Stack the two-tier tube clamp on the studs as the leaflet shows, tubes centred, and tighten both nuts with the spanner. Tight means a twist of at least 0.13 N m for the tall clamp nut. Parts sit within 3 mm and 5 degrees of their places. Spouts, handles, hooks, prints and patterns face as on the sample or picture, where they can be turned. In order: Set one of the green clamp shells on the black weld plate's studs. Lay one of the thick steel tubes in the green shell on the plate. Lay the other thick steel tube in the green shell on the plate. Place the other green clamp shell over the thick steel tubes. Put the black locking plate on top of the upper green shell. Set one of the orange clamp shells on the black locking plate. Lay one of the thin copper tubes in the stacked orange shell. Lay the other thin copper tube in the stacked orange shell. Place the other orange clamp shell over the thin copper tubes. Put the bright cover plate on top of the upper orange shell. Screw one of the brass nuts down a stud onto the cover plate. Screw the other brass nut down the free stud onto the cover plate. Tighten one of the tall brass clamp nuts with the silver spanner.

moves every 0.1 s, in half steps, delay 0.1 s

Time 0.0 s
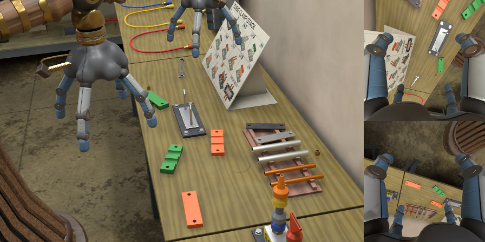C532 R448633466500600500526500597195t500390679i609500679m500609679r391500679e357569414 L508641593500600500475500403195t500610679i610500679m500390679r390500679e409604604

R498498503 L498498503
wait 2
L499496504
L501496508500498497500
L503494512
L502492514501498498500e509496514
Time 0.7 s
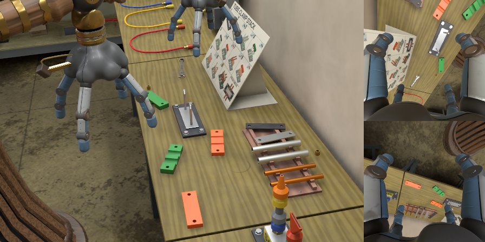C532 R448633466500600500526500597195t500390679i609500679m500609679r391500679e357569414 L508641593501600500475500403195t500610679i610500679m500390679r390500679e409604605

L502490517502498497500e509496517
R499498502 L503492520502496497500e508496516
L504490521501496496500e508496516
L503490525501496496500e508496519
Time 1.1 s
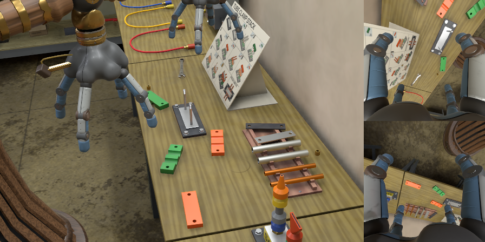C532 R448633466500600500526500597195t500390679i609500679m500609679r391500679e357569414 L509639597503600502478502403195t500610679i610500679m500390679r390500679e409604608

L502490527501496496500e507496520
L504488528501496496500e507496523
L502486530501496496500e508496526
L502488530502494497500e507498528
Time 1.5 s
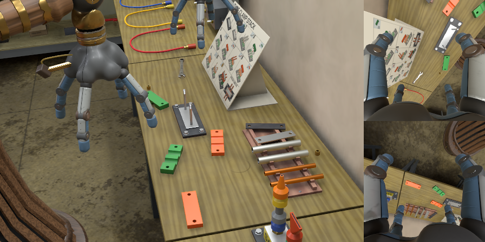C532 R448633466500600500526500597195t500390679i609500679m500609679r391500679e357568414 L511637603506600503481504402195t500610679i610500679m500390679r390500679e409605613

L501488531504494495500e507498528
L500488533502494494500e502498530
L499490534501494496500e501498531
L496490535501494496500e502498534
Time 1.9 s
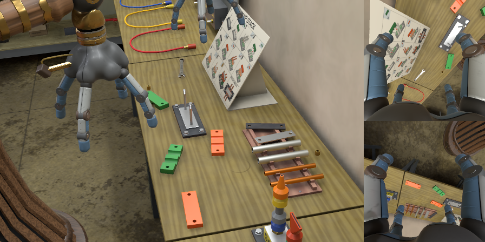C532 R448633466500600500525500597195t500390679i609500679m500609679r391500679e357568414 L511635609510599505486507401195t500610679i610500679m500390679r390500679e409605619

L494490534504494495500e500498536
L493492535502494497500e498498536
L492496534501496496500e496498535
L490496533502496497500e495500536
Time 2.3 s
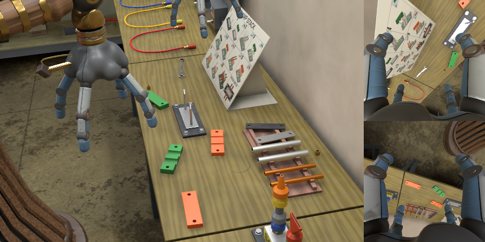C532 R448633466500600500526500597195t500390679i609500679m500609679r391500679e357569414 L511633617512599508490509401195t500610679i610500679m500390679r390500679e408606627

L486498532502494497500e494500538
L484500533501494498500e491500538
L481502531501494498500e489500537
L480504530501494498500e486500537
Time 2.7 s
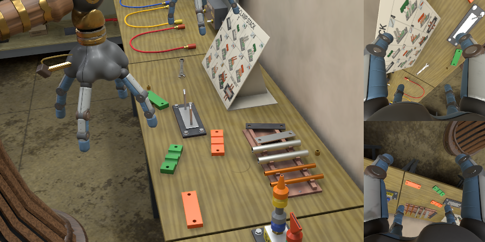C532 R448633466500600500526500597195t500390679i609500679m500609679r391500679e357569414 L508633624514598510494511401195t500610679i610500679m500390679r390500679e405607636

L477504530501494498500e485500536
L474506528500494500500e483500535
L472510524500494500500e483500535
L470512522500496500500e482500534
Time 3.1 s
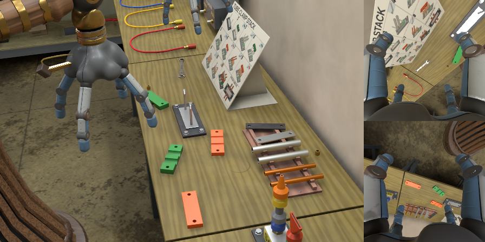C532 R448633466500600500526500597195t500390679i609500679m500609679r391500679e357568414 L503635630515598512499512401195t500610679i610500679m500390679r390500679e400608644

L469512521499496502500e480502533
L465514519499494502500e480500533
L465514516499494502500e478500531
L463516515498496503500e478500529
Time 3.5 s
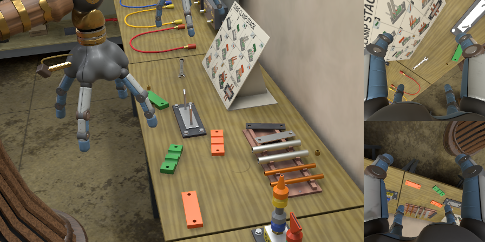C532 R448633466500600500526500597195t500390679i609500679m500609679r391500679e357569414 L496638634514598512503512401195t500610679i610500679m500390679r390500679e394609651

L462516514498496503500e479500527
L461518511498496503500e478500526
L461518508496496505500e479500524
L460518507496496505500e477500523
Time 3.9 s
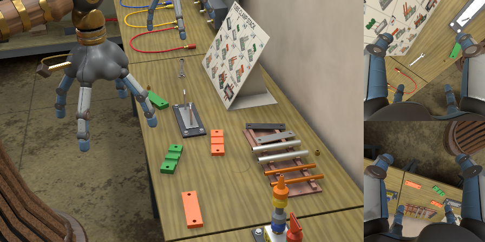C532 R448633466500600500526500597195t500390679i609500679m500609679r391500679e357568414 L488642637512599511506510401195t500610679i610500679m500390679r390500679e387610657

L459518504496496505500e477502520
L459518501496496505500e478502519
L460518500496496505500e478500519
L460516500496496505500e478500516
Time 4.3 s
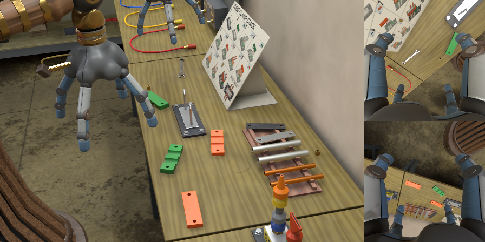C532 R448633466500600500526500597195t500390679i609500679m500609679r391500679e357569414 L479647637509599509509508401195t500610679i610500679m500390679r390500679e380611661

L461516498496496505500e479500514
L462516496496496505500e480500513
L464514495496496505500e481500511
L465512493496496505500e483500509
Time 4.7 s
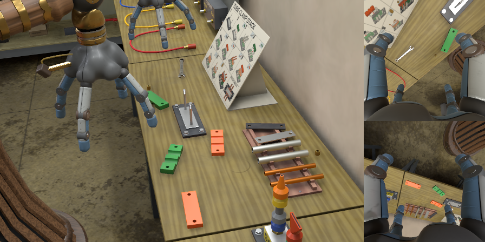C532 R448633466500600500526500597195t500390679i609500679m500609679r391500679e357568414 L471650637506600507512506401195t500610679i610500679m500390679r390500679e373612664

L466512494495496504500e484500508
L469510494495498504500e485500506
L472510494496498505500e489500504
L474510495496498505500e492500504
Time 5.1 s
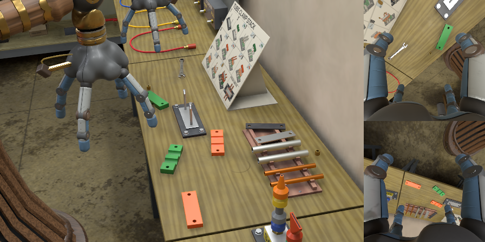C532 R448633466500600500525500597195t500390679i609500679m500609679r391500679e357568414 L465653635504600503514503401195t500610679i610500679m500390679r390500679e367612665

L476508495496498505500e492500504
L479506494498498503500e495500504
L481504495498498503500e495500504
L482502497e496500502
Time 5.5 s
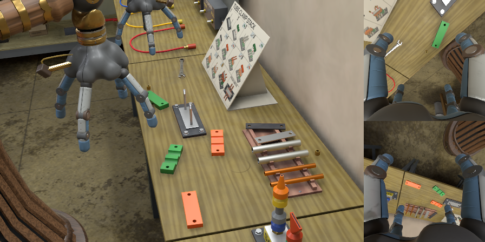C532 R448633466500600500526500597195t500390679i609500679m500609679r391500679e357568414 L460655634501600501516501401195t500610679i610500679m500390679r390500679e364613666

L487502497e497500500
L490502497497500500500
hold
L496500499
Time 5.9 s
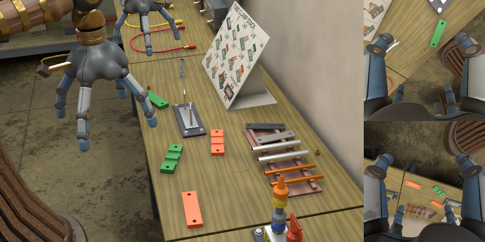C532 R448633466500600500525500597195t500390679i609500679m500609679r391500679e357568414 L458656633500600500516500401195t500610679i610500679m500390679r390500679e362613666

hold
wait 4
L496498502
L495498504
L496498502
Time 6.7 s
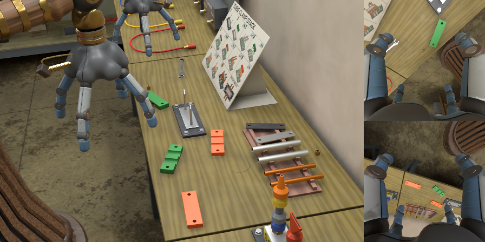C532 R448633466500600500526500597195t500390679i609500679m500609679r391500679e357568414 L457656633500600500516500401195t500610679i610500679m500390679r390500679e362613666

hold
hold
B502500502
B506499506
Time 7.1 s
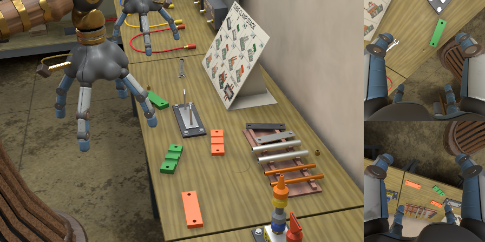C532 R448633466500600500525500597195t500390679i609500679m500609679r391500679e357568414 L457656633500600500516500401195t500610679i610500679m500390679r390500679e362613666

B513498513
B521497519
B528497525
B533497531
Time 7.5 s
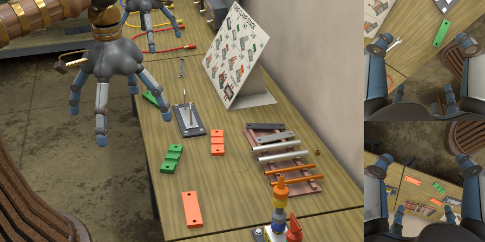C532 R458633470500600500521500598195t500390679i609500679m500609679r391500679e368568414 L460656637500600500520500402195t500610679i610500679m500390679r390500679e363613665

B538496536
L496498502 B542496539
L494498501500498500500 B544496542
B546496544
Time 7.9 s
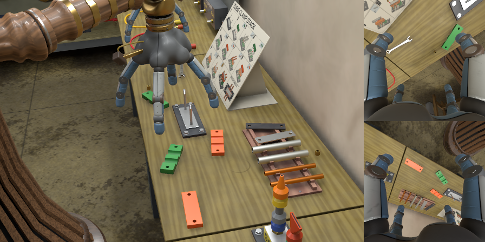C532 R485633482500600500510500600195t500390679i609500679m500609679r391500679e400568416 L468656648500600500531500405195t500610679i610500679m500390679r390500679e368613665

L496498502500500500500 B547495545
B547496545
B545496543
B543496541
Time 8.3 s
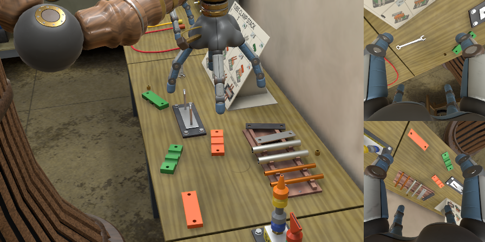C532 R515633500500600500496500600195t500390679i609500679m500609679r391500679e439568423 L475656662500600500545500411195t500610679i610500679m500390679r390500679e373613665

B540496538
B535496534
B530496528
L496498499 B524497523
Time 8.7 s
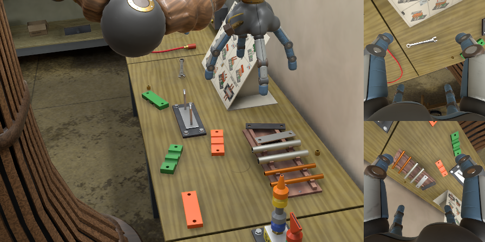C532 R537633518500600500485500599195t500390679i609500679m500609679r391500679e472568433 L479656674500600500554500416195t500610679i610500679m500390679r390500679e377614666

B517498517
B510499510
hold
hold
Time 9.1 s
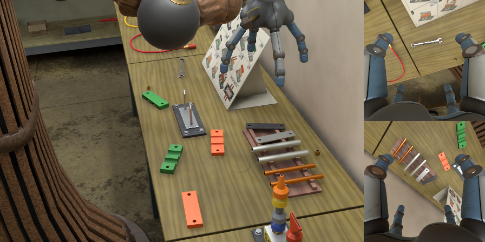C532 R545633526500600500480500598195t500390679i609500679m500609679r391500679e486568439 L480656679500600500558500419195t500610679i610500679m500390679r390500679e379614666

hold
hold
hold
hold
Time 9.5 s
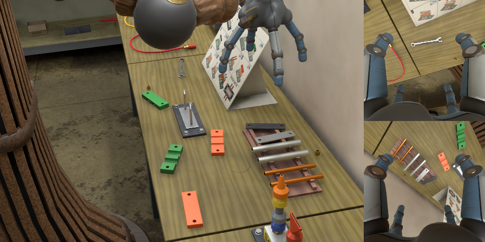C532 R544633525500600500480500598195t500390679i609500679m500609679r391500679e486568439 L479656679500600500558500419195t500610679i610500679m500390679r390500679e380613667

hold
hold
hold
R496500499 L496500499
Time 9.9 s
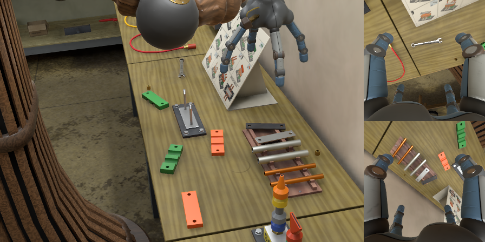C532 R545633526500600500480500598195t500390679i609500679m500609679r391500679e487568439 L480656679500600500558500419195t500610679i610500679m500390679r390500679e380613667

R498510499e504512505 L498510499e506510502
R498526499e505528504 L498528499e506528502
R500542500e503540502 L498542499e506540502
R500548500e502544504 L498546499e504542501
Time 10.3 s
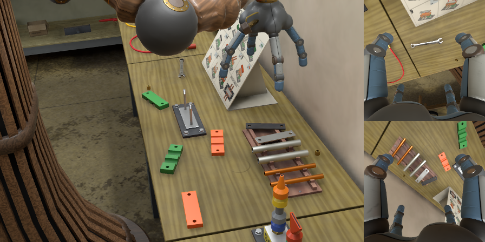C532 R545637526500600500480500598195t500390679i609500679m500609679r391500679e486571439 L480660679500600500558500419195t500610679i610500679m500390679r390500679e380616666

R497544500e502544504 L497544500e503540500
R496536499e503540502 L497536500e504540501
R497522498e504530501 L497522500e508532506
hold
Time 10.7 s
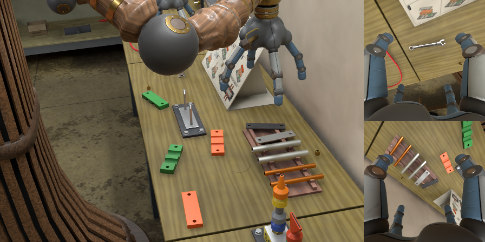C532 R545647526500600500480500598195t500390679i609500679m500609679r391500679e486581439 L480670679500600500558500419195t500610679i610500679m500390679r390500679e380626666

hold
R497498500
hold
hold
Ri502500499r498500499
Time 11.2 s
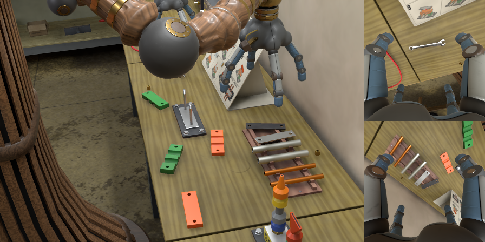C532 R545647526500600500480500598195t500390679i609500679m500609679r391500679e486583439 L480670679500600500558500419195t500610679i610500679m500390679r390500679e380628667

Ri511500496r489500496
Ri517500492r483500492
Ri524500487r476500487
Ri525500484r475500484
Ri519500487r481500487
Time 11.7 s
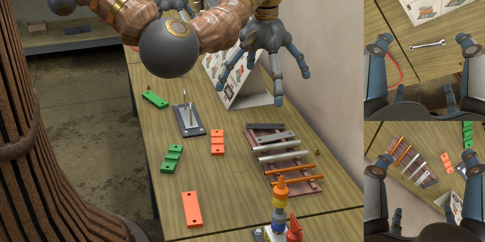C532 R545647526500600500480500598195t500390679i625500672m500609679r375500672e487583439 L480670679500600500558500419195t500610679i610500679m500390679r390500679e380628667

Ri511500492r489500492
Ri506500495r494500495
hold
R493500500t500505500m500495500
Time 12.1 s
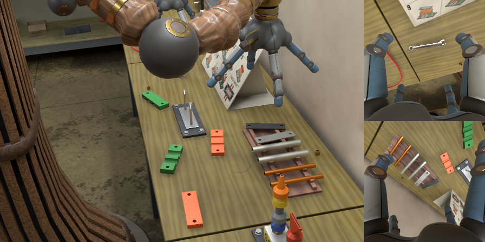C532 R545647526500600500480500598195t500390679i645500658m500609679r355500658e487583439 L480670679500600500558500419195t500610679i610500679m500390679r390500679e380628667

R481506498500502500500t500510500i501500499m500490500r499500499
R464514495500506500500t500512500m500489500
R440526492500512500500t500510500m500489500
R420534492500516500500t500507500m500489500 L497498498
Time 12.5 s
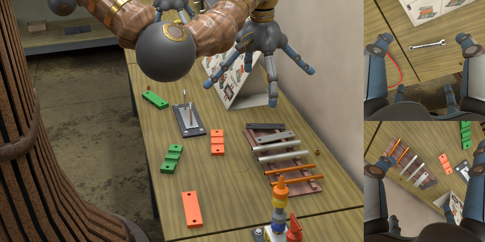C532 R539650525500600500484500599177t500402679i644500659m500599679r356500659e481587437 L480670679500600500558500419195t500610679i610500679m500390679r390500679e380628667

R407540489500516500500t500505500m500489500
R402542490500516500500t500505500m500489500e439540478
R402542490500518500500t500506500m500490500e437536480
R405542490499518502500t500507500m500496500
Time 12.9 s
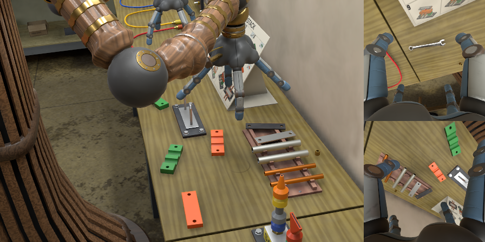C532 R522658523501600500495500600159t500408679i644500659m500587679r356500659e470594432 L480670679500600500558500419195t500610679i610500679m500390679r390500679e380628667

R403544491499516502500t500508500m500496500
R402544490499518502500t500503500m500499500
R403542489499518502500t500503501i500500499m500487500r500500499
R407548489500516503500t500498500i502500498m500499500r498500498
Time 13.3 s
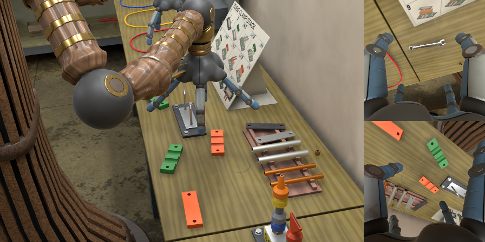C532 R500668521501600500509500600145t500417679i644500659m500581679r356500659e454602428 L480670679500600500558500419195t500610679i610500679m500390679r390500679e380628667

R413558491500514503500t500503500
R430568492499512502500t500503499
R456576494499508502500i505500496r495500496
R480572497e478514506
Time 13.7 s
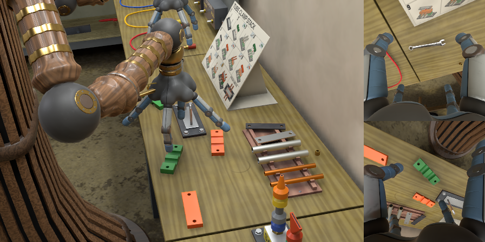C532 R482680519501600500521500598141t500418679i643500660m500579679r357500660e440605424 L480670679500600500558500419195t500610679i610500679m500390679r390500679e380628667

R493550500i502500498r498500498
R497526500
hold
hold
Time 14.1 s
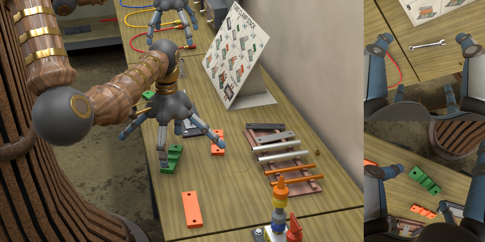C532 R480692519500600500522501598141t500420679i646500658m500580679r354500658e437608425 L480670679500600500558500419195t500610679i610500679m500390679r390500679e380628667

R498498499
hold
R498502499
R499508502501502498500
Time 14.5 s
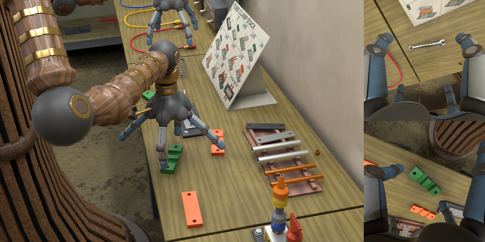C532 R479693519500600500522500598141t500420679i646500658m500580679r354500658e437607425 L480670679500600500558500419195t500610679i610500679m500390679r390500679e380628667

R498518503
R498526503
R498528503
R499522502
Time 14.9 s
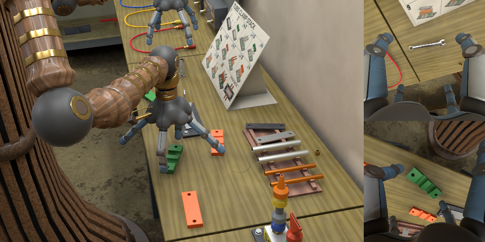C532 R479697520500600500523500597141t500420679i646500658m500580679r354500658e437608426 L480670679500600500558500419195t500610679i610500679m500390679r390500679e380628667

R497514500
hold
R498500499
hold
hold
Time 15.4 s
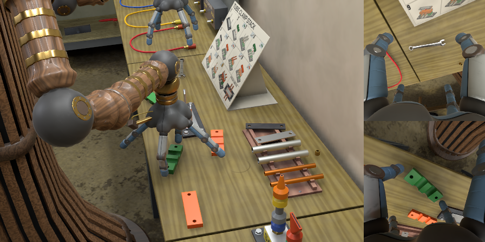C532 R479700520500600500523500597141t500420679i646500658m500580679r354500658e437609427 L480670679500600500558500419195t500610679i610500679m500390679r390500679e380628667

hold
hold
R497498500
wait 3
R498502499
R498506499
R498508499
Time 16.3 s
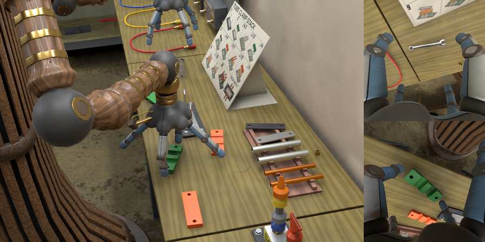C532 R479700520500600500523500597141t500420679i646500658m500580679r354500658e437609427 L480670679500600500558500419195t500610679i610500679m500390679r390500679e380628667

R498508499
R497508500
R497508500
R498508499
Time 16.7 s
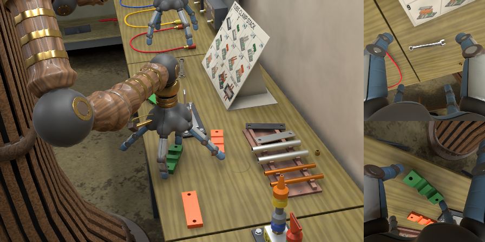C532 R479702520500600500523500597141t500420679i646500658m500580679r354500658e437609427 L480670679500600500558500419195t500610679i610500679m500390679r390500679e380628667

R498508499
R498498499500500500500
hold
hold
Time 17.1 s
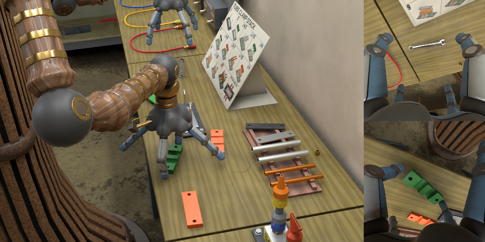C532 R479702520500600501523499597141t500420679i646500658m500580679r354500658e437609427 L480670679500600500558500419195t500610679i610500679m500390679r390500679e380628667

hold
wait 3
Rt500503500m500498500
R500498500t500508500m500492500
Rt500511500m500489500
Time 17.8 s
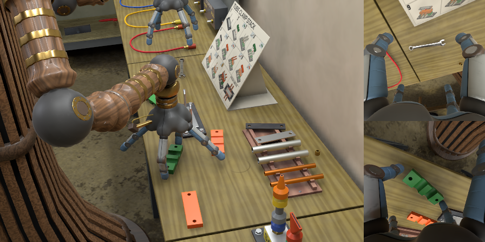C532 R479702520500600501523499597141t500420679i646500658m500580679r354500658e437609427 L480670679500600500558500419195t500610679i610500679m500390679r390500679e380628667

Rt500509500m500488500
Rt500509500m500488500
Rm500494500
Rt500507499i498500502m500490498r502500502
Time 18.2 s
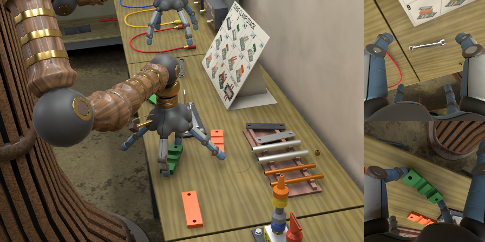C532 R480702520500600501523499597119t500430679i646500658m500569679r354500658e437609427 L480670679500600500558500419195t500610679i610500679m500390679r390500679e380628667

Rt500515498i493500506m500478496r507500506
Rt500522496m500468493
Ri492500506r508500506
Rt500524495i492500506m500467492r508500506
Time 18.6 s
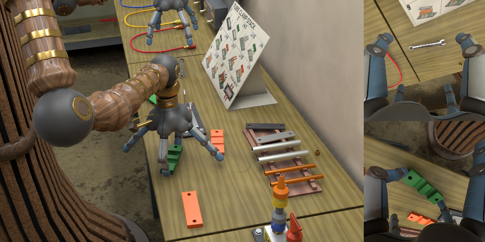C532 R480702520500600501523499597117t500432679i640500663m500568679r360500663e437609427 L480670679500600500558500419195t500610679i610500679m500390679r390500679e380628667

Ri492500506r508500506
Ri492500505r508500505
R498496499i492500505m500466493r508500505
R498486499i492500505r508500505
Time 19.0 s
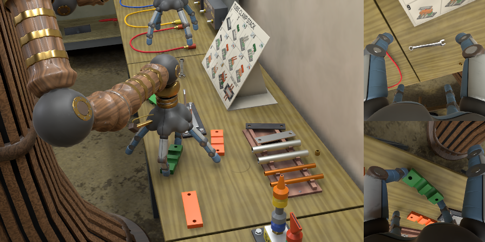C532 R480702520500600501523499597116t500432679i630500670m500568679r370500670e437609427 L480670679500600500558500419195t500610679i610500679m500390679r390500679e380628667

R498470499i492500505r508500505
R498450499i493500504r507500504
R497434500
R498428506e511494499
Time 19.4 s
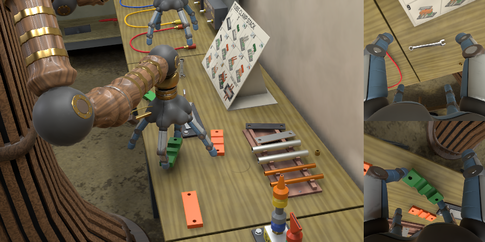C532 R480694520500600501523499597116t500432679i621500675m500568679r379500675e437608425 L480670679500600500558500419195t500610679i610500679m500390679r390500679e380628667

R503428515499496502500i498500501r502500501e517502511
R507434533499492502500
R510444553500488500500
R514462577498484499500
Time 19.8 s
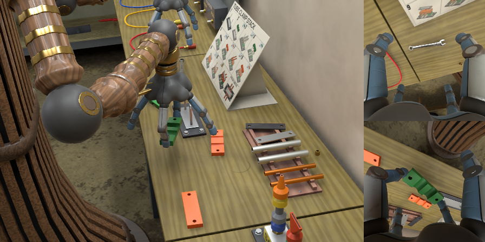C532 R481679525500600501519499598116t500432679i619500676m500568679r381500676e441607427 L480670679500600500558500419195t500610679i610500679m500390679r390500679e380627667

R520478596498480499500
R522490605500478500500e564536597
R522496605500478500500e557532599
R522498600501478498500e553522596
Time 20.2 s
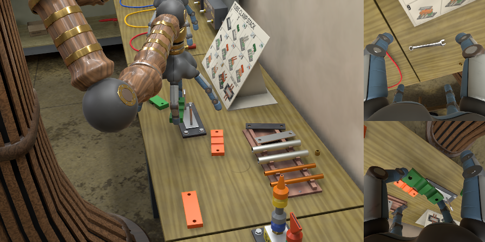C532 R486674546499600500503500600116t500432679i619500676m500568679r381500676e455614444 L480670679500600500558500419195t500610679i610500679m500390679r390500679e380628667

R520500596501478498500
R521500591501480498500
R520500586502480497500
R514506561502486497500
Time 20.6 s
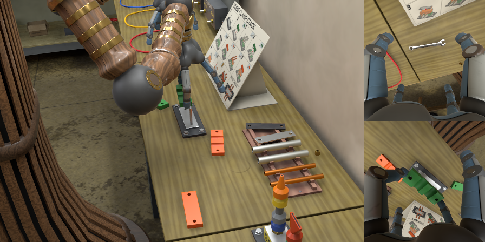C532 R491674568499600499487501599116t500432679i619500676m500568679r381500676e467617465 L480670679500600500558500419195t500610679i610500679m500390679r390500679e380628667

R508512532502494497500
R503510510504498498500
hold
R500498497
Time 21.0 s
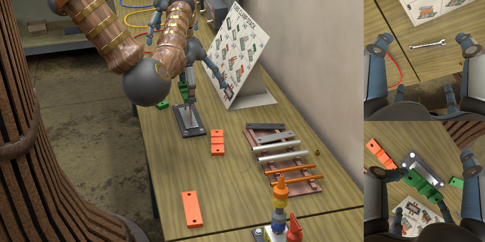C532 R492677575500600500482500598116t500432679i619500676m500568679r381500676e471617473 L480670679500600500558500419195t500610679i610500679m500390679r390500679e380628667

hold
hold
hold
hold
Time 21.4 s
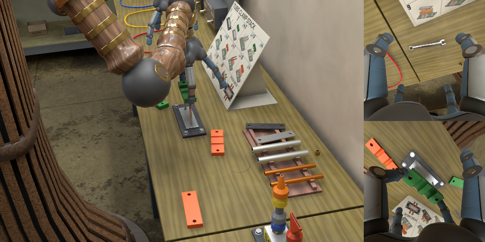C532 R492677575500600500482500598116t500432679i619500676m500568679r381500676e471617473 L480670679500600500558500419195t500610679i610500679m500390679r390500679e380628667

R499498494
hold
hold
R498500499
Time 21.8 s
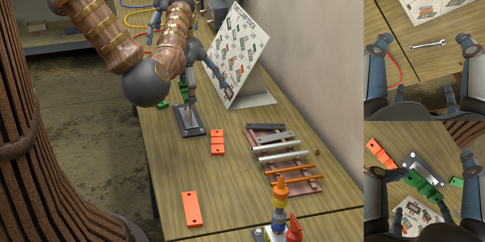C532 R492676575500600500482500598116t500432679i619500676m500568679r381500676e471617473 L480670679500600500558500419195t500610679i610500679m500390679r390500679e380628667

hold
R498500499
R498504499500498500500
R498506499
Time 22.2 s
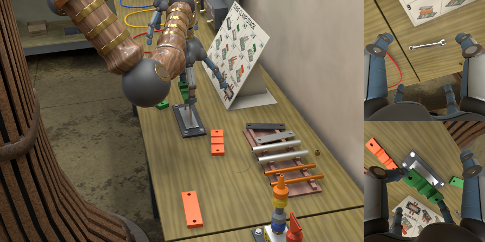C532 R493677575500600500482500598116t500432679i619500676m500568679r381500676e471617473 L480670679500600500558500419195t500610679i610500679m500390679r390500679e380628667

R498508499
R497508498
R497508498
R498510499
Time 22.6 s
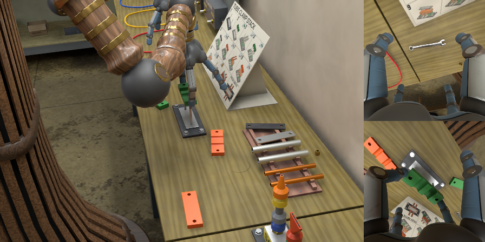C532 R492679575500600500481500598116t500432679i619500676m500568679r381500676e471617473 L480670679500600500558500419195t500610679i610500679m500390679r390500679e380628667

R500510497
R500508497
R498508496
R497510498
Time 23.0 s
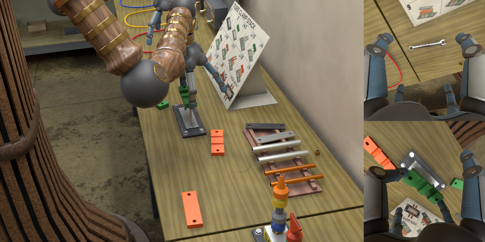C532 R493682575500600500481500598116t500432679i619500676m500568679r381500676e470618473 L480670679500600500558500419195t500610679i610500679m500390679r390500679e380628667

R498510499
R498508499
R497506498
R498506496
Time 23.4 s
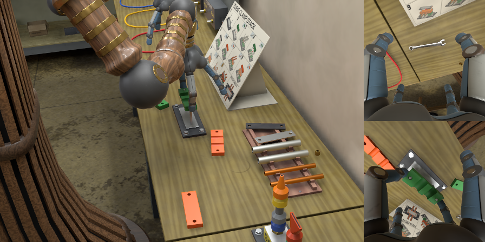C532 R492684575500600500481500598116t500432679i619500676m500568679r381500676e470618473 L480670679500600500558500419195t500610679i610500679m500390679r390500679e380628667

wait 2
R498498499
hold
R498502499
R500510497
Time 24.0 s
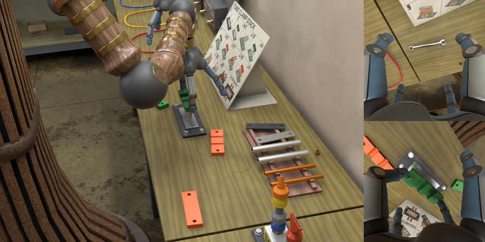C532 R492684575500600500481500598116t500432679i619500676m500568679r381500676e469618473 L480670679500600500558500419195t500610679i610500679m500390679r390500679e380628667

R498524496
R497538498500500497500
R498546499
R498542499
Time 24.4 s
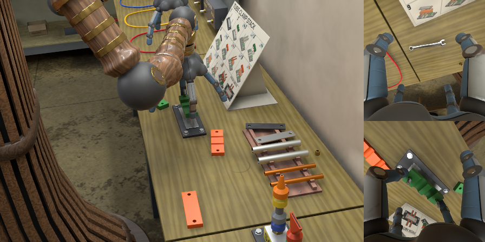C532 R492691575501600500481500598116t500432679i619500676m500568679r381500676e468619473 L480670679500600500558500419195t500610679i610500679m500390679r390500679e380628667

R498534499
R497522498
R498512496t500514498i499500500m500479497
R500506497t500502500i499500500m500496500
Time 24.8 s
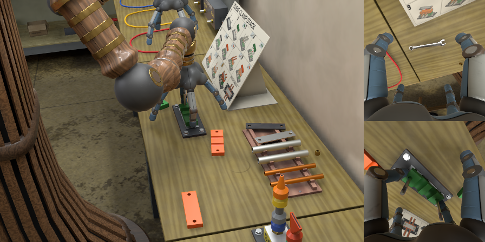C532 R492698575501600500481500598117t500432679i619500676m500568679r381500676e467620474 L480670679500600500558500419195t500610679i610500679m500390679r390500679e380628667

Rt500499500i501500500m500501500
Rt500499500i501500500m500502500
Rt500499500m500502500
Rt500498500m500502500
Rt500492500i508500495m500507500r491500495
Rt500492500i515500491m500508500r484500490
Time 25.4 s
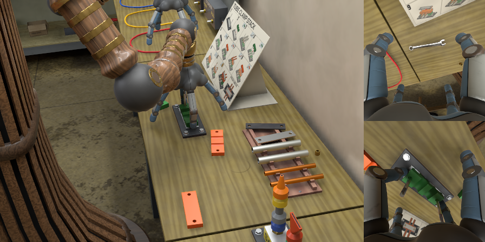C532 R493699575501600500481500598122t500429679i619500676m500571679r381500676e466621474 L480670679500600500558500419195t500610679i610500679m500390679r390500679e380628667

Ri520500487m500506500r480500486
Ri515500489r485500489
Ri511500491r488500491
R498490499i508500494
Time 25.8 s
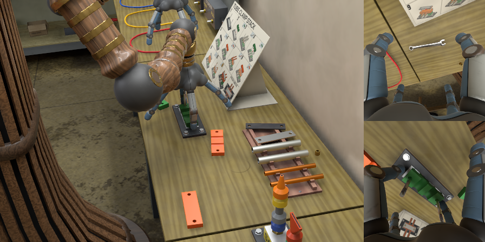C532 R493699575501600500481500598137t500422679i638500665m500578679r362500664e466621474 L480670679500600500558500419195t500610679i610500679m500390679r390500679e380628667

R498478499i506500495r495500496
R501456496500502500500
R509434492500506500500t500498500m500502500
R529430482500518500500t500493500i503500497m500507500
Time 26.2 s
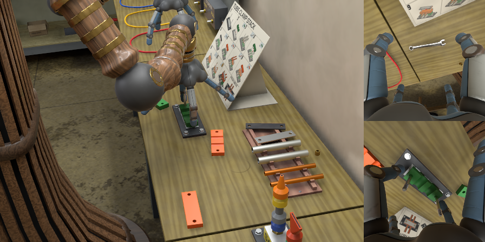C532 R493694575501600500482500598137t500422679i644500659m500578679r355500658e467620474 L480670679500600500558500419195t500610679i610500679m500390679r390500679e380628667

R552440472500534500500t500488500m500512500
R571464464500546503500
R581488456502554501500
R585504452500556500500
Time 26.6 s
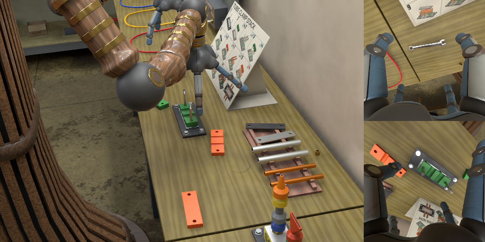C532 R504681570500600500505500600158t500411679i643500660m500588679r354500658e468619472 L480670679500600500558500419195t500610679i610500679m500390679r390500679e380628667

R585508449498556499500
R581508444498554499500e500500497
R579508440501554498500e500498493
R575506434501554498500
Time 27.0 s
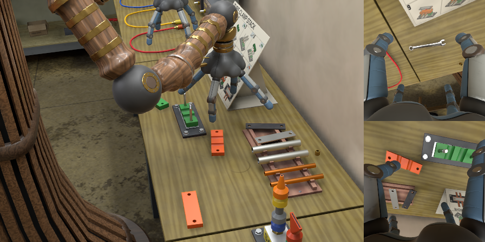C532 R522683559499600500547500588161t500410679i643500660m500590679r354500658e466620472 L480670679500600500558500419195t500610679i610500679m500390679r390500679e380628667

R569506430500552497500
R564504426500550497500
R560504422498548499500
R558504418500548500500e505492486
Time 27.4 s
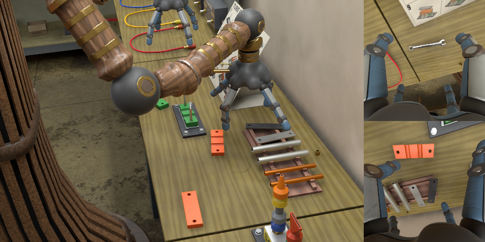C532 R539684544500600500578500562161t500410679i643500660m500590679r354500658e465621470 L480670679500600500558500419195t500610679i610500679m500390679r390500679e380628667

R558504418501548498500e508490486
R553504425498544499500e510492490
R545504434498538499500e512492494
R530508458500526497500e508494496
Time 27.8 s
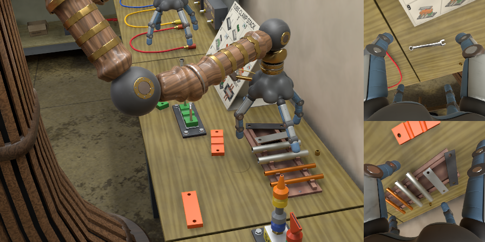C532 R552686526499600500595501530161t500409679i643500660m500590679r354500658e466619467 L480670679500600500558500419195t500610679i610500679m500390679r390500679e380628667

R513514480500512497500
R500512493
hold
hold
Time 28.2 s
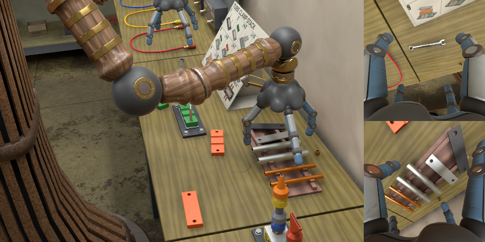C532 R556688520500600501598500517161t500409679i643500660m500590679r354500658e466619467 L480670679500600500558500419195t500610679i610500679m500390679r390500679e380628667

R498498499
hold
R498506503
R497516508499498502500
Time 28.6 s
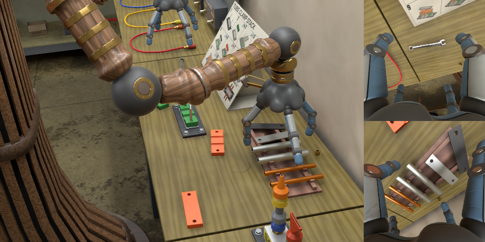C532 R556689520500600500598500518161t500409679i643500660m500590679r354500658e466619467 L480670679500600500558500419195t500610679i610500679m500390679r390500679e380628667

R494526508
R495532506
R496532502
R497524500
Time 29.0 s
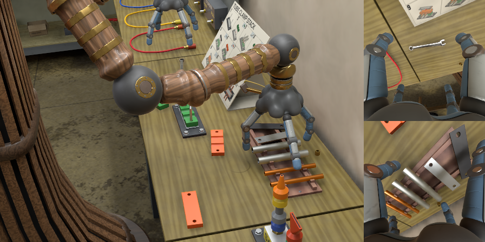C532 R556695522499600500598501519161t500409679i643500660m500590679r354500658e466619469 L480670679500600500558500419195t500610679i610500679m500390679r390500679e380628667

R497514500
hold
hold
Rt500503500i503500497m500498500
Rt500509500m500492500
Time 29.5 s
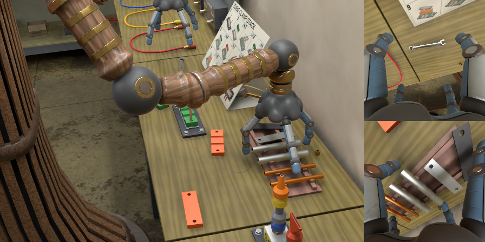C532 R556698522500600500598501519161t500410679i643500660m500590679r354500658e466620470 L480670679500600500558500419195t500610679i610500679m500390679r390500679e380628667

Rt500513500m500488500
Rt500510500i503500497m500488500
Rm500488500
Rt500491500m500488500
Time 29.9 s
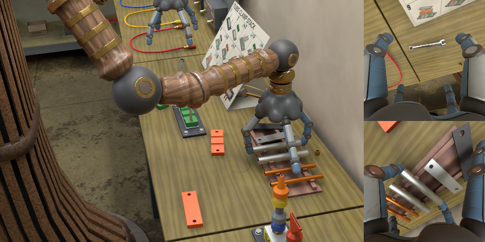C532 R556698522500600500598501519137t500422679i643500661m500579679r354500658e466620470 L480670679500600500558500419195t500610679i610500679m500390679r390500679e380628667

Rt500493500m500498500
Rt500500501i502500498m500496500r503500503
Rt500507501i498500502m500492500r507500506
Rt500513500i494500505m500485499r507500506
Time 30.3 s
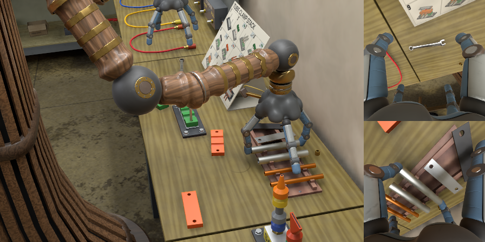C532 R556698522499600500598501519138t500416679i642500661m500573679r355500659e466620470 L480670679500600500558500419195t500610679i610500679m500390679r390500679e380628667

Ri492500506m500485499r508500506
Rt500511499i492500506r508500506
Ri493500505r508500506
Ri494500504r508500505
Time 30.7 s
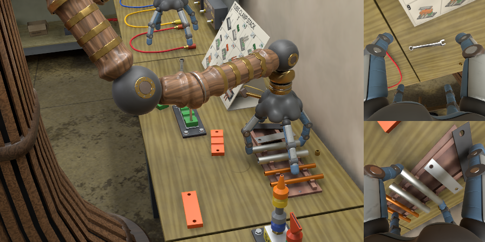C532 R556698522500600500598501519133t500419679i633500668m500572679r365500666e466620470 L480670679500600500558500419195t500610679i610500679m500390679r390500679e380628667

Ri495500503r508500505
Ri496500502r508500505
Ri496500502r508500505
Ri495500503
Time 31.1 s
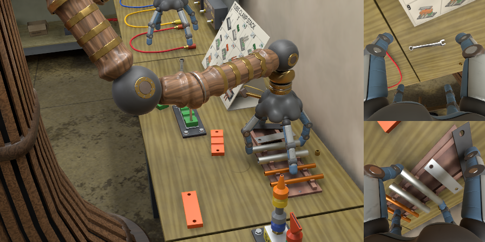C532 R556698522500600500598501519133t500419679i627500672m500572679r374500673e466620470 L480670679500600500558500419195t500610679i610500679m500390679r390500679e380628667

R497496500i494500503
hold
hold
R497486498i497500501
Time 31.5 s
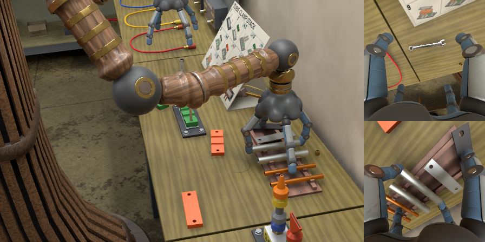C532 R556698522500600500598501519133t500419679i621500675m500572679r379500675e466620470 L480670679500600500558500419195t500610679i610500679m500390679r390500679e380628667

R497470498i496500501
R497448500
R494432505e511488489
R483430512e510490490
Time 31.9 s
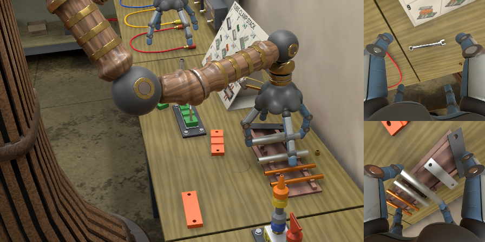C532 R555689523500600500598500519133t500420679i616500676m500572679r379500675e465620469 L480670679500600500558500419195t500610679i610500679m500390679r390500679e380628667

R473436522e504498498
R454448540e494508508
R437460555e484514518
R425478566e475520526
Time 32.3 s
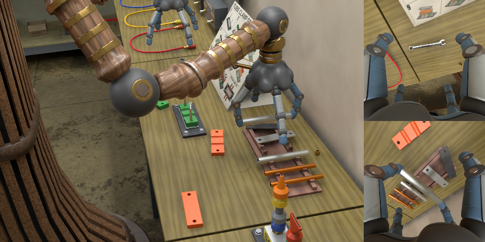C532 R547677530500600500598500519132t500420679i616500676m500572679r379500675e464620468 L480670679500600500558500419195t500610679i610500679m500390679r390500679e380628667

R420494572e471524531
R420500572e472526534
R420500572e472524534
R420500572e473520535
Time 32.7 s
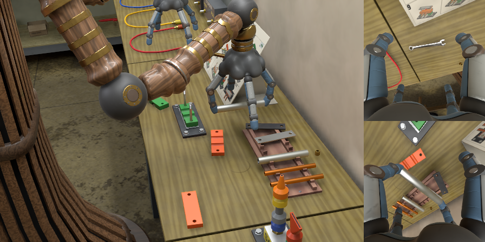C532 R530675546500600500598500518132t500420679i616500676m500572679r379500675e457626474 L480670679500600500558500419195t500610679i610500679m500390679r390500679e380628667

R419498569e473518535
R419498569e475516536
R418500571e476514537
R418500571e479514537
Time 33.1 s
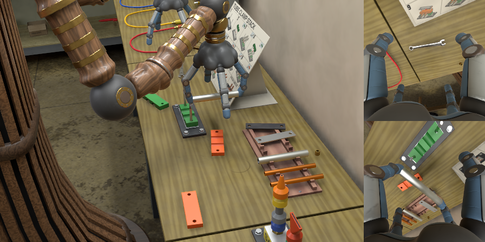C532 R513675562500600500598500519132t500420679i616500676m500572679r379500675e450631482 L480670679500600500558500419195t500610679i610500679m500390679r390500679e380628667

R422504569e480512535
R430522562e476512532
R441542551e472512527
R458562531e469510517
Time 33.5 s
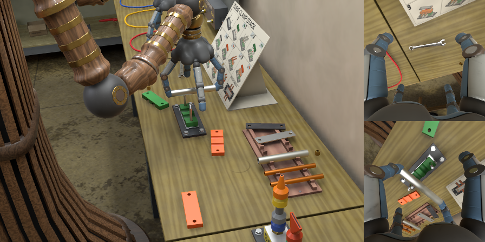C532 R496679577500600499598500519132t500420679i616500676m500572679r379500675e444634490 L480670680500600500558500419195t500610679i610500679m500390679r390500679e380628667

R479568514e471508508
R492554504e480506503
R497534498e490504500
R497516498
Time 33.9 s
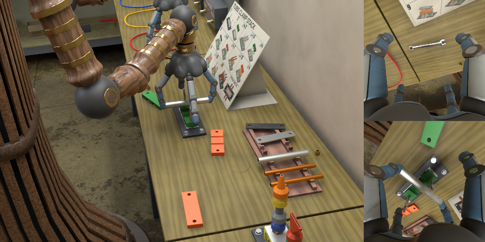C532 R492692580500600499598501519132t500420679i616500676m500572679r379500675e438636493 L480670679500600500558500419195t500610679i610500679m500390679r390500679e380628667

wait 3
R500498497
hold
R498502496
R498510496
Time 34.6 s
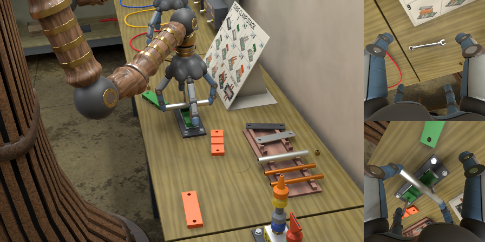C532 R492693580500600500598501519132t500420679i616500676m500572679r379500675e437636493 L480670679500600500558500419195t500610679i610500679m500390679r390500679e380628667

R497514498
R497514498
R498512496t500504500m500493499
Rt500499500m500500501
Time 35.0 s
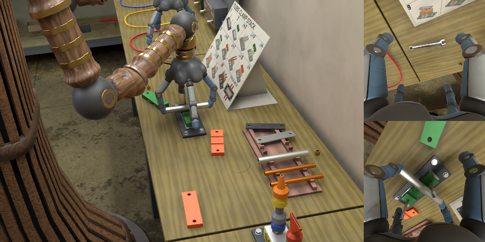C532 R492696580499600500598501519132t500420679i616500676m500572679r379500675e436636493 L480670679500600500558500419195t500610679i610500679m500390679r390500679e380628667

R500500497m500501500
Rt500499500m500502500
Rt500498501m500502500
Rt500497501i502500499m500503500r498500499
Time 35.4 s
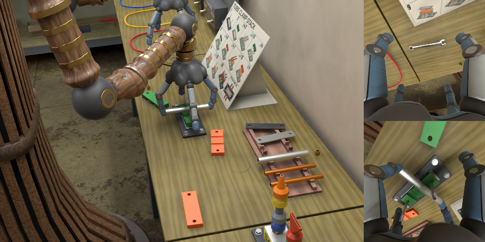C532 R492697580499600500598501519136t500418679i616500676m500573679r379500675e436636493 L480670679500600500558500419195t500610679i610500679m500390679r390500679e380628667

Rt500489501i513500493m500510500r489500493
Rt500489500i517500491m500514500r486500491
Ri521500487r486500491
Rt500497499i517500489r486500490
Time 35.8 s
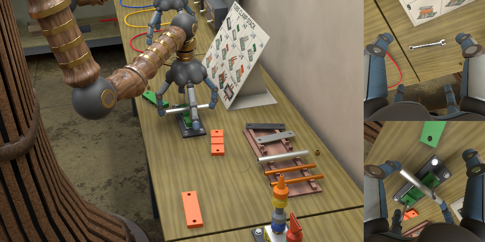C532 R492697580500600500598501519154t500408680i626500671m500582679r371500671e436636493 L480670679500600500558500419195t500610679i610500679m500390679r390500679e380628667

Rt500500499i511500492r489500491
Rt500502499i507500494
Rt500503500r495500496
R498500496t500504500i505500496
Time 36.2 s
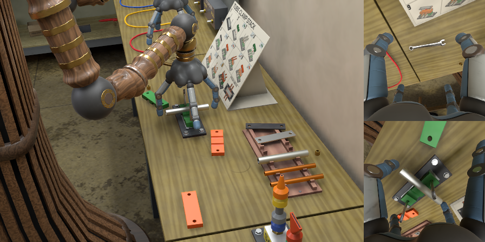C532 R492697580500600500598501519162t500407679i642500661m500588679r359500662e436636493 L480670679500600500558500419195t500610679i610500679m500390679r390500679e380628667

Rt500504500i503500497
R498500496
Ri505500496
Ri505500496
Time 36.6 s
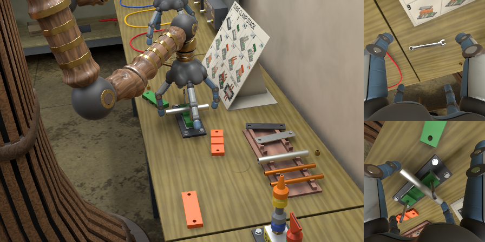C532 R492697580500600500598501519158t500411679i641500662m500588679r355500658e436636493 L480670679500600500558500419195t500610679i610500679m500390679r390500679e380628667

R497496498
R497484498i503500497
R500470497
R506446489
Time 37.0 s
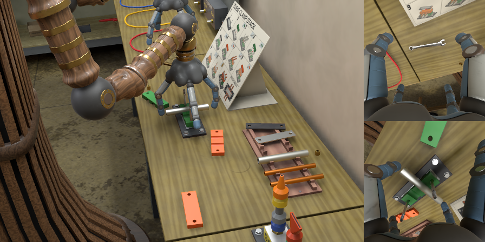C532 R492696580500600500598500519157t500411679i645500659m500588679r354500658e436636493 L480670679500600500558500419195t500610679i610500679m500390679r390500679e380628667

R515426477t500498500m500502499e527492488
R537434455e531488476
R557458433e531488466
R569482420e526488459
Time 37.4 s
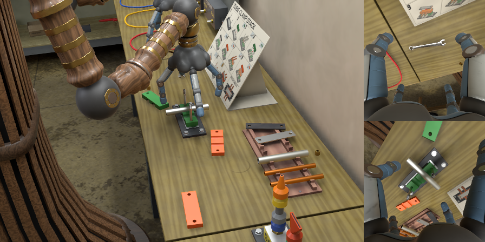C532 R497683575500600500598500519160t500410679i646500658m500590679r354500658e440635491 L480670680500600500558500419195t500610679i610500679m500390679r390500679e380628667

R572496416e522488459
R572502416e523486460
R572504416e524486458
R572504416501502498500e527484458
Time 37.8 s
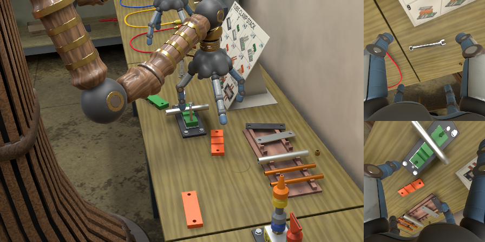C532 R513681558499600500598500519161t500410679i646500658m500590678r354500658e445632482 L480670679500600500558500419195t500610679i610500679m500390679r390500679e380627667

R572504416
R572504416
R572504416
R572504416e539472462
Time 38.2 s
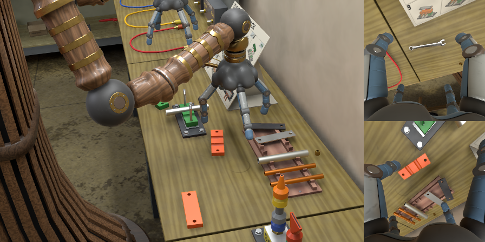C532 R529682540500600501598500518161t500410679i646500658m500590678r354500658e450629473 L480670679500600500558500419195t500610679i610500679m500390679r390500679e380628667

R572502416e540468460
R573502418e540468465
R569504420e540470470
R564506426e537470475
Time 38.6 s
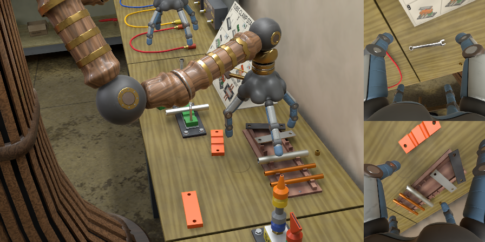C532 R546683521500600501598500518161t500410679i646500658m500590678r354500658e458622465 L480670679500600500558500419195t500610679i610500679m500390679r390500679e380628667

R555510434e532474482
R533518460e519484492
R512524484
R500516497
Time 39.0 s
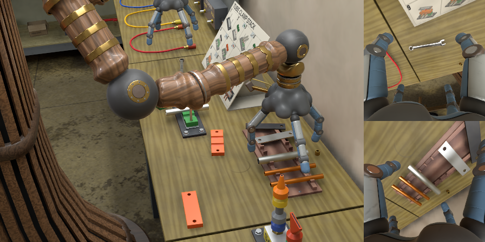C532 R558686508499600501598501518161t500410679i646500658m500590678r354500658e465617461 L480670679500600500558500419195t500610679i610500679m500390679r390500679e380628667

hold
hold
hold
hold
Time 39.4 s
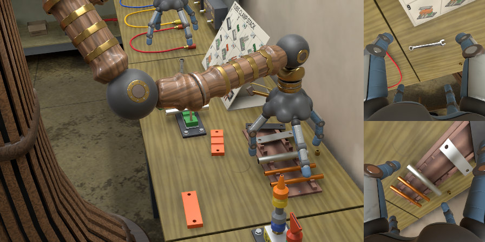C532 R558688508500600501598500518161t500410679i646500658m500590678r354500658e464617461 L480670679500600500558500419195t500610679i610500679m500390679r390500679e380628667

hold
R497498500
R498498503
hold
hold
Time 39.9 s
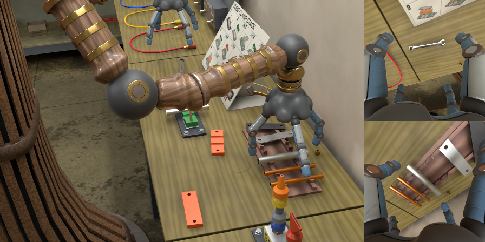C532 R558688508500600501598500518161t500410679i646500658m500590678r354500658e464617461 L480670679500600500558500419195t500610679i610500679m500390679r390500679e380628667

hold
R497508500
R496518505
R495528506500498500500
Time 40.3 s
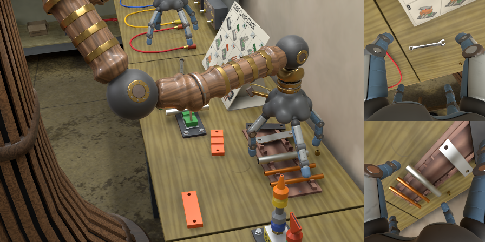C532 R558690508500600501598500518161t500410679i646500658m500590678r354500658e464618461 L480670679500600500558500419195t500610679i610500679m500390679r390500679e380628667

R496534505
R497532500
R497522500
R498510499
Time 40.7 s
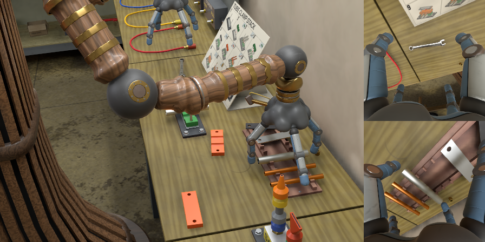C532 R558697509500600500598500519161t500410679i646500658m500590678r354500658e464619463 L480670679500600500558500419195t500610679i610500679m500390679r390500679e380628667

R498502499
hold
Rt500504500m500496500
Rt500510500m500490500
Rt500513500m500487500
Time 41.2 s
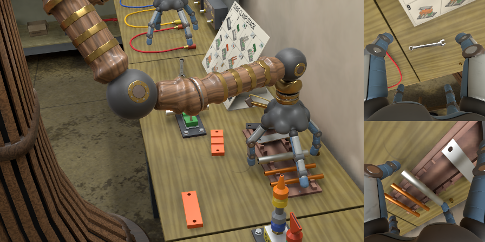C532 R558698509500600501598500519160t500410679i646500658m500590678r354500658e464619464 L480670679500600500558500419195t500610679i610500679m500390679r390500679e380628667

Rt500509500m500487500
Rt500505500m500487500
Rt500499500m500487500
Rt500495500i499500501m500496500r501500501
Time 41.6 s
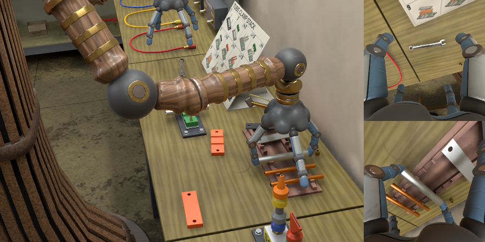C532 R558698509500600501598500519135t500421679i646500658m500577678r354500658e464619464 L480670679500600500558500419195t500610679i610500679m500390679r390500679e380628667

Rt500501500i495500505m500494500r504500503
Rt500507501i492500506m500492500r507500506
Ri492500506r508500506
Rt500512500i492500506m500487499r508500506
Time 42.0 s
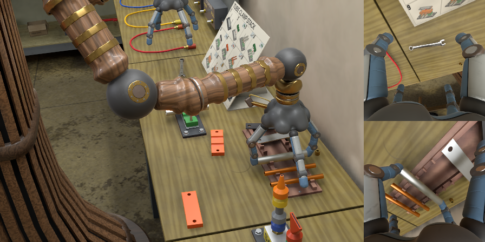C532 R558698509500600501598500519135t500418679i642500661m500573679r358500661e464619464 L480670679500600500558500419195t500610679i610500679m500390679r390500679e380628667

Ri492500506m500486499r508500506
Ri492500505r508500505
R497496500t500508500i492500505r508500505
R497484500i492500505r508500505
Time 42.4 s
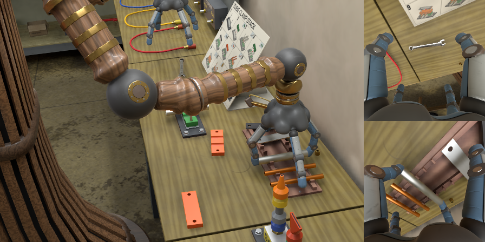C532 R558698509500600501598500519133t500421679i632500669m500574679r367500668e464619464 L480670679500600500558500419195t500610679i610500679m500390679r390500679e380628667

R497470500i492500505r508500505
R494452501i491500505r509500505e510490487
R488436506
R475434519i495500502r505500503
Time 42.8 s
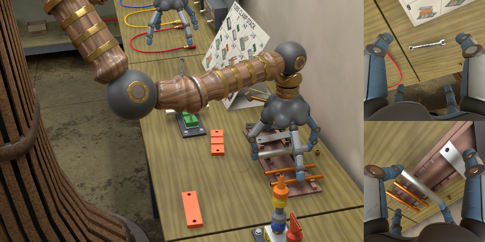C532 R557692510500600501598500519133t500421679i622500674m500574679r377500674e464618462 L480670679500600500558500419195t500610679i610500679m500390679r390500679e380628667

R459444537i496500501r505500502
R441462553499500502500
R429476566e476522522
R422488572t500509499e472524527
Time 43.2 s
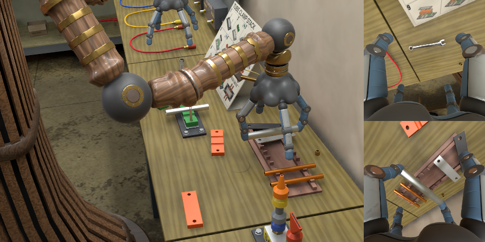C532 R549680517501600500598499519133t500421679i616500677m500573679r384500677e460621463 L480670679500600500558500419195t500610679i610500679m500390679r390500679e380628667

R422492572e468526531
R421494573e469524534
R421496573e470522535
R422494572e472522537
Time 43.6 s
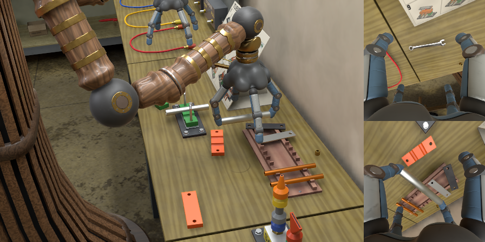C532 R532678534501600500598499519132t500421679i616500676m500572679r385500677e452627470 L480670679500600500558500419195t500610679i610500679m500390679r390500679e380628667

R422494572e474520538
R422494572e474518538
R422494572500500500500e475516539
R421494570e475514539
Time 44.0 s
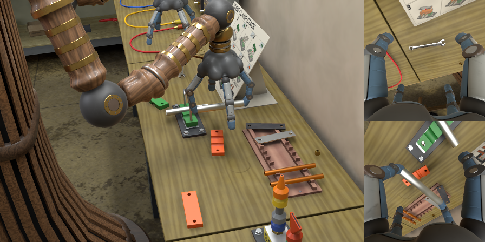C532 R515677550500600500598500519132t500421679i616500676m500572679r385500677e444632478 L480670679500600500558500419195t500610679i610500679m500390679r390500679e380628667

R422498569e476512537
R430518562
R443540552
R461560531
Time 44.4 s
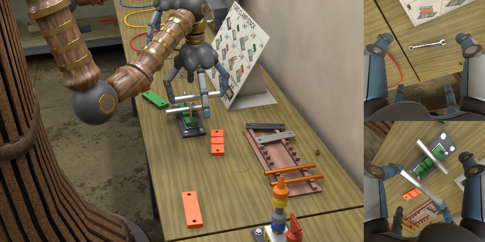C532 R499678566501600500598499518132t500421679i616500676m500572679r385500677e437635486 L480670679500600500558500419195t500610679i610500679m500390679r390500679e380628667

R479568514
R493554502
R498532499
R497514498
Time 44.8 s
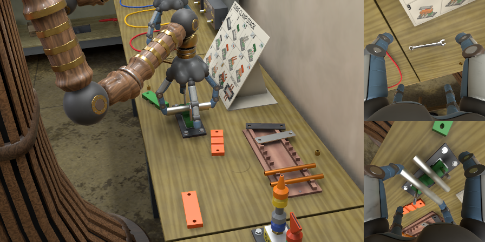C532 R494691571500600499598500518132t500421679i616500676m500572679r385500677e432637488 L480670679500600500558500419195t500610679i610500679m500390679r390500679e380628667

R497502498500500500500
hold
hold
hold
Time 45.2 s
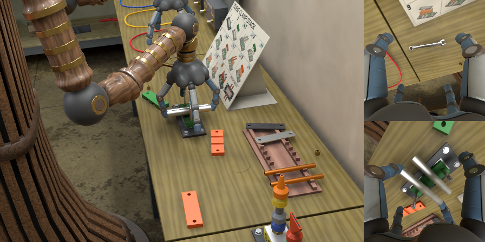C532 R494693571500600499598500519132t500421679i616500676m500572679r385500677e432637488 L480670679500600500558500419195t500610679i610500679m500390679r390500679e380628667

hold
R498498496
R499498494
hold
hold
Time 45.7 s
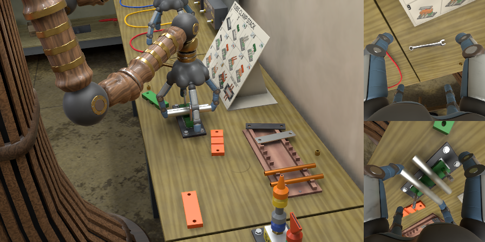C532 R494693570500600499598500519132t500421679i616500676m500572679r385500677e432637488 L480670679500600500558500419195t500610679i610500679m500390679r390500679e380628667

hold
R497506498
R497514498
R498516496
R498514496t500506500m500490499
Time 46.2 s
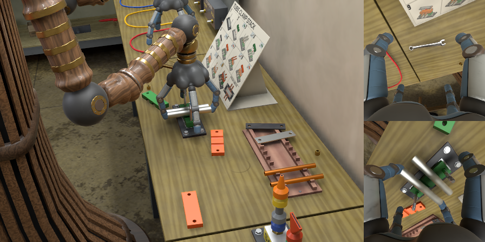C532 R494695570500600499598500519132t500421679i616500676m500572679r385500677e432637487 L480670679500600500558500419195t500610679i610500679m500390679r390500679e380628667

R497508498502500501500t500502500m500497500
R498502499t500499500m500501500
Rt500499500m500501500
Rt500498500m500502500
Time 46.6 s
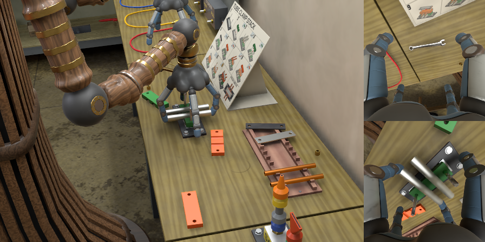C532 R494697570500600500598500519134t500420679i616500676m500573679r385500677e432637487 L480670679500600500558500419195t500610679i610500679m500390679r390500679e380628667

Rt500498500m500502500
Rt500492501i507500497m500507500r493500497
Rt500488501i518500490m500513500r481500490
Rt500489500i518500490m500513500r480500488
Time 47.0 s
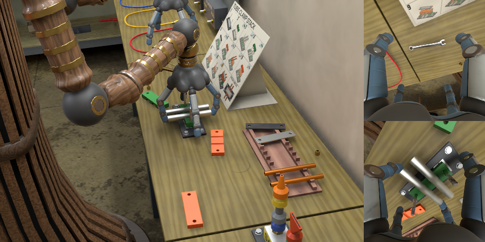C532 R494697571500600500598500519141t500416679i617500676m500576679r384500677e432637487 L480670679500600500558500419195t500610679i610500679m500390679r390500679e380628667

Ri516500490m500508500r481500487
Rt500499499i512500492r486500489
Rt500501500i510500492r490500492
Rt500503500i508500494r494500495 Li502500499r498500499
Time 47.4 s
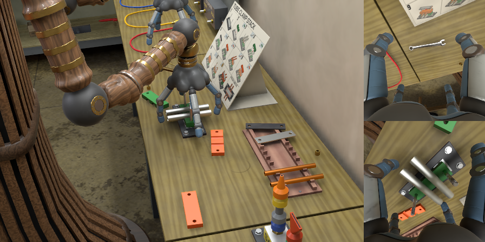C532 R494697570500600500598500519163t500406679i637500664m500588679r361500663e432637487 L480670679500600500558500419195t500610679i610500679m500390679r390500679e380628667

Rt500503500i505500496 Li510500496r490500496
Rt500504500 Li517500492r483500492
Rr499500499 Li524500487r476500487
Ri501500499 Li524500486r476500486
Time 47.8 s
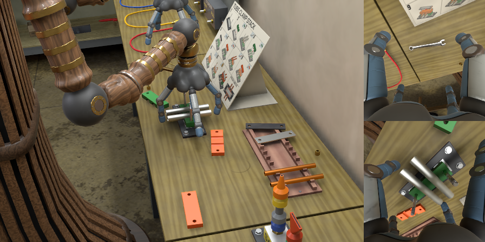C532 R494697570500600500598500519159t500409679i645500658m500588679r355500658e432637487 L480670679500600500558500419195t500610679i618500675m500390679r382500675e380628667

Li520500487r480500487
hold
Li505500495r495500495
Li502500498
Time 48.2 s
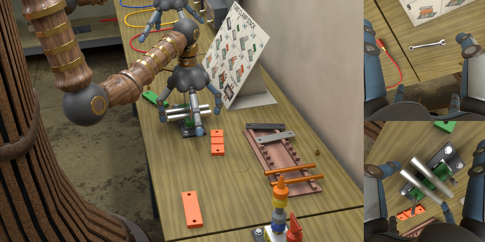C532 R494697570500600500598500519158t500411679i644500660m500588679r354500657e432637487 L480670679500600500558500419195t500610679i644500660m500390679r356500659e380628667

R498494496 L498498493t500495500m500505500
R498484496 L495500484t500490500m500511500e496498505
R498464496 L490504464t500488500m500512500e487492513
R496438492 L484508442t500490500m500511500e477486523
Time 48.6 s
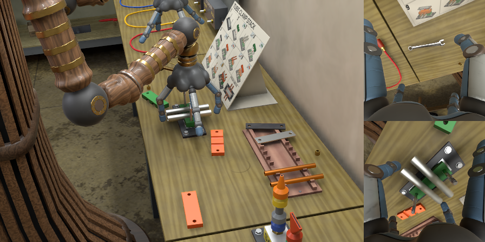C532 R494696570500600500598500519158t500411679i644500660m500588679r354500657e432637487 L480670678500600500558500419189t500605679i643500660m500396679r359500662e380628667

R497422478500502500500 L480512421t500493500m500511500e476478535
R499420452500504500500 L477516409t500495500m500511500e479470550
R501434430500506500500t500505500m500495500e519488442 L476518403t500495500m500511500e490466555
R500458414500508500500t500510500e529478409 L475516405t500494500m500510500e502464557
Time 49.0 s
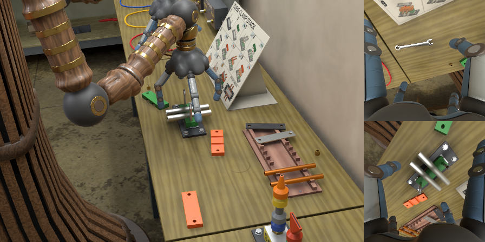C532 R494680566500600500599500517158t500411679i644500660m500588679r354500657e433636484 L476673663500600501558500419163t500593679i643500660m500410679r360500662e374623674

R499476403499508502500t500504500e513474404 L476516406t500493500m500504500e513470545
R496486396499508502500t500501500m500495500 L477516405t500492500m500504500e514494511
R496490394499508502500t500499500 L474518402497502500500m500501500e512514481
R497492392499508502500t500501500 L473518401t500494500i501500499m500516499r496500497
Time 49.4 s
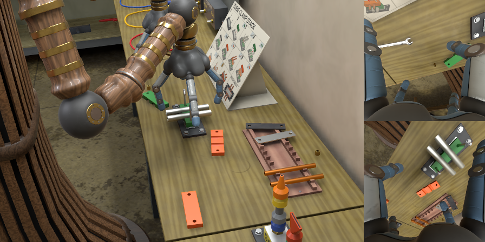C532 R494674546501600500599499511147t500417679i644500660m500583679r354500657e435631463 L471678642500600501558501419147t500585679i643500660m500418679r360500662e375618682

R499490393499510502500t500503500m500498500 L474516402t500501500i503500497m500501500r494500495
R499490393499510502500t500502500i502500498m500496500r500500501 L476518403t500498500m500499500
R498492395500508503500t500499500m500499500 L477524409i505500496r497500497
R498492395500508503500t500499500m500499500e455470438 L481538430
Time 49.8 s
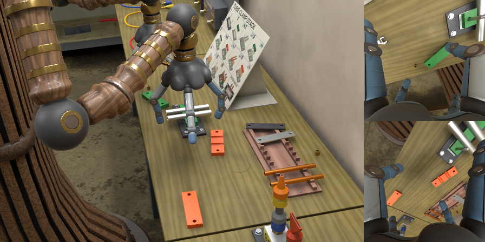C532 R494671522501600500600499504141t500419679i644500660m500580679r354500657e428624444 L465682620500600500558500418139t500582679i642500661m500423679r355500659e377623675

R499490399499510502500t500502500i503500497m500501500 L488548453i503500497
R499490403497510500500e471452430 L493540480r497500497
R498490408500508500500e477438422 L495526496
R497490405500508500500i504500496e468444433
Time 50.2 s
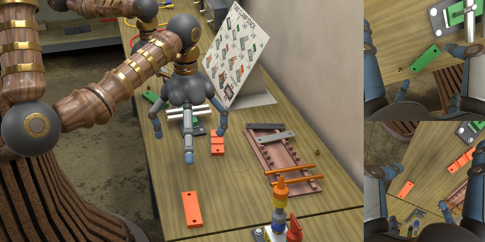C532 R494670500500600500600500497139t500420679i643500660m500579679r354500658e419615429 L462691609500600500558500418139t500580679i646500658m500421679r357500660e379625671

R496492404500508500500e475432428 L499502502
R497492409500508500500e489412419
R498492418500508500500e499408426
R499502446i503500497e503432450
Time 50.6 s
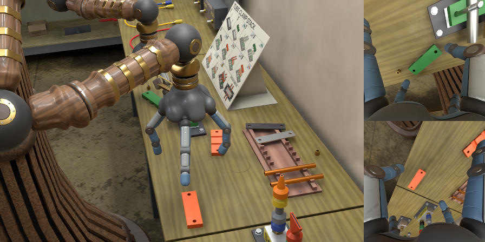C532 R494668479500600500600500491139t500420679i643500660m500579679r354500658e413599412 L462693609500600500557500418139t500580679i646500657m500421679r356500660e379625671

R499512474e507464475
R498510493e506486492
Ri505500496
hold
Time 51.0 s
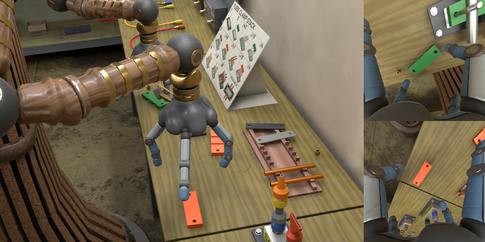C532 R494670471500600500599500490139t500420679i642500661m500579679r354500658e413589405 L463693609500600500557500418139t500580679i646500657m500421679r356500660e379625671

Ri503500497
hold
hold
R498498503
R498498506 L499500502
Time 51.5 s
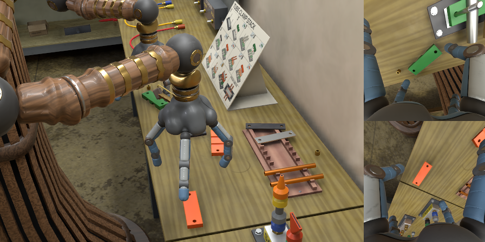C532 R494670471500600500599500490139t500420679i646500657m500579679r354500658e413589405 L462693609500600500557500418139t500580679i646500657m500421679r356500660e379625671

hold
hold
hold
L499506502
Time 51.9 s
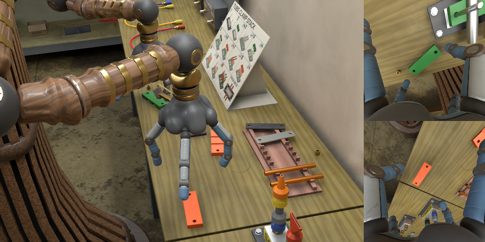C532 R494670471500600500599500490139t500420679i646500657m500579679r354500658e414589405 L463693609500600500557500418139t500580679i646500657m500421679r356500660e379625671

L498516503
L498528503
L498534503
L499528502
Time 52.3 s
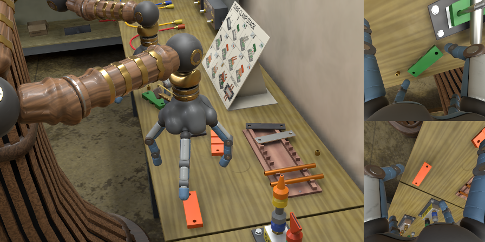C532 R494670471500600500599500490139t500420679i646500657m500579679r354500658e414589405 L463696609500600500557500418139t500580679i646500657m500421679r356500660e379625671

L497520500
hold
hold
hold
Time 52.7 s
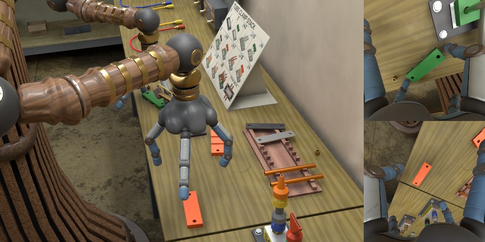C532 R494670471500600500599500490139t500420679i646500657m500579679r354500658e414589405 L463701609500600500557500418139t500580679i646500657m500421679r356500660e379625671

L498502503
L498504503
L499506502
L497506500
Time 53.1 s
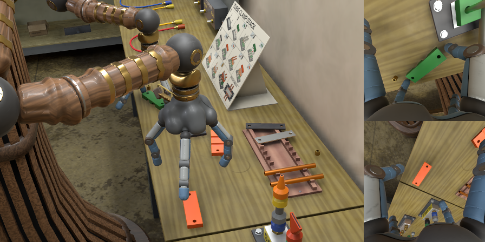C532 R494670471500600500599500490139t500420679i646500657m500579679r354500658e414589405 L463702610500600500557500418139t500580679i646500657m500421679r356500660e379625671

L497506500
L498506503
L499500502
hold
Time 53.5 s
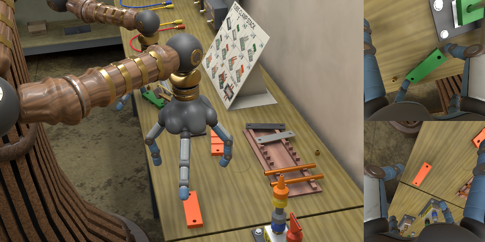C532 R494670471500600500599500490139t500420679i646500657m500579679r354500658e414589405 L462703610500600500557501418139t500580679i646500657m500421679r356500660e379625671

Lm500499500
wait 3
L496498502
Lt500498500m500503500r498500498
L498498503t500492500m500509500
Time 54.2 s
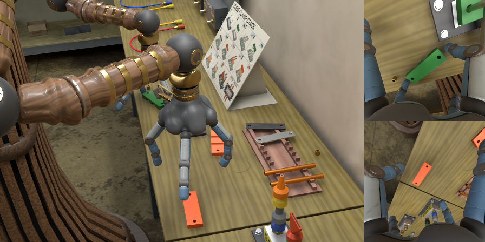C532 R494670471500600500599500490139t500420679i646500657m500579679r354500658e414589405 L462702610500600500557500418139t500579679i646500657m500421679r356500660e379625671

Lt500489500m500512500
Lm500512500
Lt500491500m500512500
Lt500498500m500505500
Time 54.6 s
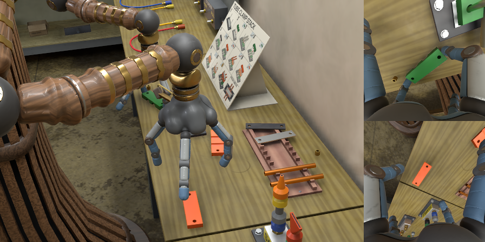C532 R494670471500600500599500490139t500420679i646500657m500579679r354500658e414589405 L462702610500600500557500418120t500570679i646500657m500431679r357500661e378625671

Lt500489498i495500505m500516498r500500499
Lt500481496i493500506m500527494r504500503
Lt500478496i492500506m500532493r507500505
Lt500477495i492500506m500534492r506500505
Li492500506r504500503
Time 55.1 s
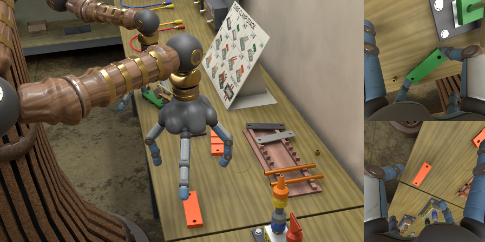C532 R494670471500600500599500490139t500420679i646500657m500579679r354500658e414589405 L462702610500600500557500418117t500569679i640500663m500432679r365500667e378625671

Li492500505r502500501
Li492500505
L497496500i492500505r502500501
L499486502i492500505r504500503
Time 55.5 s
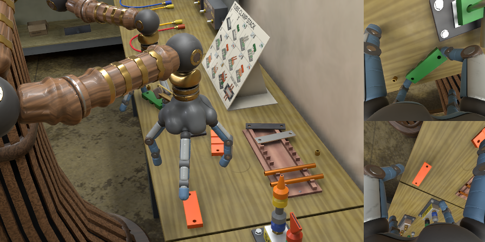C532 R494670471500600500599500490139t500420679i646500657m500579679r354500658e414589405 L462702610500600500557500418116t500568679i630500669m500432679r370500670e378625671

L499470502i491500505r506500503
L497450500i492500504r504500502
L497434500501502498500i494500503r500500499
L504426495i495500502r503500501
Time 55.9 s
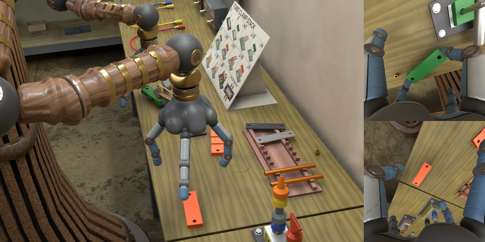C532 R494670471500600500599500490139t500420679i646500657m500579679r354500658e414589405 L462696609500600500557500418116t500568679i620500675m500432679r376500674e378625672

L511428489500504500500r505500503
L523436473500510503500r507500503
L537446455502516501500
L552464439500522500500
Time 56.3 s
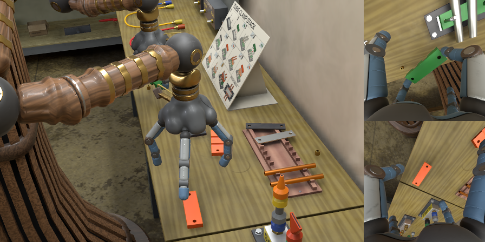C532 R493670471500600500599500490139t500420679i646500657m500579679r354500658e414589405 L465680606500600500554500416116t500568679i615500677m500432679r380500675e383627669

L560482428500526500500r503500501
L555492431501524498500
L549496439501520498500
L546498447500520497500e526522404
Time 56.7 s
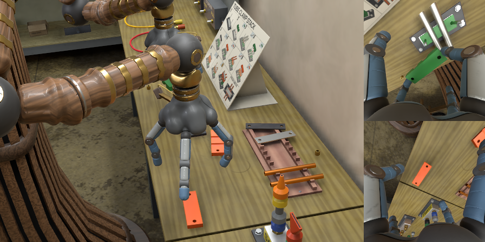C532 R494670471500600500599500490139t500420679i646500657m500579679r354500658e414589405 L478675592499600500538500407116t500568679i615500677m500432679r384500677e397634651

L534500458500516497500e512518416
L523500470500510497500e509508442
L520500477500508497500e516502467
L520502477500510497500e529496492
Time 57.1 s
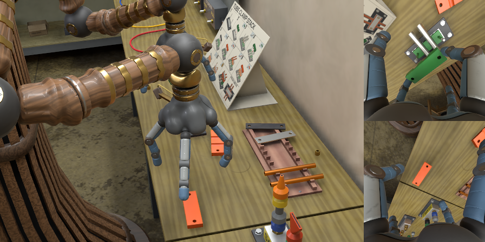C532 R494670471500600500599500490139t500420679i646500657m500579679r354500658e414589405 L486675582499600500527500404116t500568679i615500677m500432679r385500677e402637633

L520500477500510497500e542492514
L519502479500508497500e545488524
L515508484500506497500e536488522
L507510490e522492514
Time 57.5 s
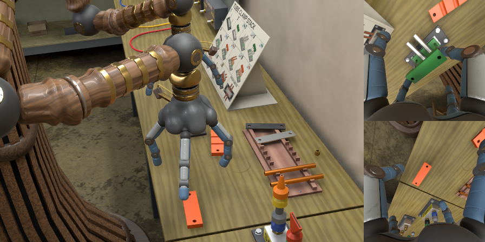C532 R494670471500600500599500490139t500420679i646500657m500579679r354500658e414589405 L491676577500600500520500402116t500568679i615500677m500432679r385500677e410635635

L502504497
hold
hold
hold
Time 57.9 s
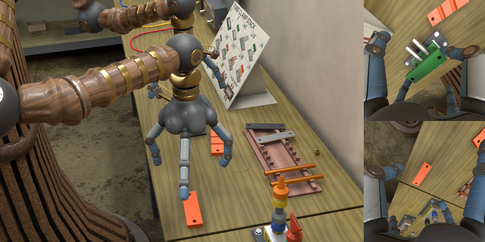C532 R494670471500600500599500490139t500420679i646500657m500579679r354500658e413589405 L492677575500600500519500402116t500568679i615500677m500432679r385500677e412635636

hold
L496500502
L495500504
hold
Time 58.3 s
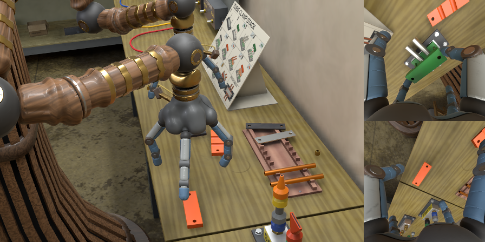C532 R494670471500600500599500490139t500420679i646500657m500579679r354500658e414589405 L492677575501600500519500402116t500568679i615500677m500432679r385500677e412635636

hold
hold
L499500502
L499504502500500503500
L497508500
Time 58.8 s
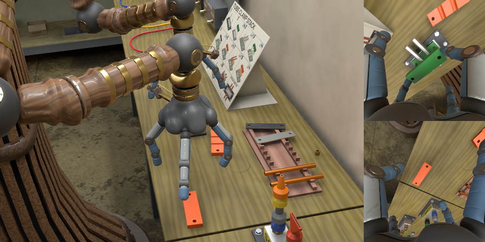C532 R494670471500600500599500490139t500420679i646500657m500579679r354500658e414589405 L492677575500600500519500402116t500568679i615500677m500432679r385500677e412635636

L498510503
L496510502
L496510502
L499510502
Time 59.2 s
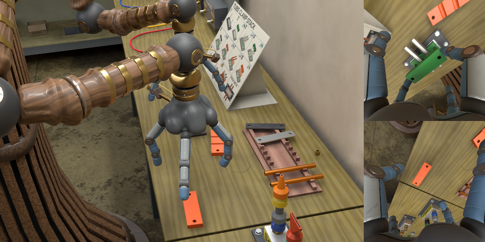C532 R494670471500600500599500490139t500420679i646500657m500579679r354500658e414589405 L492680575499600500519500402116t500568679i615500677m500432679r385500677e412635636

L499510502
L496510502
L496510502
L496508502
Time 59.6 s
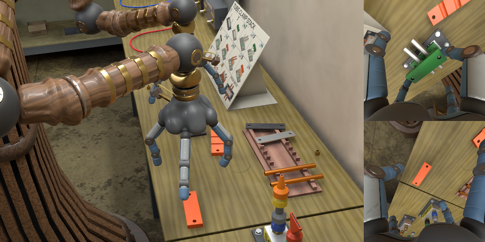C532 R494670471500600500599500490139t500420679i646500657m500579679r354500658e414589405 L492683575499600500519500402116t500568679i615500677m500432679r385500677e411635635

L498508503
L499506502e504498505
Le505498506
hold
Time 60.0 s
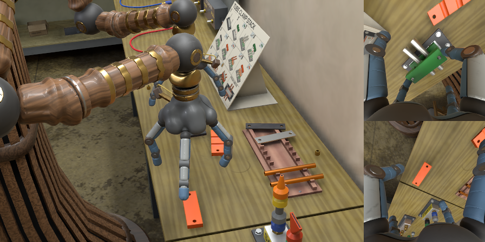C532 R494670471500600500599500490139t500420679i646500657m500579679r354500658e414589405 L492684575499600500519500402116t500568679i615500677m500432679r385500677e410635635

hold
L496510502
L496522502
L496534502
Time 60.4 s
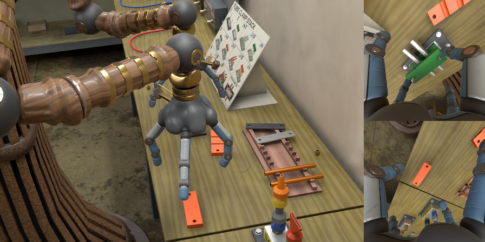C532 R494670471500600500599500490139t500420679i646500657m500579679r354500658e414589405 L492686575499600500519500402116t500568679i615500677m500432679r385500677e410635635

L498540503500500497500e490502500
L497532500
L497518500t500483497m500526495
L497508500t500494499m500509499
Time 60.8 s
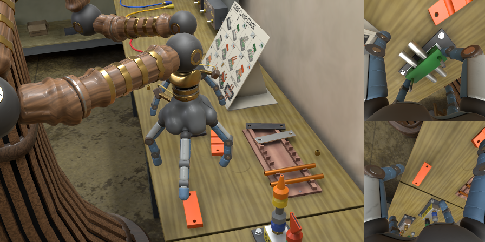C532 R494670471500600500599500490139t500420679i646500657m500579679r354500658e414589405 L492694575500600500519500402116t500568679i615500677m500432679r385500677e408636635

L498504503t500501500m500499500
Lt500501500m500499500
Lt500501500m500499500
hold
hold
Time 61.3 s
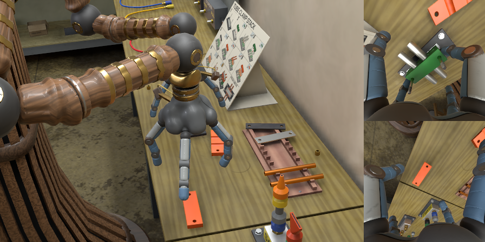C532 R494670471500600500599500490139t500420679i646500657m500579679r354500658e414589405 L492695575500600500519500402121t500571679i615500677m500430679r385500677e407636635

Lt500513501i530500481m500506500r471500482
Lt500507501i524500486m500514499r476500486
Lt500499500i514500492m500521497r487500492
Lt500495500i501500500m500515498r499500499
Lt500499500i503500498m500501500r497500497
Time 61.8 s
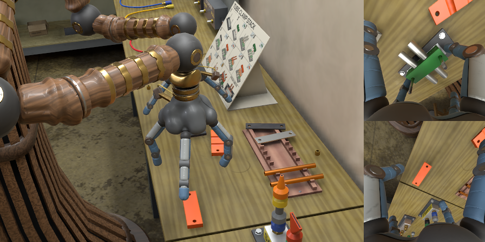C532 R494670471500600500599500490139t500420679i646500657m500579679r354500658e414589405 L492695576500600500519500402124t500578680i638500664m500434679r363500664e407636635

Lt500505499i508500493m500487500r491500494
Li506500494m500484500r492500494
Li505500496m500485500r494500495
Lm500493500
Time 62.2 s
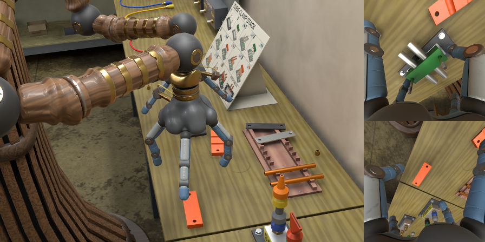C532 R494670471500600500599500490139t500420679i646500657m500579679r354500658e413589405 L492695575500600500519500402133t500579679i640500663m500426679r357500660e407636635

Lm500498500r498500498
Li505500496m500501500
hold
hold
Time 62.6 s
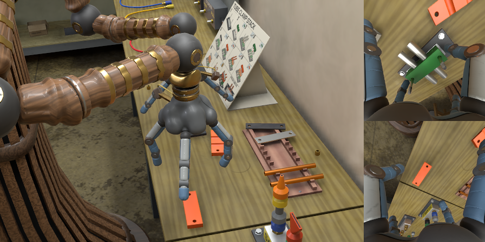C532 R494670471500600500599500490139t500420679i646500657m500579679r354500658e414589405 L492695575500600500519500402141t500580679i643500660m500419679r355500658e407636635

hold
Lt500503501i498500502m500498500r502500502
Lt500511502i488500509m500489501r512500509
Lt500519502i475500516m500479501r525500516
Lt500523500i469500518m500475500r531500518
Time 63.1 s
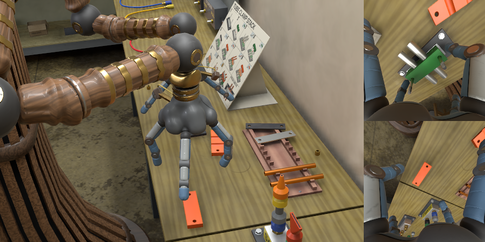C532 R494670471500600500599500490139t500420679i646500657m500579679r354500658e414589405 L492695575500600500519500402147t500584680i643500660m500417679r357500660e407636635

Lt500518499i475500512m500481499r525500513
Lt500511499
Lt500505499
hold
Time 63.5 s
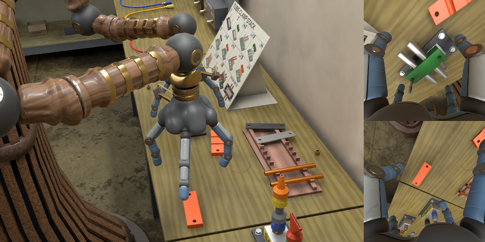C532 R494670471500600500599500490139t500420679i646500657m500579679r354500658e414589405 L492695575500600500519500402195t500608680i611500678m500391679r388500678e407636635

hold
R503500510e519490495 L496490502
R510500520e544478488 L496476502
R524504538e583464488 L498454506
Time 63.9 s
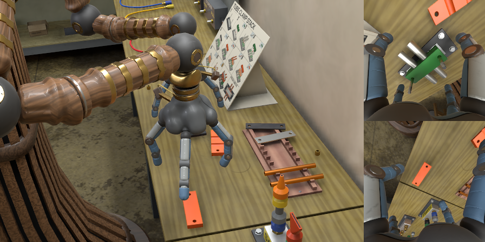C532 R494670472500600501599500489139t500420679i646500657m500579679r354500658e415588404 L492694575500600500519500402195t500610679i610500678m500390679r390500679e407636635

R539508558e600480504 L495432514t500499500i498500500m500501500r502500500
R551508572e595514530 L487426533500504500500t500493500i492500500m500507500r507500500e518486546
R554508581 L477434560500508500500t500488500i487500500m500512500r512500500e511482574
R552508583498500499500 L469452580499510502500t500489500i488500500m500511500r512500500e503474595
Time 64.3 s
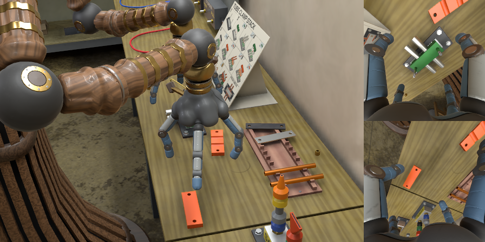C532 R503672483500600500599500489139t500420679i646500657m500579679r354500658e434586406 L491681578501600500517500402195t500608679i607500679m500393679r393500679e409635639

R549510578 L464474586499510502500t500492500i488500500m500510499r511500500e492466605
R550510576 L463488590500512503500t500494500i488500500m500510500r511500500e479466597
R553510579 L461492596500512503500t500495500i488500500m500511500r512500500e465468589
R558512582 L460492598500512503500t500494500i488500500m500512500r512500500e454464586
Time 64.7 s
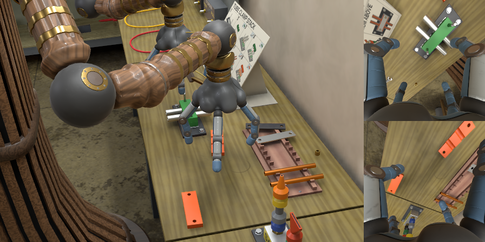C532 R515674501500600499599500489139t500420679i646500657m500579679r354500658e452593419 L484674596501600500509500400168t500595679i591500679m500407679r408500679e406628662

R558512585 L461492601500512503500t500493500i487500500m500511500r512500500e450460582
R557510587 L461492604500512503500t500492500i487500500m500511500r512500500e446456580
R558510585498500499500 L459490602500512503500t500491500i488500500m500512500r512500500
R558510585 L461490601499512502500t500491500i488500500m500511500r512500500
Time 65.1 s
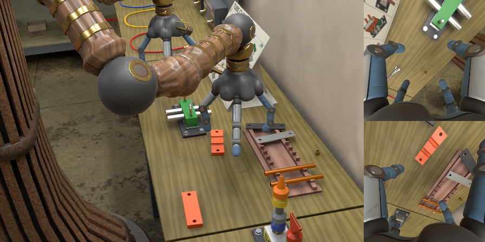C532 R528677519499600499599501489139t500420679i646500657m500579679r354500658e469598435 L476672618501600500499500400146t500587679i576500679m500421679r422500679e394619681

R558512585e568498582 L461492601499512502500t500491500i488500500m500512500r512500500
R560512583e565492583 L459490600502512501500t500490500i488500500m500512500r512500500
R560510583e559492588 L461490596502512501500t500490500i488500500m500512500r512500500
R556516578e550492586 L463490598500512500500t500490500i488500500m500512500r512500500
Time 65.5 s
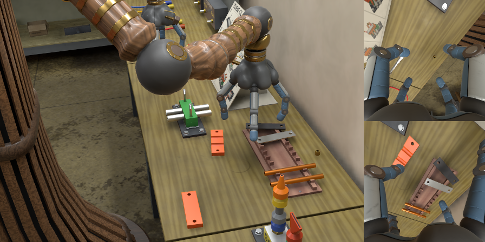C532 R541680539498600498599501489139t500420679i646500657m500579679r354500658e484598454 L468670641500600500490500401121t500575679i562500679m500435679r436500679e379607695

R545530562e537496576 L463490598500512500500t500488500i488500500m500512500r512500500
R531540542 L461490594500512500500t500488500i488500500m500513500r512500500
R515536517 L464490586500512500500t500487500i488500500m500513500r512500500
R504524501 L472496569502510501500t500487500i488500500m500513500r513500500e466454524
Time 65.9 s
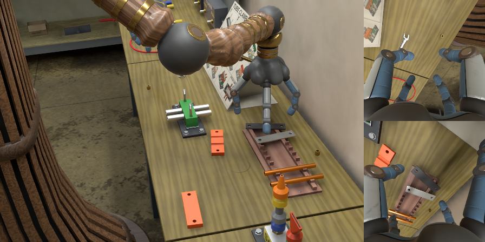C532 R551687553498600498599501489139t500421679i646500657m500579679r354500658e493597471 L460668662501600500480500402093t500561679i548500679m500449679r450500679e363595704

R500510493 L482508539t500487500i488500500m500513500r513500500e491466521
R499502494 L492512514t500487500i488500500m500513500r513500500e503478515
L499506502500500500500t500487500i488500500m500513500r513500500
Lt500487500i493500500m500512500r508500500
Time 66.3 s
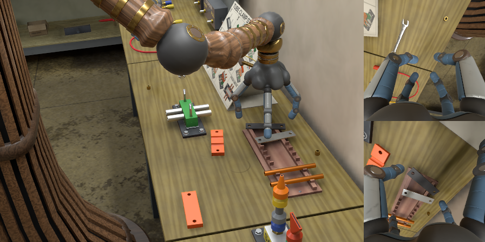C532 R552690554500600499599500489139t500421679i646500657m500579679r354500658e492598472 L456669673500600500476500403061t500545679i534500679m500464680r465500679e358586708

Lt500487499i494500499m500507499r507500499
L497498498t500487499i496500499m500505499
Lt500496498i491500497m500508497r509500497
Lt500499500i499500500m500502500r501500500
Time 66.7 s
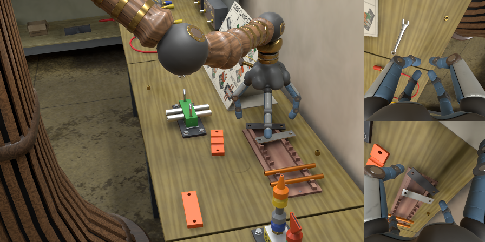C532 R552691554500600499599500489139t500421679i646500657m500579679r354500658e492598472 L456670673500600500476500403034t500528679i525500679m500475679r475500679e358586708

R499498494 L499498494t500499500
L499498492t500492497i492500496m500509495r508500495
Lt500500501i501500501m500499501r499500501
Lt500500501i499500500m500501500r501500500
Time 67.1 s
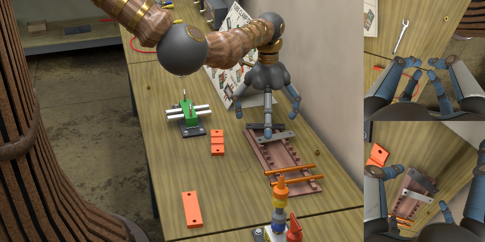C532 R552690553500600499599500489139t500421679i646500657m500579679r354500658e492598472 L456670673500600500476500403026t500525678i522500678m500479678r478500678e358586708

Lt500495497i492500496m500508496r508500496
Lt500499500i501500500m500499500r499500500
R500504497 Lt500500501i504500502m500495502r496500502
R500514497
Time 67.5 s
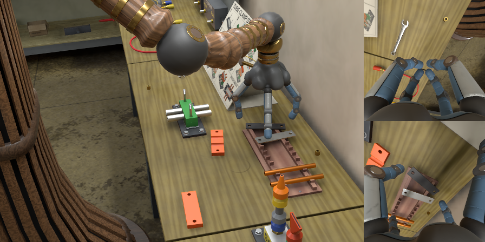C532 R552690553500600499599500489139t500421679i646500657m500579679r354500658e492598472 L456670672500600500476500403016t500521676i516500675m500485675r484500675e358586708

R498524496
R498532496
R498532499
R497526498
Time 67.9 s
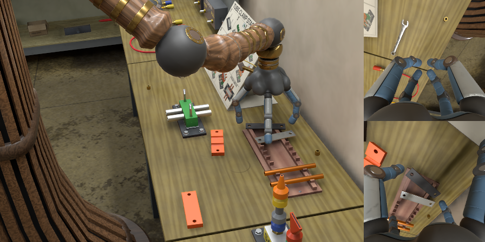C532 R552696553500600499599500489139t500421679i646500657m500579679r354500658e491600473 L456670672500600500476500403027t500524679i523500679m500477679r477500679e358586708

R498518496
hold
R498500499
Rt500501500m500498500
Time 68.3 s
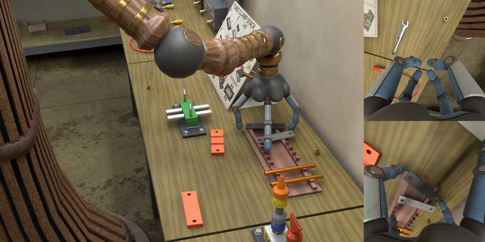C532 R552700553500600499599500489139t500421679i646500657m500579679r354500658e490601475 L456670672500600500476500403027t500524679i523500679m500477679r477500679e358586708

Rt500507500m500492500
Rt500511500m500488500
Rt500510500m500488500
Rt500510500m500488500
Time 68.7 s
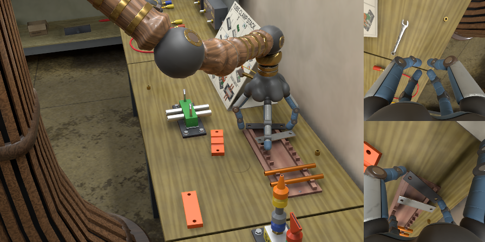C532 R552700553500600499599500489123t500429679i646500657m500571679r354500658e490601475 L456670672500600500476500403027t500524679i523500679m500477679r477500679e358586708

Rt500501500m500496500
Rt500510498i495500504m500485498r503500503
Rt500518496i493500506m500473494r507500506
Rt500522496i492500506m500468493r507500506
Ri492500506r508500506
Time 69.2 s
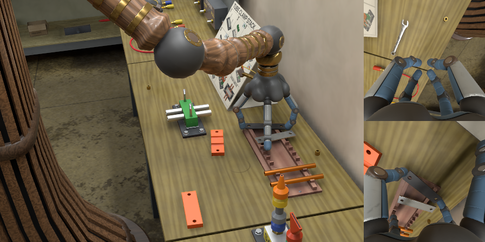C532 R552700553500600499599500489117t500431679i641500661m500568679r358500661e490601475 L456670672500600500476500403027t500524679i523500679m500477679r477500679e358586708

Rt500523495i492500506m500467492r508500506
R498498499500500500500i492500505r508500506
Ri492500505r508500506
Rt500523496i492500505r508500506
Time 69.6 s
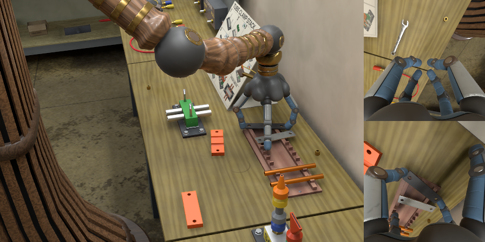C532 R552700553500600498599500489116t500432678i631500668m500568679r364500666e490601475 L456670672500600500476500403027t500524679i523500679m500477679r477500679e358586708

R498488496i492500505m500466492r508500505e506492495
R495472496501502498500i492500505
R484454501501512498500i491500504r505500503
R468440506502526501500i492500504r505500503
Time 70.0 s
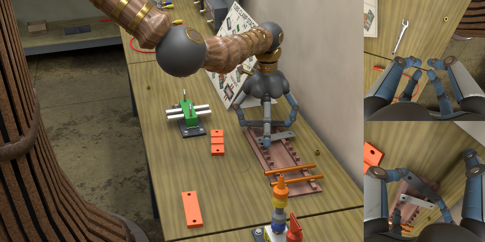C532 R552696553500600498599499487116t500432679i622500674m500568679r373500672e491600474 L456670672500600500476500403027t500524679i523500679m500477679r477500679e358586708

R449448511500542500500r505500503e482514484
R433464514500554500500e470528490
R427474517500558500500e460540497
R427476517500560500500e456542504
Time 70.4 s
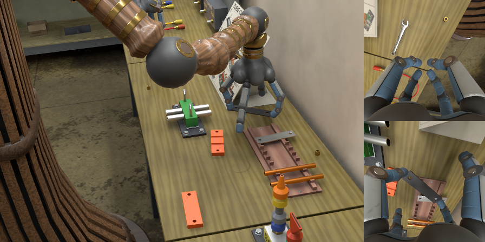C532 R540686556500600499589499454116t500432679i616500677m500568679r378500675e486604469 L456670672500600500476500403027t500524679i523500679m500477679r477500679e358587708

R425476518500560500500e453544509 L500498497
R423476519499560502500e449544514
R416478524499558502500e446546521
R407480532500554500500e441548528
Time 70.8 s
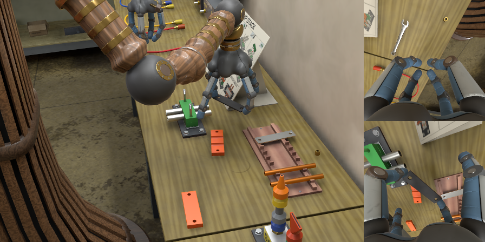C532 R523681561499600499559499419116t500432679i616500677m500568679r378500675e474614470 L456670672500600500476500403027t500524679i523500679m500477679r477500679e358587708

R402482539500548500500e442546533
R403486541500538503500e446540537
R409492543500530503500e452534539
R420496539499524502500e459528537
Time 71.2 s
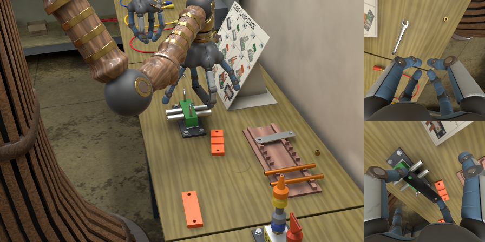C532 R502677570499600500528500404116t500432679i616500677m500568679r378500675e460625476 L456670672500600500476500403027t500524679i523500679m500477679r477500679e358586708

R445504526499514502500
R471514511
R489512501502502501500
hold
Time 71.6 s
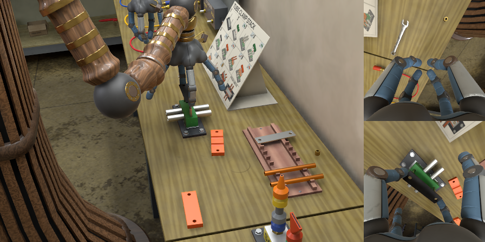C532 R492679575498600500519500402116t500432679i616500677m500568679r378500675e453629481 L456670673500600500476500403027t500524679i523500679m500477679r477500679e359587708

R500498497500500500500
hold
hold
R500502497
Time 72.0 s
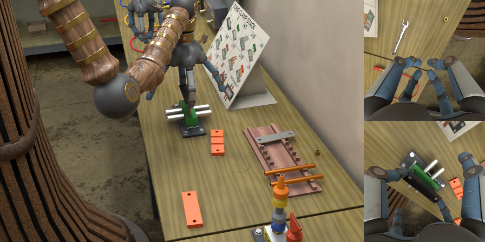C532 R492679575498600500518500402116t500432679i616500677m500568679r378500675e452629482 L456670672500600500476500403027t500524679i523500679m500477679r477500679e359587708

R501504496500500503500
R501506496
R500508497
R498508496
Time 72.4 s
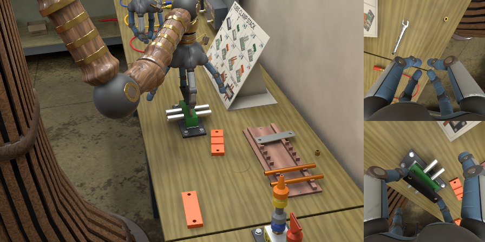C532 R492681575497600500518500402116t500432679i616500677m500568679r378500675e452629482 L456670672500600500476500403027t500524679i523500679m500477679r477500679e359587708

R498508496
R498508499
R498508499
R498508496
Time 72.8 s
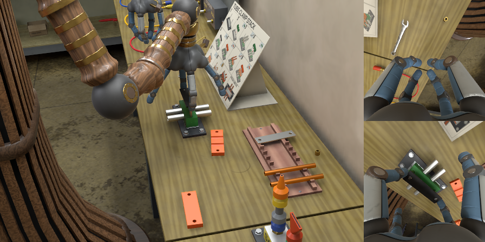C532 R492683575497600500518500402116t500432679i616500677m500568679r378500675e451630482 L456670672500600500476500403027t500524679i523500679m500477679r477500679e359587708

R498508496
R500506497e507498498
R498506499
R498506499
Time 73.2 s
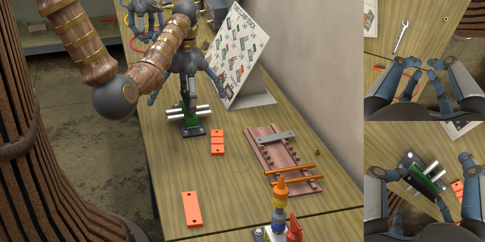C532 R492685575497600500518500402116t500432679i616500677m500568679r378500675e451630481 L456670672500600500476500403027t500524679i523500679m500477679r477500679e359587708

R497506498
R498504496
hold
hold
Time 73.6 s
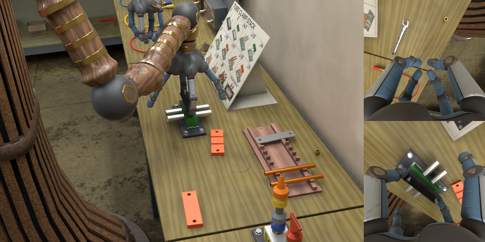C532 R492687575497600500518500402116t500432679i616500677m500568679r378500675e451630481 L456670672500600500476500403027t500524679i523500679m500477679r477500679e359587708

R498504499502500501500
R498512499
R498518496
R497520498
R497518498
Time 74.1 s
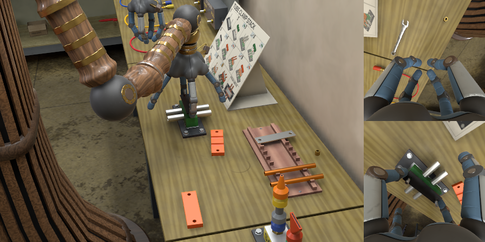C532 R492689575496600500518501402116t500432679i616500677m500568679r378500675e450630481 L456670672500600500476500403027t500524679i523500679m500477679r477500679e359587708

R497514498t500517497m500474495
R500506497t500506499m500491499
R500502497t500499500m500501500
Rt500499500m500501500
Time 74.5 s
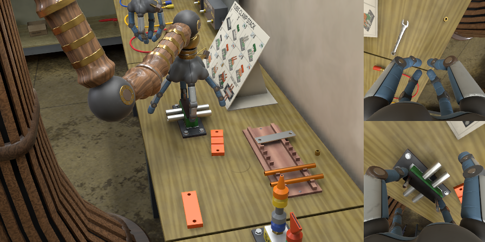C532 R492693575496600500518501402117t500431678i616500677m500568679r378500675e449631481 L456670672500600500476500403027t500524679i523500679m500477679r477500679e359587708

R498500499t500498500m500502500
Rt500498500m500502500
Rt500495500i506500497m500505500r496500497
Rt500493500i517500491m500508500r487500491
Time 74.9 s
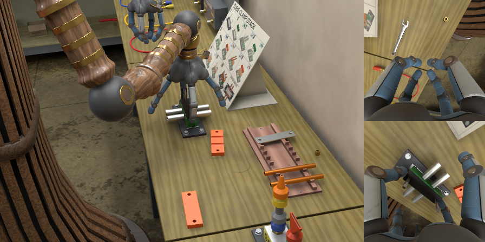C532 R492693575496600500518501402123t500428678i616500677m500571679r378500675e449631481 L456670672500600500476500403027t500524679i523500679m500477679r477500679e359587708

Ri517500491r485500490
Ri516500490m500504500r484500489
R498494496i514500489r488500491
R498484496i512500490r491500493e511494499
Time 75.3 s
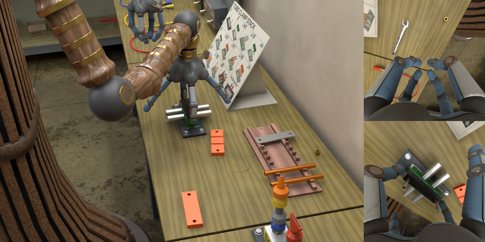C532 R492693575496600500518501402136t500422678i634500667m500578679r362500664e449631481 L456670672500600500476500403027t500524679i523500679m500477679r477500679e359587708

R500466497i509500493r494500495
R501440496i505500496
R507430480500502500500t500498500m500502500
R522446451500506500500e509492474
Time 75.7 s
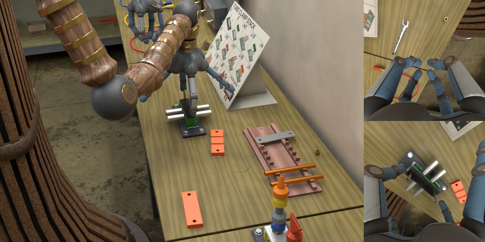C532 R493683574496600501518501402136t500422678i645500658m500578679r355500658e451630481 L456670672500600500476500403027t500524679i523500679m500477679r477500679e359587708

R535476428498512499500e500492457
R542512416498514499500e488494450
R543536414500514497500e481494450
R547542415500514497500e481494453
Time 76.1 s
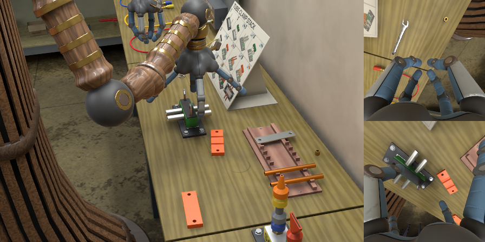C532 R501681559498600501509501400140t500420678i645500658m500580679r355500658e450629472 L456670672500600500476500403027t500524679i523500679m500477679r477500679e359587708

R548538418498514496500e484492458
R544532426498512496500e488492463
R536526440500510497500e491494473
R521524463500506497500e493498487
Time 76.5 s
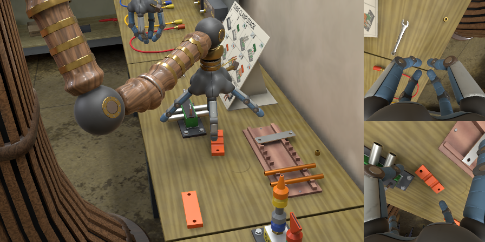C532 R511689542500600500500500400140t500420678i645500658m500580679r355500658e445627462 L456670672500600500476500403027t500524679i523500679m500477679r477500679e359587708

R507520485500504497500e497500498
R501510496
hold
hold
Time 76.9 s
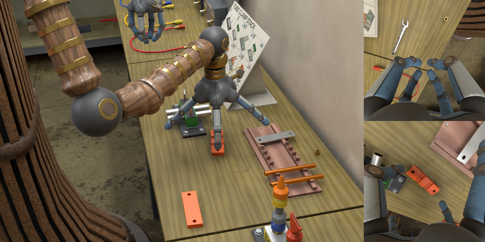C532 R514693539501600500497500400140t500420678i645500658m500580679r355500658e444627460 L456670672500600500476500403027t500524679i523500679m500477679r477500679e358587708

hold
R497510498
R498522499
R498530499
R498534499
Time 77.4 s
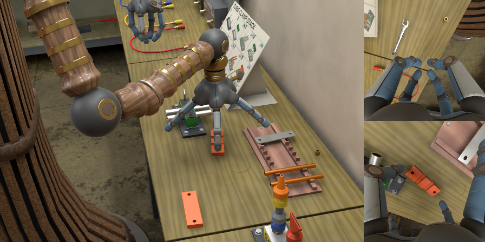C532 R514695539501600500497500400140t500420678i645500658m500580679r355500658e444627461 L456670672500600500476500403027t500524679i523500679m500477679r477500679e359587708

R500530497
R500524497
R500512497
hold
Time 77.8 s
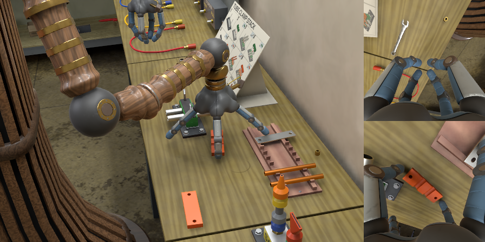C532 R514702539501600500497500400140t500420678i645500658m500580679r355500658e443628462 L456670672500600500476500403027t500524679i523500679m500477679r477500679e359587708

hold
Rt500506500m500494500
Rt500512500m500488500
Rt500512500m500488500
Rt500511500m500488500
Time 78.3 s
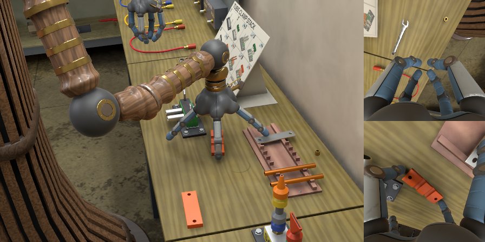C532 R514702539501600500497500400130t500426679i645500658m500575679r355500658e443628462 L456670672500600500476500403027t500524679i523500679m500477679r477500679e359587708

Rt500501500m500499500
Rt500507499i498500502m500488499r502500502
Rt500515497i493500506m500476496r508500506
R497500498t500522496i492500506m500467493
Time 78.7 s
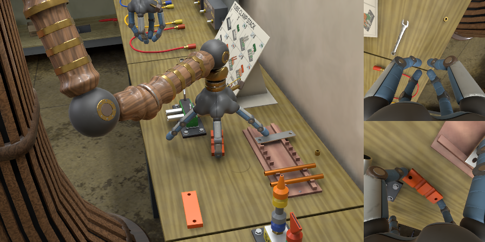C532 R514702539501600500497500400119t500431679i645500659m500570679r355500659e443628462 L456670672500600500476500403027t500524679i523500679m500477679r477500679e359587708

Ri492500506r508500506
Rt500523496i492500506m500466493r508500506
Ri492500506r508500505
Ri492500506r508500505
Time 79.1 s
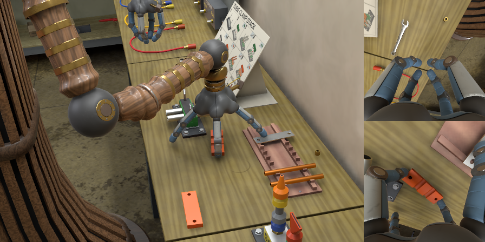C532 R514702539502600500497500400117t500432678i639500663m500569679r366500667e442628462 L456670672500600500476500403027t500524679i523500679m500477679r477500679e359587708

Ri492500506r508500505
R498498499r508500505
R498488499i492500506r508500505
R497472498i492500505r509500504e512494497
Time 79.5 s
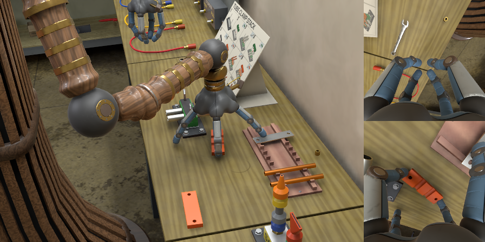C532 R514702539503600500497500400117t500432678i636500665m500568679r376500673e442628462 L456670672500600500476500403027t500524679i523500679m500477679r477500679e359587708

R497450498i492500505r507500503e515492494
R498434499i492500505r505500502e515494497
R496428502i492500505e517496501
R490430510500498500500i491500505e518496506
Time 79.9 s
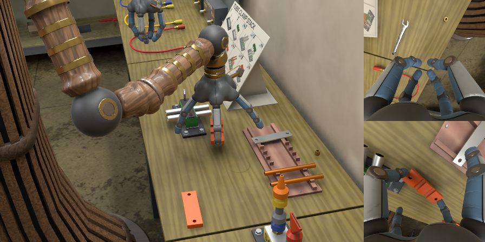C532 R514690540502600500497500400117t500432678i626500672m500568679r383500676e444627460 L456670672500600500476500403027t500524679i523500679m500477679r477500679e359587708

R483436525500494500500e519498515
R473444542500492500500e522500524
R459460564499490502500i497500501e522504537
R449478579499486502500e521506549
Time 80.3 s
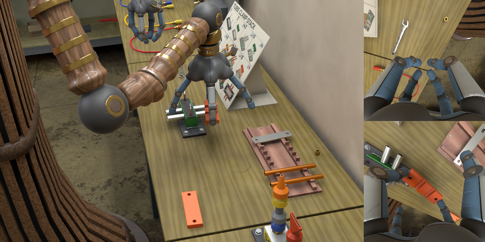C532 R509677547502600500502500400117t500432678i619500676m500568679r384500676e448626463 L456670672500600500476500403027t500524679i523500679m500477679r477500679e359587708

R446490587500484500500e517508553
R444496586500484500500i498500501e514510554
R448500578500486500500e514508551
R456502567503488500500e512504544
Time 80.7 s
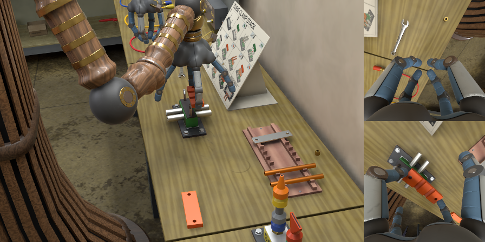C532 R496675569501600499515499401117t500432679i616500677m500568679r384500677e452629477 L456670673500600500476500403027t500524679i523500679m500477679r477500679e359587708

R473508542503492500500
R485512519
R494508505503498500500
hold
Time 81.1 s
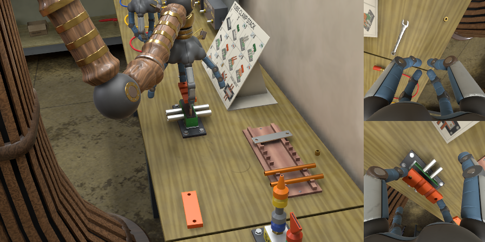C532 R492677575501600500518500402117t500432679i615500677m500568679r384500677e453629481 L456670672500600500476500403027t500524679i523500679m500477679r477500679e359587708

R499498494
R498498496500500500500
hold
R500502497
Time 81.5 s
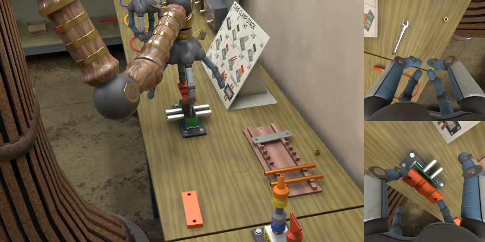C532 R492677575501600501519500402117t500432679i615500677m500568679r384500677e452629480 L456670672500600500476500403027t500524679i523500679m500477679r477500679e359587708

R501506496502500501500
R498508496
R498508496
R500508497
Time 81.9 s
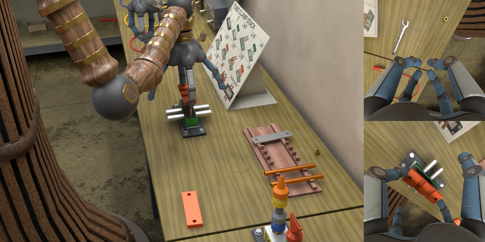C532 R492679575501600501519501402117t500432679i615500677m500568679r384500677e452629480 L456670672500600500476500403027t500524679i523500679m500477679r477500679e359587708

R498508499
R497508498
R498508496
R498508496
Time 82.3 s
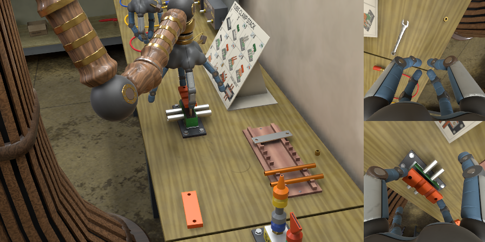C532 R492681575501600501519501402117t500432679i615500677m500568679r384500677e451630480 L456670672500600500476500403027t500524679i523500679m500477679r477500679e359587708

R498508499
R498508499
R500508497
R500506497
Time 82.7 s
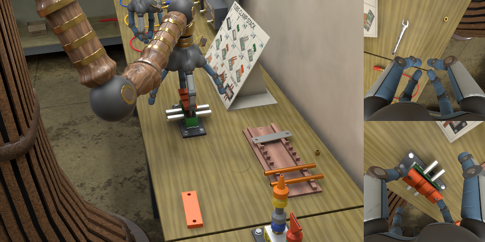C532 R492683575501600501519501402117t500432679i615500677m500568679r384500677e450630480 L456670672500600500476500403027t500524679i523500679m500477679r477500679e359587708

R497506498
hold
hold
R500500497
R500510497e507498500
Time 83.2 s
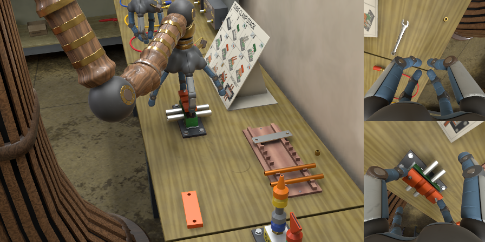C532 R492684575501600501519501402117t500432679i615500677m500568679r384500677e450630480 L456670672500600500476500403027t500524679i523500679m500477679r477500679e359587708

R498520499
R498520499
R498516496t500518497m500475496
R498510496t500506499m500491499
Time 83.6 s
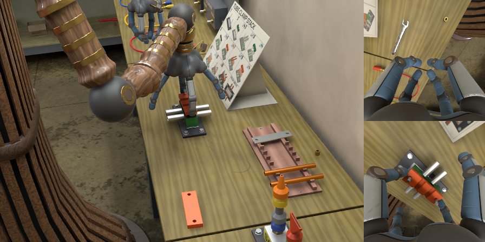C532 R492688575501600501519501402117t500432679i615500677m500568679r384500677e450630480 L456670672500600500476500403027t500524679i523500679m500477679r477500679e359587708

Rt500499500m500501500
R498500499t500499500m500501500
hold
hold
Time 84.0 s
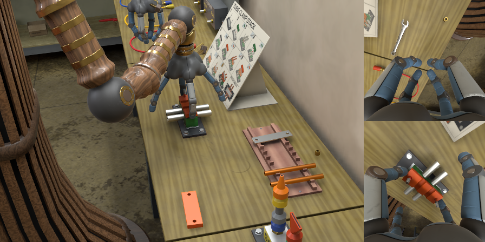C532 R492689575501600501519501402121t500430679i615500677m500570679r384500677e449630479 L456670672500600500476500403027t500524679i523500679m500477679r477500679e359587708

Rt500484500i529500482m500498500r470500481
Rt500489500i527500483m500490499r474500484
Rt500499500i516500490m500488499r486500491
Rt500511500i498500501m500477496r504500502
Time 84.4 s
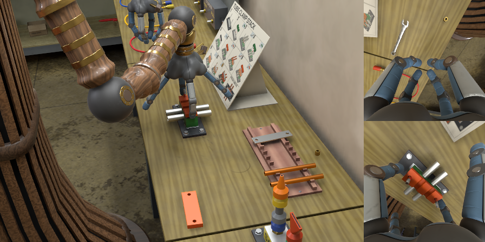C532 R492689575501600501519501402130t500418679i638500664m500568679r361500663e449630479 L456670672500600500476500403027t500524679i523500679m500477679r477500679e359587708

R498498499500498500500t500508500i497500502m500486498r503500502
R497498500t500499500i504500496m500502500r495500496
R496498502500500500500t500494500i510500492m500514501r491500494
Rt500494499m500516500r492500494
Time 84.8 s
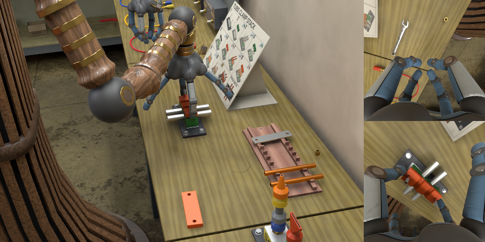C532 R492689575501600501520501402122t500425679i638500664m500567678r362500663e450630479 L456670672500600500476500403027t500524679i523500679m500477679r477500679e359587708

Rm500514500r494500495
Ri502500498m500505500
hold
hold
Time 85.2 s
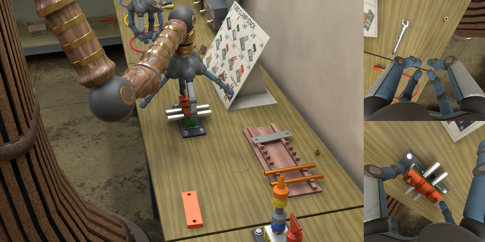C532 R492689575501600501519501402142t500420678i645500658m500581679r354500658e450630480 L456670673500600500476500403027t500524679i523500679m500477679r477500679e359587708

hold
hold
R498488499
R501472496
R507452488500494500500e520490493
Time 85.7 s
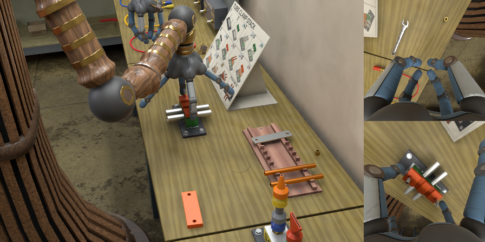C532 R492688575501600501519501402141t500420678i646500657m500580679r354500657e450630480 L456670672500600500476500403027t500524679i523500679m500477679r477500679e359587708

R518440476500488500500t500497501m500502500e533482483
R541454453500476500500t500492501m500508500e542472464
R561478433500466500500t500491500m500509500e547464445
R568494424500460500500e546460437
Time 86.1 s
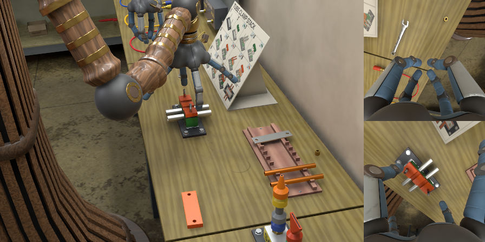C532 R499677568501600501533500406150t500415679i646500657m500585679r354500657e458624471 L456670673500600500476500403027t500524679i523500679m500477679r477500679e359587708

R570504422499460502500e542458439
R568506424499460502500e538454441
R568506424500460500500e534454443
R567506423500458500500e531454443
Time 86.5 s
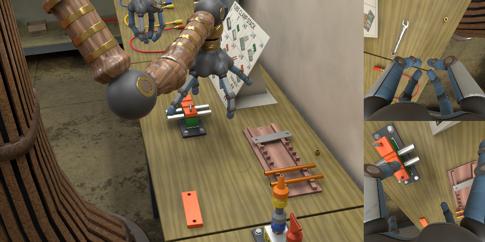C532 R513678553500600500558500418159t500410679i646500657m500589679r354500657e465617461 L456670672500600500476500403027t500524679i523500679m500477679r477500679e359587708

R566508420500458500500e530452448
R566508420500458500500e528450451
R565508419500456500500e526452457
R565510419500456500500e523452460
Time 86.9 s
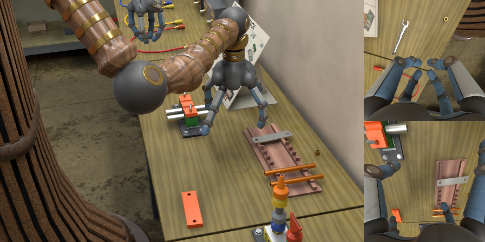C532 R528680536500600500581500442159t500410679i646500657m500589679r354500657e471606449 L456670672500600500476500403027t500524679i523500679m500477679r477500679e358587708

R562510419500456500500e522454464
R562510419500454500500e522456469
R560510418500454500500e521456473
R560510418501454498500e520458477
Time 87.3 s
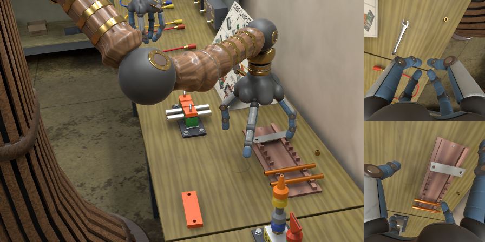C532 R543683519499600500596501474159t500410679i646500657m500589679r354500657e476596440 L456670672500600500476500403027t500524679i523500679m500477679r477500679e358587708

R559510419501454498500e521462483
R556510427500458500500e520468490
R547512438498464499500e520476497
R528518461500478497500e510490503
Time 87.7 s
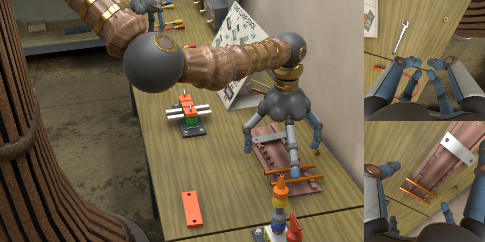C532 R556685501499600500600501508159t500410679i646500657m500589679r354500657e480587436 L456670672500600500476500403027t500524679i523500679m500477679r477500679e358587708

R509520484
R500512497498498499500
hold
hold
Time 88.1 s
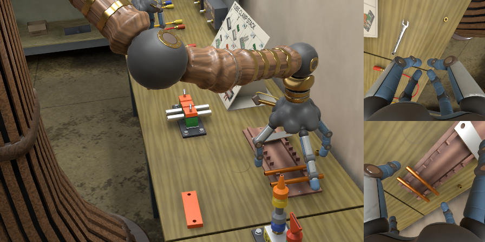C532 R561689496499600500598500519159t500410679i646500657m500589679r354500657e481586436 L456670672500600500476500403027t500524679i523500679m500477679r477500679e358586708

hold
hold
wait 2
R499500502
hold
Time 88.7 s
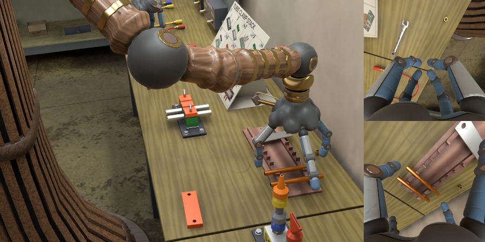C532 R560689496500600500598500519159t500410679i646500657m500589679r354500657e481586436 L456670672500600500476500403027t500524679i523500679m500477679r477500679e358586708

R497498500
hold
hold
R498508499
R497520498
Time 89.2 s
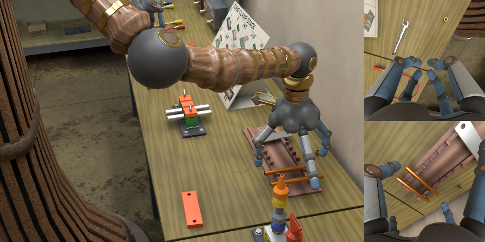C532 R560689496500600500598500519159t500410679i646500657m500589679r354500657e481586436 L456670672500600500476500403027t500524679i523500679m500477679r477500679e358586708

R496530499503500500500
R498534499
R498530499
R497522500
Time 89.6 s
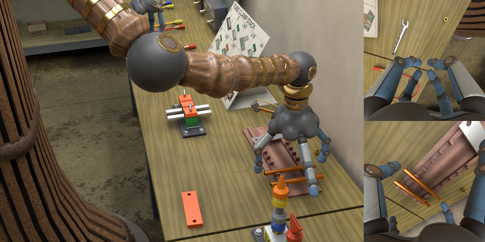C532 R560696496500600501598500519159t500410679i646500657m500589679r354500657e480590438 L456670672500600500476500403027t500524679i523500679m500477679r477500679e358586708

R498510499
hold
hold
Rt500511500m500495500
Rt500517500m500490500
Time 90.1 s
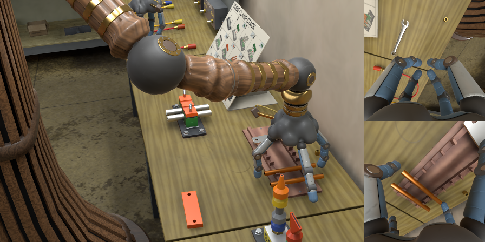C532 R560699496500600501598500519159t500410679i646500657m500589679r354500657e480591440 L456670672500600500476500403027t500524679i523500679m500477679r477500679e358586708

Rm500489500
Rt500502500m500489500
Rt500492500m500498500r501500501
Rt500496500i497500503m500494500r504500504
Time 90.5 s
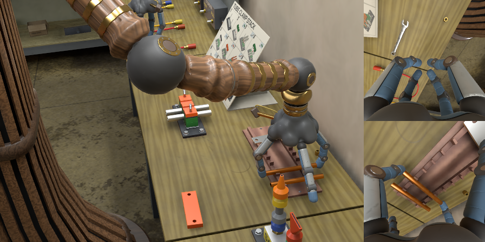C532 R560699496500600501598500519139t500423679i646500657m500582679r354500657e480591440 L456670672500600500476500403027t500524679i523500679m500477679r477500679e358586708

Rt500504500i494500505m500492500r507500506
Rt500510500i492500506m500485499r508500506
Rt500510500i492500506m500485499r508500506
Rt500510500i492500506r508500506
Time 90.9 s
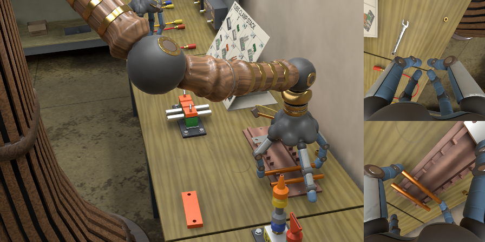C532 R560699496500600501598500519139t500420679i641500662m500578679r360500663e480591440 L456670672500600500476500403027t500524679i523500679m500477679r477500679e358586708

Ri492500505r508500505
Ri492500505r508500505
Ri492500505r508500505
Ri493500504r508500505
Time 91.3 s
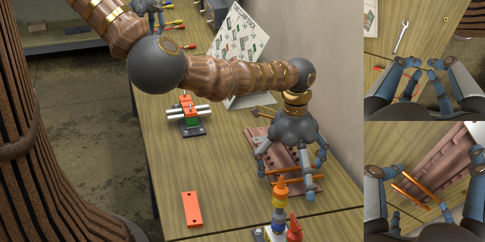C532 R560699496500600501598500519138t500420679i631500668m500577679r370500669e480591440 L456670672500600500476500403027t500524679i523500679m500477679r477500679e358586708

Ri493500504m501486500r508500505
R498492499i493500504r509500504
R498480499
R497460500i494500503r505500502e507480488
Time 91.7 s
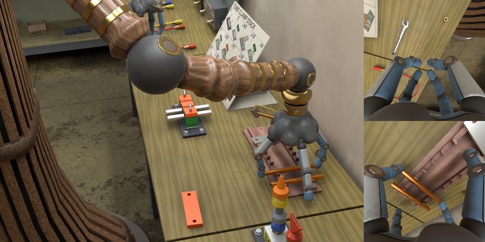C532 R560698496500600501598500519138t500420679i623500673m500577679r379500675e480591440 L456670672500600500476500403027t500524679i523500679m500477679r477500679e358586708

R495438504i494500503e509472479
R489428511e506474479
R481430521e504478485
R466442537e503484492
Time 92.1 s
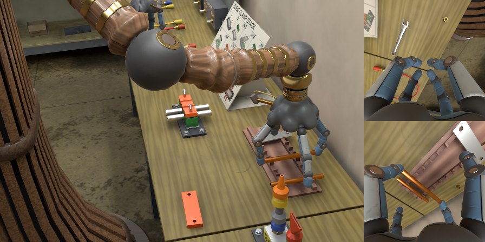C532 R559687498500600501598500519137t500420679i616500676m500577679r384500676e481586435 L456670672500600500476500403027t500524679i523500679m500477679r477500679e358587708

R451456558e504496501
R438472574e504508511
R432488582e505516519
R428496584e507522528
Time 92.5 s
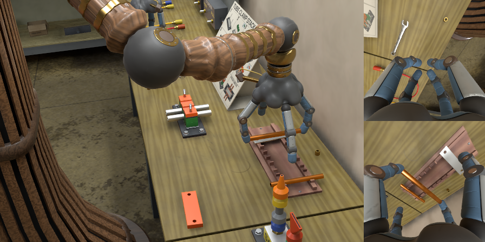C532 R550677510500600501598499519137t500420679i615500677m500577679r384500677e480585433 L456670672500600500476500403027t500524679i523500679m500477679r477500679e358587708

R428498584500500500500e507526533
R428500584m499486500e509526537
R428500584e511526541
R430498582e512526544
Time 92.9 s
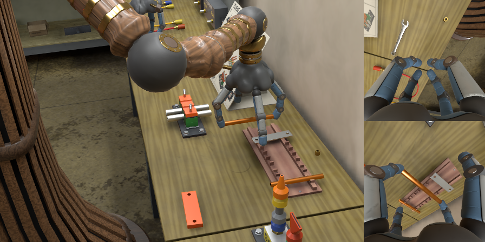C532 R534676528501600500598499519137t500420679i615500677m500577679r384500677e481590439 L456670672500600500476500403027t500524679i523500679m500477679r477500679e358587708

R431498583e512526550
R428500584e511528554
R430500582e512528557
R430498582e511528561
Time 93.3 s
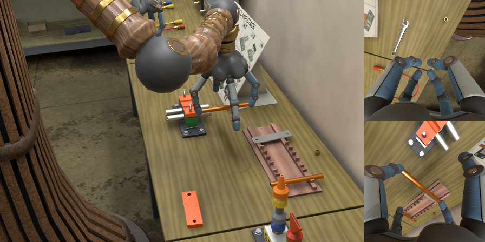C532 R519676547501600500598499518137t500420679i615500677m499577679r384500677e483596450 L456670672500600500476500403027t500524679i523500679m500477679r477500679e358586708

R430498582e510528566
R427498582e509526570
R431498580
R437510573
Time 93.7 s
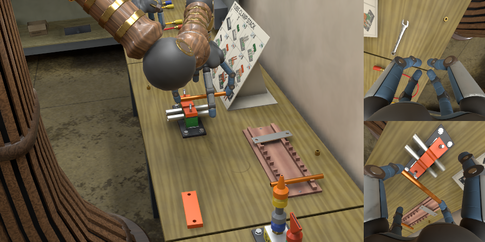C532 R501676569500600500598500519137t500420679i615500677m499577679r384500677e485604468 L456670672500600500476500403027t500524679i523500679m500477679r477500679e358587708

R448532558
R466540537
R485536513
R497524500e500502507
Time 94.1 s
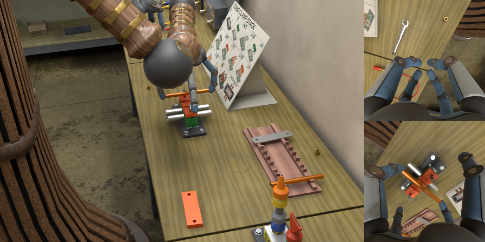C532 R492682580500600500598500519137t500420679i615500677m499577679r384500677e484608476 L456670673500600500476500403027t500524679i523500679m500477679r477500679e359587708

hold
R498500496500500500500
R497498498
hold
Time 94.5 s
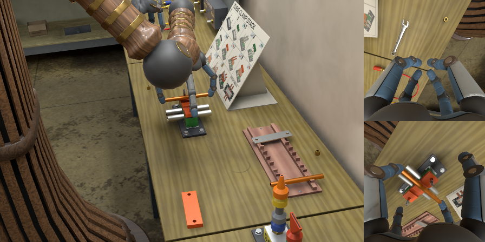C532 R492685580500600500598500518137t500420679i615500677m499577679r384500677e483608476 L456670672500600500476500403027t500524679i523500679m500477679r477500679e359587708

R500502497
R498510496
R498514496
R497514498
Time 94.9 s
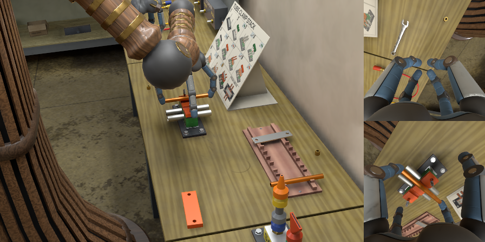C532 R492687580500600500598500519137t500420679i615500677m499577679r384500677e483609477 L456670672500600500476500403027t500524679i523500679m500477679r477500679e358587708

R497510498t500505500m500493500
R500506497t500499500m500500501
Rm500501500
Rt500499500m500502500
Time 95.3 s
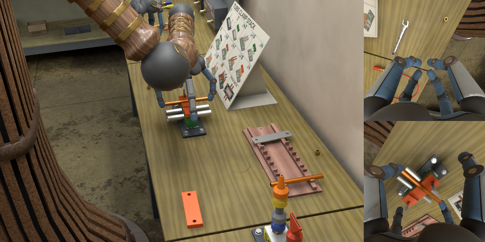C532 R491689580500600500598500519139t500419679i615500677m499578679r384500677e482610477 L456670672500600500476500403027t500524679i523500679m500477679r477500679e358587708

Rt500498501m500502500
hold
Rt500499500m500501500
Rt500497500i512500494m500505500r489500494
Rt500494499i520500489m500508499r483500491
Ri520500488r483500490
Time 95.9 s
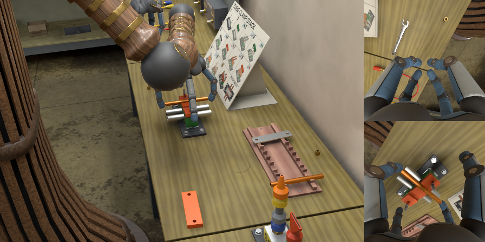C532 R492689580500600500598500519147t500415680i621500675m499582680r379500674e482610477 L456670672500600500476500403027t500524679i523500679m500477679r477500679e359587708

Ri518500487r485500490
Rt500499500i512500491m500503500r487500490
Rt500501500i508500494
R498498496i505500497r493500495
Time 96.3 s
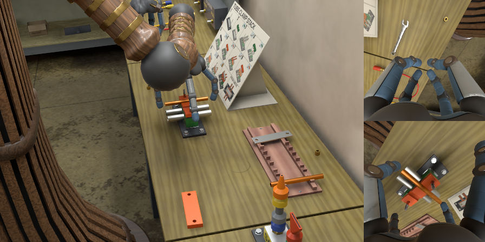C532 R492689580500600500598500519158t500411679i642500661m499588679r360500662e482610477 L456670672500600500476500403027t500524679i523500679m500477679r477500679e359587708

Ri503500498r496500497
Rr498500498
hold
Rr497500497
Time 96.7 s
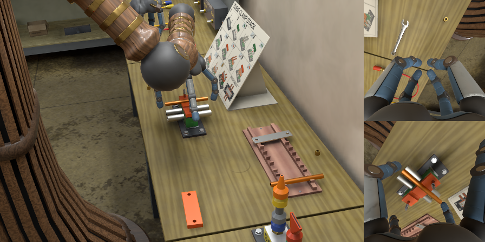C532 R492689580500600500598500519158t500412679i646500657m499589679r357500660e482610476 L456670672500600500476500403027t500524679i523500679m500477679r477500679e359587708

Rr497500497
R500488497r497500497
R500474493r497500497
R511458479r497500497
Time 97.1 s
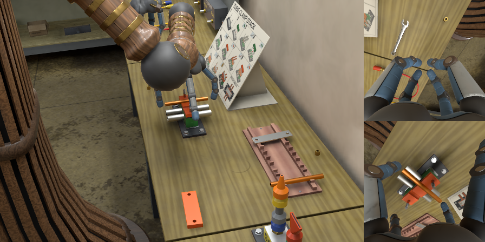C532 R492688580500600500598500519158t500412679i646500658m499589679r360500663e482609476 L456670672500600500476500403027t500524679i523500679m500477679r477500679e359587708

R524452463t500498500m501501500r497500497
R542468439e511472450
R555492421r497500497e505470438
R560502415m500501500e499472436
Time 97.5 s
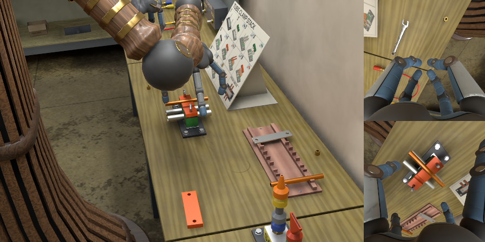C532 R499680570501600500598499519160t500410679i646500658m500589679r362500664e484605468 L456670672500600500476500403027t500524679i523500679m500477679r477500679e359587708

R560504415e495474438
R560504415e494474442
R560502415r494500495e493474447
R563502415e492474451
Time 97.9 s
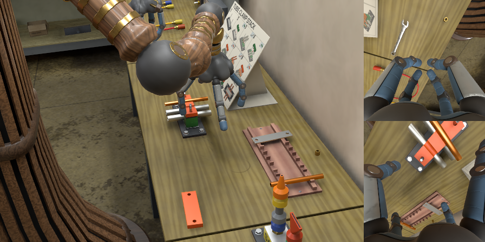C532 R513681551500600500598500519160t500410679i646500658m500590679r363500665e482599453 L456670672500600500476500403027t500524679i523500679m500477679r477500679e358587708

R560504415e492474454
R560502415r495500496e493474457
R560502415r495500496e492476461
R561502413r495500496e493476467
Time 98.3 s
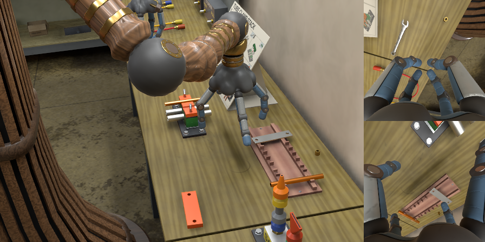C532 R527682533500600500598500519160t500410679i646500658m500590679r359500662e480593442 L456670672500600500476500403027t500524679i523500679m500477679r477500679e358587708

R559504417r496500496e495476471
R559504417r497500497e497478475
R560504415e497480478
R560502415e502480481
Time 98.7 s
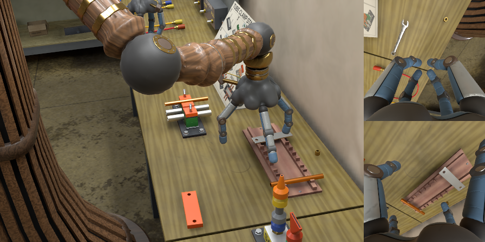C532 R541683514500600500598500519160t500410679i646500658m500590679r355500658e478588435 L456670672500600500476500403027t500524679i523500679m500477679r477500679e358586708

R560502415e504480485
R559502417e504482491
R560502418e506484495
R553508425e510490500
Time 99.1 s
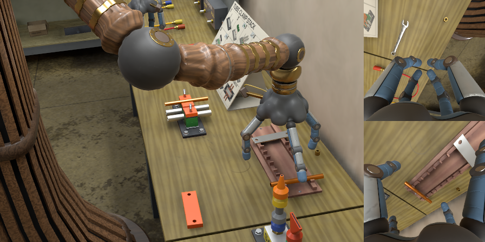C532 R555684495500600500598500519160t500410679i646500658m500590679r354500658e478584431 L456669672500600500476500403027t500524679i523500679m500477679r477500679e358586708

R542514439e511494506
R525520464
R508522486
R498514499
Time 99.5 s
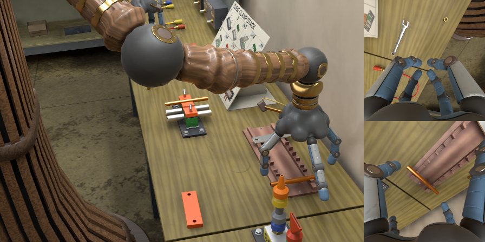C532 R563688484500600500598500519160t500410679i646500658m500590679r354500658e480582431 L456670672500600500476500403027t500524679i523500679m500477679r477500679e358586708

hold
hold
hold
hold
hold
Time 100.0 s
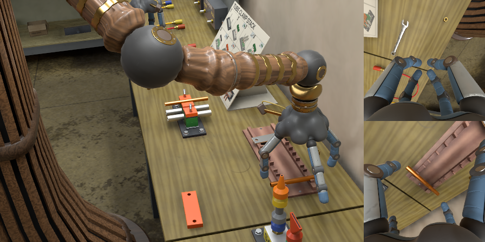C532 R563689484500600500598500519160t500410679i646500658m500590679r354500658e479583432 L456670672500600500476500403027t500524679i523500679m500477679r477500679e358586708

hold
R499498502
hold
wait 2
R497508498
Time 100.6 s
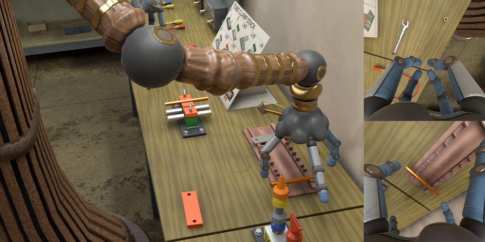C532 R563689485500600500598500519160t500410679i646500658m500590679r354500658e480583432 L456670672500600500476500403027t500524679i523500679m500477679r477500679e358586708

R497520498
R497530500
R498534499500500500500
R498530499
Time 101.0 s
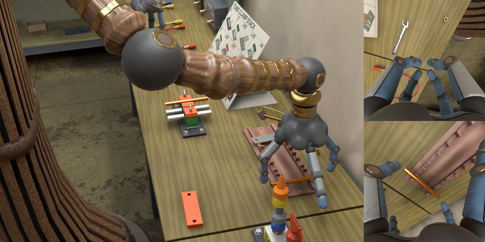C532 R563695484500600500598500519160t500410679i646500658m500590679r354500658e479586434 L456670672500600500476500403027t500524679i523500679m500477679r477500679e358586708

R497522500
R497512500
R498502499
hold
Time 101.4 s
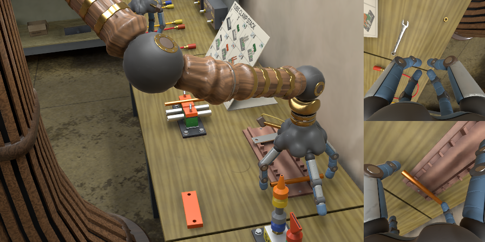C532 R563699484500600500598500519160t500410679i646500658m500590679r354500658e479588436 L456670672500600500476500403027t500524679i523500679m500477679r477500679e358586708

Rt500503500m500498500
Rt500508500m500492500
Rt500512500m500489500
Rm500489500
Rt500506500m500489500
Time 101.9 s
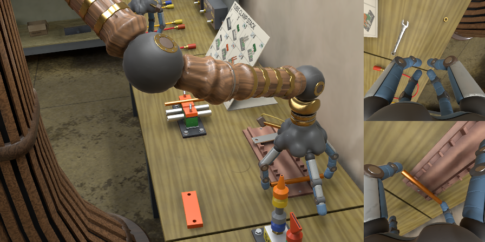C532 R563699484500600500598500519147t500417679i646500658m500584679r354500658e479588436 L456670672500600500476500403027t500524679i523500679m500477679r477500679e358586708

Rt500493500m500499500
Rt500496500i499500501m500495500r502500502
Rt500502500i495500504m500492500r508500506
Rt500510500i491500508m500484499
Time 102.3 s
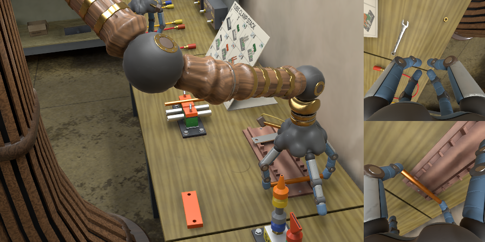C532 R563699484500600500598500519143t500416679i646500658m500579679r354500658e479588436 L456670672500600500476500403027t500524679i523500679m500477679r477500679e358586708

Rt500510500r508500506
Rt500511500i492500506m500485499r508500506
Ri492500506r508500505
Ri492500506r508500505
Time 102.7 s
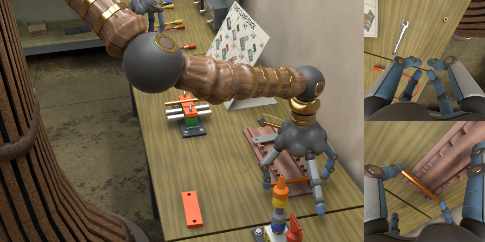C532 R563699484500600500598500519138t500418679i637500665m500575679r364500665e479588436 L456670672500600500476500403027t500524679i523500679m500477679r477500679e358586708

R498496499i492500505r508500505
R498486499i495500503r508500505
R497470500i498500501r508500504e507484490
R495450504i496500502r508500504e508474483
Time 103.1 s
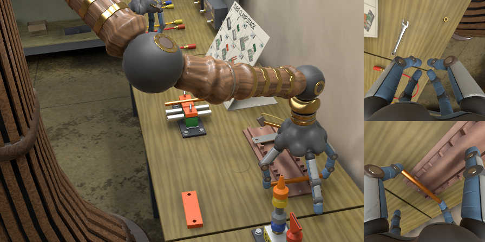C532 R563698484500600500598500519138t500418679i627500672m500575679r374500672e479588435 L456670672500600500476500403027t500524679i523500679m500477679r477500679e358586708

R490434510r507500504e505474481
R476434525e501478483
R463444542i496500502r504500502e500486487
R450462562e500500497
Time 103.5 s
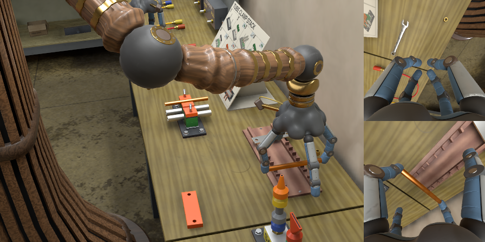C532 R560685487500600500598500519138t500418679i624500674m500575679r382500676e479582430 L456670672500600500476500403027t500524679i523500679m500477679r477500679e358586708

R439480577i496500502e500510507
R431492583e501516516
R431494583e503518520
R431494583i497500501e505522524
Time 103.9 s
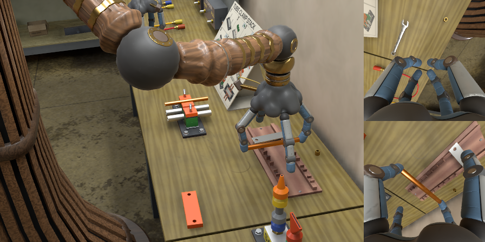C532 R548680503501600500598499519137t500419679i620500675m500575679r385500677e478583430 L456670672500600500476500403027t500524679i523500679m500477679r477500679e358586708

R431494583e508524526
R432494582e510524530
R432494582i498500501e510524536
R432496582e512524540
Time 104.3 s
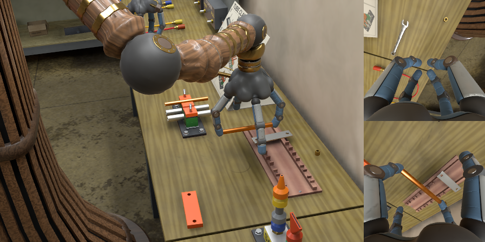C532 R533679522500600500598500518137t500419679i617500677m500575679r385500677e479588435 L456670672500600500476500403027t500524679i523500679m500477679r477500679e358587708

R431496583e513526545
R431494583e513528548
R432494582502500501500e514526551
R432494582
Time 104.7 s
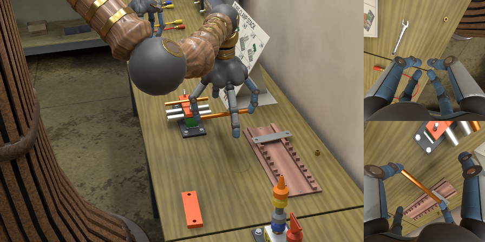C532 R518678541500600500598500518137t500419679i616500677m500575679r385500677e481594444 L456670672500600500476500403027t500524679i523500679m500477679r477500679e358587708

R432494582
R432494582
R432498579e512526567
R443518565
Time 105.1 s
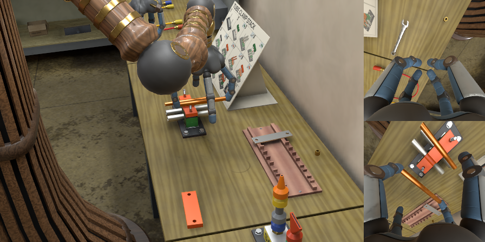C532 R503677559500600500598500518137t500419679i615500677m500575679r385500677e483601457 L456670672500600500476500403027t500524679i523500679m500477679r477500679e358587708

R458536548
R479538524
R492530504
R498516496
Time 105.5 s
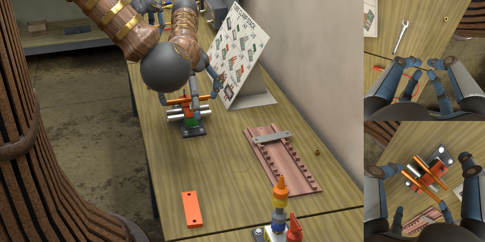C532 R494683571500600500598500518137t500419679i615500677m500575679r385500677e483606467 L456670673500600500476500403027t500524679i523500679m500477679r477500679e359587708

hold
hold
hold
R498506499
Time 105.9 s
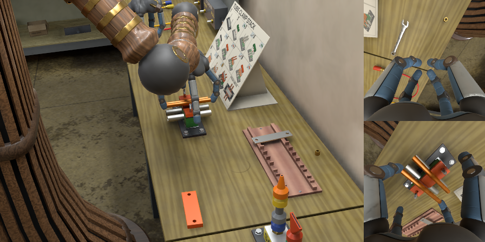C532 R494685571500600500598500518137t500419679i615500677m500575679r385500677e482607467 L456670672500600500476500403027t500524679i523500679m500477679r477500679e359587708

R498514499
R498516496
R498512496t500507500m500489500
R500508497t500502500m500496500
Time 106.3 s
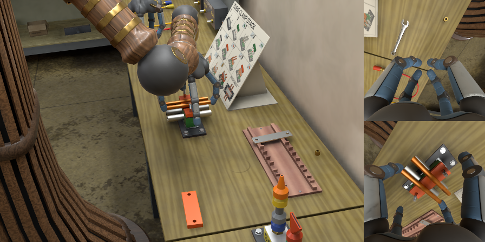C532 R494688571499600500598501518137t500419679i615500677m500575679r385500677e481608468 L456670672500600500476500403027t500524679i523500679m500477679r477500679e358587708

Rt500499500m500501500
Rt500499500m500501500
Rt500499500m500502500
Rt500498501m500502500
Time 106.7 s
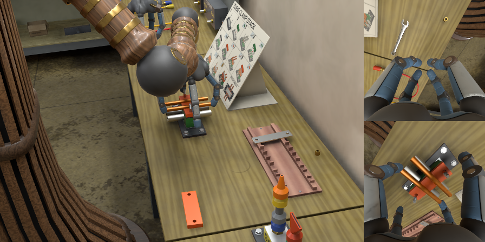C532 R494689571500600500598500518141t500417679i615500677m500577679r385500677e481608468 L456670672500600500476500403027t500524679i523500679m500477679r477500679e358587708

Rt500497501m500503500
Rt500497500i506500497m500504500r494500497
Rt500495500i517500491m500508500r482500490
Rt500495499i519500489m500509500r480500489
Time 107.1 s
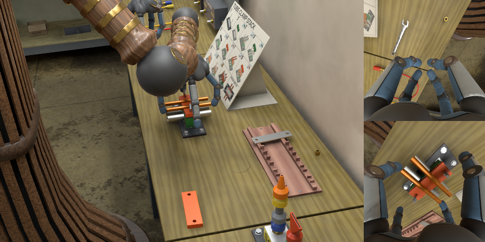C532 R494689571500600500598500518147t500413680i618500676m500580679r382500676e481608468 L456670672500600500476500403027t500524679i523500679m500477679r477500679e358587708

Ri518500489r480500488
Ri514500490r485500489
Rt500501500i511500491r490500492
Rt500502500i507500494
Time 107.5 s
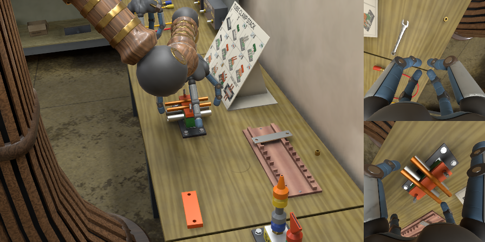C532 R494689571500600500598500518159t500409679i640500663m500588679r359500662e481608468 L456670672500600500476500403027t500524679i523500679m500477679r477500679e358587708

R498500496t500502500r495500496
Ri505500496r495500496
Ri503500497r497500497
hold
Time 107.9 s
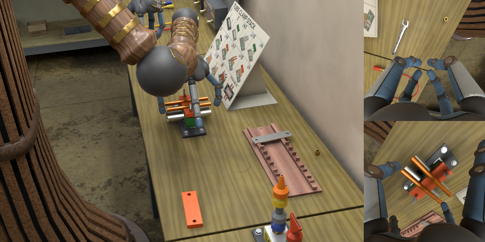C532 R494689571500600500598500518157t500411679i645500658m500588679r354500658e481608467 L456670672500600500476500403027t500524679i523500679m500477679r477500679e358587708

Rr499500499
R500492497r497500497
R500480497r496500496e512490501
R498466486498494499500
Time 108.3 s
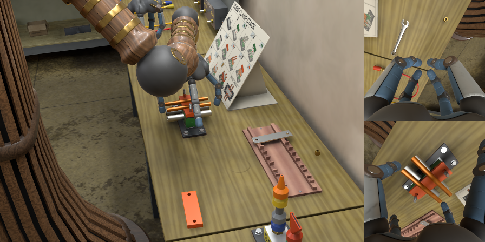C532 R494688571500600500598500518157t500411679i646500657m500588679r357500660e481608467 L456670672500600500476500403027t500524679i523500679m500477679r477500679e358587708

R498454466498486499500
R498462440500476500500t500505500m500495500r497500497
R499484413502466501500
R498500398502460501500r497500497e501442410
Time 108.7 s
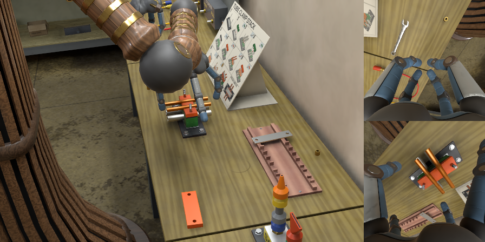C532 R494680561501600500595499532153t500414679i646500657m500586679r357500660e483602460 L456670673500600500476500403027t500524679i523500679m500477679r477500679e358587708

R498506395500460500500t500502500m500495500e500436412
R498506395499458502500e495436418
R496506396499458502500t500502500m500496500e492432421
R498506398499460502500t500503500m500498500
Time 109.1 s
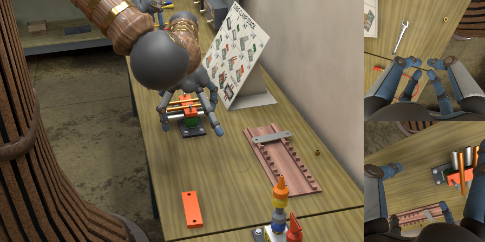C532 R494682538501600501579499561145t500417679i646500657m500581679r358500661e482589440 L456670672500600500476500403027t500524679i523500679m500477679r477500679e358587708

R498508398499460502500t500503500
R499508396500458500500t500501500i499500501m500496500r497500497
R499506396500458500500t500504500i494500505m500490500r499500499
R498506395499460502500t500499500i500500501m500499500r496500496e487418447
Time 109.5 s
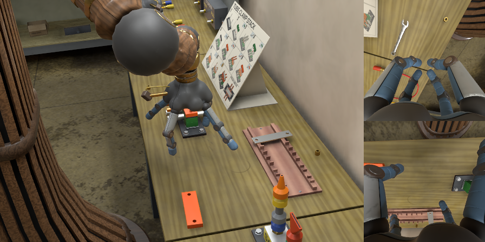C532 R493684516501600501555499583139t500419679i646500657m500578679r358500661e478573423 L456670672500600500476500403027t500524679i523500679m500477679r477500679e358587708

R498506398499460502500t500501500i501500499m500503500e490418454
R498506398500458500500r495500496e482426458
R498506398500458500500e451454449
R498504398498460499500r495500496e418486442
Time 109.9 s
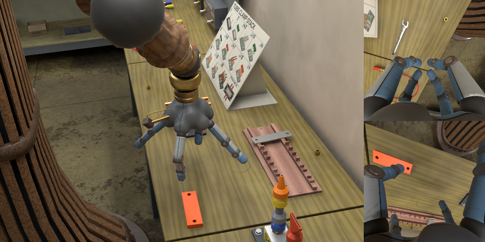C532 R493685493500600501526499597139t500420679i645500658m500579679r357500660e474555411 L456670672500600500476500403027t500524679i523500679m500477679r477500679e358587708

R496506396498460499500r498500498e407496444
R497512405500462500500e413504456
R498522420500466500500r499500499e422516468
R499526446498476499500e447526484
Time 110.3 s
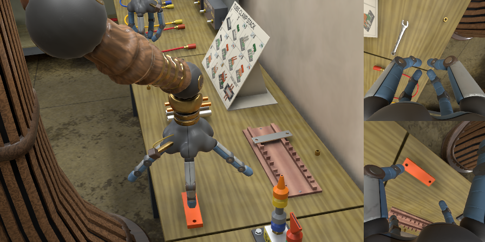C532 R493688471500600501496499600139t500421679i646500658m500579679r356500660e455553399 L456669672500600500476500403027t500524679i523500679m500477679r477500679e358586708

R498526476497490500500r497500497e478526499
R498520496e499518504
hold
hold
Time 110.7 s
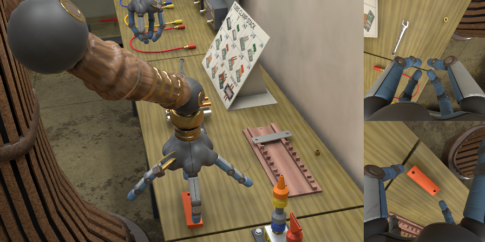C532 R493693466500600501488499599139t500421679i646500658m500579679r356500660e448558398 L456670672500600500476500403027t500524679i523500679m500477679r477500679e359587708

hold
hold
hold
hold
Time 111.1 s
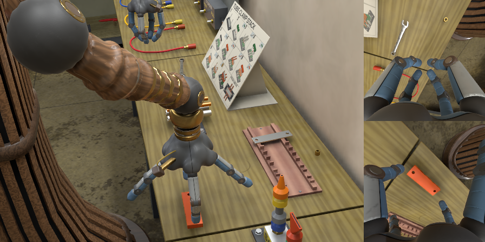C532 R493693466500600500488500599139t500421679i646500658m500579679r356500660e448558398 L456669672500600500476500403027t500524679i523500679m500477679r477500679e359587708

R500500503
hold
hold
hold
R497508500
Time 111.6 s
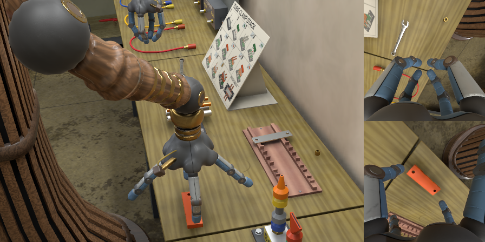C532 R493693466500600500488500599139t500421679i646500658m500579679r356500660e448558398 L456670672500600500476500403027t500524679i523500679m500477679r477500679e359587708

R496520499
R497530500
R496534502
R496530502
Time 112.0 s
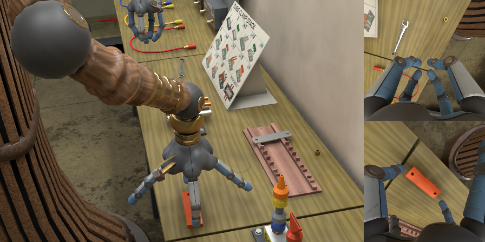C532 R493697466500600500488500599139t500421679i646500658m500579679r356500660e448561399 L456670672500600500476500403027t500524679i523500679m500477679r477500679e359587708

R497524500
R497512500
R498502499
hold
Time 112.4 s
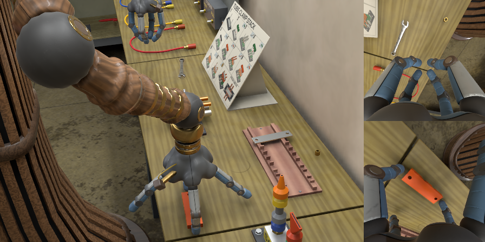C532 R493702467500600500488500599139t500421679i646500658m500579679r356500660e448565400 L456670672500600500476500403027t500524679i523500679m500477679r477500679e359587708

Rt500505500m500494500r498500498
Rt500511500m500489500
Rt500511500m500488500
Rt500510500m500488500r497500497
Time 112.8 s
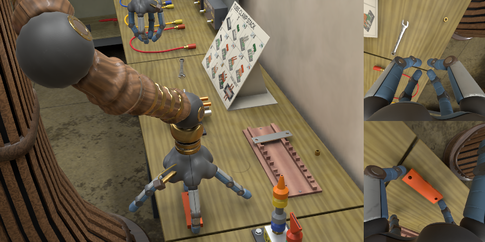C532 R493702467500600500488500599125t500428679i646500658m500572679r357500661e448565400 L456670672500600500476500403027t500524679i523500679m500477679r477500679e359587708

Rt500501500m500494500
Rt500507499i498500502m500489499r498500498
Rt500516497i493500506m500477496r501500501
Rt500523496m500468493r505500504
Rt500522496i492500506r507500506
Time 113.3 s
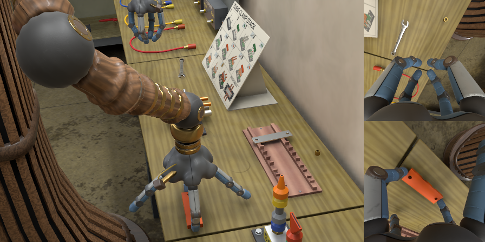C532 R493702467500600500488500599118t500431679i644500659m500568679r359500662e448565400 L456670672500600500476500403027t500524679i523500679m500477679r477500679e359587708

Rt500524495i492500506m500467492r508500506
Ri492500506r507500505
Ri492500505r505500503
Rt500523496i492500505
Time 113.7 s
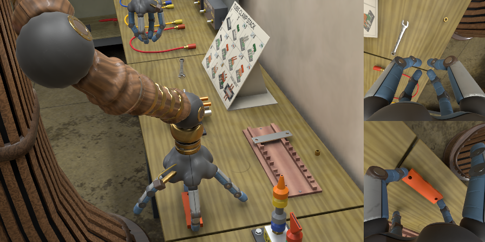C532 R493702467500600500488500599116t500432678i634500667m500568679r369500670e448565400 L456670672500600500476500403027t500524679i523500679m500477679r477500679e359587708

R499492502i492500505r499500499
R499480502i492500505
R498464499i491500505
R498446499
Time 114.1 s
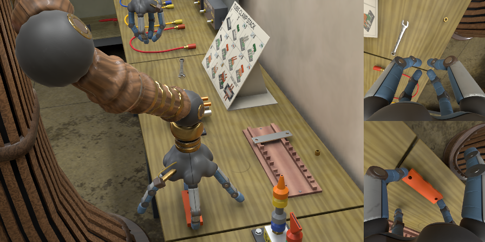C532 R493700467500600500488500599116t500432679i625500673m500568679r376500674e448564400 L456670672500600500476500403027t500524679i523500679m500477679r477500679e359587708

R498432503
R498428509i497500501
R497432520
R498438536500498500500
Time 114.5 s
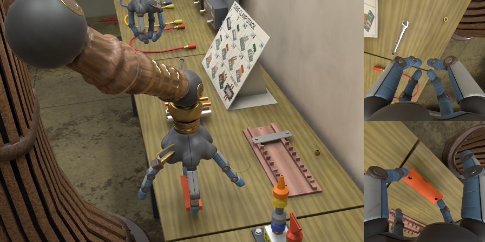C532 R493687467500600500488500599116t500432679i618500676m500568679r376500674e448554397 L456670672500600500476500403027t500524679i523500679m500477679r477500679e359587708

R497452556
R499466580
R499480597500498500500
R498492602
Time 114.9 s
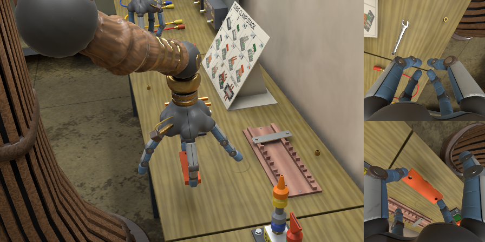C532 R493676480500600500488500599116t500432679i616500677m500568679r376500674e454553399 L456669672500600500476500403027t500524679i523500679m500477679r477500679e359587708

R498498602500498500500
R497498603
R497500603500498500500
R497500603
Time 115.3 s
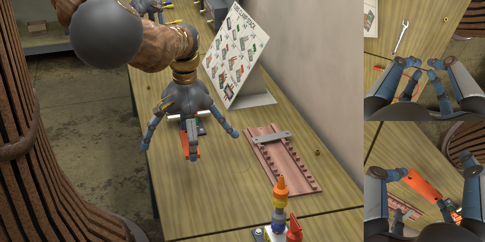C532 R493675502500600500486500599116t500432679i617500677m500568679r376500674e468564410 L456670672500600500476500403027t500524679i523500679m500477679r477500679e359587708

R497498603503496500500
R498498602
R496500600
R496500600500498500500
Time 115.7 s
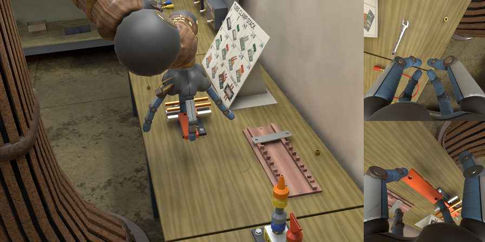C532 R493675526500600500484500599116t500432679i617500677m500568679r376500674e480575426 L456670672500600500476500403027t500524679i523500679m500477679r477500679e359587708

R498498602
R498498602501498498500
R499498600
R499498600501498498500
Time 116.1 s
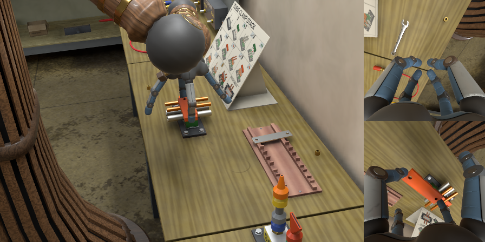C532 R492675549500600500483500599116t500432679i617500677m500568679r376500674e491584446 L456670672500600500476500403027t500524679i523500679m500477679r477500679e359587708

R497500596
R497500586501498498500e524516587
R497502566e517508566
R498508536
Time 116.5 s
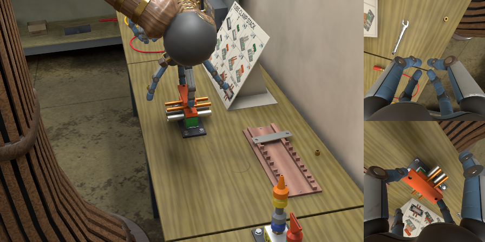C532 R492675570500600499482501598116t500432679i617500677m500568679r376500674e497590467 L456670673500600500476500403027t500524679i523500679m500477679r477500679e358587708

R499510512
R498506499
hold
hold
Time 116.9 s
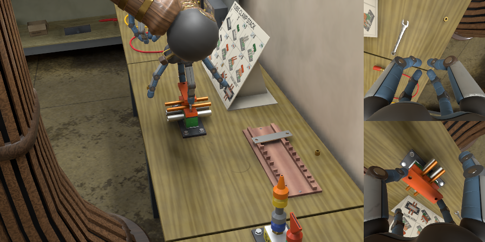C532 R492677576500600500482500598116t500432679i617500677m500568679r376500674e498591473 L456670672500600500476500403027t500524679i523500679m500477679r477500679e358587708

hold
R500500497
R500504497502500501500
R500506497500500503500
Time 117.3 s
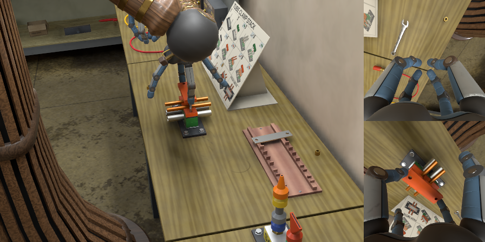C532 R492677575500600500482500598116t500432679i617500677m500568679r376500674e498591472 L456670672500600500476500403027t500524679i523500679m500477679r477500679e358587708

R500508497
R500508497
R498508496
R498508496
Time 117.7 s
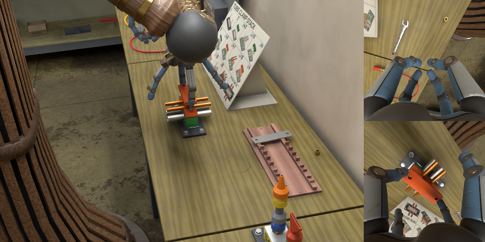C532 R492679575499600500482500598116t500432679i617500677m500568679r376500674e497592473 L456670672500600500476500403027t500524679i523500679m500477679r477500679e358587708

R500508497
R500508497
R498508499
R498508499
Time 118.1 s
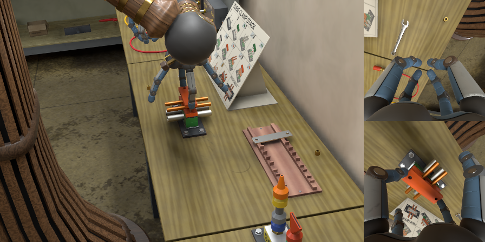C532 R492681575499600500482500598116t500432679i617500677m500568679r376500674e496593473 L456670672500600500476500403027t500524679i523500679m500477679r477500679e358587708

R497508498
R497508498
R498506499
R498504499
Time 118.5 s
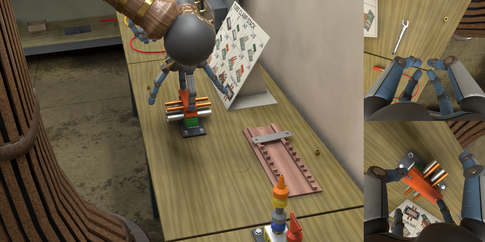C532 R492683575499600500482500598116t500432679i617500677m500568679r376500674e496593473 L456670672500600500476500403027t500524679i523500679m500477679r477500679e358587708

hold
hold
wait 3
R498498496
hold
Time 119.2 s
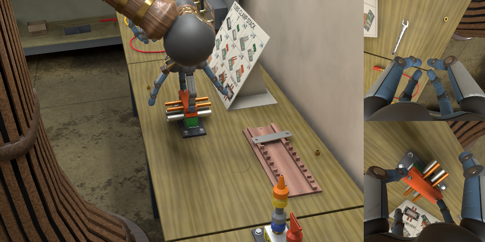C532 R492684575499600500482500598116t500432679i617500677m500568679r376500674e496594473 L456670672500600500476500403027t500524679i523500679m500477679r477500679e358587708

hold
hold
R498504496
R498508496
R498508496
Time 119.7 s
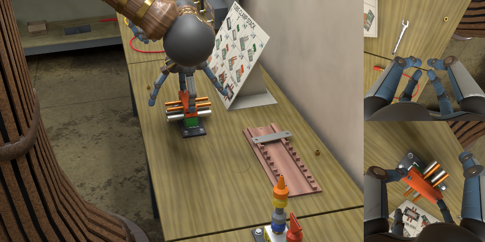C532 R492685575499600500482500598116t500432679i617500677m500568679r376500674e496594473 L456670672500600500476500403027t500524679i523500679m500477679r477500679e358587708

R498506499t500517497i499500500m500474495r496500498
R498504499t500506499m500491499r499500499
R500502497t500499500i501500500m500501500r499500500
Rt500499500i501500500m500501500r501500501
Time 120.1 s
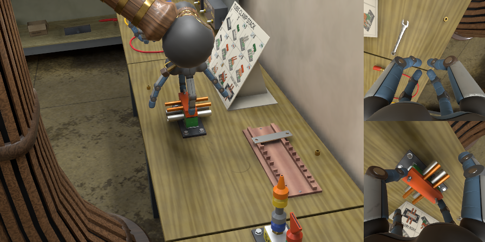C532 R492686575499600500482500598118t500431678i615500677m500569679r375500673e495595473 L456670672500600500476500403027t500524679i523500679m500477679r477500679e358587708

Rt500498500m500501500r504500503
Rt500498500m500501500
Rt500494500i508500496m500505500r494500496
Rt500492500i517500490m500509500r486500491
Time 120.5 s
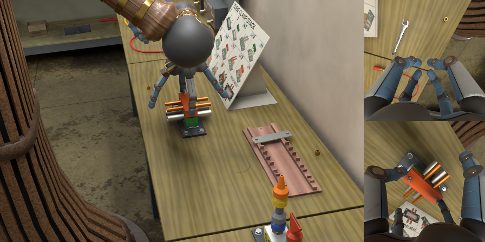C532 R492686575499600500482500598123t500429678i617500677m500571679r379500676e495595473 L456670672500600500476500403027t500524679i523500679m500477679r477500679e358587708

Rt500494500i520500488m500507500r479500485
Ri516500489r485500489
R497498498i513500490m500501500r492500494
R497488498i509500493r495500496
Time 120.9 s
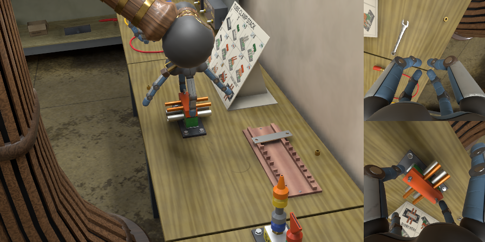C532 R492686575499600500482500598137t500422679i637500664m500578679r363500665e495595473 L456670672500600500476500403027t500524679i523500679m500477679r477500679e358587708

R504476495500502500500t500498500i507500495m500501500r495500496
R525470484500516500500r495500495
R548472471500534500500i501500499r495500495
R569488460500548500500r495500496
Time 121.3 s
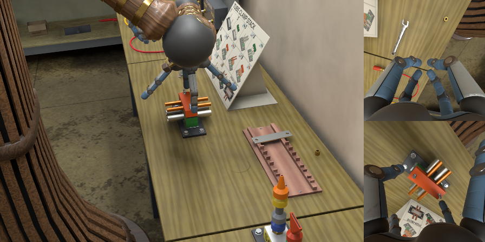C532 R496681573499600500490500600139t500421679i645500658m500579679r359500662e495593471 L456670673500600500476500403027t500524679i523500679m500477679r477500679e358587708

R581506451500554500500i502500498r495500496e483508467
R585512449500556500500e482508471
R587512449500558497500r496500496e480512477
R585512449500558497500r498500498e481514483
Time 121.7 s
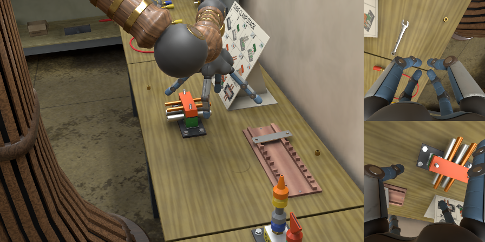C532 R514682563499600500532500595139t500420679i644500659m500579679r355500659e491595463 L456670672500600500476500403027t500524679i523500679m500477679r477500679e358587708

R585510449500558497500e484512488
R587508446500558497500
R585510444500556497500
R584510446500556497500
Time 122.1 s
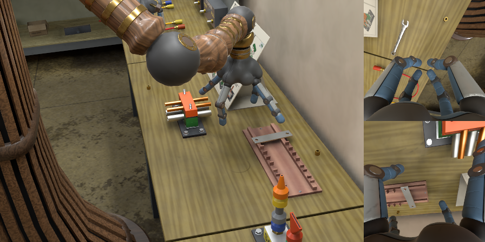C532 R534685551499600500570500571139t500420679i644500659m500579679r354500657e487598460 L456670672500600500476500403027t500524679i523500679m500477679r477500679e358586708

R584508446500556497500
R579508450500552497500e507498510
R566510457500546497500
R542514472500530497500
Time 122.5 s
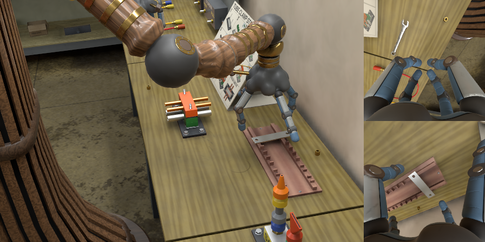C532 R552687540500600500593500536139t500420679i644500659m500579679r354500657e486599461 L456670672500600500476500403027t500524679i523500679m500477679r477500679e358587708

R517520488500512497500
R502512497
R498502499
hold
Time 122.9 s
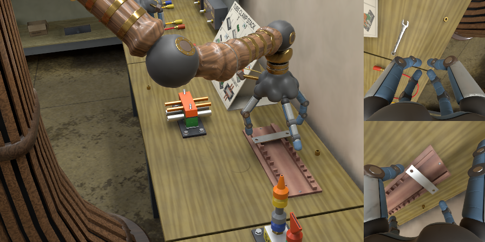C532 R556691538500600499596500527139t500420679i644500659m500579679r354500657e487600462 L456670672500600500476500403027t500524679i523500679m500477679r477500679e358586708

R498498499500500500500
R497500498
R494508498
R491518498502500501500
R491528498
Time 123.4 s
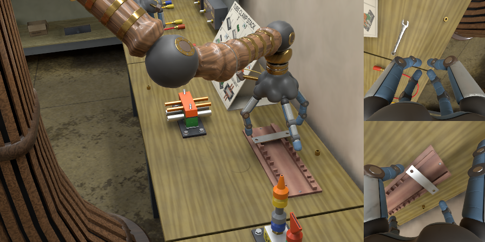C532 R556691538500600499596500527139t500420679i644500659m500579679r354500657e486600462 L456670672500600500476500403027t500524679i523500679m500477679r477500679e358586708

R494534498
R496532499
R498524499
Re505498506
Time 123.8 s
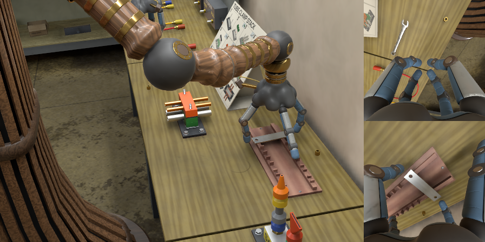C532 R555698538500600500596500527139t500420679i644500659m500579679r354500657e485603465 L456670672500600500476500403027t500524679i523500679m500477679r477500679e358586708

R498502496
hold
Rt500503500i502500498m500497500
R498498499t500508500m500491500
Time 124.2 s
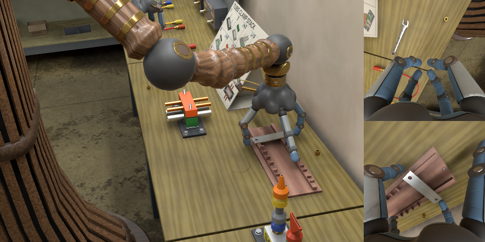C532 R555700538500600500596500527139t500420679i644500659m500579679r354500657e485603465 L456670672500600500476500403027t500524679i523500679m500477679r477500679e358586708

Rt500511500m500488500
Rt500510500m500488500
Rt500510500m500488500
Rt500503500i502500498m500495500r501500501
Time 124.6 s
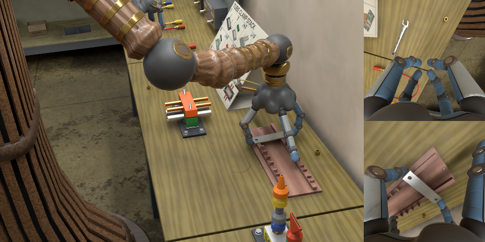C532 R555700538500600500596500527120t500430679i643500660m500570679r354500657e485603465 L456670672500600500476500403027t500524679i523500679m500477679r477500679e358586708

Rt500511499i499500500m500483498r505500505
Rt500519497i496500504m500471494r507500506
Rt500522496i493500506m500468493r508500506
Rt500524495i493500505m500467492r508500506
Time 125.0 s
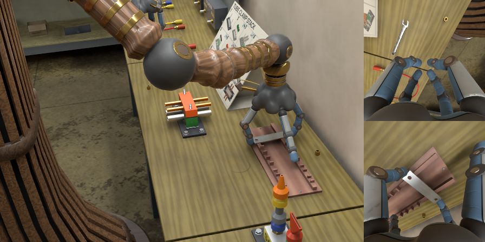C532 R555700538500600500596500527117t500431679i639500664m500568679r359500662e485603465 L456670672500600500476500403027t500524679i523500679m500477679r477500679e358586708

Ri493500505m500467492r508500506
Ri493500505r508500505
Ri493500505r508500505
R498496499r508500505
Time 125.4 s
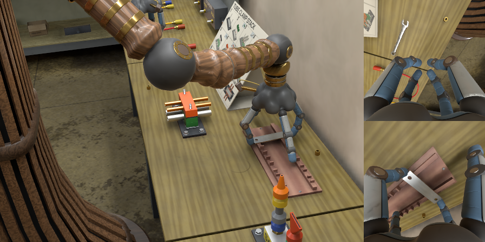C532 R555700538500600500596500527116t500432679i631500670m500568679r369500669e485603465 L456670672500600500476500403027t500524679i523500679m500477679r477500679e358586708

R500486497i498500501r508500505
R497472498i501500499r509500505
R494452501500498500500
R488436503500494500500i498500501r505500502e511480483
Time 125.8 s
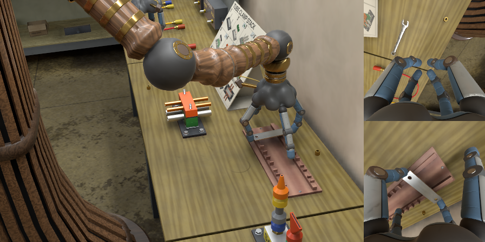C532 R555694538500600500596500527116t500432679i628500671m500568679r380500675e485602463 L456670672500600500476500403027t500524679i523500679m500477679r477500679e358586708

R473434512500484500500i496500502r504500502e510478480
R457444523500472500500e509482484
R438460535502458501500i496500502r503500501e507488490
R420476545500446503500i496500502e506492495
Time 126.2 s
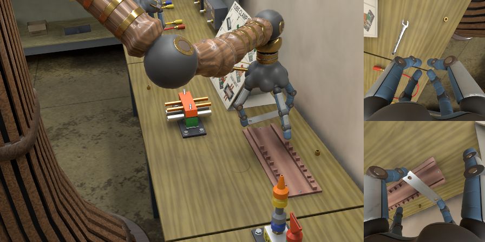C532 R548683542501600500591499542116t500432679i624500673m500568679r383500677e486599459 L456670672500600500476500403027t500524679i523500679m500477679r477500679e358586708

R415486548499442502500e509492502
R414490550499442502500i496500502e512490507
R412492549500442503500e514490511
R412494549502442501500e516490515
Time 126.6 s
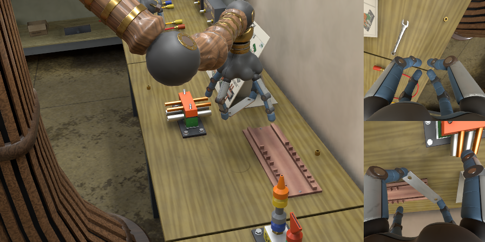C532 R529680553500600500564500577116t500432679i620500675m500568679r385500677e487597458 L456670672500600500476500403027t500524679i523500679m500477679r477500679e358586708

R415492548500444500500i498500501
R415492548499444502500
R412492549500442503500
R415492548502442501500
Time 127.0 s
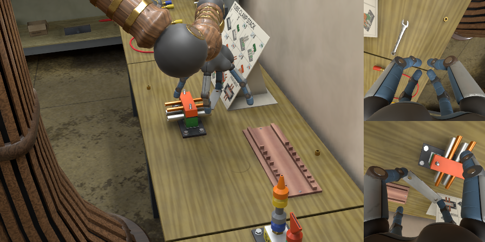C532 R510679564500600499524501597116t500432679i618500676m500568679r385500677e491595462 L456670672500600500476500403027t500524679i523500679m500477679r477500679e358587708

R420492545502448501500
R428494538500454503500e526486542
R451504525499468502500
R477510510500484500500
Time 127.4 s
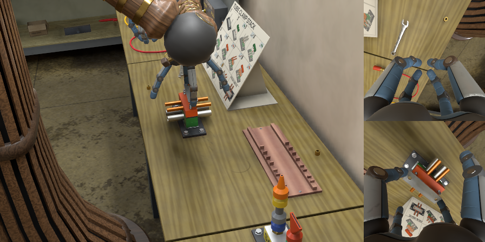C532 R494678574500600499485501599116t500432679i618500676m500568679r385500677e496592470 L456670672500600500476500403027t500524679i523500679m500477679r477500679e358587708

R492508501
hold
hold
hold
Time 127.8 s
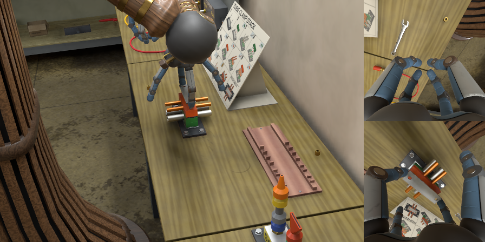C532 R492680575500600499481501598116t500432679i618500676m500568679r385500677e497592473 L456670672500600500476500403027t500524679i523500679m500477679r477500679e359587708

R498498499
R498502499501500498500
R497506498501502496500
R497506498501502496500
R497506498
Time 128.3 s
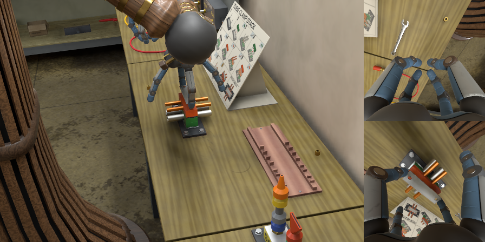C532 R492680575501600500482500598116t500432679i618500676m500568679r385500677e497593473 L456670672500600500476500403027t500524679i523500679m500477679r477500679e358587708

R497508498
R497510498
R500508497
R500508497
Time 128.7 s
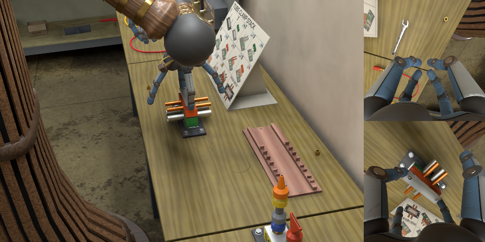C532 R492682575502600500482500598116t500432679i618500676m500568679r385500677e496593473 L456670672500600500476500403027t500524679i523500679m500477679r477500679e358587708

R497508498
R497508498501500498500
R498506499
R498504499
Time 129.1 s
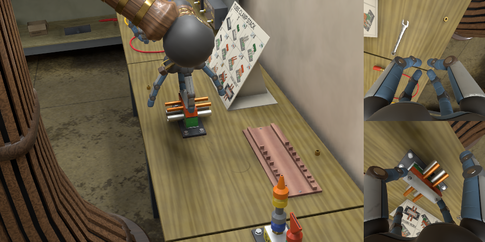C532 R492685575503600500482500598116t500432679i618500676m500568679r385500677e495594473 L456670672500600500476500403027t500524679i523500679m500477679r477500679e358587708

R498502499
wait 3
Rt500517497i499500500m499474495
Rt500506499m500491499
R498502496t500499500i501500500m500501500
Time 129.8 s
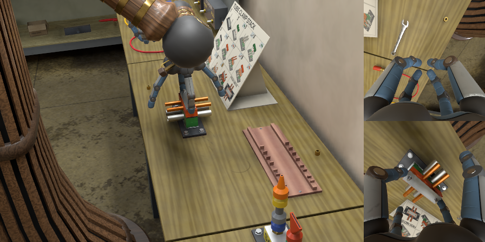C532 R492685575503600500482500598117t500432679i617500677m500568679r385500677e495595473 L456670672500600500476500403027t500524679i523500679m500477679r477500679e358587708

Rt500499500i501500500
Rm500501500
R498500499
Rt500483500i525500483m500498500r469500480
Rt500489500m500490499r472500483
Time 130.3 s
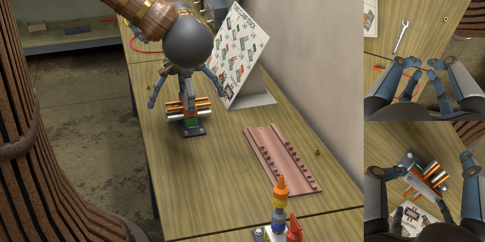C532 R492686575503600500482500598121t500429679i618500676m500570679r385500677e495595473 L456670672500600500476500403027t500524679i523500679m500477679r477500679e358587708

Rt500499501i514500491m500481498r484500490
Rt500513500i497500502m500474495r504500503
Rt500511500i494500504m500482497r506500505
Rt500501500i502500498m500499500r498500498
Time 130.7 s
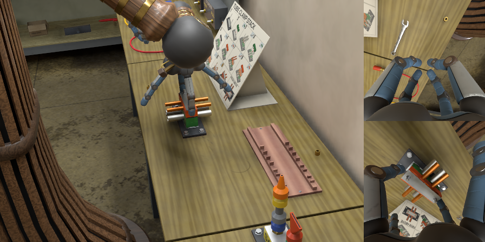C532 R492686576503600501482500598120t500425680i638500664m500564679r363500664e495595473 L456670673500600500476500403027t500524679i523500679m500477679r477500679e358587708

Rt500495500i510500492m500513501r490500492
Rt500494499m500516500r489500491
Ri507500494m500516500
Ri504500497m500508500
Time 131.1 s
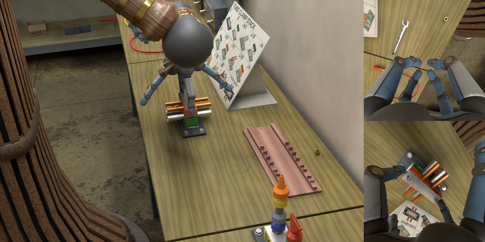C532 R492686575503600500482500598132t500422679i642500660m500573679r357500660e495595473 L456670672500600500476500403027t500524679i523500679m500477679r477500679e359587708

hold
Rm500499500
hold
hold
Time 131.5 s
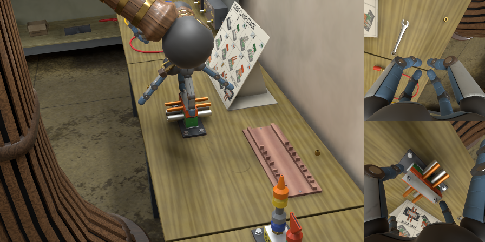C532 R492686575503600500482500598142t500420679i647500657m500581679r354500657e495595473 L456670672500600500476500403027t500524679i523500679m500477679r477500679e358587708

hold
Rt500498501i497500503m500502501r503500503
Rt500491503i487500510m500511502r512500510
Rt500479502i477500516m500520501r525500517
Rt500478500i473500516m500524499r527500516
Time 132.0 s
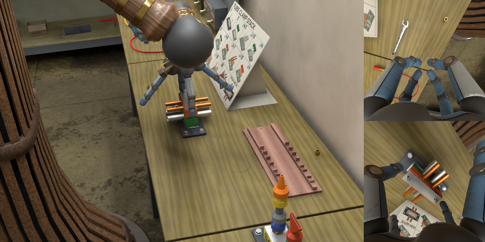C532 R492686575503600500482500598154t500414681i639500663m500587680r360500663e495595473 L456670672500600500476500403027t500524679i523500679m500477679r477500679e358587708

Rt500484498i475500512m500519498r525500512
Rt500490498i484500507r515500506
Rt500494499
Rt500495499
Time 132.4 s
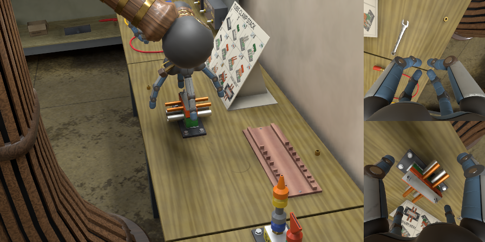C532 R492686575503600500482500598195t500392679i612500678m500609679r388500678e495595473 L456670672500600500476500403027t500524679i523500679m500477679r477500679e358587708

Rt500499500
R500490497 L497500490e511496506
R501478496t500502500i498500500m500499500r502500500 L499506479e517492511
R515470487498498499500t500507500i493500500m500493500r508500500 L498514456e533486516
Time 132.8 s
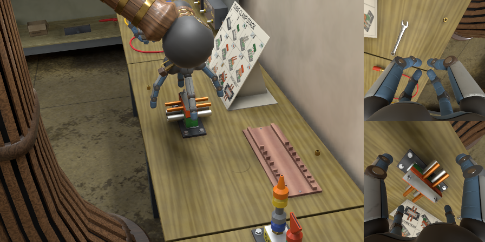C532 R492684575503600500482500598195t500390679i610500679m500609679r390500678e495595473 L456670671500600500476500403027t500524679i523500679m500477679r477500679e359586709

R537468475500494497500t500512500i488500500m500488500r513500500 L497522435e546492515
R562482462500492497500t500511500i488500500m500489500r512500500 L496528419e544518498
R579500450500490497500t500509500i489500500m500489500r512500500 L496532406e539544479
R585510444499488494500t500506500i489500500m500489500r512500500 L495534401
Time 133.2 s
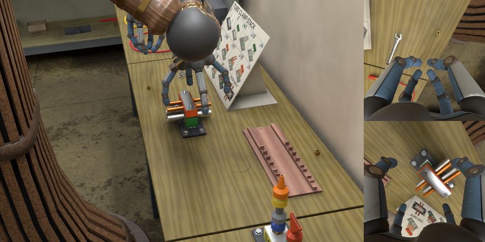C532 R502680569505600500477501597175t500402679i597500679m500597679r404500679e498589468 L455676657500600500476500403027t500524679i523500679m500477679r477500679e367586710

R584512446499488494500t500505500i489500500m500489500r512500500 L495534401500502500500
R584510446498486496500t500506500i488500500m500489500r512500500 L496544419
R585508444498482496500t500507500i488500500m500489500r512500500 L498556443
R587506446500478497500t500508500i488500500m500489500r512500500e513462477 L497550468
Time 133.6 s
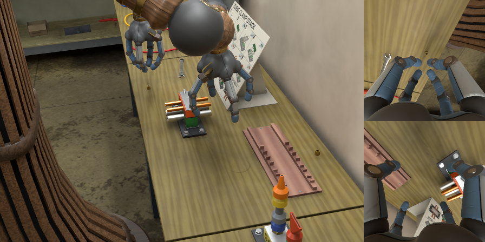C532 R522682557508600499467503594155t500410679i584500679m500584679r418500679e499582460 L455686638500600500475500403027t500524679i523500679m500477679r477500679e374598703

R586506447500476497500t500509500i488500500m500489500r512500500e513462483 L497534488
R584504446498476496500t500509500i488500500m500488500r512500500 L497518498
R585504444498476496500t500509500i488500500m500488500r512500500
R585504444498474496500t500509500i488500500m500488500r512500500
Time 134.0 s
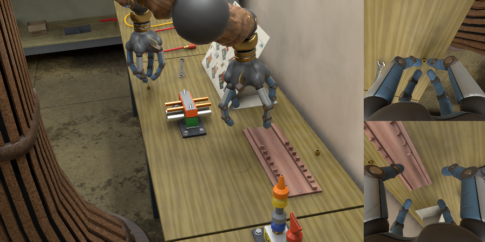C532 R542684546510600500450505586130t500421679i569500679m500570679r432500679e502574456 L455693635500600500475500403027t500524679i523500679m500477679r477500679e376602700

R584504446497474498500t500509500i488500500m500488500r512500500
R584504446495474496500t500511500i488500500m500488500r512500500
R587504446496474495500t500512500i488500500m500488500r512500500e512480507
R584504446498474496500t500512500i488500500m500487500r512500500e513486513
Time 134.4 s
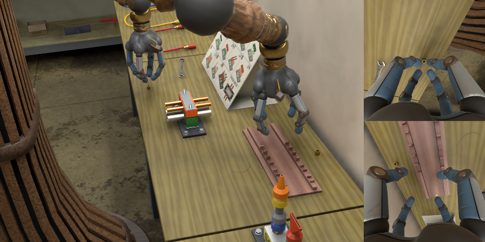C532 R561686534511599500433508574104t500433679i555500679m500556679r446500679e503569454 L455692635500600500475500403027t500524679i523500679m500477679r477500679e376602700

R584504446497474498500t500512500i488500500m500487500r512500500e511490516
R577508448497476498500t500513500i487500500m500487500r512500500e509500522
R566516457498478496500t500513500i487500500m500487500r512500500e506510525
R541522473498486496500t500513500i487500500m500487500r512500500
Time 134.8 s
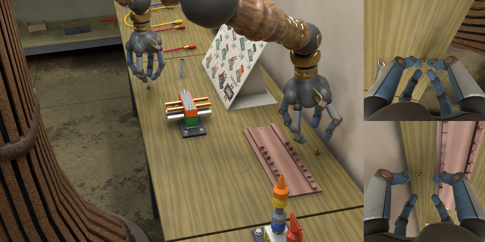C532 R580688522512599500420510560073t500449679i541500679m500541679r460500679e506567457 L455692635500600500475500403027t500524679i523500679m500477679r477500679e376602700

R514524488t500513500i487500500m500487500r512500500
R500516497t500513500i488500500m500488500r511500500
R496506499t500513499i493500499m500493499r506500499
Rt500513499i496500499m500495499r504500499
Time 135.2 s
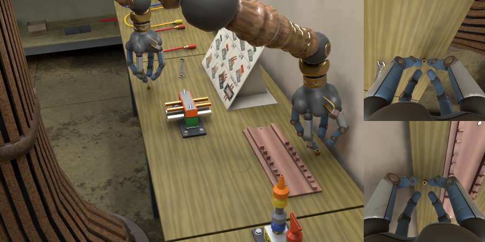C532 R584692520513599500418511556039t500467679i525500679m500526680r474500679e506570460 L455692635500600500475500403027t500524679i523500679m500477679r477500679e376602700

Rt500504498i493500497m500492497r507500497
Rt500499500i499500500m500499500r500500501
Rt500503500r500500501
R499498502t500508498i492500496m500492496r507500496
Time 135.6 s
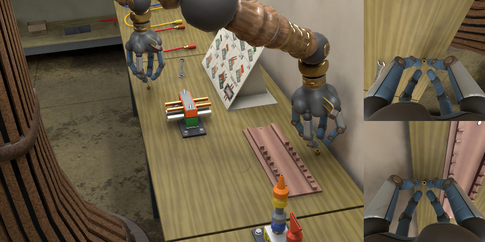C532 R584692520514599500418511556031t500471678i522500678m500522678r477500678e506570460 L455692635500600500475500403027t500524679i523500679m500477679r477500679e376602700

Rt500500501i501500500m500501500r499500500 L499500502
Rt500501501i502500501m500502501r499500501
R497498500t500504499i495500498m500495498r506500498
Rt500500501i503500501m500503501r498500501
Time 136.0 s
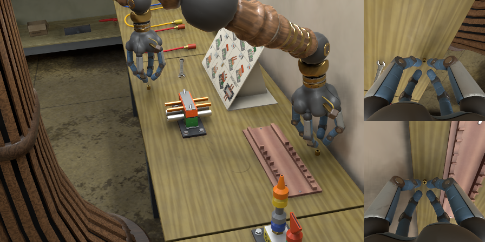C532 R584692520514599500418511556027t500475679i522500678m500522678r478500678e506570461 L455693635500600500475500403027t500524679i523500679m500477679r477500679e376602700

Rt500500501m500502501
Rt500498501 L498500499500502500500
L498502499500512500500
Ri501500501 L498506499500524500500
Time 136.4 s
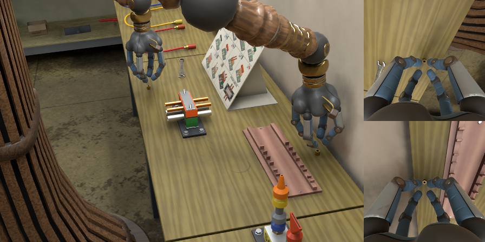C532 R584692520514599500418511556027t500476679i523500678m500523679r477500678e506570461 L455693635500600500473500404027t500524679i523500679m500477679r477500679e376602700

L498512499500536500500
L500518497500540500500
L498528499498530499500
L498532499498516499500
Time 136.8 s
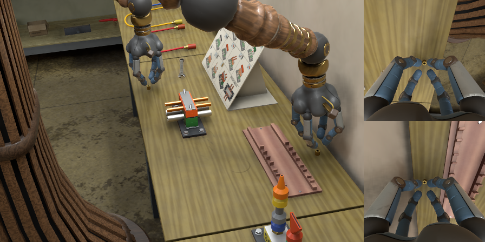C532 R584692520514599500418511556027t500477679i524500679m500523679r477500679e506570461 L455696635500600500449500414027t500524679i523500679m500477679r477500679e382598704

L497526500500506500500
L498518499500502500500t500496500i496500500m500504500r504500500e511502499
L498510499t500495500i495500500m500505500r505500500
Lt500495500i495500500m500506500r505500500
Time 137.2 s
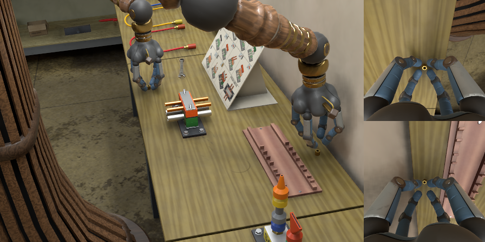C532 R584692520514599500418511556027t500477679i524500679m500523679r477500679e506570461 L455702635500600500445500417024t500522679i522500679m500478679r478500679e384598704

Lt500495500i495500500m500506500r505500500
Lt500495500i495500500m500506500r505500500
Lt500495500i495500500m500506500r505500500
Li494500500r506500500
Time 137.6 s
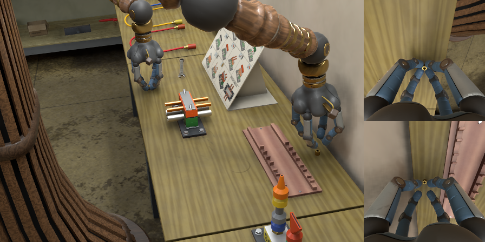C532 R584692520514599500418511556027t500477679i524500679m500523679r477500679e506570461 L455702635500600500445500417012t500516679i516500679m500484680r484500679e384598704

Lt500500499i494500500m500501499r501500500
Lt500495498i495500497m500507496r506500497
Lt500491495i489500492m500514492r512500492
Lt500486492i484500488m500520488r519500488
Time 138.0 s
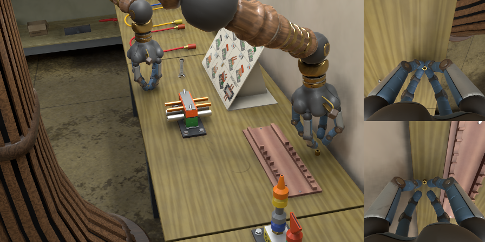C532 R584692520514599500418511556027t500477679i524500679m500523679r477500679e506570461 L455702635500600500445500417011t500515680i513500680m500485680r485500680e384598704

Li482500489m500521488r519500488
Li483500490r518500489
hold
hold
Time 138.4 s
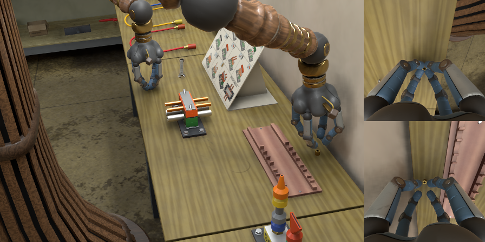C532 R584692520514599500418511556027t500477679i524500679m500523679r477500679e506570461 L455702635500600500445500417008t500514679i513500678m500486679r486500679e384598704

L498486499
L498472499
L500454497
L502440494500496500500
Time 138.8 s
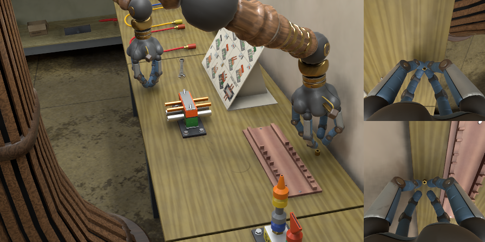C532 R584692520514599500418511556027t500477679i524500679m500523679r477500679e506570461 L455698635500600500445500417008t500514679i513500678m500486679r486500679e384597704

L509436484500492500500
L519440472500486500500
L532450452502478501500
L544460436502468501500
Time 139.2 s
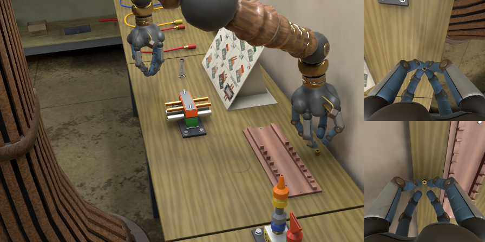C532 R584692520514599500418511556027t500477679i524500679m500523679r477500679e506570461 L459684630500600499452500412008t500514679i513500678m500486679r486500679e385597704

L552472422501462498500e556572430
L556484417501460498500e560574418
L557488415501460498500i483501490m498520488r518499489
L557488415501460498500
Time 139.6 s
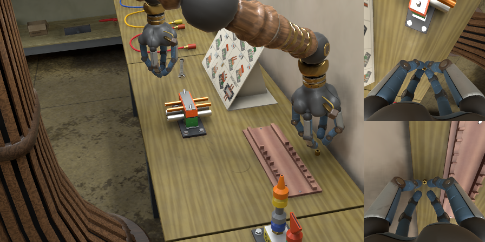C532 R584692520514599500418511556027t500477679i524500679m500523679r477500679e506570461 L471679613500600500480500402008t500514679i513500678m500486679r486500679e396612690

L556490417501460498500
L556490420501460498500
L552490426501462498500e543542394
L543494434500468497500e537528412
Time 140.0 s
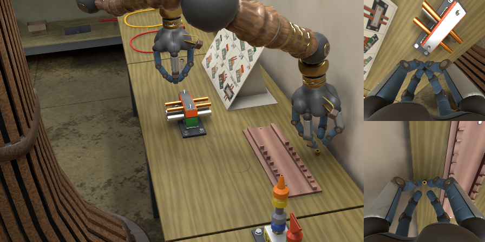C532 R584692520514599500418511556027t500477679i524500679m500523679r477500679e506570460 L484677595499600500511500401008t500514679i513500678m500486679r486500679e406626666

L528502456501478496500
L514508478501488496500
L505504494500496497500
hold
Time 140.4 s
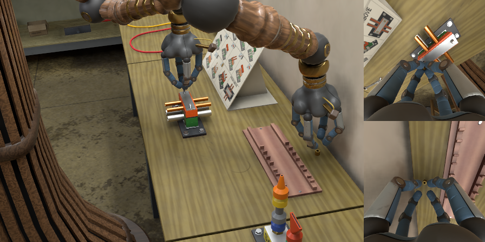C532 R584692520514599500418511556027t500477679i524500679m500523679r477500679e506570460 L490677587499600501525501403008t500514679i513500678m500486679r486500679e411631652

L498500503
hold
hold
hold
L498498503
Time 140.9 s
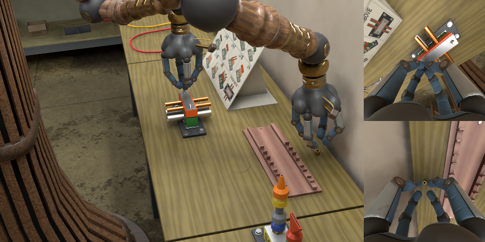C532 R584692520514599500418511556027t500477679i524500679m500523679r477500679e506570460 L490677587500600500525500403008t500514679i513500678m500486679r486500679e411631651

hold
L498498503
hold
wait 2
L496504502
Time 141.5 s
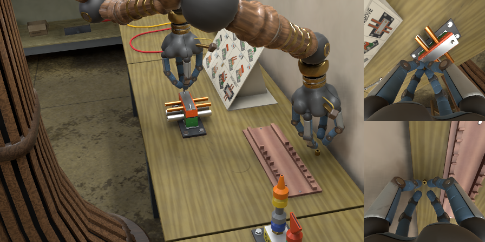C532 R584692520514599500418511556027t500477679i524500679m500523679r477500679e506570460 L490677587500600500525500403008t500514679i513500678m500486679r486500679e411631652

L496508502
L496508502
L497508500
L499510502
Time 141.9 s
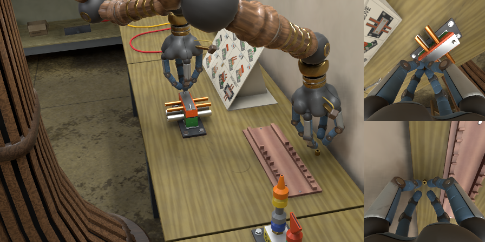C532 R584692520514599500418511556027t500477679i524500679m500523679r477500679e506570460 L490679587500600500525500403008t500514679i513500678m500486679r486500679e411631652

L499508502
L496508502
L496506502
L497498500
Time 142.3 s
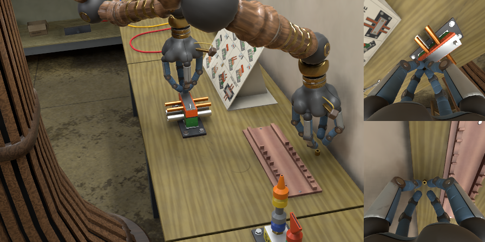C532 R584692520514599500418511556027t500477679i524500679m500523679r477500679e506570460 L490681587500600500525500403008t500514679i513500678m500486679r486500679e410631652

hold
hold
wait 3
L499500502498508499500
L499500502498546499500t500488494i484502491m497519489
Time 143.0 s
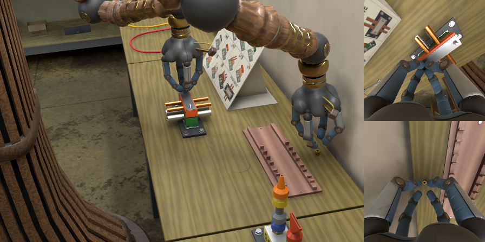C532 R584692520514599500418511556027t500477679i524500679m500523679r477500679e506570460 L490681587500600500524500403008t500514679i513500678m500486679r486500679e410631652

L497500500500586500500t500489494i485502491r517498490e554458567
L497500500500606500500m497518489
L499500502500610500500i486502492m498518490r516498491e572438573
L497500500497608500500
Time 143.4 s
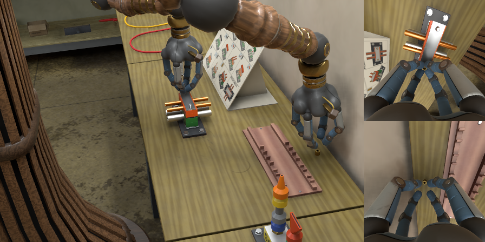C532 R584692520514599500418511556027t500477679i524500679m500523679r477500679e506570461 L490681587501600501460501409008t500514679i513500678m499486679r486500679e420623663

L498500503499608502500e570432556
L498500503499608502500
L499500502499608502500e572424540
L499500502499608502500
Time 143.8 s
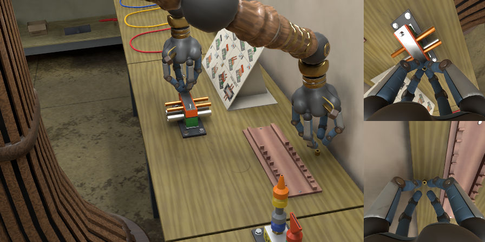C532 R584692520514599500418511556027t500477679i524500679m500523679r477500679e506570460 L490681587500600500405500469009t500514679i513500679m499486680r486500679e435608676

L498500503497608500500
L498500503497608500500e564424519
L499500502500608500500
L499500502500608500500
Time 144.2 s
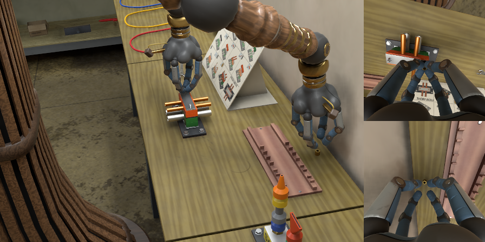C532 R584692520514599500418511556027t500477679i524500679m500523679r477500679e506570460 L490681587500600500413500550009t500514679i513500679m499486680r486500679e450592682

L499500502500608500500e561424496
L499500502500608500500
L499502502499608502500
L499502502499608502500e552432482
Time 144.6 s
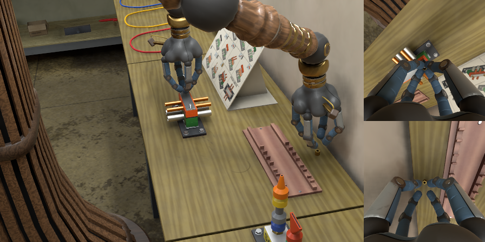C532 R584692520514599500418511556027t500477679i524500679m500523679r477500679e506569460 L490681587500600500479500598008t500514679i513500679m499486680r486500679e463575682

L499500502500608500500
L499500502500608500500e549434469
L499502502500608500500
L499502502500608500500e544436463
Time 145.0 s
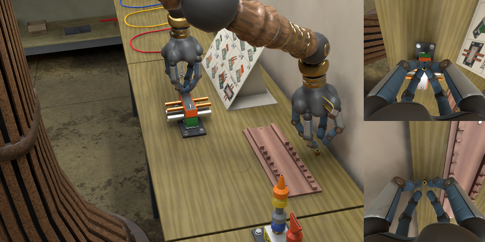C532 R584692520514599500418511556027t500477679i524500679m500523679r477500679e506570460 L490681587500600500558500581008t500514679i513500679m499486680r486500679e474560677

L499500502500608500500
L497500500500608500500
L497502500500608500500e535440454
L497502500500608500500
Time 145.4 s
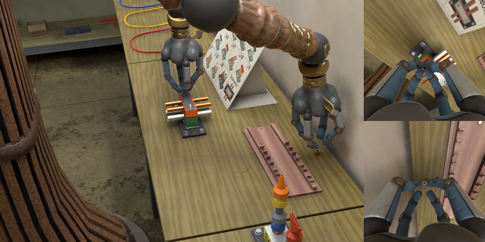C532 R584692520514599500418511556027t500477679i524500679m500523679r477500679e506570460 L490681587500600501599500511008t500514679i513500679m499486680r486500679e483546669

L497500500500608500500t500492496i490502494m499513493r512498493
L497500500500608500500t500497499i496501498m500505498r504499498
L497502500500602500500t500501500i501500500m500499500r499500500
L497502500500562500500t500501500i501500500m500499500r499500500e516470459
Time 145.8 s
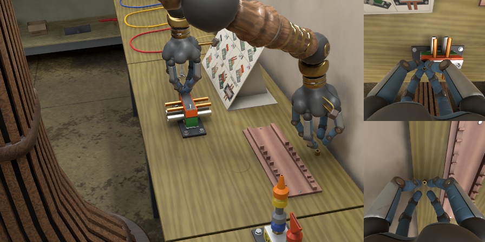C532 R584692520514599500418511556027t500477679i524500679m500523679r477500679e506570460 L490681587501600500575500434010t500515679i514500679m500485680r486500679e490534657

L496502502499520502500t500502500i502500500m500498500r498500500
Lt500503500i502501500m500498500r498500500
L498500503t500506499i506501499m500494499r494500499
Li507501500m500494499r494500500
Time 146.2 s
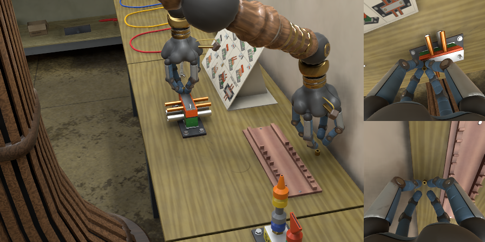C532 R584692520514599500418511556027t500477679i524500679m500523679r477500679e506569460 L490681587500600500562500422015t500517679i516500679m500483680r483501679e492529652

L497498500501470498500i505500500
L497498500501426498500m500498500
L496500502500400500500
L498500503500392500500r500499500e473556552
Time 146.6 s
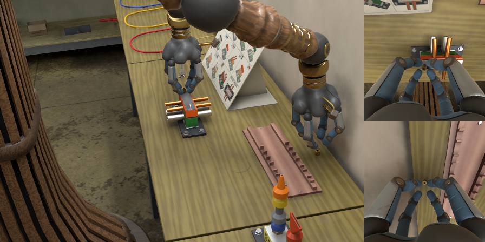C532 R584692520514599500418511556027t500477679i524500679m500523679r477500679e506569460 L490681587500600501586500450024t500522678i522500679m500478679r478501679e490533657

L496500502500390500500
L497500500500392500500
L497500500501392498500e467558543
L497500500501392498500
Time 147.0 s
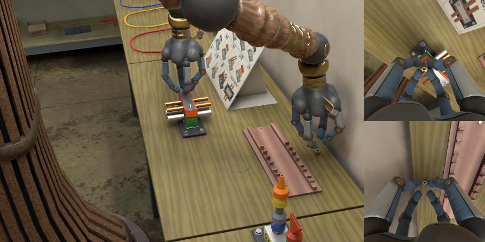C532 R584692520514599500418511556027t500477679i524500679m500523679r477500679e506569460 L490681587499600500595501531024t500522678i522500679m500478679r478500679e483546669

L497500500500392500500
L497500500498392499500e458562531
L497500500501392498500
L497498500501392498500
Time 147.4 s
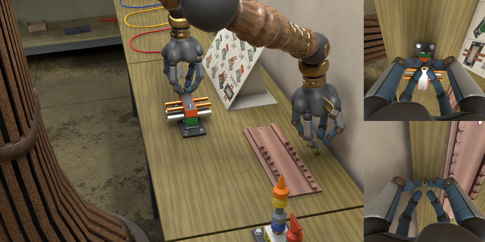C532 R584692520514599500418511556027t500477679i524500679m500523679r477500679e506569460 L490681587499600500541500591024t500522678i522500679m500478679r478500679e474560677

L497500500500392500500e451570521
L497500500500392500500
L499500502501392498500
L497500500501392498500e446570504
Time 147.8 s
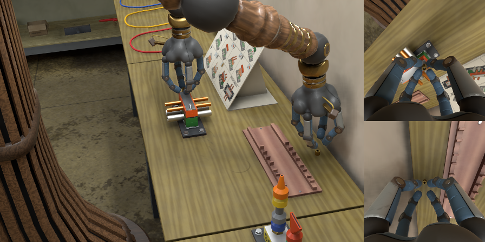C532 R584692520514599500418511556027t500477679i524500679m500523679r477500679e506570460 L490681587499600500459500591024t500522678i522500679m500478679r478500679e463575682

L497500500500392500500
L497500500500392500500
L497500500501392498500e441572488
L497500500501392498500
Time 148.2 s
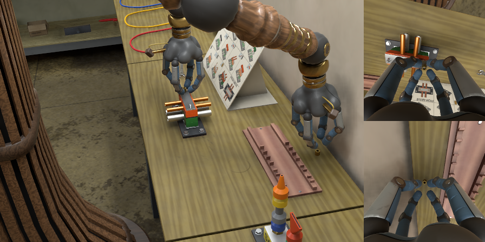C532 R584692520514599500418511556027t500477679i524500679m500523679r477500679e506569460 L490681587499600499405499531024t500522678i522500679m500478679r478500679e449592682

L497498500501392498500
L497500500501394498500e438570465
L497500500501394498500
L497500500501392498500e438566450
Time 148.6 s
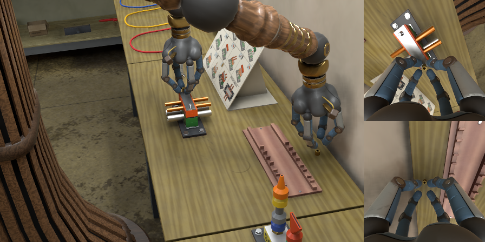C532 R584692520514599500418511556027t500477679i524500679m500523679r477500679e506570460 L490681588500600500413500450024t500522678i522500679m500478679r478500679e435608677

L498498499500392500500
L498500499500392500500e437562434
L497500500501392498500
L497500500503392500500m500501500r501500500e441554419
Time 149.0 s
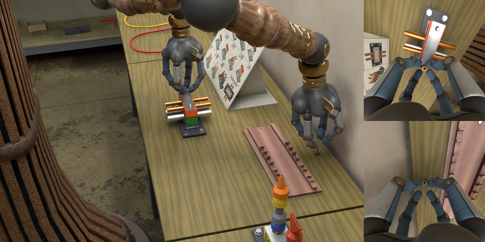C532 R584692520514599500418511556027t500477679i524500679m500523679r477500679e506570460 L490681588500600499479499402024t500522678i522500679m500478679r478500679e420623664

L496500499503392500500t500496500i495500500m500506500r505500500
L497500500503394500500e447540409
L497498500501422498500t500496501i495500500m500506500r506500500
L497500500501466498500t500496501i495500500m500506500r506500500
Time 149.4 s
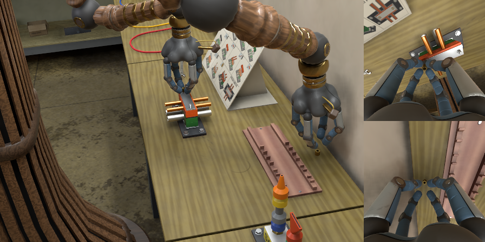C532 R584692520514599500418511556027t500477679i524500679m500523679r477500679e506570460 L490681587499600499556500417016t500518679i518500679m500482679r482500679e406634645

Lt500495500i495500500m500506499r506500499
Lt500494500i495500500m500501499r506500500
Li499500499r501500499
L497500500501530498500t500496497i494500496m500509495r508500495
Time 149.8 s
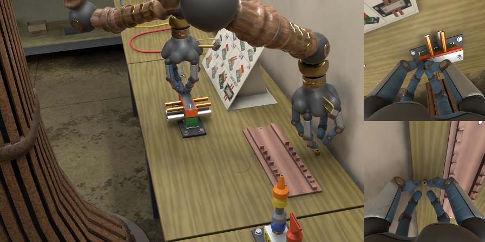C532 R584692520514599500418511556027t500477679i524500679m500523679r477500679e506570461 L490681587500600500562500422011t500515680i515500680m500484680r485500681e403635641

L497500500501574498500t500492494i488500492m500516492r514500491e546474568
L498500503500602500500t500490493i483501491m500520490r518500490
L498498503499608502500i484501491m500518491r516499491e567450587
L499498502497608500500r516498491
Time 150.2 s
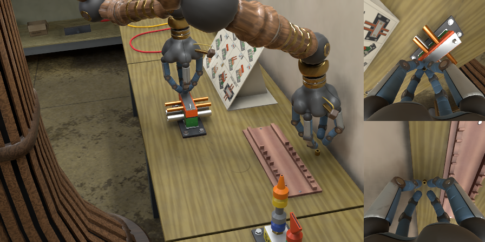C532 R584692520514599500418511556027t500477679i524500679m500523679r477500679e506570460 L490681587500600501509501400008t500514679i514499679m500486679r486502679e411630653

L499498502497610500500m500516491r516497491e570440576
L499498502497610500500r516496491
L499498502499608502500e573430559
L499498502499608502500
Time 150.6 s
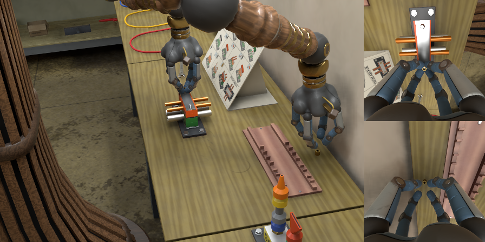C532 R584692520514599500418511556027t500477679i524500679m500523679r477500679e506570460 L490681587500600500432501427008t500514679i514499679m500487679r486501679e426617670

L497498500497610500500e573426543
L499498502497610500500i485502491r516496491
L499498502499608502500
L497498500499608502500e569422518
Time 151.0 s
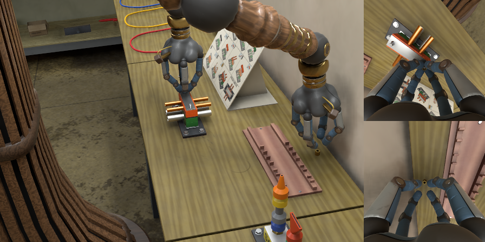C532 R584692520514599500418511556027t500477679i524500679m500523679r477500679e506570460 L490681587500600500400500501008t500514679i514499679m500487679r487501679e442601680

L497498500499610502500
L497498500499610502500
L497498500499608502500i485503491r516495491e560424501
L497498500500608500500
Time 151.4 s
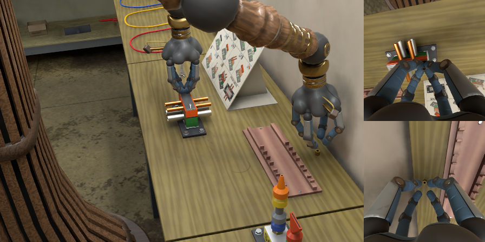C532 R584692520514599500418511556027t500477679i524500679m500523679r477500679e506570460 L490681587500600500434500575008t500514679i514500679m500487679r487501679e456585682

L497498500500608500500
L497498500499608502500e553428483
L497498500499608502500
L497498500500608500500e548432474
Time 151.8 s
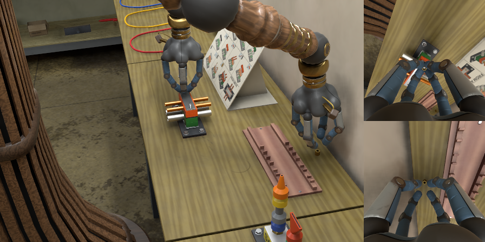C532 R584692520514599500418511556027t500477679i524500679m500523679r477500679e506570460 L490681587500600500512500599008t500514679i514500679m501487679r487501679e468569680

L496498502500608500500
L498498503500608500500m498515491r516495491e543434467
L498498503500608500500
L497498500500608500500
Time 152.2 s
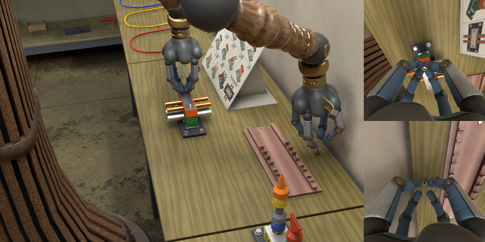C532 R584692520514599500418511556027t500477679i524500679m500523679r477500679e506570460 L490681587500600500582500558008t500514679i514500679m500486679r486500679e478554674

L497498500500608500500e538438451
L499496502500608500500
L499496502500608500500m498515492r515496491
L496498502500608500500t500496497i493501496m499507496r508498496
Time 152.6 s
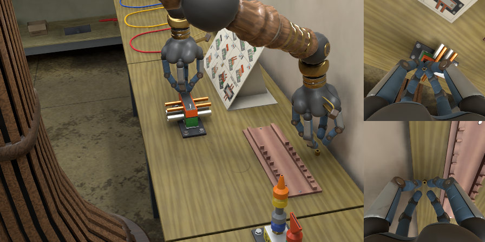C532 R584692520514599500418511556027t500477679i524500679m500523679r477500679e506569460 L490681587500600500598500478008t500514679i514500679m500486679r486500679e487540664

L498498503500608500500t500501500i501500500m500501500r500501500
L499496502500580500500t500501500m500499500r499500500
L499496502500534500500t500501500i501500500m500498500r498499500
Lt500502500i502500499m500498499r498499499
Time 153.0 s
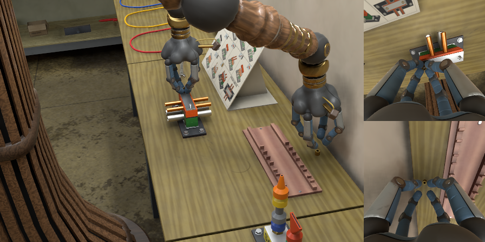C532 R584692520514599500418511556027t500477679i524500679m500523679r477500679e506569460 L490681587500600500563500422011t500515679i516500679m500484680r485501680e491530653

Lt500503500i503500499m500497499r497499499
Lt500506500i506500500m500494499r493499499
L496500502500482500500
L496500499500440500500r496500500e489528527
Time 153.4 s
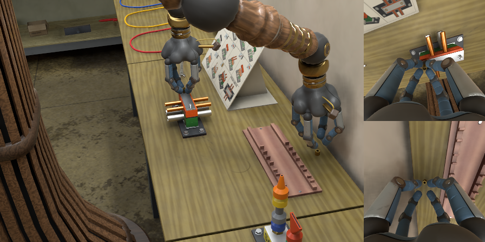C532 R584692520514599500418511556027t500477679i524500679m500523679r477500679e506569460 L490681587500600500564500423019t500520679i520500678m500481679r480500679e492530653

L496500502500406500500r499500500
L496500502500392500500
L498500503500392500500e471556551
L499500502500392500500
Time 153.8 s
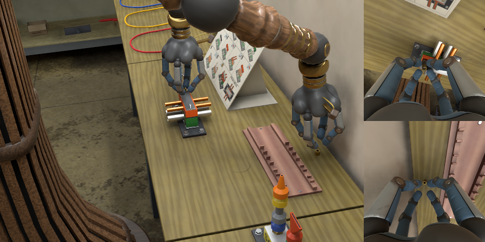C532 R584692520514599500418511556027t500477679i524500679m500523679r477500679e506569460 L490681587500600500599500483024t500522679i522500679m500478679r478500679e487539662

L498498499501392498500
L497498500501392498500e466558537
L497500500500392500500
L497500500500392500500
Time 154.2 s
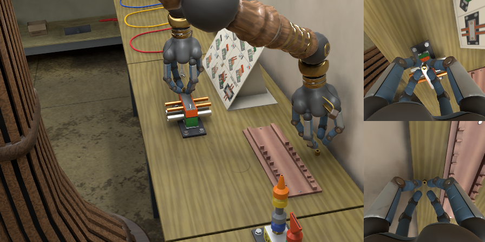C532 R584692520514599500418511556027t500477679i524500679m500523679r477500679e506569460 L490681587499600500579500562024t500522679i522500679m500478679r478500679e480551672

L496500502500392500500e460562530
L496500502501392498500
L497500500501392498500
L498500499500392500500
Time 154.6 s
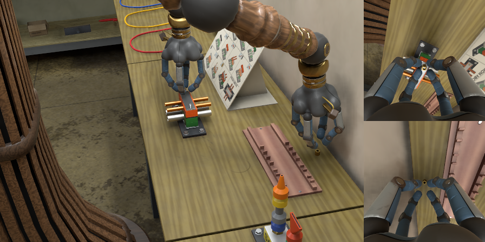C532 R584692520514599500418511556027t500477679i524500679m500523679r477500679e506570460 L490681587499600500507500600024t500522679i522500679m500478679r478500679e470565679

L497500500500392500500e450568512
L497500500501392498500
L497500500501392498500
L497500500500392500500e442572496
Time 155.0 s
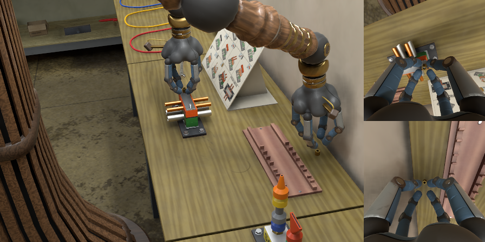C532 R584692520514599500418511556027t500477679i524500679m500523679r477500679e506570460 L490681587499600500430500572024t500522679i522500679m500478679r478500679e458581683

L497498500500392500500
L497498500501392498500
L497500500501392498500e438572475
L498500499501394498500
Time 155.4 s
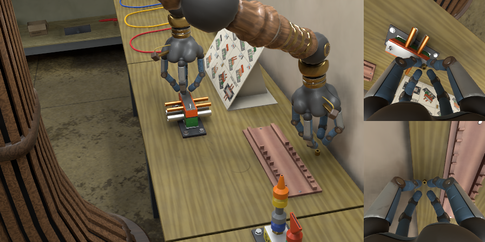C532 R584692520514599500418511556027t500477679i524500679m500523679r477500679e506570460 L490681587499600499400499496024t500522679i522500679m500478679r478500679e444598681

L498500499501394498500
L497500500501392498500e435570453
L497500500501392498500
L497500500501392498500e438562440
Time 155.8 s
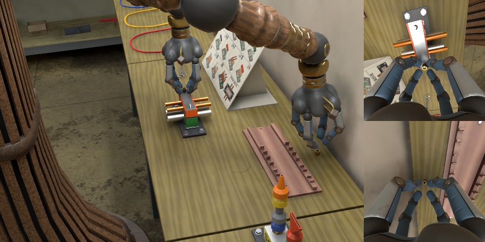C532 R584692520514599500418511556027t500477679i524500679m500523679r477500679e506570460 L490681588500600499436500423024t500522679i522500679m500478679r478500679e429614673

L497500500500392500500
L497498500500392500500e441556422
L497498500503392500500t500495500i495500500m500504500r504500500
L497500500503392500500m500505500r505500500e447544409
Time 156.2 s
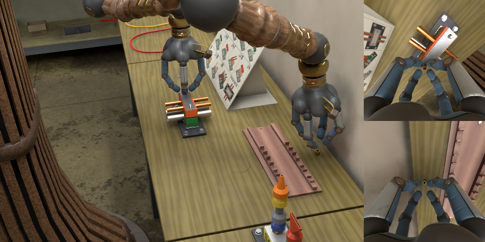C532 R584692520514599500418511556027t500477679i524500679m500523679r477500679e506570460 L490681588500600499514499401024t500522679i522500679m500478679r478500679e414628658

L496500499503410500500t500495500i494500500m500505500
L497500500503454500500t500495500i494500500m500505500r505500500
L497500500501488498500t500495500i494500500m500505500r505500500
Lt500495500i494500499m500505500r505500500
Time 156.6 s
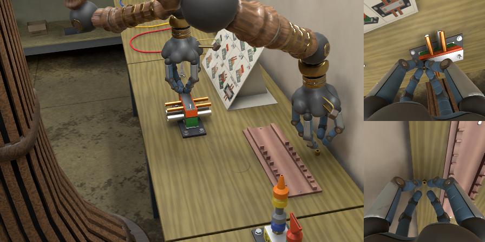C532 R584692520514599500418511556027t500477679i524500679m500523679r477500679e506570460 L490681587499600500562500422012t500515679i516500680m500483679r483500679e404635642

Lt500499500i499501499m500501500r503500500
L496500502501518498500t500496497i493501496m500506496r506500496
L497502500501562498500t500492495i487500493m500512493r512500493e537476556
L499500502500596500500t500489493i483500490m500516490r516499490
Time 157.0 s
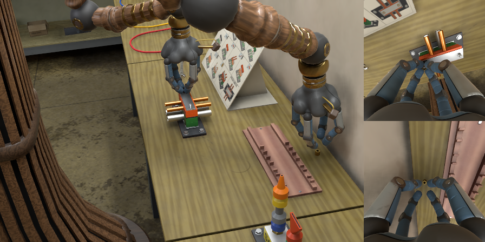C532 R584692520514599500418511556027t500477679i524500679m500523679r477500679e506570460 L490681587500600500553500415009t500513679i515500680m500485679r485500679e405635643

L498500503499608502500m500515491r515499491e566452588
L498500503499610502500
L498498503497610500500i484501491m501514492e572440578
L498498503497610500500
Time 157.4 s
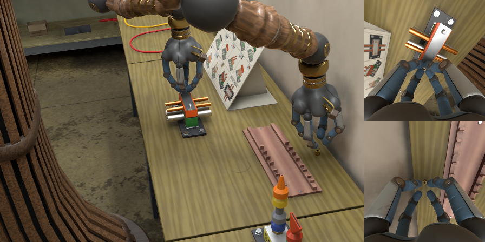C532 R584692520514599500418511556027t500477679i524500679m500523679r477500679e506570460 L490681587500600501474501404007t500513678i514499679m500486678r486501679e418625661

L498498503499610502500e574430562
L499498502499608502500
L499498502497608500500e572426545
L499498502497610500500
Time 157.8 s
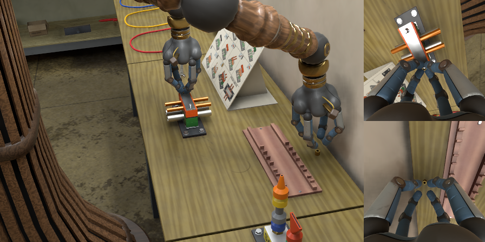C532 R584692520514599500418511556027t500477679i524500679m500523679r477500679e506570460 L490681587500600500411500455007t500513678i514500679m500486678r486501679e433610675

L499498502500610500500e572422528
L499498502500610500500
L499498502499610502500i484501491r514497492
L499498502499608502500e565422507
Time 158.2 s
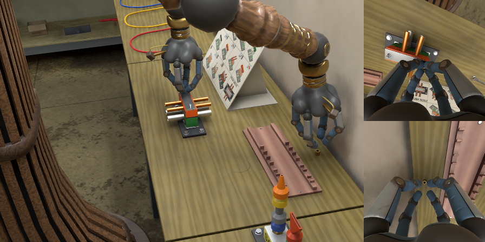C532 R584692520514599500418511556027t500477679i524500679m500523679r477500679e506570460 L490681587500600500407500536007t500513678i514500679m500486678r486501678e448594681

L499498502499608502500
L499498502500610500500
L500500500500610500500e558426487
L500498500499610502500
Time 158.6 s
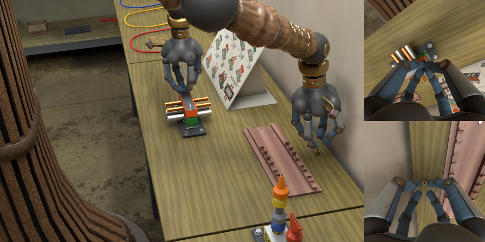C532 R584692520514599500418511556027t500477679i524500679m500523679r477500679e506570460 L490681588500600500464500593007t500513678i514500679m500486678r486500678e462578682

L499498502499610502500e553428477
L497500500500610500500
L497500500500608500500e547434468
L497498500499608502500
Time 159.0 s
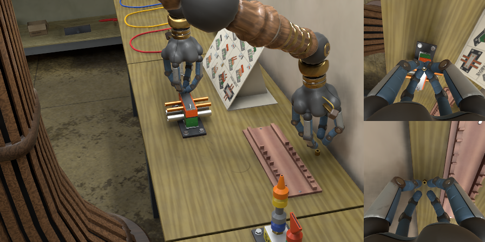C532 R584692520514599500418511556027t500477679i524500679m500523679r477500679e506570460 L490682588500600501546499589007t500513678i514500679m500486678r486500678e473562677

L497498500499608502500e542436462
L497500500498608499500
L497498500498608499500e537440452
L497498500500608500500
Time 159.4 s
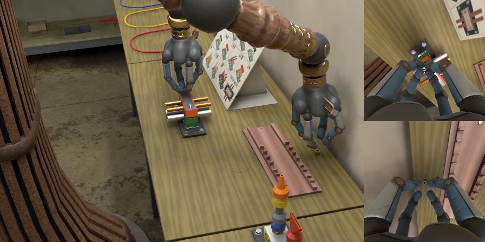C532 R584692520514599500418511556027t500477679i524500679m500523679r477500679e506570460 L490682587500600500597500525007t500513678i514500679m500486678r486500678e482548670

L497500500500608500500
L496500502500608500500t500494497i490501495m500508496r509499495
L496500502500608500500t500499499i498500499m500501499r502500499e527448442
L496498502500590500500t500501500i501500500m500499500r499500500
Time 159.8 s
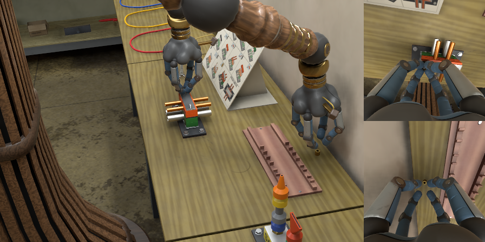C532 R584692520514599500418511556027t500477679i524500679m500523679r477500679e506570460 L490682587500600500584500445008t500513679i514500679m500486679r485501679e489535658

L496498502500548500500t500501500i502500500m500498500r499500500
Lt500502500i502500500m500498500r498499500
Lt500502500i502500500m500498500r498499500
Lt500507500i507500500m500495500r493499500
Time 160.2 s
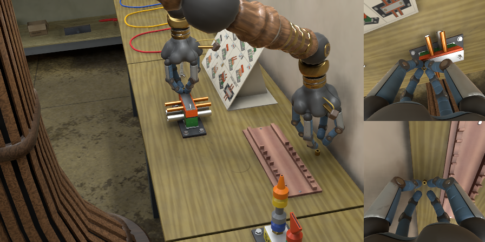C532 R584692520514599500418511556027t500477679i524500679m500523679r477500679e506570460 L490681587500600500562500422012t500515679i517499680m500483679r483501679e492529652

L497500500500500500500i505500499r495500500
Lt500504500
L497500500500474500500r499500500
L498498503500430500500i501501500
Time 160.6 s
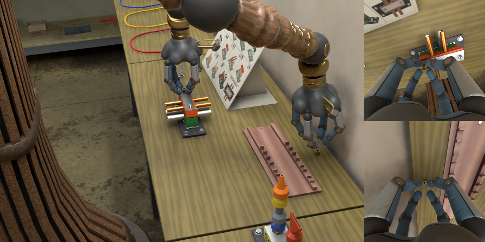C532 R584692520514599500418511556027t500477679i524500679m500523679r477500679e506570460 L490682587500600500564500423023t500521679i521499679m500479679r478500679e492529652

L498498503500402500500e478546551
L496500502500392500500
L497500500500392500500
L497500500500392500500e469556547
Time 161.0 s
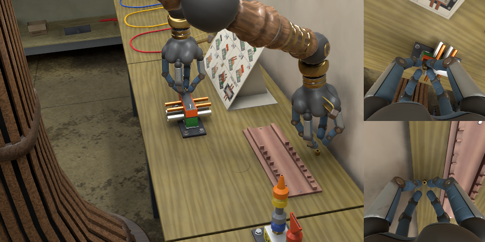C532 R584692520514599500418511556027t500477679i524500679m500523679r477500679e506570460 L490681587499600500599501487023t500521679i522500679m500479679r478500679e488539662

L499500502501392498500
L499500502501392498500
L497500500500392500500e462562536
L497498500500392500500
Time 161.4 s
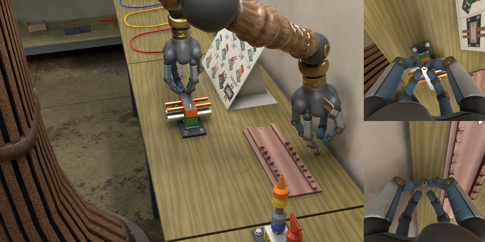C532 R584692520514599500418511556027t500477679i524500679m500523679r477500679e506570460 L490682587499600500576500565023t500521679i522500679m500479679r478500679e480552672

L497500500501392498500
L497500500501392498500e456568524
L497500500500392500500
L497500500501392498500e451568518
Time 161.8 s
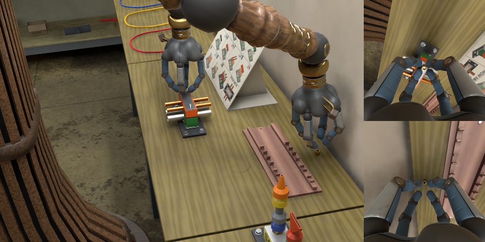C532 R584692520514599500418511556027t500477679i524500679m500523679r477500679e506570460 L490681587499600500503500600023t500521679i522500679m500479679r478500679e470566679

L497500500501392498500
L497498500501392498500e447570507
L497500500500392500500
L497500500500392500500e442572496
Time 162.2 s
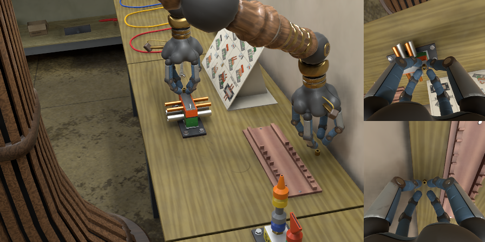C532 R584692520514599500418511556027t500477679i524500679m500523679r477500679e506570460 L490681587499600500427500569023t500521679i522500679m500479679r478500679e458582682

L497500500501392498500
L499500502501392498500
L497500500501392498500e438572475
L497500500501392498500
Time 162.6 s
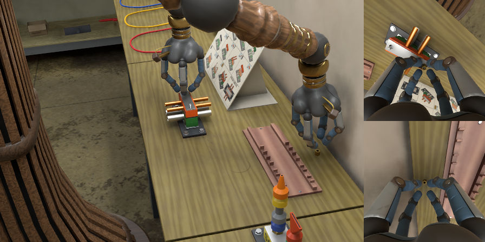C532 R584692520514599500418511556027t500477679i524500679m500523679r477500679e506570460 L490682588499600499400499492023t500521679i522500679m500479679r478500679e444599681

L498498499501394498500e436568461
L498498499501394498500
L497500500501392498500e436566446
L497500500501392498500
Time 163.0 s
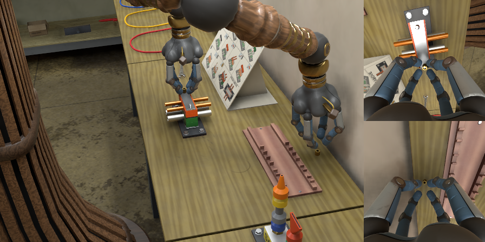C532 R584692520514599500418511556027t500477679i524500679m500523679r477500679e506569460 L490681587500600500439500421023t500521679i522500679m500479679r478500679e429615672

L497500500501392498500e440560431
L496500499501392498500
L497500500500392500500t500495500i495500500m500505500r505500500e442548415
L497498500502392501500
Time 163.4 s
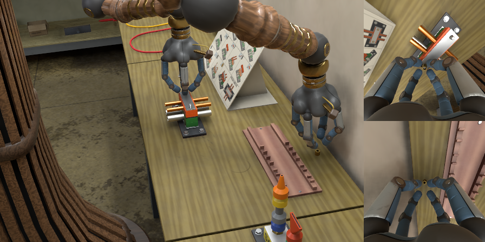C532 R584692520514599500418511556027t500477679i524500679m500523679r477500679e506570460 L490682587500600499518499402023t500521679i522500679m500479679r478500679e413628657

L497500500503418500500t500495500i495500500m500505500r505500500
L497500500504462498500t500495500i494500500m500505500r505500500
Lt500495500i495500500m500505500r505500500
Lt500495500i494500500m500506500r503500500
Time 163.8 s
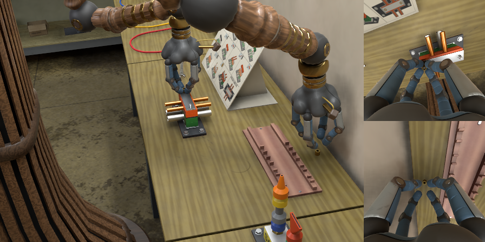C532 R584692520514599500418511556027t500477679i524500679m500523679r477500679e506570460 L490681587500600500562500422011t500515679i516500679m500484679r484500679e404635642

Lt500498499i497500498m500504498r504500498
L496502502498526499500t500495496i491500494m500509494r510500494e518490529
L497502500498570499500t500491494i486500491m500514491r515500491
L499500502500600500500t500490494i484500491m500516491r516499491e561458585
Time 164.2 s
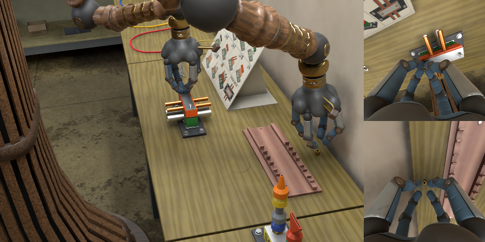C532 R584692520514599500418511556027t500477679i524500679m500523679r477500679e506570461 L490682587500600500549500413008t500514679i515500679m500486679r485501679e405634645

L499500502500610500500i485500491m500515491
L499500502499610502500e571444582
L498498503497610500500i486500492
L498498503497610500500e572434568
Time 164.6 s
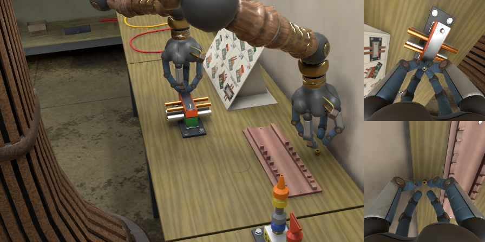C532 R584692520514599500418511556027t500477679i524500679m500523679r477500679e506570461 L490682587500600501470501405007t500513679i514501678m500486679r485501679e419624663

L499498502499608502500
L499498502499608502500e573426549
L499498502497610500500
L499500502497610500500e572424535
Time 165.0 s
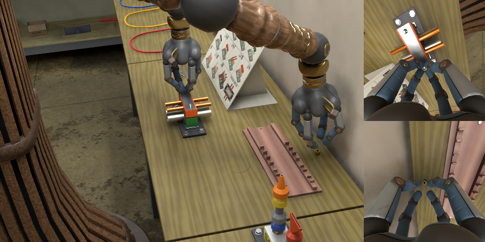C532 R584692520514599500418511556027t500477679i524500679m500523679r477500679e506570460 L490682587500600500409501459007t500513679i514501679m500486679r485501679e435609676

L499498502499610502500
L499498502500610500500
L499500502500610500500e567422511
L499500502499610502500
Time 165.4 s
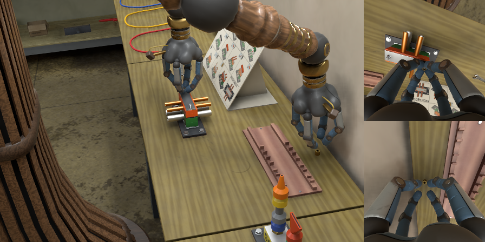C532 R584692520514599500418511556027t500477679i524500679m500523679r477500679e506570460 L490682587500600500408500540007t500513679i514501679m500486679r486501679e449593682

L499498502499608502500e562422497
L499498502499608502500
L499500502500610500500
L499500502500610500500e555428481
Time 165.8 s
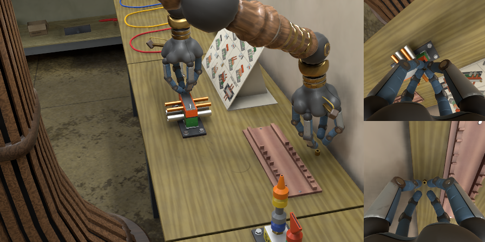C532 R584692520514599500418511556027t500477679i524500679m500523679r477500679e506570460 L490682587500600500468500595007t500513679i514501679m500486679r486501679e463576682

L497500500499610502500
L497500500499610502500e549430472
L497498500500610500500
L497498500500608500500
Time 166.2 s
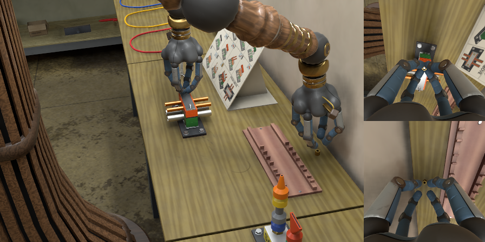C532 R584692520514599500418511556027t500477679i524500679m500523679r477500679e506570460 L490682587500600500550500587007t500513679i514501679m500486679r486501679e474560677

L497500500500608500500e540438460
L497500500500608500500
L497500500499608502500
L497500500499608502500e533442450
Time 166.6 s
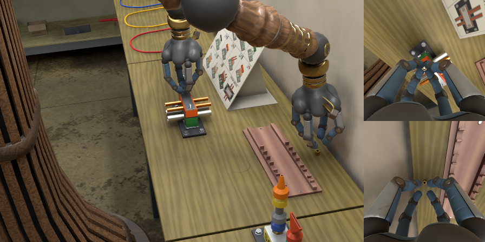C532 R584692520514599500418511556027t500477679i524500679m500523679r477500679e506570460 L490682587500600501598500521007t500513679i514501679m500486678r486501679e483547668

L497500500500608500500
L496500502500608500500t500495497i493500496m500507496r508499496
L496500502500608500500t500501500i499500500m500501500r501500500e526446439
L496500502500584500500i501500500m500499500r499500500
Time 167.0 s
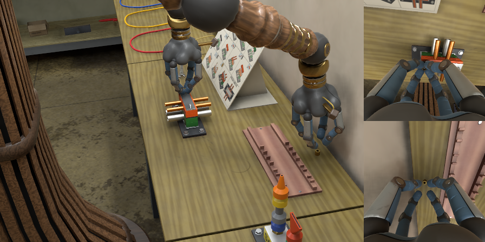C532 R584692520514599500418511556027t500477679i524500679m500523679r477500679e506570460 L490682587500600500581500441008t500513679i514501679m500486679r485501679e490534657

L498500503500538500500t500501500i501500500m500498500r498500500
L498500503500508500500t500502499i502500499m500498499r498500499
Lt500503499i503500499m500497499r497500499
Lt500507500i506500500m500494500r494499500
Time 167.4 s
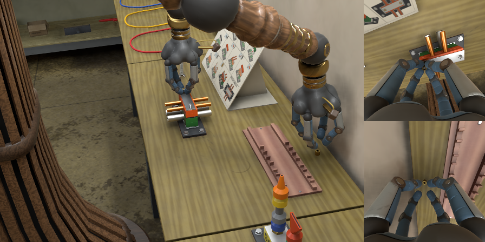C532 R584692520514599500418511556027t500477679i524500679m500523679r477500679e506569460 L490682587500600500562500421012t500516678i516501679m500484678r483501679e492529650

Lr495499500
Lt500504501
L496498499r499500500
hold
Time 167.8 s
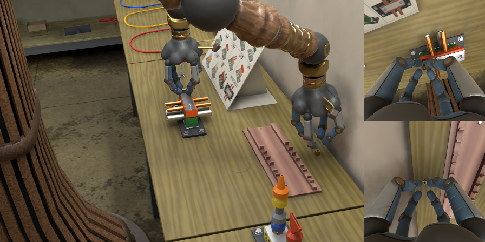C532 R584692520514599500418511556027t500477679i524500679m500523679r477500679e506569460 L490682587500600500562500421024t500522679i522501679m500478679r478500679e492529650

hold
hold
L496500502500454500500
L497500500500406500500
L498500503500392500500
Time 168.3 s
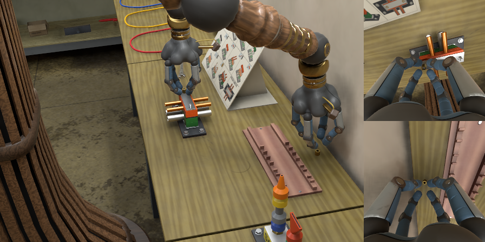C532 R584692520514599500418511556027t500477679i524500679m500523679r477500679e506569460 L490682587500600501572500431024t500522679i522501679m500478679r478500679e492531653

L498498503500392500500e474552551
L499498502500392500500
L498500499501392498500
L497500500501392498500
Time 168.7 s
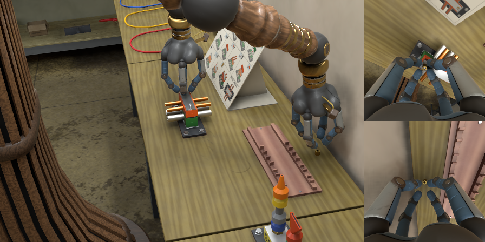C532 R584692520514599500418511556027t500477679i524500679m500523679r477500679e506570460 L490682587499600500600501508024t500522679i522501679m500478679r478500679e485543665

L497500500500392497500e464558540
L497500500500392497500
L497500500500392500500
L496500502500392500500e455566529
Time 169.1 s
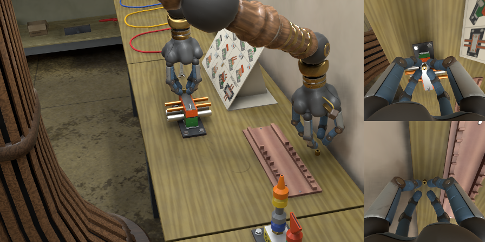C532 R584692520514599500418511556027t500477679i524500679m500523679r477500679e506570460 L490682587500600500561500579024t500522679i522501679m500478679r478500679e477557675

L496500502500392500500
L497500500500392500500
L497500500500392500500e451568515
L499498502501392498500
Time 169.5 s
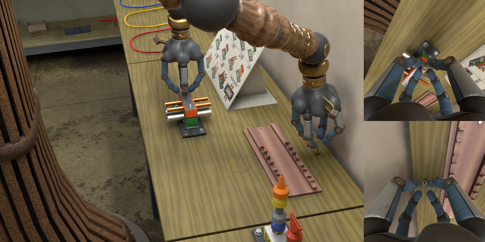C532 R584692520514599500418511556027t500477679i524500679m500523679r477500679e506570460 L490682587499600500472500596024t500522679i522501679m500478679r478500679e463576682

L499498502501392498500
L497500500500392500500e444572497
L497500500500392500500
L497500500501392498500
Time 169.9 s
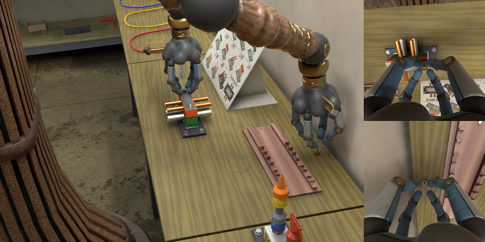C532 R584692520514599500418511556027t500477679i524500679m500523679r477500679e506570460 L490682587499600499415500552024t500522679i522501679m500478679r478500679e453588683

L498500499501392498500e439574478
L498500499501392498500
L497500500501394498500e438570465
L497500500501394498500
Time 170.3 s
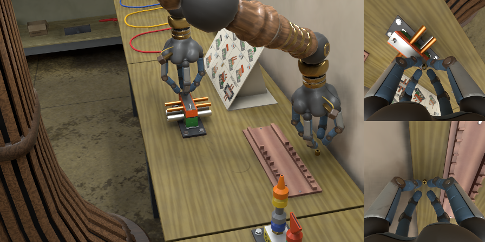C532 R584692520514599500418511556027t500477679i524500679m500523679r477500679e506570460 L490682587500600499404500471024t500522679i522501679m500478679r478500679e438605678

L497498500500392500500e435568450
L496500499500392500500
L497500500501392498500e437560434
L497500500503392500500
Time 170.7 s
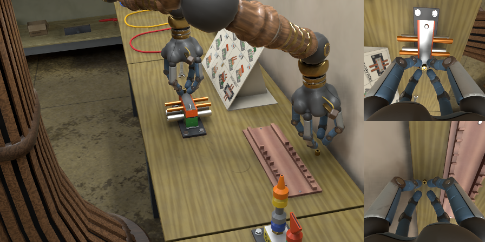C532 R584692520514599500418511556027t500477679i524500679m500523679r477500679e506570460 L490682587500600499457499410024t500522679i522501679m500478679r478500679e423620668

L498500499503392500500t500497500i497499500m500503500r502500500e442552418
L497500498501392498500t500495500i495499500m500505500r505500500
L497500500501400498500t500494500i495500500e449538415
L497500500503440500500t500494500i494500500m500505500r505500500
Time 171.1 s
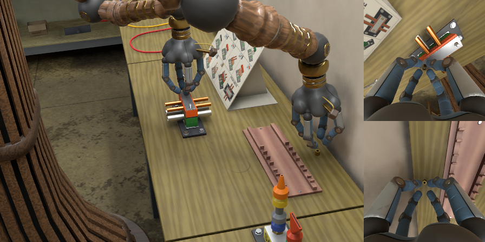C532 R584692520514599500418511556027t500477679i524500679m500523679r477500679e506570460 L490682587500600499538499408020t500520679i520500679m500480679r480500679e408632650

L496500502503480500500t500494500i494500500m500505500r505500500
Lt500494500i494500500m500505500r505500500
Lt500499500i499500499m500506500r505500500
L497500500500510500500t500496498i494500497m500504498r504500498
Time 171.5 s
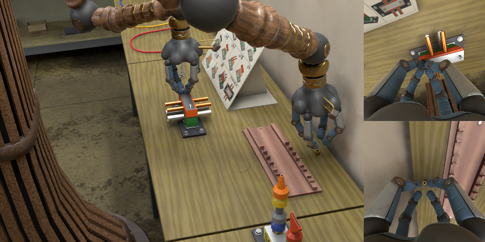C532 R584692520514599500418511556027t500477679i524500679m500523679r477500679e506570460 L490682587500600500562500422010t500514680i515500680m500485680r484500680e404635643

L497500500500548500500t500492495i489500493m501510494r510500494
L496500502500590500500t500488493i483500490m501515490r514500490e552466577
L498500503498606499500t500489494i484500491r513499492
L498500503498608499500t500489494i483500491m501515491r514499492e570446586
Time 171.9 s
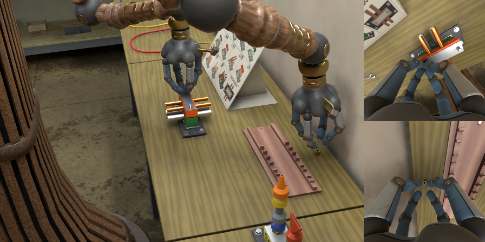C532 R584692520514599500418511556027t500477679i524500679m500523679r477500679e506570460 L490682587500600501531501405008t500513679i515500679m500486679r486500679e410631651

L498498503500610500500
L499498502499610502500m502515491e573434569
L499498502499610502500
L499498502497610500500e573428553
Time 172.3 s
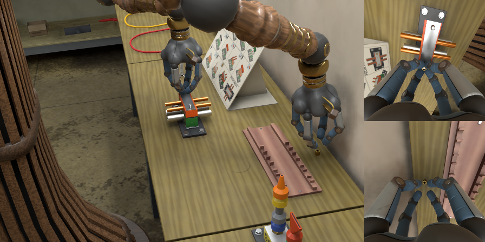C532 R584692520514599500418511556027t500477679i524500679m500523679r477500679e506570460 L490682587501600501450501413007t500513679i514501679m499486679r486500679e425618669

L499498502497608500500
L499498502499608502500i485499491r515500491e573426536
L499498502499610502500
L499498502499610502500e571422522
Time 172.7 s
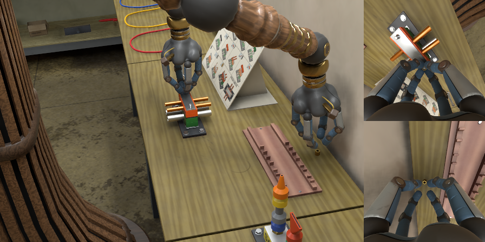C532 R584692520514599500418511556027t500477679i524500679m500523679r477500679e506570460 L490682587500600500402500478007t500513679i514501679m499486679r486500679e440603679

L499498502500610500500
L498498499500610500500e565422507
L498498499499608502500
L497498500499608502500e559424495
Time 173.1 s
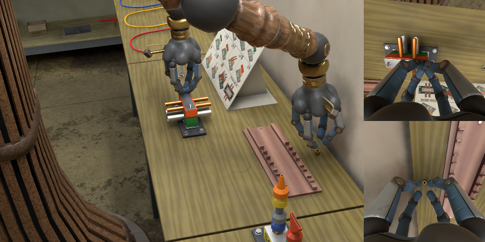C532 R584692520514599500418511556027t500477679i524500679m500523679r477500679e506570460 L490682587500600501419500558007t500513679i514500679m499486679r486501679e455586682

L497498500499610502500
L498498499499610502500m504516491
L498498499500608500500e554428479
L496498499498608499500
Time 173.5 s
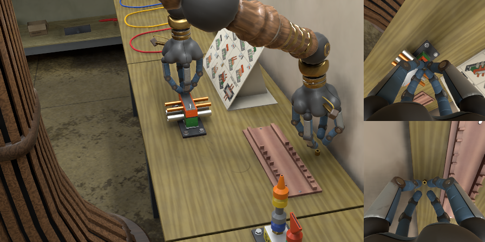C532 R584692520514599500418511556027t500477679i524500679m500523679r477500679e506569460 L490682588499600500490500599007t500513679i514500679m499486679r486501679e467570680

L496498499499608502500
L496498499499608502500e545434464
L496498499500608500500
L496498499500608500500i486498492
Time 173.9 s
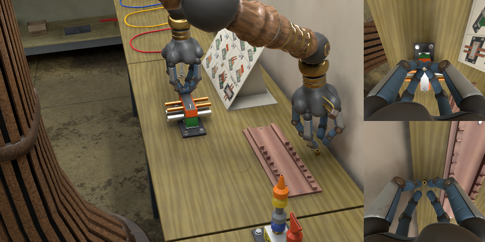C532 R584692520514599500418511556027t500477679i524500679m500523679r477500679e506569460 L490682587500600500567500575007t500513679i514501679m499486679r486501679e478555674

L496498499499608502500e537438455
L494498501499610502500
L494498501500610500500
L494498501500608500500t500492495i489499494m503512493r511499494e529448446
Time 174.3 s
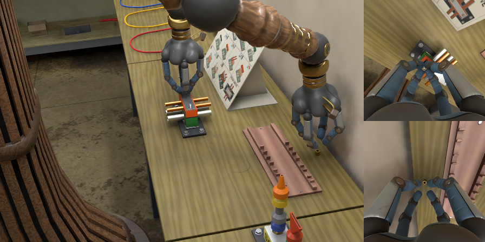C532 R584692520514599500418511556027t500477679i524500679m500523679r477500679e506569460 L490682587500600500600500500007t500513679i514500679m499486679r486501679e486541664

L494498501500608500500t500497498i496500498m501504498r504500498
L494498501500600500500t500501500i501500500m500499500r499500500
L496498502499562502500t500501500i501501500m501499500
Lt500501500i502501500m502498500r497499500
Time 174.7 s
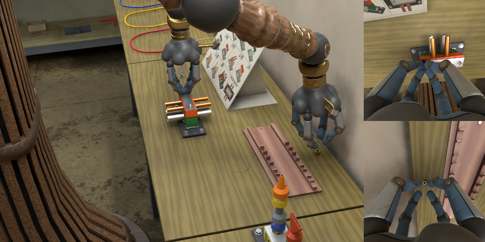C532 R584692520514599500418511556027t500477679i524500679m500523679r477500679e506570460 L490682587501600500569500428010t500514680i515498679m497485679r486502679e492530652

L498500503500502500500t500502499i502502499m502498499r497500500
Lt500506499i505501499m502495499r494500500
Lt500508499i506501499m501494499r494499500
Lt500505500i505500500m501496500r496499500
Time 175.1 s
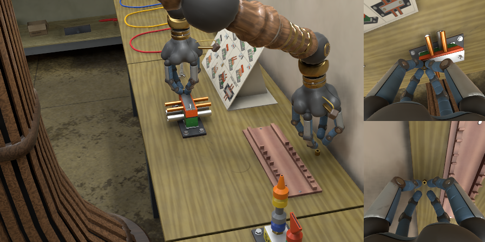C532 R584692520514599500418511556027t500477679i524500679m500523679r477500679e506570460 L490682587500600500562500422015t500517679i517500679m499482679r482501678e492529651

L497498500500468500500e496510512
L496498502500422500500
L498500503500396500500t500499500
L498500503500392500500e473558555
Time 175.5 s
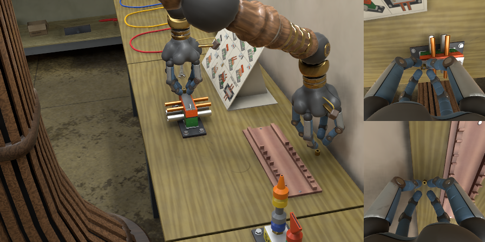C532 R584692520514599500418511556027t500477679i524500679m500523679r477500679e506569460 L490682587500600500582500442025t500522679i522500679m500478678r479500678e491532655

L498498503500392500500
L497500500500392500500e470556545
L498500499501392498500
L497500500501392498500
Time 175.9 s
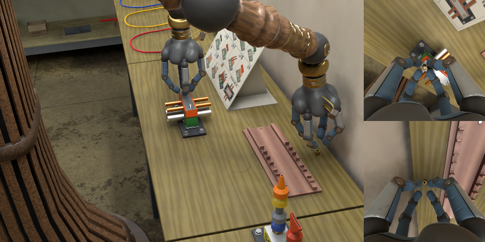C532 R584692520514599500418511556027t500477679i524500679m500523679r477500679e506570460 L490682587499600500598501522024t500522679i522500679m500478679r479500678e484545667

L496500502500392500500e461562538
L497500500500392500500
L497500500500392500500
L497500500501392498500e455568526
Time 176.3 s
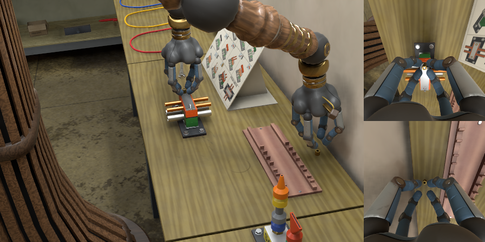C532 R584692520514599500418511556027t500477679i524500679m500523679r477500679e506569460 L490682587499600500549500587024t500522679i522500679m500478679r479500678e475559676

L497498500501392498500
L497498500500392500500e452566516
L497500500500392500500
L497500500501392498500
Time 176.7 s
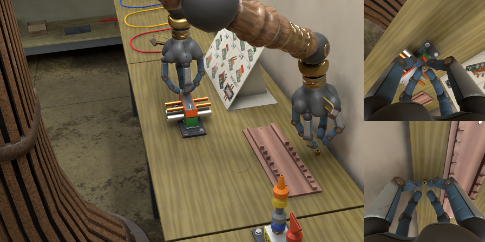C532 R584692520514599500418511556027t500477679i524500679m500523679r477500679e506570460 L490682587499600500468500595024t500522679i522500679m500478679r479500678e464574681

L497500500501392498500e444572500
L497500500501392498500
L497500500500392500500
L497500500500392500500e439572484
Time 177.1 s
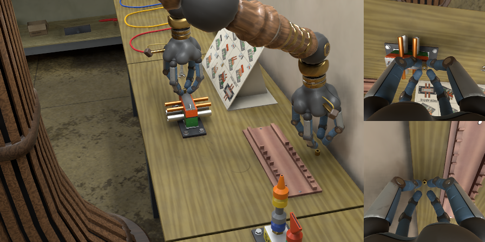C532 R584692520514599500418511556027t500477679i524500679m500523679r477500679e506569460 L490682587500600500408500539024t500522679i522500679m500478679r479500678e451590682

L497500500501392498500
L498500499501392498500
L498498499501392498500e436570461
L497498500501392498500
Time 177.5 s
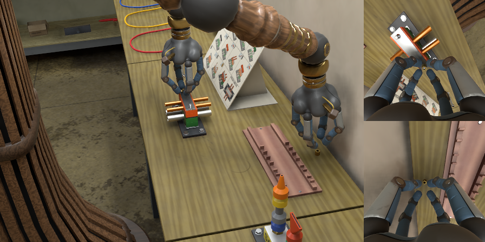C532 R584692520514599500418511556027t500477679i524500679m500523679r477500679e506570460 L490682587500600499409499458024t500522679i522500679m500478679r479500678e436607677

L497500500501394498500e436564446
L497500500501394498500
L497500500501392498500e438560430
L497500500503392500500t500499500i499500500
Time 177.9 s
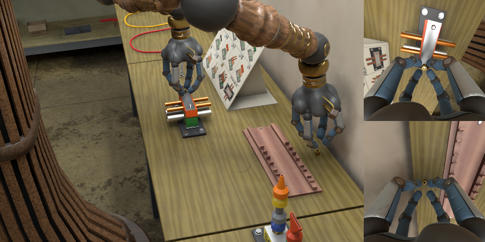C532 R584692520514599500418511556027t500477679i524500679m500523679r477500679e506570460 L490682587500600499470499405024t500522679i522500679m500478679r479500678e420622665

L497500500503392500500t500495500i495500500m500504500r504500500e444548415
L497500500501394498500
L497500500501426498500t500495500i495500500m500505500r504500500
L497498500501470498500t500495500i495500500m500505500r505500500
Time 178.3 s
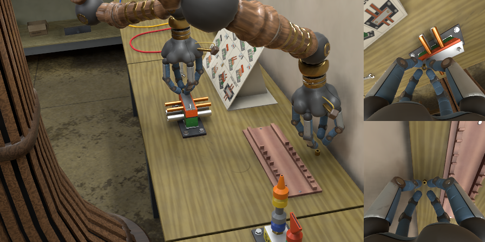C532 R584692520514599500418511556027t500477679i524500679m500523679r477500679e506570460 L490682587500600500551500414018t500518679i519500679m500481679r481500679e406633647

Lt500495500i495500500m500505500
Li495500500m500505500r505500500
Lt500500499i499500499m500500499r505500500
Lt500497498i497500498m501503498r502500499
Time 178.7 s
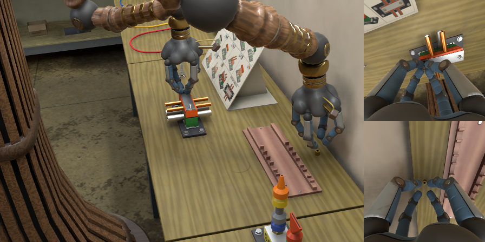C532 R584692520514599500418511556027t500477679i524500679m500523679r477500679e506570461 L490682587500600500562500421011t500514680i515500680m499484680r485500679e404635643

L496502502500514500500t500493496i491500495m501509495r507500495e515494517
L496502502500556500500t500490495i487500493m500513493r510500493
L499500502500594500500e556462578
L498498503500606500500t500490495i486502492m501513493r511499494
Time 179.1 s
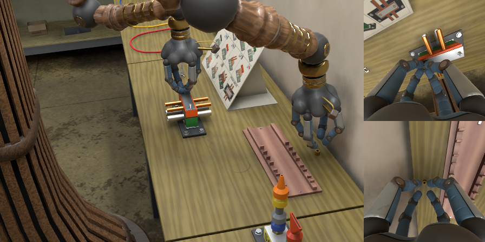C532 R584692520514599500418511556027t500477679i524500679m500523679r477500679e506570460 L490682587500600501546500411009t500513679i515499679m499485679r486501678e408633649

L496498502499608502500t500490495i485504492m503514493r514497493e571444582
L496498502499610502500t500489494i484505491m505514492r515495491
L496498502499610502500r515494491e573434569
L496498502497610500500i486506492m508514492r515492491
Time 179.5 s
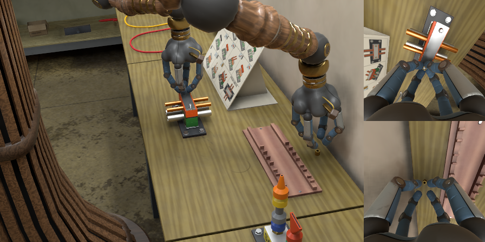C532 R584692520514599500418511556027t500477679i524500679m500523679r477500679e506570460 L490682587501600501466501406007t500513679i513497678m495486678r486504679e422621666

L498498503497610500500i486508492m510514492
L498498503499610502500e576424543
L499498502499610502500i485512492m513513493r512490493
L500498500499610502500i485514491m514513493r511488494
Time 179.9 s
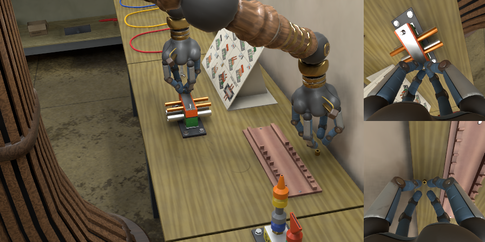C532 R584692520514599500418511556027t500477679i524500679m500523679r477500679e506570460 L489682587501600500407501462006t500512679i513494678m493487678r489505677e438606678

L498498499499610502500e571420519
L499498502500610500500
L499498502500610500500
L500498500499610502500e564422499
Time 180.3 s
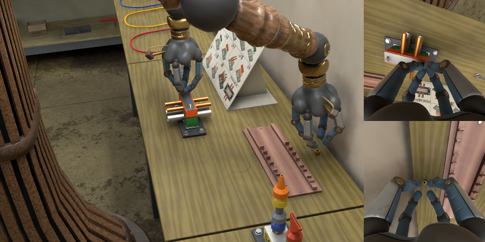C532 R584692520514599500418511556027t500477679i524500679m500523679r477500679e506570460 L489682587500600500410500543007t500513679i513496678m494487678r488506677e453589682

L497500498499610502500t499490495i486511492m513510494r509490495
L496500499499610502500t499489494i484513491m515511493r510489494
L496498499499610502500t499489493e555428481
L494500498500610500500t499488493
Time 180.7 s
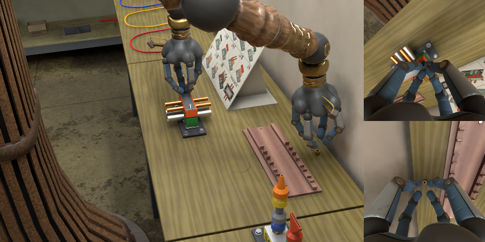C532 R584692520514599500418511556027t500477679i524500679m500523679r477500679e506570460 L490682588500600500472500596006t500513679i514493679m493488678r488505677e465573681

L494500498500610500500t499488493r511488493
L493498500499610502500t499489494i483511490e547430468
L493500500499610502500t499489494m515509495
L492500501500610500500t499489494
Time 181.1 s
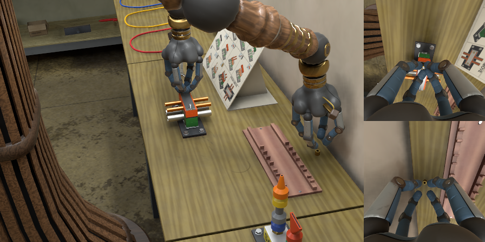C532 R584692520514599500418511556027t500477679i524500679m500523679r477500679e506569460 L490682587500600500553500585003t500513679i514494679m492490676r489503677e477557675

L492500501500610500500t498488493m515506497r511497493
L495500504502610501500t498487493i483515490r510497494e539438449
L495500506502610501500t498487493m513504498r509499495
L495500506500610500500t498487493
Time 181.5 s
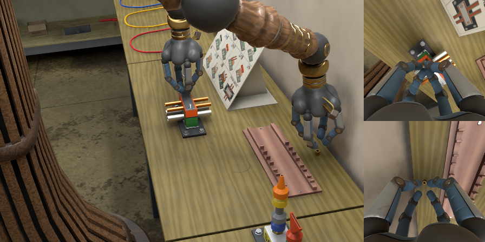C532 R584692520514599500418511556027t500477679i524500679m500523679r477500679e506570460 L490682587500600500598500517001t500514680i514493679m494493675r490503676e485544666

L497500508500610500500t499491495i489507494m505501500r506497497e528444443
L500502507500610500500t500497498i499504499m502500500r501497499e528446433
L501502506500594500500t500500499i503502501m499499500r499497500
L501500506501552498500t500501500i505504502m500498500r498497500
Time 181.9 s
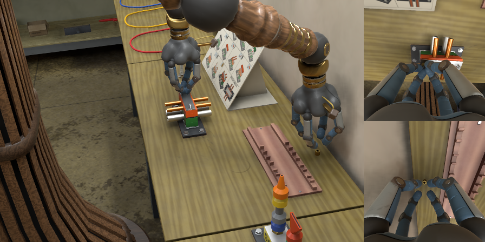C532 R584692520514599500418511556027t500477679i524500679m500523679r477500679e506570460 L489682587500600500579500438002t500514680i511489677m493492675r490506676e491531653

L501500506501516498500t500502500i506504502m501497501r497498500
Lt500503500i504503501m503496501r497499500
Lt500507499i507503500m505489502r491498501
L498500503500496500500i506505500m506484503r488498502
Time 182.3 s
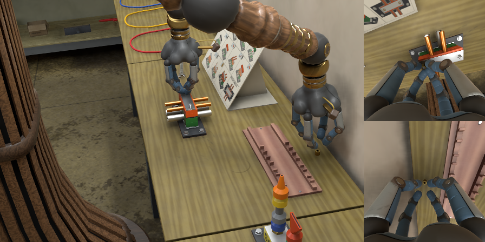C532 R584692520514599500418511556027t500477679i524500679m500523679r477500679e506570460 L490682587501600500561500421006t500517680i516492679m490492674r487504676e493528650

L498500503500462500500t500504499i504505500m510483504r492498502
L496500502500418500500t500501500i502505500m507491503r497498502
L496500502500396500500m504498502e478550551
L496500502500392500500m500503501
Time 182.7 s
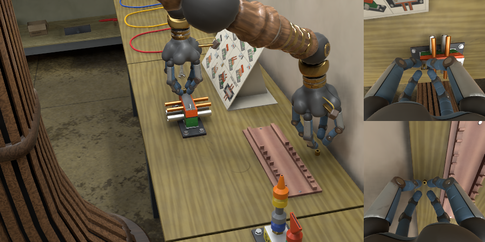C532 R584692520514599500418511556027t500477679i524500679m500523679r477500679e506570460 L490682587500600500583500444028t500522679i521498679m500475678r477502678e491533655

L496500502500394500500i500501500
L497500500500394500500r500499500
L499500502500392500500e468558541
L499500502501392498500m500501500r500499500
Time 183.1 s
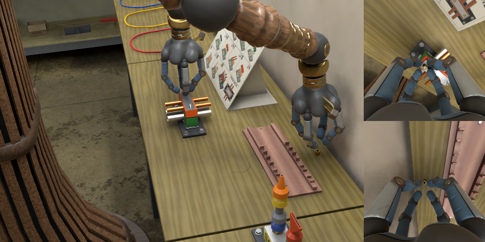C532 R584692520514599500418511556027t500477679i524500679m500523679r477500679e506569460 L490682587499600500597501523025t500522679i522500679m500477679r478501679e484545667

L497500500501394498500
L497500500500394500500e460562535
L496500502500394500500
L496500502501394498500
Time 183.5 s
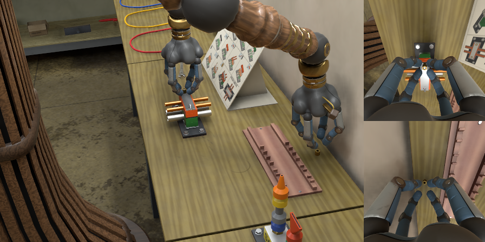C532 R584692520514599500418511556027t500477679i524500679m500523679r477500679e506570460 L490682587499600500549500587025t500522679i522500679m500478679r478500679e476558676

L497500500501392498500e453566522
L498498499498392499500
L499498502500394500500
L498500503501394498500e450570507
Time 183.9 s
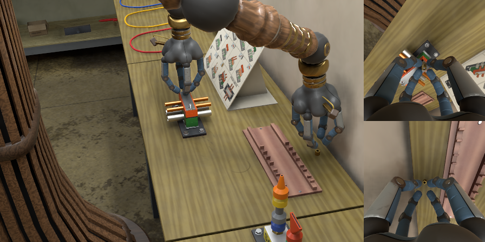C532 R584692520514599500418511556027t500477679i524500679m500523679r477500679e506569460 L490682587499600499468500595024t500522679i522500679m500478679r478500679e465573681

L497500500501392498500
L497500500500392500500
L497500500500394500500e442570491
L497500500501394498500
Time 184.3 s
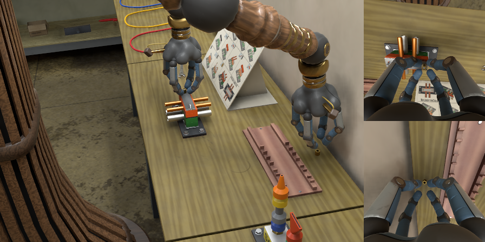C532 R584692520514599500418511556027t500477679i524500679m500523679r477500679e506570460 L490682588499600499409500540024t500522679i522500679m500478679r478500679e451590683

L497500500501394498500
L497500500501394498500e439570471
L498500499501392498500
L498500499500392500500e437568454
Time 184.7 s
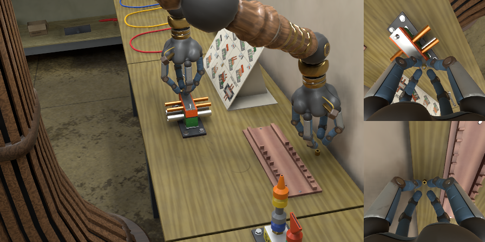C532 R584692520514599500418511556027t500477679i524500679m500523679r477500679e506570460 L490682588500600499408500460024t500522679i522500679m500478679r478500679e437606678

L497500500500394500500
L497498500501394498500t500498500i499500500m500502500r502500500e437562441
L497498500503394500500t500495500i495500500m500506500r505500500
L497500500503396500500t500495500r505500500e442554428
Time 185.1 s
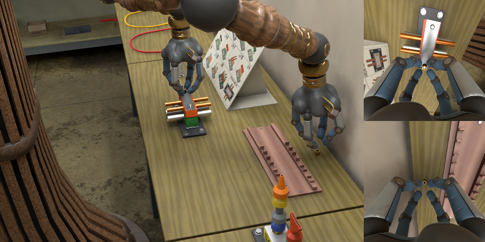C532 R584692520514599500418511556027t500477679i524500679m500523679r477500679e506570460 L490682588500600499467499405024t500522679i522500679m500478679r478500679e422621667

L497500500501430498500t500494500i495500500m500506500r505500500
L497500500501474498500t500494500i495500500m500506500r506500500
Lt500496500i495500500m500506500r506500500
Lt500500499i495500500m500501499r506500500
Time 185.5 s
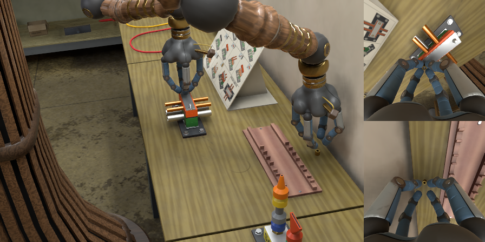C532 R584692520514599500418511556027t500477679i524500679m500523679r477500679e506570460 L490682587500600500519500402012t500516680i516500679m500484680r484500679e412629656

L498500503501504498500t500496498i498500498m500505497r503500498
L499500502500536500500t500492496i494500496m500509495r507500495
L499500502500576500500t500489495i490500494m500513494r510499493e551462555
L499500502500594500500t500491495m501512494
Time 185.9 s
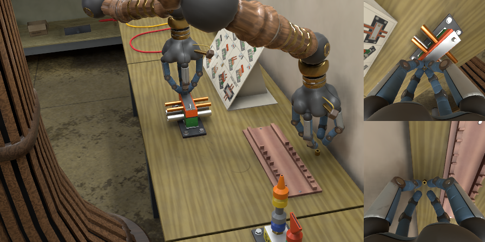C532 R584692520514599500418511556027t500477679i524500679m500523679r477500679e506570461 L490682588500600500508500400010t500515680i515500679m500485680r486501680e414627658

L498498503500600500500t500492496i491502495e567440564
L498498503497600500500i492504495m503511494r510496494
L496498502497600500500i492506495m505510494r510494494e567434551
L496498502500600500500i492508496m507509495r510492495
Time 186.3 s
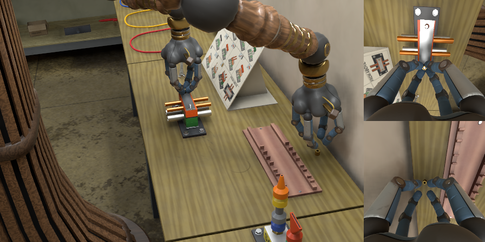C532 R584692520514599500418511556027t500477679i524500679m500523679r477500679e506570460 L490682587500600500439500420007t500514679i514496678m496487679r486504679e428615672

L498498503500602500500
L499498502499602502500i491508495m509509495r508494496e568428530
L497498500499600502500
L497498498499600502500e563428516
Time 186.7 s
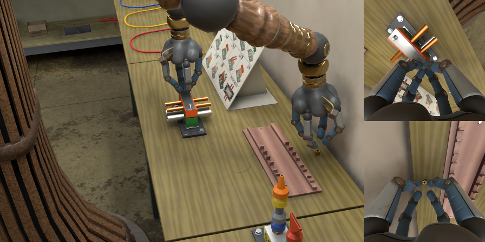C532 R584692520514599500418511556027t500477679i524500679m500523679r477500679e506570460 L490682588501600500401501485007t500514679i515495679m495488679r488502678e442600680

L496498499499598502500
L494498501499598502500t499491495m508508495r507495496
L494498501499596502500e557430501
L494498501500566500500
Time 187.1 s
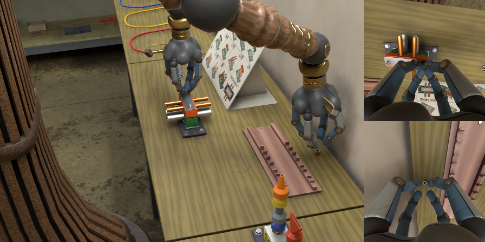C532 R584692520514599500418511556027t500477679i524500679m500523679r477500679e506570460 L490682588500600500418500557007t500514680i515495679m496488679r488500678e455586683

L494498501500526500500
hold
hold
L494496501t499493496i492507496m504508496r506497497
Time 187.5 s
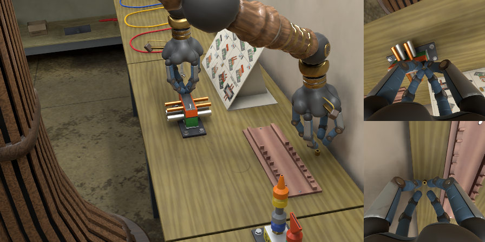C532 R584692520514599500418511556027t500477679i524500679m500523679r477500679e506569460 L490682588500600500438500578007t500514679i514495678m497487679r487499678e460579682

L494494501t500497499i497504499m501504499r503499499
L494484501t500501500i501500500m498500500r500501500
L494474501t500501500m499500499r499500499
L496468502t500502500i502499500m499499499r499500499
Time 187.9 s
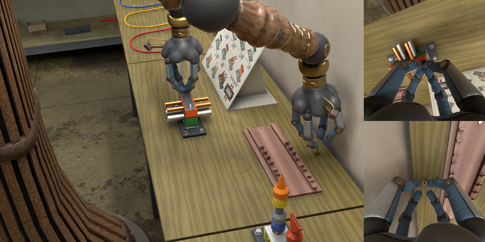C532 R584692520514599500418511556027t500477679i524500679m500523679r477500679e506570460 L490680588500600500438500578009t500514679i514495678m498486680r486499679e460579683

L498472503t500506500i507501500m500494499r494500500
L499484502t500511500i512503501m501488500r488500501
Lt500515499i516504500m502484500r484500500
Lt500513500i513503501m502486501r486500501
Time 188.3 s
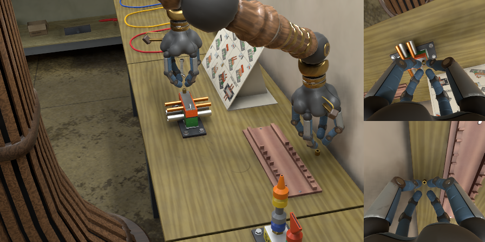C532 R584692520514599500418511556027t500477679i524500679m500523679r477500679e506570460 L490675588500600500438500578029t500525679i525497679m498476678r477499678e461576684

Li508502500
Lt500503500
R497500500 L496498505500502500500t500494500i495501500m501505500r505501500
R498508499503500500500 L496500515500506500500t500494500i495501500
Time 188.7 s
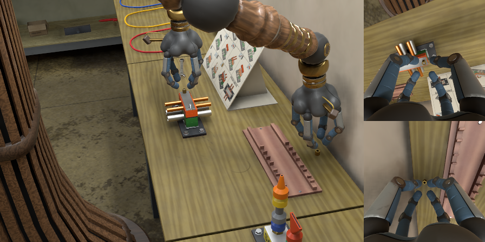C532 R584692520514599500418511556027t500477679i524500679m500523679r477500679e506570460 L490675588500600500438500578045t500533679i532499679m500468679r468499679e461576684

R500520500506500499500 L497504533500514500500t500494500m500506500
R500528500504500501500 L496506558500526500500t500498500m500502500r501500500
R502532501503500500500 L495508579500538500500t500495498i494500498m500506497r506500497e479452550
R500528503 L494510596500544500500t500498500i497500500m500502500r502500500e476442555
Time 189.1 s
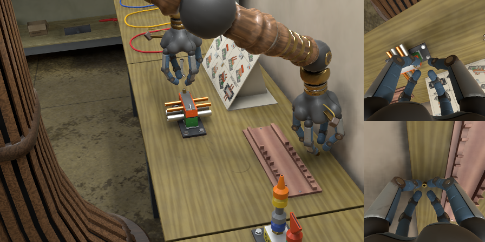C532 R585698520513599503418509557027t500477679i524500679m500523679r477500679e505573461 L489676597500600500451500587033t500526679i527500679m500474679r474500679e458573689

R500518503t500504500i496500500m500496500r503500500 L494510604500546500500t500497498i496500498m500506498r505500498e472438557
R499508502500500500500t500505500i495500500m500495500r504500500 L494510604500548500500t500501501i502500501m500498501r498500501e471438551
Rt500505500i494500500m500495500r505500500 L494510604500548500500i500500501m500499501r499500501e473436545
Rt500505500i495500500m500495500r505500500 L494510604500548500500m500498501
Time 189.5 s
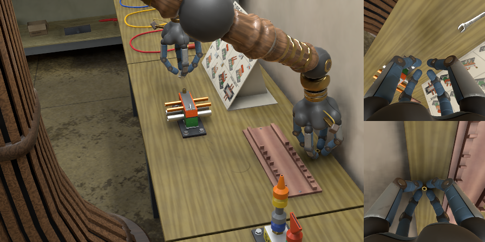C532 R585702520513599503418509557020t500480679i520500679m500520679r479500679e504576464 L489679620500600500485500599027t500524678i524500678m500477678r477500678e452559701

Rt500505500i494500500m500495500r505500500 L495510602500548500500
Rt500505500i494500500m500495500r505500500 L495510602500548500500e458468536
Rt500505500i494500500m500494500r505500500 L495510602502548501500e441492538
Rt500501499i498500499m500498499r502500499 L492512602502548501500e428510538
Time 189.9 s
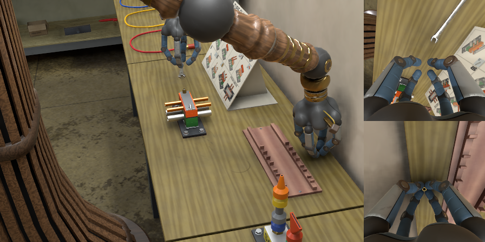C532 R585702520513599503418509557010t500485679i515500680m500515680r484500679e504576464 L488682643500600500522500598029t500525679i524500679m500476679r475500679e443548711

Rt500505497i491500495m500491495r508500495 L494512604500548500500e422514536
Rt500510494i485500490m500485490r515500491 L495512602500550500500e427514530
R498498499t500512492i481500488m500482488r518500489 L494514596501548498500e441512521
Rt500512493i482500489m501483489 L495526579501540498500e450526512
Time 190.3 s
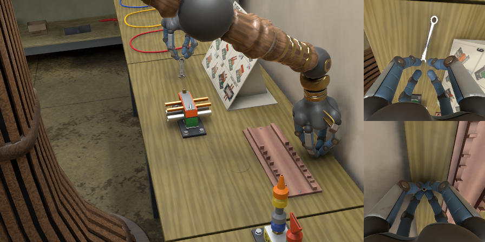C532 R585702520513599503418509557007t500486679i513500679m500513679r485500679e504576464 L487685666499600499556501583029t500525679i524500679m500476679r475500679e426550719

L496534558501528498500e470532502
Ri483501490 L498534529501514498500e491530496
L500524507e493536492
L498510496e495528494
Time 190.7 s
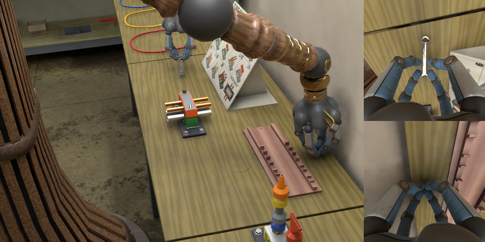C532 R585702520513599503418509557007t500487678i513499679m500513678r485500678e504576464 L486692677500600499570501571029t500525679i524500679m500476679r475500679e418555721

hold
L497498498
R497498498
hold
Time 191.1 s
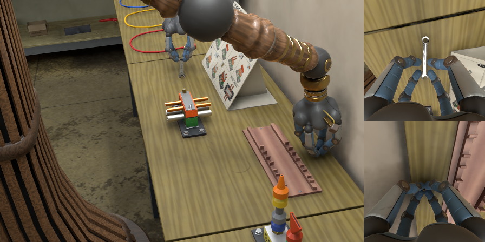C532 R585702520513599503418509557007t500487678i513500679m499513678r485500678e504576464 L486693677500600500570500572029t500525679i524500679m500476679r475500679e416558720

hold
L501498496
hold
R498498496
hold
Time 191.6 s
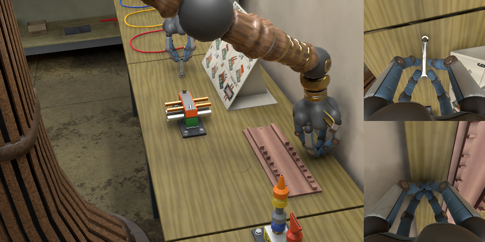C532 R585702520513599503418509557007t500487678i513500679m499513678r485500678e504576464 L486693676500600500570500572029t500525679i524500679m500476679r475500679e416558720

R498498499
hold
R498490499
R497478498
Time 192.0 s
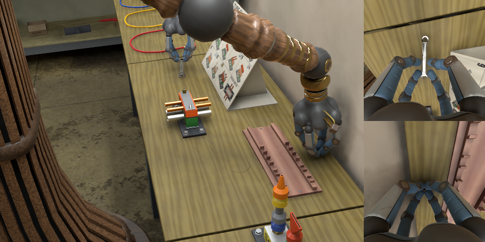C532 R585701520513599503418509557007t500487678i513500679m499513678r485500678e504576464 L486693676500600500570500572029t500525679i524500679m500476679r475500679e416558720

R492460501500498500500
R484446505500494500500e507468478
R463444515499488502500m502484491r517499490e507464475
R438456525498480503500e504468475
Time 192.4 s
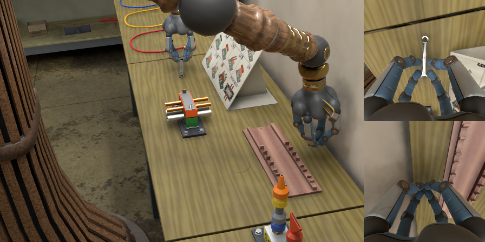C532 R583692521514599503416510554007t500487678i513500679m500513678r485500678e505571459 L486693676500600500570500572029t500525679i524500679m500476679r475500679e416558720

R420470535496474505500
R414478540495472504500
R407484542496470505500
R407486542496468505500e504486498
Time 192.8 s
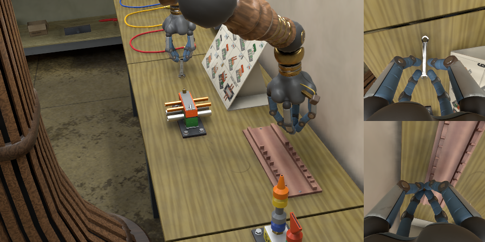C532 R565686529511599502407510536007t500487678i513500679m500514679r485500678e505565453 L486693676500600500570500572029t500525679i524500679m500476679r475500679e416558720

R408486541496468505500e510484507
R407486542496470505500e510486510
R408486541496470505500e511490516
R409484543498470506500e511492519
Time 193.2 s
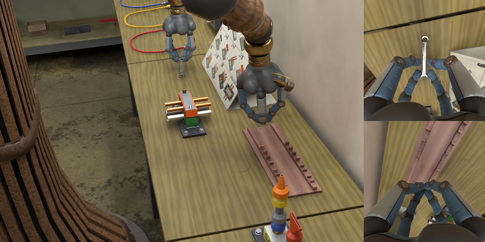C532 R545683539508600502401508513007t500487678i513500679m500514679r485500678e506561452 L486693676500600500570500572029t500525679i524500679m500476679r475500679e416558720

R409486543498470506500e513492523
R408486541498470506500
R408484541499468504500
R408486541498468503500
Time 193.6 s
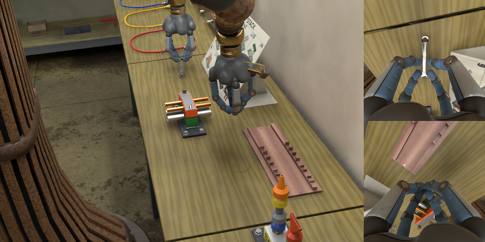C532 R525680549505600502401505489007t500487678i513500679m500514679r485500678e508559456 L486693676500600500570500572029t500525679i524500679m500476679r475500679e416558720

R408486541496470505500
R410484542498470506500
R415486538499472504500
R424488533499474504500
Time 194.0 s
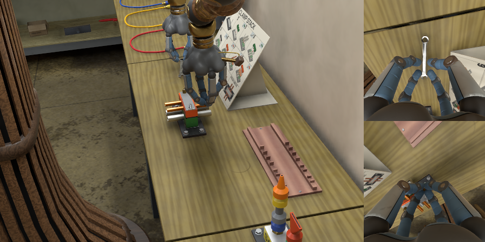C532 R505676558502600501406502466007t500487678i513500679m500514679r485500678e511559464 L486693676500600500570500572029t500525679i524500679m500476679r475500679e416558720

R445496523499482504500
R467504513500490503500
R485506503
R494502498
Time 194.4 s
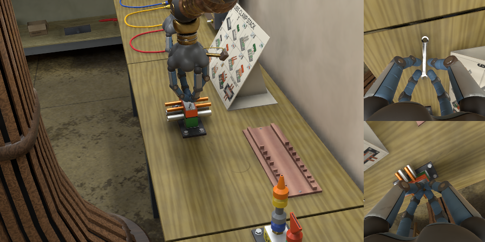C532 R495676563500600500411500455007t500487678i513500679m500514679r485500678e513560471 L486693676500600500570500572029t500525679i524500679m500476679r475500679e416558720

hold
hold
Ri483502490
R498502499
R498506499500498500500
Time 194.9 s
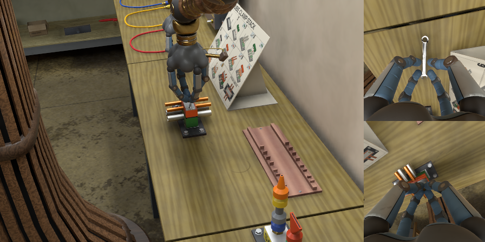C532 R494676563500600500411500455007t500487678i513500679m500514679r485500678e513560471 L486693676500600500570500572029t500525679i524500679m500476679r475500679e416558720

R500508497
R500508497
R498508499
R498510499
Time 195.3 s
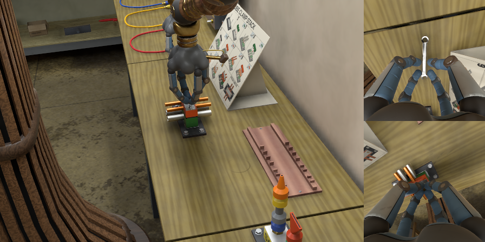C532 R495678563500600500411500454007t500487678i513500679m500514679r485500678e513561471 L486693676500600500570500572029t500525679i524500679m500476679r475500679e416558720

R497510498
R498508496
Rm502483489
R498498499
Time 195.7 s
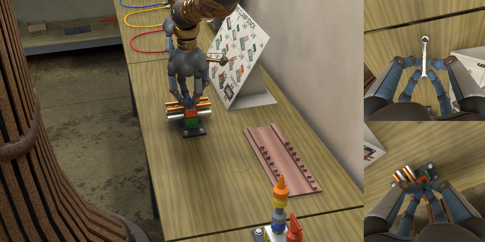C532 R494680563500600500411500454007t500487678i514500679m500514679r486500678e512562472 L486693676500600500570500572029t500525679i524500679m500476679r475500679e416558720

hold
hold
hold
hold
hold
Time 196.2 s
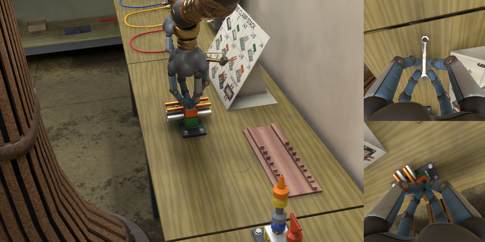C532 R495680563500600500411500454007t500487678i514500679m500514679r486500678e512562472 L486693676500600500570500572029t500525679i524500679m500476679r475500679e416558720

R497500498500546500500t499510494m502483490r515499491
R497500498500594500500i483501490m501484491r514499492
R497500498500608500500
R497500498500610500500t500509494i484501490r513499492
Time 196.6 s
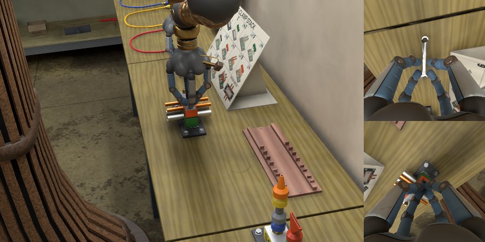C532 R495680563500600500400500498007t500487678i514500679m501514679r486500678e509569468 L486693676500600500570500572029t500525679i524500679m500476679r475500679e416558720

R498500499500610500500t500509495m501485491
R498500499498610499500r513500493
R497500500498610499500
R497500500500610500500
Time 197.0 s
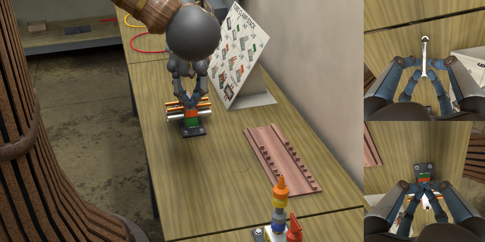C532 R495680563500600500431500573007t500487678i514500679m500514679r486500678e498586461 L486693676500600500570500572029t500525679i524500679m500476679r475500679e416558720

R498500499501610498500
R498500499501610498500
R497500500500610500500
R497500500500610500500e429570516
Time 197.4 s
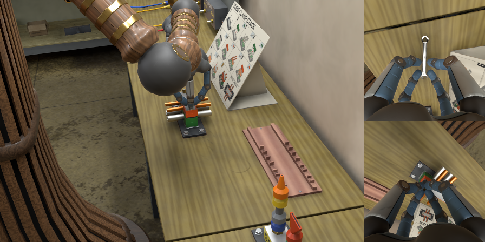C532 R495680563500600500508500600007t500487678i514500679m501514679r486500678e482603459 L486693676500600500570500572029t500525679i524500679m500476679r475500679e416558720

R497500500500608500500
R497500500500608500500
R498500499498610499500
R498500499498610499500i485502491r513499493
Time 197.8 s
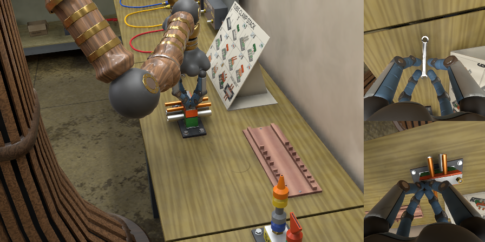C532 R494680563499600500579501561007t500487678i514500679m500514679r486500678e465618463 L486693676500600500570500572029t500525679i524500679m500476679r475500679e416558720

R499500502501610498500
R500500500500610497500
R498500499498610499500
R498500499498610499500e415536568
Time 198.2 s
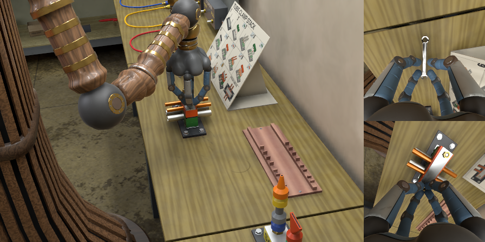C532 R494680563499600500598501482007t500487678i514500679m500514679r486500678e445631474 L486693676500600500570500572029t500525679i524500679m500476679r475500679e416558720

R498500499500610497500
R498500499500608497500
R498500499500608497500
R498500499498606499500t500507496i487501493m501488493r510499495
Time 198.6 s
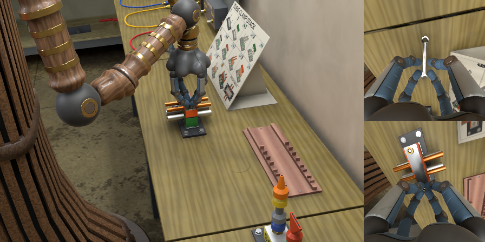C532 R494680563499600500553501415007t500487678i514500679m501514679r486501678e427638489 L486693676500600500570500572029t500525679i524500679m500476679r475500679e417558720

R498500499498602499500t500503498i495501497m500495497r504500498
R498500499500598497500t500499500i501500500m499500500r499500500
R500500497501570498500t500498500m500501500
R500500497501528498500t500498500i501500499m500501499r498499500
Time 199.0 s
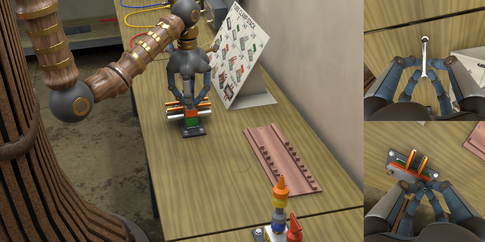C532 R494680563500600500480500402010t500486678i516500679m501516679r485502678e421639495 L486693676500600500570500572029t500525679i524500679m500476679r475500679e417558720

Rt500497500i502500499m500502499r498499500
R497500498t500495500i506500500m500505499r495499500
Rt500494501m499505500r493499500
R497500498500500500500r495499500
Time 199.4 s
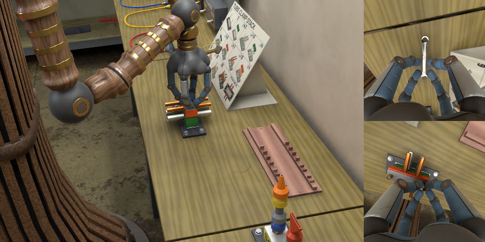C532 R495680563500600500475500403017t500482678i519500678m501519678r481501678e421639494 L486693676500600500570500572029t500525679i524500679m500476679r475500679e417558720

R498500496500482500500r498499500
R498498496500442500500t500499500r500500501e498500509
R497498498500410500500
R497500498500400500500
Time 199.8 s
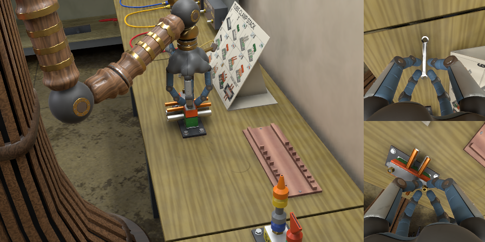C532 R495680563500600500504500400023t500479679i522500679m500522679r477500679e421639494 L486693676500600500570500572029t500525679i524500679m500476679r475500679e417558720

R498500496500398500500r501500500
R498500496500394500500
R500498497502392501500
R500498497502392501500
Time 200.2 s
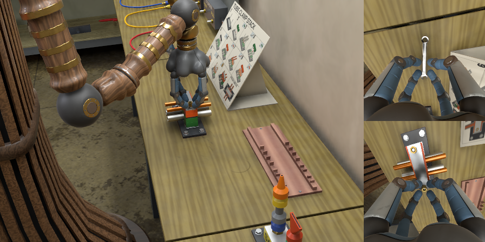C532 R494681563500600499575499434024t500479679i522500679m500522679r478500679e428637487 L486693676500600500570500572029t500525679i524500679m500476679r475500679e417558720

R497500498502392501500
R497500498502392501500
R497498498502392501500
R498498496502394501500
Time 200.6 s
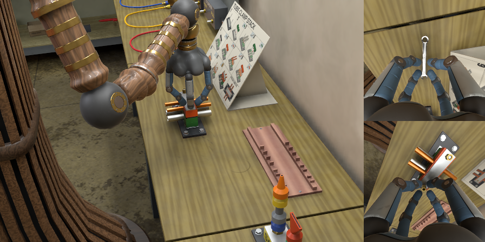C532 R494681563500600499599500512024t500479679i522500679m500522679r478500679e446630473 L486693676500600500570500572029t500525679i524500679m500476679r475500679e417558720

R500498497502394501500
R497500498500392503500
R498500496500392503500
R498498496502392501500
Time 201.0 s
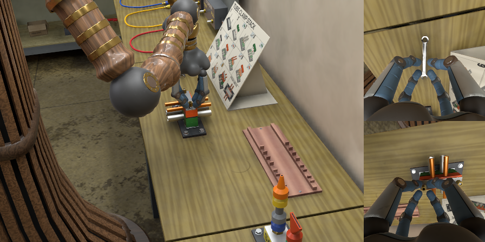C532 R494681563500600499558501581024t500479679i522500679m500522679r478500679e465618464 L486693676500600500570500572029t500525679i524500679m500476679r475500679e417558720

R497498498502392501500
R498498496502392501500
R500498497502392501500
R500500497502392501500
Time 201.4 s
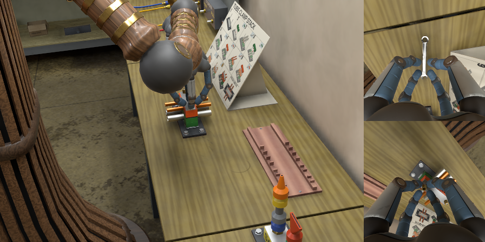C532 R495680563501600500479500598024t500479679i522500679m500522679r478500679e483602460 L486693676500600500570500572029t500525679i524500679m500476679r475500679e416558720

R498500496500394500500e570420514
R498498496500394500500
R500498497500392503500
R500498497500392503500
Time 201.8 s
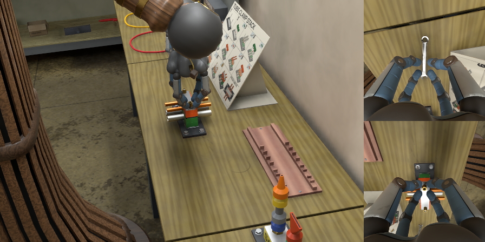C532 R494681563501600500413501550024t500479679i522500679m500522679r478500679e499584462 L486693676500600500570500572029t500525679i524500679m500476679r475500679e416558720

R498498499500392500500
R497498498500392500500
R498498496502392501500
R500498497502392501500
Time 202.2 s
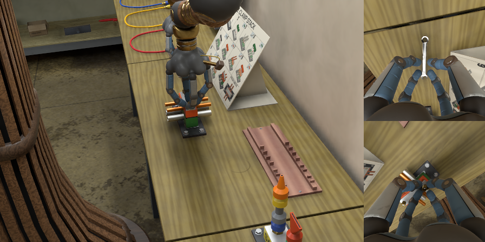C532 R494681563500600500405500469024t500479679i522500679m500522679r478500679e509568469 L486693676500600500570500572029t500525679i524500679m500476679r475500679e416558720

R500498497500394500500t500503500i496500500m500497500r504500500
R500498497500394500500t500505500i495500500m500495500r505500500
R497498498502402501500i494500500r505500500
R498498499502442501500t500505500i494500500m500495500r506500500
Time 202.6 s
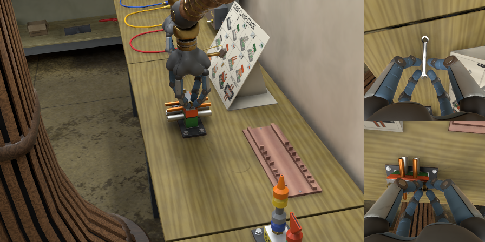C532 R495681563500600500458500409018t500482679i518500679m500519679r482500679e516554478 L486693676500600500570500572029t500525679i524500679m500476679r475500679e416558720

Rt500505500i494500500m500495500r506500500
Rt500505500i494500499m500499499r506500499
Rt500505500i499500499m500500499r501500499
R498500496500510500500t500501499i495500497m500496498r505500497
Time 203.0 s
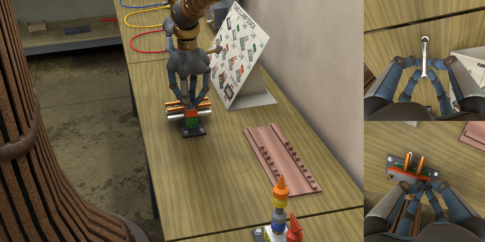C532 R495680563500600501473500404010t500487679i515500680m500517679r485500680e518549481 L486693676500600500570500572029t500525679i524500679m500476679r475500679e416558720

R498500496500550500500t500504496i489500494m500489495r511500494
R498500496500590500500t500508494i484500491m500484492r516500491
R497500498500608500500t500510494i482501490m500483491r518501490e475562461
R497498498500610500500i482502490m500485492r517501491
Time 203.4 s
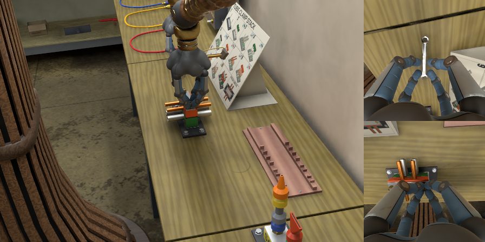C532 R495681563500600500432500427008t500487678i514499680m500515679r486499679e515556476 L486693676500600500570500572029t500525679i524500679m500476679r475500679e416558720

R497498498500608500500m499485492
R497500498498608499500
R496500499498608499500r516502491
R497498500500608500500
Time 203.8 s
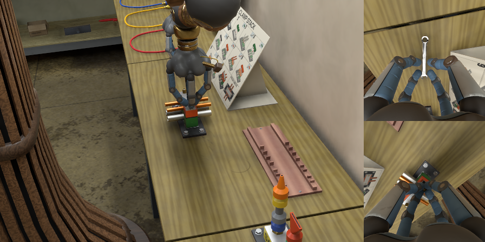C532 R495681563500600500400500502007t500488678i514499680m500515679r487499679e508571467 L486693676500600500570500572029t500525679i524500679m500476679r475500679e416558720

R497498500501608498500
R497500500501608498500
R497500500500608500500
R497500500498608499500
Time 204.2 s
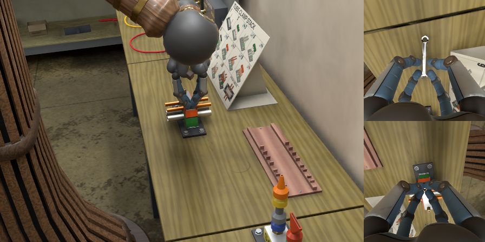C532 R495681563500600500435500576007t500488678i514499680m500515679r487499679e496587461 L486693676500600500570500572029t500525679i524500679m500476679r475500679e416558720

R497500500498608499500
R499498502501608498500
R499500502501608498500
R499500502500608497500
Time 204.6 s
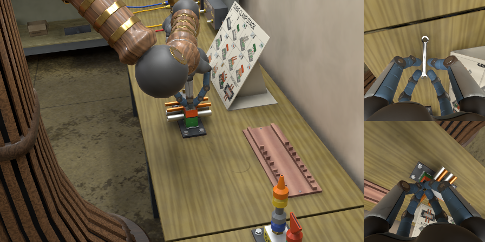C532 R494681563499600500512500599007t500487678i514499680m500514679r487499679e481604459 L486693676500600500570500572029t500525679i524500679m500476679r475500679e416558720

R499500502498608499500e425566526
R499500502500608500500
R499500502501608498500
R500500500500608497500
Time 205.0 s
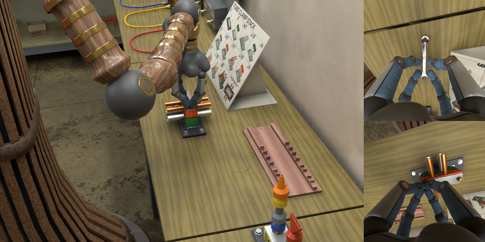C532 R494681563499600500582501557007t500487678i514499680m500514679r487498679e463619464 L486693676500600500570500572029t500525679i524500679m500476679r475500679e416558720

R500500500498608499500
R500500500498608499500
R500500500500608497500e417540565
R500500500500608497500i482504490m499486493r516503491
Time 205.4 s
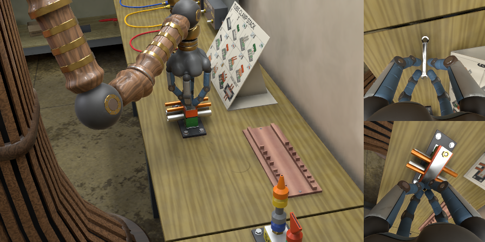C532 R494681563499600500598501478007t500488678i514499680m500514679r487498680e442632475 L486693676500600500570500572029t500525679i524500679m500476679r475500679e417558720

R501500498498608499500
R501500498498608499500
R500500497497606498500
R500500497497604498500t500507496i487502493m500489494r513503493
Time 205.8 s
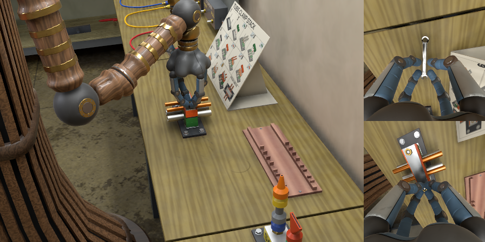C532 R494681563499600500549501413007t500488678i514500680m499515679r486499680e426638490 L486693676500600500570500572029t500525679i524500679m500476679r475500679e417558720

R500500497500602497500t500502499i495501498m500496498r504501498
R498500496500596497500t500499500i501500500m500501500r499500500
R498500496500564500500t500498500i501500500
R498500499500524500500t500498500i502500500m500502500r498500500
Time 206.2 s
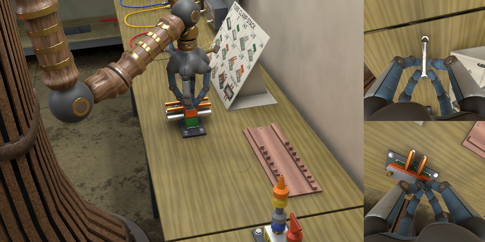C532 R495681563500600500478500402010t500486679i515499680m500516680r485499680e421639494 L486693676500600500570500572029t500525679i524500679m500476679r475500679e417558720

Rt500498499i502501499m500502499r498500499
R497500498t500495500i507501499m500506499r494500499
Rt500494500m500507499r493501499
Rm500504500r495501500
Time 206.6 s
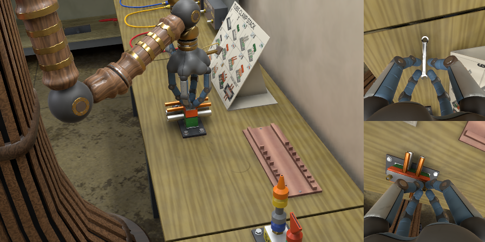C532 R495681563500600500473500404017t500482678i518500679m500519679r481499679e421639495 L486693676500600500570500572029t500525679i524500679m500476679r475500679e417558720

R497498498501490498500i502500500r498501500
R497498498500454500500e499500504
R498500496500418500500t500499500
R497500498500404500500e508500496
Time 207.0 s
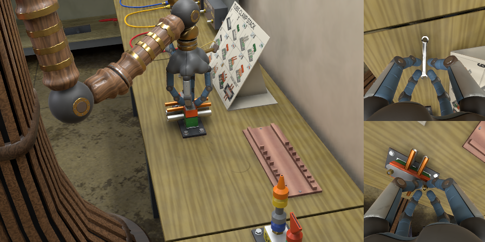C532 R494681563500600500497500400024t500479678i522500679m500522679r478500679e421639494 L486693676500600500570500572029t500525679i524500679m500476679r475500679e417558720

R498500496500402500500
R498500496502398501500
R500500497502394501500
R500498497500392500500
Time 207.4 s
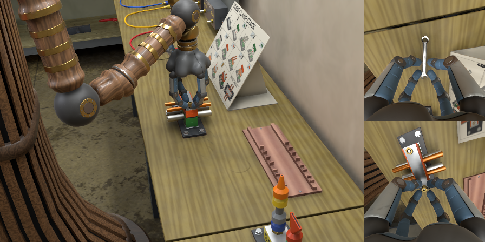C532 R494681563500600500568500427024t500478678i522500679m500522679r478500679e426638489 L486693676500600500570500572029t500525679i524500679m500476679r475500679e417558720

R498498496500392500500
R497498498502392501500
R497498498502392501500
R498500499502392501500
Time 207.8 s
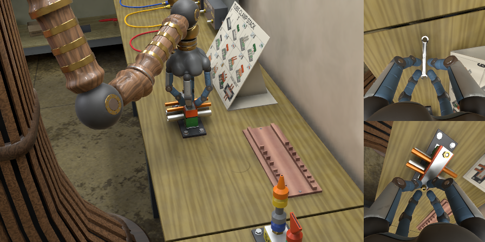C532 R495681563500600499600500502025t500478678i522500679m500522679r478500679e442632476 L486693676500600500570500572029t500525679i524500679m500476679r475500679e417558720

R500500497502392501500
R498498496502392501500
R498498496500394503500
R497500498500392503500
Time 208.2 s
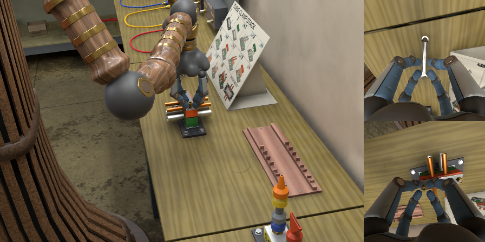C532 R495681563501600499566500576025t500478678i522500679m500522679r478500679e462620465 L486693676500600500570500572029t500525679i524500679m500476679r475500679e417558720

R498500496502392501500e589424480
R498498496502392501500
R498498496500392503500
R498498496500392503500
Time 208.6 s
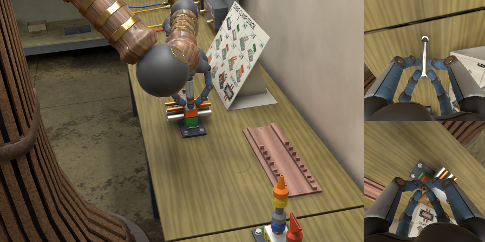C532 R494681563501600499488501599024t500478678i522500679m500522679r478500679e481604460 L486693676500600500570500572029t500525679i524500679m500476679r475500679e416558720

R500498497502392501500
R498498499502392501500
R497500498500392500500
R498500496500392500500
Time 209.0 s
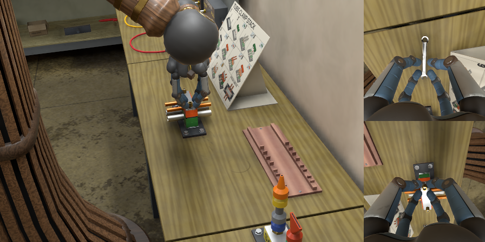C532 R495681563501600500418501557025t500478678i522500679m500522679r478500679e496587462 L486693676500600500570500572029t500525679i524500679m500476679r475500679e416558720

R500498497500392503500
R500498497500394503500
R498498496502394501500
R498498496500392500500
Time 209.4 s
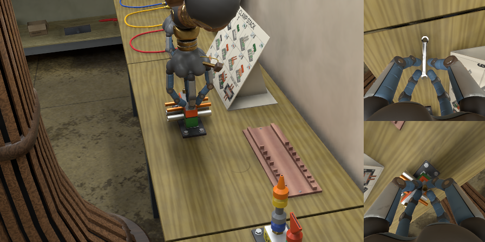C532 R494681563500600500402500478025t500478678i522500679m500522679r478500679e508571468 L486693676500600500570500572029t500525679i524500679m500476679r475500679e416558720

R498498499500392500500i499500500m500499500r501500500
R498498499502392501500t500504500i495500500m500495500r505500500
R500498497502392501500
R498498496500426500500t500504501i494500500m500495500r506500500e519450537
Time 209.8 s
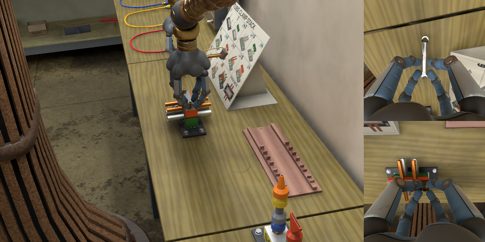C532 R494681563500600500451500413021t500480678i520500679m500520679r480500679e515556477 L486693676500600500570500572029t500525679i524500679m500476679r475500679e416558720

R498498496500470500500t500504501i494500500m500495500r506500500
Rt500505500i494500500m500495500r506500500
Rt500506499i496500499m500494499r506500499
Rt500506500i499500499m500500499r501500499
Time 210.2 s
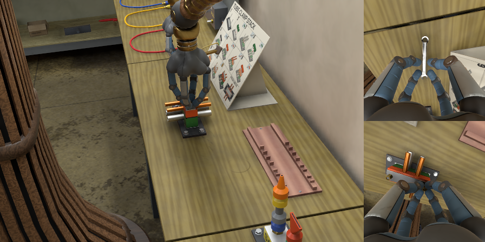C532 R494681563500600500473500404011t500485679i515500680m500516680r485499680e518549482 L486693676500600500570500572029t500525679i524500679m500476679r475500679e416558720

Rt500503498i493500496m500495497r507501496
Rt500506496i487500493m500489494r512501493
R498502496t500509493i482500490m500483491r518501490
Rm500483491r518501490
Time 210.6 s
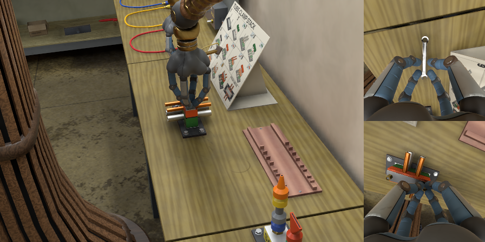C532 R495681563500600500473500404008t500487679i514500679m500515679r486499680e518549482 L486693676500600500570500572029t500525679i524500679m500476679r475500679e416558720

hold
Ri483501491
hold
R500500497500514500500
R500500497500556500500
R497500498500592500500
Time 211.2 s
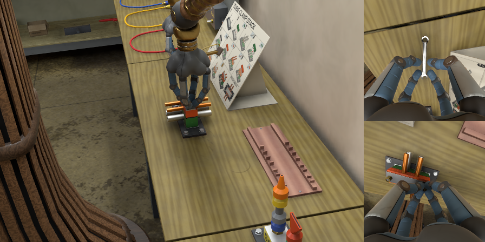C532 R495681563500600500463500407008t500487678i514499680m500514679r486499679e518550481 L486693676500600500570500572029t500525679i524500679m500476679r475500679e416558720

R497500498500606500500
R498500499501610498500
R498500499501610498500
R498500499500608500500
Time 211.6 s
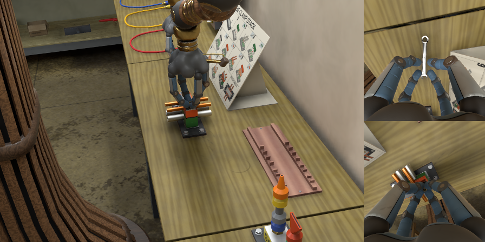C532 R495681563500600500407500463008t500487678i514499680m500514679r486499679e511564471 L486693676500600500570500572029t500525679i524500679m500476679r475500679e416558720

R498500499500608500500
R498500499501608498500i483501490r516503491
R498500499500608497500
R498500499498608499500
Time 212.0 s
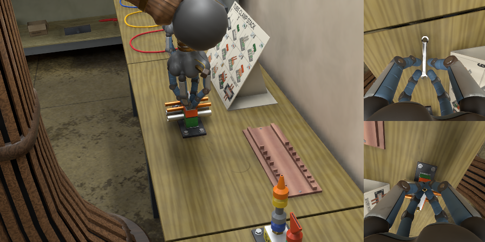C532 R495681563500600500410500544008t500487678i514499680m500514679r486499679e501580463 L486693676500600500570500572029t500525679i524500679m500476679r475500679e416558720

R498500499500608500500
R497500500501608498500
R497500500500608497500e436570501
R500500500500608500500
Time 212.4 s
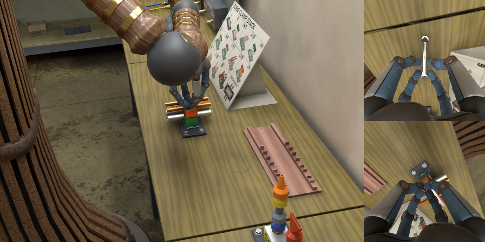C532 R494681563500600500473500596008t500487678i514499680m500514679r486499679e487598459 L486693676500600500570500572029t500525679i524500679m500476679r475500679e416558720

R500500500500608500500
R498500499500608497500
R500500500500608497500i482502490m498485492
R500500500500608500500
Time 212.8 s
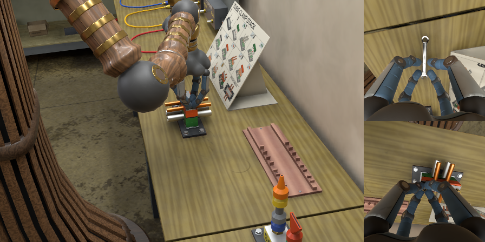C532 R494681563500600500553500585008t500487678i514499680m501514679r487499679e471613461 L486693676500600500570500572029t500525679i524500679m500476679r475500679e416558720

R500500500498608499500
R500500500498608499500
R500500500500610497500e415550551
R498500499500610497500
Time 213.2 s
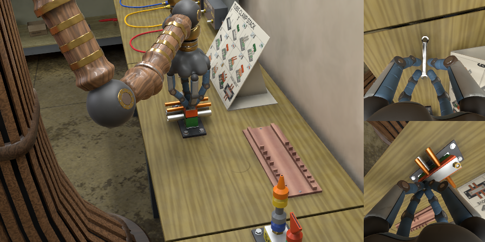C532 R494681563499600500599501517008t500486678i514499680m500514679r486499680e451627470 L486693676500600500570500572029t500525679i524500679m500476679r475500679e417558720

R500498497500608497500
R500498497498608499500
R498500499498608499500
R498500499498606499500
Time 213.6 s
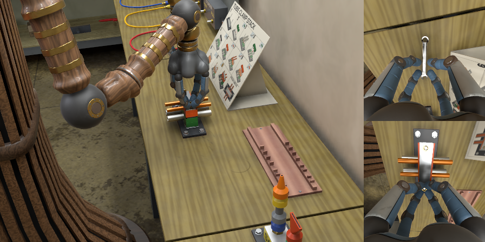C532 R494681563499600500571501430008t500487678i514500680m500514679r486499680e428637487 L486693676500600500570500572029t500525679i524500679m500476679r475500679e417558720

R500498497498602499500
R500498497498598499500t500507496i487501492m499488493r513502493
R500500497500598497500t500502499i495500498m500496498r504501498
R497498498500596497500t500499500i501500500m500501500r499500500
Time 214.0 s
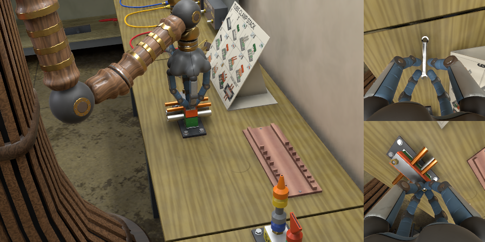C532 R495681563499600500511500401008t500487678i514500680m500514679r486499680e422639494 L486693676500600500570500572029t500525679i524500679m500476679r475500679e417558720

R497498498500564500500m500501500
R498500499500524500500t500498500i502500500m500501500r498500500
Rt500498499i502500499m500502499r498500499
Rt500494499i507500499m500505499r494500499
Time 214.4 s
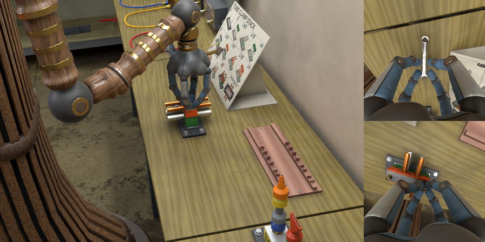C532 R495681563500600500473500404013t500485679i516499680m500517680r484499680e421639495 L486693676500600500570500572029t500525679i524500679m500476679r475500679e417558720

Rt500494500m500507499r494500499
Rm500505500r495501500
R498498496m500502500r498501500
R496498495
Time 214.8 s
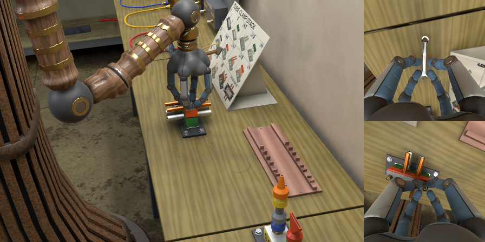C532 R495681563500600500473500404024t500479678i522499679m500522679r478499679e421639495 L486693676500600500570500572029t500525679i524500679m500476679r475500679e417558720

Ri500501500
hold
hold
R498500499500458500500e497502510
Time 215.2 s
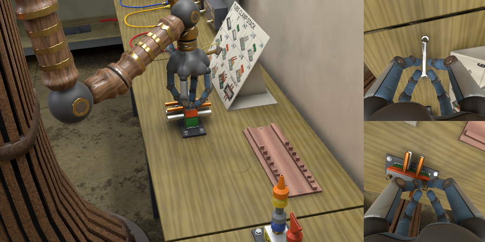C532 R494681563500600500473500404024t500478679i522500679m500522679r478500679e421639494 L486693676500600500570500572029t500525679i524500679m500476679r475500679e417558720

R498498499500416500500
R497498498500402500500e508500496
R498500496500402500500
R498500496500398500500
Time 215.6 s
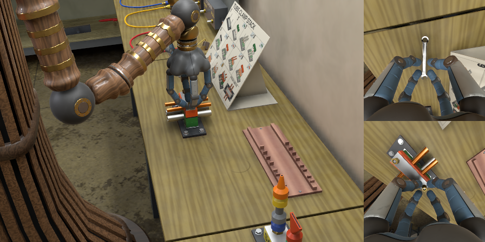C532 R494681563500600500533500405024t500478679i522500679m500522679r478500679e422639493 L486693676500600500570500572029t500525679i524500679m500476679r475500679e417558720

R497500498502394501500
R497498498502394501500
R498498496502392501500
R500498497502392501500
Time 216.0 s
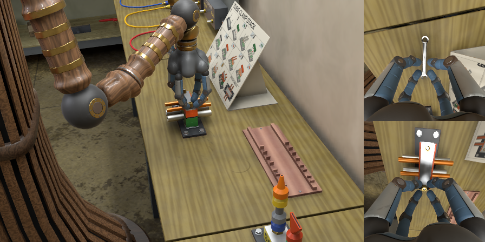C532 R494681563500600499591500459024t500478679i522500679m500522679r478500679e432636483 L486693676500600500570500572029t500525679i524500679m500476679r475500679e417558720

R500500497502392501500
R497500498502392501500
R497498498502392501500
R497498498502392501500
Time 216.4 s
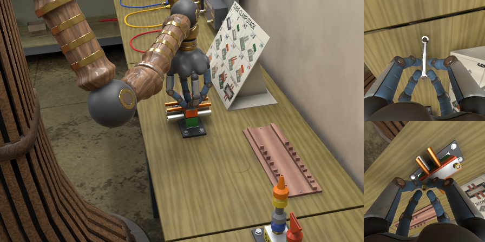C532 R494681563500600499592500540024t500478679i522500679m500522679r478500679e451627470 L486693676500600500570500572029t500525679i524500679m500476679r475500679e417558720

R498500496502392501500
R498500496502392501500
R500498497500392503500
R497498498500392503500
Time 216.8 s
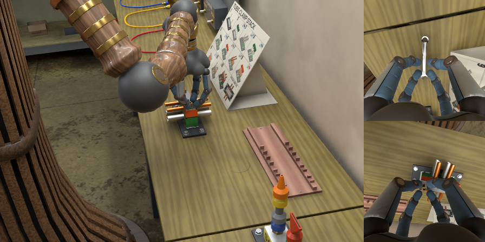C532 R494681563501600499531500595024t500478679i522500679m500522679r478500679e470614461 L486693676500600500570500572029t500525679i524500679m500476679r475500679e417558720

R498500496502392501500
R498500496502392501500
R498498496502392501500
R500498497500392500500
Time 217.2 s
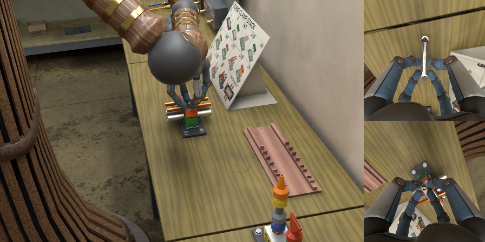C532 R494681563500600500450501587024t500478679i522500679m500522679r478500679e488597460 L486693676500600500570500572029t500525679i524500679m500476679r475500679e416558720

R500498497500392500500
R500498497500392503500
R498498496500394503500e555420527
R497498498502394501500
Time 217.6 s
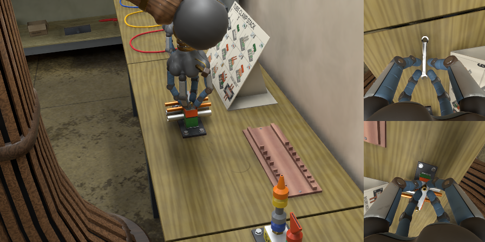C532 R494681563500600500402500521024t500478679i522500679m500522679r478500679e502580464 L486693676500600500570500572029t500525679i524500679m500476679r475500679e416558720

R498498499500392500500
R500498497500392500500
R500498497502392501500i499500500r501500500
R497498498502392501500t500504500i495500500m500495500r505500500
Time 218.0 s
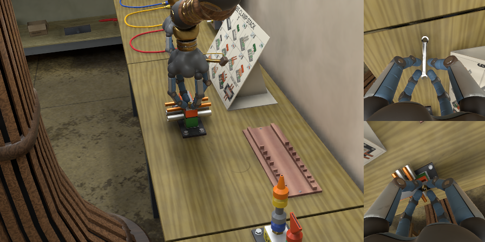C532 R494681563500600500419500442024t500478679i522500679m500522679r478500679e512564472 L486693676500600500570500572029t500525679i524500679m500476679r475500679e416558720

R498498496500392500500
R498498496500420500500t500504500i494500500m500495500r506500500
R500498497502466501500t500504501i494500500m500495500r506500500
Rt500504500i494500499m500495500r506500499
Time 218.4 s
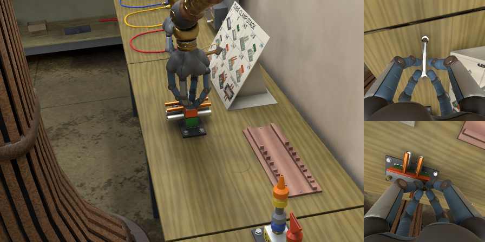C532 R494681563500600500473500404016t500482679i517500679m500518679r483500679e517551481 L486693676500600500570500572029t500525679i524500679m500476679r475500679e416558720

Rt500505500i496500499m500494500r506500499
Rt500506499i499500499m500500499r501500499
R498500499500530500500t500503498i494500497m500495497r506501497
R498500499498574499500t500507495i488500493m500489493r512501493
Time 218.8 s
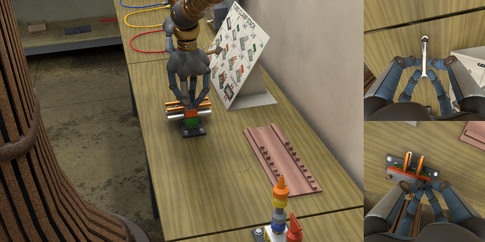C532 R494681563500600501470500405010t500486680i515500680m500516680r485500680e517550480 L486693676500600500570500572029t500525679i524500679m500476679r475500679e416558720

R497500498500600500500t500510493i483500490m500483490r517500490
R498500496500608500500m499483490
R497500498500610500500t500509495m498484491
R497498498500608500500i484500491
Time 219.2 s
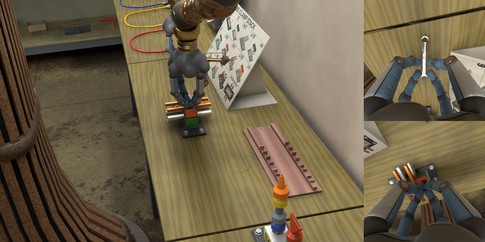C532 R494681563499600500412500452008t500487678i514500679m501514679r487500679e512563472 L486693676500600500570500572029t500525679i524500679m500476679r475500679e416558720

R497498498498608499500
R498500499498608499500
R497498498501608498500e454568478
R497498498501608498500
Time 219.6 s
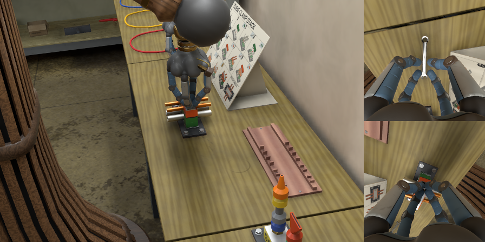C532 R494681563499600500405500533008t500486678i514500679m501514678r487499679e503579464 L486693676500600500570500572029t500525679i524500679m500476679r475500679e416558720

R498500499500608500500
R498498499498608499500
R498498499498608499500
R498500499500608500500
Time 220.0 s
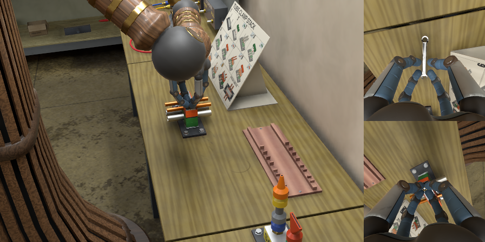C532 R494681563500600500461500592008t500486678i514500679m501514679r487499679e490595460 L486693676500600500570500572029t500525679i524500679m500476679r475500679e416558720

R498500499500608500500
R498498499498608499500
R498498499500608497500
R498500499500608497500m497486492r516501491
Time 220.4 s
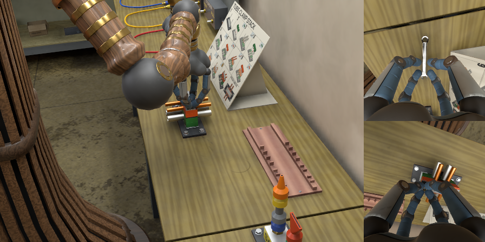C532 R494681563499600500542501591008t500486678i514500679m501514678r487499679e473612461 L486693676500600500570500572029t500525679i524500679m500476679r475500679e416558720

R498500499498608499500
R498498499500608500500
R498500499500608497500
R498500499500608497500
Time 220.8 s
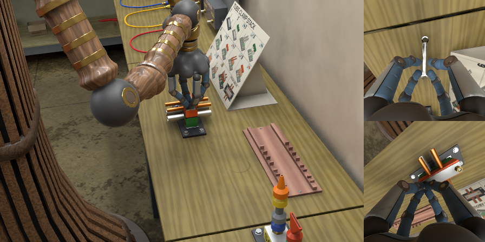C532 R494681563499600500596501529008t500486678i514500679m500514678r487499679e453626468 L486693676500600500570500572029t500525679i524500679m500476679r475500679e416558720

R498498499498608499500e419538564
R498500499498608499500
R498500499498608499500
R498498499498608499500r516503490
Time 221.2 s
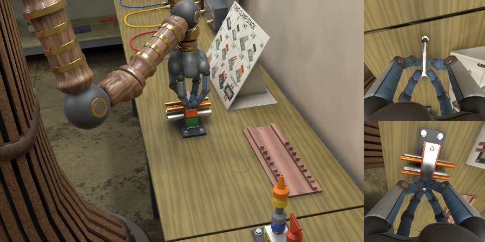C532 R494681563499600500586501448008t500486678i514501679m500514678r486499679e434635482 L486693676500600500570500572029t500525679i524500679m500476679r475500679e417558720

R498500499500604497500
R497500498500600497500
R497498498498598499500t500505497i492499496m499492496r509501495
R498498499498598499500t500501500i499500500m500499500r501500500
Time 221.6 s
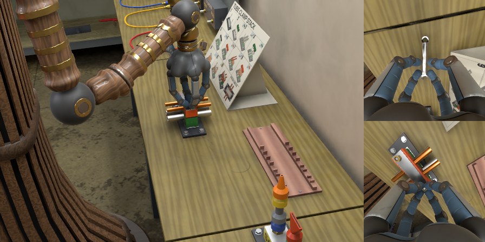C532 R494681563500600500522500403008t500486678i513501679m500514679r486500679e423638492 L486693676500600500570500572029t500525679i524500679m500476679r475500679e417558720

R497500498500586500500t500499500i501500500m500501500r499500500
R497500498500548500500t500498500i501500500m500501500r499500500
Rt500498499i502500499m499502499r498500499
Rt500497499i502500499m499502499r497500499
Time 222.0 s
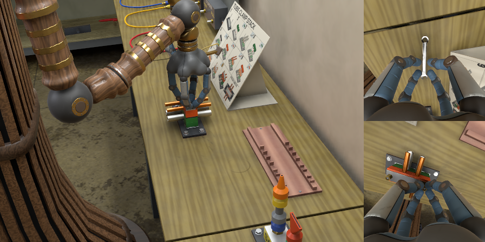C532 R494681563499600500473500404012t500485679i515501680m501517679r485500679e421639495 L486693676500600500570500572029t500525679i524500679m500476679r475500679e417558720

Rt500494500i507500499m499506499r493500500
Rr494500500
Ri504499501m500504501
R498498496501474498500i502499501m500501501
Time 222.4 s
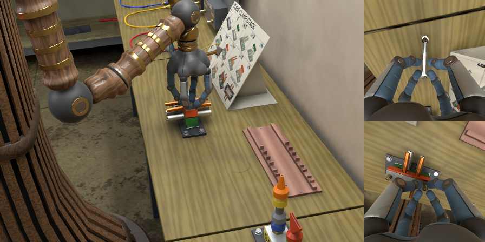C532 R494681563499600500473500404023t500479678i521501678m500521678r479500679e421639495 L486693676500600500570500572029t500525679i524500679m500476679r475500679e417558720

R498498496501432498500e502500501
R498500496500408500500
R498500496500402500500
R497500498500400500500
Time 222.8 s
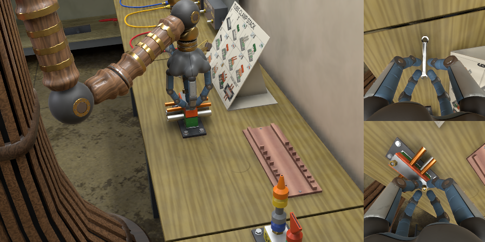C532 R494681563500600500525500403024t500478679i522500679m500522679r478500679e421639493 L486693676500600500570500572029t500525679i524500679m500476679r475500679e417558720

R498498499500398500500
R498498496500394500500
R498500496502392501500
R500500497502392501500
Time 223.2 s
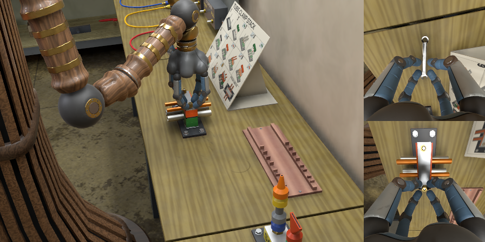C532 R494681563500600499587499451024t500478679i522500679m500522679r478500679e430637485 L486693676500600500570500572029t500525679i524500679m500476679r475500679e417558720

R500498497502392501500
R497498498502392501500
R497498498502392501500
R500498497502392501500
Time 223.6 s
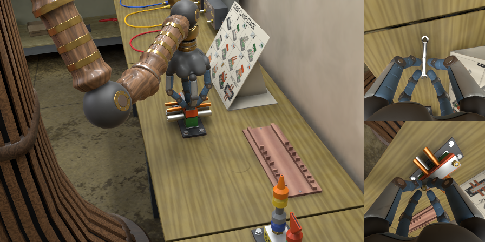C532 R494681563501600499595500532024t500478679i522500679m500522679r478500679e448629471 L486693676500600500570500572029t500525679i524500679m500476679r475500679e417558720

R498500496502392501500
R498500496500392503500
R498498496500392503500
R497498498502392501500
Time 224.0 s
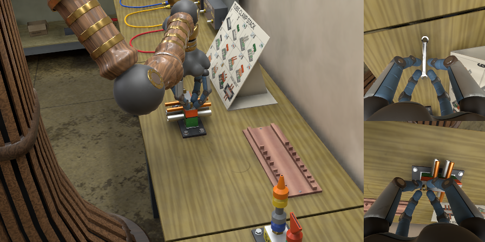C532 R494681563500600499539501592024t500478679i522500679m500522679r478500679e468616462 L486693676500600500570500572029t500525679i524500679m500476679r475500679e417558720

R500500497502392501500
R500500497502392501500
R498498496502392501500
R497498498502392501500
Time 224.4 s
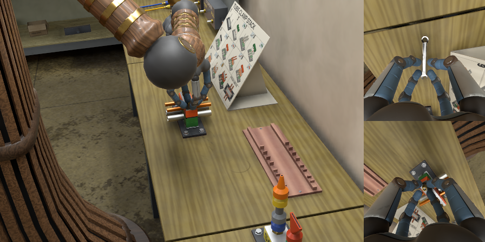C532 R494682563501600500458500591024t500478679i522500679m500522679r478500679e486600460 L486693676500600500570500572029t500525679i524500679m500476679r475500679e416558720

R498498496500394500500
R500498497500394500500
R498498499500392503500
R500498497499392502500
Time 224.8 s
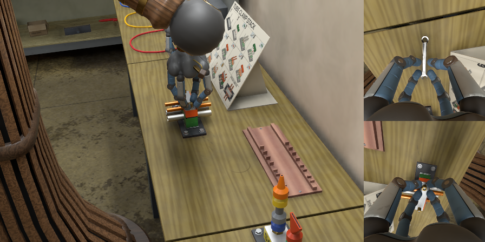C532 R494681563501600500404501530024t500478679i522500679m500522679r478500679e500583463 L486693676500600500570500572029t500525679i524500679m500476679r475500679e416558720

R500498497500392500500
R498498496502392501500
R498498496502392501500
R498498496502392501500t500503500i495500500m500496500r504500500
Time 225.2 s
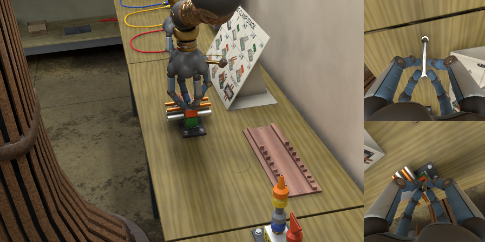C532 R494681563500600500414500449024t500478679i522500679m500522679r478500679e510567470 L486693676500600500570500572029t500525679i524500679m500476679r475500679e416558720

R497498498500392500500t500504500i494500500m500495500r505500500
R498498499500406500500t500504500m500494499
R498498499500448500500t500504500i494500499m500494499r505500500
Rt500504500i494500499m500495500r505500500
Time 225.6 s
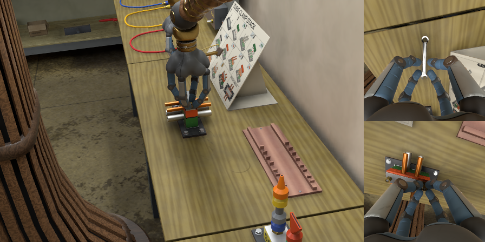C532 R494681563500600500471500404015t500482679i517500679m500517679r482500679e517553480 L486693676500600500570500572029t500525679i524500679m500476679r475500679e416558720

Rt500504500i494500500m500499500r505500500
R500500497502500501500t500505500i500500499m500500499r506500499
Rt500502498i495500497m500495497r504500497
Rt500505496i489500493m500488494r509500494
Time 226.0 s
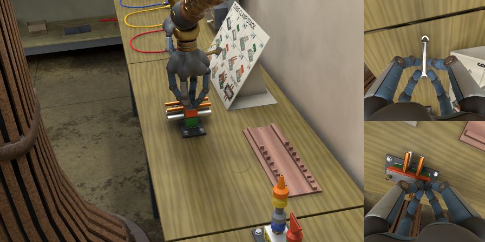C532 R494681563500600501473500404011t500486680i515500680m500517679r485500680e517551480 L486693676500600500570500572029t500525679i524500679m500476679r475500679e416558720

R498500496500514500500t500508495i485500492m500484492r513500492
R497498498500556500500t500506497i488500494m500488494r511501494
R498498499500594500500e480552467
R498498499500608500500t500507496i488500493m500488494r511501494
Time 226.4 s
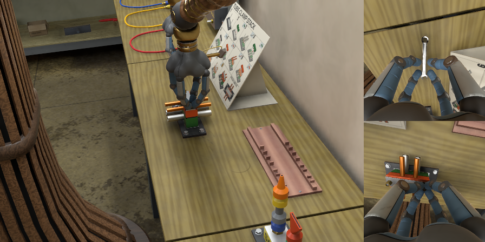C532 R494681563500600500447500415009t500486678i514500679m500515679r486500679e516555477 L486693676500600500570500572029t500525679i524500679m500476679r475500679e416558720

R497498498500608500500t500508495i486500492m500486493r513500493
R498498499500608500500t500509495i485501491m499485492r514500492
R498498499498608499500
R498500499498608499500t500509495m499485491
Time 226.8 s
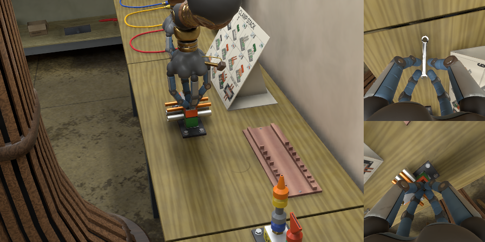C532 R494681563499600500401499483009t500486678i513500679m500514679r486499679e509569468 L486693676500600500570500572029t500525679i524500679m500476679r475500679e416558720

R498500499500608497500
R498498499501608498500i485500491
R498498499501608498500
R498498499500608500500
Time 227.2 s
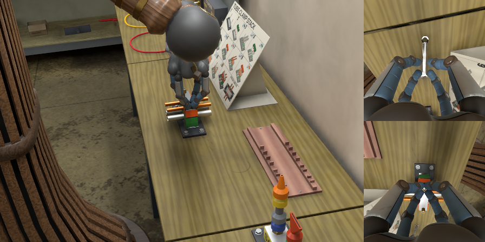C532 R494682563500600500421499562009t500486678i514500679m500514679r486499679e498586461 L486693676500600500570500572029t500525679i524500679m500476679r475500679e416558720

R498498499498608499500
R498500499498608499500
R498500499501608498500
R498498499501608498500
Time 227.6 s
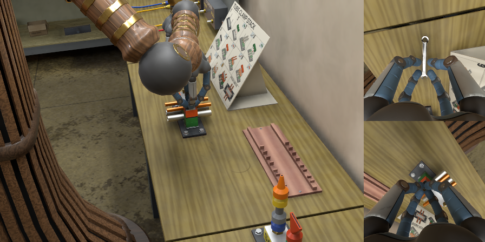C532 R494682563500600500493500600009t500486678i513500679m500514679r486499678e483603460 L486693676500600500570500572029t500525679i524500679m500476679r475500679e416558720

R498498499498608499500
R498500499498608499500
R498498499498608499500
R498498499500608500500
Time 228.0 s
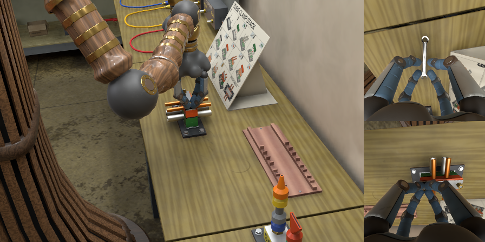C532 R494682563500600500570500572009t500486678i513500679m500514679r486499679e464619463 L486693676500600500570500572029t500525679i524500679m500476679r475500679e416558720

R498500499500608497500
R498498499500608497500m498486493r514502492e416546554
R498498499498608499500
R498500499498608499500
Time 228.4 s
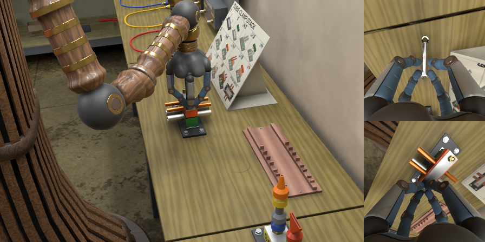C532 R494682563499600500600501496009t500486678i513500679m500514679r486499679e444631474 L486693676500600500570500572029t500525679i524500679m500476679r475500679e416558720

R497500498498608499500
R497498498498608499500
R497500498498606499500
R497500498500602497500
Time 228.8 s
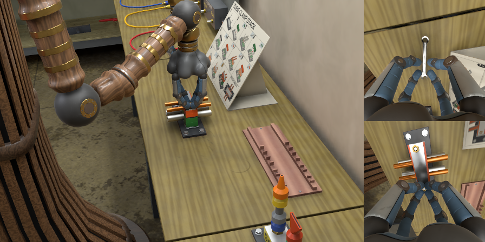C532 R494682563499600500564501423009t500486678i513500679m500514679r486499679e426638489 L486693676500600500570500572029t500525679i524500679m500476679r475500679e417558720

R497498498500598497500t500507496i489500494m499489494r511501494
R497498498500596500500t500502499i496500498m500496498r504500498
R498500499500594500500t500499500i501500500m500501500r499500500
R498500499500566500500t500499500i501500500m500501500r499500500
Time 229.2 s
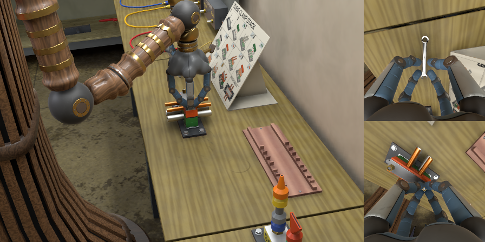C532 R494682563499600500493500400010t500485678i514500679m500515680r486499679e421639493 L486693676500600500570500572029t500525679i524500679m500476679r475500679e417558720

R497500498500526500500t500498500i502500500m500502500r498500500
R497500498t500498500i502500500r498500500
Rt500494499i506500499m499507499r494500499
Rt500495500i506500500r495500500
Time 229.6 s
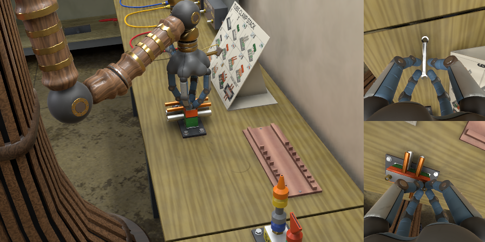C532 R494682563499600500473500404015t500483678i516500679m500517680r483500679e420639495 L486693676500600500570500572029t500525679i524500679m500476679r475500679e417558720

Rm500504499
R497498498500488500500
R497498498500450500500r499500500e499500504
R500500497501416498500
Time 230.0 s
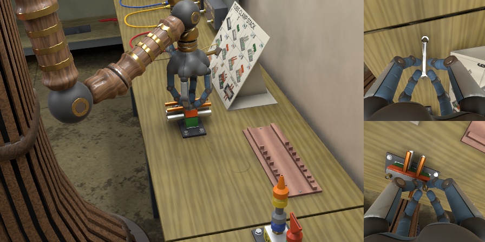C532 R494682563499600500482500402024t500478678i522500679m500522679r479500679e421639495 L486693676500600500570500572029t500525679i524500679m500476679r475500679e417558720

R500500497501402498500e508500496
R498500496500400500500
R498498496500398500500
R497498498500394500500
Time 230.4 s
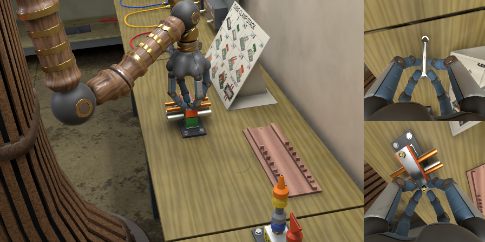C532 R494682563500600500554500416024t500478679i522500679m500522679r479500679e423639492 L486693676500600500570500572029t500525679i524500679m500476679r475500679e417558720

R497500498500394500500
R498500496502392501500
R500498497502392501500
R500498497502392501500
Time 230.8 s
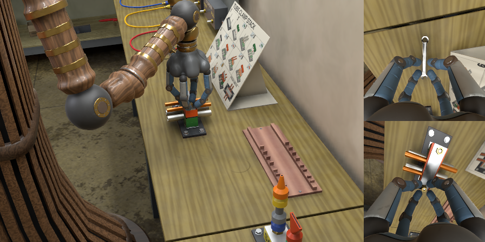C532 R494682563500600499599500483024t500478679i522500679m500522679r479500679e435635480 L486693676500600500570500572029t500525679i524500679m500476679r475500679e417558720

R497498498502392501500
R497498498502392501500
R497500498502392501500
R500500497502392501500
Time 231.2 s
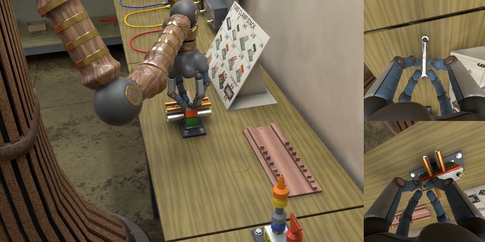C532 R494682563501600499578500562024t500478679i522500679m500522679r479500679e455625468 L486693676500600500570500572029t500525679i524500679m500476679r475500679e417558720

R500500497500392503500
R498498496500392503500
R498498496502392501500
R498498496502394501500
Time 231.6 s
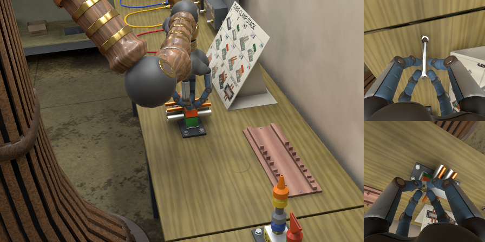C532 R494682563501600499496501600024t500478679i522500679m500522679r479500679e479607460 L486693676500600500570500572029t500525679i524500679m500476679r475500679e417558720

R500498497502394501500
R500498497502392501500
R498500496500392500500
R498500496500392500500
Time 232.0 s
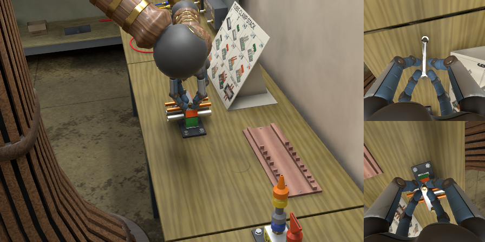C532 R494682563501600500430501572024t500478679i522500679m500522679r479500679e491594460 L486693676500600500570500572029t500525679i524500679m500476679r475500679e416558720

R498498499500392503500
R498498499500392503500
R498498496502392501500
R498498496500392500500
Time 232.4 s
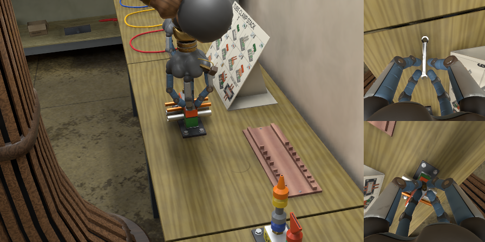C532 R494682563500600500400500496024t500478679i522500679m500522679r479500679e504577465 L486693676500600500570500572029t500525679i524500679m500476679r475500679e416558720

R500498497500392500500
R498498499502392501500t500501500i498500500m500499500r501500500
R500498497502392501500t500504500i495500500m500496500r505500500e533428548
R498498496500396500500
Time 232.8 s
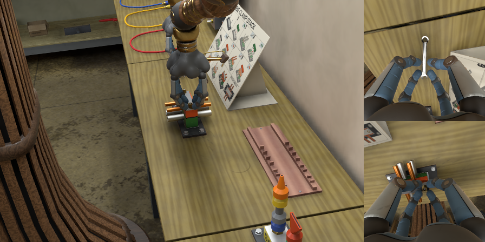C532 R494682563500600500436500423023t500479679i521500679m500522679r479500679e513562473 L486693676500600500570500572029t500525679i524500679m500476679r475500679e416558720

R498498496500430500500t500504500i494500500m500495500r505500500
R497498498502474501500t500504500i494500500m500495500r505500500
Rt500504500i494500499m500495500r505500500
Rt500504500i498500499m500495500r505500500
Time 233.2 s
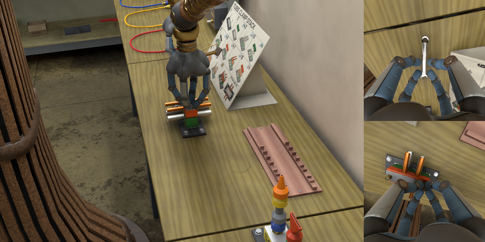C532 R494682563500600500473500404013t500484679i515500680m500517679r485500679e517552480 L486693676500600500570500572029t500525679i524500679m500476679r475500679e416558720

R500500497500504500500t500501500i496500498m500497499r503500499
R498500499500538500500t500504497i490501495m500493495r508500495
R498500499500582500500t500508495i485501492m500488492r512500492
R500500497500604500500t500510494i483501490m499485491r515500491
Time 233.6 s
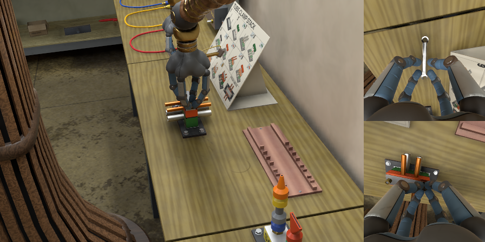C532 R494682563500600500453500412011t500485679i514499680m501516679r486500679e516554478 L486693676500600500570500572029t500525679i524500679m500476679r475500679e416558720

R498498496500608500500t500509495
R497498498500608500500
R497498498498608499500m500486492
R498498499498608499500i485501491
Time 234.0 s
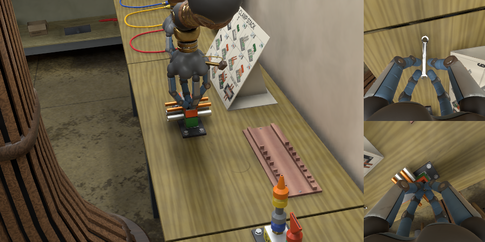C532 R494682563499600500403500475009t500486678i513499679m500515678r487500679e509569468 L486693676500600500570500572029t500525679i524500679m500476679r475500679e416558720

R498498499500608500500
R497498498501608498500
R497498498500608497500
R498498499498608499500
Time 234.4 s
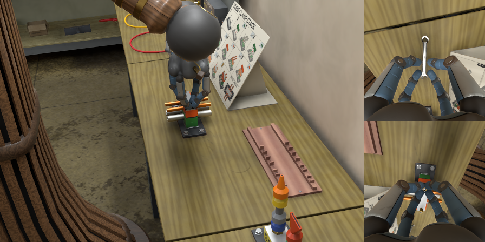C532 R494682563500600500417500555009t500486678i513499679m500515678r487500679e498585462 L486693676500600500570500572029t500525679i524500679m500476679r475500679e416558720

R498498499500608500500
R498498499500608500500
R497498500500608500500
R497498500500608497500
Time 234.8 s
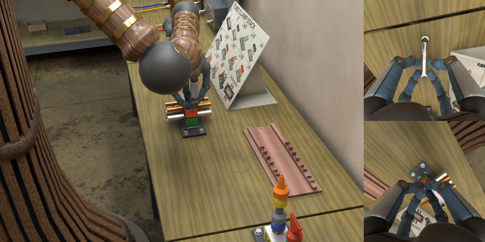C532 R494682563499600500496500600009t500486678i514499679m500515678r487500679e478606460 L486693676500600500570500572029t500525679i524500679m500476679r475500679e416558720

R498498499500608497500
R498498499500608500500e423564524
R498498499500608500500i485502491m498486492r514498491
R498498499498608499500
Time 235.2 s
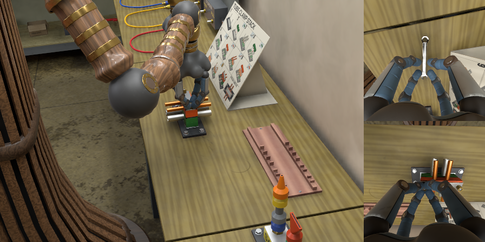C532 R494682563499600500563500577009t500486678i513498679m502514678r487502679e465618463 L486693676500600500570500572029t500525679i524500679m500476679r475500679e416558720

R497498500498608499500i485505492r514495491
R497496500500608497500
R498496499500608497500i485508491m496488493r515494491
R498498499498608499500i485510491m495488493r515492491
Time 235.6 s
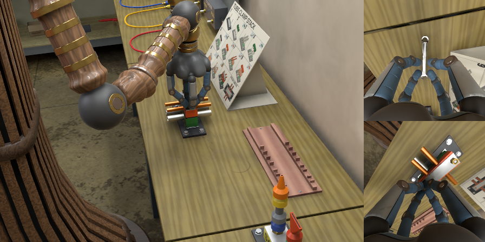C532 R494682563499600500600501505007t500486678i513495679m503513678r486503678e445631473 L486693676500600500570500572029t500525679i524500679m500476679r475500679e416558720

R498498499498608499500
R498498499498610499500i485512491m492488493r515490491
R500498497498610499500i486512492m490489493r515490491
R497498498498604499500m488489494
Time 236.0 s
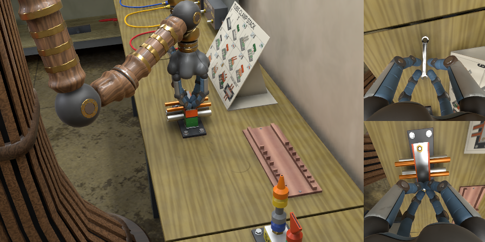C532 R495682563499600500570501429006t500487678i511496678m506513677r486504678e427638488 L486693677500600500570500572029t500525679i524500679m500476679r475500679e417558720

R495496496498600499500t501507496i489508494m490490495r514491492
R495496496498598499500t500503498i495504498m496495498r507496497
R497498498500596497500t500501500i500502500m501500500r499499500
R497498498498580499500t500499500i500502500m501501500
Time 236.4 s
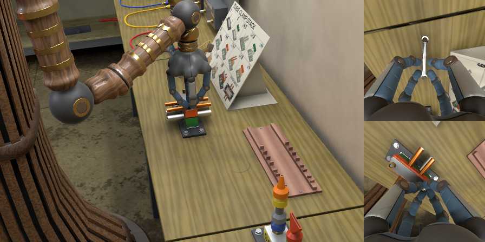C532 R494682563499600500501500400008t500486678i512493679m506513678r487508678e421639494 L486693676500600500570500572029t500525679i524500679m500476679r475500679e417558720

R497500498500544500500i501502499m499502499r497497500
Rt500498499i501501499m499503500r497498500
Rt500497499i502501499m498504500r496499500
Rt500495500i506502500m496507501r494497501
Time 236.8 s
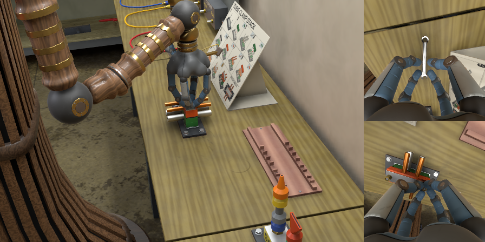C532 R494682563500600500473500404012t500484678i515495679m507516677r484505678e421639494 L486693676500600500570500572029t500525679i524500679m500476679r475500679e417558720

Ri506503500m495507501r495496501
R498498496500498500500t500497501i506503500m496504501
R498498496500470500500t500498501m497501501r499498500
R497498498500430500500i502502501r500499500e500500507
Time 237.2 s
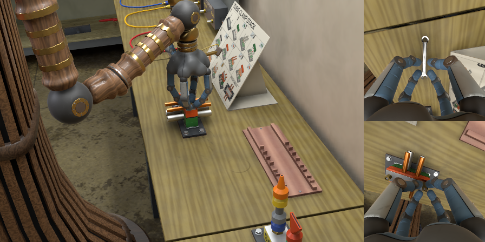C532 R494682563500600500477500403023t500479678i520499678m501522678r479501679e421639494 L486693676500600500570500572029t500525679i524500679m500476679r475500679e417558720

R497500498500408500500
R500500497500402500500r500499500
R500500497500400500500e514498488
R497498498502396501500
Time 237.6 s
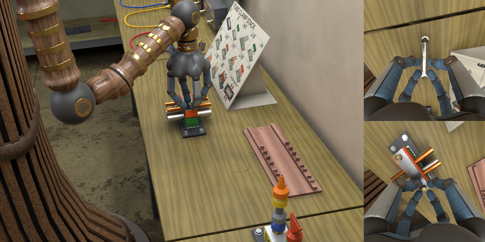C532 R495682563500600499545500411023t500479679i522500679m500521679r479500679e422639493 L486693676500600500570500572029t500525679i524500679m500476679r475500679e417558720

R498498496502394501500
R498500496503394500500
R498500496501392498500
R500498497500392500500
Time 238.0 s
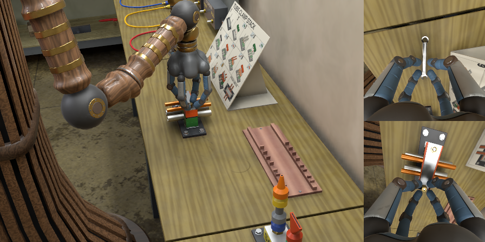C532 R494682563500600500596500472023t500479679i522500679m500521679r479500679e432636483 L486693676500600500570500572029t500525679i524500679m500476679r475500679e417558720

R498498499502394501500
R498498499502394501500
R497498498500392503500
R497500498500392503500
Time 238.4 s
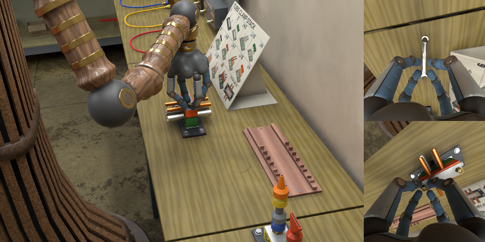C532 R494682563501600499586500552023t500479679i522500679m500521679r479500679e451627469 L486693676500600500570500572029t500525679i524500679m500476679r475500679e417558720

R500500497502392501500
R498498496502392501500
R498498496502394501500
R497500498500394503500
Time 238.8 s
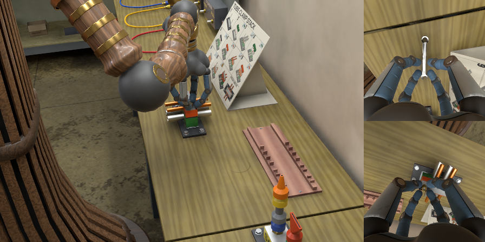C532 R494682563501600499519501598023t500479679i522500679m500521679r479500679e471613462 L486693676500600500570500572029t500525679i524500679m500476679r475500679e417558720

R497500498500392503500
R500498497502392501500
R500498497502394501500
R498498496502394501500
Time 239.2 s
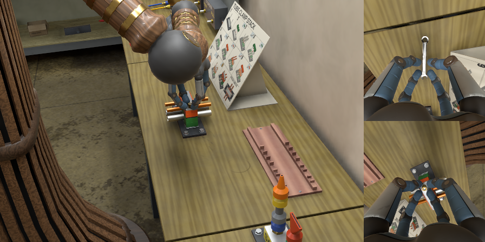C532 R494682563501600500440501580023t500479679i522500679m500521679r479500679e488597460 L486693676500600500570500572029t500525679i524500679m500476679r475500679e416558720

R498498496502392501500
R500498497500392500500
R498498499500394500500
R497498498500394503500
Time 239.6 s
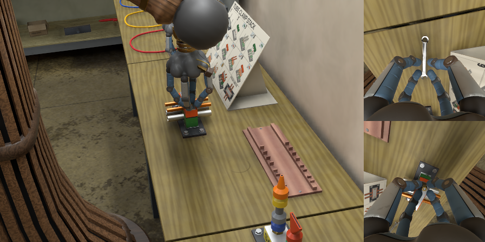C532 R494682563501600500400501510023t500479679i522500679m500521679r479500679e502580464 L486693676500600500570500572029t500525679i524500679m500476679r475500679e416558720

R498498496500392503500
R500498497500392500500
R500498497500392500500t500505500i495500500m500495500r505500500
R498498499502392501500i494500500
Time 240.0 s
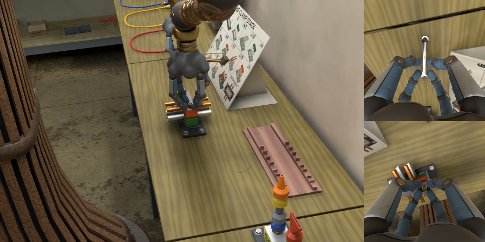C532 R494682563500600500426500433023t500479679i522500679m500521679r479500679e512564472 L486693676500600500570500572029t500525679i524500679m500476679r475500679e416558720

R500498497502410501500t500505500i494500500m500494500r506500500
R498498496500454500500t500505500i493500500m500494500r506500500
R498498496500488500500t500505500i494500500m500494500r506500500
Rt500505500i496500499m500499499r504500499
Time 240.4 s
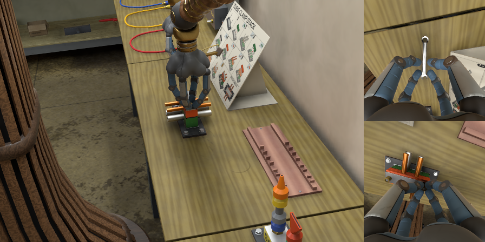C532 R494682563500600500469500405011t500485679i516500680m500516680r484500680e516553479 L486693676500600500570500572029t500525679i524500679m500476679r475500679e416558720

Rt500503498i494500496m500495497r506500497
R498500499500516500500t500505496i490500494m500490494r510500494
R498500499500556500500t500507495i488500493m500488494r512500493
R497500498500588500500t500506496
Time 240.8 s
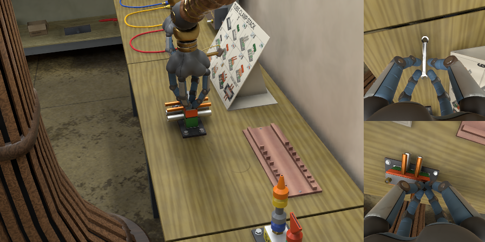C532 R494682563500600500459500409009t500486679i515499680m501515679r486501680e516554479 L486693676500600500570500572029t500525679i524500679m500476679r475500679e416558720

R498498496501600498500i489502494
R498500496501602498500i489504494m496490495r510497494
R500500497500600500500i489506494m494491495
R498498499500600500500r509494495
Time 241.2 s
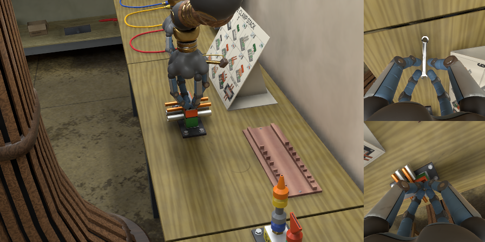C532 R494682563500600500407500462008t500486679i513497679m505514679r486503679e510568469 L486693676500600500570500572029t500525679i524500679m500476679r475500679e416558720

R497498500500600500500i492506495m492491495
R497500500501600498500i493507496m491491495r510490495
R498500499500600497500
R498498499498600499500i491510495e451564488
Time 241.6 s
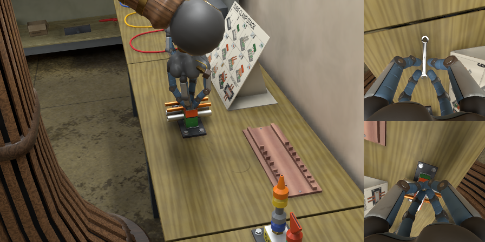C532 R494682563500600500407500537008t500486678i513495679m504513679r487506679e500583462 L486693676500600500570500572029t500525679i524500679m500476679r475500679e416558720

R498500499500602500500
R498500499500602500500
R500500500498600499500
R501500498498600499500t501506497m493493496
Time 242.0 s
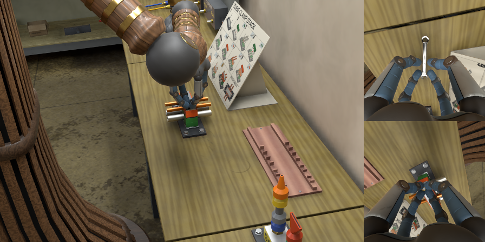C532 R494682563499600500460500592008t500485679i514499679m501513678r486504679e487598459 L486693676500600500570500572029t500525679i524500679m500476679r475500679e416558720

R498500496500600497500i491503495
R498500496500586497500
R497500498500546500500
R497502498500512500500t501508496i491503495r509494495
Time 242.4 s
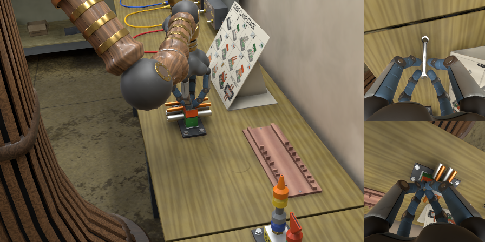C532 R494682563500600500525500597009t500485679i514501679m499514679r486501679e472612461 L486693676500600500570500572029t500525679i524500679m500476679r475500679e416558720

hold
Rt501507496m499493496
Rt500504498i494502497m500496498r505496497
R498498499t500501500i499500500m500499500r501499500
R498494499t500499500i501500500m500501500r499500500
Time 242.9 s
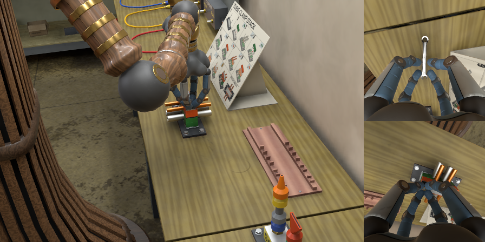C532 R494682563500600500527500596009t500485679i514501679m498514679r486502679e471613461 L486693676500600500570500572029t500525679i524500679m500476679r475500679e417558720

R497484498t500498500i501500500m500501500r498499500
R498474496t500498499i502501499m500502499r498499499
R500470497t500497500i504500500m500504500r496499500
R498474499t500492500i509500500m501509500r491499500
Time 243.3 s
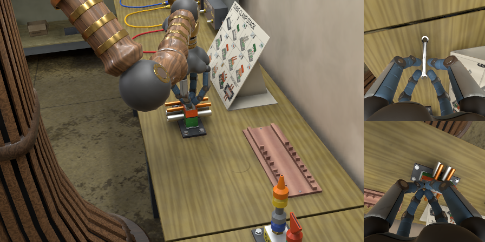C532 R494679563500600500527500596012t500483679i516500679m498515679r484501679e472613461 L486693676500600500570500572029t500525679i524500679m500476679r475500679e417558720

Rt500487500i513500500m501514500r486499500
Rt500487500i514500500m502515501r486499500
Rm501511501
Ri506499500
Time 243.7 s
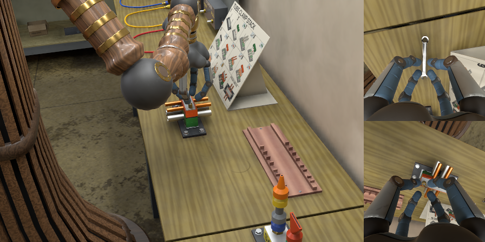C532 R494675563500600500527500596036t500471679i527501679m499527678r473500679e472612461 L486693676500600500570500572029t500525679i524500679m500476679r475500679e417558720

hold
R498498496
R498488496 L498506496500502500500
R498474496 L498518496
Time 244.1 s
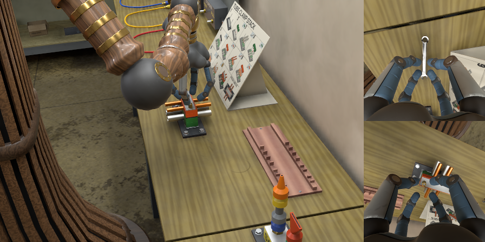C532 R494675563500600500526500596046t500468679i533500679m500533679r468500679e472612461 L486693676500600500570500572029t500525679i524500679m500476679r475500679e416558720

R499454484 L498528496500502500500
R499438469t500499500i501500500m500501500r499500500e523470473 L500534497e500538487
R501444440t500493500i507500500m500507500r493500500e517458445 L500532497501502498500e495540486
R503458411t500493500e491462423 L498526496t500498500i498500500m500502500r502500500e500528490
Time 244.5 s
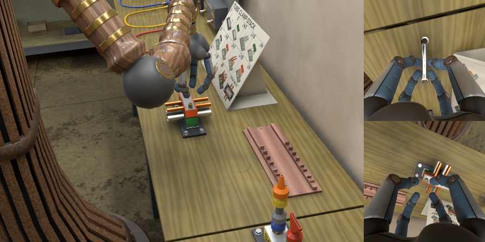C532 R494666560500600500527500596046t500467679i533500679m500533679r467500679e475609458 L486699676500600499571501571029t500525679i524500679m500476679r475500679e417563718

R502470396 L498512496t500496498i494500497m500506497r506500497e505514494
R502474393 L495504496t500490495i486500493m500515493r515500493e505506496
R502476393 Lt500483491i476500486m500524486r524500486e505506496
R503478394 Lt500484491i478500486m500522486r522500486
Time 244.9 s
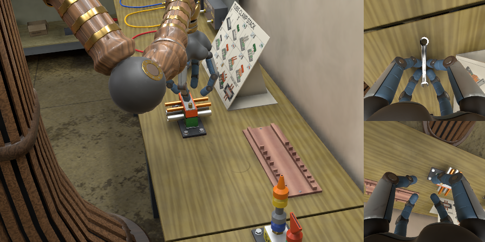C532 R495658539501600501526499596059t500461679i539500679m500539679r461500679e469601438 L486703676500600500571500570019t500520677i519500676m500482676r481500676e416566717

R502478396 Li481501487m498519487r520498487
R502476396 Li481501488m498519488
R500476394
R500476394
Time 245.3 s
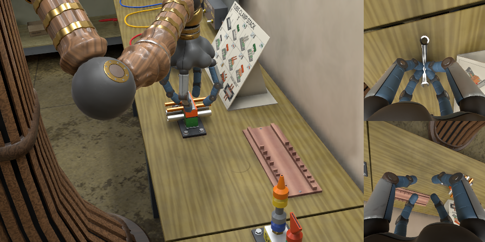C532 R496653516500600500526499596060t500461679i540500679m500540679r461500679e456591419 L486703676500600500571500570008t500514674i514498674m502486674r486503674e416567717

R502476396
R502476396
R502476396
R502476396
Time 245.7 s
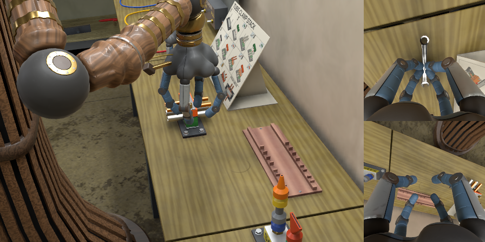C532 R497648493500600500526500596060t500461679i540500679m500540679r461500679e441580404 L486703676500600500571500570008t500514674i514498674m502487674r486503674e416567717

R503476397
R503476397
R502476396
R501476397
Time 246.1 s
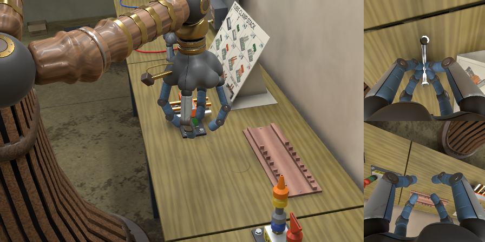C532 R498643469500600500526500596060t500461679i540500679m500540679r461500679e424568395 L486703676500600500571500570008t500514674i514498674m502487674r486503674e416567717

R501478403
R501480413
R501492440
R499508469
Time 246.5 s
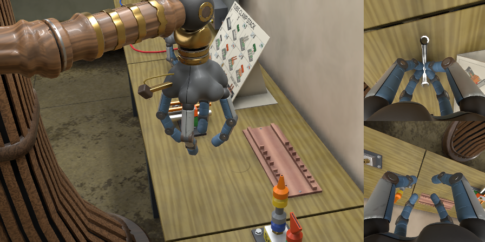C532 R499638446500600500526500596060t500460679i540500679m500540679r461500679e410559391 L486703676500600500571500570008t500514674i514498674m502487674r486503674e416567717

R499512492
hold
hold
hold
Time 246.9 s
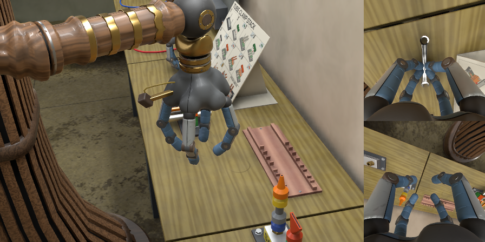C532 R499640444500600500526500596060t500460679i540500679m500540679r461500679e409559391 L486703676500600500571500570008t500514674i514498674m502487674r486503674e416567717

hold
hold
L499498502
R498498503
L499500502
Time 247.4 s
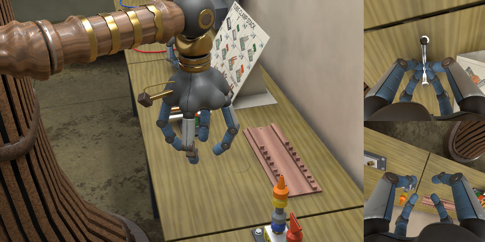C532 R499640444500600500526500596060t500460679i540500679m500540679r461500679e409559391 L486703676500600500571500570008t500514674i514498674m502487674r486503674e416567717

hold
hold
L497484500
L498470499500498500500
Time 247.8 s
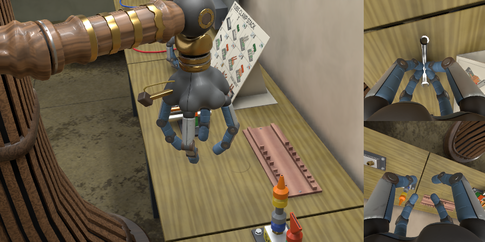C532 R499640444500600500526500596060t500460679i540500679m500540679r461500679e410559391 L486703676500600500571500570008t500514674i514498674m502487674r486503674e416567717

L500452490500490500500
L501442473499480502500
L505446448499458502500
L511460423500438500500
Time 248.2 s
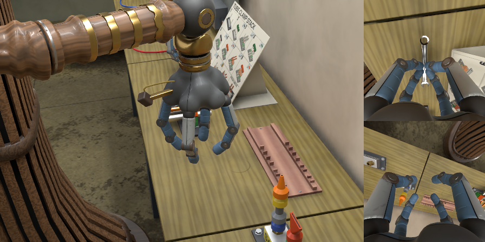C532 R499640444500600500526500596060t500460679i540500679m500540679r461500679e410559391 L487692672500600500562500578008t500514674i514498674m502487674r486503674e415562719

L513472411500430500500
L513478407499426502500
L513480407499426502500
L512480409500426500500
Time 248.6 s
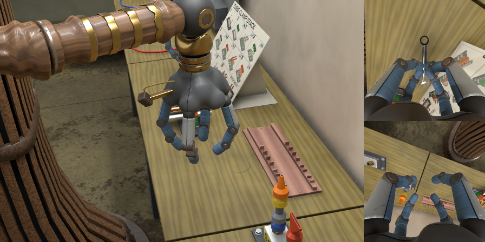C532 R499640444500600500526500596060t500460679i540500679m500540679r461500679e410559391 L490686652500600499512501599008t500514674i514498674m502487674r486503674e416572715

L512480406500424500500
R497498500 L510480405500424500500
L511482403500426500500
L511484400500426500500
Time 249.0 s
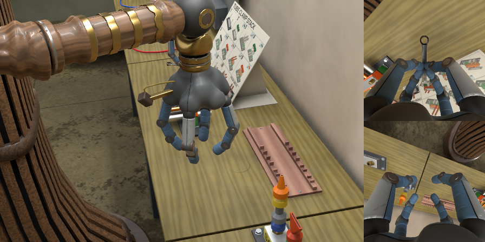C532 R499640444500600500526500596060t500460679i540500679m500540679r461500679e410559391 L493681631500600500456500590008t500514674i514498674m502487674r486503674e419589704

L508486398500426500500e527572422
L506488396500426500500e526570417
L505490395500428500500
L505492395500430500500
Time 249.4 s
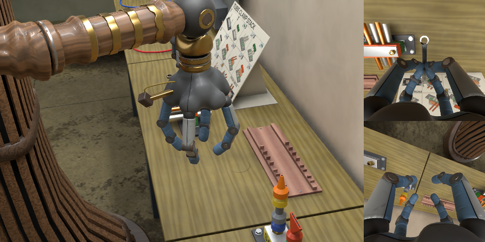C532 R499640444500600500526500596060t500460679i540500679m500540679r461500679e410559391 L496678608499600499414499551008t500514674i514498674m502487674r486503674e425605687

L505492395500432500500
L503494394500434500500
L502496393501436498500e518544395
L502498393501436498500e518536398
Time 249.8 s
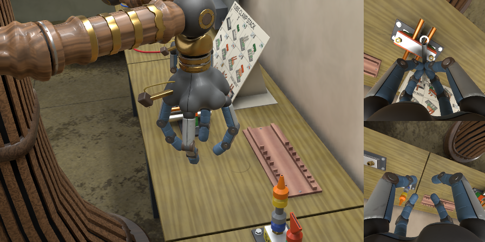C532 R499640444500600500526500596060t500460679i540500679m500540679r461500679e410559391 L497677584498600499400498502008t500514674i514498674m502487674r486503674e428620664

L502498396501436498500e530518412
L500498394500436497500e553494437
L502498396500438497500e572476452
L502498398500438497500e579468452
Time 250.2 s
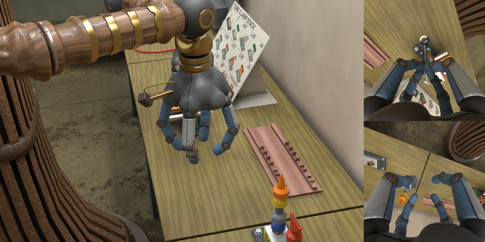C532 R499640444500600500526500596060t500460679i540500679m500540679r461500679e410559391 L497677560498600500411498454008t500514674i514498674m502487674r486503674e436623645

L503504407498444499500e563472447
L502510421498454499500e533488444
L500518454497474498500e509500462
L499522484497492498500
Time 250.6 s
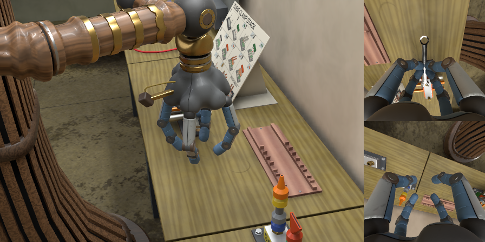C532 R499640444500600500526500596060t500460679i540500679m500540679r461500679e410559391 L498679541498600501436499423008t500514674i514498674m502487674r486503674e449618633

L500514500497498498500
hold
L500498503
hold
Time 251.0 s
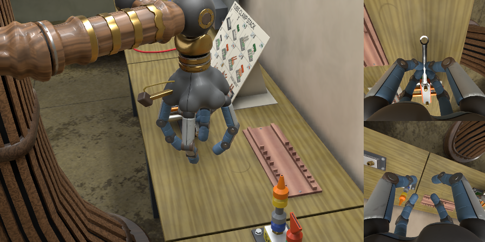C532 R499640444500600500526500596060t500460679i540500679m500540679r461500679e410559391 L498682540498600500437499422008t500514674i514498674m502487674r486503674e448619631

hold
hold
L500498507498504499500
L500500513
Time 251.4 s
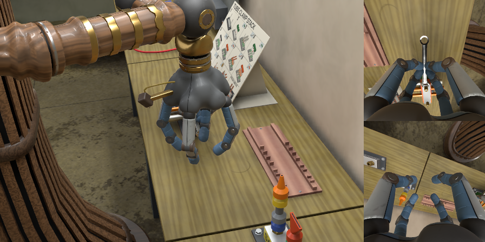C532 R499640444500600500526500596060t500460679i540500679m500540679r461500679e410559391 L498682540499600499437499422008t500514674i514498674m502487674r486503674e448619631

L499500514500504500500
L497498510
L494498505500502500500
L489498504500504500500
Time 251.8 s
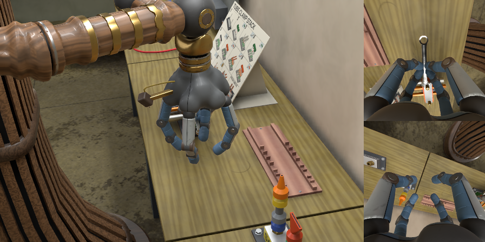C532 R499640444500600500526500596060t500460679i540500679m500540679r461500679e410559391 L499682542499600499435498424007t500514674i514498674m502487674r486503674e447620633

L485498503500510500500
L482498501500514500500
L482498501500518500500
L482498504500520500500
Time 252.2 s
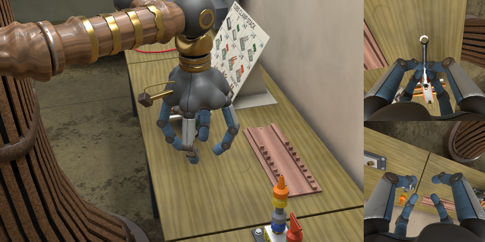C532 R499640444500600500526500596060t500460679i540500679m500540679r461500679e410559391 L496682542499600499429498430007t500514674i514498674m503487674r486503674e446620634

L484500505502520501500e511492509
L487498507502518501500e513490510
L491498508500510500500
hold
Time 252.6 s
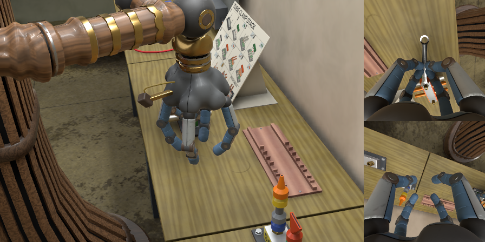C532 R499640444500600500527500596060t500460679i540500679m500540679r461500679e410559391 L493682542499600499419498441007t500514674i514499675m503487674r486503674e447619636

hold
hold
L499498504502500501500
L497498508502502501500
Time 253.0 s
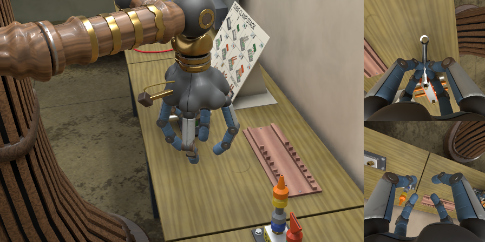C532 R499640444500600500526500596060t500460679i540500679m500540679r461500679e410559391 L493682543499600499419498441007t500514674i514499674m503487674r487504674e447619637

L497498510502504501500
L497498510503504500500
L496498509503504500500
L494498511502506501500
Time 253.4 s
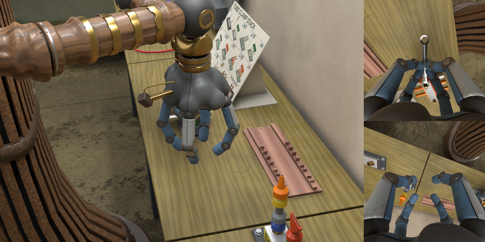C532 R499640444500600500527500596060t500460679i540500679m500540679r461500679e410559391 L492682543498600500417498444007t500514674i514499674m503488674r487504674e447619637

L496498509500506500500
L495498506500506500500
L495498504500506500500
hold
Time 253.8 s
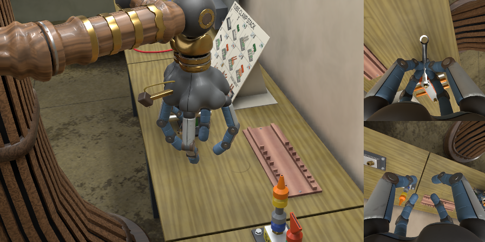C532 R499640444500600500526500596060t500460679i540500679m500540679r461500679e410559391 L491682545498600500414498448007t500514674i514498674m503488674r487504674e447619638

hold
L498498503501502498500
L492498504500508500500
L489498504500514500500
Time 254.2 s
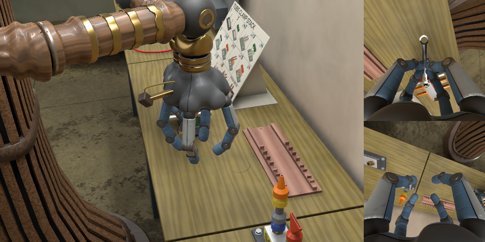C532 R499640444500600500526500596060t500460679i540500679m500540679r461500679e410559391 L491682545498600501413499450007t500514674i514498674m503488674r487504674e447618639

L488498506500518500500
L486498505500518500500
L486498505500516500500
L485498506500518500500
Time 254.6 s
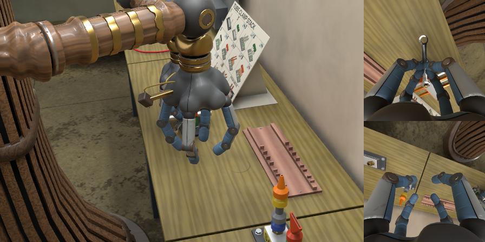C532 R499640444500600500526500596060t500460679i540500679m500540679r461500679e410559391 L489682545498600501408499462007t500514674i514498674m502487674r487504674e447618640

L485498506500518500500
L485498506500518500500e511490509
L486498509499518502500e513488510
L486498509499518502500
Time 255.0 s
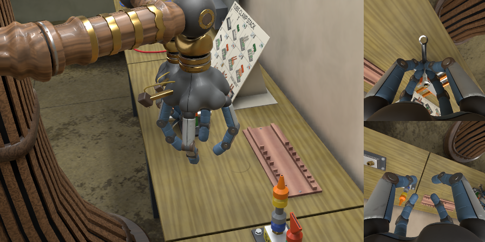C532 R499640444500600500526500596060t500460679i540500679m500540679r461500679e410559391 L486682546499600500403499475007t500514674i514498674m502487674r487504674e448617643

L487498507500518500500
L486500509502518501500
L486498509500518503500
L486498509499518502500
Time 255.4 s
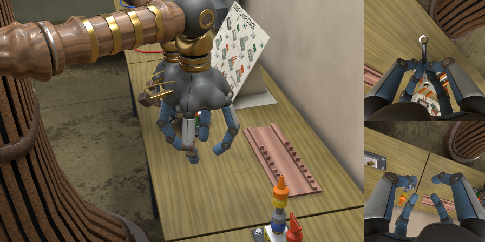C532 R499640444500600500526500596060t500460679i540500679m500540679r461500679e410559391 L484682548499600500401499488007t500514674i514498674m503487674r487504674e449615645

L487500510500518500500
L487498510500518500500
L487498510502518501500
L486498512500518503500
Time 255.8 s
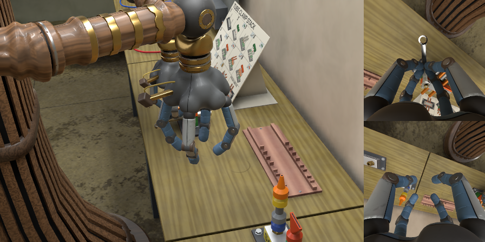C532 R499640444500600500526500596060t500460679i540500679m500540679r461500679e410559391 L482682549499600500400499502007t500513674i514498674m502487674r487504674e450613648

L486498512499518502500e511486511
L487500513500518500500
L487500513502518501500
L487498513502516501500
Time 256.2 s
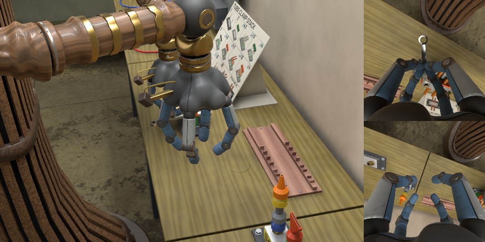C532 R499640444500600500526500596060t500460679i540500679m500540679r461500679e410559391 L481682551499600500401499515007t500513674i514498674m503487674r487504674e452611651

L487498513500518500500
L489498514499518502500
L500498500502490501500
hold
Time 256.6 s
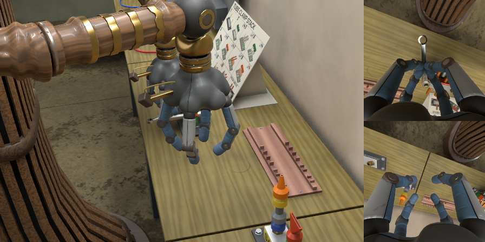C532 R499640444500600500526500596060t500460679i540500679m500540679r461500679e410559391 L479682552499600499403499526007t500513674i514498674m503487674r487504674e453609654

hold
hold
hold
hold
L498500499500494500500
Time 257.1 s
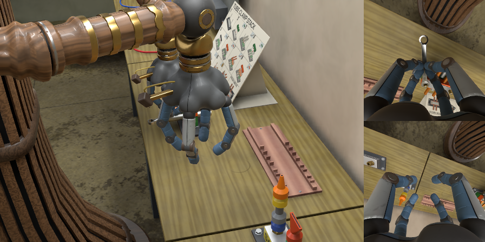C532 R499640444500600500526500596060t500460679i540500679m500540679r461500679e410559391 L480682552499600500402499520007t500513674i514498674m503487674r487504674e452610652

L499500494498492499500
L495500494500494497500
L492498494
L492498494
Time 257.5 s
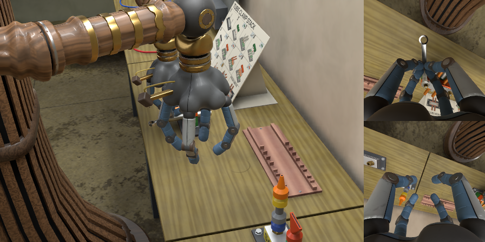C532 R499640444500600500526500596060t500460679i540500679m500540679r461500679e410559391 L480683550500600500401500515007t500513674i514498674m503487674r487504674e451611651

L494498495
hold
L496500502
hold
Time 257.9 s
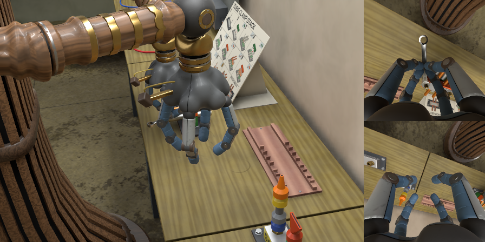C532 R499640444500600500526500596060t500460679i540500679m500540679r461500679e410559391 L479682549500600500401500515007t500513674i514498674m503487674r487504674e451612650

hold
L492496494
L484496488
L481490495500502500500
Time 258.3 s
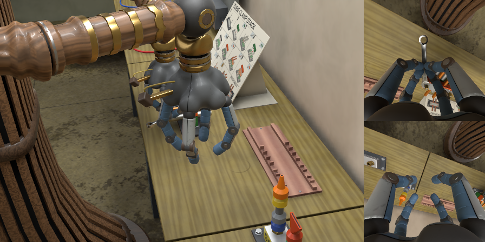C532 R499640444500600500526500596060t500460679i540500679m500540679r461500679e410559391 L478682548500600500401500515007t500513674i514498674m503487674r487504674e451612649

L483482509498504499500
L485470536498506499500e499486537
L485464559e496480555
L489480567500498500500
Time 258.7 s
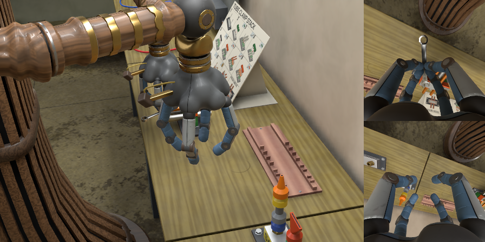C532 R499640444500600500526500596060t500460679i540500679m500540679r461500679e410559391 L475678553501600500402501519007t500513674i514498674m503487674r487504674e451611653

L493502565500494503500
L498520559500490503500
L499528550502486501500
L498524539503488500500
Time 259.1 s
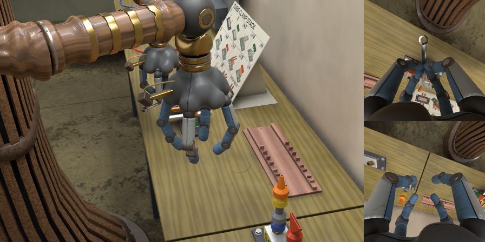C532 R499640444500600500526500596060t500460679i540500679m500540679r461500679e410559391 L474679566500600499401500513007t500513674i514498674m503487674r487504674e445609665

L498516526500492500500
L497506513500496500500
L498500506
hold
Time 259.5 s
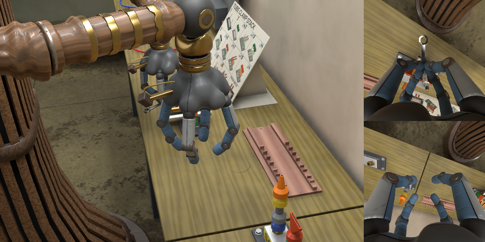C532 R499640444500600500527500596060t500460679i540500679m500540679r461500679e410559391 L474682571500600500400500507007t500513674i514498674m503487674r487504674e440610670

hold
L502498504
L508498506
L507500508500498500500
L504500508
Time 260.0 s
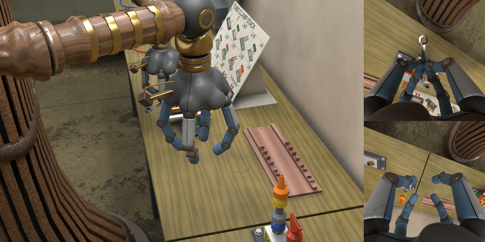C532 R499640444500600500526500596060t500460679i540500679m500540679r461500679e410559391 L475682571500600500400500507007t500513674i514498674m503487674r487504674e440609670

L498498509500502500500
L494498511500506500500
L491498511501510498500e509486512
L490498513501514498500e510482513
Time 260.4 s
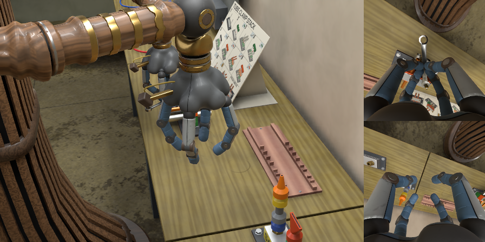C532 R499640444500600500526500596060t500460679i540500679m500540679r461500679e410559391 L475682573500600500400500510007t500513674i514498674m503487674r487504674e440609671

L489498514500518500500e509482514
L491498516500520500500e509482517
L492498517500520500500e511482516
L497498518500516500500e510482513
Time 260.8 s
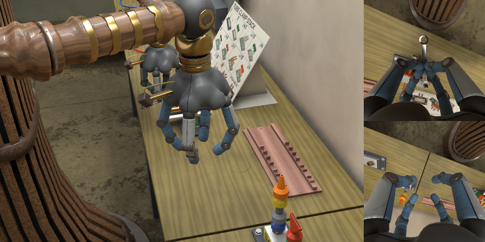C532 R499640444500600500526500596060t500460679i540500679m500540679r461500679e410559391 L473682575500600500403500524007t500514674i514498675m503487674r487504674e442605674

L500498513500510500500
hold
hold
hold
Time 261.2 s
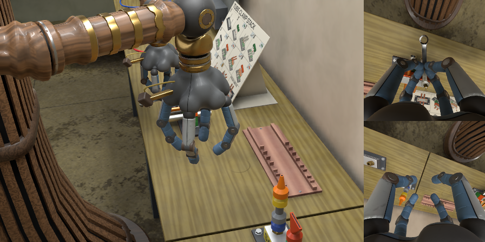C532 R499640444500600500526500596060t500460679i540500679m500540679r461500679e410559391 L473682577500600500405500531007t500514674i514498674m503487674r487504674e443602677

hold
L502498507501500498500
L506500512501504498500
L508500516501506498500
L506498512501506498500
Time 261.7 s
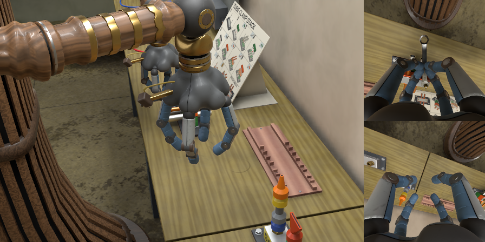C532 R499640444500600500526500596060t500460679i540500679m500540679r461500679e410559391 L473682578499600500405500532007t500514674i514499674m503488674r487504674e443602677

L501498508501506498500
L498498509501506498500
L500498510501506498500
L503498510500506500500
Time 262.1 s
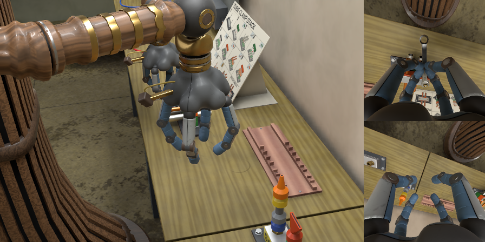C532 R499640444500600500526500596060t500460679i540500679m500540679r461500679e410559391 L474682579500600500407500537007t500514674i514498674m503488674r487504674e444600679

L504498508
hold
hold
L500500513500510497500
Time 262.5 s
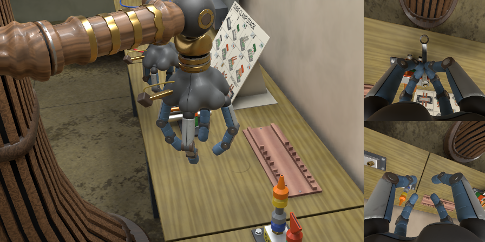C532 R499640444500600500526500596060t500460679i540500679m500540679r461500679e410559391 L474682580499600500408499540007t500514674i514499675m503488674r487504674e445599679

L497500518500520497500
L499498514501516498500
hold
hold
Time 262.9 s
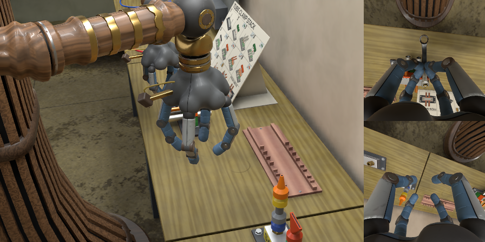C532 R499640444500600500526500596060t500460679i540500679m500540679r461500679e410559391 L473682582500600500413500549006t500514674i514498675m503488674r487504674e445596681

hold
L501498511501508498500
L499498517501516498500
L499498517501518498500
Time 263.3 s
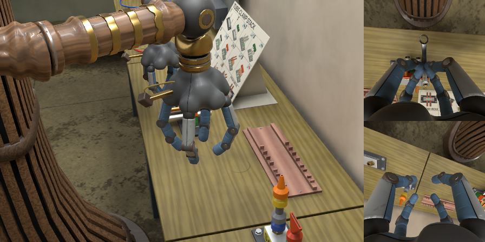C532 R499640444500600500526500596060t500460679i540500679m500540679r461500679e410559391 L473682583500600500416500554006t500514674i514498675m503488674r487504674e446595682

L499498517501518498500
L499498517501518498500
L501498518501518498500
L501498518501518498500
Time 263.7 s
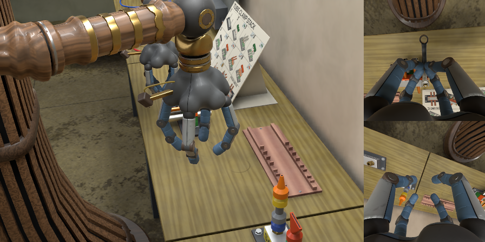C532 R499640444500600500526500596060t500460679i540500679m500540679r461500679e410559391 L472682585500600500423500564006t500514674i514498675m503488674r487504674e447592684

L501498518501518498500
L501498518501518498500
L502498517501518498500
L504498518501518498500
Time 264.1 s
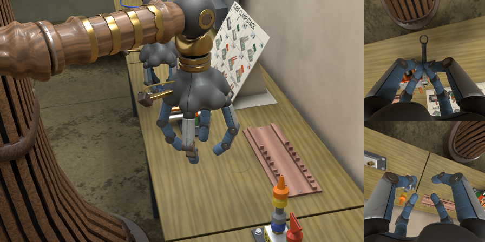C532 R499640444500600500526500596060t500460679i540500679m500540679r461500679e410559391 L472682587500600499432500574006t500514674i514498675m503488674r487504674e449588686

L504498518501520498500
L504498518501520498500
L504498518501518498500
L504498518501518498500e516474505
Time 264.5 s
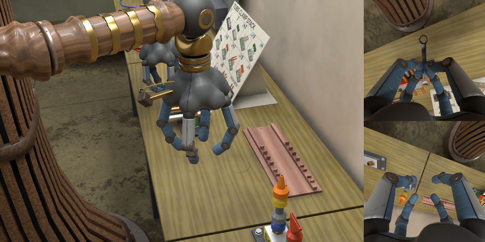C532 R499640444500600500526500596060t500460679i540500679m500540679r461500679e410559391 L472682590500600499444501583006t500513674i514498675m503488674r487504674e451584688

L505498519501518498500
L505498519501518498500
L505498519501518498500
L507498520501518498500
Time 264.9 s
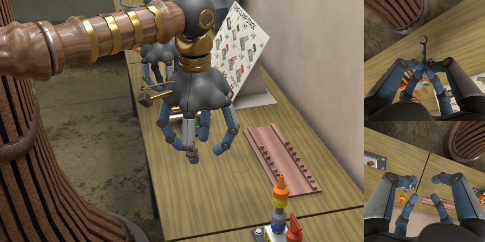C532 R499640444500600500526500596060t500460679i540500679m500540679r461500679e410559391 L473682592500600499456501590006t500513674i514498675m503487674r487504674e453579689

L508500519501518498500
L507500518501518498500
L508498519502520497500
L508498519502520497500
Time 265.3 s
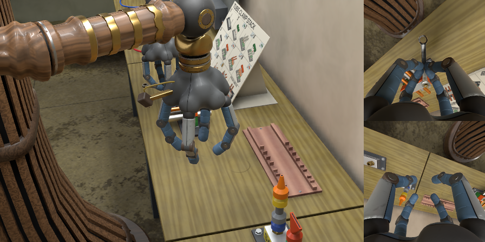C532 R499640444500600500526500596060t500460679i540500679m500540679r461500679e410559391 L473682594500600499469501595006t500513674i514498675m503487674r487504674e455575691

L509498517501518498500
L511498519501518498500
L511498519501518498500
L511498519502518497500
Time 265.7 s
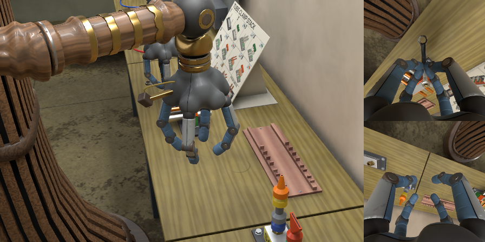C532 R499640444500600500526500596060t500460679i540500679m500540679r461500679e410559391 L474682596500600499482501598006t500513674i514497675m503487674r487504674e457571691

L497500500500496500500
hold
hold
L497498500
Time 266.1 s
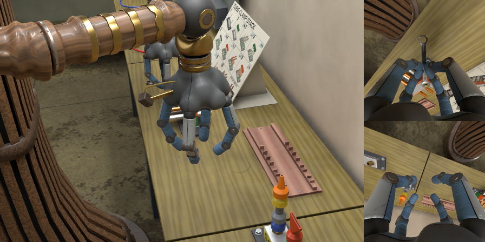C532 R499640444500600500526500596060t500460679i540500679m500540679r461500679e410559391 L475683597499600498482502598006t500513674i514498675m503487674r487504674e457571692

hold
hold
L496498499501498498500
L493498500502496497500
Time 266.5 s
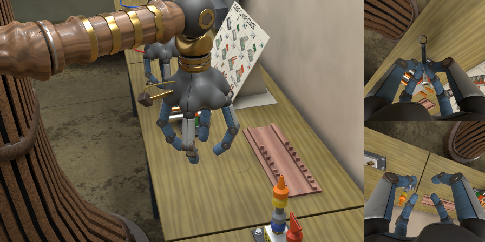C532 R499640444500600500526500596060t500460679i540500679m500540679r461500679e410559391 L474682596499600499482501598006t500513674i514498675m503487674r487504674e457571691

L490498500502496497500
L488498503
L489498504
L489498504
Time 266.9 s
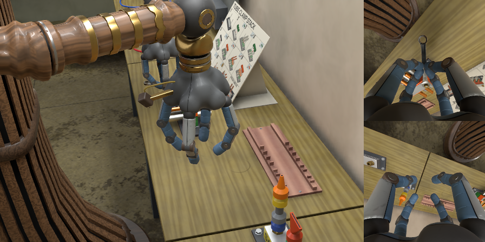C532 R499640444500600500526500596060t500460679i540500679m500540679r461500679e410559391 L473682596501600500480500598006t500513674i514498675m503487674r487504674e456572691

hold
hold
hold
L489500504
L478500509500502503500
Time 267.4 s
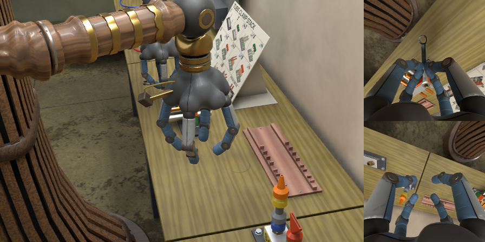C532 R499640444500600500526500596060t500460679i540500679m500540679r461500679e410559391 L472682597501600500480500598006t500513674i514498675m503487674r487504674e456572692

L478500516500504503500
L484500528499508502500
L497502550500518500500
L511504574500526500500
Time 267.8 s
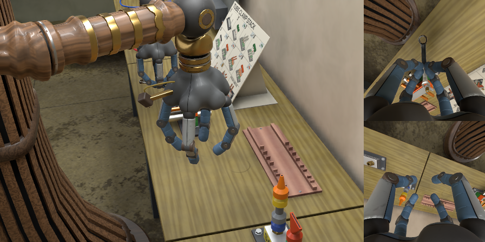C532 R499640444500600500526500596060t500460679i540500679m500540679r461500679e410559391 L468683600499600500483500599006t500513674i514498675m503487674r487504674e454570694

L520504589500534500500e494426538
L523504598500538500500e495418536
L523504601500538500500e475440539
L523502601499538502500e441472551
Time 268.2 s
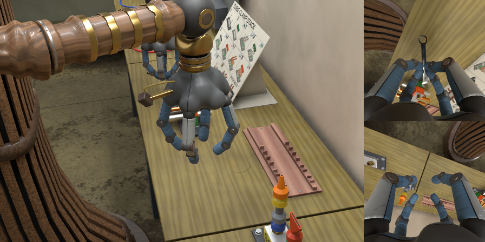C532 R499640444500600500526500596060t500460679i540500679m500540679r461500679e410559391 L472684618500600500508500600006t500513674i514498675m503487674r487504674e452555702

L522502603500538500500e420498552
L521504601501538498500e415508548
L521506601500540500500e429504536
L523506601500540500500e440498529
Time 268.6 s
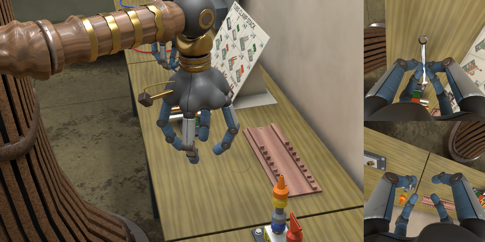C532 R499640444500600500526500596060t500460679i540500679m500540679r461500679e409559391 L478685641499600500537500593006t500513674i514498675m503487674r487504674e436552714

L525504599501538498500e443500525
L523506595501538498500e453502519
L520516583501534498500e456520512
L513526565501526498500e472524504
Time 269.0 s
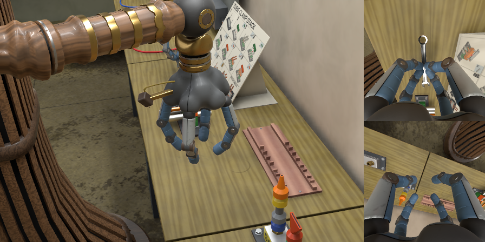C532 R499640444500600500526500596060t500460679i540500679m500540679r461500679e410559391 L483686663499600500563500578006t500513674i514498675m503487674r487504674e423552719

L507534543501516498500e490522497
L505538526501510498500e489540491
L502542514501506498500e480554490
L500542507e490548487
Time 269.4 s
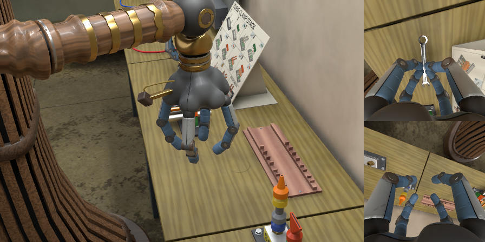C532 R499640444500600500526500596060t500460679i540500679m500540679r461500679e410559391 L486694674499600500573500568006t500513674i514498675m503487674r487504674e418558719

L499536502e501532488
L497528500500502500500i482502488m497517488r517496489e504522491
L498516499t500496497i489502493m497510493r510496493e505512494
Lt500506502i502502500m497497500r497496500
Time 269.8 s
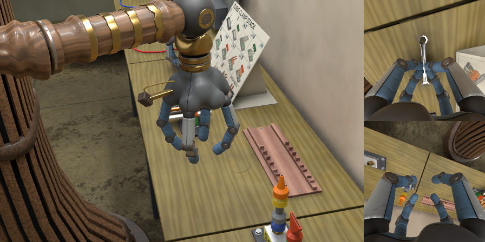C532 R499640444500600500526500596060t500460679i540500679m500540679r461500679e410559391 L486702675499600500574500567006t500513674i514498675m503487674r487504674e417566717

Lt500513504i512502504m497487504r487496504
Lt500514505i514503505m497485505r485496505
Lt500511504i512501504m499486505r487497505
Lt500504502i505500502m500494502r495499502
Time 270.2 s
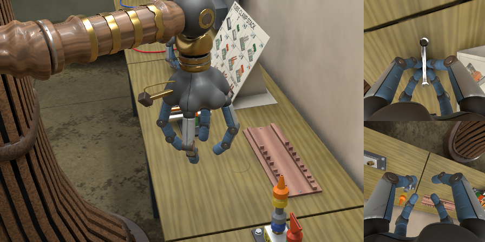C532 R499640444500600500526500596060t500460679i540500679m500540679r461500679e410559391 L486703674499600500575500567026t500524677i522500677m500478677r478500677e417567717

Lm500499501r499500501
L497502500
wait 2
Lt500503500i502500500m500498500r498501500
Lm500497500r497501500
hold
Li502500500
Lt500502501m500498500r497500501
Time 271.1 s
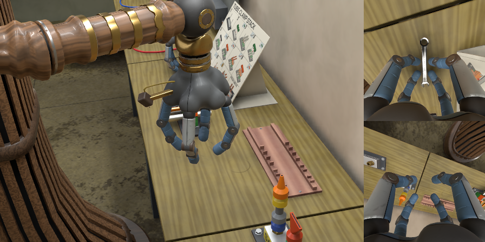C532 R499640444500600500526500596060t500460679i540500679m500540679r461500679e410559391 L486702674500600500575500567038t500529678i528500679m500472679r472500678e417567717

Li502500500m500498500
Li501500500
Lm500500501
Li499500500m500501500
Lr498499501
Lm500501500
hold
hold
hold
hold
Lt500501501r499499501
hold
hold
hold
hold
hold
Lr499500501
hold
hold
hold
Lr499500500
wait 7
Lr500500501
hold
hold
hold
hold
hold
Lt500501500r499500500
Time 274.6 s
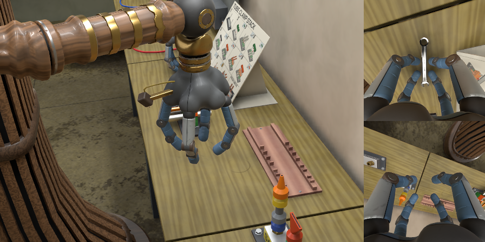C532 R499640444500600500526500596060t500460679i540500679m500540679r461500679e410559391 L486702674500600500575500567038t500529679i529500679m500471679r471500679e417566717

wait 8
L497492500
L497480500
L497458500t500499500
L493440500t500502500i503500500m500497500r497500500
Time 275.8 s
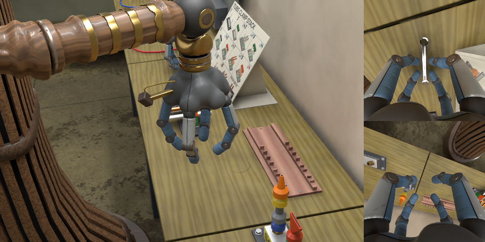C532 R499640444500600500526500596060t500460679i540500679m500540679r461500679e410559391 L486699674500600500575500567039t500530679i529500679m500471679r471500679e417565718

L484424498t500508500i509500500m500491500r492500500
L477414497t500514500i514500500m500486500r487500500
L468414496t500517500i517500500m500483500r483500500
L460420492t500517500i519500500m500481500r481500500
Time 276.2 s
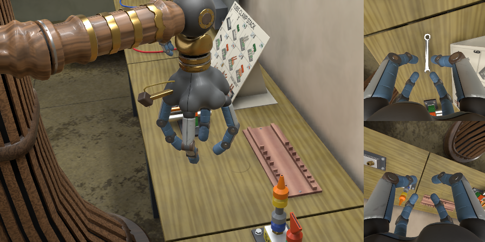C532 R499640444500600500526500596060t500460679i540500679m500540679r461500679e410559391 L483682674500600501575499567058t500540679i538500678m500462679r462500679e412554722

L460428492t500517500i519500500m500481500r481500500
L466440494t500517500i519500500m500481500r482500500
L475460496
L484476498i507500500m500493500r493500500
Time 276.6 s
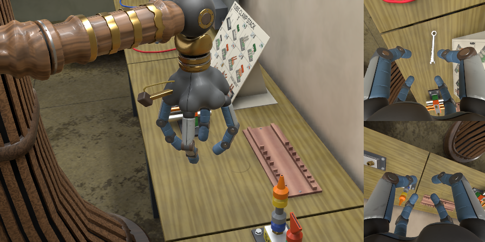C532 R499640444500600500526500596060t500460679i540500679m500540679r461500679e410559391 L475667672500600501575499567102t500561679i560500679m500440679r440500679e405543726

hold
L497496500
hold
hold
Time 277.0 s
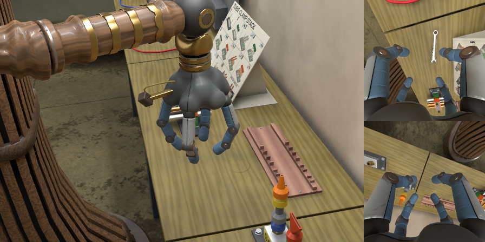C532 R499640444500600500526500596060t500460679i540500679m500540679r461500679e410559391 L474665672500600500575500567109t500565679i564500679m500436679r436500679e403541727

hold
hold
hold
hold
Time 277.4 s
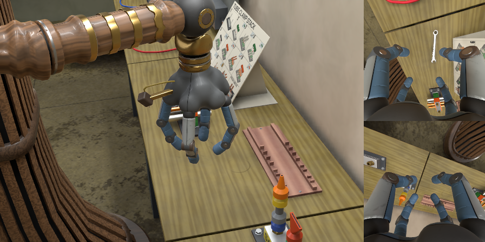C532 R499640444500600500526500596060t500460679i540500679m500540679r461500679e410559391 L474665672500600500575500567109t500565679i564500679m500436679r436500679e403541727

hold
hold
hold
hold
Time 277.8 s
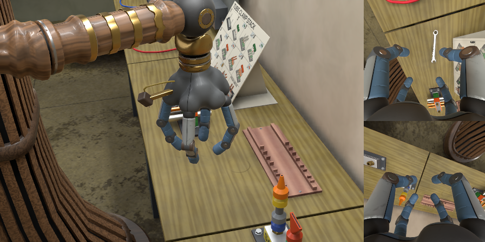C532 R499640444500600500526500596060t500460679i540500679m500540679r461500679e410559391 L474665672500600500575500567109t500565679i564500679m500436679r436500679e403541727

done
